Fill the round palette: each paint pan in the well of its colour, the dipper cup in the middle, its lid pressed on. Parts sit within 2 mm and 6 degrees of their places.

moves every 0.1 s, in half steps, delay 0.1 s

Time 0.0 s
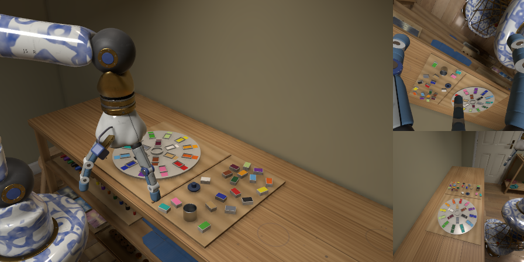C530 R472607388500600500424500565142t500418647i571541647m429541647e391542390

hold
B503496500
B510485500
B519472500
B526461499
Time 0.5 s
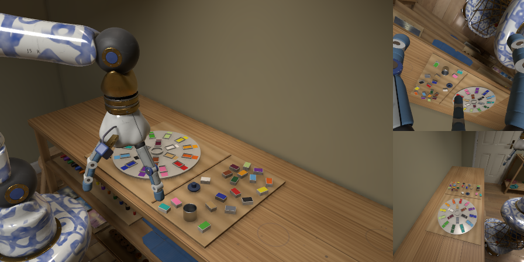C530 R476607387501600500424501565142t500418647i571541647m429541647e393542389

B529457499
B528458499
B523465500
B515477500
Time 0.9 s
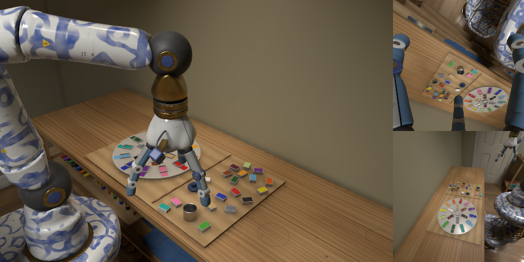C530 R497607385500600500424500565142t500418647i571541647m429541647e414542387

hold
hold
hold
hold
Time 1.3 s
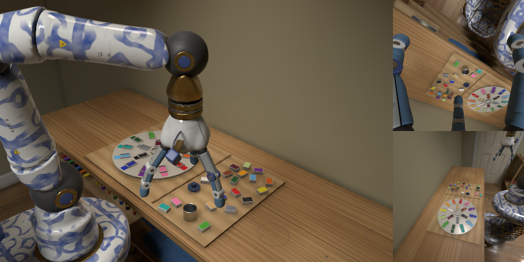C530 R501607384500600500424500565142t500418647i571541647m429541647e421542386

hold
hold
R512508517500506500500t500501500i499500500m501500500
R523516534500514500500t500507500i494497500m506497500
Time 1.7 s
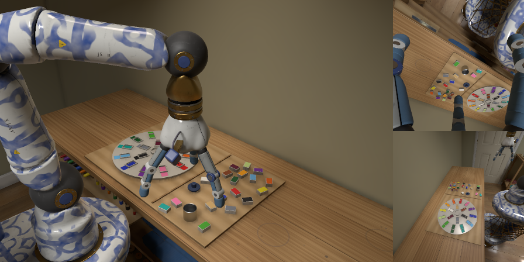C530 R501607384500600500425500566142t500418647i571541647m429541647e420542386

R533522550500520500500t500512500i490494500m510494500
R537524555500522500500t500511500i491494500m509494500
R541526561500522500500t500509499i491495499m509495499
R546528565500522500500t500506500i491495500m509495500
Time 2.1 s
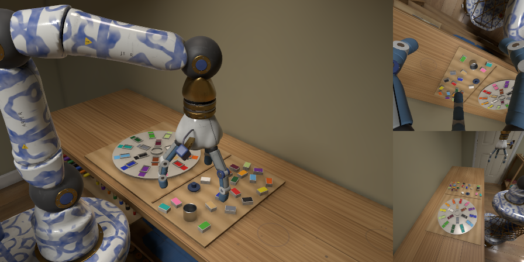C530 R509612394500600500435500576124t500430647i560535647m440535647e427541392

R549532572501522498500t500505500i490495500m509495500
R553532573501524498500t500505500i490494500m510494500
R553534578501524498500t500507500i491494500m510494500
R554534579501522498500t500508500i496498500m504498500
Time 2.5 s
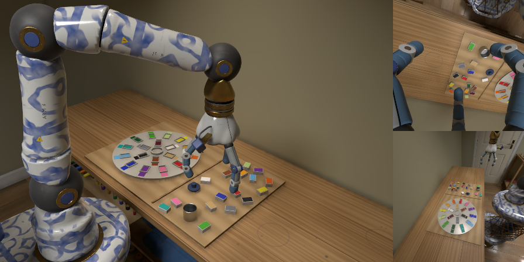C530 R519619409500600499448500586101t500438647i549528647m451528647e438541402

R554536581501522498500t500508500i497498500m504498500
R554536581501524498500t500505500i499500500m501500500
R555536581501524498500i490494499m510494499
R556536580501522498500t500498500i499499500m501499500
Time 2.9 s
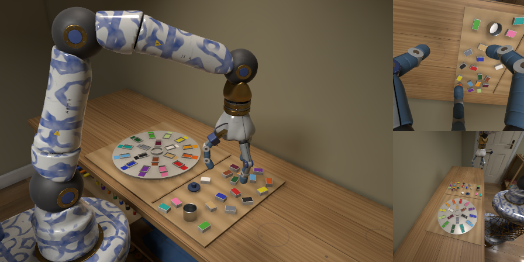C530 R530626426500600499463501593090t500446647i545526647m455526647e451544415

R554534579501522498500t500503500
R552534575503524499500
R549532572503524499500
R548530569501522498500
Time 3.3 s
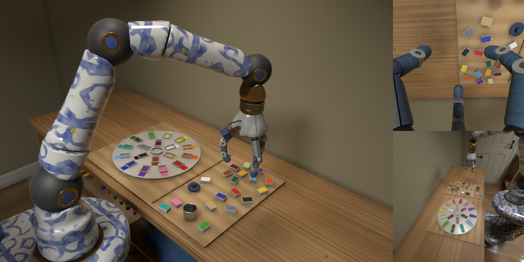C530 R541633442499600500479500598086t500448647i544525647m457525647e462551427

R544528564501522498500
R540524558501522498500e537544543
R536522549501520498500e532542539
R530518542501516498500
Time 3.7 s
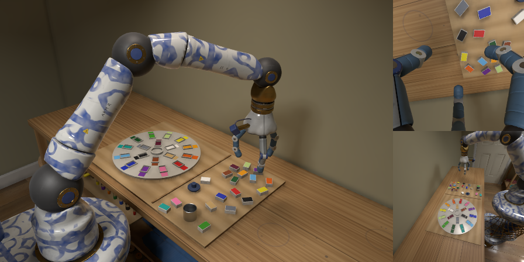C530 R551639455500600499495501600086t500449647i544525647m456525647e472561437

R517510524
hold
hold
R500500500
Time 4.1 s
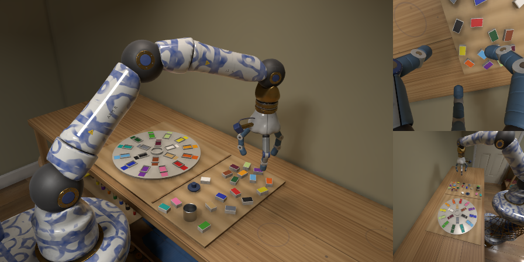C530 R554641459500600500500500600086t500449647i544525647m456525647e476566441

R501502503t500503500i498499500m502499500
R507514508t500508500i493496500m507496500
R515530514t500512500i490494500m510494500
R521548521t500512500i490494500m510494500
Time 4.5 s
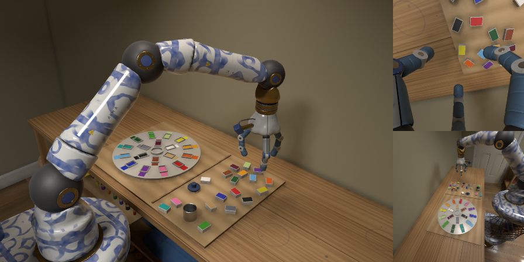C530 R554643460500600500500500600077t500454647i541523647m460523647e476566441

R522560522t500511500i489494500m510494500
R521566521500502500500t500506498i492495498m508495498
R518570518t500502500i498499500m502499500
R512570513t500502500i498499500m502499500
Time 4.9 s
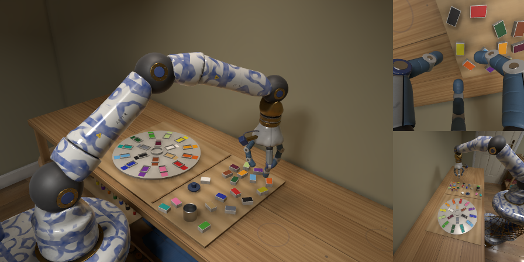C530 R559656465500600500501500600051t500466646i529516646m471516646e482574445

R507568508t500510498i488493497m512493497
R504558504t500501500i499499500m501499500
R502546501t500499501
R500524500
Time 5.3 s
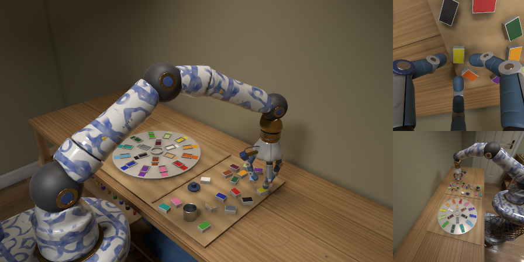C530 R561669467500600500501500600041t500470646i524514645m476514645e486580447

R500508500
hold
hold
R499512502t500506499i496498500m504498500
R501526503
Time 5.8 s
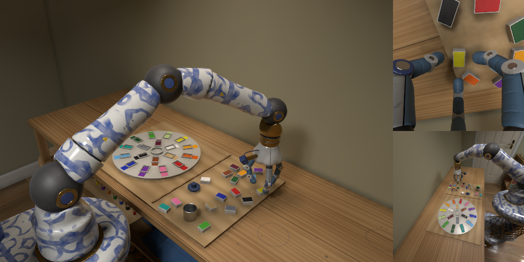C530 R561671467500600500501500600049t500468647i528516646m472516646e486582447

R502528501t500506500i496498500m504498500e504516509
R502522501t500504500i496498500m504498500e503512508
R500512500t500504500i496498500m504498500e500506504
Rt500505500i496498500m504498500
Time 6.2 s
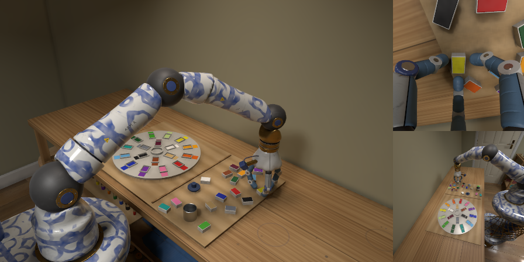C530 R561677467500600500501500600035t500476646i523513646m478513646e487584449

Rt500504500i496498500m504498500
Rt500504500i496498500m504498500
Rt500505500i496498500m504498500
R498496499i496498500m504498500
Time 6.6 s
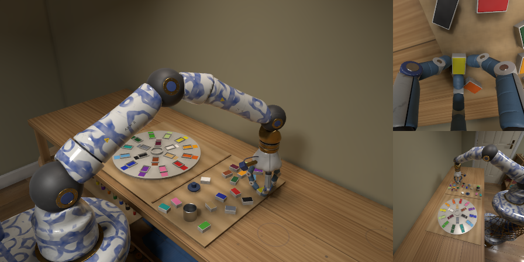C530 R561677467500600500501500600027t500480646i519511646m481511646e487584449

R496482503t500501500i499500500m501500500
R491468509t500503498i495497497m505497497
R475466528500498500500
R455474549500494500500t500505498i494496497m506496497
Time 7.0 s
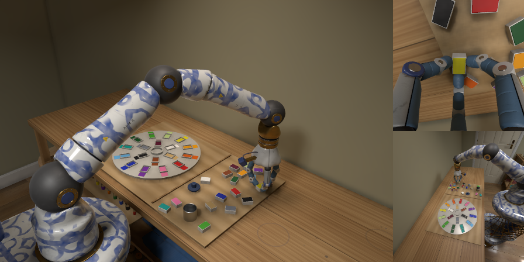C530 R560672468500600500501500600024t500481646i518510646m483510646e486583449

R436484569500492500500i495497499m505497499
R427492579500492500500
R422496584500492500500i495497498
R422498584499490502500e449492535
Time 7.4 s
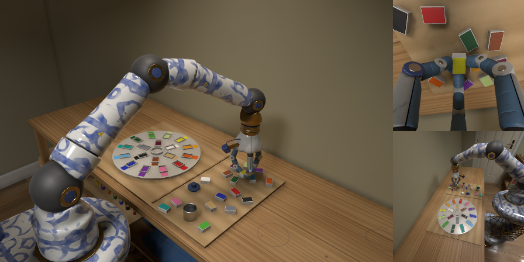C530 R546670483500600500496500600023t500482646i517510647m483510647e477577453

R420500583499490502500e451496536
R422500584500492500500e453500532
R423500582502492501500e457502528
R422500584502492501500
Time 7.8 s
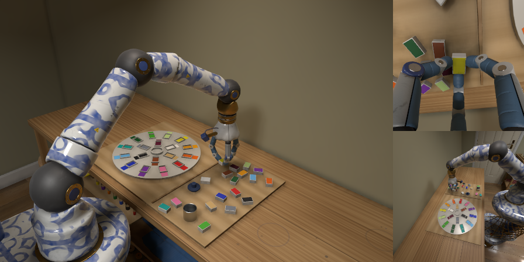C530 R530669501500600500489500599023t500482646i517510646m483510647e467576460

R423500582500492500500
R423500582500490500500
R422500584501490503500
R422498584501492503500
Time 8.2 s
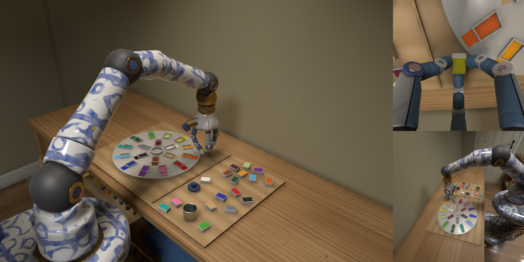C530 R514669518500600500483500598023t500482646i517510646m483510647e459578466

R423500582500492500500
R423500582500492500500
R432500573502492501500
R443500561502492501500e476532526
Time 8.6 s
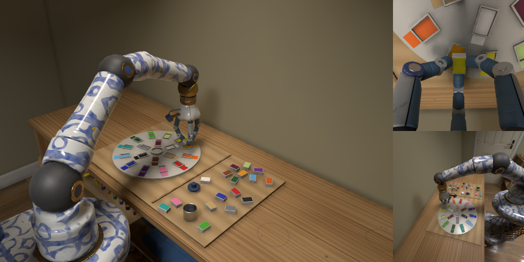C530 R498669535500600500477500597023t500482646i517510646m483510647e452583472

R457502546502492501500
R470504534500494500500
R485502517502496501500
hold
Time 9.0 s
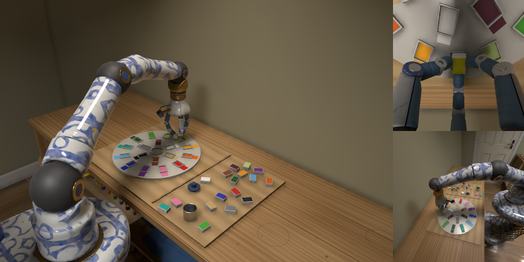C530 R490670544500600500472500596023t500482646i517510646m483510647e449590476

hold
Ri496496498m505497497
hold
hold
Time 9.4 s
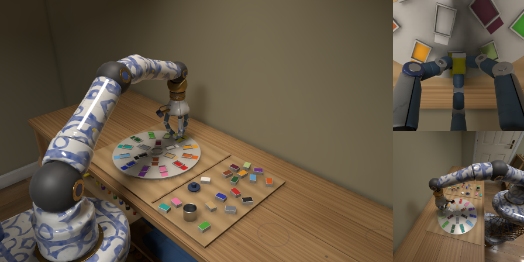C530 R490670544499600500472499596023t500482646i518510646m483510647e449589476

R506500501
R511502501499500497500
R513502502
R508502502
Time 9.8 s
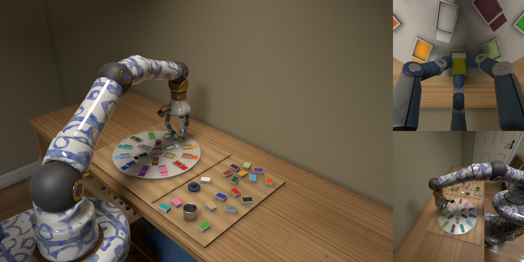C530 R491670545500600500472500596023t500482647i518510646m483510646e449590477

R504500500
hold
hold
hold
R500508500
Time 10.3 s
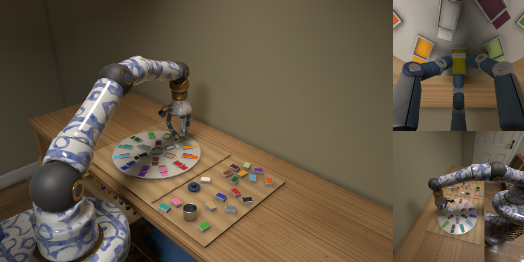C530 R492670545500600500472500596023t500482647i518510646m483510646e450591477

R501516498500502500500
R501516498
R500510500500502500500
hold
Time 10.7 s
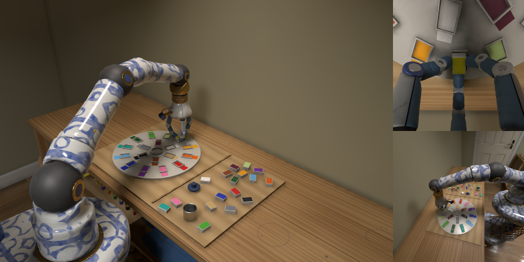C530 R492673545500600500473500596023t500482647i518510646m483510646e450592477

R500502500
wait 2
Rt500503499i496498499m503497499
R502500501t500501500i499499500m501499500
Rt500499500i501500500m499500500
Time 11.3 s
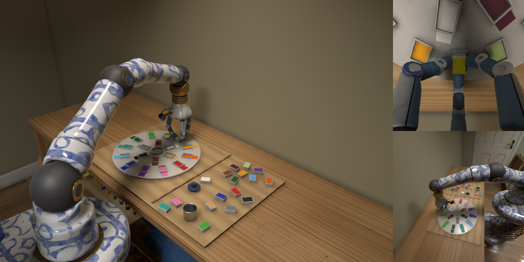C530 R492673545500600500473500596023t500482647i518510647m483510646e450592477

Rt500499500i501501500m499501500
Rt500498500i501501500m498501500
Rt500498500i502501500m498502500
Rt500494500i505503500m495503500
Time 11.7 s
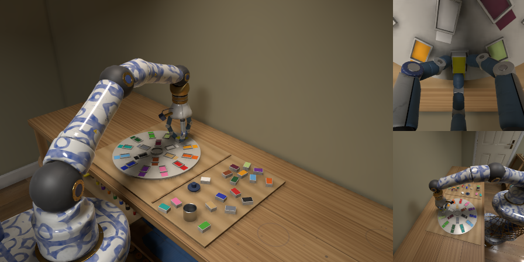C530 R492673545500600500473500596026t500480647i519511647m482511646e450593477

R500496500t500489500i509505500m490506500
R504486496m492504500
R513474487
R532476467
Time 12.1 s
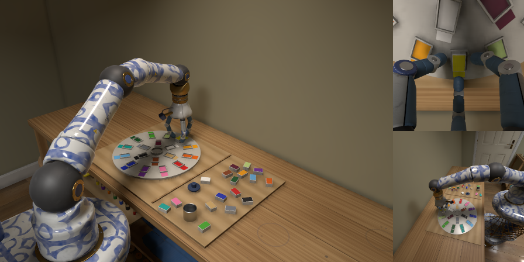C530 R492672545500600500473500596044t500470647i526515647m474515646e450592477

R551484447
R566494435500502500500
R574498428
R576498424500502500500
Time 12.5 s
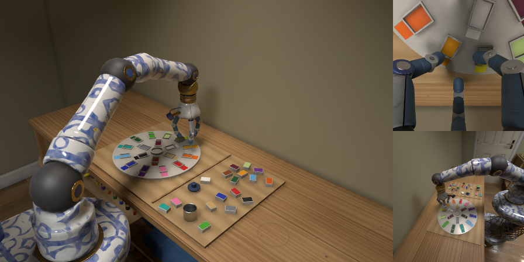C530 R502669535500600500474500596048t500468647i529516647m473516646e454585473

R576498424500502500500
R575498426498502499500e531486478
R575500426498502499500e532492480
R576500424
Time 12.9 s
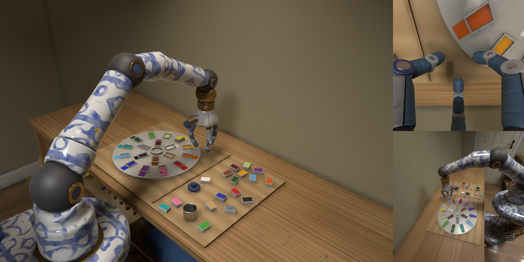C530 R518669520500600500475500597049t500468647i529516647m473516646e461580467

R575500426500504500500
R576500424
R575500426
R567502433500502500500
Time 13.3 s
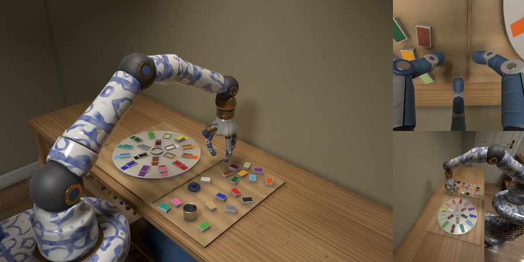C530 R533669504500600500477500597049t500468647i529516647m473516646e469579461

R558506442
R544512457
R530516472498502499500
R513512487
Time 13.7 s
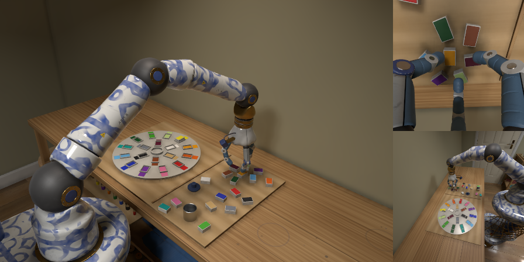C530 R546670492500600500478500597049t500468647i529516647m473516646e477581456

hold
hold
hold
R500502500t500504499i496498499m502499500
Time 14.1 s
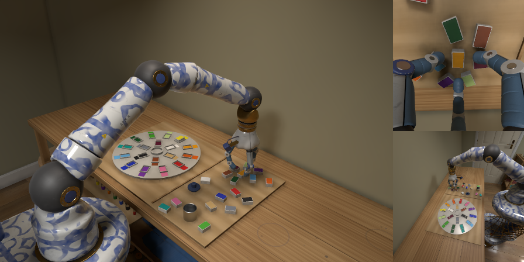C530 R547672490500600500479500598049t500468647i529516647m473516646e479582456

R501506498500502500500t500506499i494497499m504498500
R499512497t500506500
R499516497i496498500m504498500e499508506
R501518498t500502499i497498499m503498499e499510506
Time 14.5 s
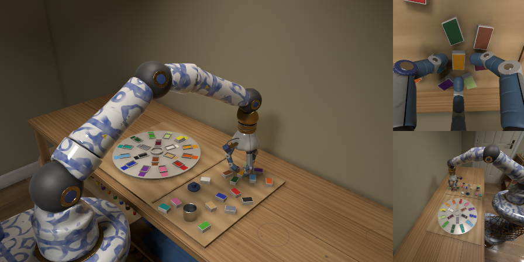C530 R547674489500600500479500598038t500474646i524513646m476514646e479582456

R500516500t500504499i495497499m505497499e502508505
R501510498t500501500i499500500m501500500e502502501
Rt500503499i497498499m503498499
Rt500498501i502501501m499500501
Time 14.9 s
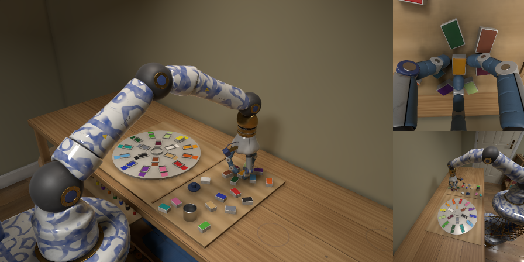C530 R547676489500600500479500598031t500477646i520512646m479512646e479584457

hold
Rt500501501i500500501m500500501
Rt500505500i497498500m504498500
Ri496498500
Rt500505500i496498500m505498500
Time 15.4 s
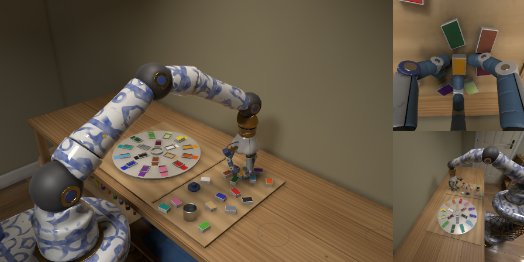C530 R547676489500600500479500598030t500478647i520511646m480512647e479584457

Rt500505500i496498500m504498500
Rt500501499i498499499m502499499
R500498500t500502498i496497497m504497497
R496482503
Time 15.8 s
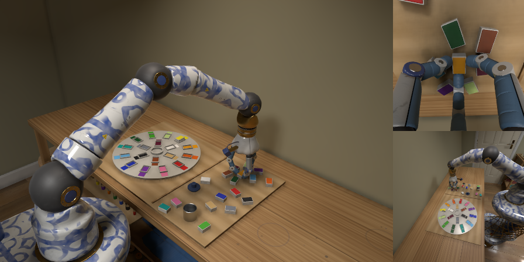C530 R547676489500600500479500598025t500481647i518510647m482510647e479584457

R492466507500502500500t500503499i496498498m504498498
R473460522500506500500
R454464542500512500500
R436476557500516500500
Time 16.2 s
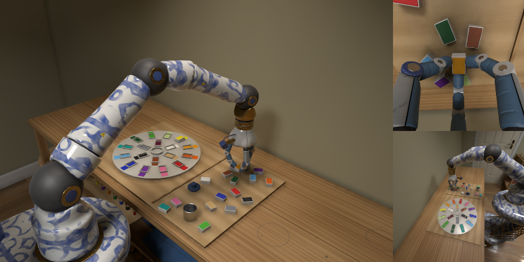C530 R544670492500600500482500598024t500481646i518510646m483510646e477581457

R426488563500518500500
R422496566500518500500e449494530
R421500568502520501500t500503499e449500530
R424500567501520503500e453504528
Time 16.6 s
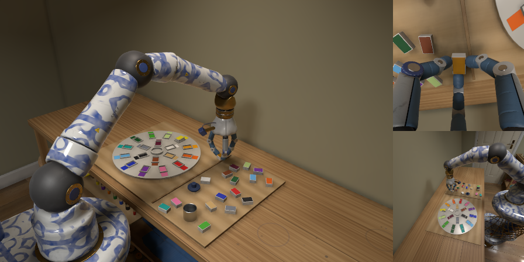C530 R529668506501600500495500600024t500481646i518510646m483510646e467578462

R424498567499520502500
R423500569500518500500
R424502567500518500500
R429502561500520500500
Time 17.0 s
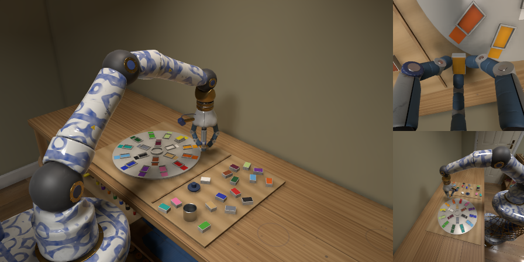C530 R511668522500600500511500599024t500481646i518510646m483510646e455579469

R437504554500520500500
R453510539502516501500
R470514525502512501500
R487510512
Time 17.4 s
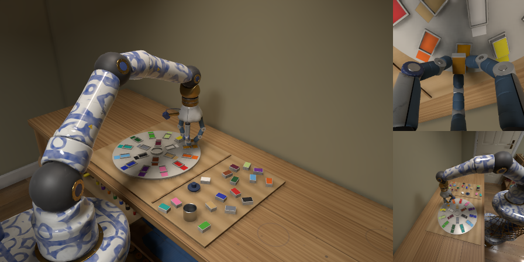C530 R501669530500600500522500598024t500481646i518510646m483510646e450582472

R496504504
hold
hold
R498508499500502500500
R498516499500506500500
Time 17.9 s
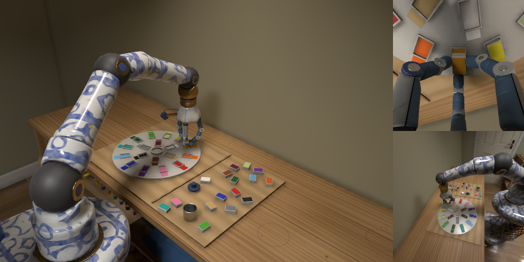C530 R500670531500600500524500597024t500481646i518510646m483510646e449583473

R498516499
R500512500499502502500
hold
hold
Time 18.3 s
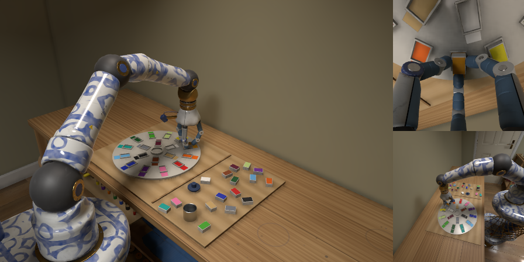C530 R500674531499600500526500596023t500481646i517510646m483510646e450584473

Rt500504498i497497499m503497499
hold
Rt500503499i498498499m502498499
Rt500501500i499499500m501500500
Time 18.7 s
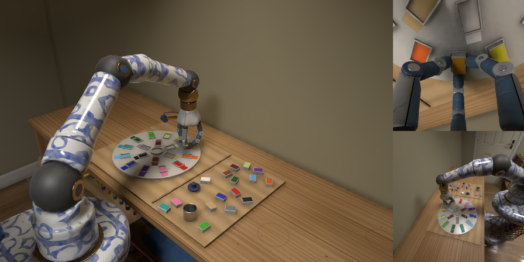C530 R500674531499600500526500596023t500481646i517510646m483510646e450584473

R503500499t500499501i500501500m500501500
Rt500499500i501501500m499501500
Rt500498500i502501500m498501500
Rt500497500i502501500m497501500
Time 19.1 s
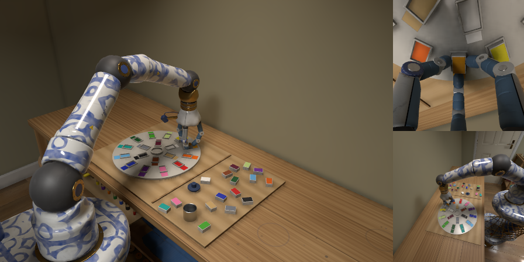C530 R500674531499600500526500596026t500480647i518511646m482510646e450584473

Rt500493500i505503500m495503500
Rt500489500i509505500m491505500
R500496500
R504484496
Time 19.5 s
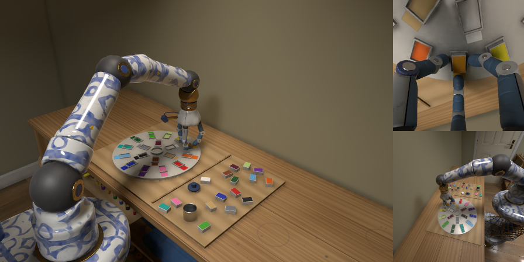C530 R500674531499600500526500596037t500473647i523513646m477513646e450584473

R512474490500502500500
R529476479500510500500
R542486465500520500500
R550492458500528500500e513494493
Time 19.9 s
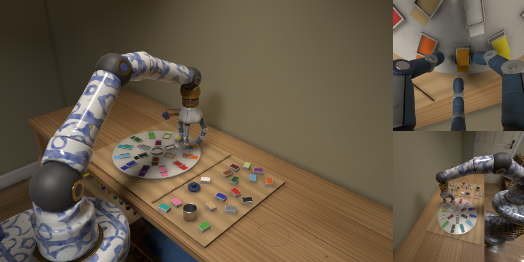C530 R503670529499600500529500596049t500468647i528516646m472516646e451582472

R550496458500532500500e513498496
R551498461498534499500e519502494
R551500461498536499500
R549500460501536498500
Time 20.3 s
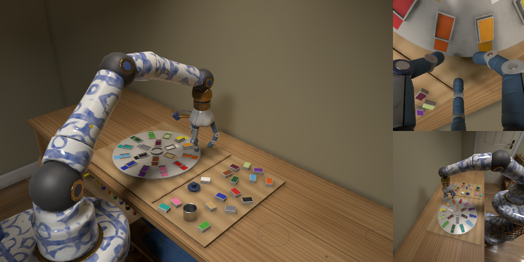C530 R515669519499600500552501585049t500468647i528516646m472516646e456582470

R550500458501536498500
R552498459500534500500
R551500461500534500500
R551500461500536500500
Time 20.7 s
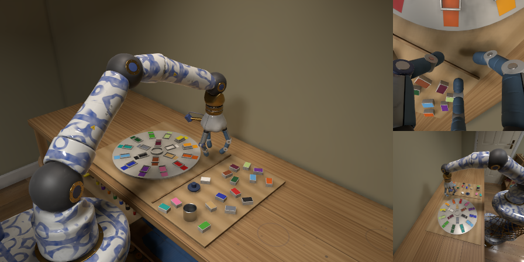C530 R524669512500600500570500572049t500468647i528516646m472516646e460582468

R549500460498536499500
R550504458498534499500
R548506462500534500500
R540510469501530498500
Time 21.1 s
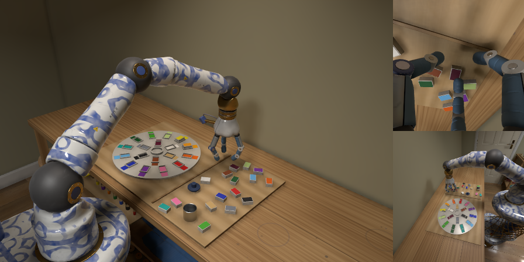C530 R534669504500600500586500552049t500468647i528516646m472516646e466584467

R527516478501522498500
R512512490500512500500
R504504496
hold
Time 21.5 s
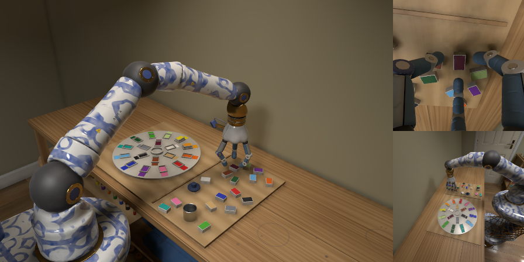C530 R540672499500600500593500537049t500468647i528516646m472516646e469586466

hold
R500502500t500503500i498499500m502499500
R503506499t500506500i496498500m504498500
R504512497e499510506
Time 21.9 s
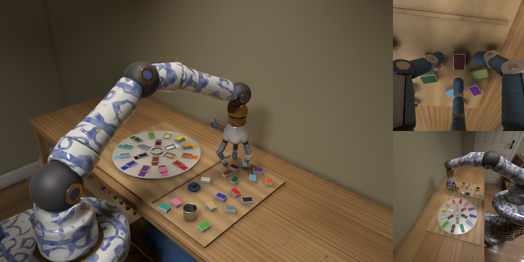C530 R540672499500600500593500537047t500469647i527516646m473516646e470586466

R503518499t500505500i496498500m504498500
R503520499t500501500i500499500m501500500
R504518497t500504498i495497498m505497498
Rt500501500i499499500m501499500
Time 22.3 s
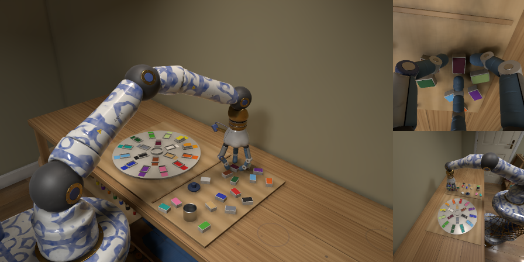C530 R541676498500600500593500537038t500474647i524514646m477514646e470588467

R500504500t500502500i498499500m502499500
Rt500503499i497499499m503498499
Ri496498499
Rt500502501i499500501m501499501
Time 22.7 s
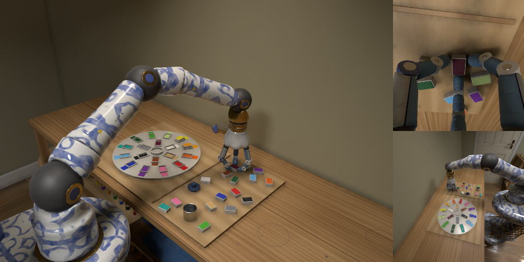C530 R541677498500600500593500537031t500478646i521512645m480512645e470589467

Rt500502501i499499501m501499501
Rt500502501i498499501m502499501
Rt500505500i497498500m504498500
Ri496498500
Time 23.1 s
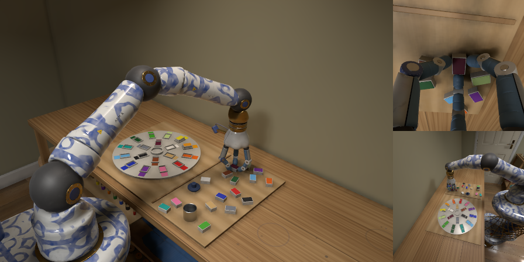C530 R541677498500600500593500537027t500480646i519511646m481511646e470589467

Rt500500501i499499500m499500500
Rt500502498i496497498m504498498
Rt500504498i495497498m505497498
R500496500
R497482501
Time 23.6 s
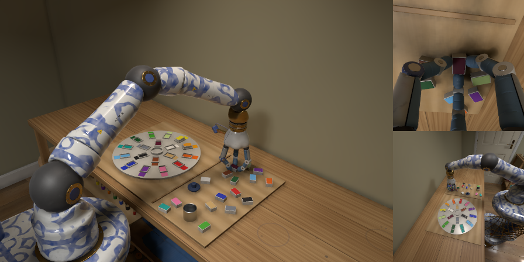C530 R541677498500600500593500537024t500482646i518510646m483510646e470589467

R494466504
R482462509500490500500
R472470515500478500500
R463480520500468500500
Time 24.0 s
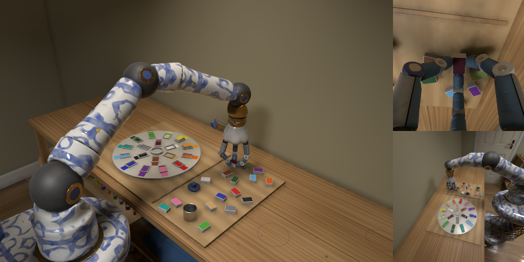C530 R539671499500600500591500541023t500482647i518511647m483510646e467584466

R460486522500464500500
R458492521500462500500
R457494523500462500500
R460496522499462502500
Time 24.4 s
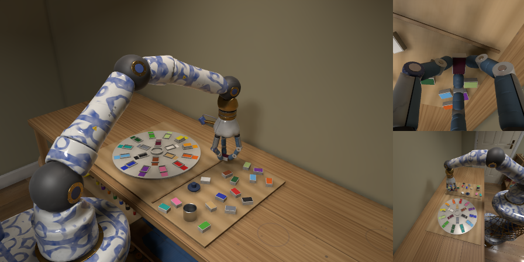C530 R532668503500600500580500560023t500482647i518511647m483510646e463581466

R460498522499462502500
R460500522500462500500
R457500523500462500500
R457500523500462500500e473492504
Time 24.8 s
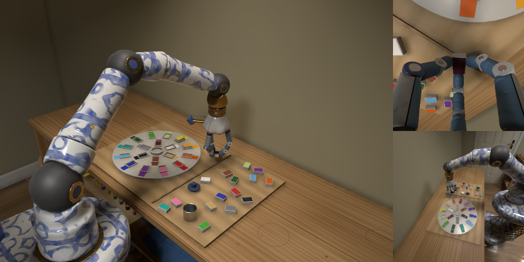C530 R523668508500600500560500580023t500482647i518511647m483510646e459578466

R457500523500462500500
R457498523500462500500i495497498
R458498521499462502500
R460500522499462502500m505497498
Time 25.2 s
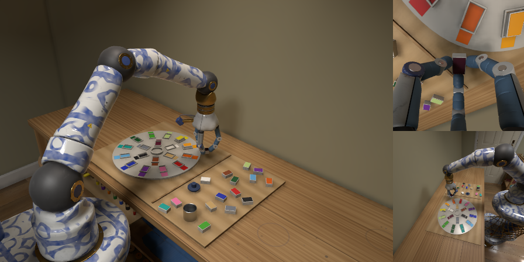C530 R514668513500600500536500593023t500482647i518511647m483510646e454576467

R460500522500462500500t500504498
R457498523502462501500
R458498521502462501500
R458500521500462500500
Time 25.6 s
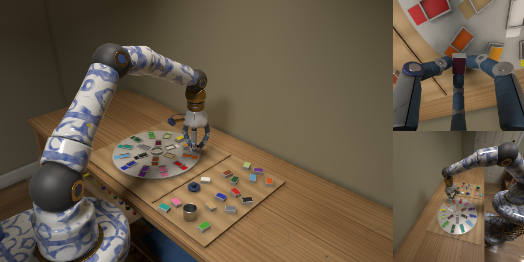C530 R506668518500600500509500600023t500482646i518510646m483510646e451574466

R457500523500462500500
R457500523500462500500
R460500522500462500500
R460500522500462500500
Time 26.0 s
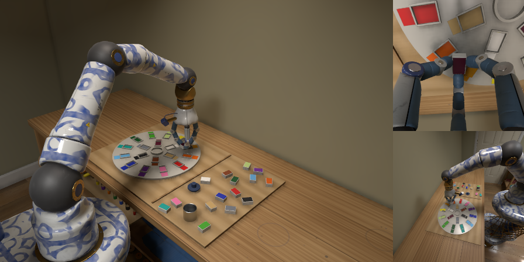C530 R496668523500600500478500598023t500482646i518510646m483510646e447573466

R457498523500462500500
R458498521500462500500
R460500522500462500500e484502505
R460500522500462500500e483504507
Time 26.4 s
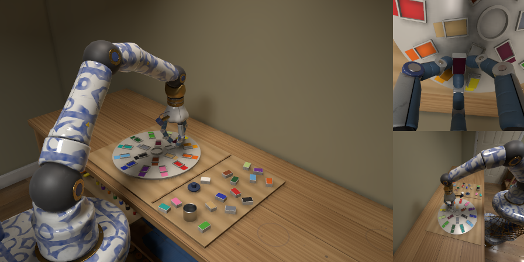C530 R488668527500600500455500589023t500482646i518510646m483510646e445572466

R457500523499462502500
R458500521501462503500
R458502521502462501500
R458504521500462500500
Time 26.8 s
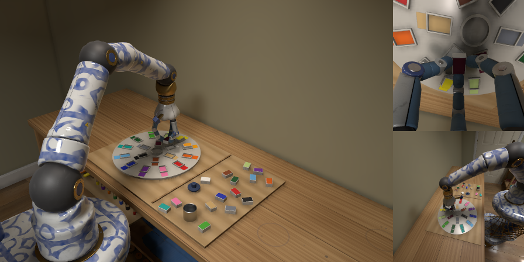C530 R480668532500600500432500574023t500482646i518510646m483510646e443573468

R459504524500462500500
R469510518500468500500
R479512512502476501500
R491508504500486500500
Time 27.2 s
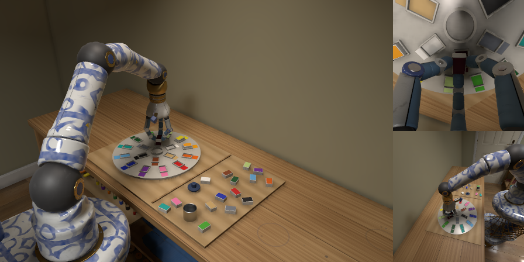C530 R471670537500600500414500552023t500482646i518510646m483510646e441575469

R497502501
hold
hold
R502508501502498501500
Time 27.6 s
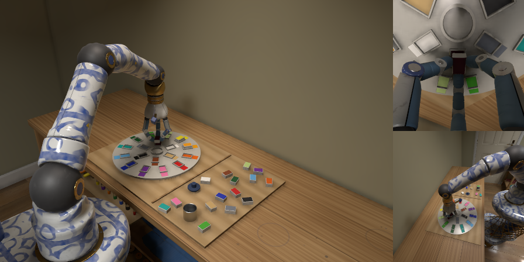C530 R470670537500600500412500548023t500482646i518510646m483510646e441575469

R503516504500496500500
R503516504
R501510503501498498500
R500504500t500504499i495496497
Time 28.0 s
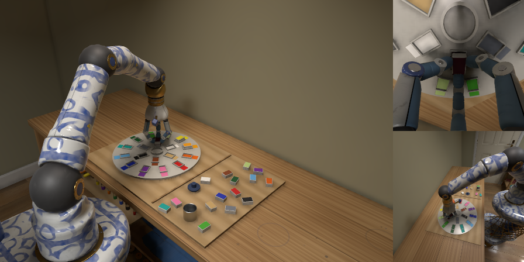C530 R470673538500600500411500546023t500482646i518510646m483510646e441576470

hold
hold
Rt500502499i498498499m502499499
R499500502t500500499i500500501m500501500
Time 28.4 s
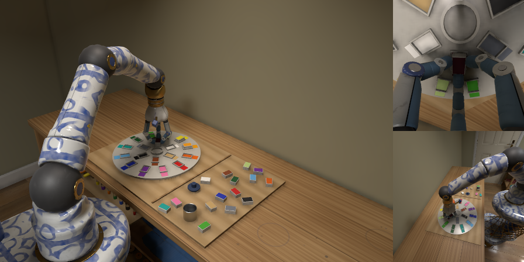C530 R471673538501600500411500546023t500481647i517510646m483509646e441576470

Rt500499499i501501500m499501500
Rt500499500i501501500m498501500
Rt500498500i502501500m498501500
Rt500497500i503502500m497502500
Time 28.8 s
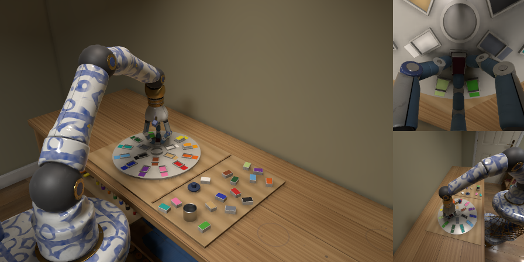C530 R470673538501600501411500546026t500480646i519511646m482510646e441576470

Rt500491500i507504500m493504500
R501498498t500489500i508505500m491505500
R506486496
R514474489500502500500
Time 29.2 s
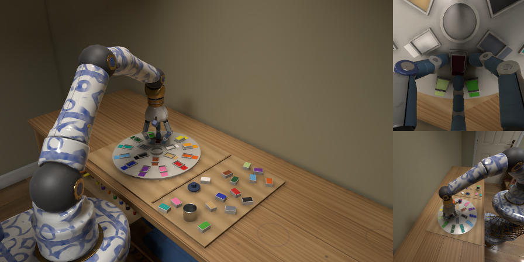C530 R470673538501600501411500546040t500472647i524514646m476514646e441576470

R535474471500506500500
R556484452500510500500
R573492440499514502500e525478477
R581498436499516502500
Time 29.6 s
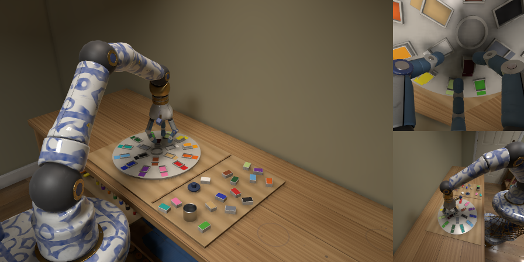C530 R477669533501600501413500549049t500467646i528516647m472516646e444572467

R583500432500518500500
R584500430500518500500
R584498430498518499500
R583500432498518499500
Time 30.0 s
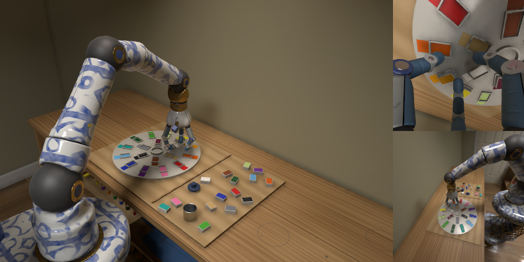C530 R496669517500600501421499561049t500467646i528516647m472516646e452568460

R584500430498518499500
R584498430500518500500e534498481
R584498430500518500500e535502484
R583500432500516500500
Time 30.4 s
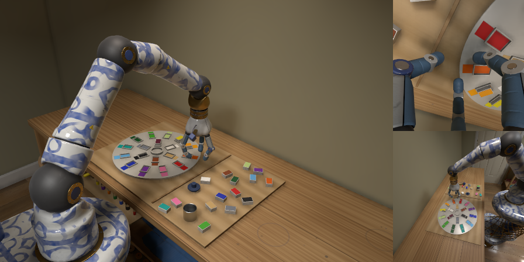C530 R514669502500600501429499571049t500467646i528516647m472516646e460567456

R584500430498516499500
R583500432498518499500
R575502439500518500500
R564508447500518500500
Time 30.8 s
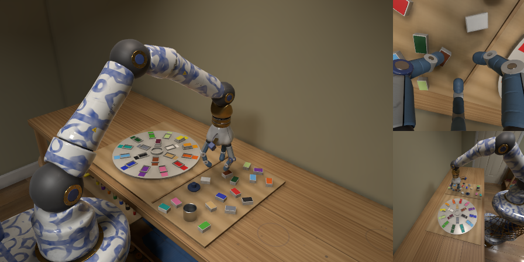C530 R529669490500600500437500578049t500467646i528516647m472516646e467569453

R547512461500516500500
R529516474500512500500
R515512487
hold
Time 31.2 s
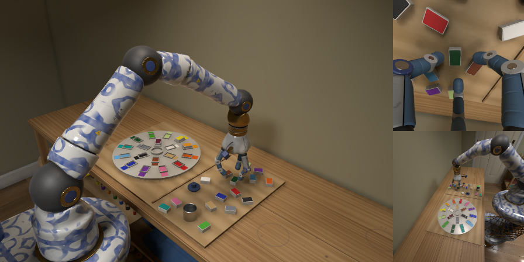C530 R539672481499600500447499585049t500467646i528516647m472516646e475572450

hold
hold
R500510500t500505500i496497500m504498500
R500522500498498499500
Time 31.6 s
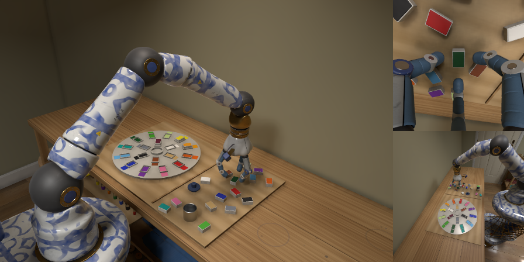C530 R540673481499600500447499585048t500468646i527516647m472516646e475572450

R500526500t500505500i496497500m504498500
R500520500t500505500i496498500m504498500
Rt500505500i496498500m504498500
Rt500505500i496498500m504498500
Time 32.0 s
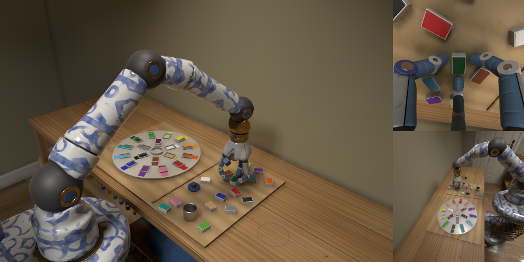C530 R540677481500600500446500584035t500475646i522513647m477513646e476574451

R500500500t500505500i496498500m504498500
Rt500505500i496498500m504498500
Rt500505500i496498500m504498500
R500496500t500505500i496497500m504498500
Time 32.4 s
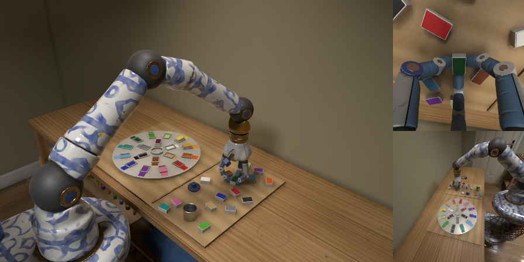C530 R540677481500600500446500584025t500481647i518511647m482511647e476574451

R497482501t500499500i500499500m501499500e488492501
R493466505501502498500t500503498i495497497m504497498e482484500
R473460518501512498500t500504498i494496497e470476503
R453464530500522500500t500506498m505497498e460476509
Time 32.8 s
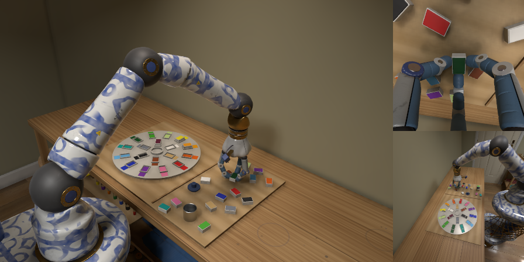C530 R539672482501600500447500585024t500481647i517510647m482510646e474572451

R442476540499530502500i495497498
R436488544499536502500
R436496544500538500500t500504498
R436498544500538500500i495496498
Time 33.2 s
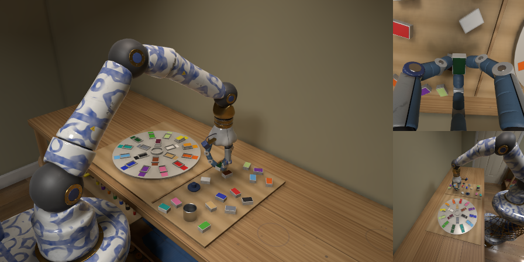C530 R527668490500600500468500595023t500482647i517510647m483510646e465568454

R436498544500538500500
R435500546499538502500
R436500544499538502500
R436500544500538500500e452502521
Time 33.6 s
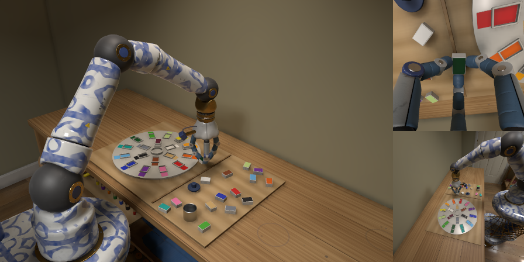C530 R512668500500600499499501600023t500482646i517510647m483510646e454567459

R435498546500538500500e450502520
R436500544500538500500e453504519
R437500545502538501500
R436500544500538500500
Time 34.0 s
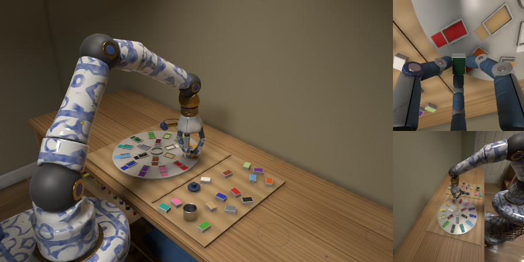C530 R500668508500600500523500597023t500482646i517510647m483510646e446567462

R436500544500538500500
R436500544500538500500
R436498544502538501500
R436498544502538501500
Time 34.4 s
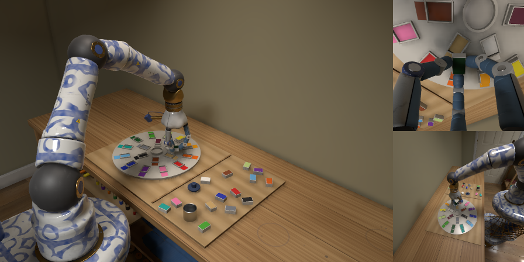C530 R486668518500600500549500587023t500482646i517510647m483510646e437569465

R436500544500538500500
R436500544500538500500e455522518
R436500544500538500500
R436500544500538500500
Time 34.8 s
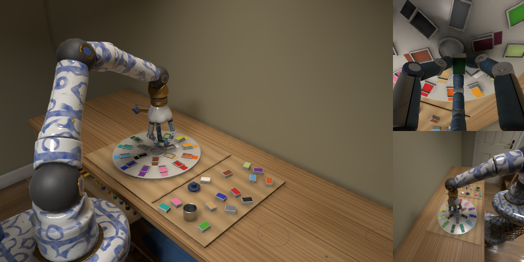C530 R473668527500600500571500571023t500482646i517510647m483510646e428572468

R436500544502540501500
R436502544502538501500
R436502544499538502500
R438506543500538500500
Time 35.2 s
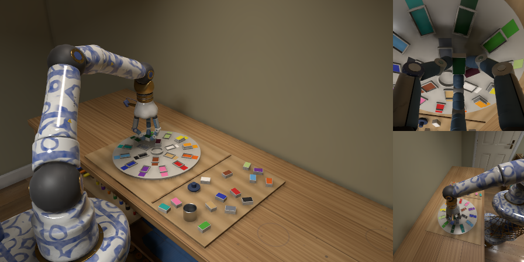C530 R459668536500600500587500549023t500482646i517510647m483510646e420577471

R452510534502532501500
R467514521502524501500
R486510511500514500500
hold
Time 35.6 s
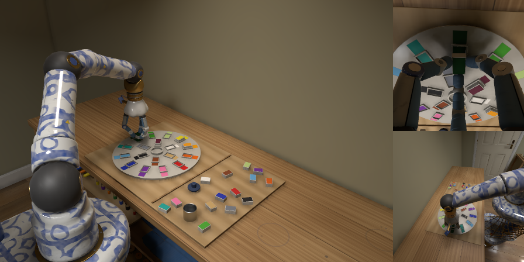C530 R450670543500600500596500529023t500482646i517510647m483510646e416582473

hold
hold
hold
R500508500
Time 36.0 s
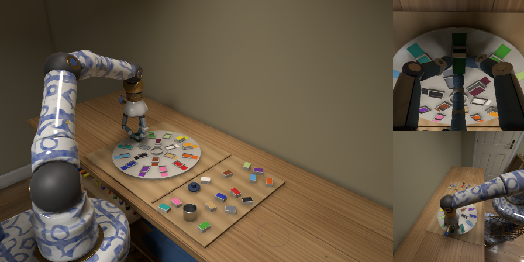C530 R450671543500600500596500528023t500482646i517510647m483510646e415583474

R497514501
R497514501
R500510500502500501500
hold
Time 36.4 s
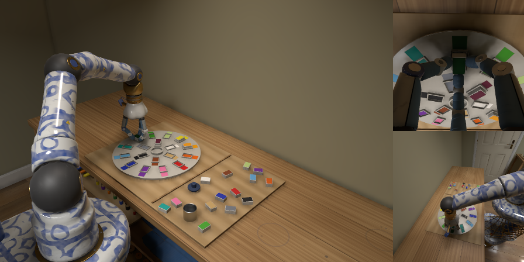C530 R450673543500600500596500528023t500482646i517510647m483510646e415584474

Rt500504499i496495498m505498498
R500500500
hold
Rt500503499i496497499m503498499
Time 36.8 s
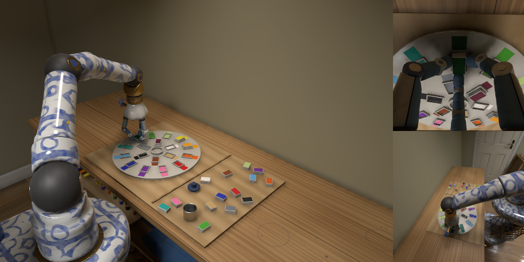C530 R450673543500600500596500528023t500482647i518510647m483510646e416584474

Rt500501499i499499499m501499499
R501500498t500499500i500501500m499500500
Rt500498500i501501500m499501500
Rt500498500i502501500m498501500
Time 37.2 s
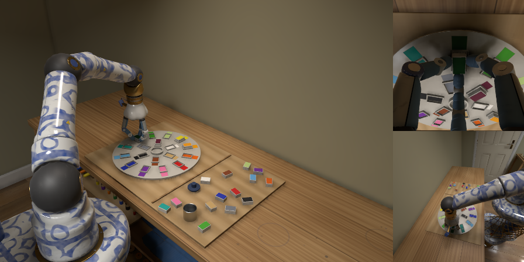C530 R450673543500600500596500528026t500480647i519511647m482510646e416583474

Rt500497500m497501500
Rt500494500i505502500m495503500
Rt500489500i509505500m490505500
R503498499m492505500
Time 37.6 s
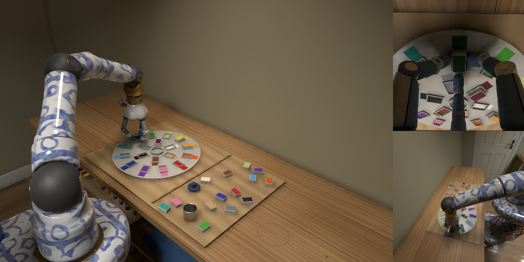C530 R450674543500600500596500528033t500476647i522512647m479512646e416583474

R506486496
R516474490500502500500m498501500
R538474477500508500500e508484493
R563486464500512500500
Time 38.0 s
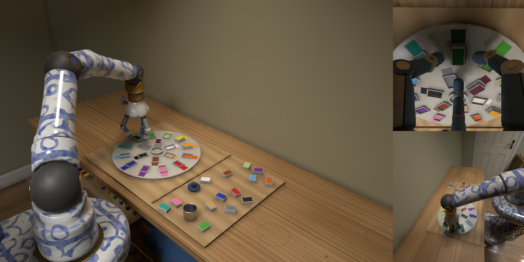C530 R452670542500600501596500527049t500468647i529516647m472516646e416582473

R581494455500518500500
R590496451498522499500
R591498447498522499500
R590498449500522500500
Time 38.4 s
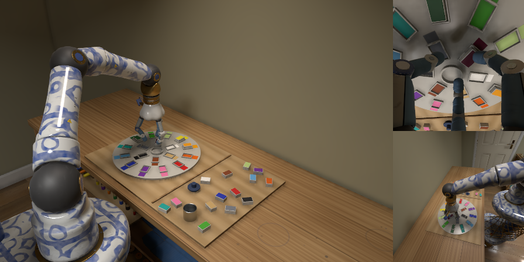C530 R469669532500600500599500514049t500468647i529516647m472516646e421578472

R591500447500522500500e538494499
R593500448500522500500e539500502
R590500449498522499500
R591498447498524499500
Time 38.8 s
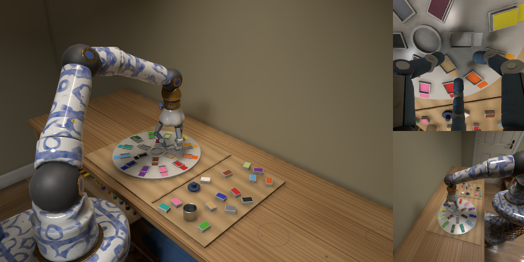C530 R490669520499600500600501496049t500468647i529516647m472516646e432577471

R591500447500524500500
R591500447500522500500
R591500447498522499500
R591500447499522497500e552516499
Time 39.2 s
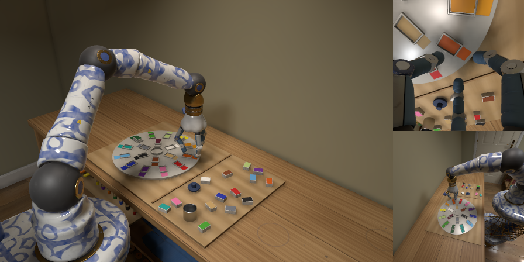C530 R507669510499600500598501482049t500468647i529516647m472516646e441577471

R590500449501522498500e555518498
R591498447501522498500e562520497
R591498447500522500500
R591500447500522500500
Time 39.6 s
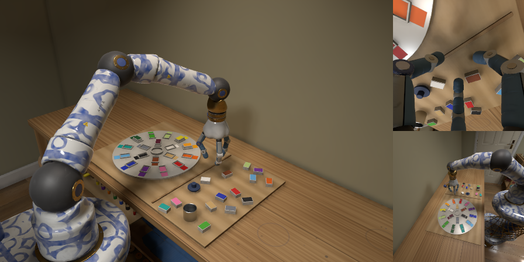C530 R526669499499600500594500466049t500468647i529516647m472516646e453581470

R591502447500522500500
R590502449501522498500
R583502454501522498500
R572506460501522498500
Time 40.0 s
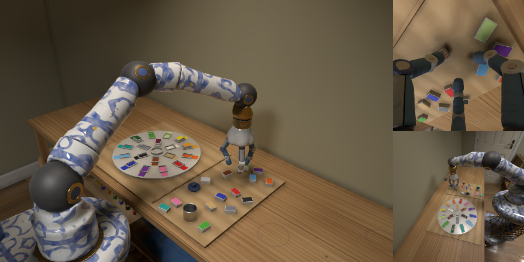C530 R547669487499600500586501450049t500468647i529516647m472516646e471587466

R553512471500520500500
R535516479500514500500
R516512490501508498500
hold
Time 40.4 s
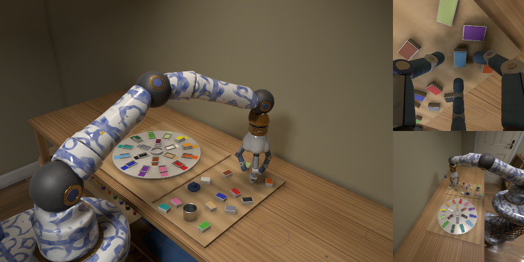C530 R555672483499600500581501441049t500468647i529516647m472516646e478592463

hold
hold
R497510501t500503500i496498499m502499500
R497520501t500505500i494497499m504498500e497514510
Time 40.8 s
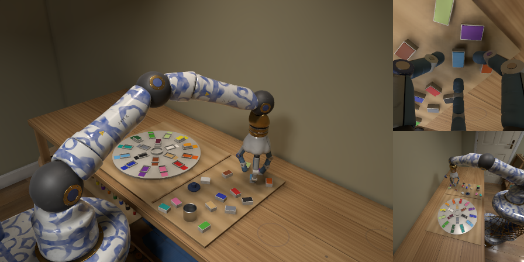C530 R555672483500600501580500440049t500468647i529516647m472516646e478592463

R499524502t500505500
R500520500t500505500i496498500m504498500
Rt500505500i496498500m504498500
Rt500505500i496498500m504498500
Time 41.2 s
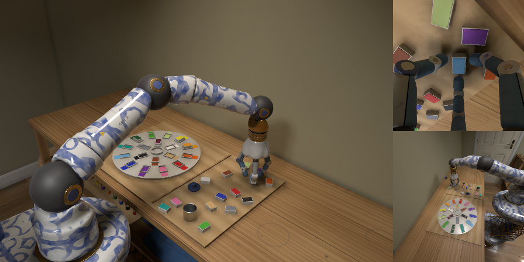C530 R555676483500600501580500440037t500474647i523513646m476514646e478594465

Rt500505500i496498500m504498500
R500500500t500505500i496498500m504497500
Rt500505500i496498500m504497500
R500496500t500505500i496498500m504497500
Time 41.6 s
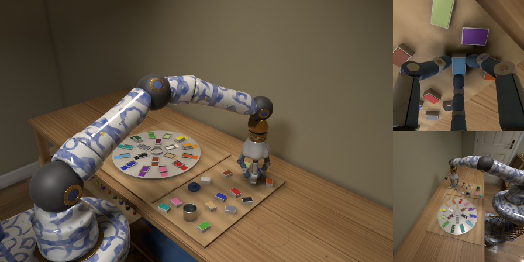C530 R555677483500600501580500440027t500480647i519511646m481511647e478594465

R497482501t500501499i499499499m501499499
R490466502t500504497i495497497m505497497
R469460509498490499500
R447466516498478499500t500505498m505497498
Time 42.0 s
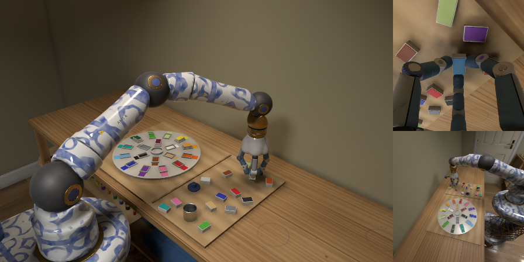C530 R553672483500600501581500441024t500482646i517510646m482510646e477592464

R432478520499470502500
R427488521499464502500t500504499i495497498
R427494521500462500500
R424496522500462500500
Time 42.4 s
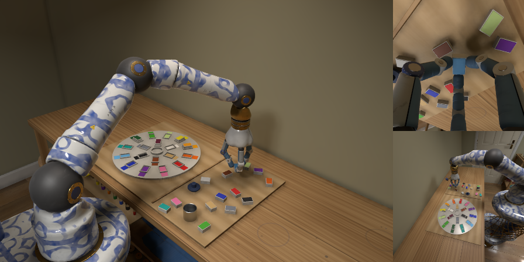C530 R540668487500600500592500461024t500482646i517511646m482510646e466583466

R425498520499462502500
R425500520499462502500e445474502
R427500521499462502500
R427498521500462500500
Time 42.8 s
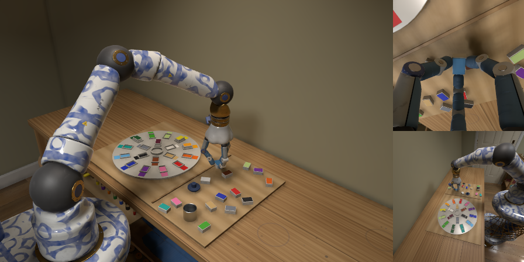C530 R524668492500600500599500487024t500482646i517511646m482510646e454576466

R425498520500462500500
R425498520497464501500
R424500522497462501500
R427500521500462500500i496496499
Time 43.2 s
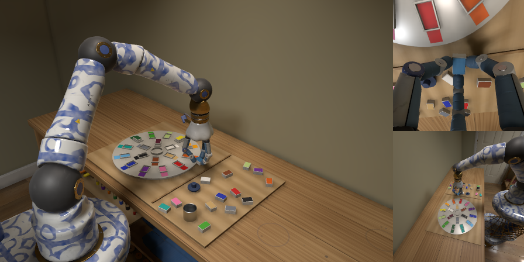C530 R508668496500600500599500515024t500482646i517511646m482510646e444570464

R425500520500462500500
R427498521499462502500
R426500523499462502500e462484490
R427500521499462502500e462486490
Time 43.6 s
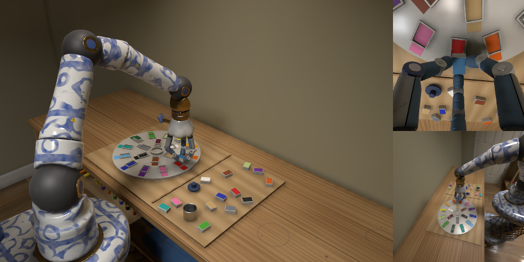C530 R491668502500600500589500545024t500482646i518510647m483510646e433564461

R425500520500464500500
R425500520500462500500
R425498520499462502500
R424498522499462502500
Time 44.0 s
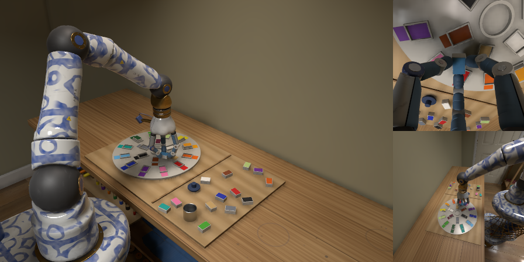C530 R477668505501600500576499565024t500482646i518510647m483510646e428562458

R427500521499462502500
R427500521502462501500
R427500521502462501500
R425500520499462502500
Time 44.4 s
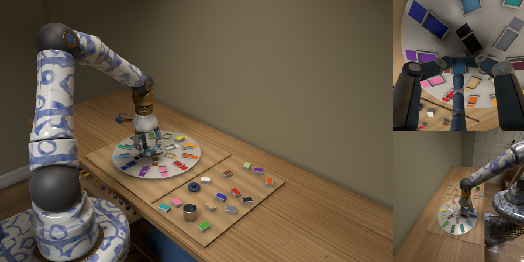C530 R462668510500600500556500583024t500482646i518510647m483510646e423560456

R424502522499462502500i495496498m504498499e470502496
R428504522500464500500
R444510514500470500500
R462514510500476500500
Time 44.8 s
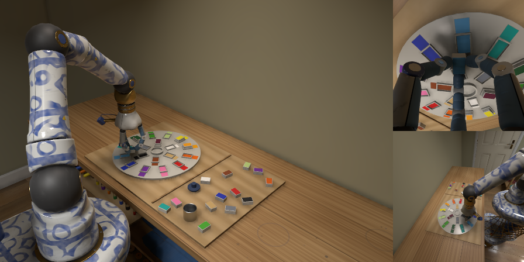C530 R446669515500600500532500595024t500482646i518510647m483510646e417560455

R482512504501486503500
hold
R500500500
R500498500500500500500
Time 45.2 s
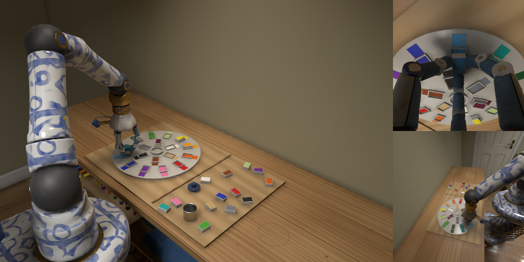C530 R443671516499600500524500597024t500482646i518510647m483510647e416560455

R500500500i494497497
R501508498500502500500
R499514497500504500500
R498514499
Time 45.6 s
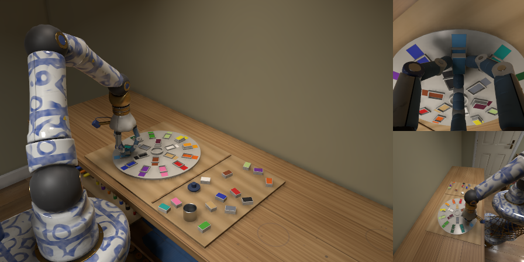C530 R443672515500600500525500597023t500482646i517510646m482510647e416561456

R500510500
R500506500
hold
hold
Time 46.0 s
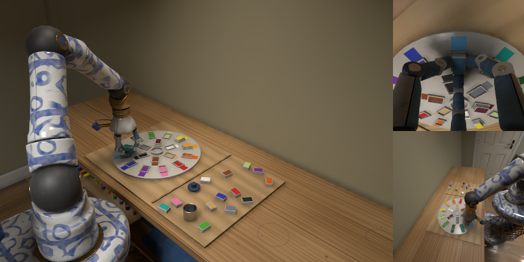C530 R443673515500600500525500597023t500482647i517510646m482510647e416562456

hold
R502500501t500503499i496497498m503498498
Rt500501500i499499500m501499500
Rt500499500i501500500m499500500
R503498499t500499500i501501500m499501500
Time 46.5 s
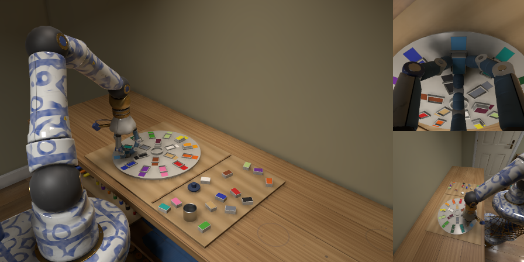C530 R443674516500600500525500597025t500481647i518510647m482510647e416562457

Rt500498500i501501500m498501500
Rt500498500i502501500m497502500
Rt500494500i505503500m495503500
R500498500t500489500i509505500m491505500
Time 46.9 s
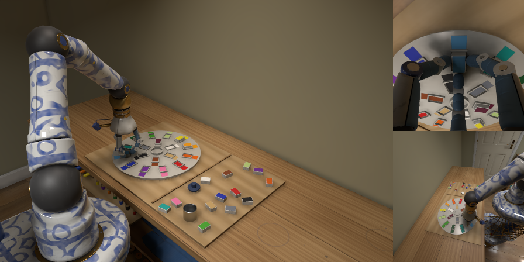C530 R443674515500600500525500597028t500479647i519511647m480511647e416562457

R503486495m493504500
R508474484501502498500
R522476460501510498500
R538484438500518500500
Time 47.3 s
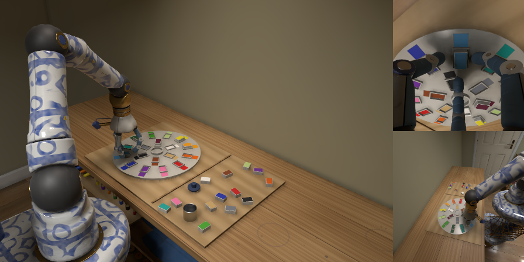C530 R444671514500600500526500597047t500469647i527516647m473516647e416560454

R549492420497524501500
R555496409498530499500
R557498403498532499500e519472458
R558500402498532499500e519474458
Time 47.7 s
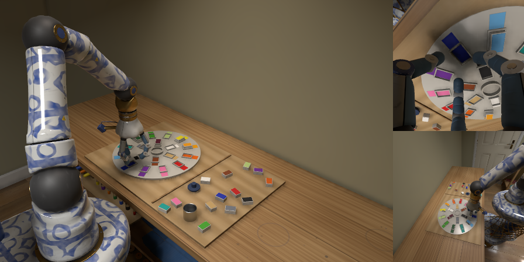C530 R453669499500600500541500591049t500468647i528516647m472516647e421553446

R557500403498530499500e522478460
R557500403498530499500e525478459
R556498403498532499500e526480462
R557500403498532499500e528484462
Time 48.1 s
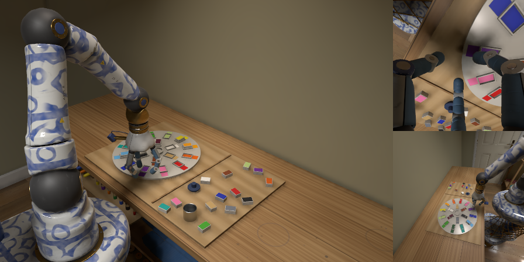C530 R465669478500600500560500580049t500468647i528516647m472516647e426548437

R557500403498532499500e526488466
R556500405498532499500e526490471
R552502414498532499500e523494480
R546506427498530499500e520498492
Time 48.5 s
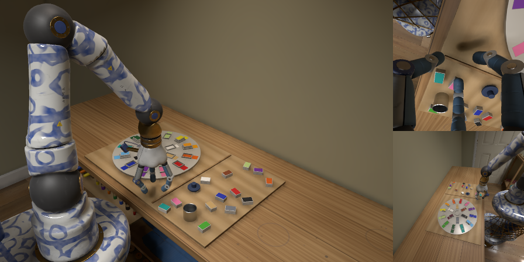C530 R476669458500600500577500564049t500468647i528516647m472516647e432545429

R533512447498526499500e514504507
R522516466498520499500
R511512483
R504504496498504499500
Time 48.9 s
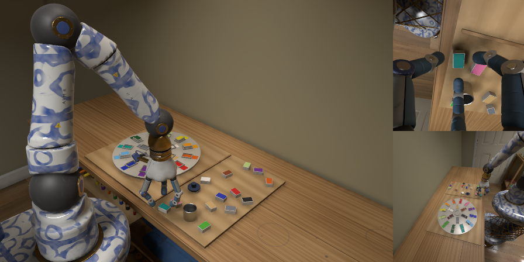C530 R483671446500600500588500548049t500468647i528516647m472516647e435545429

hold
hold
R502512501t500504500i497498500m503498500
R501524503500502500500t500506500i495497500m505497500
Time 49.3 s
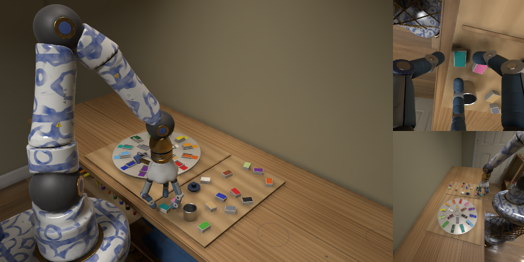C530 R483672446500600499589500547049t500468647i528516647m472516647e436545430

R501526503t500506500
R502520501t500506500i495497500m505497500
R500512500t500506500i495497500m505497500
Rt500506500i495497500m505497500
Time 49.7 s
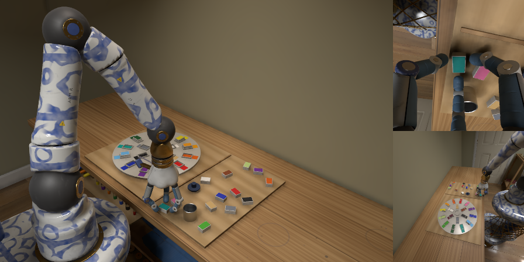C530 R484676446500600499589500546037t500475647i523513647m477513647e438547435

Rt500506500i495497500m505497500
Rt500506500i495497500m505497500
Rt500506500i495497500m505497500
R500496500t500504498i495497498m504498498
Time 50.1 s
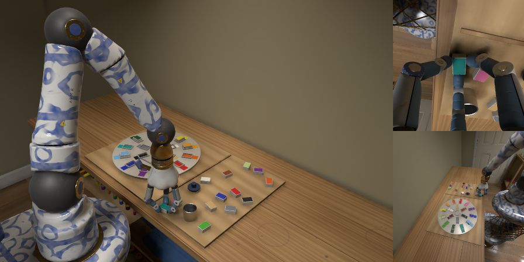C530 R484677446500600499589500546025t500481647i518511647m482511647e438548435

R499482502i495497497m505497497
R496466507
R485458530500496500500t500504498
R471462557500492500500
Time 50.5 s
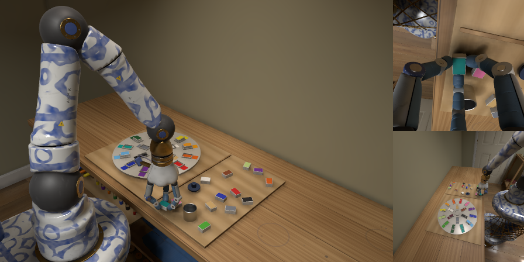C530 R483672447500600500589500546023t500482647i518510647m483510647e435545430

R459476582500490500500
R452488597500490500500
R448496604500490500500e464516545
R446500607502490501500e461522550
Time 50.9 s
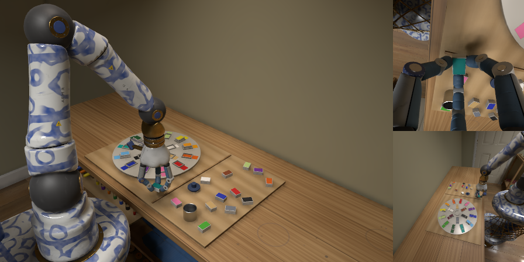C530 R476668462500600499586500551023t500482647i518510647m483510647e430546432

R446502607502488501500
R447502605502488501500
R449500606502490501500
R446500607502490501500
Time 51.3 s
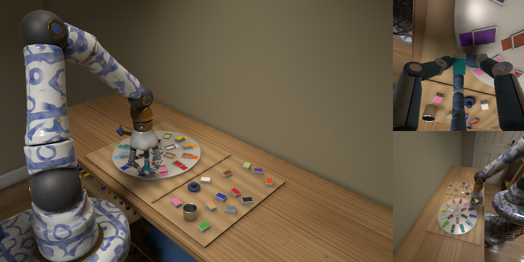C530 R465668484501600499581500558023t500482647i518510647m483510647e422551442

R446502607502488501500
R447502605502488501500
R449502606504488502500e475544550
R448502604504488502500
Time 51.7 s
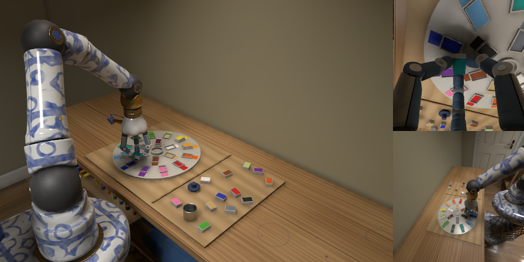C530 R454668506501600499577500564023t500482647i518510647m483510647e416558452

R453504593502490501500
R462508580502490501500
R473512558502490501500
R483516538502492501500
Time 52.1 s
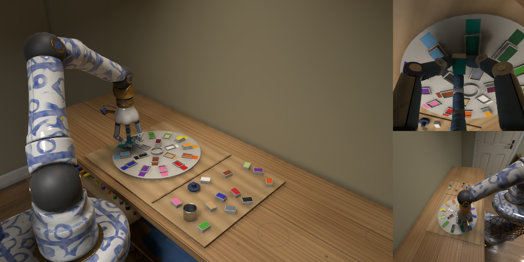C530 R445668525501600499572500570023t500482647i518510647m483510647e412567462

R494510517
hold
R500500500
hold
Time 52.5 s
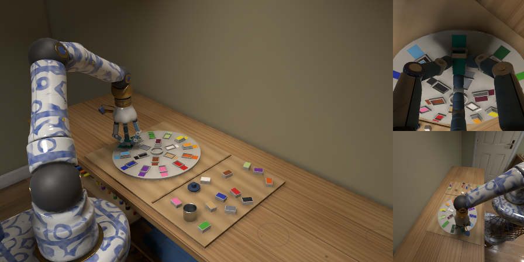C530 R442671530501600500569500572023t500482647i518510647m483510647e412571465

R500502500
R501506498
R504514497501500503500
R503514499
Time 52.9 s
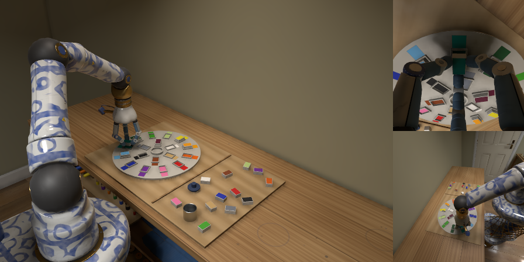C530 R442671530501600500569500572023t500482647i518510647m483510647e412571465

R503510499
hold
R500502500
hold
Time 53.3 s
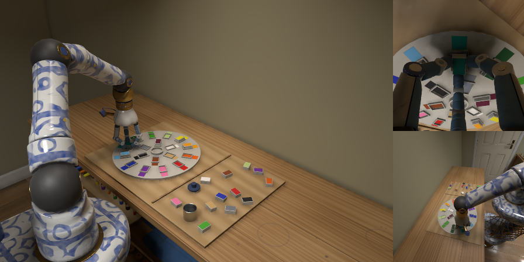C530 R443673530500600500569500572023t500482647i518510647m483510647e413572465

hold
Rt500503498i496497498m503498498
R501500498t500501499i499499499m501499499
Rt500499500i501500500m499500500
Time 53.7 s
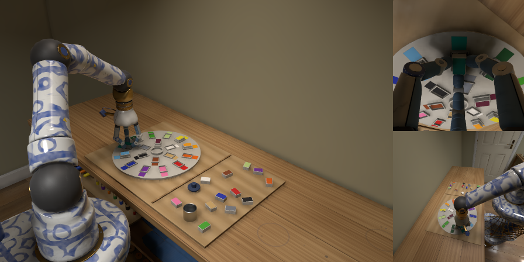C530 R443674530500600500569500572023t500482647i518510647m483510647e413572466

Rt500499500i501501500m499501500
Rt500498500i501501500m498501500
Rt500497500i502501500m498501500
Rt500494500i504502500m496502500
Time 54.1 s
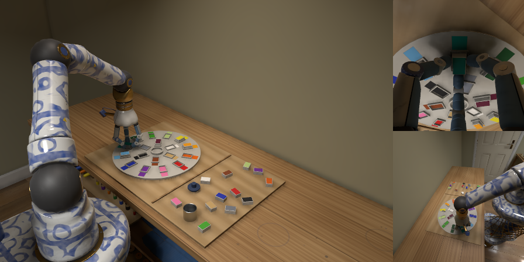C530 R443674530500600500569500572027t500480647i519511647m481511646e413572465

Rt500496500i502501500m497501500
Rm498501500
hold
R501496498
R505486494
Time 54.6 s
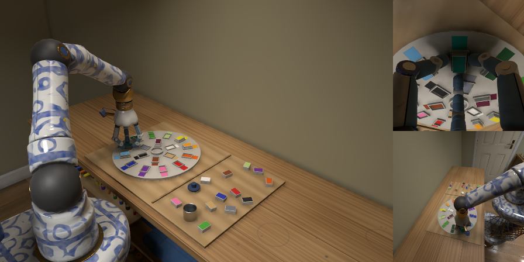C530 R443674530500600500569500572034t500475647i522512647m478512646e413572465

R510474485
R523476462500506500500
R539484439500512500500e505466469
R551492420498518499500
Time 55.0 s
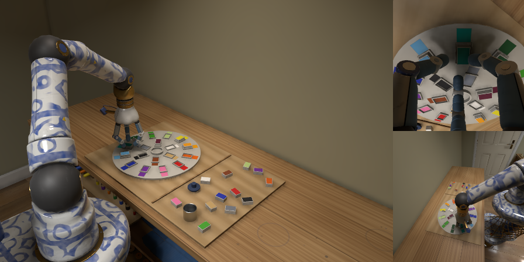C530 R445670526500600500570500571034t500475647i522512647m478512646e414568462

R556496410498520499500
R561498405498522499500
R561498405500522500500
R561500405498522499500
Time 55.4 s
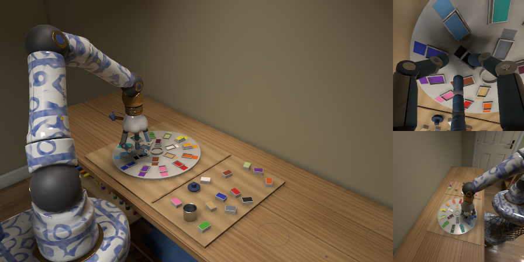C530 R456669509500600500579500561034t500475647i522512647m478512647e417560455

R561500405498522499500
R560500407498522499500e523478471
R561498405498522499500e523480471
R561498405498522499500e527482473
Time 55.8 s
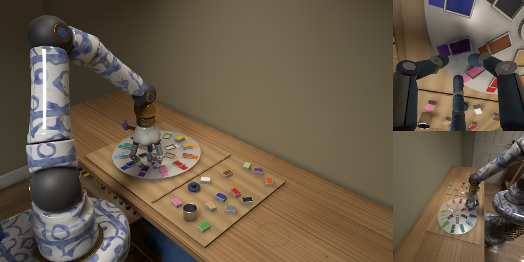C530 R469669489500600501588500548034t500475647i522512647m478512647e423553447

R560498407498522499500
R560500407498522499500
R557500408498522499500
R554502415498522499500
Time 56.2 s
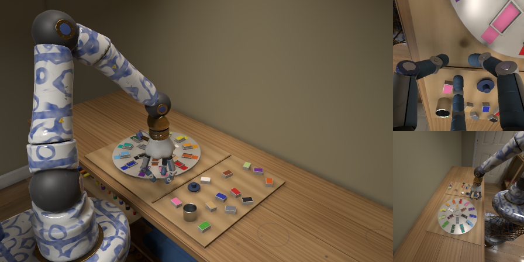C530 R481669469500600501594500533034t500475647i522512647m478512647e430550441

R548504428498522499500
R535510448498518499500
R522512466498514499500
R511510483498508499500
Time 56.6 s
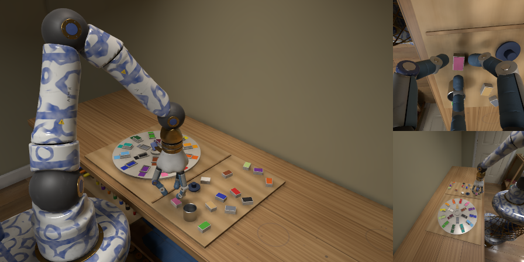C530 R491670454500600500598500518034t500475647i522512647m478512647e436549438

hold
hold
R499498502500500500500
R500496500t500497500i502501500m498501500
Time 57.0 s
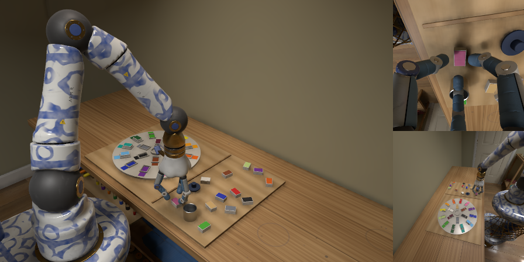C530 R492671452500600500599500515034t500475647i522512647m478512647e438549439

R506490501504500497500t500492500i506504500m494504500
R513484500505498494500t500493500
R516486499507490490500
R518494500505482489500
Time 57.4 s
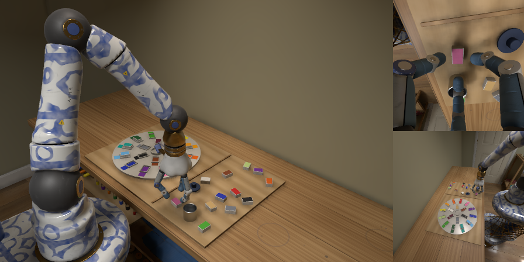C530 R493670452502600502599498515045t500469647i526515647m474515647e437548437

R518498500505474489500
R517500502504470491500
R516500499504468488500
R516500499504466488500
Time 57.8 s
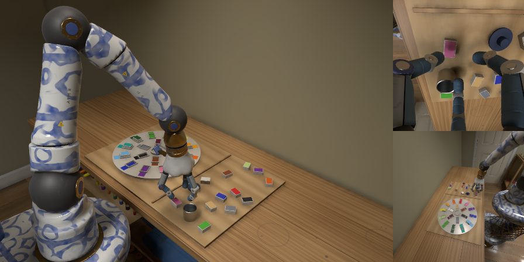C530 R497669452509599507593489534049t500468647i528516647m472516647e439546432

R516500499504466488500
R518500500502468487500
R513502500502474487500
R507504499503480490500
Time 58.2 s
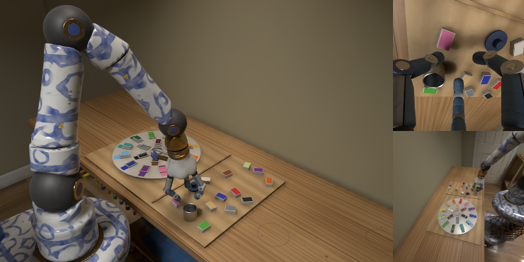C530 R501669452515598512583481553049t500468647i528516647m472516647e441545429

R503504499504488493500
hold
hold
hold
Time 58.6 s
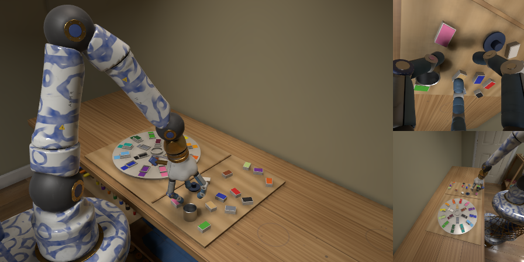C530 R502670452519597515576476560049t500468647i528516647m472516647e442545426

R500514500
R498528499
R500530500
R500522500e514510521
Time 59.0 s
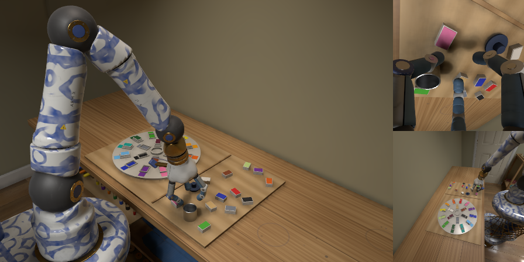C530 R502672452519597515576476560049t500468647i528516647m472516647e444546428

R499512502e506506514
R496504504e499502506
R495500506e497500501
R493498510
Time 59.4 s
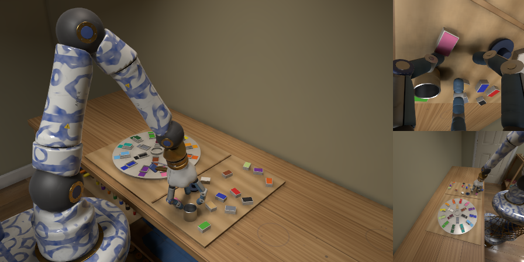C530 R501675453519597515576476560049t500468647i528516647m472516647e446547431

R493500510
R494500508
R496496503
R502492496
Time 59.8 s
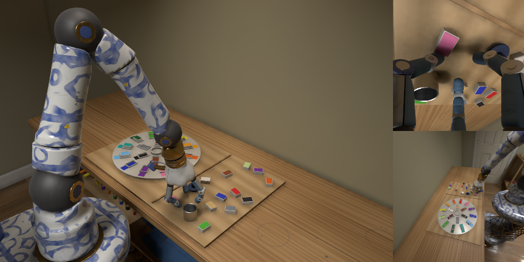C530 R500676454519597515576476560049t500468647i528516647m472516647e445547431

R503480495
R503470499
R500466500
R500472500
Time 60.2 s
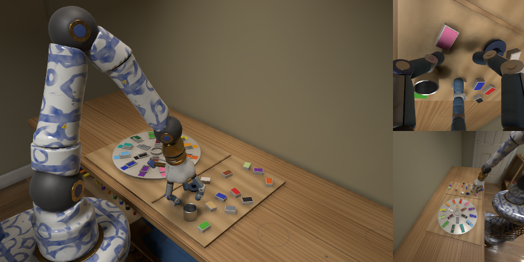C530 R500672454519597515576476560049t500468647i528516647m472516647e442546429

R500484500
hold
hold
hold
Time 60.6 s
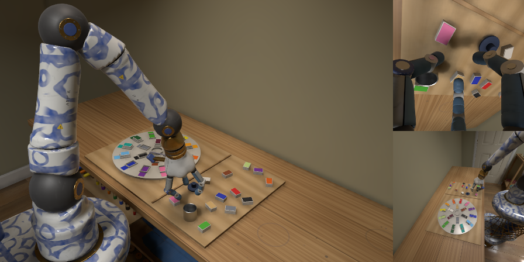C530 R500668454519597515576476560049t500468647i528516647m472516647e440544426

R485498499496500504500
R470498501494502508500
R470500503495508511500
R477502502496518512500
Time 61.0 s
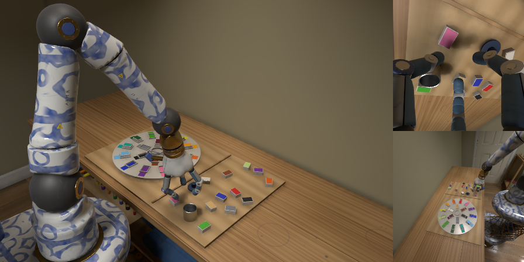C530 R497668454516598513577479560049t500468647i528516647m472516647e438544426

R484502501496526512500
R484502501496532512500
R486506502496534512500
R487510503495534511500
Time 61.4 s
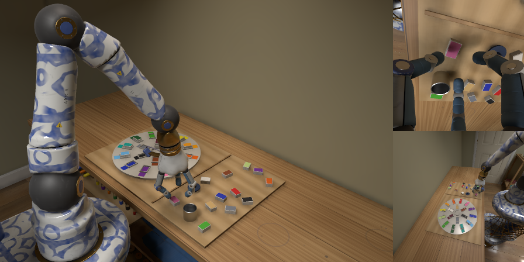C530 R492668454509599507589488544049t500468647i528516647m472516647e436546431

R490512502496534509500
R493514501496532509500
R497512501495528511500
R502510501496522509500
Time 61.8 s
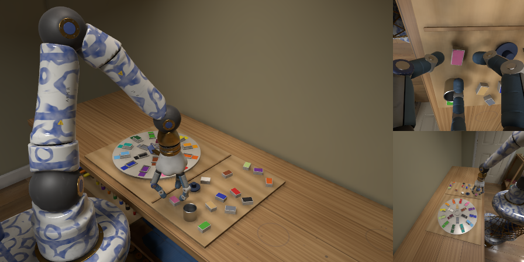C530 R490671454504600503597495524049t500468647i528516647m472516647e436548437

R502506501497512505500
R501502498
hold
hold
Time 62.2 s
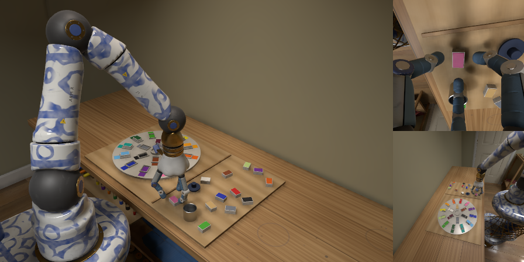C530 R491672454500600500599500514049t500468647i528516647m472516647e437550441

R500510500500502500500t500503500i497498500m502499500
R500522500500504500500t500505500i495497500m504497500
R501524498t500505500
R499518497t500505500i495497500m504498500
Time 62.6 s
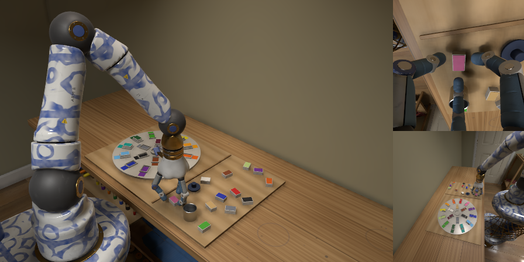C530 R491675454500600500599500513042t500471647i525514647m474515647e438551443

R498510499t500505500i495497500m504498500
Rt500505500i495497500m504498500
Rt500505500i495497500m504498500
Rt500505500i495497500m504498500
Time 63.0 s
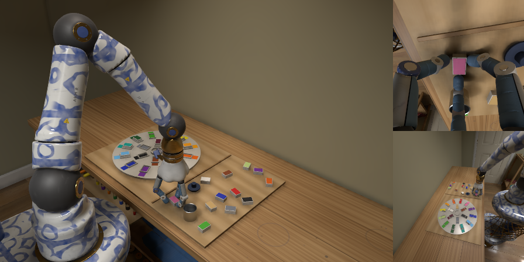C530 R490677454500600500599500513031t500477647i519511647m479512647e439552444

Rt500505500i495497500m504498500
R500496500t500501500i499499499m504497500
R499482502t500503499i496497498m503498499
R498466508t500505497i493496496m505497497e475492487
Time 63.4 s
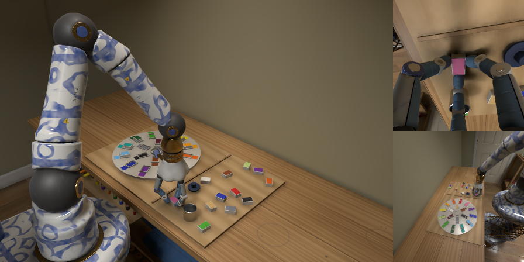C530 R490676454500600500599500513025t500480647i517510648m481511647e439552444

R491460531498506499500i493496497e464494495
R483464561498514499500m504498498e461502507
R476476584500520500500e462512523
R472488596500522500500t500504499
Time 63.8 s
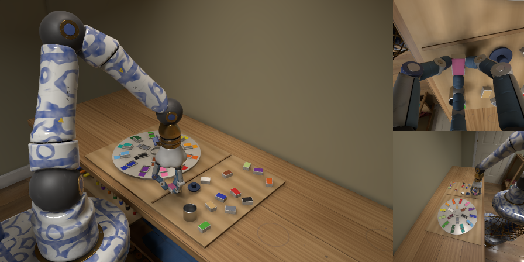C530 R487669465500600500600500504024t500481646i516510647m482510646e430551444

R470496599500522500500i495496498
R471502597502522501500
R472504591502524501500
R478506580502524501500
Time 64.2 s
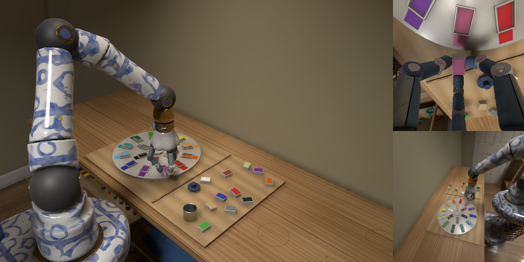C530 R482668483500600499599500490024t500481647i516510647m482510646e425556451

R483510561502520501500
R490514538502514501500
R496510518
hold
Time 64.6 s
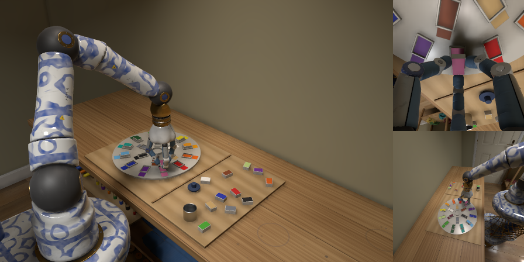C530 R479670494500600499597500477024t500481647i516510647m482510646e422562458

hold
hold
R499508497501504498500
R497516496
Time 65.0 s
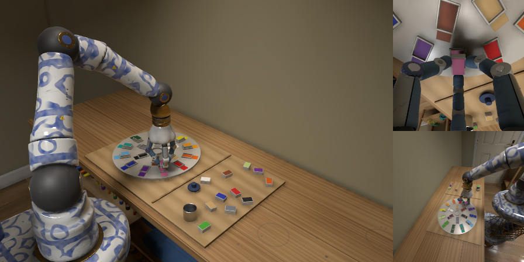C530 R479671495500600500597500477024t500481647i516510647m482510646e422563459

R496516498502504501500
R498512499
hold
hold
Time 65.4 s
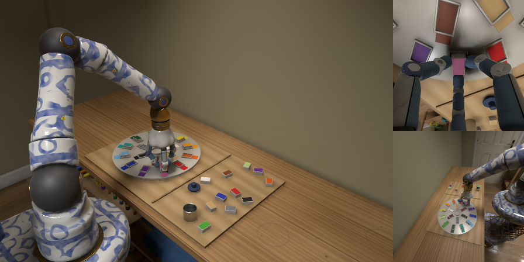C530 R478674494499600501597501474024t500481647i516510647m482510646e422563460

hold
R501500498t500502499i497498499m502499499
Rt500500499i499500500m501500500
Rt500499500i501500500m499501500
Rt500498500i501501500m498501500
Rt500498500i502501500m498501500
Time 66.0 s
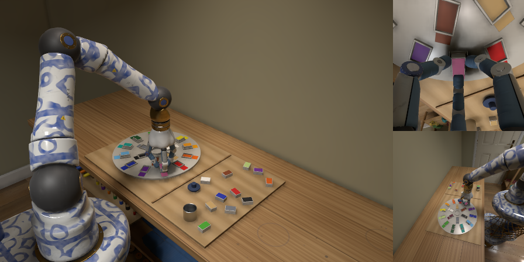C530 R478674494500600501597501474026t500480646i517510648m481511647e422563460

Rt500497500i503502500m497501500
Rt500492500i508505499m493504500
R501496498t500490500i510505499m491505500
R501480498m494504500e492496494
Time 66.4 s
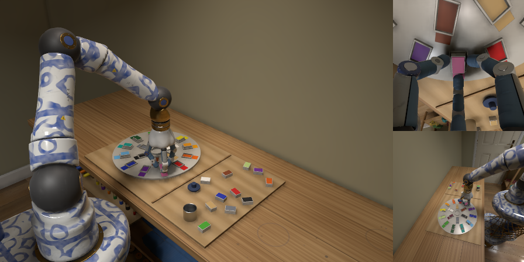C530 R478674494500600501597501474034t500475647i520512647m478513646e422563460

R504464493
R513460471500510500500
R528466445500522500500
R539478428498530499500
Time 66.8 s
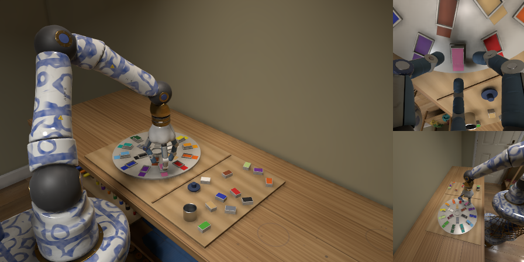C530 R479668492500600501596501472049t500468647i528516647m472516647e421561456

R541490422498534499500
R541496418497536501500
R542498416499538502500e520492492
R542500416498536499500
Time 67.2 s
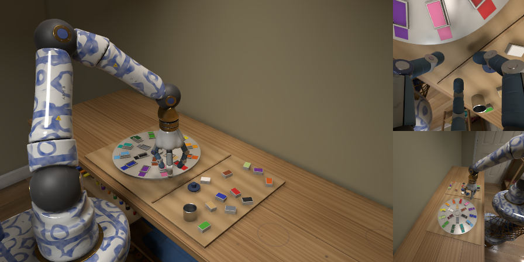C530 R488665476500600501587501450049t500468647i528516647m472516647e425556451

R541500418498536499500
R541500418498536499500
R543500419498538499500
R543500419498538499500
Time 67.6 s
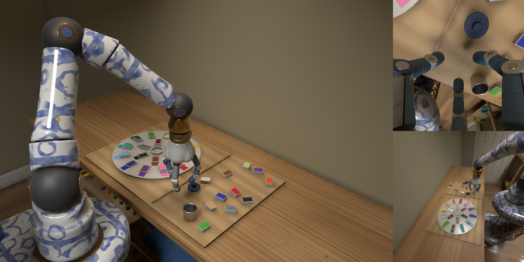C530 R496665458500600501571501429049t500468647i528516647m472516647e430555450

R543500419498536499500
R542500416498536499500e542508505
R540502420498536499500e546512507
R538512425500538500500e551516510
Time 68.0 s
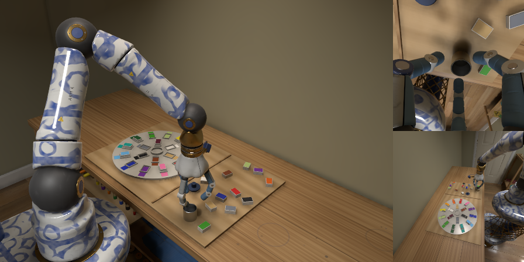C530 R506665439500600500546500411049t500468647i528516647m472516647e441556450

R534522432500536500500
R523530454498530499500
R511532479498524499500
R503522495498514499500
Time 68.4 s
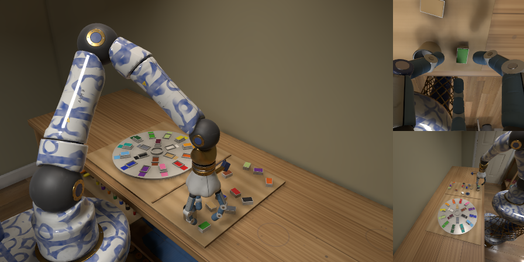C530 R512669428500600501526501403049t500468647i529516647m472516647e450559452

R501508498
hold
hold
R502512501t500503500i498499500m502499500
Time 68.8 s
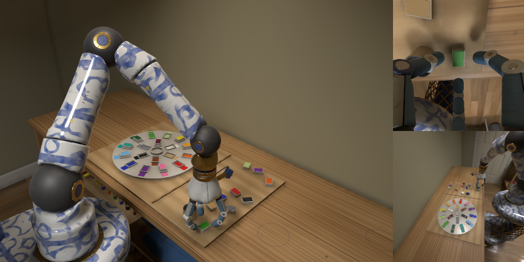C530 R512672427500600500520500402049t500468647i529516647m472516647e452561453

R501522503t500505500i496498500m504497500
R499524502t500505500i496498500
R499518502t500505500i496498500m504498500
Rt500505500i496498500m504498500
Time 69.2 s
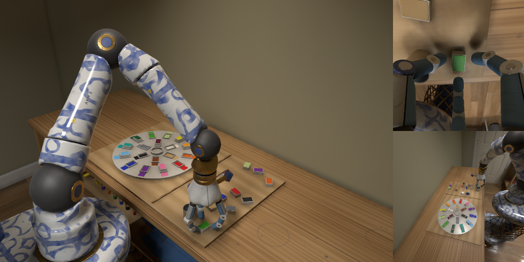C530 R512676427500600500520500402042t500472647i526515647m475514647e454563454

Rt500505500i496498500m504498500
R500500500t500505500i496498500m504498500
Rt500505500i496497500m504498500
Rt500505500i496497500m504498500
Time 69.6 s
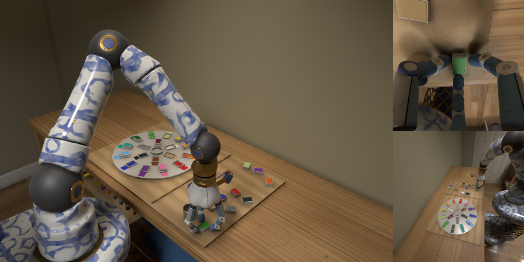C530 R512677427500600500520500402032t500478647i521512647m479512647e454563454

R500496500t500505500i496497500m504497500
R500480500t500501500i498499500m504497500
R498462504500498500500t500502499i497498499m503498499
R493448519500492500500t500504498i494497497m505497497
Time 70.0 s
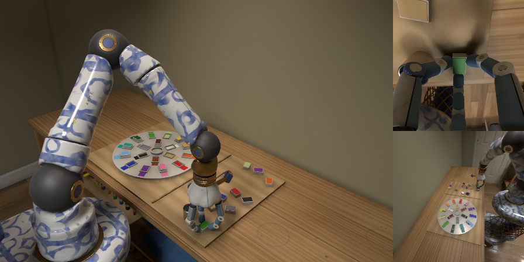C530 R512676427500600500520500402025t500482647i519511647m482510647e453562454

R485442539500486500500i495497498m503498498
R472456569500480500500i495497498m503498498
R461476592500476500500m504498498e433494509
R457492604500474500500e438504516
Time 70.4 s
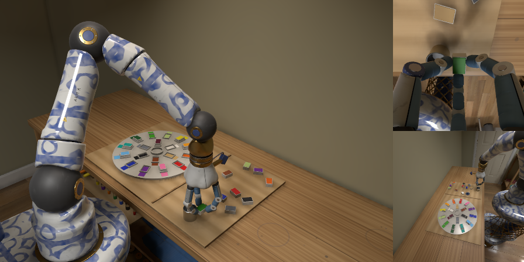C530 R508665438500600500531500405023t500482647i518510647m483510646e439557452

R456498605499474502500
R456500605502476501500
R456500605502476501500
R456500605502474501500
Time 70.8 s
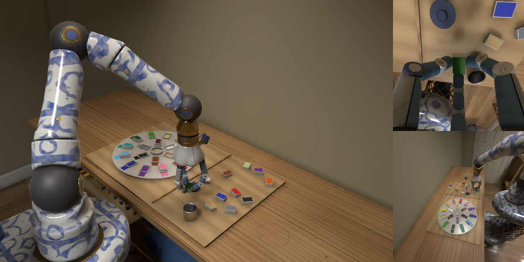C530 R500664457500600499546499411023t500482647i518510647m483510646e430559455

R456500605502474501500
R457500604502474501500e468520520
R456500605502474501500
R455500607502476501500
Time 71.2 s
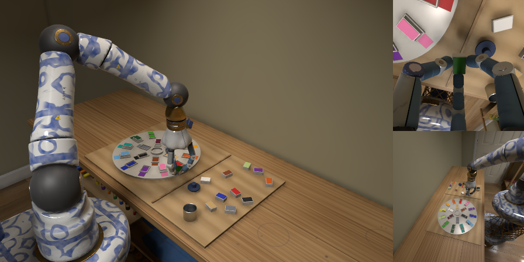C530 R491664479500600500562499421023t500482647i518510647m483510646e423562458

R456500605502476501500
R457500604502474501500
R457500604502474501500i496496498m503499499
R459500605502476501500e489538530
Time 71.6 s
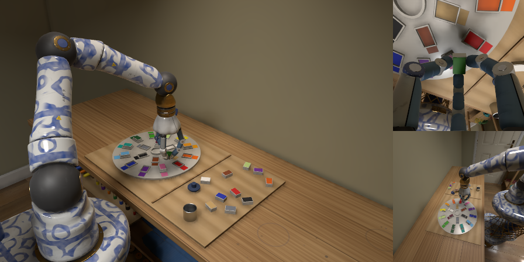C530 R481664504500600499577499436023t500482647i518510647m483510646e418569464

R458500606502476501500
R456502605502474501500
R459500605502474501500
R459500605502474501500
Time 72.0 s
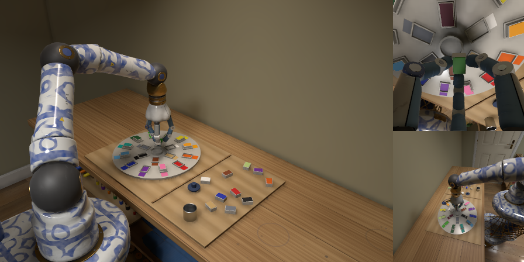C530 R472664526500600499587499451023t500482647i518510647m483510646e418578471

R459502605502474501500
R463510591502476501500
R472520573502476501500
R485528548504480500500
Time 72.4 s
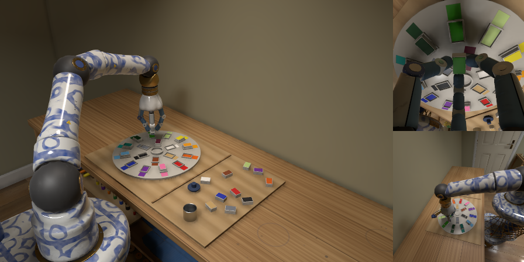C530 R464665544500600499594499465023t500482647i518510647m483510646e421587477

R494532526504484500500
R500520509502490501500
hold
Rt500504498m502497499
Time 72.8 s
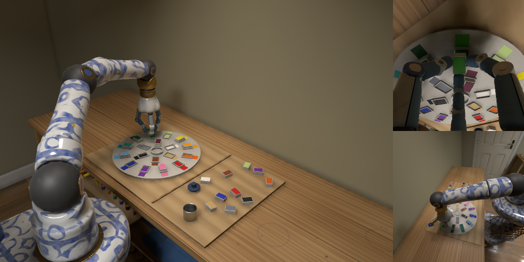C530 R461670551500600500597500476023t500482647i518510647m483510646e424593480

R501500498
hold
R504508500502504501500
R507514499502506501500e496510504
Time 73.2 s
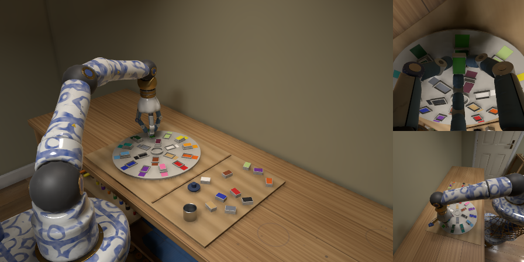C530 R462671551500600500597500477023t500482646i518510647m483510646e424593480

R507514499e496510504
R502510501501502498500
hold
R501502498
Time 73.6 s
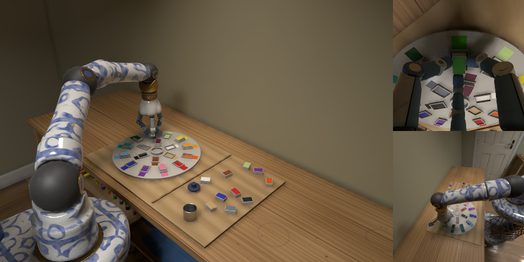C530 R463673551500600501597500474023t500482646i518510647m483509646e423595481

R501500498
hold
Rt500503499i496498498m502499499
Rt500501500i499499500m501500500
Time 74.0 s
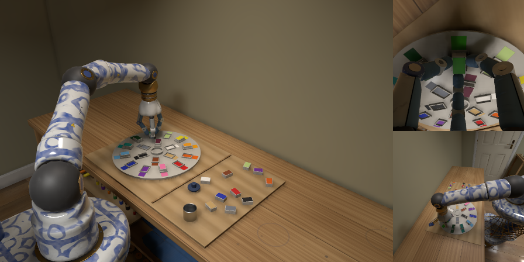C530 R463673551500600501596500474023t500482646i518510647m483509646e423595481

R501500498t500499500i501500500m499500500
Rt500499500i501501500m499501500
Rt500498500i502501500m498501500
Rt500498500i502501500m497501500
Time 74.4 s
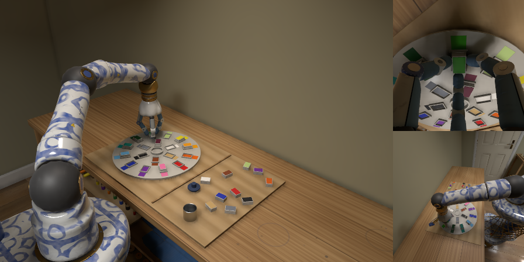C530 R463674551500600501596500474027t500480647i520511647m482510646e423595481

Rt500494500i505503500m495503500
Rt500489500i509505500m490506500
R501496498t500490500i507505500m492505500
R506484496
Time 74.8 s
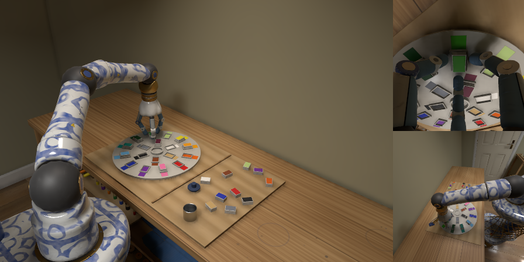C530 R463674551500600501596500474042t500472647i526514647m475514646e423595481

R516474490
R540476478499506502500
R563486464499512502500
R582494456500516500500
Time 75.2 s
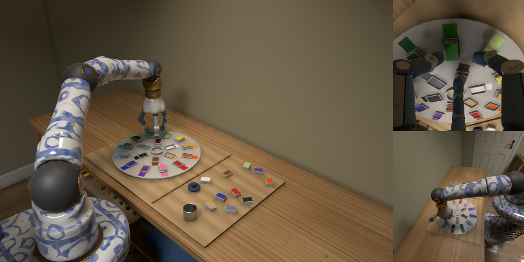C530 R468669547500600500596501471049t500468647i528516647m472516646e424592480

R592496450500518500500
R596498447498518499500
R596500447498520499500e542498496
R596500447500520500500e542502496
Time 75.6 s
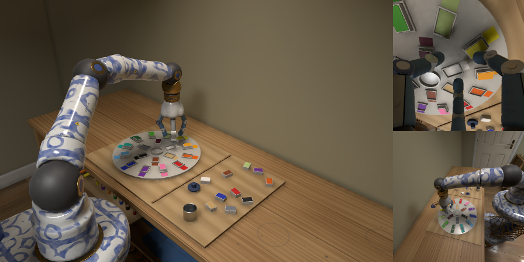C530 R487669537500600500591501459049t500468647i528516647m472516646e432588478

R596500447500520500500
R598498448500520500500
R596500447498518499500
R596500447499518497500
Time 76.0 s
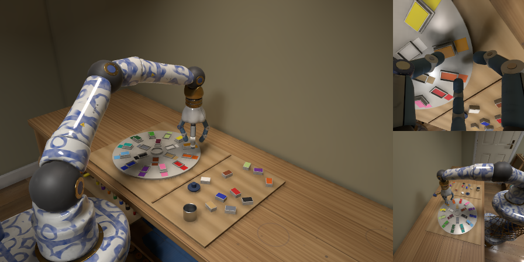C530 R507669526499600500584501446049t500468647i528516647m472516646e443589478

R596500447501520498500
R596498447500520500500
R597500446500520500500e568524485
R596500447500520500500e569530483
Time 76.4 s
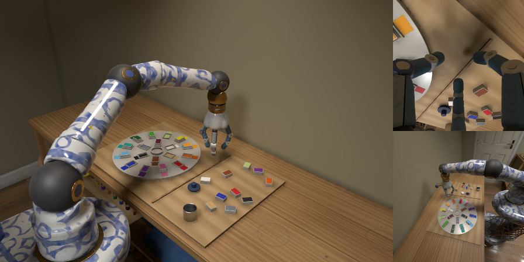C530 R527669515499600500576501435049t500468647i528516647m472516646e456591475

R595502449501520498500
R586504454501518498500
R573508461500518500500
R553512471500516500500
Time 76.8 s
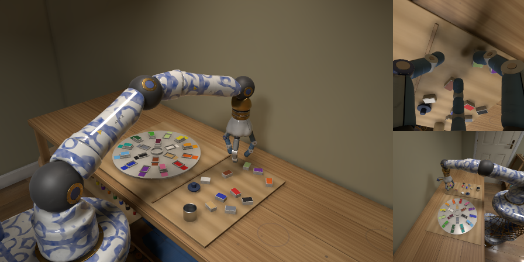C530 R546669505500600500566500425049t500468647i528516647m472516646e471597470

R535516479500512500500
R516510490501508498500
hold
hold
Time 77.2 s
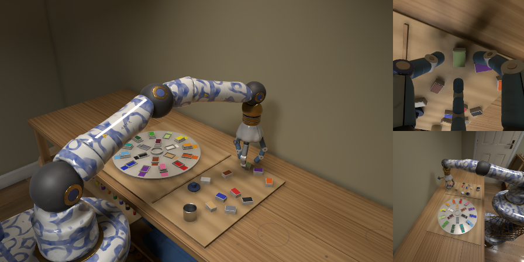C530 R552672501500600500560500420049t500468647i528516647m472516646e479601467

hold
R502510501t500503500i497498500m502499500
R502522501t500506500i495497500m504498500
R502524501i495497500
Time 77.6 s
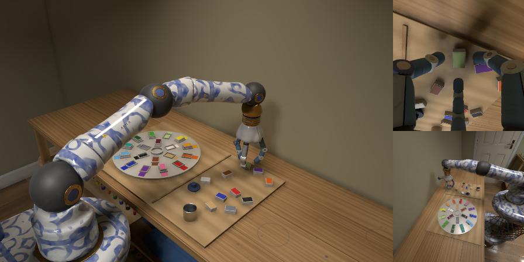C530 R552673501500600500560500420047t500469647i527516647m472516646e478602467

R500518500t500506500i495497500m504498500
Rt500506500i495497500m504498500
R499504502t500506500i495497500m504498500
Rt500506500i495497500m504498500
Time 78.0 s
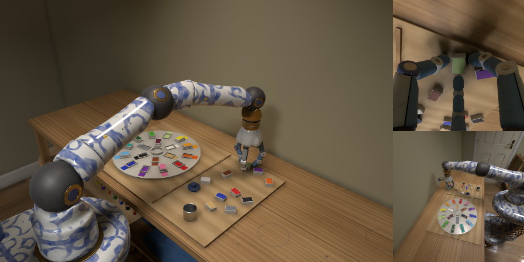C530 R552676501500600500560500420033t500477647i521512647m477513646e479603467

R500500500t500506500i495497500m504498500
Rt500506500i495497500m504498500
R500496500t500500499i499499499m504497500
R497482501t500503498i496497498m502499499
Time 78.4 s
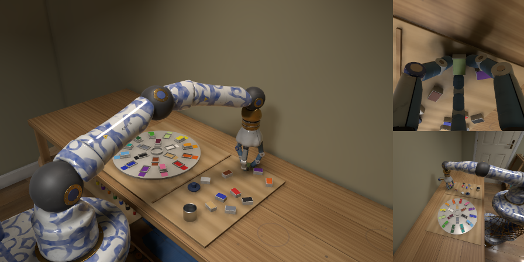C530 R552676501500600500560500420025t500482648i518511648m481511647e479603467

R491466504t500506497i492495496m505497497
R470460519500498500500i493496497m504498498
R447464534497496501500
R426476550497496501500i494495497
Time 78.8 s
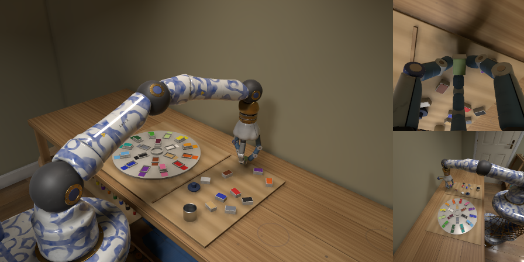C530 R548670504500600501561500421024t500483647i517511647m481511646e476600468

R413488557500496500500e428478533
R408496559500494500500e426484532
R407498561500494500500e431486526
R406500562500494500500e435492523
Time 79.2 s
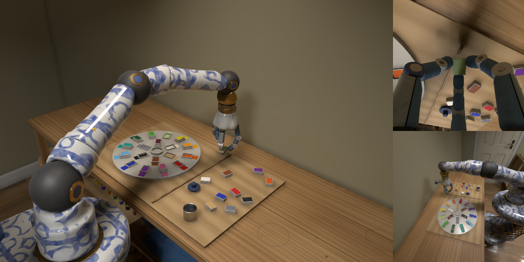C530 R531668516500600500564500423024t500483647i517511647m481511646e463595474

R406500562499494502500
R407498561499494502500
R407498561
R409500562500496500500
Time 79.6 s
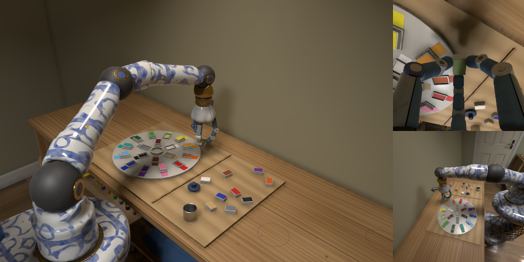C530 R511668529500600500567500426024t500483647i517511647m481511646e450594478

R409500562500494500500
R410500560502494501500
R408500559502494501500e458516512
R417502554500494500500
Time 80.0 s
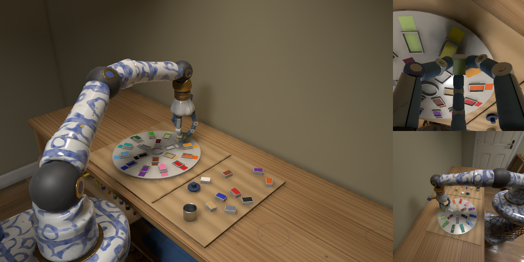C530 R492668542500600500570500428024t500483647i517511647m481511646e440594480

R430506546499494502500
R450512533
R467516521502498501500
R483510512t500504499i494494497m505498498
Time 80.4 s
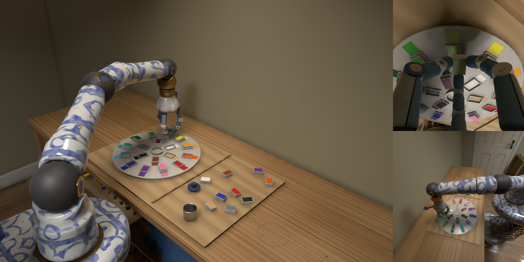C530 R479670550500600499572500430024t500483647i517511647m481511646e435599482

hold
hold
hold
R500508500
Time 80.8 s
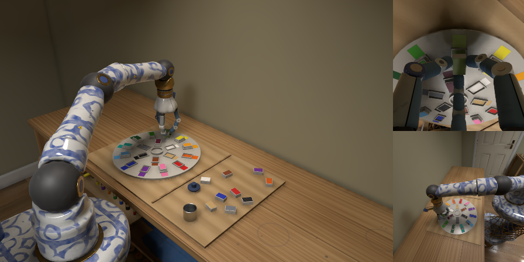C530 R478671551500600500572500431024t500482647i518510647m482511646e434600483

R500514500
R499516502
R500510500
R500504500
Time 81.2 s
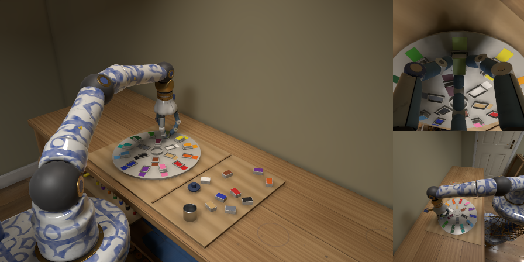C530 R478673552500600500572500431024t500482647i518510647m482511646e434601483

hold
R500500500t500505498m503497498
hold
Rt500504498i495496498m502498499
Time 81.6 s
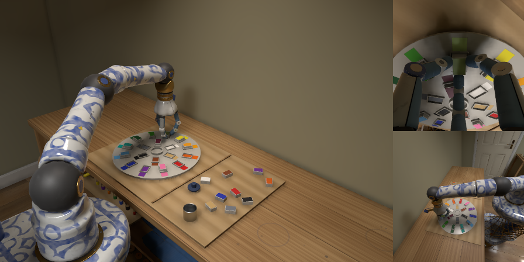C530 R478673552500600500572500431024t500482647i518510647m482511646e434601483

R499500497t500501500i498499500m501500500
Rt500499500i501500500m500501500
Rt500499500i501501500m499501500
Rt500498500i502501500m498501500
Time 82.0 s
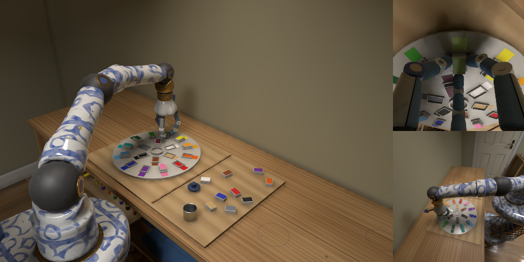C530 R478673551500600500572500431026t500481648i519511648m481511646e434601483

Rt500498500i502501500m497502500
Rt500493499i504502499m495503500
Rt500489499i508505499m490505500
R501496498t500489499i508505499
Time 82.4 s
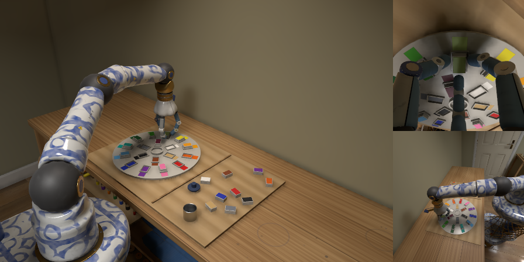C530 R478674551500600500572500431034t500476647i521512647m478513646e434601483

R505486494m495503501
R514474489m499500500
R534476472
R556484454
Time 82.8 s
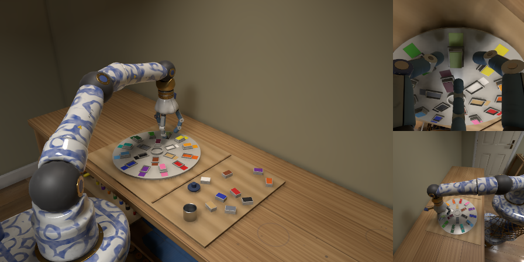C530 R479670550500600500572500431050t500467646i528516646m471517647e434599482

R575492439500498500500t500501500
R588496432e523478489
R589500430500498500500
R590500429498496499500
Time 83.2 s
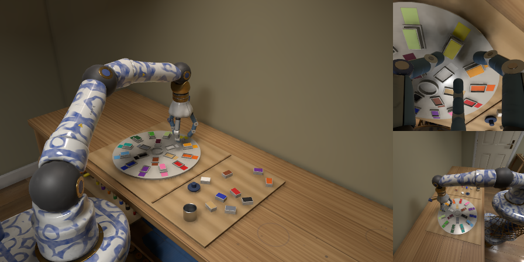C530 R495669537500600501573501432050t500468646i529517646m471516646e438593480

R587500429
R587498429
R587498429500498500500
R590500429500496500500e550500485
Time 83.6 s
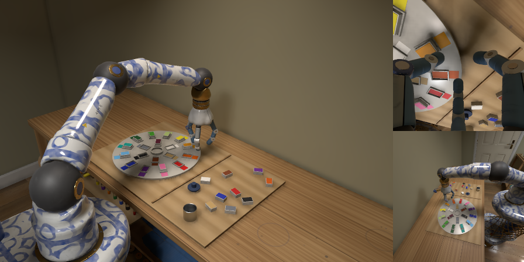C530 R513669522500600500574501433050t500468646i529517646m471516646e447590477

R590500429
R587500429498496499500
R587498429
R589500430
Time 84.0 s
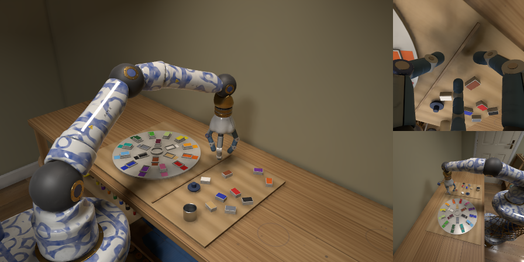C530 R532669507499600500576500435050t500468646i529517646m471516646e458590474

R589500430501498498500
R588500428501496498500e564518471
R588500428
R586502431500496500500
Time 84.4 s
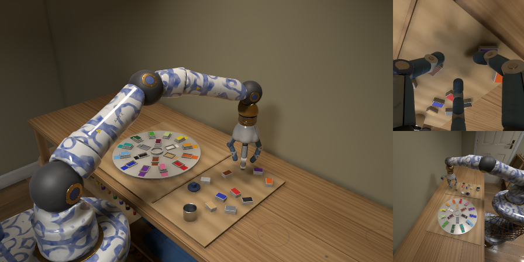C530 R552669491500600500577500437050t500468646i529517646m471516646e476594466

R579504437
R566506448
R547510463501498498500
R530516475
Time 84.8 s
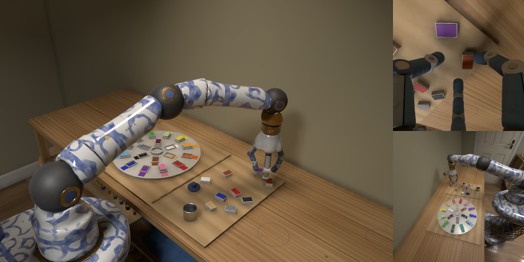C530 R566670479499600500579500438050t500468646i529517646m471516646e488600457

R514512489
hold
R500500500500498500500
hold
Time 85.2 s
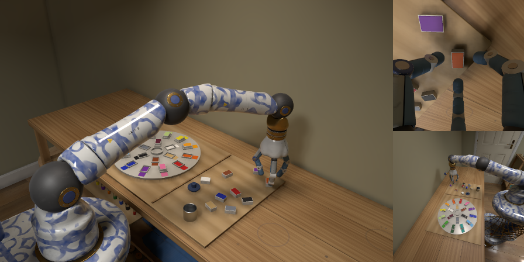C530 R568672478500600500579500438050t500468646i529517646m471516646e490601456

hold
R498510499t500502500i498499500m502499500
R498520499t500504500i496498500m504498500
R498524499t500504500
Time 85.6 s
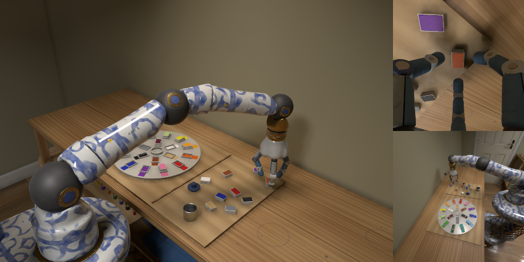C530 R568673478500600500579500439048t500469646i528516646m472516646e490601456

R497518501t500504500i496498500m504498500
R499510502t500504500i496498500m504498500
R500502500t500504500i496498500m504498500
Rt500504500i496497500m504498500
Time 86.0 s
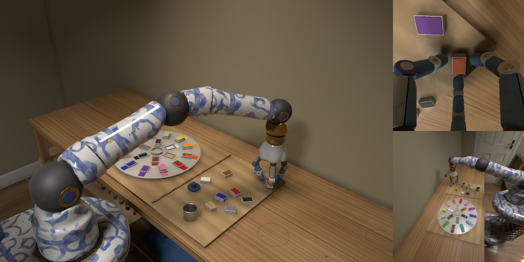C530 R568677478500600500579500439036t500475646i523513646m477513646e490602457

Rt500504500i496497500m504498500
Rt500504500i496497500m504498500
R500496500t500504500i496498500m504498500
R497482501t500504500i496498500m504498500
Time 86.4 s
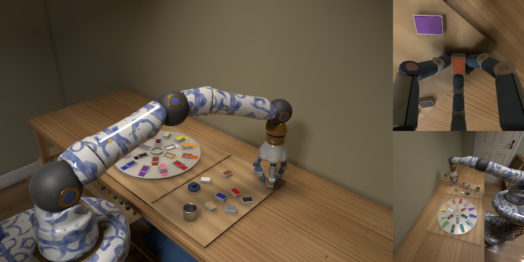C530 R568676478500600500579500439027t500479646i519511647m481511646e490602457

R491466504500498500500t500504500i496498500m504498500
R475462514500490500500t500502499i497498498m502498499
R456466525500478500500t500502498i495497497m504498497e457466528
R444476532498468499500
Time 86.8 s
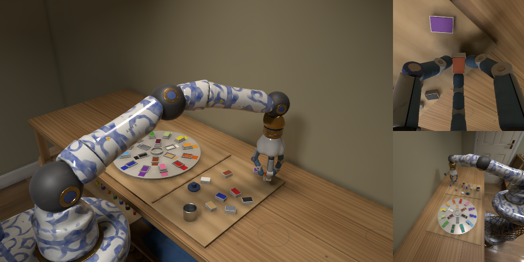C530 R563670480500600500584500445024t500480646i517510646m483510647e485596460

R438486534498464499500i496498498m504498498
R438496534499462502500t500503499
R438498534499460502500
R437498536500460500500
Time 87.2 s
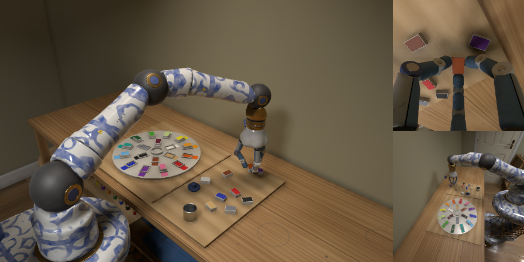C530 R552668487500600500594500466024t500480646i517510646m483510646e476591464

R437498536500460500500i497497499
R437500536500462500500
R438500534499462502500
R436498535499462502500
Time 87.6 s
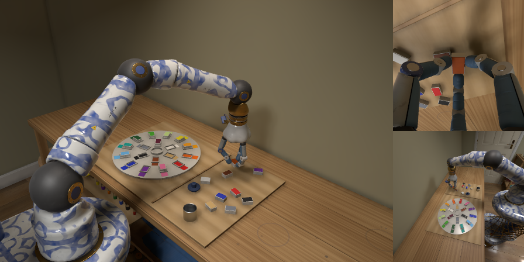C530 R537668495500600500600500498024t500480646i517509647m483510646e463583467

R438498534500460500500e455482509
R438498534500460500500
R437500536499462502500
R437500536499462502500
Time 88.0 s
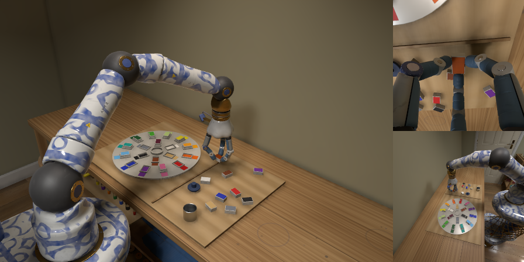C530 R524668502500600500597500526024t500480646i517509647m483510646e455579469

R437500536500460500500
R437498536500460500500
R438500534499462502500
R438502534499462502500
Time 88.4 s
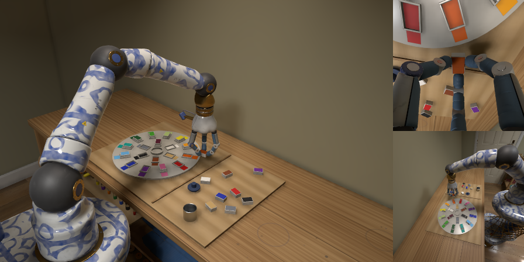C530 R513668509500600500587500549024t500480646i517509647m483510646e449576469

R440506535500462500500
R453510528500468500500e475498505
R467514517502476501500e483504507
R483510507501486503500e492502503
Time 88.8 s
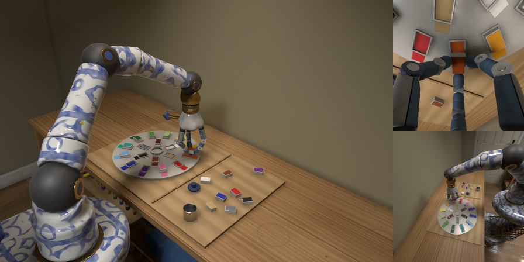C530 R502669516500600500572500569024t500480646i517509647m483510646e443575469

R495504502i495498498m502497499e500502500
hold
hold
R499508497500502500500
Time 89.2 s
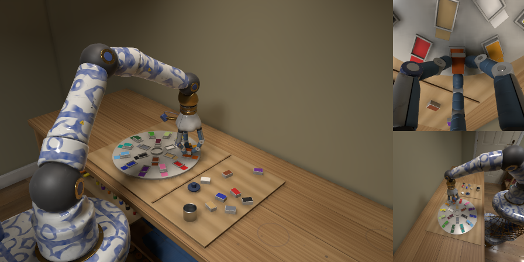C530 R500671516500600500569500572023t500480646i517510646m482509646e442575469

R499516497
R499516497i497497498m504499499
R498512499
R498506499501500498500
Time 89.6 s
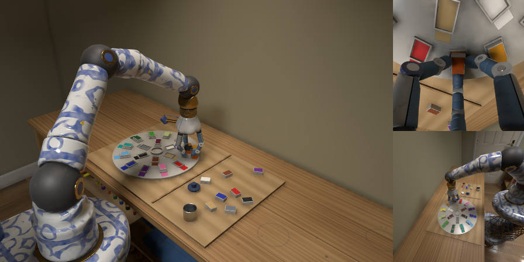C530 R500673516500600500570500572023t500480646i517509646m483509646e442576470

hold
hold
hold
R502498501t500502499i498499499m501499499
R503498499t500499500i499500500m500499500
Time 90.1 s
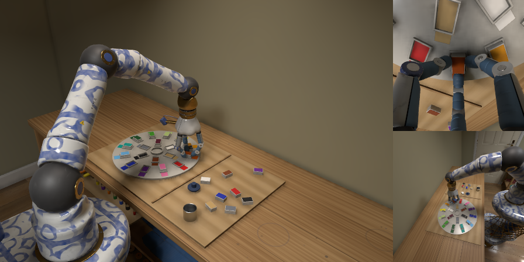C530 R500674516500600500570500572023t500480646i517509646m483510646e442576470

Ri501500500m499501500
Rt500498500i502501500m498501500
Rt500498500i502501500m498502500
R500500500t500497500i503502500m497502500
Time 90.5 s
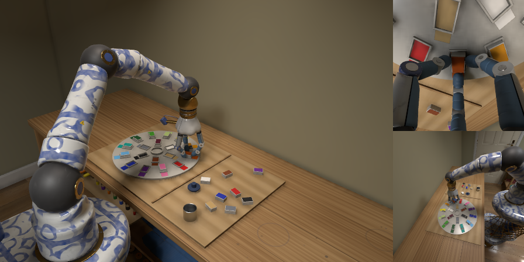C530 R500674516500600500570500572026t500479646i518510646m482510646e442576470

Rt500492500i507504500m492505500
R501498498t500491500i508505500m491505500
R503486495i507504500
R508474484500502500500i504503500
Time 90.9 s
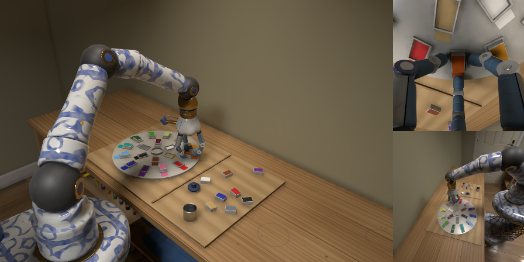C530 R500674516500600500570500572040t500471646i524513646m476514646e442576470

R519476458498506499500
R530484435498510499500t500499500
R539492419500512500500
R540496415500514500500
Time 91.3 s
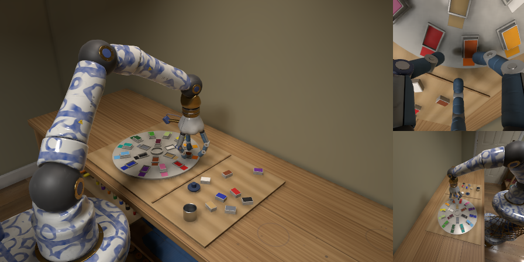C530 R504669508501600500573500569049t500468646i528516646m472516646e443572466

R541498413499516502500
R541500413499516502500e519484480
R542500412500516500500
R542500412498516499500
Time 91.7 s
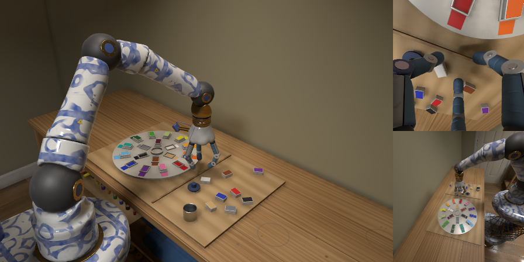C530 R512669490500600500579500561049t500467646i528516646m472516646e448567461

R541498413498516499500
R541500413498516499500
R539502419500516500500
R535506426500516500500
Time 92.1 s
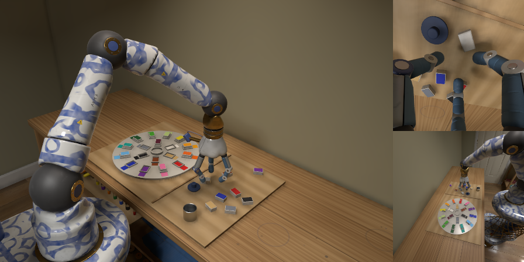C530 R521669472500600500586500551049t500467646i528516646m472516646e453564456

R526512444498514499500
R515516465498510499500
R508512484e508510506
R503504495
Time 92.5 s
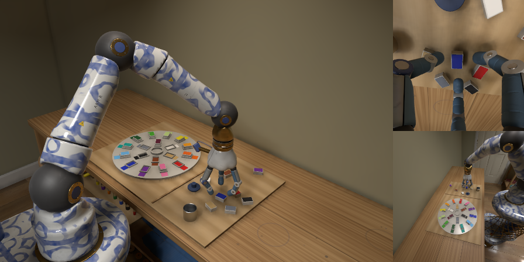C530 R526671460500600500590500543049t500467646i528516646m472516646e459564453

hold
hold
R501510498t500502500i498499500m502499500
R501522498500502500500t500505500i496498500m504498500
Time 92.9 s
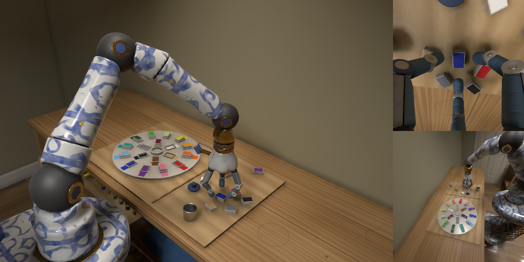C530 R527672459500600500591500542049t500467646i528516646m472516646e459564454

R501524498
R500518500t500505500i496498500m504498500
R500510500t500505500i496498500m504498500
Rt500505500i496498500m504498500
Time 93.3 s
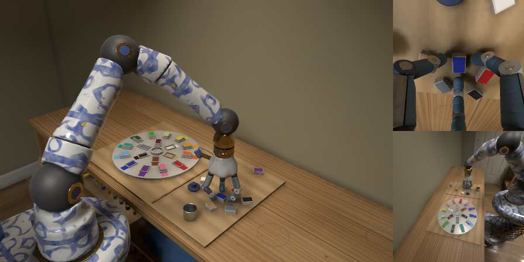C530 R527676459500600500591500541040t500472646i524514646m476514646e460566455

Rt500505500i496498500m504498500
Rt500505500i496498500m504498500
Rt500505500i496497500m504498500
R500496500t500505500i496497500m504498500
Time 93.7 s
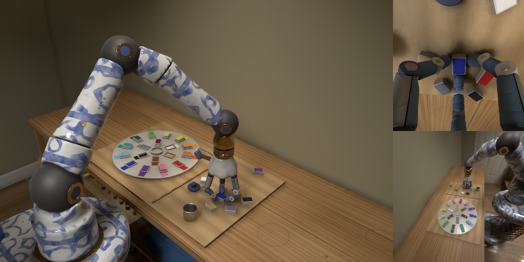C530 R527677459500600500591500541028t500480646i519512646m481511646e461567455

R500480500t500505500i496497500m504498500
R495464502500498500500t500502499i497498499m502498499
R476454512500488500500t500503498i495497497m504497497
R456454525499478502500
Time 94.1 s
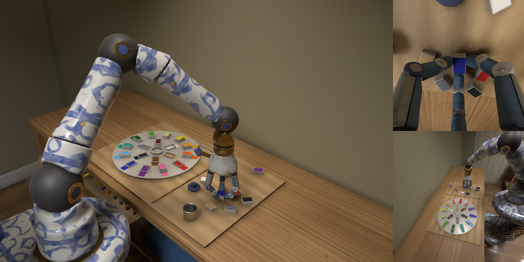C530 R526673459501600500591500542024t500482647i518511647m482511647e459565454

R440466535499470502500m504498498
R431482539500464500500i496498498e448474487
R426494541500462500500
R426498541499462502500
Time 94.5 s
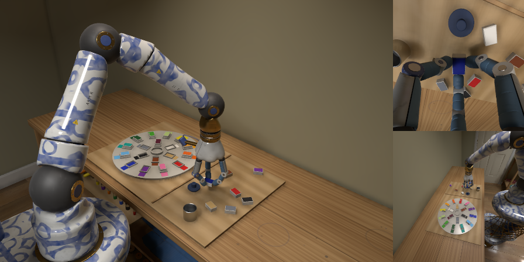C530 R515666465500600500581500559024t500481646i517510646m482510646e449558450

R428500540499462502500
R426500541499462502500
R426500541500462500500
R426500541500462500500
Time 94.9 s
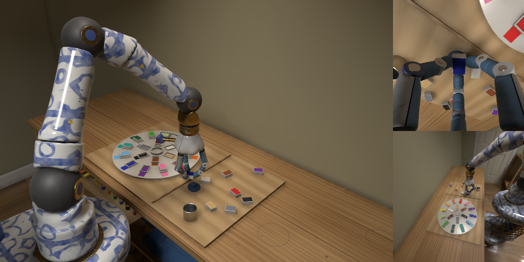C530 R498666475500600499559500581024t500482646i517511646m482510646e439553446

R428500540500462500500
R427498542501462503500
R426498541501462503500e470496496
R427500539499462502500
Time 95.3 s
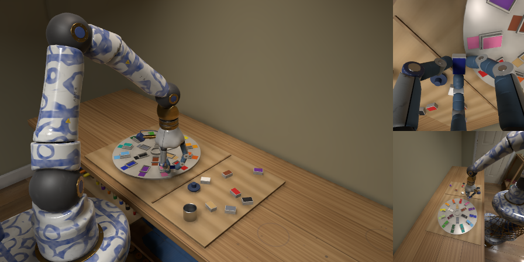C530 R484666483501600500537500593024t500482646i517511646m482510646e434552444

R427500539500462500500
R428500540500462500500
R427500542502462501500
R427502542501462503500
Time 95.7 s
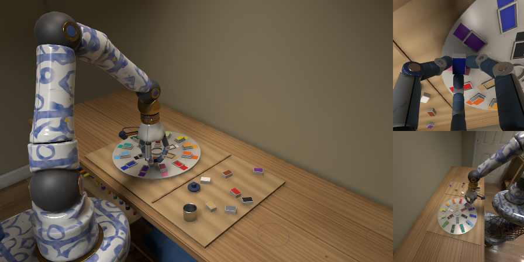C530 R467666492501600499507501600024t500482646i517511646m482510646e427551444

R428504540499462502500i497497499
R433510536500464500500
R451518527502470501500
R470524516502476501500
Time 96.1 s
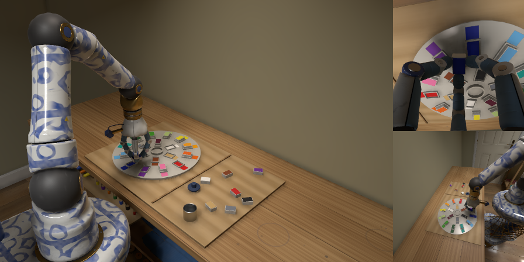C530 R454667500501600499483501599024t500482646i518510646m482510646e424552445

R487518507500486500500
R496506503500494500500
hold
hold
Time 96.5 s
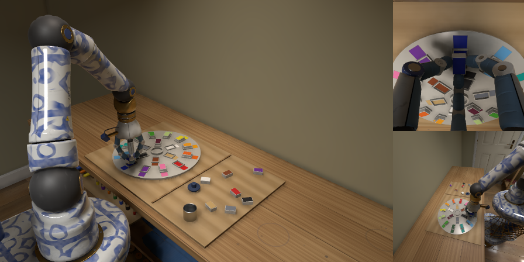C530 R450671502501600500472501596024t500482646i518510647m483511646e423554448

R500508500502502501500
R501514503502504501500
R501514503
R499510502
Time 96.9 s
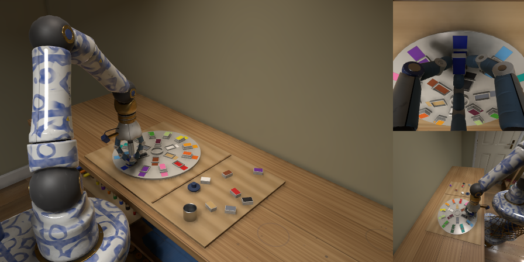C530 R451672502500600501473500596024t500482646i518510647m483511646e424554448

R500506500
hold
Ri495497497m502498499
hold
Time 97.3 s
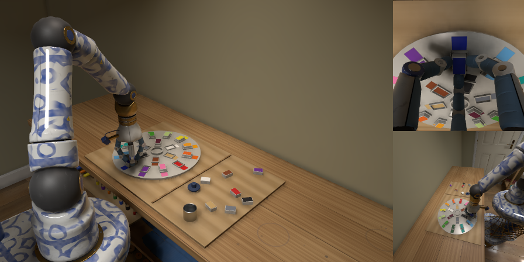C530 R450674502500600501474499596024t500482646i518510647m483510646e424555449

Ri496498499
Rt500501500i499499500m501500500
R502500501t500499500i501500501m500501500
Rt500498500i501500500m499501500
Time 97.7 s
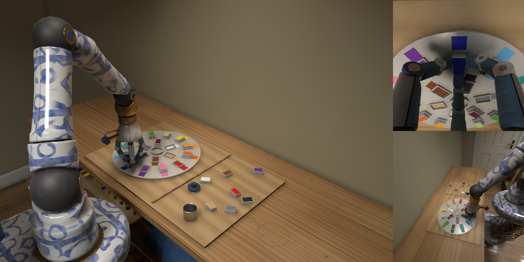C530 R451673502500600501474499596024t500481646i518510647m482510646e424555449

Rt500498500i502501500m498501500
Rt500497500i502501500m497501500
Rt500493500i505503500m494503500
Rt500489500i509505500m490505501
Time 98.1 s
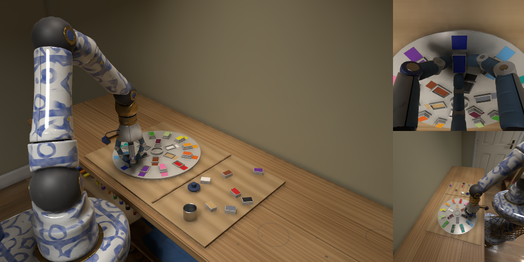C530 R451674503500600501474499596030t500478647i520511647m480512646e424555450

R500496500i507504500m493504501
R507486499
R518474496500502500500m498501500
R543476486499510502500e509494491
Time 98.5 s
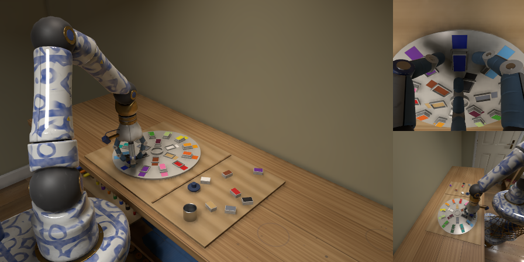C530 R451672503500600501473499596047t500468647i527516647m473516647e424555449

R566486475499520502500
R581496471500528500500
R585498469498532499500
R587498470498536499500
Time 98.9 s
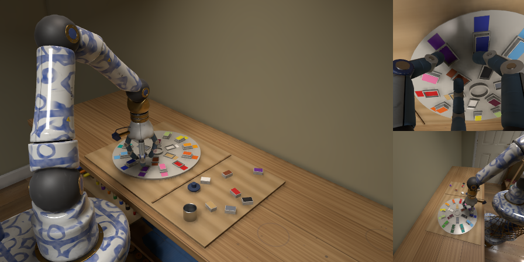C530 R463669498499600501486499599049t500468647i528516647m472516647e428554448

R586500471500536500500
R587500470501536498500
R585500469500534500500
R584500471498534499500
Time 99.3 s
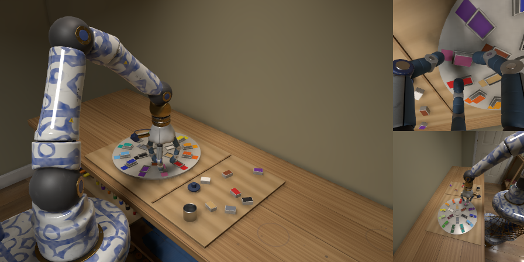C530 R481669492499600500511500599049t500468647i528516647m472516647e435555449

R586500472498536499500e531518518
R586500471501536498500e533520519
R584500471501536498500
R582502470500534500500
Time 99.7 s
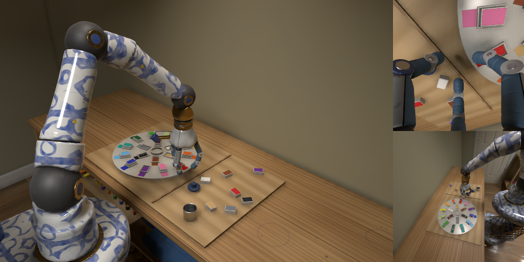C530 R499669486499600500536500593049t500468647i528516647m472516647e442558453

R576506473500534500500
R557514480501530498500
R536516487499522497500
R517510493499512497500
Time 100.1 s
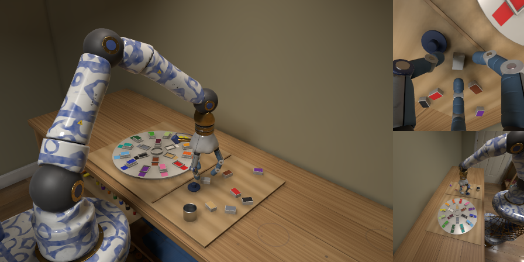C530 R514671480499600500557500582049t500468647i528516647m472516647e451563456

R505504498500504500500
hold
R500500500
R500502500t500503500i497498500m503498500
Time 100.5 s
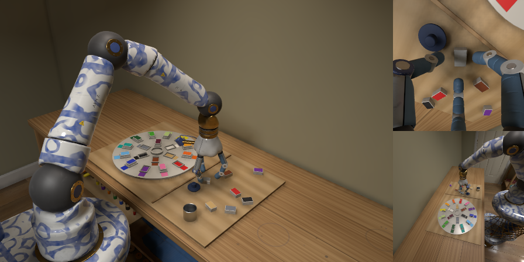C530 R516672480499600500561500579049t500468647i528516647m472516647e452565457

R496510503t500505500i495497500m504497500
R494520504t500505500i495497500m504497500
R496522504t500505500i495497500m505497500
R497518501t500505500i495497500m505498500
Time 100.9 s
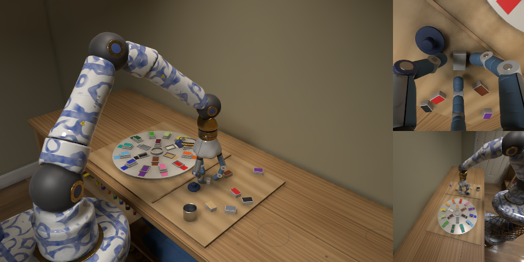C530 R515675480500600500561500579039t500473647i523513647m476514647e453565457

Rt500505500i495497500m505498500
R500502500t500505500i495497500m505498500
Rt500505500i495497500m505497500
Rt500505500i494497500m505497500
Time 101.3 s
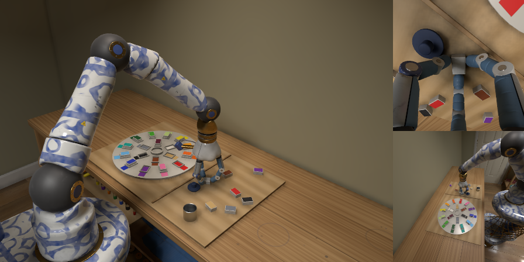C530 R515677480500600500561500579027t500479647i518510647m481511647e453566458

Rt500501499i497499499m502499499
R499498502t500504498i494497497m505497497
R498482504
R494466508
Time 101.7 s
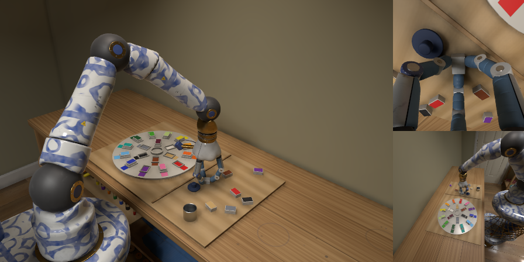C530 R515676480499600500561500579024t500480647i516509647m482510647e453566458

R481460529500492500500
R465466552500482500500e468494506
R456478570500476500500
R451490576500472500500
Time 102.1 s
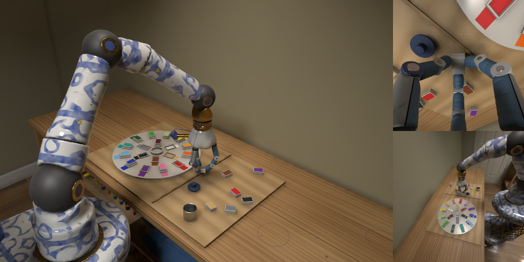C530 R510669488500600500555500584024t500480647i516509647m482510646e449564457

R449496580500470500500
R445498582500470500500
R446500580500470500500
R449502580502470501500
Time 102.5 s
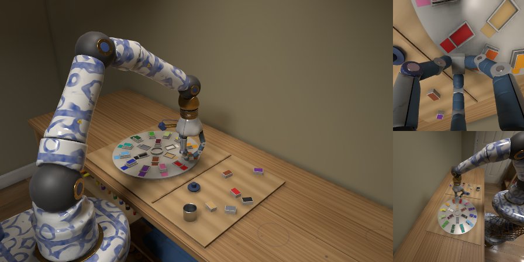C530 R500668505500600499536501593024t500480647i516509647m482510646e443566461

R449500580502470501500
R449500580500470500500e479528528
R451502576500470500500i496496497e481530529
R455506567502470501500e488528523
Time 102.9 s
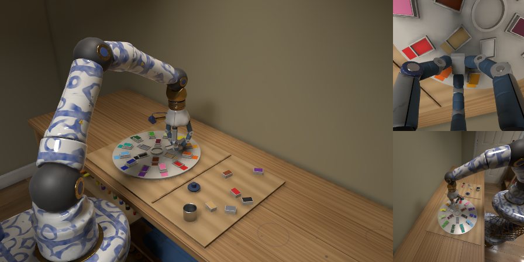C530 R489668521500600499515501599024t500480647i516509647m482510646e440571466

R468510551502474501500
R477514533502480501500
R489510517
R497504505502496501500
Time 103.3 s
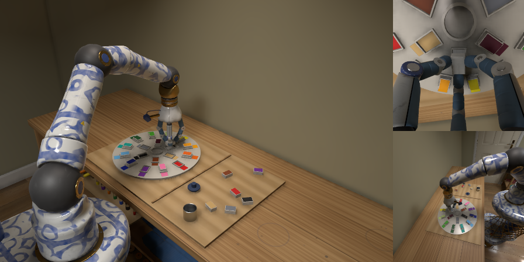C530 R483670531500600499498501600024t500480647i517509646m483510646e438576470

hold
hold
R502508496500506500500
R504514496500510500500
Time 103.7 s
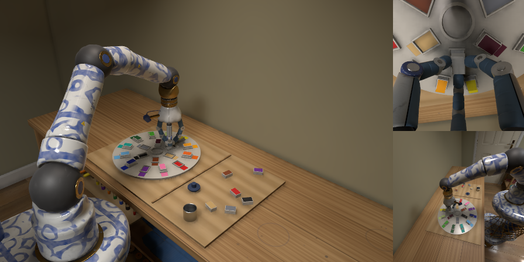C530 R483671531500600500498500600024t500480647i517509646m483510646e439576471

R504516497
R503510499
R501506498
R501502498
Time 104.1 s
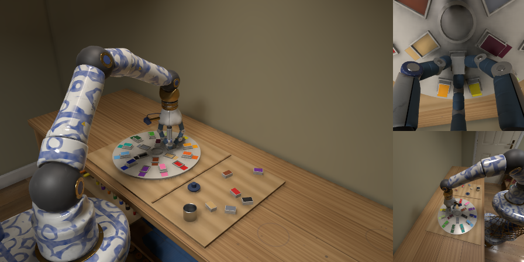C530 R483673531500600500502500600024t500480647i517509646m483510646e439577471

Rt500504498i494497498m503498499
Ri495498498m502499500
Rt500503499i496498499m501499500
R502500501t500501500i499499500m501499500
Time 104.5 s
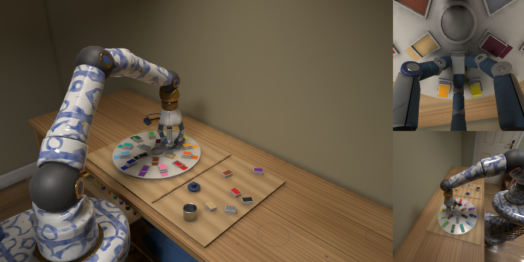C530 R483674531500600500502500600024t500481646i517509647m483510646e439577471

Rt500499500i501500500m500500499
Rt500498500i501500499m499500499
Rt500498500i502501499m498501499
Rt500497500i502501500
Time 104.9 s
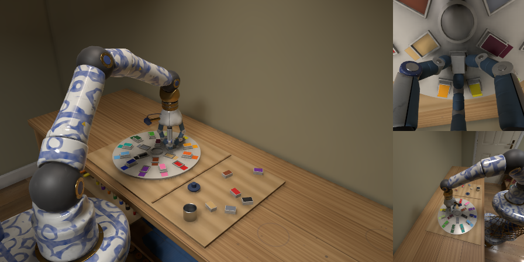C530 R484674531500600500502500600026t500479647i519510647m482510646e439578472

Rt500494500i505503500m495503500
Rt500490500i509506500m491506501
R503496499m492505501
R508486497
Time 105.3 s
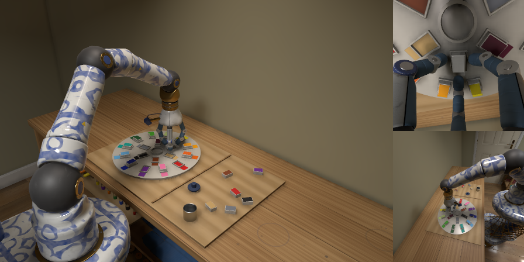C530 R484673531500600500502500600044t500469647i526514646m475515646e439578471

R517474493500502500500
R538476481500508500500
R563486469500512500500
R582494461500518500500
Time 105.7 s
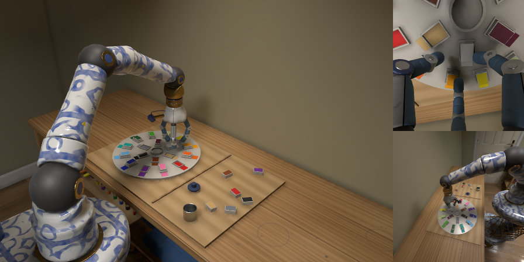C530 R489669528500600500505500600049t500468647i528516646m473516646e441576470

R590496458500520500500
R591498456500522500500e544512497
R592500455500522500500
R593500457501522498500
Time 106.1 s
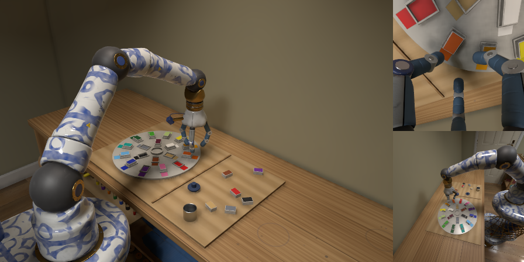C530 R508669519499600500520500598049t500468647i528516646m473516646e450577469

R594500455499522497500
R594500455498522499500
R591500456500522500500
R591500456500522500500
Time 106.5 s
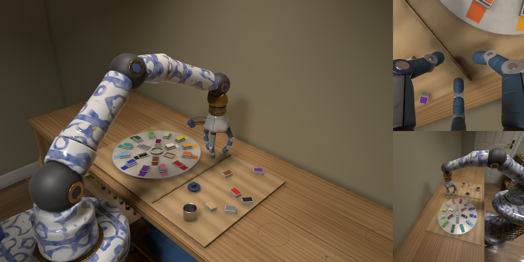C530 R527669510500600499535501594049t500468647i528516646m473516646e461581467

R593500457501522498500
R591500456501520498500
R591502456500520500500
R585504460500522500500
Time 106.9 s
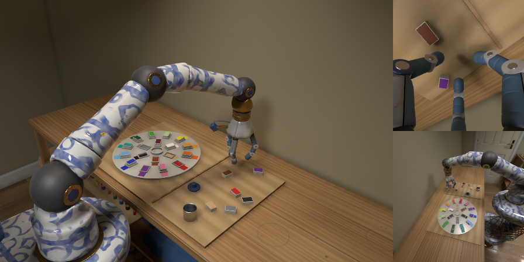C530 R546669501500600500549500587049t500468647i528516646m473516646e475588463

R574508463501522498500
R554512473501518498500
R535516484501514498500
R517512493
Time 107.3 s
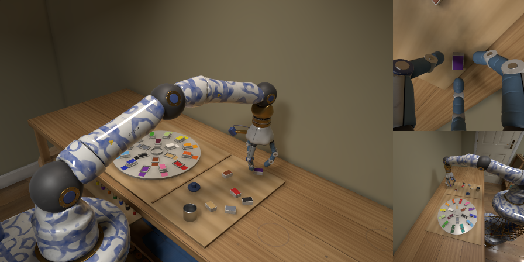C530 R560671494500600500561500579049t500468647i528516646m473516646e487598458

R505504498
R500498500500500500500
hold
R500500500
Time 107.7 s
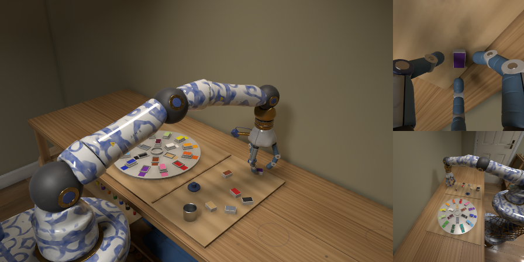C530 R561672493500600500563500578049t500468647i528516646m473516646e489600457

R500502500t500503500i498499500m502499500
R500512500t500505500i496498500m504498500
R503520499500502500500t500505500
R502522501t500505500i496498500m504498500
R502518501t500505500i496498500m504497500
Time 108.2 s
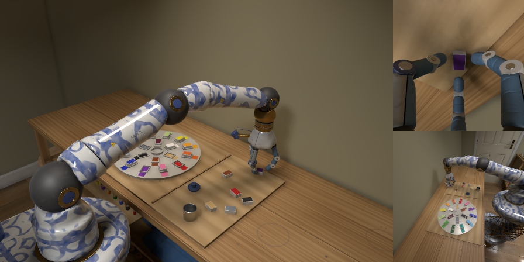C530 R562674493500600500563500578042t500472647i526514646m475515646e489602457

R500510500t500505500i496498500
Rt500505500i496498500m504497500
Rt500505500i496498500m504498500
Rt500505500i496498500m504498500
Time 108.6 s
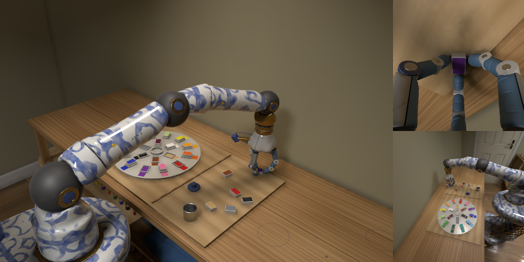C530 R562677493500600500563500577031t500478647i521512646m479512646e490603457

Rt500505500i496498500m504498500
R498498499t500503500i496498500m504498500
R498482499t500503498i497498498m503498498e492492503
R491466500500502500500i496497498m504497498e487478504
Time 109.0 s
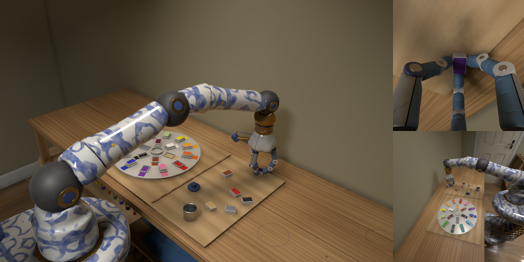C530 R562676493500600500563500577025t500482647i518511647m482511647e490603457

R466460501500512500500t500503498e461448516
R439464501500522500500e436426524
R424474500500532500500m504498498e422424526
R418486499500538500500
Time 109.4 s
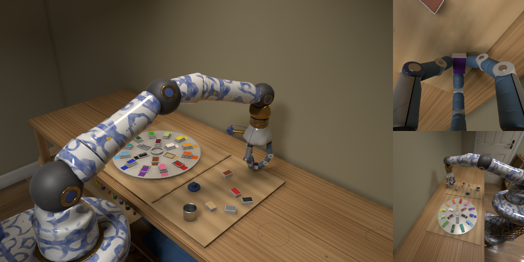C530 R553669493500600500571500570024t500482646i518511646m483510646e478589462

R416494498500540500500i496497498
R416498498497540501500
R416500498497542501500
R417500501499540502500
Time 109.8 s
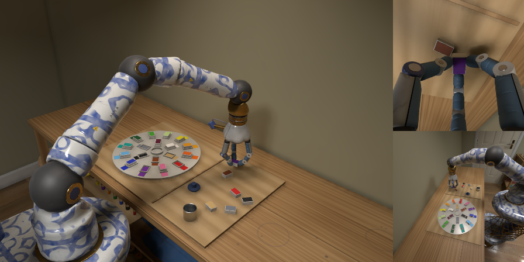C530 R538668493501600501586499550024t500482646i518510646m483510646e466580464

R417498501499540502500
R418498499499540502500
R416500498499540502500
R418500499500540500500e430478501
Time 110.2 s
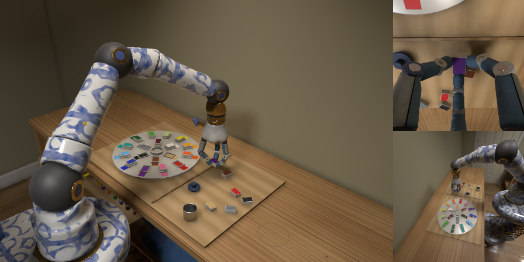C530 R521668493500600500597500523023t500482646i518510646m483510646e452572465

R418498499498540499500
R417498501497540501500
R418498499499540502500
R418500499499540502500
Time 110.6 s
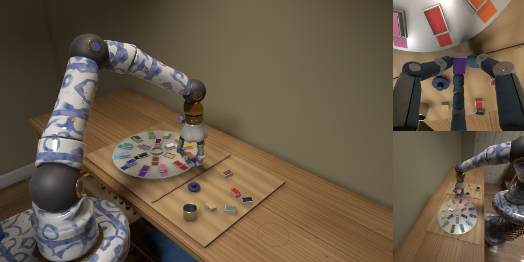C530 R503668493501600500600499494023t500482646i518510646m483510646e437567464

R415500500500540500500
R417500501500540500500
R417498501500540500500
R418500499499540502500e435496483
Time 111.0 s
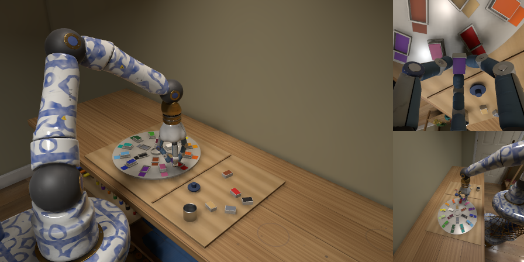C530 R486668493501600500594500465023t500482646i518510646m483510646e424564460

R418502499499540502500
R422504499499538502500
R438510498500534500500
R461514498500526500500
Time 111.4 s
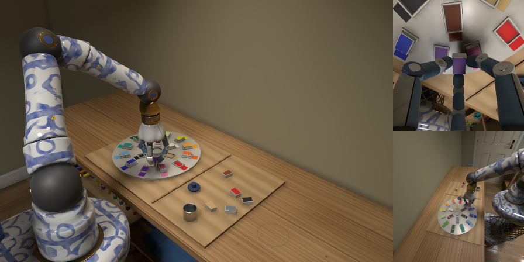C530 R469668493500600500580500440023t500482646i518510646m483510646e410563456

R481510502500514500500
R493504501499504502500
R500500500
hold
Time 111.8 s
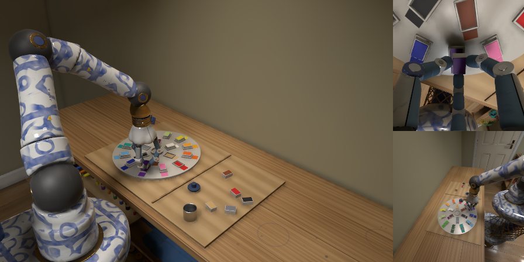C530 R463670493500600500572500431023t500482646i518510646m483510646e406564455

R501500498500500500500i495498498m503497499
hold
R499504502
R496514503
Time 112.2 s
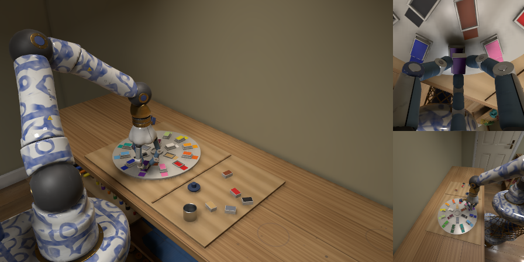C530 R463670493500600500572500431024t500482646i518511646m482510646e406563455

R494518504500502500500
R495516502
R497508501502500501500
R500504500
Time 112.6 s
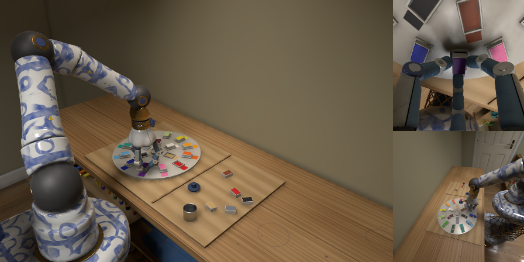C530 R462674494500600500572500430023t500482646i518511646m482509646e406565457

Ri497497499
hold
hold
Rt500502499i498498499m502499499
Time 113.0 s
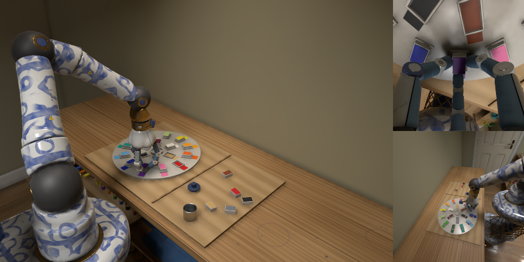C530 R462674494499600500572501431023t500482646i518511646m483509646e407565457

R501498498t500500499i499500500m500499500
Rt500499500i501501500m499500500
Rt500498500m498501500
Rt500498500i502501500m498501500
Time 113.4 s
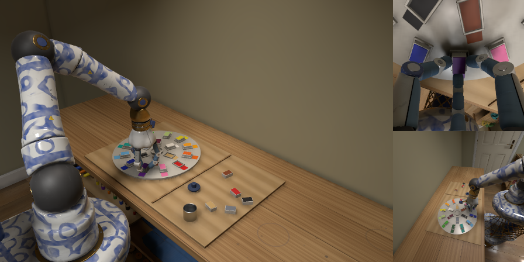C530 R462674494499600501572501430025t500480646i519511647m482509646e407565457

Rt500497500i503501500m497502500
Rt500491500i508504500m493505500
R501498498t500489500i509505500m491506500
R506486496i506504500
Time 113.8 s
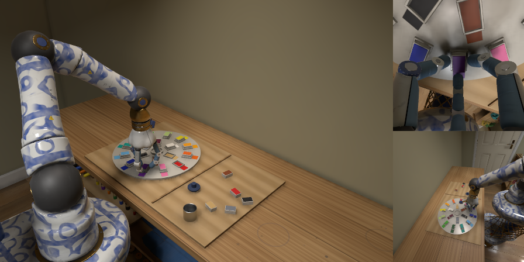C530 R462674494499600501572501430033t500476646i522513647m479511646e407565457

R515474492500502500500i503502500
R540474482500512500500
R564484470498522499500e525502513
R587492461498532499500e538510526
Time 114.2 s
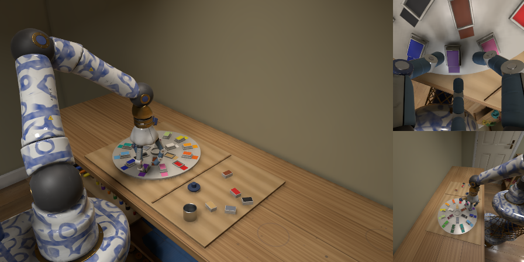C530 R466670492500600501570501428049t500468646i528516647m472516646e408563456

R596496456500538500500e550514530
R601500455500540500500
R602500453498540499500
R601500455498540499500
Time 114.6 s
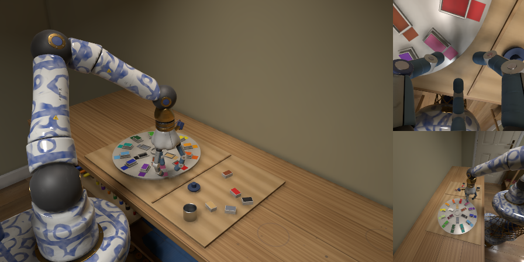C530 R485669483499600500549501413049t500468646i528516647m472516646e419565461

R601500455501540498500
R601500455501538498500
R600500452499538497500e574532522
R599500454498540499500e578536519
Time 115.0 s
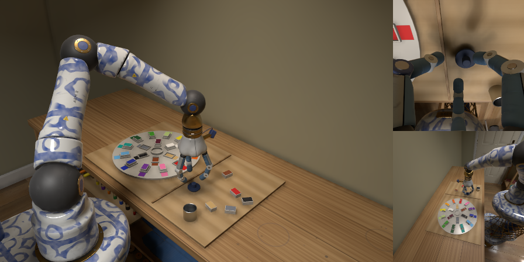C530 R509669472499600500519500402049t500468646i528516647m472516646e438572467

R601500455500540500500e584538511
R602500453501540498500e586536503
R599500454501540498500e584538497
R589502460501540498500
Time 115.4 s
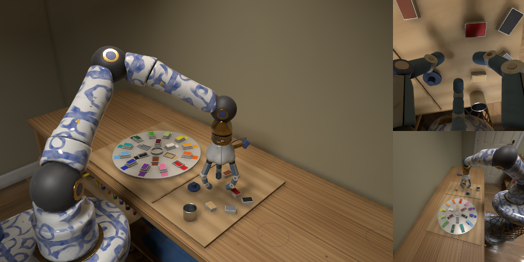C530 R527669464499600500494500400049t500468646i528516647m472516646e452578469

R578508465501538498500
R555512474499532497500
R535516484499526497500
R514512494501514498500
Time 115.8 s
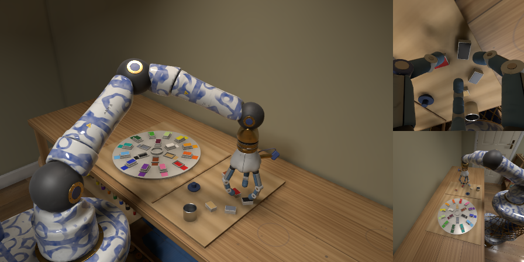C530 R544670456499600500467500406049t500468646i528516647m472516646e466585467

hold
hold
hold
R503510499t500502500i498498500m502499500
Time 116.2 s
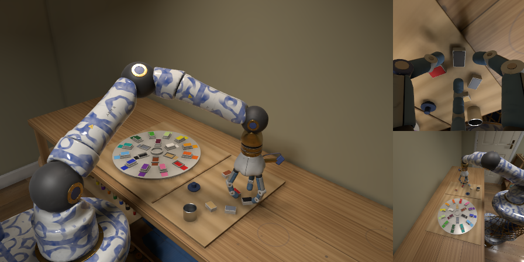C530 R546672455500600500461500408049t500468646i528516647m472516646e468586467

R503522499t500504500i496497500m504498500
R503524499t500504500
R500518500t500504500i496498500m504498500
R500510500t500504500i496498500m504498500
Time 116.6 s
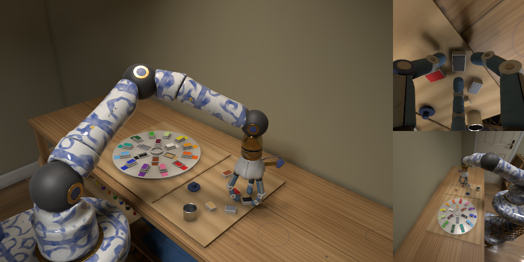C530 R546676455500600500461500408042t500471646i525514647m475515646e469588467

Rt500504500i496498500m504498500
Rt500504500i496498500m504498500
Rt500504500i496498500m504497500
Rt500504500i496498500m504497500
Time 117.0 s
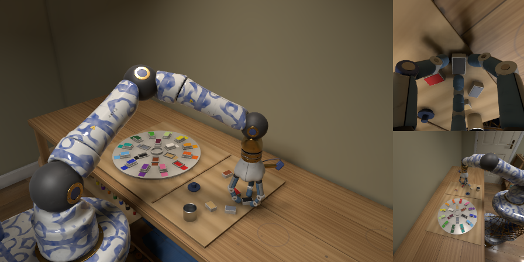C530 R546677455500600500461500408033t500476646i521512647m479512646e469589467

R500496500t500504500i496497500m504497500
R497482501t500504500i495497500m504498500
R493466505t500502500i499500500m501500500
R470460519500496500500t500502499i495498498m504498498e465478507
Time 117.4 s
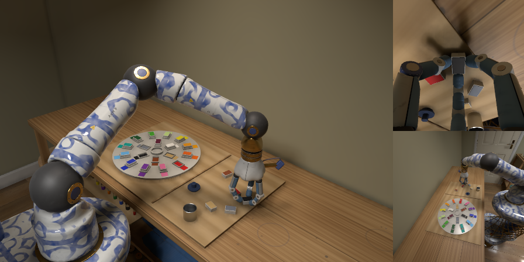C530 R546676455500600500461500408025t500480647i517510647m482510647e469588467

R449464535500492500500t500502498i495497497m505497497e443476516
R428476549500490500500t500504498i494496497m506496497
R419486555499490502500m505497498
R413496557499490502500
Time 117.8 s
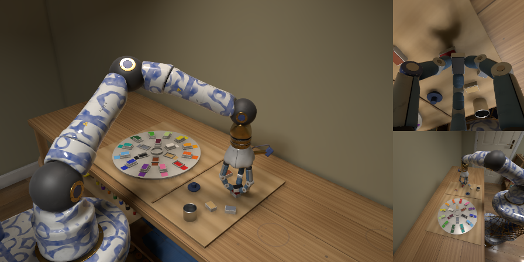C530 R537669462501600500466501406023t500480646i516509647m483509646e458582469

R412500559499490502500
R412500559500488500500e417488510
R412498559500488500500
R412498559499490502500
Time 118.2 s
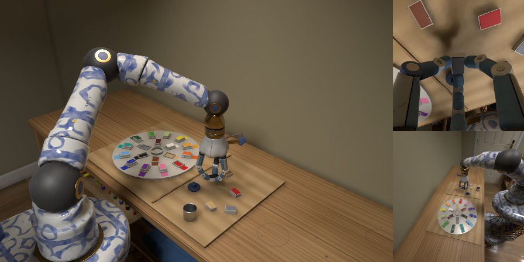C530 R518668474501600500473500404023t500480646i516509647m483509646e441578472

R415500558499490502500
R415500558499488502500
R414500560500488500500e429498494
R412500559500490500500e432502493
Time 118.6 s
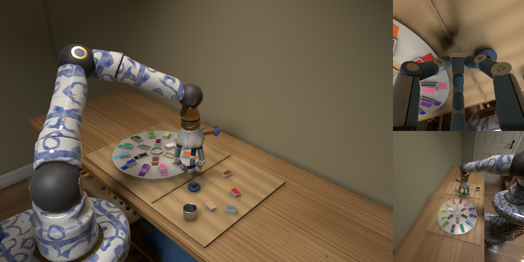C530 R500668486500600500481500402023t500480646i516509647m483509646e425576471

R412500559502490501500e436502490
R413500557501488503500e441502488
R415500558499488502500
R412500559500488500500
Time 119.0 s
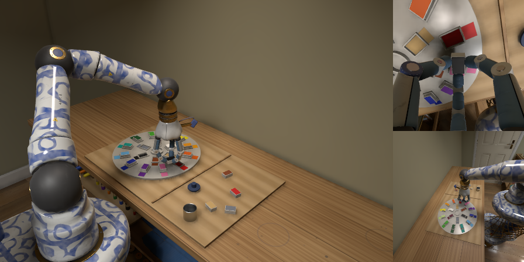C530 R482668498500600500489500401023t500480646i516509647m483509646e412577469

R415500558502488501500
R422502553502490501500
R432506546499490502500e466514496
R449512535499490502500e475516501
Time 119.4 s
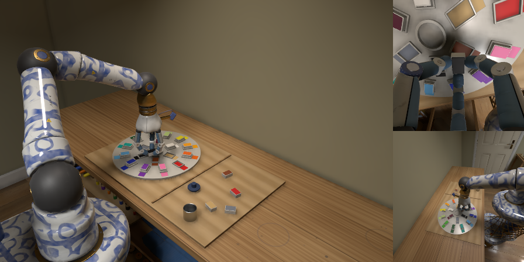C530 R465668510501600500497500400023t500480646i516509647m483509646e402578467

R467514521502492501500
R486510511502496501500
Ri495495498
hold
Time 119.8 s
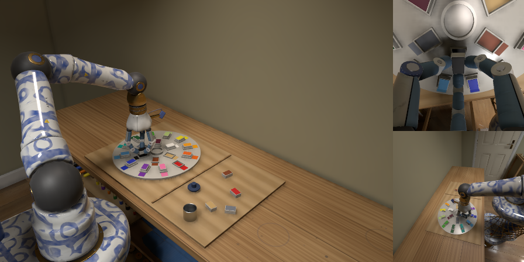C530 R457671516500600500502500400023t500480646i516509647m483509646e398580467

hold
R501508498500502500500
R503516499500504500500
R503516499
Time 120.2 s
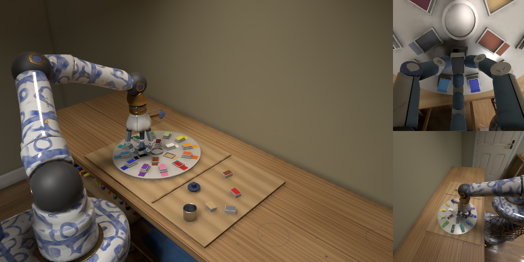C530 R457671516500600500502500400023t500480646i517509647m484509646e398581467

R503510499502502501500
hold
hold
R500502500
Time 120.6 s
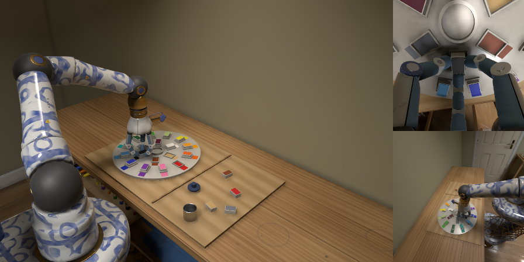C530 R458674516500600500500500400023t500480646i516509647m483509646e398581468

hold
Rt500503499i496497498m503498499
Rt500501500i499499500m501499500
R497502501t500499500i501500500m499500500
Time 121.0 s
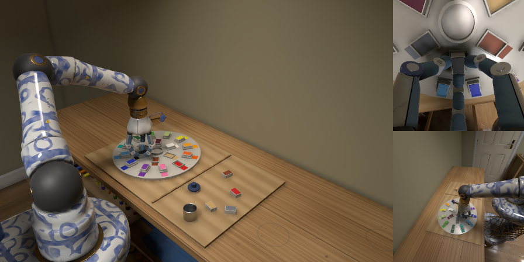C530 R458674516500600500500500400023t500480646i516509647m483509646e398581468

Rt500498500i501500500m499501500
Rt500498500i501501500m498501500
Rt500497500i502501500m497502500
Rt500494500i506503499m495503500
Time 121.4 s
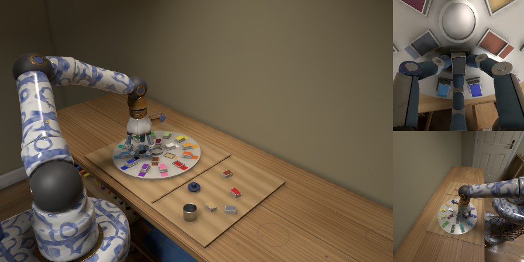C530 R457674516500600500500500400026t500479646i518510647m482510647e398582468

Rt500489500i511506499m491506500
R501496498t500492500i509505499m492505500
R506484496i505503500
R517472493
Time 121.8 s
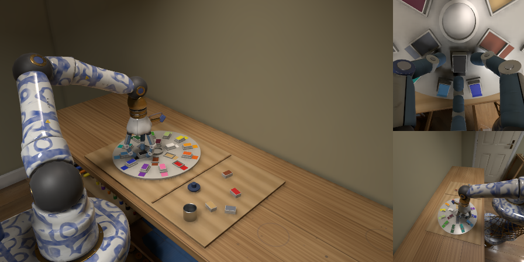C530 R457674516500600500500500400045t500469646i527515647m475515647e398581468

R543474486t500499500
R570484477500498500500
R589494469498496499500e553500520
R600496465e560504523
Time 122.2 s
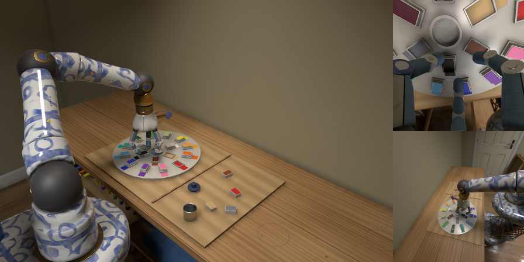C530 R465669513500600501501501400049t500468646i528516647m472516647e403579468

R605498465500496500500e569504523
R607500464500496500500e575504520
R606500462e577506516
R606500463501496498500e577508512
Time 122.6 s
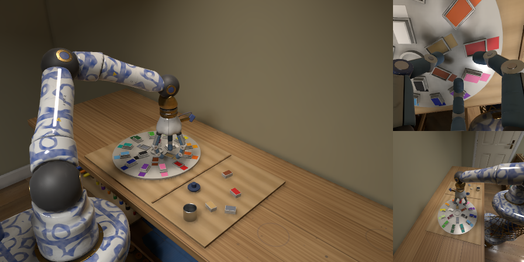C530 R489669504499600500504500400049t500467646i528516647m472516647e421580473

R606500463e580512511
R606500463500496500500
R605500465
R603500464501496498500
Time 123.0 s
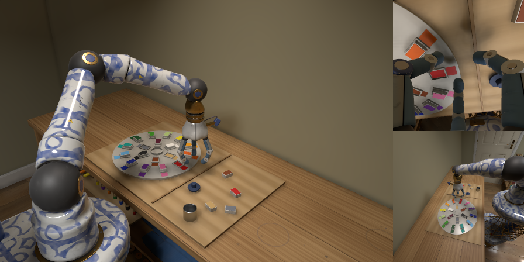C530 R508669498499600500506500400049t500467646i528516647m472516647e435582475

R593502466501496498500
R580506471
R559512480501498498500
R538516488501498498500e530522502
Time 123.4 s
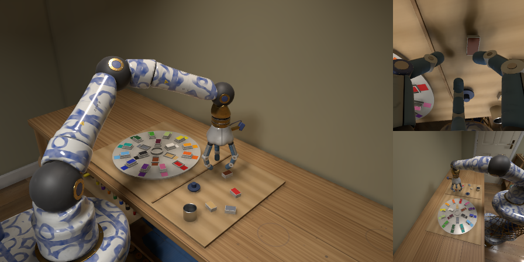C530 R528670491499600500508500400049t500467646i528516647m472516647e451586474

R516510495
R505504498
hold
hold
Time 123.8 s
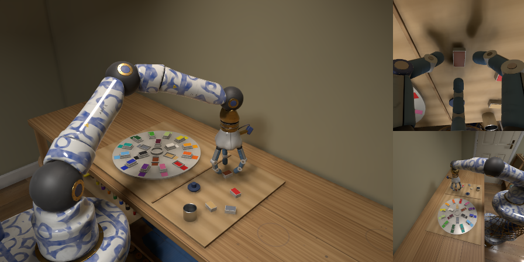C530 R533672489500600500509500400049t500467646i528516647m472516647e456588474

R500512500t500502500i497499500m502499500
R502522501t500504500i495498500m504497500
R503524499t500504500i495498500
R503518499t500504500i495497500m504498500
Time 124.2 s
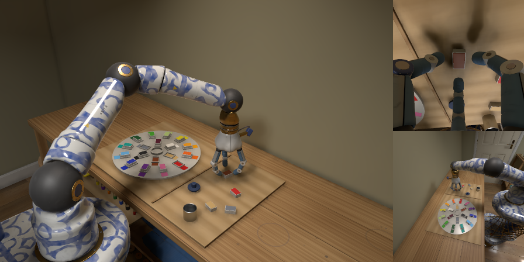C530 R533674489500600500509500400045t500469646i526515647m474515647e456589474

R500510500t500504500i496497500m504498500
Rt500504500i496497500m504498500
Rt500504500i495497500m504498500
Rt500504500i495497500m504498500
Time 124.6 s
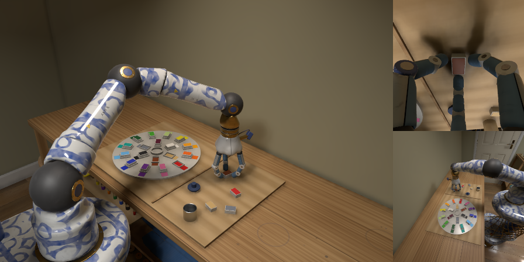C530 R534677489500600500509500400034t500474646i521512647m478512647e457591475

Rt500504500i495497500m504498500
R500496500t500504500i495497500m504497500
R497482501t500504501i495497500m505497500
R492466503500498500500t500502499i496498498m504498498
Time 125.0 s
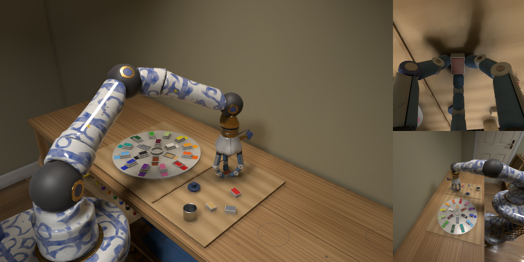C530 R533677489500600500509500400025t500478646i516509647m482510647e457591474

R466460510500488500500t500503498i494497496m505497497
R440464517500478500500
R424476522500470500500i495497497
R419488524497466501500i496498498m504499498e434472498
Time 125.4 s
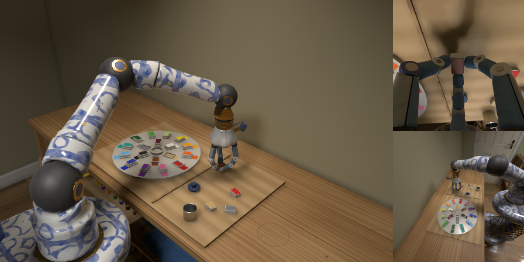C530 R527670491500600501517500401023t500479646i515509646m483509646e450584473

R418496526497464501500e434478498
R415498527499464502500e436478495
R416498525500464500500
R418500526500462500500
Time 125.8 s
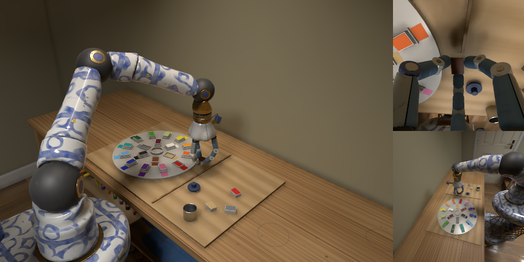C530 R510668497500600500541500409024t500479646i515509646m483510646e436579473

R418500526499462502500
R416500525499464502500
R416498525499464502500
R416500525500464500500
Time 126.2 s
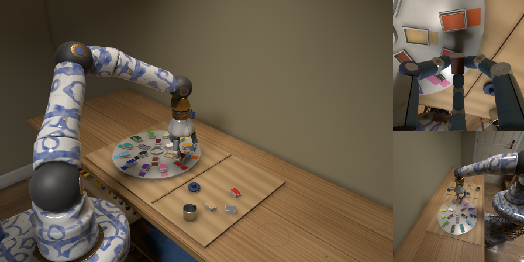C530 R493668502500600500564500423024t500479646i515509646m483510646e425574469

R420502525500464500500e453490483
R424506522499464502500e458494486
R442510518499468502500
R462514512499476502500
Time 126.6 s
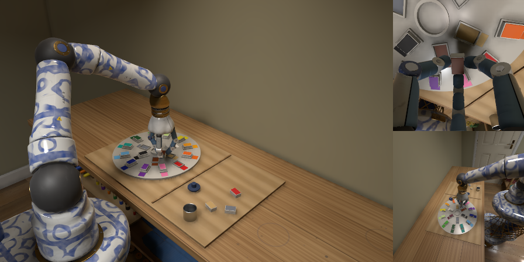C530 R476669507501600500582499443024t500479646i515509646m483510646e415571465

R481512506i496497498m504498499
R495504502502496501500
hold
hold
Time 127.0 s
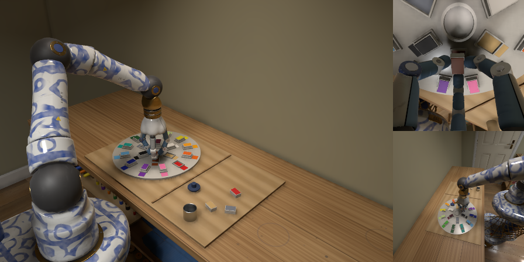C530 R471671509500600500588500452024t500479646i516509646m483510646e413571465

R501508498500504500500
R502514496500508500500
R502514496
R501510498502504501500
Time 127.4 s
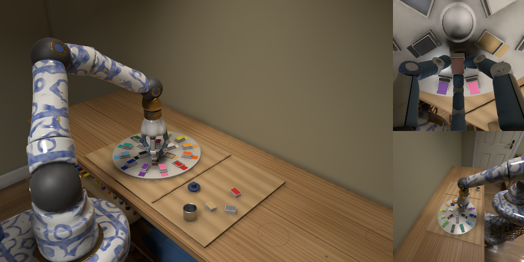C530 R471672509500600500587500450024t500479646i516509646m483510647e413571465

hold
hold
hold
Rt500502499i498498499m502499499
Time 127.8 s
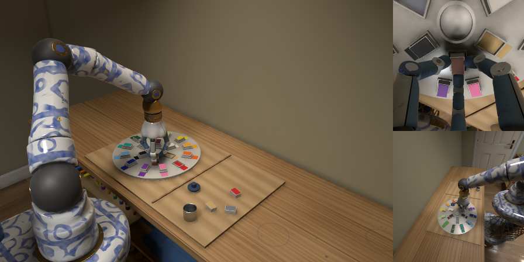C530 R471674508500600501586501449024t500479646i516509646m483510646e414571465

R501500498t500501500i499500500m501500500
Rt500499500i501501500m499501500
Rt500498500i501501500m498501500
Rt500497500i502501500m498501500
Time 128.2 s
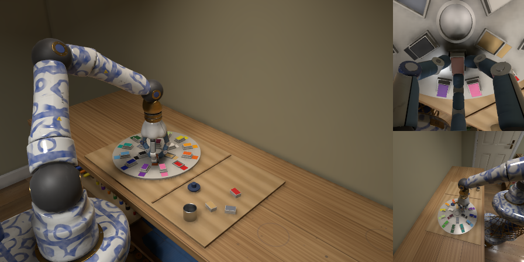C530 R471674508500600501586501449025t500478646i517509647m483510647e414571465

Rt500497500i503501500m497502500
Rt500492500i509505500m492504500
R501498498t500492500i510506500m491505500
R505486494
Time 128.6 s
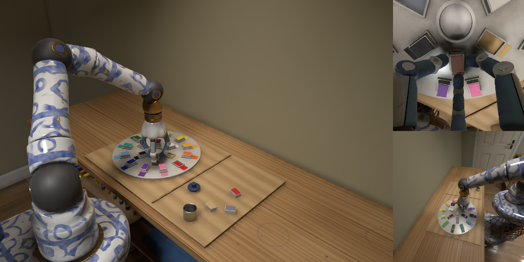C530 R471674508500600501586501449033t500474646i520511647m479512647e414571465

R512474486500498500500
R527476464500494500500
R544488444498488499500
R558494429498482499500e534478486
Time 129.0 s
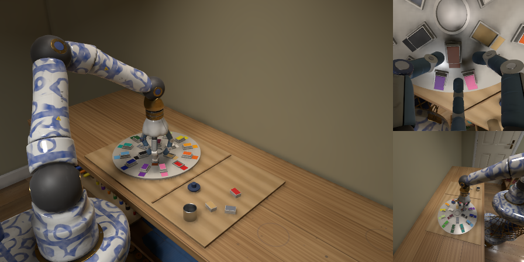C530 R473670505500600501587501450049t500468646i528516647m472516647e415568463

R564496422498480499500e540478487
R565498420500478500500e546478485
R565500419500478500500
R565500419498478499500
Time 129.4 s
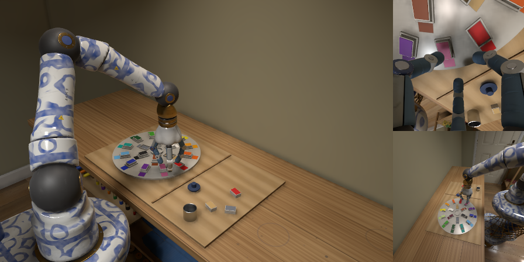C530 R486669489500600501593501463049t500468646i528516647m472516647e424563460

R565500420498478499500
R565498420498478499500
R564500418498478499500
R565500420498478499500
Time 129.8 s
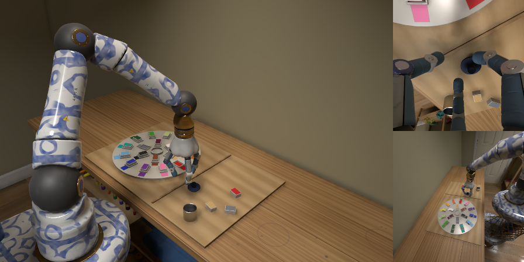C530 R499669472500600501598500478049t500468646i528516647m472516647e435559455

R565500420498478499500e555500488
R559502427498478499500e550504489
R552506437498480499500
R539512453498482499500
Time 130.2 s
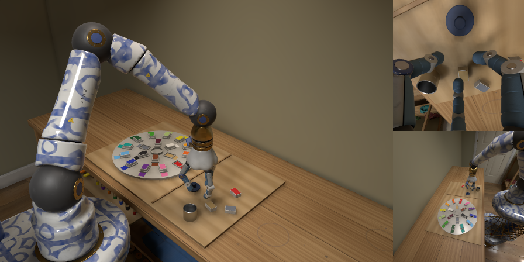C530 R512669456500600500600500494049t500468646i528516647m472516647e447559452

R524516470500486500500
R510512485500492500500
hold
R500500500
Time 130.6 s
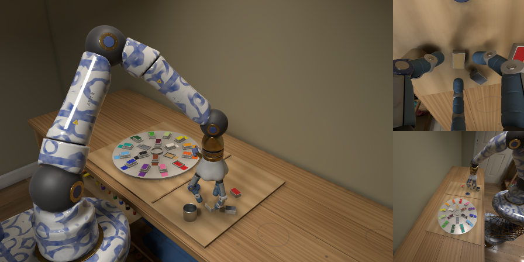C530 R518672448500600500600500504049t500468646i528516647m472516647e454560450

hold
R500502500t500502500i497498500m503499500
R501510498t500505500i495497500m505497500
R501520498
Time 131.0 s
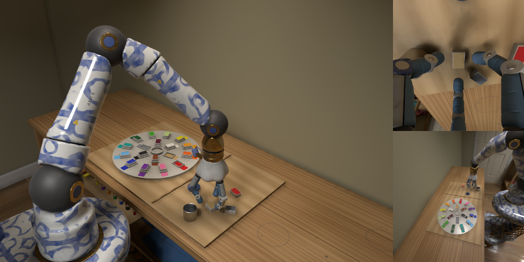C530 R518673448500600500600500504047t500469646i527515647m473516647e454560450

R501522498t500505500i495497500m505497500
R501520498t500505500i495497500m505497500
Ri495497500m505497500
Rt500505500i495497500m505497500
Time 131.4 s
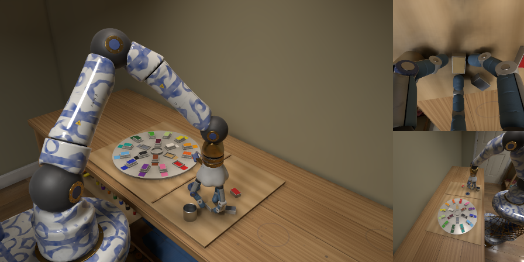C530 R519677448500600500600500504033t500475646i521512647m479512647e456562452

Rt500504500i495497500m505497500
Rt500505500i495497500m505497500
Rt500505500i495497499m505497499
R499498502t500502499i496498498m504498498
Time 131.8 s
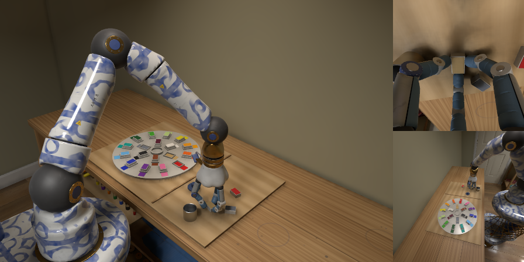C530 R519677448500600500600500504024t500480647i517509648m483510647e456562452

R499482502t500503498i494497497m506497497
R497464505m505497497
R486452524500496500500
R474454547500490500500
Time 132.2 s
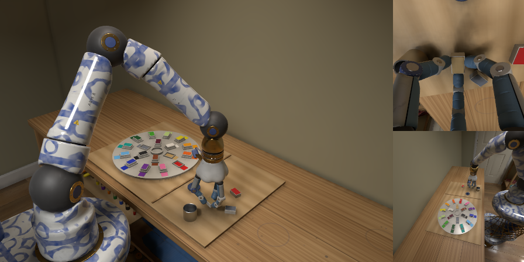C530 R518672449500600500600500504023t500479646i516509647m484509647e454560450

R461468574500484500500e452490507
R452482590500482500500
R448494599500480500500
R448500599500480500500
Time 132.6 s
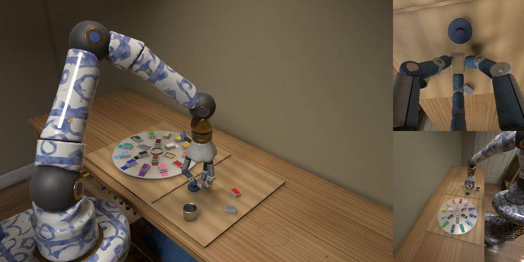C530 R510666465501600500599499516023t500479646i516509647m484509646e444557451

R447500601500480500500
R447500601500482500500
R448500599502482501500e468522529
R448502599501482503500
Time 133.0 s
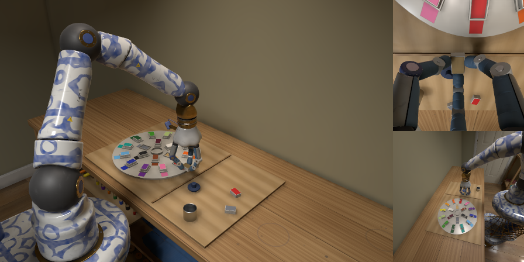C530 R499666486501600499596499529023t500479646i516509647m484509646e437560456

R448500599502480501500
R449502597502480501500
R452506586502480501500i496496497m504498498
R461512574502482501500
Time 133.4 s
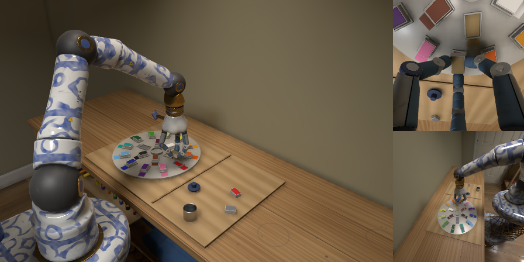C530 R488666506500600499591500542023t500479646i516509647m484509646e432565462

R472518551502484501500
R485524530502488501500
R495518511
R499506502500498500500
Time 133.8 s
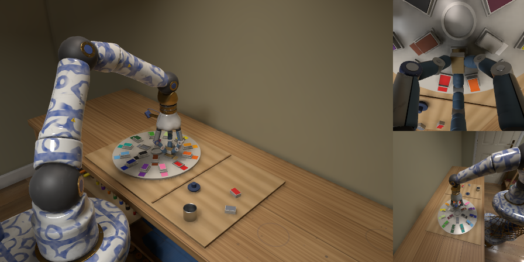C530 R483671516500600500586500551023t500479646i516508646m484509646e431571467

hold
hold
R503506499502504501500
R504514497500508500500
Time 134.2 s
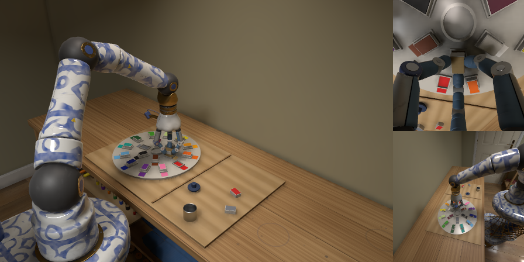C530 R483671516500600500586500551023t500479646i516508646m484509646e431571467

R504514497500508500500
R501510498
hold
R500502500
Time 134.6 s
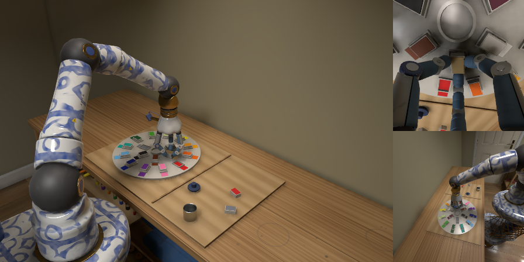C530 R484673516500600500588500548023t500479646i516508646m484509646e431572468

hold
Ri496498499m503497499
Ri497498499m502498499
R501498498t500501500i499499500m501499500
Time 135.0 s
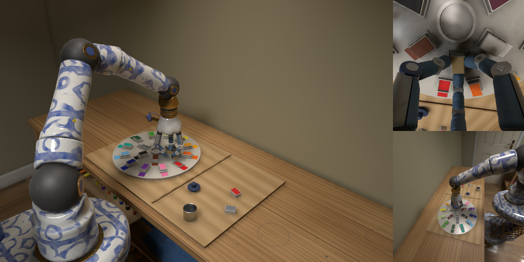C530 R484674516500600500588500548023t500479646i516509647m484509646e431572468

R503498499t500499500i500500499m500501500
Rt500498500i501500500m499501500
Rt500498500i502501500m498501500
Rt500498500i502501500m497501500
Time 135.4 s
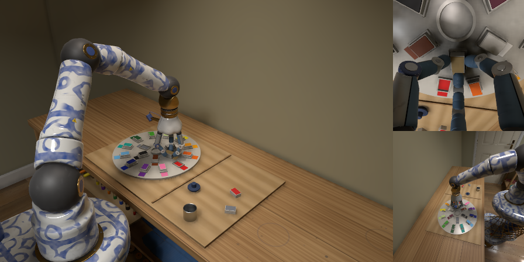C530 R484673516500600500588500548026t500477647i518509647m483510647e431572468

Rt500495500i506504500m494503500
Rt500490500i510506500m490506500
R501498498t500492500
R505486494e495496497
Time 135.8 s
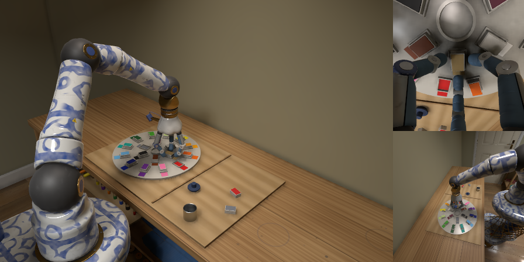C530 R484673516500600500588500548045t500468647i526514647m475514647e431572468

R513474487t500499500i502502500
R533476470500504500500
R554486451500510500500
R567494437500514500500
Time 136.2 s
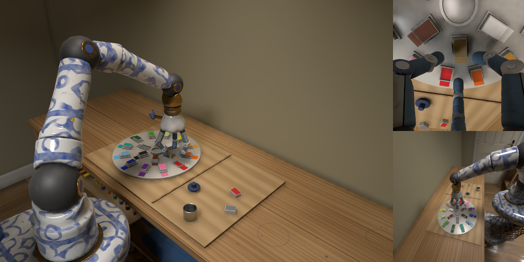C530 R489669511500600500589500546049t500467647i528516647m472516647e432570466

R572498433500516500500
R573500431498516499500
R574498432498516499500e537500494
R574500432500518500500e538502495
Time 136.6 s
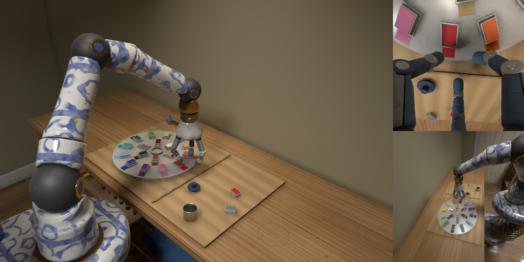C530 R503669497500600500593500536049t500467647i528516647m472516647e440567463

R574500432500518500500
R573500431501518498500
R573498431499516497500
R573498431498516499500
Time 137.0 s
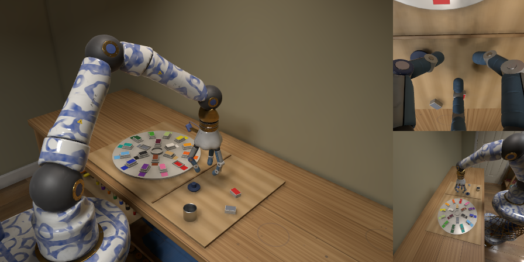C530 R518669483500600501597500524049t500467647i528516647m472516647e449568461

R574500432500516500500
R567504437500518500500e548518493
R560506443500516500500e542520496
R545512460498514499500
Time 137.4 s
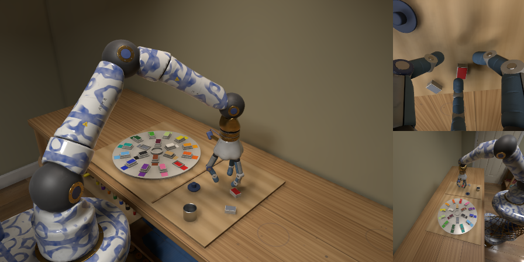C530 R533669469500600500599500512049t500467647i528516647m472516647e460570459

R530516472499512497500
R513512488
R502504496500502500500
R500500500
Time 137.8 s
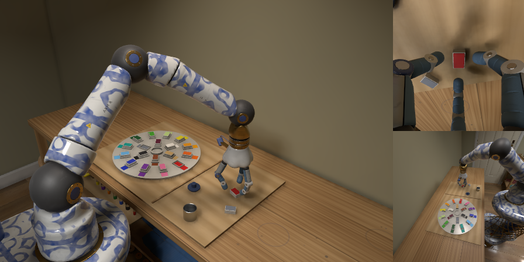C530 R538672465500600500600500505049t500467647i528516647m472516647e465573459

hold
R500502500t500503500i497499500m503499500
R501510498t500505500i495498500m505498500
R502520496t500505500i495497500m505497500
R501524498t500505500i496497500m504497500
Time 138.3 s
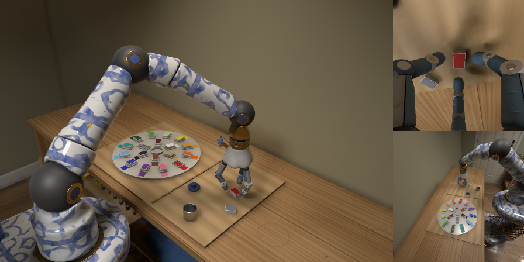C530 R538673464500600500600500505044t500470647i526515647m474515647e466574459

R501520498t500505500i496497500m504497500
Rt500505500i495497500m505497500
R500502500t500505500i495497500m505497500
R500500500t500505500i495497500m505497500
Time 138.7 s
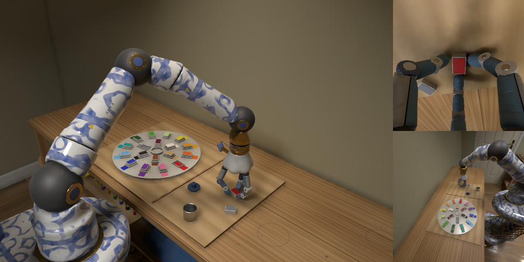C530 R539677464500600500600500505032t500476647i521512647m479512647e467575460

Rt500505500i495497500m505497500
Rt500505500i495497500m505497500
R500496500t500503499i496498498m504498498
R497482501t500503498i495497497m504498497
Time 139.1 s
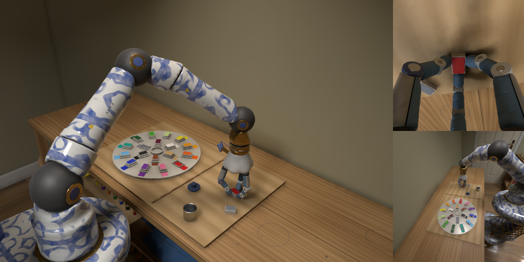C530 R539677464500600500600500505023t500480648i517510648m483510648e467575460

R493466505
R473460522500496500500
R451464540500494500500
R436478553500492500500
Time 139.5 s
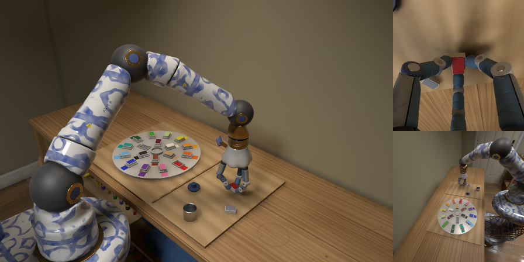C530 R536671466500600500600500506023t500480647i517510647m483509646e464572459

R428488558500490500500t500504498e441482511
R427496560500490500500e443488512
R426498559500490500500e445490511
R426500559500490500500
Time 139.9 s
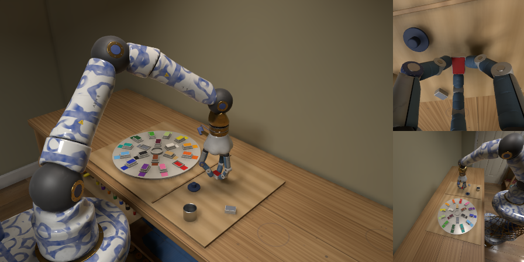C530 R522668478501600500599499513023t500481646i517510647m483510646e452568460

R425500561499490502500
R426500559501490503500
R427500560501490503500
R431502557500490500500
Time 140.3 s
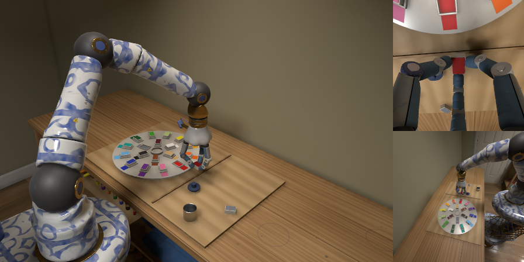C530 R507668490500600500598500520023t500481646i517510647m483510646e441566462

R436506551500490500500e460506509
R452510538502492501500
R470514525502494501500
R485510513
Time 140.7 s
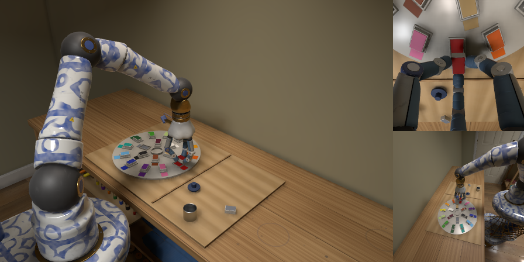C530 R493670501500600500596500527023t500481646i517510647m483510646e433567463

R496504503500498500500
hold
R501500498
hold
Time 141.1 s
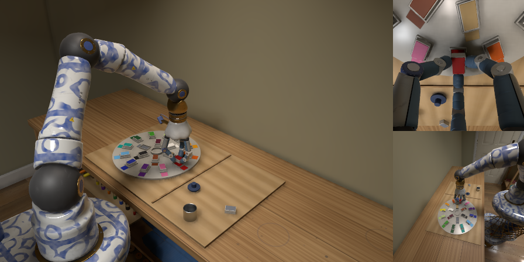C530 R492671502500600500596500528023t500481646i517510647m483510646e433567464

R501508498500502500500
R502514496500506500500
R501514498
R500510500
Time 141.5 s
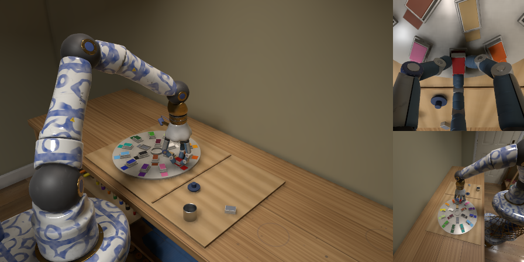C530 R492673502500600500597500526023t500481646i517510647m483510646e433568464

R500506500
hold
hold
R501500498t500502499i496497498m503499499
R501500498499500502500t500501500i499499500m501499500
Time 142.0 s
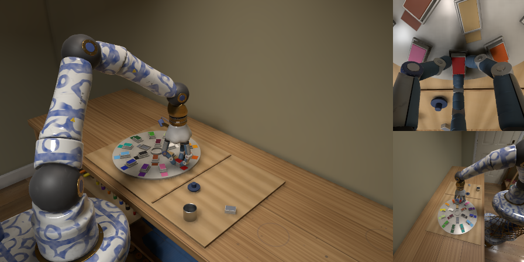C530 R492674502500600500597500526023t500481646i517509647m484509646e433568465

Rt500499500i500501500m499500500
R503500499t500499500i501501500m499501500
R501500498t500498500i502501500m498501500
Rt500498500i502501500m497502500
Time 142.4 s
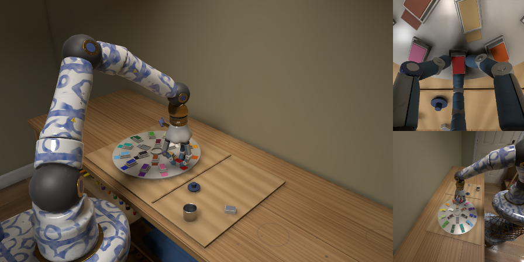C530 R492674502500600500597500526025t500479647i518510647m483509646e434569465

Rt500495500i506503500m494503500
R500498500t500490500i509506500m490506501
R504486496
R512474486500498500500
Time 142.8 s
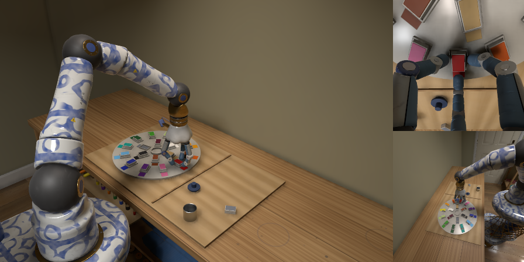C530 R492674501500600500597500526037t500473647i523513647m478513646e434569465

R526476462500492500500
R543484441500484500500
R558492424500478500500
R565498412500474500500e544482475
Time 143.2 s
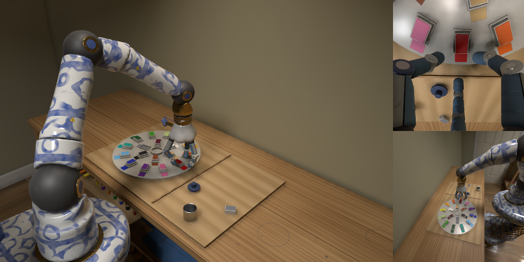C530 R498669494500600500595500531049t500468647i528516647m472516647e437565461

R566500408500472500500e547486474
R566500408500472500500e549488473
R568498409498472499500
R569498407498472499500
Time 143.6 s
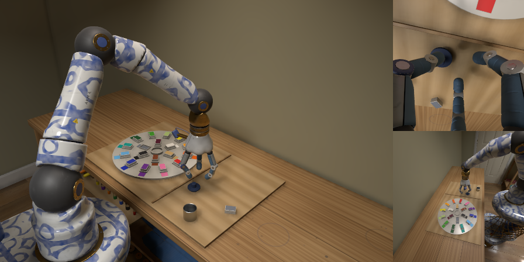C530 R511669476499600501587500549049t500468647i528516647m472516647e447561455

R566500408500472500500
R565502410500472500500
R559502418498474499500
R550506431498474499500
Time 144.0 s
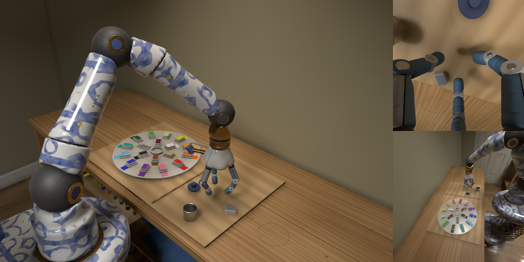C530 R525669457499600501575500566049t500468647i528516647m472516647e459560448

R536512451498476499500
R522516469501482498500e522510496
R512510486501490498500e511508501
hold
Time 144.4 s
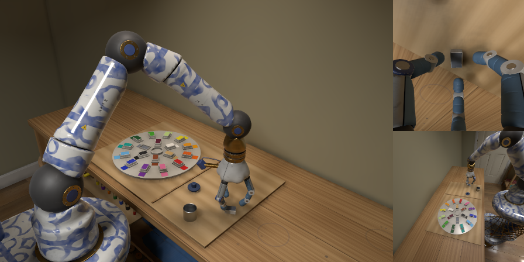C530 R533672445500600500563500577049t500468647i528516647m472516647e467562444

R500500500
hold
R499502502t500503500i496498500m503498500
R498510499t500505500i495497500m505497500
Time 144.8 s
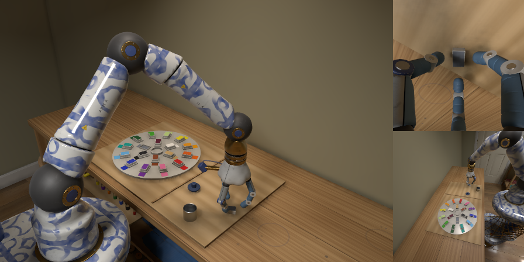C530 R533672445500600500562500578049t500468647i528516647m472516647e467562444

R498520499t500505500i495497500
R498522499t500505500i494496500m505497500
R500518500t500505500i495497500m505497500
R500510500t500505500i494497499m505497499
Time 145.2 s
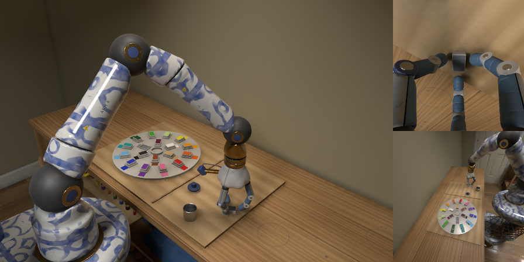C530 R533676445500600500562500578035t500474647i522513647m478513647e469564445

R500504500500502500500t500505500i494497499m505497499
Rt500505500i495497500m505497500
Rt500505500i496497500
Rt500502499i498498499m502499499
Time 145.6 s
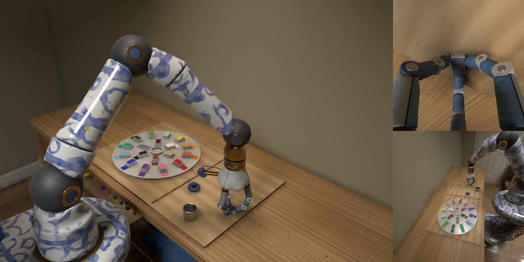C530 R533677445500600500563500578025t500479647i517510647m482510647e469564445

R500496500t500503498i496497497m504498497
R499482502
R496466503500498500500
R487458512500488500500m503498499
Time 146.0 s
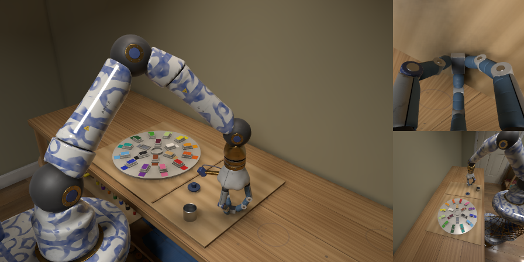C530 R533675445500600500563500578023t500480646i516509646m483510646e468563445

R479460525500476500500
R470470534499468502500i496498498
R465480538499462502500
R463490542500460500500m504498498
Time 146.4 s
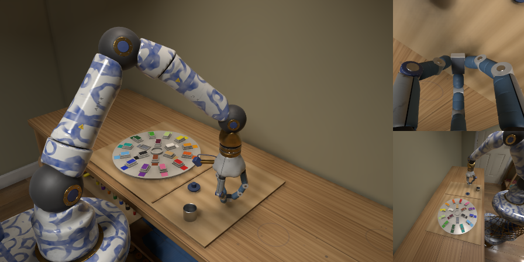C530 R529668449500600500551500586023t500480646i516509646m483510646e462559443

R461494543500460500500
R461498543500462500500
R461498543500460500500
R461500543500460500500
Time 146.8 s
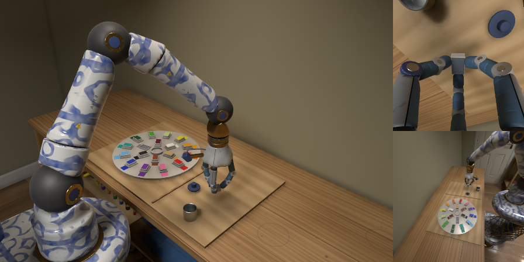C530 R521666458500600500524500597023t500480646i516510646m483510646e457556442

R461500541499460502500e481496506
R462500544501462503500e481496506
R462500544502460501500
R461500541500460500500
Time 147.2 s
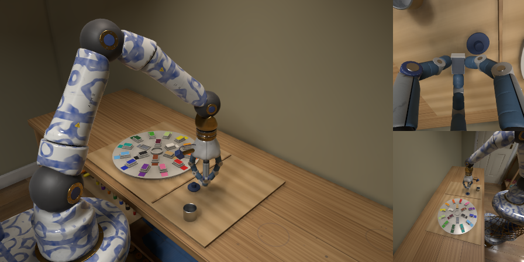C530 R513666467500600500496500600023t500480646i516510646m483510646e453555443

R461500541500460500500
R460500545500460500500
R461498543502460501500
R461498543502460501500
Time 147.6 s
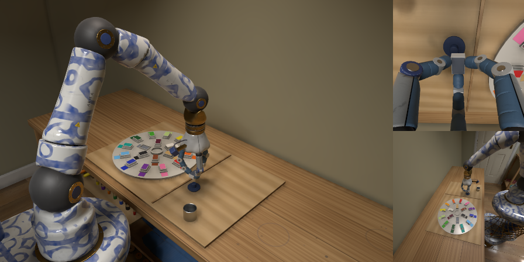C530 R505666476500600500467500594023t500480646i516510646m483510646e450554443

R461500541500460500500
R463500542500462500500
R463500542500462500500
R461500543502460501500
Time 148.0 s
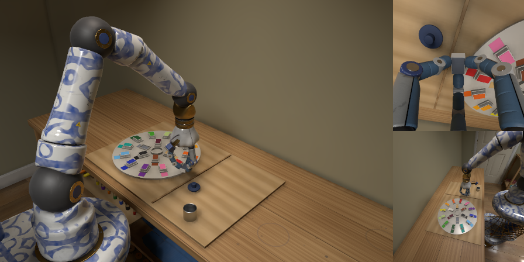C530 R497666485500600500442500581023t500480646i516510646m483510646e448554444

R461500543502460501500
R461498543500460500500
R461500543500460500500e485506517
R461500543500460500500
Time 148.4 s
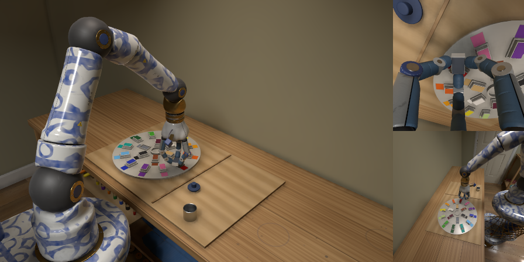C530 R489666494500600500421500561023t500480646i516510646m483510646e446554445

R461500541500462500500
R461500541500462500500
R461500543502460501500
R462500544502460501500
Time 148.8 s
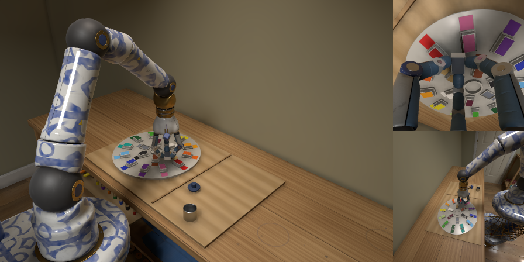C530 R481666503500600500407500536023t500480646i516510646m483510646e444556449

R463500542500460500500
R461500543500460500500
R461500543502460501500
R461500541502460501500
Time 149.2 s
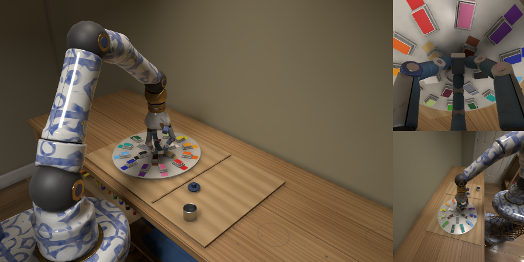C530 R473666512500600500400500508023t500480646i516510646m483510646e443558452

R461498541500460500500
R461500543500460500500
R461502543502460501500
R461506541502462501500t500504499i497496499m504499499
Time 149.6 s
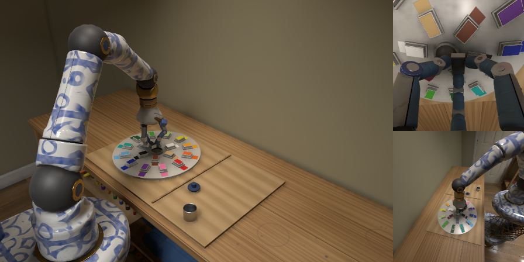C530 R464666522500600500403500475023t500480646i516510646m483510646e442562457

R465512538500462500500
R473518531500466500500e492522525
R484522519502474501500i495497498m503498499
R492514507502486501500
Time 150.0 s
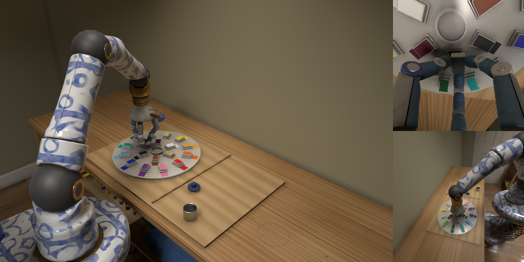C530 R458669529500600500412500453023t500480647i517509647m484510646e441565461

hold
hold
hold
R504508502500506500500
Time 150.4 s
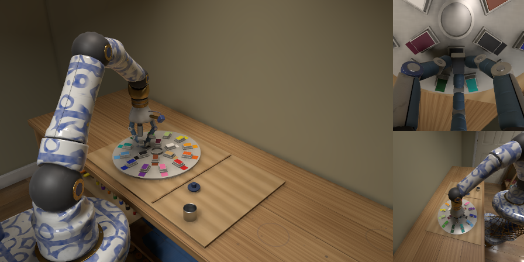C530 R457670530500600500415500448023t500480647i516509647m483510646e441566462

R504516504500508500500
R504516504501506498500
R504510502
hold
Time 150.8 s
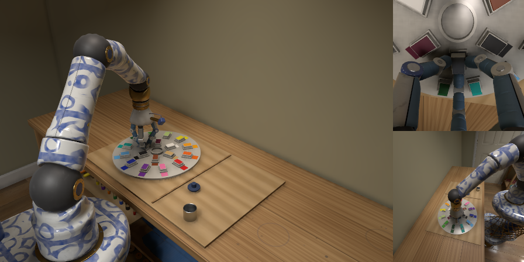C530 R458673531500600501413501451023t500480647i516509647m483510646e441568463

R500502500
hold
hold
Rt500502499i497499498m502498499
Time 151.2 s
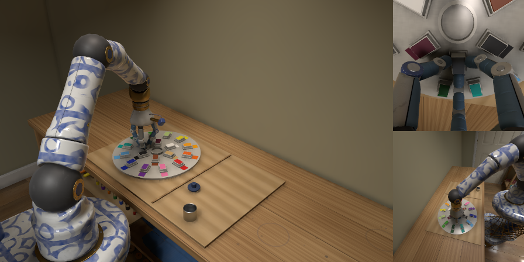C530 R458673531501600501413501451023t500480647i516509647m483510646e441568464

R497500501t500501500i499500500m500499500
Rt500499500i501500500m499500500
Rt500499500i501500500m499501500
Rt500498500i502501500m498502500
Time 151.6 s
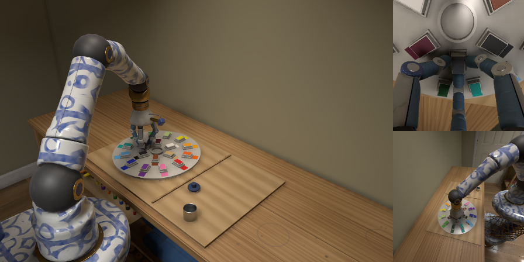C530 R457674531501600501413501451025t500479647i517510647m483510646e441568464

Rt500498500i502501500m497502500
Rt500495500i505503500m495503500
R500496500t500490500i510506500m490505501
R501482498t500489500i511506500m490506501
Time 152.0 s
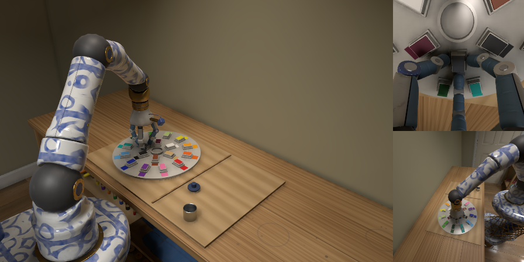C530 R457674531501600501413501451033t500475647i521512647m479512646e441568464

R504466493500502500500i508505500m492504500
R515460470500510500500
R529464443498518499500
R540476420497524501500
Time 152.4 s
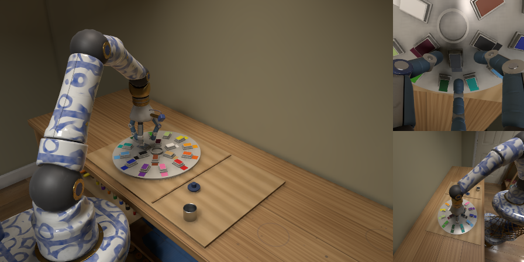C530 R459667527501600501410501455053t500466647i530517647m470517646e441564460

R548490405499530502500
R551498398500532500500
R549498397498530499500
R548498399497530501500
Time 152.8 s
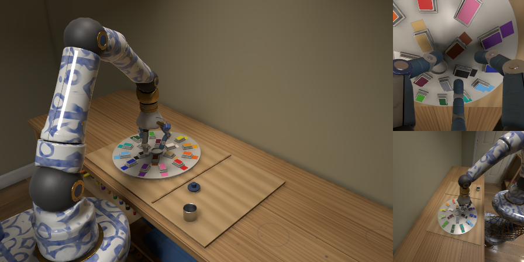C530 R469665507501600501403501475054t500466647i530518647m470517646e443555448

R550500400497532501500e502474452
R551500398498532499500e501478453
R550500400498530499500e504480453
R551500398499530502500e507482454
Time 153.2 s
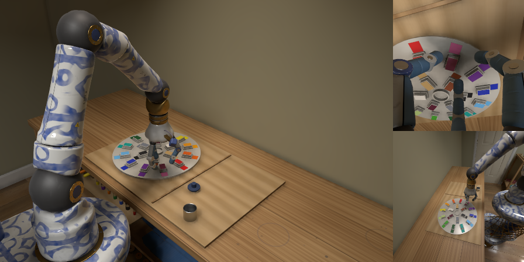C530 R479665486501600501400501497054t500466647i530518647m470517646e444549437

R551500398497530501500
R551498398498532499500
R548498399498532499500
R549500397498532499500
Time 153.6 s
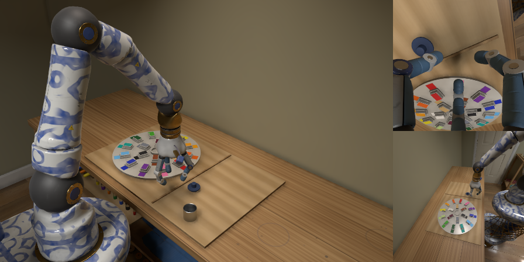C530 R491665462500600501403500523054t500466647i530518647m470517646e446545425

R549500402498530499500
R544500412498530499500
R539502423497530501500
R528508445497526501500
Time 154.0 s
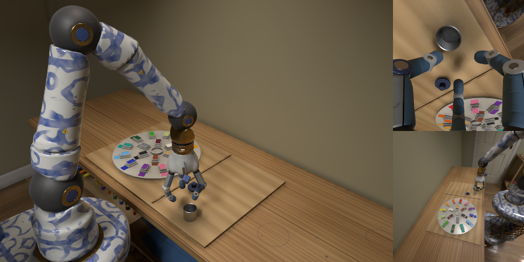C530 R499665445500600501409500541054t500465647i530518647m470517646e447544421

R518512464498520499500
R509510482
hold
hold
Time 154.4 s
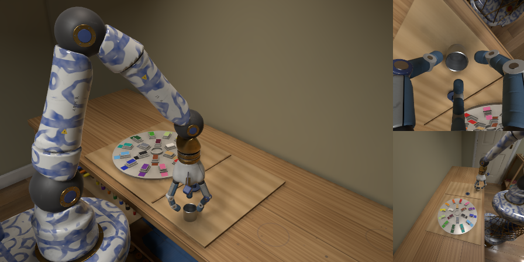C530 R502667438500600500414500551054t500466647i530518647m470517646e450545420

R500498500500500500500
R500502500
R502514501
R504528502
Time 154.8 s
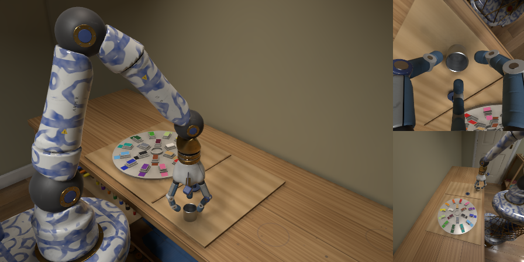C530 R502668438500600500414500552054t500466647i530518647m470517646e450545420

R505530503
R504524502
R502512501
R500504500
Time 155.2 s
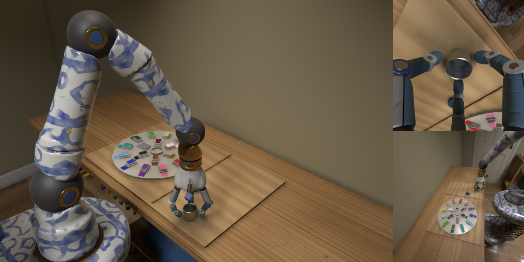C530 R503673439500600500414500551054t500466647i530518647m470517646e454547424

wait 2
Rt500506500i495497500m504498500
hold
Rt500506500i495497500m504498500
Rt500506500i495497500m504498501
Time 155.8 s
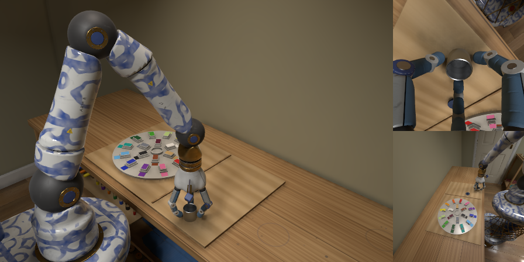C530 R503673439500600500414500551047t500470647i527516647m472516646e454547424

Rt500506500i495497500m504498500
Rt500506500i495497500m504497500
Rt500501500i500500499m505497500
Rt500503499i496498499m503498499
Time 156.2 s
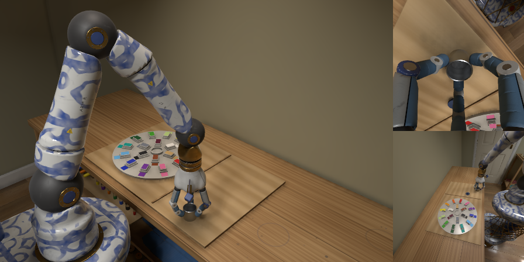C530 R503673439500600500414500551037t500476648i523514647m476514647e454547424

Rt500507497i492495497m507496497
Ri491494497
R500490500i492495497m507496497
R499472502
R494460517
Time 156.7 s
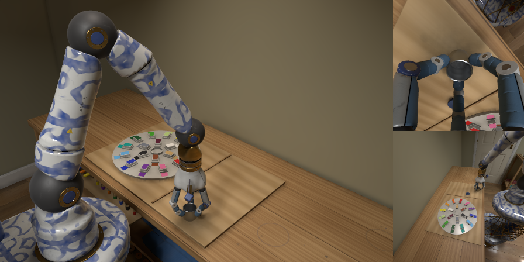C530 R503672439500600500414500552035t500476647i522513647m477514647e453546423

R483456543
R474466570
R465478592
R461490604
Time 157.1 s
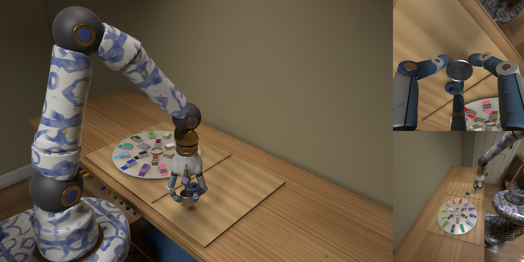C530 R499664449500600500414500552035t500476647i522513647m477514647e447545423

R460496607e488510546
R460500607t500507497i491494496m508495496
R458500606t500508497i490494496m509495496
R459500605t500507497i491494496m508495497
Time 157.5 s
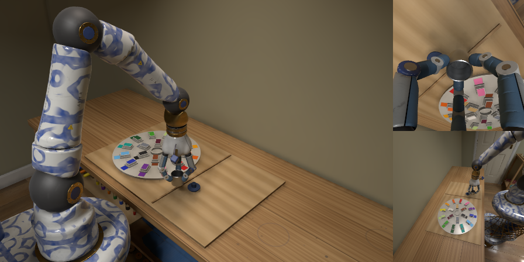C530 R492663469500600499414501552035t500476647i522513647m477514647e445547430

R459500605t500508497i490494496m509495497
R461502605t500507497i491495496m508495497
R461500605t500508497i490494496m509495496
R461500605m510494496
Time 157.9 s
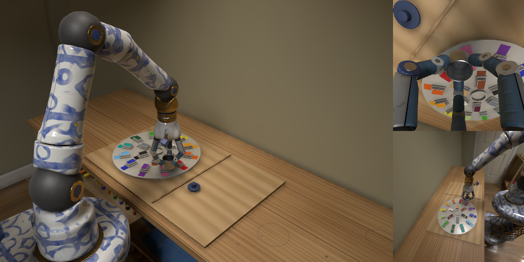C530 R483663491500600499414501551035t500477647i522513647m477514646e444551441

R458500606e484536559
R461502599t500507497i491494496m509495497
R465504588t500507498i492495497m508496498
R475508568i491494496m509495497
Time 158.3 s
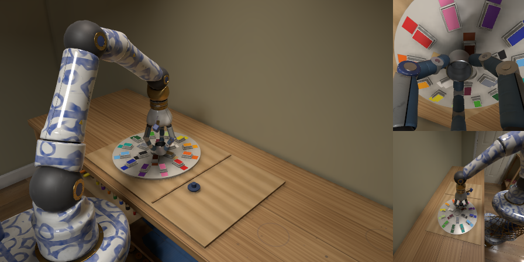C530 R475663513500600499414501552035t500477647i522513647m477513646e441558453

R484514546t500508497i490494496m510494496
R489514526t500507497i491495496m509495496
Rt500506498i493496497m507496497
hold
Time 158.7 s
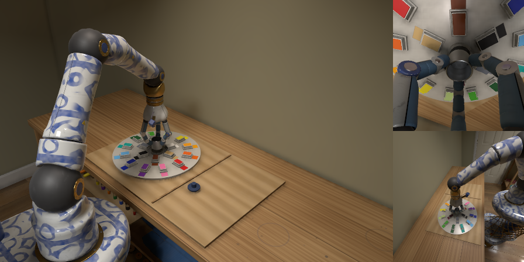C530 R471666523500600499414500552035t500477647i522513647m477514646e440564460

hold
hold
R502508496
R502514492
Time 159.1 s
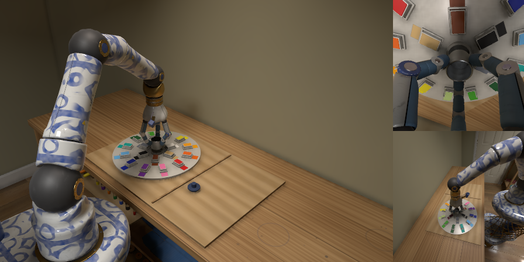C530 R471666524500600500414500552035t500476647i522513647m477514646e440564460

R501516494
R499512497
R500510500
R500508500
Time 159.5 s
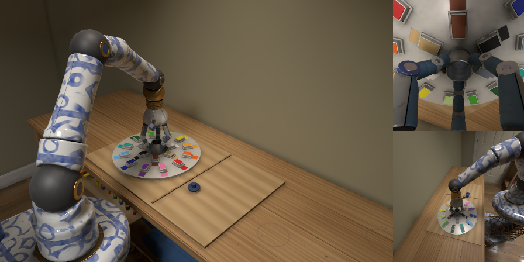C530 R471669523500600500414500552035t500476647i522513647m477514646e441564460

R500506500
R500504500
hold
hold
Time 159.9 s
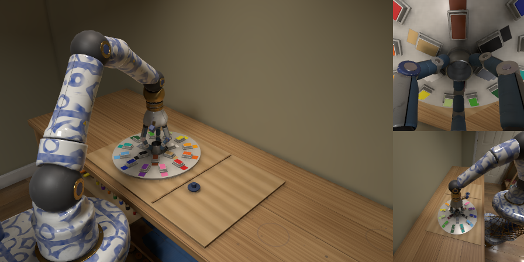C530 R471671523500600500414500552035t500476647i522513647m477514646e441565461

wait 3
R501490498
R501472498
R509458487
R522454464
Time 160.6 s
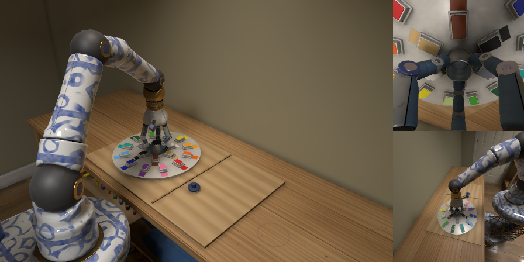C530 R471668523500600500414500552035t500476647i522513647m477514646e441564460

R539464439
R554480420
R559494409e515472456
R561498405
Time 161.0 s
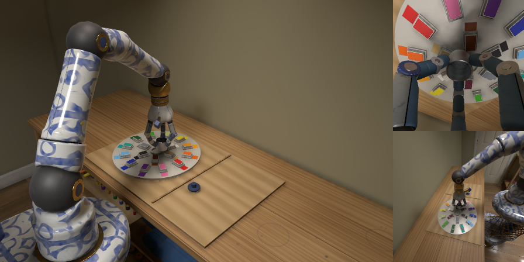C530 R478661512500600501414500552035t500476647i522513647m477514646e443557451

R561498405t500507497i492495497m508496497
R563500406t500508497i491494496m509495497
R563500406t500507497i492495497m508496497
R561500405t500506498m507496498
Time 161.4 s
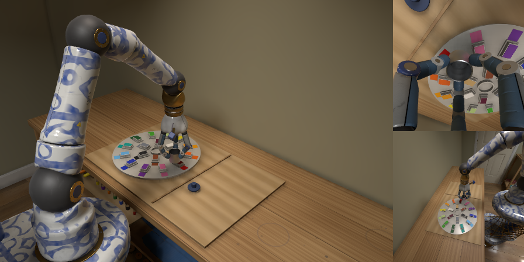C530 R491661492500600501414500552035t500477647i522513647m477514646e447552442

R556508414
R547524429
R530536453
R515540474
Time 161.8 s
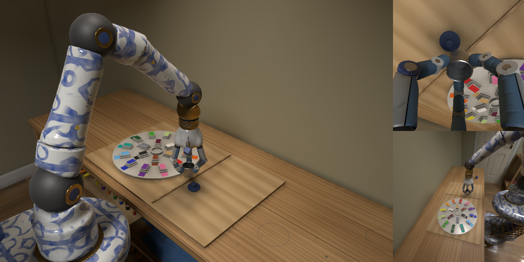C530 R502663474500600501414500551035t500477647i522513647m477514647e452550435

R506530492
R501516498
Rm509494496
Rt500506498i490495497m510493496
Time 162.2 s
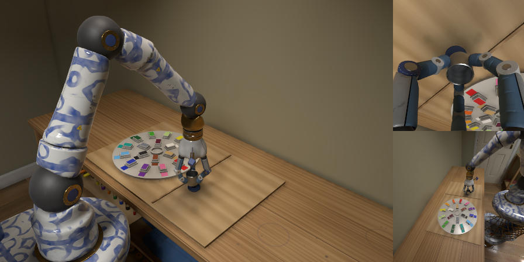C530 R504669471500600500414500551035t500478646i522512646m476515647e455552437

Rt500507497i489495496
R502512501
R504524502i489496496e508512520
R506532501t500506498e511516523
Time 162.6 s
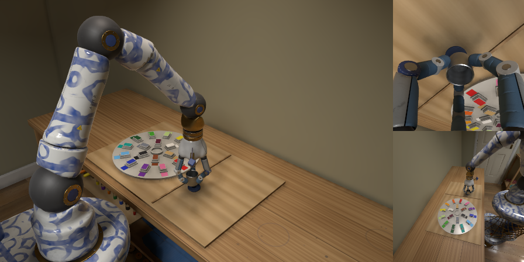C530 R505669471500600500414500551034t500478646i522513646m476514646e455552437

R506530501
R504522500
Ri489496497m512495496
Rt500503499i488496496m514496495
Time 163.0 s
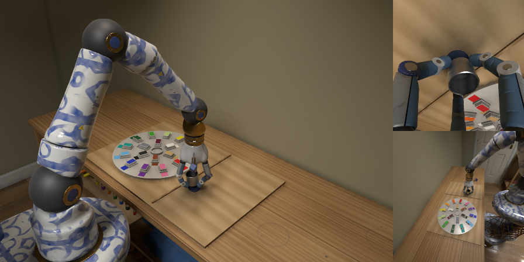C530 R505674471500600500414500551033t500480645i522513646m475513646e457554440

R499500502t500502500i495497499m505498499
Rt500493502i507502503m495502503
Rm493503504
Rt500494502
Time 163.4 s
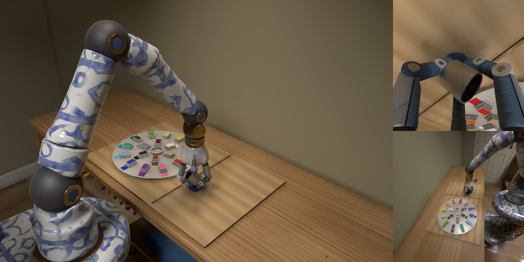C530 R506675471500600500414500551018t500483645i514509644m485509644e457555441

Rm498501501
hold
hold
hold
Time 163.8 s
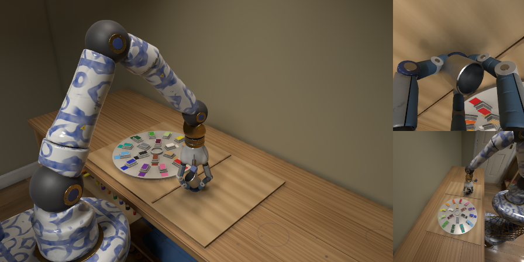C530 R506675471500600500414500551031t500477647i520512646m480512646e457555441

R504498502
R505498503
R506500501
hold
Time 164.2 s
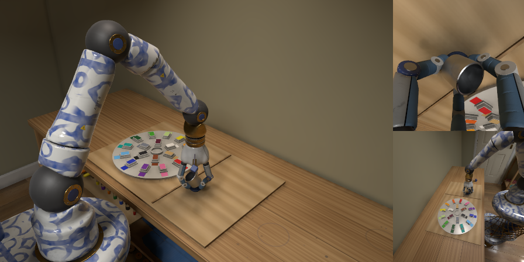C530 R506675471500600500414500551031t500477647i520512646m480512646e457555441

R500500500
hold
R500500500t500505500i496498500m504498500
hold
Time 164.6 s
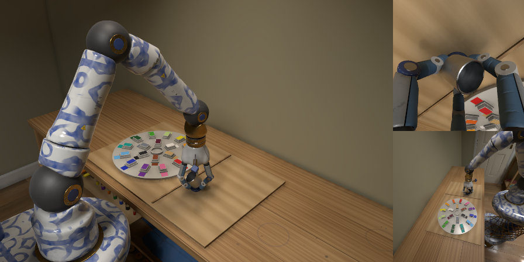C530 R507675471500600500414500551031t500477647i520512646m480512646e458555441

Rt500503500i500499500m504498500
Rt500499499i501500499m504497500
Rm504497500
Rm504497500
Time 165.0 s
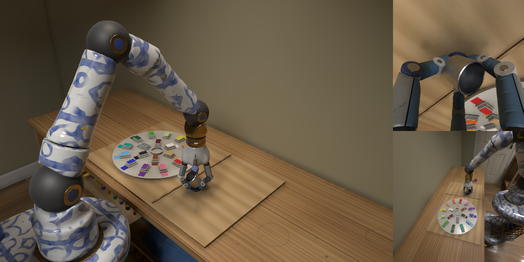C530 R507675471500600500414500551026t500479647i520512647m484509647e458555441

Rm504498500
Ri501500500m504498500
Rt500504499i495497498m505497497
Rt500509497i489493495m511494493
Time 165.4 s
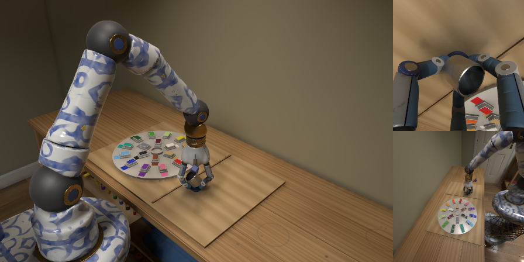C530 R507675471500600500414500551024t500478646i520512646m488507647e458555441

Rt500512495i484491492m515492490
Rm512493492
R500488500t500507497i493496497m506495497
R500472500t500505498i496497499m502497499
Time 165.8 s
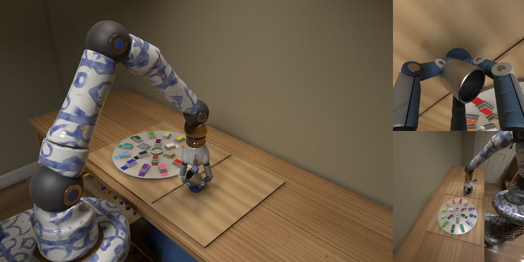C530 R507675471500600500414500551009t500484644i513507643m495504643e458555441

R494452508
R484438523m503496498
R469440545
R453456568t500506498i495496497
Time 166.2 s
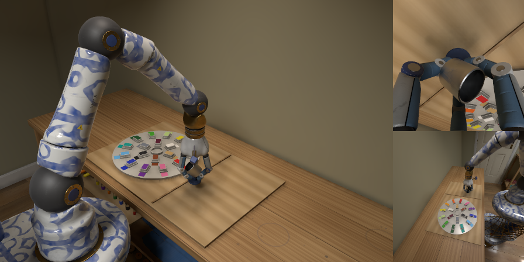C530 R505666473500600500414500552010t500483645i513508644m494504643e454552437

R442474585t500507497i493495496m505495497
R435490593t500509496i491494495m507494496
R435498593m507494495
R435500593
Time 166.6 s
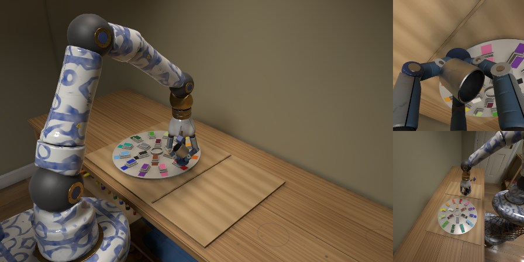C530 R494660489500600500414501551009t500483645i512507643m495503644e448552441

R435500590t500507497i494495497m504495497e475522546
R435500590t500506498i496496498m501497499e472526546
R439502586
R446502576t500506497i496496497
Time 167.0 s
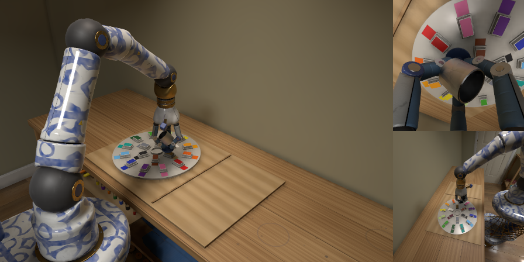C530 R481660509500600500414500552009t500483645i512507644m494503644e443556450

R458504562
R470506543t500507497i495495497m503496498
R483506525t500507497i494495497
R493502510t500509496i493494496m504495497
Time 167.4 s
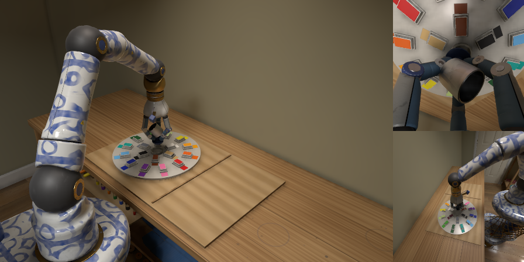C530 R472661522500600500414500552010t500483645i512507644m494503644e440562457

Rm505494497
Ri493494495
Ri492493495
Rt500510496
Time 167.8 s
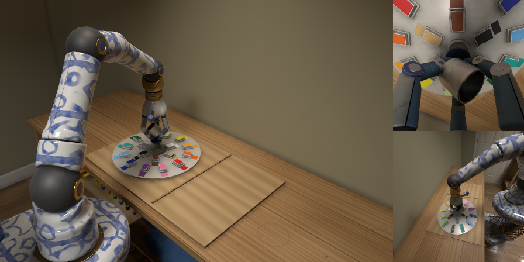C530 R471661523500600500414500552009t500483645i512507644m494503644e440562458

R500500500
R498506504
R497510505
R498510504
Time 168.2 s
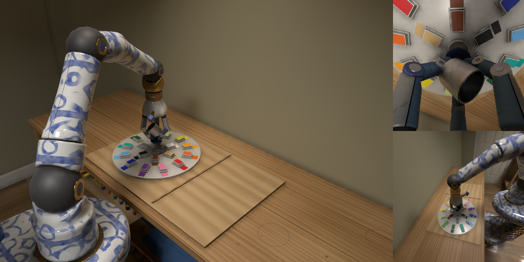C530 R470662524500600500414500552009t500484646i512507643m494503644e440562458

R499510502
R500510500
R500510500
R501512498
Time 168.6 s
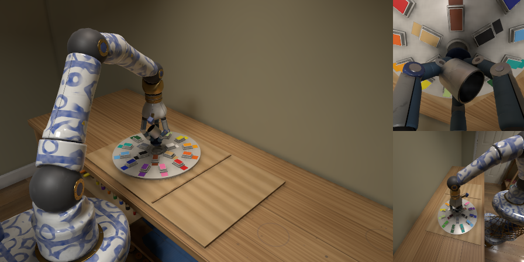C530 R470664524500600500414500552009t500484646i512507643m494503644e440564459

R501516498
R500518500
R499518502t500510495i493492495m504494497
R500516500
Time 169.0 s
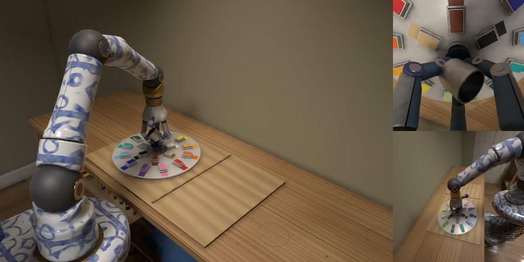C530 R470667524500600500414500552009t500484646i512507643m494503644e440565460

R500514500
R500510500
R500506500
hold
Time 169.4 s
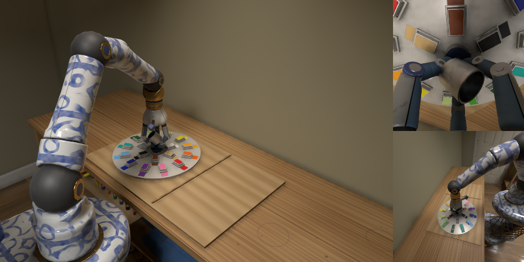C530 R470670524500600500414500552009t500484646i512507643m494502644e441566461

hold
R500488500
R500478500
R500474500
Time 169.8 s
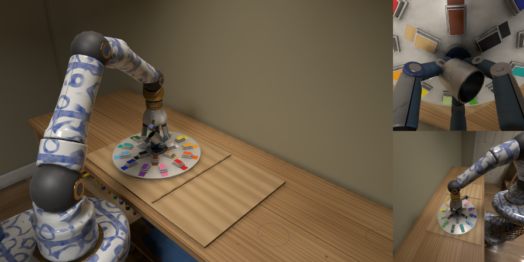C530 R470669524500600500414500552009t500484646i512507643m494502644e441566461

R500480500
R500488500
hold
hold
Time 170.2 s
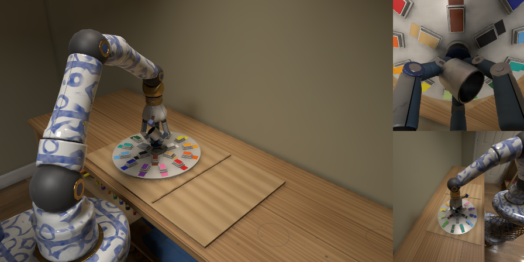C530 R470666524500600500414500552009t500484646i512507643m494502644e440564460

hold
R500502500t499511494i493492495m504495497
R500506500
R500512500
R499518497
R499520497
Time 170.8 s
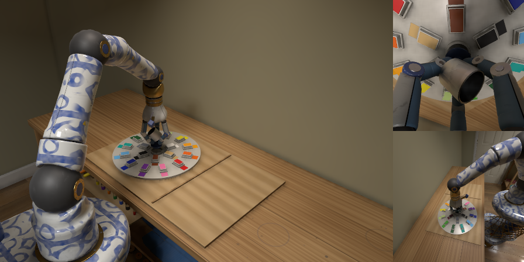C530 R470667524500600500414500552009t500484645i512507643m494503644e441565460

R500518500i492491494
R502512501t499512494
R500508500t499512494
Rt499512494i491490494m505494497
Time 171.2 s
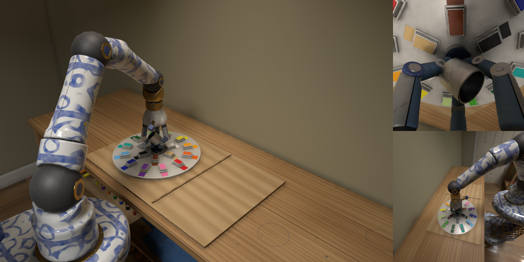C530 R470671524500600500414500551009t500484645i512507643m494503644e441566461

R500498500t499512494
R500486500
R500474500
R500470500
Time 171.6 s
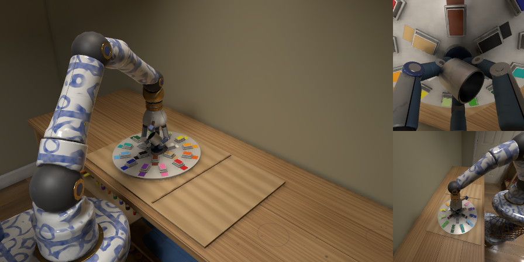C530 R470670524500600500414500552009t500484645i512507644m494502645e441566461

R500476500e491492496
R501488498
R500496500
hold
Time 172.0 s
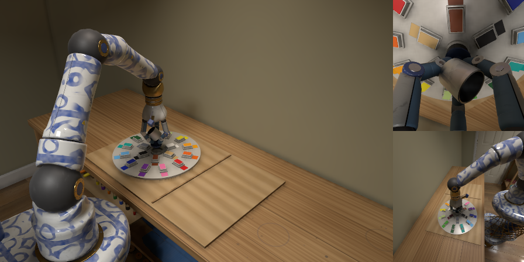C530 R470666524500600500414500551009t500484645i512507644m494502645e440564460

hold
hold
R505494494
R511488487
R519488476
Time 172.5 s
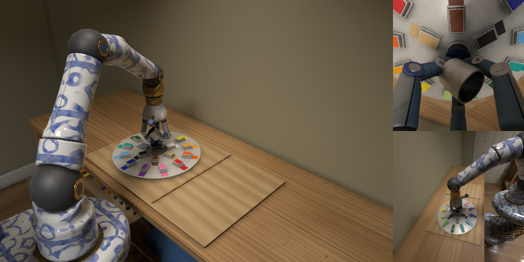C530 R471665523500600500414500552009t500484645i512507644m494502645e440563459

R526492466
R534496454
R540496446t499513493i491490493m505494496
R547498438
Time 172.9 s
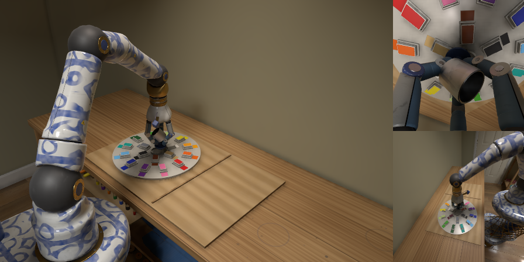C530 R476664517500600500414500552009t500484645i512507644m494502645e442560455

R551500434
R554500433t499512494
R555498431
R553498430
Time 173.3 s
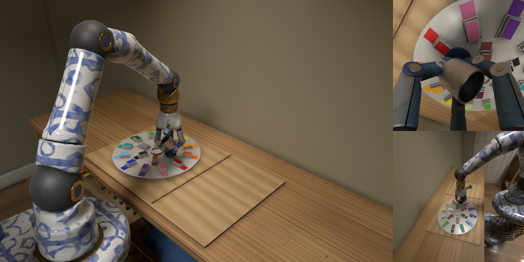C530 R486664504500600501414500552008t500484645i512507644m495502645e446556449

R553498430e514490476
R555500431
R555500431
R555502431
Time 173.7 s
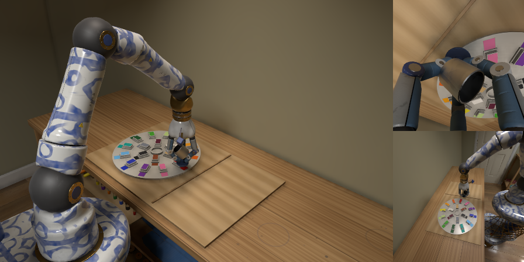C530 R497664489500600500414500551008t500484645i512507644m495502645e450554443

R551508434
R544520444
R536530455
R524536470
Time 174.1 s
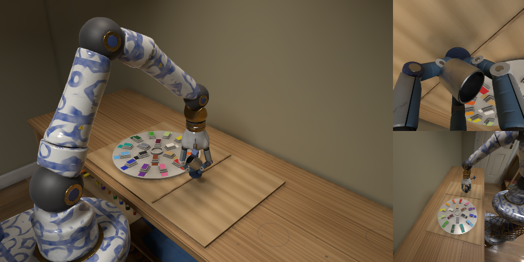C530 R507666476500600500414500551008t500484645i512507644m495502645e455553439

R513538482
R504532493
R501524498
R500512500
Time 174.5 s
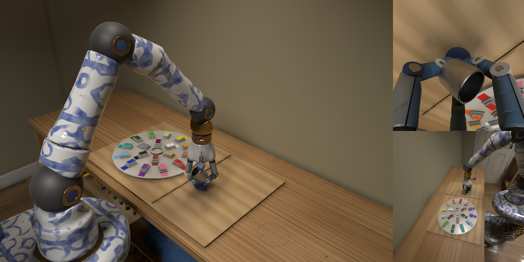C530 R511673472500600500414500551008t500484645i512507644m495502645e460556440

hold
hold
hold
R500500500t500506497i495495497m502497498
Rt500499500i499500500m501500500
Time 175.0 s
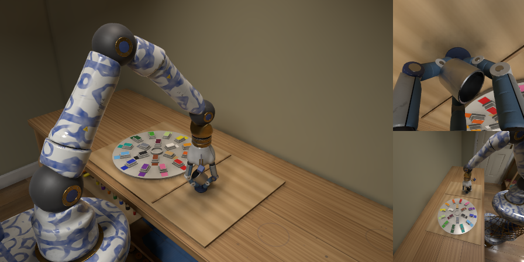C530 R511675472500600500414500551009t500484645i512507644m495502645e460556441

Ri501500500m499500500
Rt500499500i502501500m499501500
R500494500501500503500t500499500i502501500m498501500
R500486500503500508500t500499500m498501500
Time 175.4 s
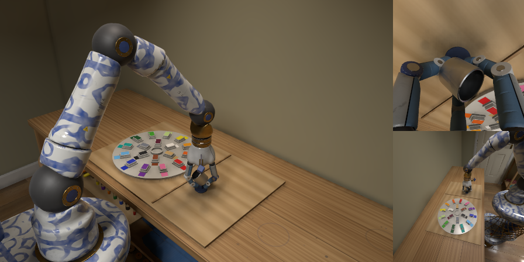C530 R511675472500600500414500551013t500481646i514508644m493503645e460557441

R500480500502500510500t500499500i501500500
R504476500503500508500
R511478510503500508500
R522480518502500510500
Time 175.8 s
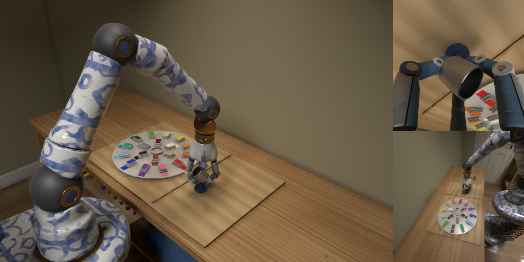C530 R512670472494600502415493551015t500480646i515508644m492504645e462556439

R535488529502500510500
R542494537503500508500e532532525
R545498540503500508500
R545500540503500508500
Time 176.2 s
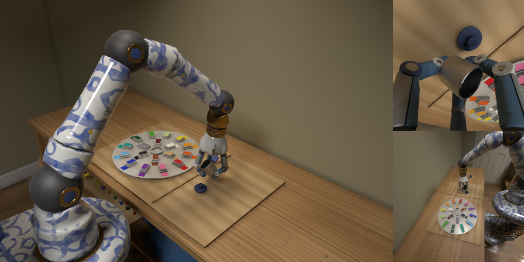C530 R518668478488599503415488551016t500480646i515508644m492504645e467560442

R544508538504500509500
R539516533504500509500
R529524526503500508500
R519530516503500508500
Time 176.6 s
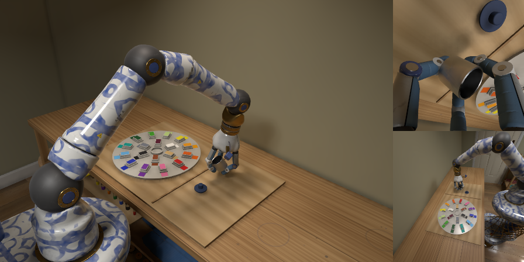C530 R527671486481598505416481551016t500480646i515508644m492504645e476570446

R508528506504500509500
R504520502505500507500
R500510500503500504500
hold
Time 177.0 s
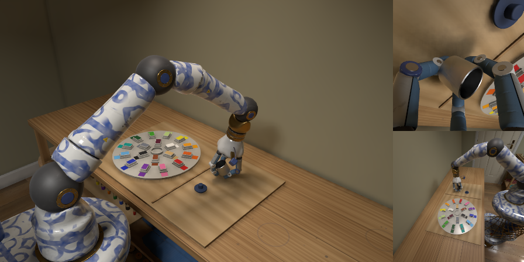C530 R528676487475597507417475550016t500480646i515508644m492504645e482576447

hold
hold
Rt500495500i505503500m494504500
Rt500491500i509505501m486509501
Rt500492501i509506502
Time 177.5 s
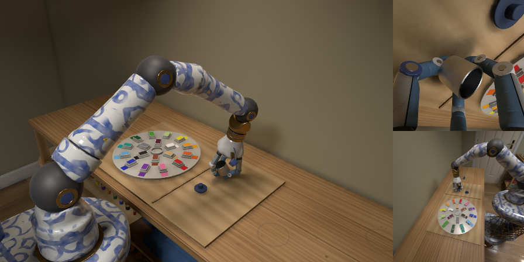C530 R528676487475597507417475550017t500479646i516509644m491505645e482576447

Rt500495501m490506501
Rm495503501
hold
Ri499500500
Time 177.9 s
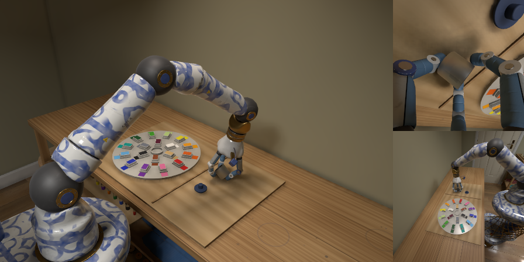C530 R528676487476597507417475550040t500471647i524514646m477513647e482576447

hold
R501498498
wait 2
Rt500502500
hold
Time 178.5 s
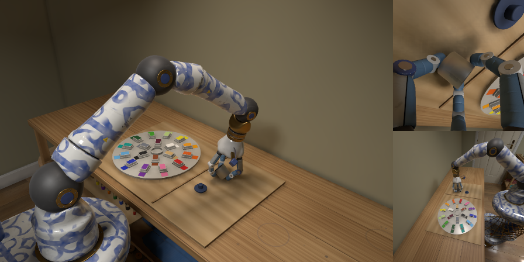C530 R529675487476597507417475550040t500471647i524514646m477513647e482576447

R500500500
R503500499
R505500498
R506500496
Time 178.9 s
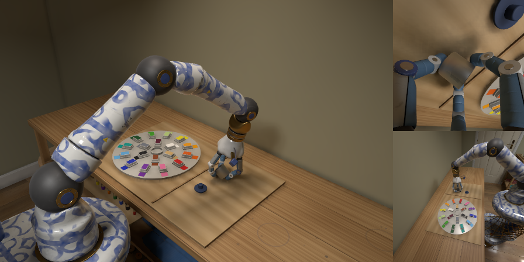C530 R529676487476597507417475550039t500473647i524514646m477513647e482576447

R506500496
R508500497
R506500496
hold
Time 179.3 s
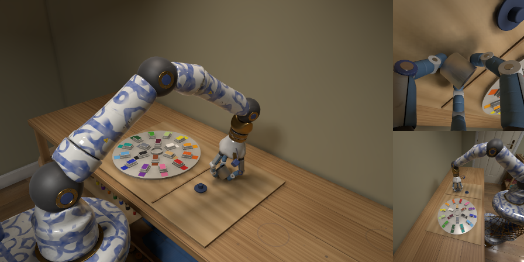C530 R530676486476597507417475550039t500473647i524514646m477513647e483577447

hold
hold
R503498499497500496500t500494500i505502501m495503500
R505496498497500492500t500492500i507503501m493504500
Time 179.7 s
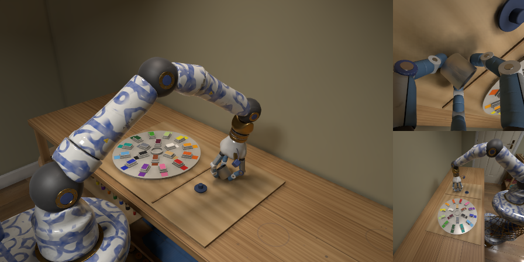C530 R531676486476597507417476550039t500473647i524514646m477513647e483577447

R505498498498500490500
R505498498498500490500i503502500
R508498497496500489500
R508498497496500489500
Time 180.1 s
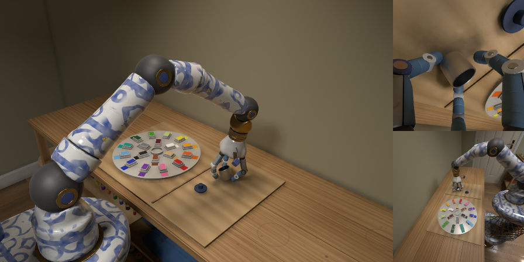C530 R532675486482598505416482551054t500465647i530517647m470517647e480575448

R506498496496500491500
R506498496498500490500
R505498498498500490500
R503496499498500490500
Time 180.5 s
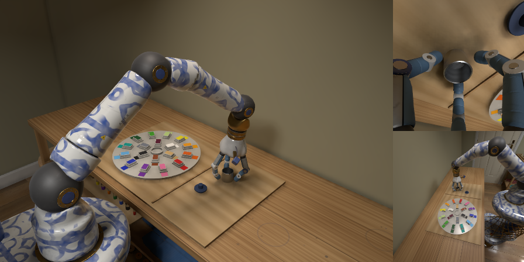C530 R534675485488599503415488551054t500465647i530517647m470517647e479574448

R500492500496500489500
R500490500496500489500
R499490502496500489500
R499492502497500492500
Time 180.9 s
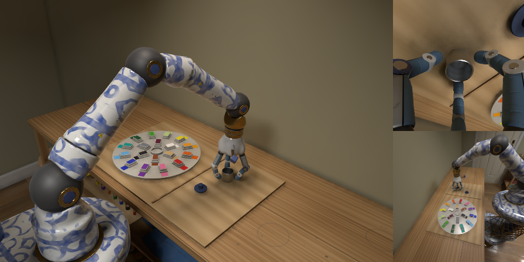C530 R534674485496600501414496551054t500465647i530517647m470517647e475571449

R498496499498500495500
hold
hold
R499500497t500503500i497498500m503499500
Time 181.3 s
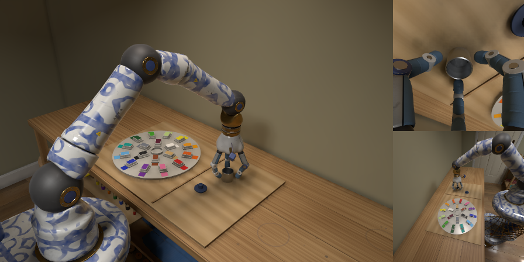C530 R534673485500600500414500551054t500465647i530517647m470517647e473570449

R500496496t500505500i495497500m505497500
R499482497t500505500
R492466503t500505500i495497500m504497500e482486500
R471458517t500505500i495497500m505497500
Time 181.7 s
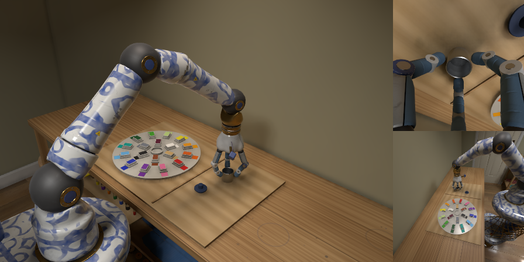C530 R534669485500600500414500551043t500470647i525514647m475515647e472568449

R448460532t500505500i495497500
R429470543t500505500i495497500m505497500
R417484550t500505500i495497500m505497500
R410494554t500505500i495497500m505497500
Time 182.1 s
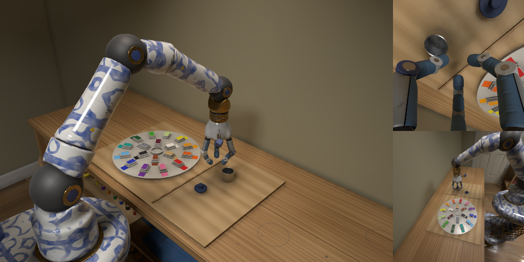C530 R522664491500600500414500551032t500476647i520512647m479512647e465564449

R410498554t500505500i495497500m505497500
R410500555t500505500i495497500m505497500
R411500556t500505500i495497500m505497500
R410500555t500505500i495497500m505497500e454500520
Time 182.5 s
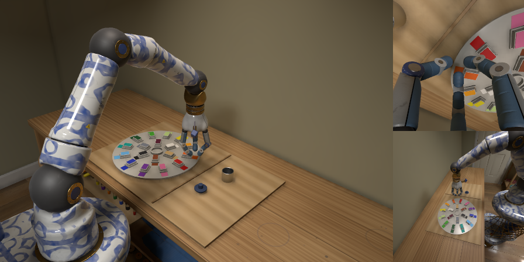C530 R504663503500600500414500551019t500482647i514508647m485509647e455561451

R410500554t500505500i495497500m505497500
R410500554t500505500i495497500m505497500
R413500553t500505500i495497500m505497500
R417504550t500505500i494497500m505497500
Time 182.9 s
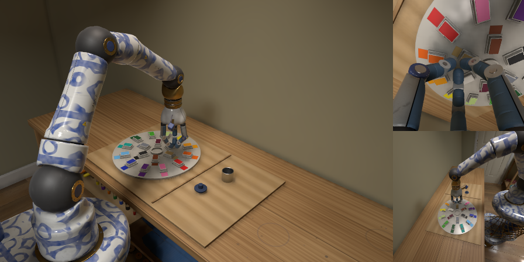C530 R485663514500600500414500551006t500488647i509505647m490505647e446561455

R428506545t500505500i495497499m505497499
R448510532t500505500
R468514520t500504498i494497497m506497497
R484512510t500505497i493496496m508496496
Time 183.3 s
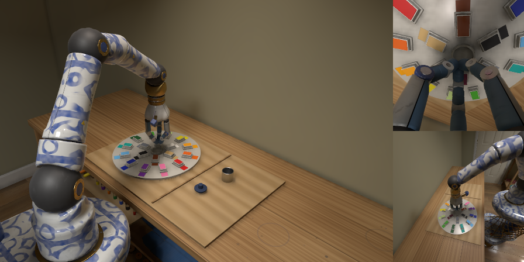C530 R471665523500600500414500551000t500492648i506504648m493504648e440564459

R496504503500500500500
R500500500
Ri493496496
R503500499t500504498
R516498490t500497499i501500498m499501498
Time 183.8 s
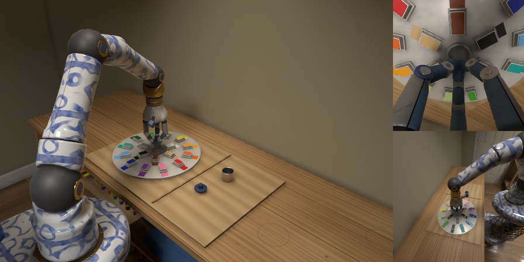C530 R471666523500600500414500551000t500492647i506503648m494503648e440564460

R533498479t500483501i514508500m486508500
R553498466t500480500i523513499m477513499
R568500458t500477500i522513500m479513500e526494488
R583500450e531494487
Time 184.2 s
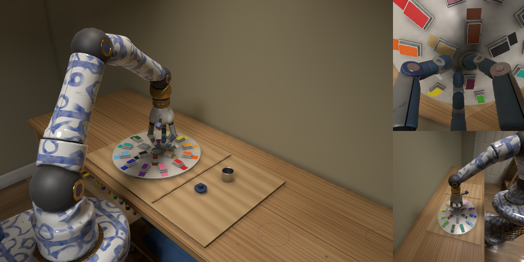C530 R479666518500600500414500551032t500475647i520511647m479512647e443563458

R594500442m494504500e539496484
R598500438t500498500
R600500438
R599498440
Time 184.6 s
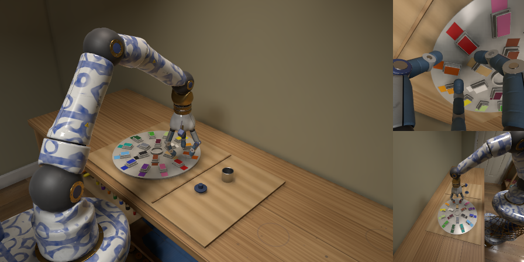C530 R498666506500600500414500551054t500465647i530517647m470517647e451562455

R600500438
R598500439
R595500440
R587500447e543516490
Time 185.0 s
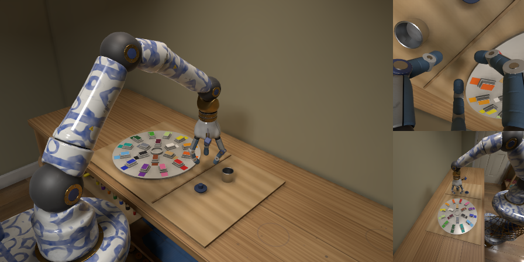C530 R519666494500600500414500551054t500465647i530517647m470517647e461564451

R574500454e537518494
R555502467
R538504477
R520504488
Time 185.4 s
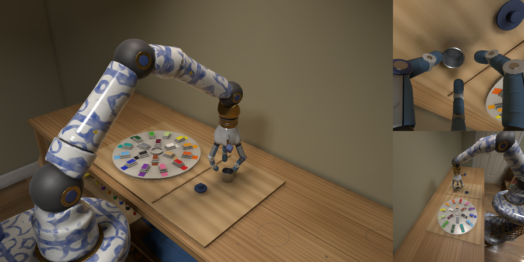C530 R533666485500600500414500551054t500465647i530517647m470517647e470567449

hold
hold
hold
hold
R499514502
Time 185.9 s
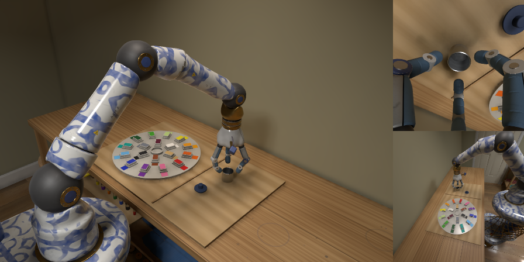C530 R534667484500600500414500551054t500465647i530517647m470517647e471568448

R499528502
R499532502
R498524499
R498512499
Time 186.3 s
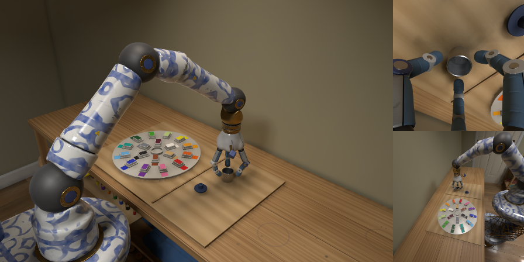C530 R534671484500600500414500551054t500465647i530517647m470517647e472569449

R500504500
hold
hold
Rt500503500i497499500m502498500
Rt500506500i495498500m504497500
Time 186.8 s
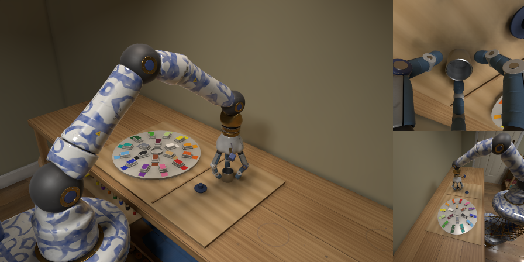C530 R534673484500600500414500551053t500466647i530517647m470517647e473570450

Ri495497500
Rt500506500i495497500m504498500
Rt500506500i495497500m504498500
Rt500506500i495497500m504498500
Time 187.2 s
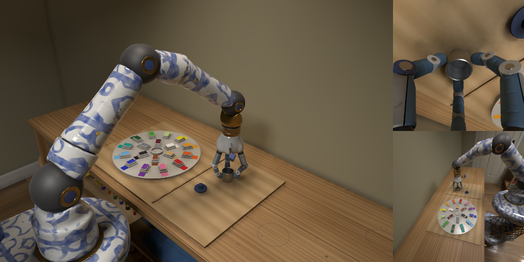C530 R534673484500600500414500551041t500472647i525514647m475514647e473570450

Rt500506500i495497500m504498500
Rt500502499i498499499m501499499
Rt500504498i494496497m505497498
Rt500508496i490494495m509495496
R500498500i490493495m510494496
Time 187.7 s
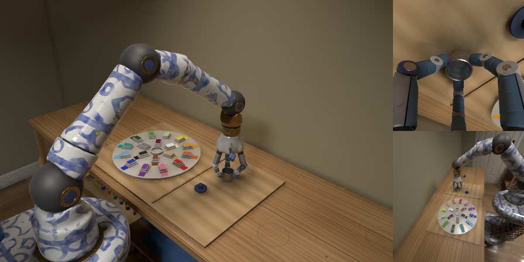C530 R534673484500600500414500551037t500475647i523514647m476513646e473570450

R497482501
R494464504
R473456518
R449460530
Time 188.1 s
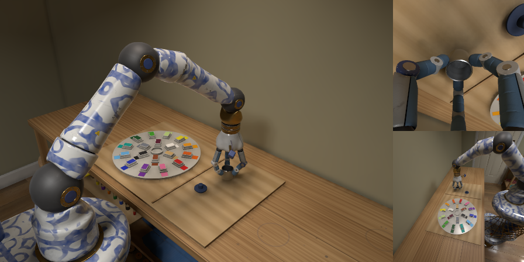C530 R533668485500600500414500551035t500476646i522513646m477513646e470567448

R427472544
R417484550
R411494556e451486518
R410498555e452490520
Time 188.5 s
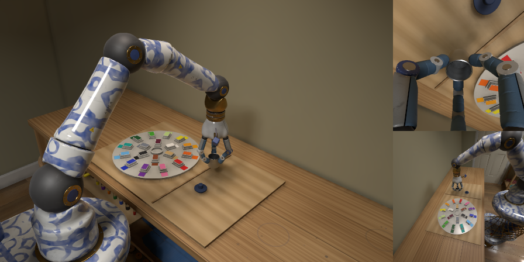C530 R520663493500600500414500551035t500476646i522513646m477513646e463563449

R410500554e453492517
R411500552e457496514
R412500554e459498515
R412500554
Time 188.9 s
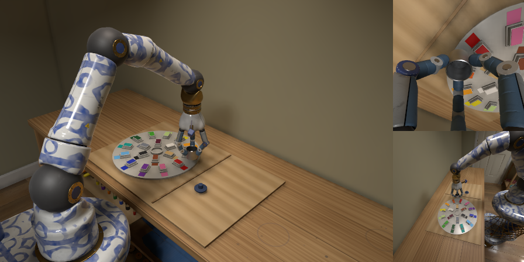C530 R501663504500600500414500551035t500476646i522513646m477513646e453561453

R412500554
R411500552
R418502548
R429506543
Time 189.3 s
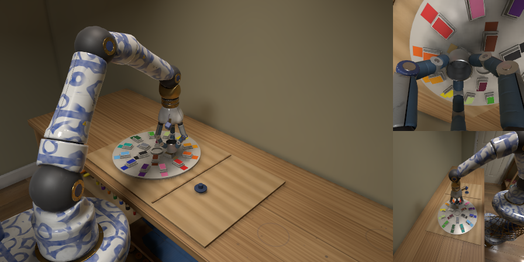C530 R481663517500600500414500551035t500476646i522513646m477513646e443562457

R450510533
R465514521
R482510509
hold
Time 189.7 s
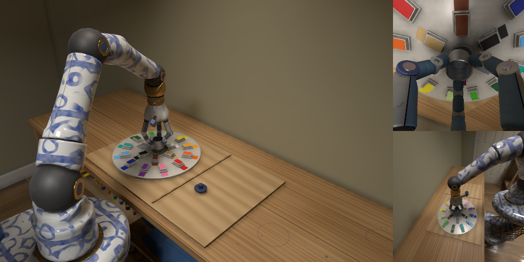C530 R472666523500600500414500551035t500476646i522513646m477513646e440564459

R502500501i491494496m510496496
hold
hold
R501506498
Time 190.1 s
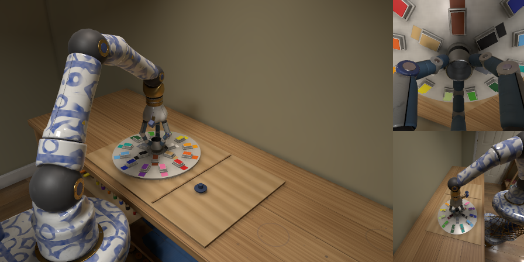C530 R471666523500600500414500551035t500476646i522513646m478513646e440564460

R502514496
R501516498
R499514497
R498510499
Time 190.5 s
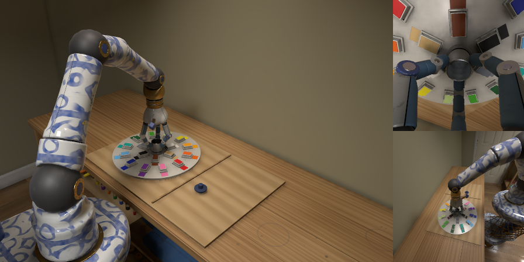C530 R471668523500600500414500551035t500476646i523513646m478513646e440565460

R500508500
hold
R501504498i490494496m508495497
hold
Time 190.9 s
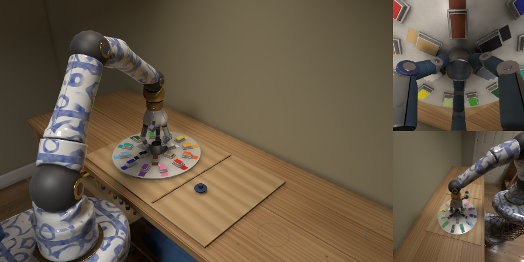C530 R471670523500600500414500551035t500476646i523513646m478513646e440565461

hold
Rt500506498i491495497m507496498
Rt500505498i493496497m506496498
Rt500504499i494497499m504497499
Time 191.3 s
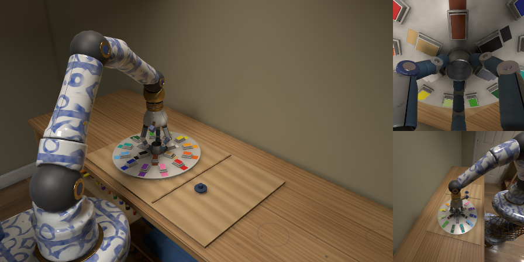C530 R471671523500600500414500551035t500476646i522513646m477513646e440565461

Rt500501499i498499499m502499499
Rt500499500i501500500m500500499
R500500500t500499500m499501500
Rt500498500i502501500m499501500
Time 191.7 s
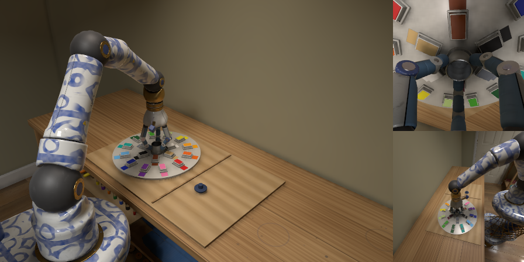C530 R471671523500600500414500551038t500474646i524514647m476514646e440565461

Rt500498500i502501500m498501500
Rt500494500i505503500m496503500
Rt500494500i504502500
Rm497502500
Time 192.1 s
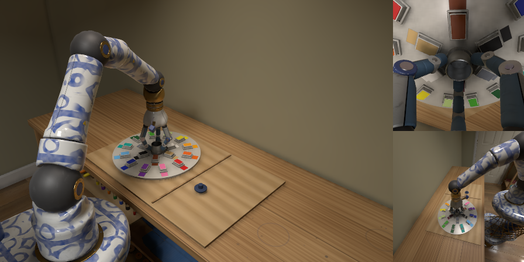C530 R471671523500600500414500551043t500472647i526515647m474515646e440565461

hold
R500496500
R501482498
R506466492e494486486
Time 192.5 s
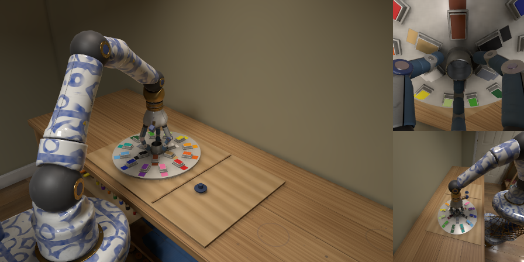C530 R471669523500600500414500551050t500467647i529516647m472517646e440565460

R523462471e499476475
R539470450e509470464
R552482432e517470462
R556494428
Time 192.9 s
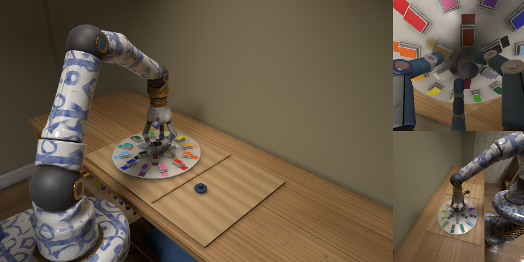C530 R476663516500600500414500551050t500467647i529516647m472517646e441561456

R558498424
R558500424
R558498424
R557500426
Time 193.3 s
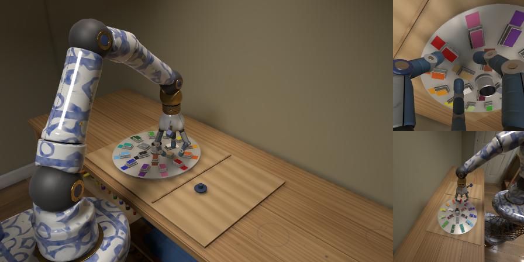C530 R488663500500600500414500551050t500467647i529516647m472517646e445556448

R558500424
R558500424
R558498424
R557500426e520496479
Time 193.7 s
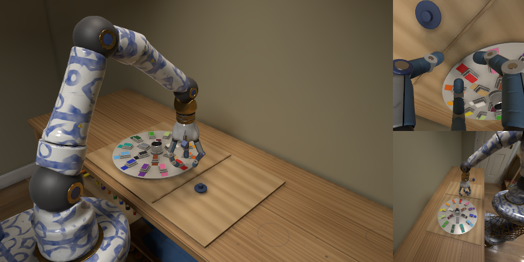C530 R502663482500600500414500551050t500467647i529516647m472517646e452552440

R552510432500500500500e521500486
R546520440e524506492
R532528458
R517530479
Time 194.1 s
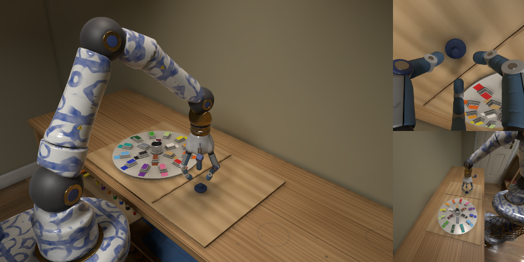C530 R511666470499600500414499551050t500467647i529516647m472517646e455553438

R504522493
hold
hold
hold
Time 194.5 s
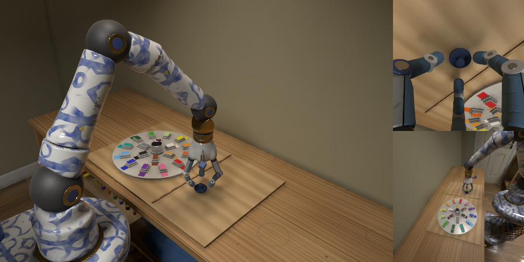C530 R512670469500600500414500551050t500467647i529516647m472517646e458554439

R498512504t500503500i497498500m501499500
R498524504t500508500i495497500m506496500
R496526503t500505500m508495500
R496518503t500505500i495497500m503498500
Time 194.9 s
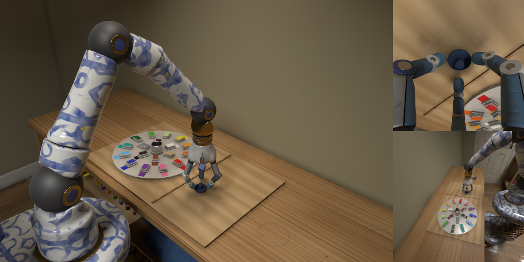C530 R511673469500600500414500551042t500472647i525515647m474515646e459555440

R497510501t500504500i495497500m504498500
R499504502t500503499i497498499m502499499
Rt500506498i493496497m507496498
Rt500499500i499500500m499500500
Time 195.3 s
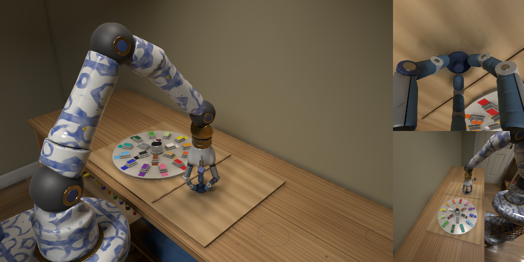C530 R511675470500600500414500551032t500476646i521512646m479512646e460556441

Rt500502500i496498499m502499500
Rt500502501i499499501m501499501
Ri498498501m502499501
Rt500503501i498499501m503498501
Rt500504500i497498500m503498500
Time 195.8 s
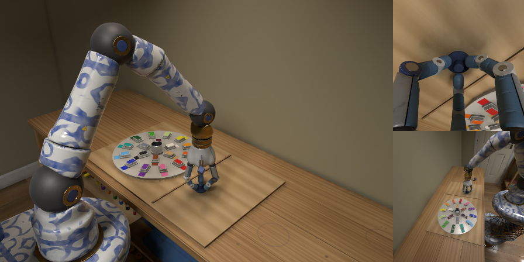C530 R511675470500600500414500551025t500480646i517510646m482511646e460556441

Rt500505500i496498500m504498500
Rt500505500i496498500m504498500
Rt500504500i496498500m504498500
Rt500505500i496498500m504498500
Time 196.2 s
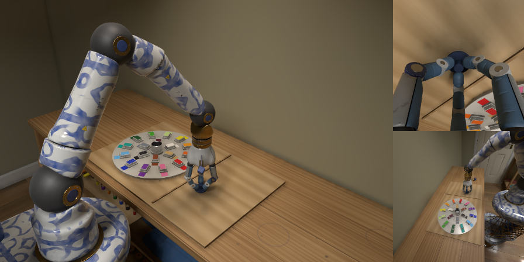C530 R511675470500600500414500551016t500485646i514508647m485509647e460556441

Rt500499500i500499500m504497500
Rt500502498i496498498m503498498
Rt500507496i490494494m509495494
Rt500511495i487493493m511494493
Rt500510496
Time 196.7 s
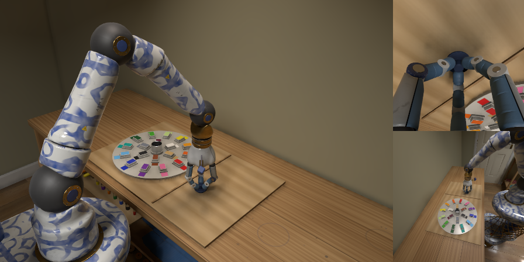C530 R511675470500600500414500551012t500486646i512507647m488507646e460556441

R500496500t500509496
R500480500
R498462504
R488446514
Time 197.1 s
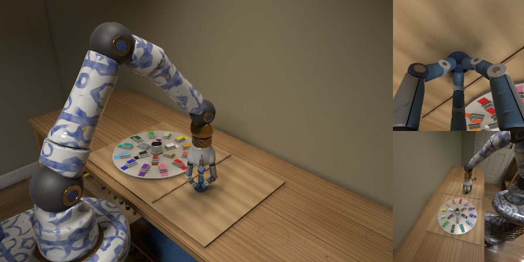C530 R511673470500600500414500551011t500487646i512507646m488507646e459556440

R476438530
R461448550
R451466567t500510495i487492492m512493493
R444486575t500508496i489493494m510494495
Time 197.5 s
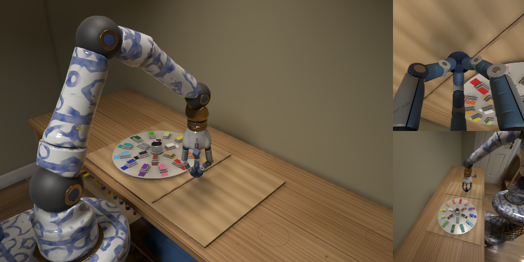C530 R506662476500600500414500551011t500487646i512507646m488507646e453552437

R442494576
R442500576e476510535
R442500576e475514537
R441500578
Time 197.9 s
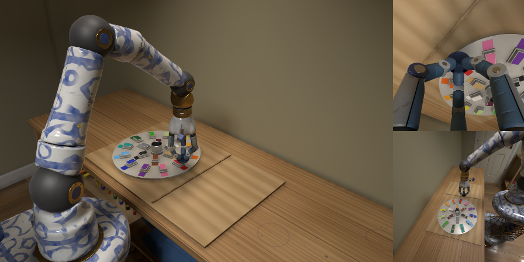C530 R495660491500600500414500551011t500487646i512507646m488507646e448553442

R442500576
R442500576
R442500576
R444500572
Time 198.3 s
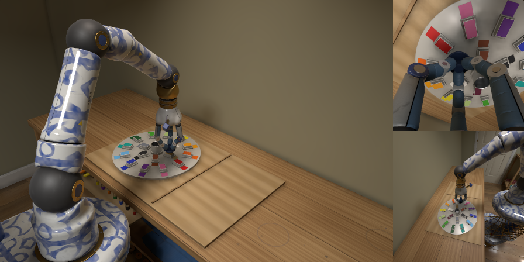C530 R481660510500600500414500551011t500487646i512507646m488507646e442558452

R452502565
R462506548
R474508534
R487504518
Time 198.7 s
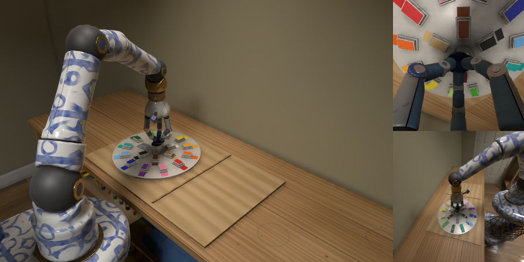C530 R473660521500600500414500551011t500487646i512507646m488507646e440561456

hold
hold
hold
hold
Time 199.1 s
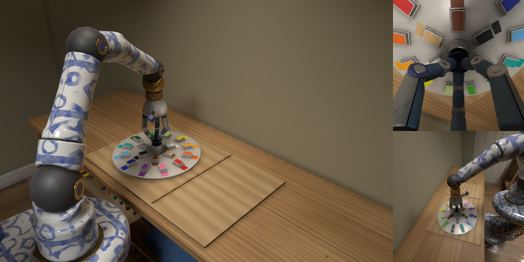C530 R471661523500600500414500551011t500487646i512507646m488507646e440562458

R501504498
R501510498
R501512498
R500510500
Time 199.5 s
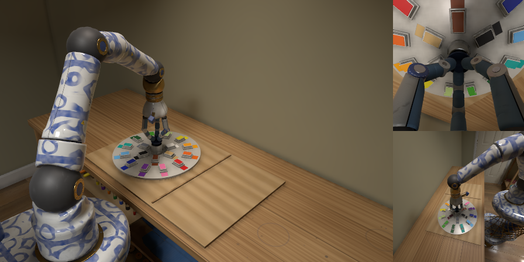C530 R471662523500600500414500551011t500487646i512507646m488507646e440562458

R500510500i489492493m510495494
R500510500
R501514498
R500516500
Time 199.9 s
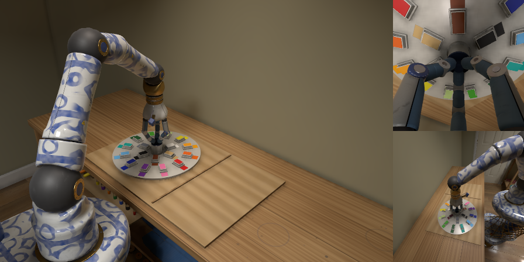C530 R471665523500600500414500551011t500487646i512506646m489507646e440563459

R500520500t500509496i488492493m511494495
R500526500t500510495i487491492m512493493
R500532500t500511495i485491492m514492492e496512513
R500534500t500512494i484491491m515491491
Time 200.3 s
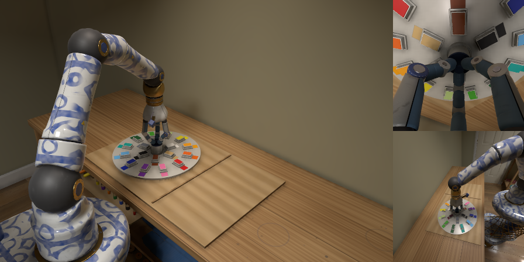C530 R471665523500600501414500551010t500488645i512507645m489507645e440563459

R500538500497500501500
R500540500t500511495
hold
R497538501
R497528501
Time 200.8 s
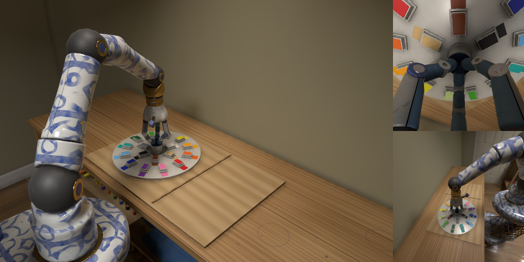C530 R471666523500600501414500551010t500489645i511507645m489508645e440564460

R498518499
R500508500
R500502500
R500500500
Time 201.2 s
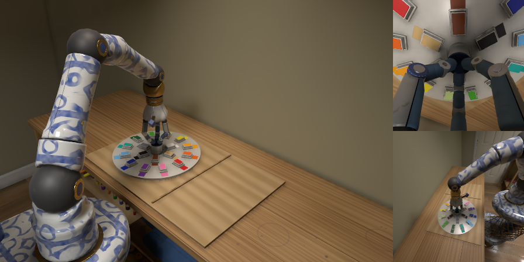C530 R471665523500600500414500551010t500488645i511507645m489507645e439564460

hold
Rm515491492
Rt500512494
Rt500509496i488493494m511493494
Rt500503499i496497498m504498498
R500500500t500499500i501500500m499500500
Rt500499500i501501500m499501500
Rt500498500i501501500m499501500
Rt500498499i502501499m498501499
Rt500493500i505503500m495503500
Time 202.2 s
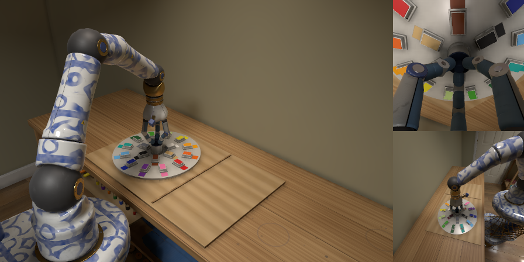C530 R471665523500600500414500551014t500486646i513508646m487508646e440564459

Rt500488500i510506500m489506500
R500498500t500483501i514508501m485508501
R499486497t500482501i516509501m483509501
R501472494t500483501i515508501m485508501
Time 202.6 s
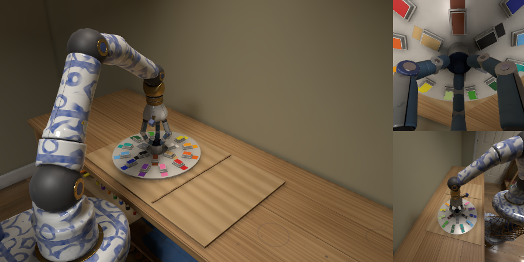C530 R471665523500600500414500551036t500474646i522513646m478513646e440564459

R503456486t500489500
R507446477i506503500
R510438462
R513434451
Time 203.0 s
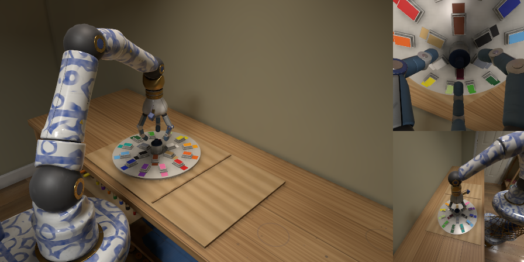C530 R471657520500600500414500551068t500458647i536521647m464521647e439559455

R513434442
R514440440
R512450445
R512464454
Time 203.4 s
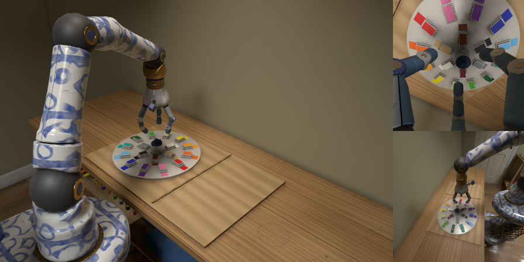C530 R474644509500600501414500552070t500457647i537521647m463521647e439551442

R507480472
hold
hold
hold
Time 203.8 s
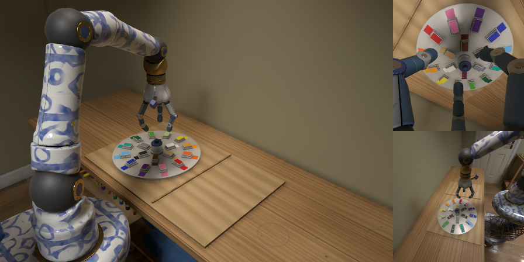C530 R476639503500600500414500551070t500457647i537521647m463521647e438548436

hold
hold
hold
hold
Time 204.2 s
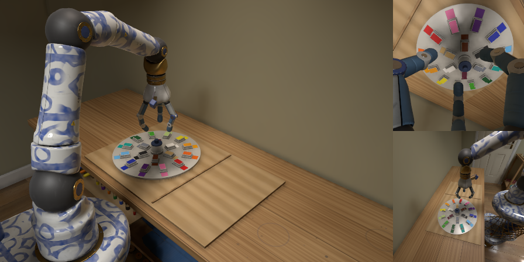C530 R476639503500600500414500551070t500457647i537521647m463521647e438548437

hold
hold
hold
hold
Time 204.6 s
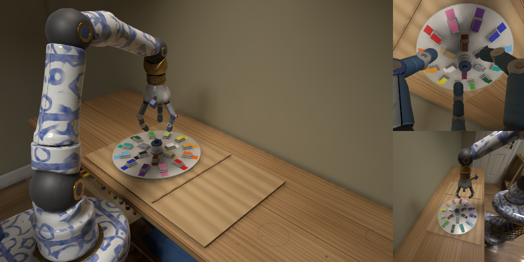C530 R476639503500600500414500551070t500457647i537521647m463521647e438548437

done
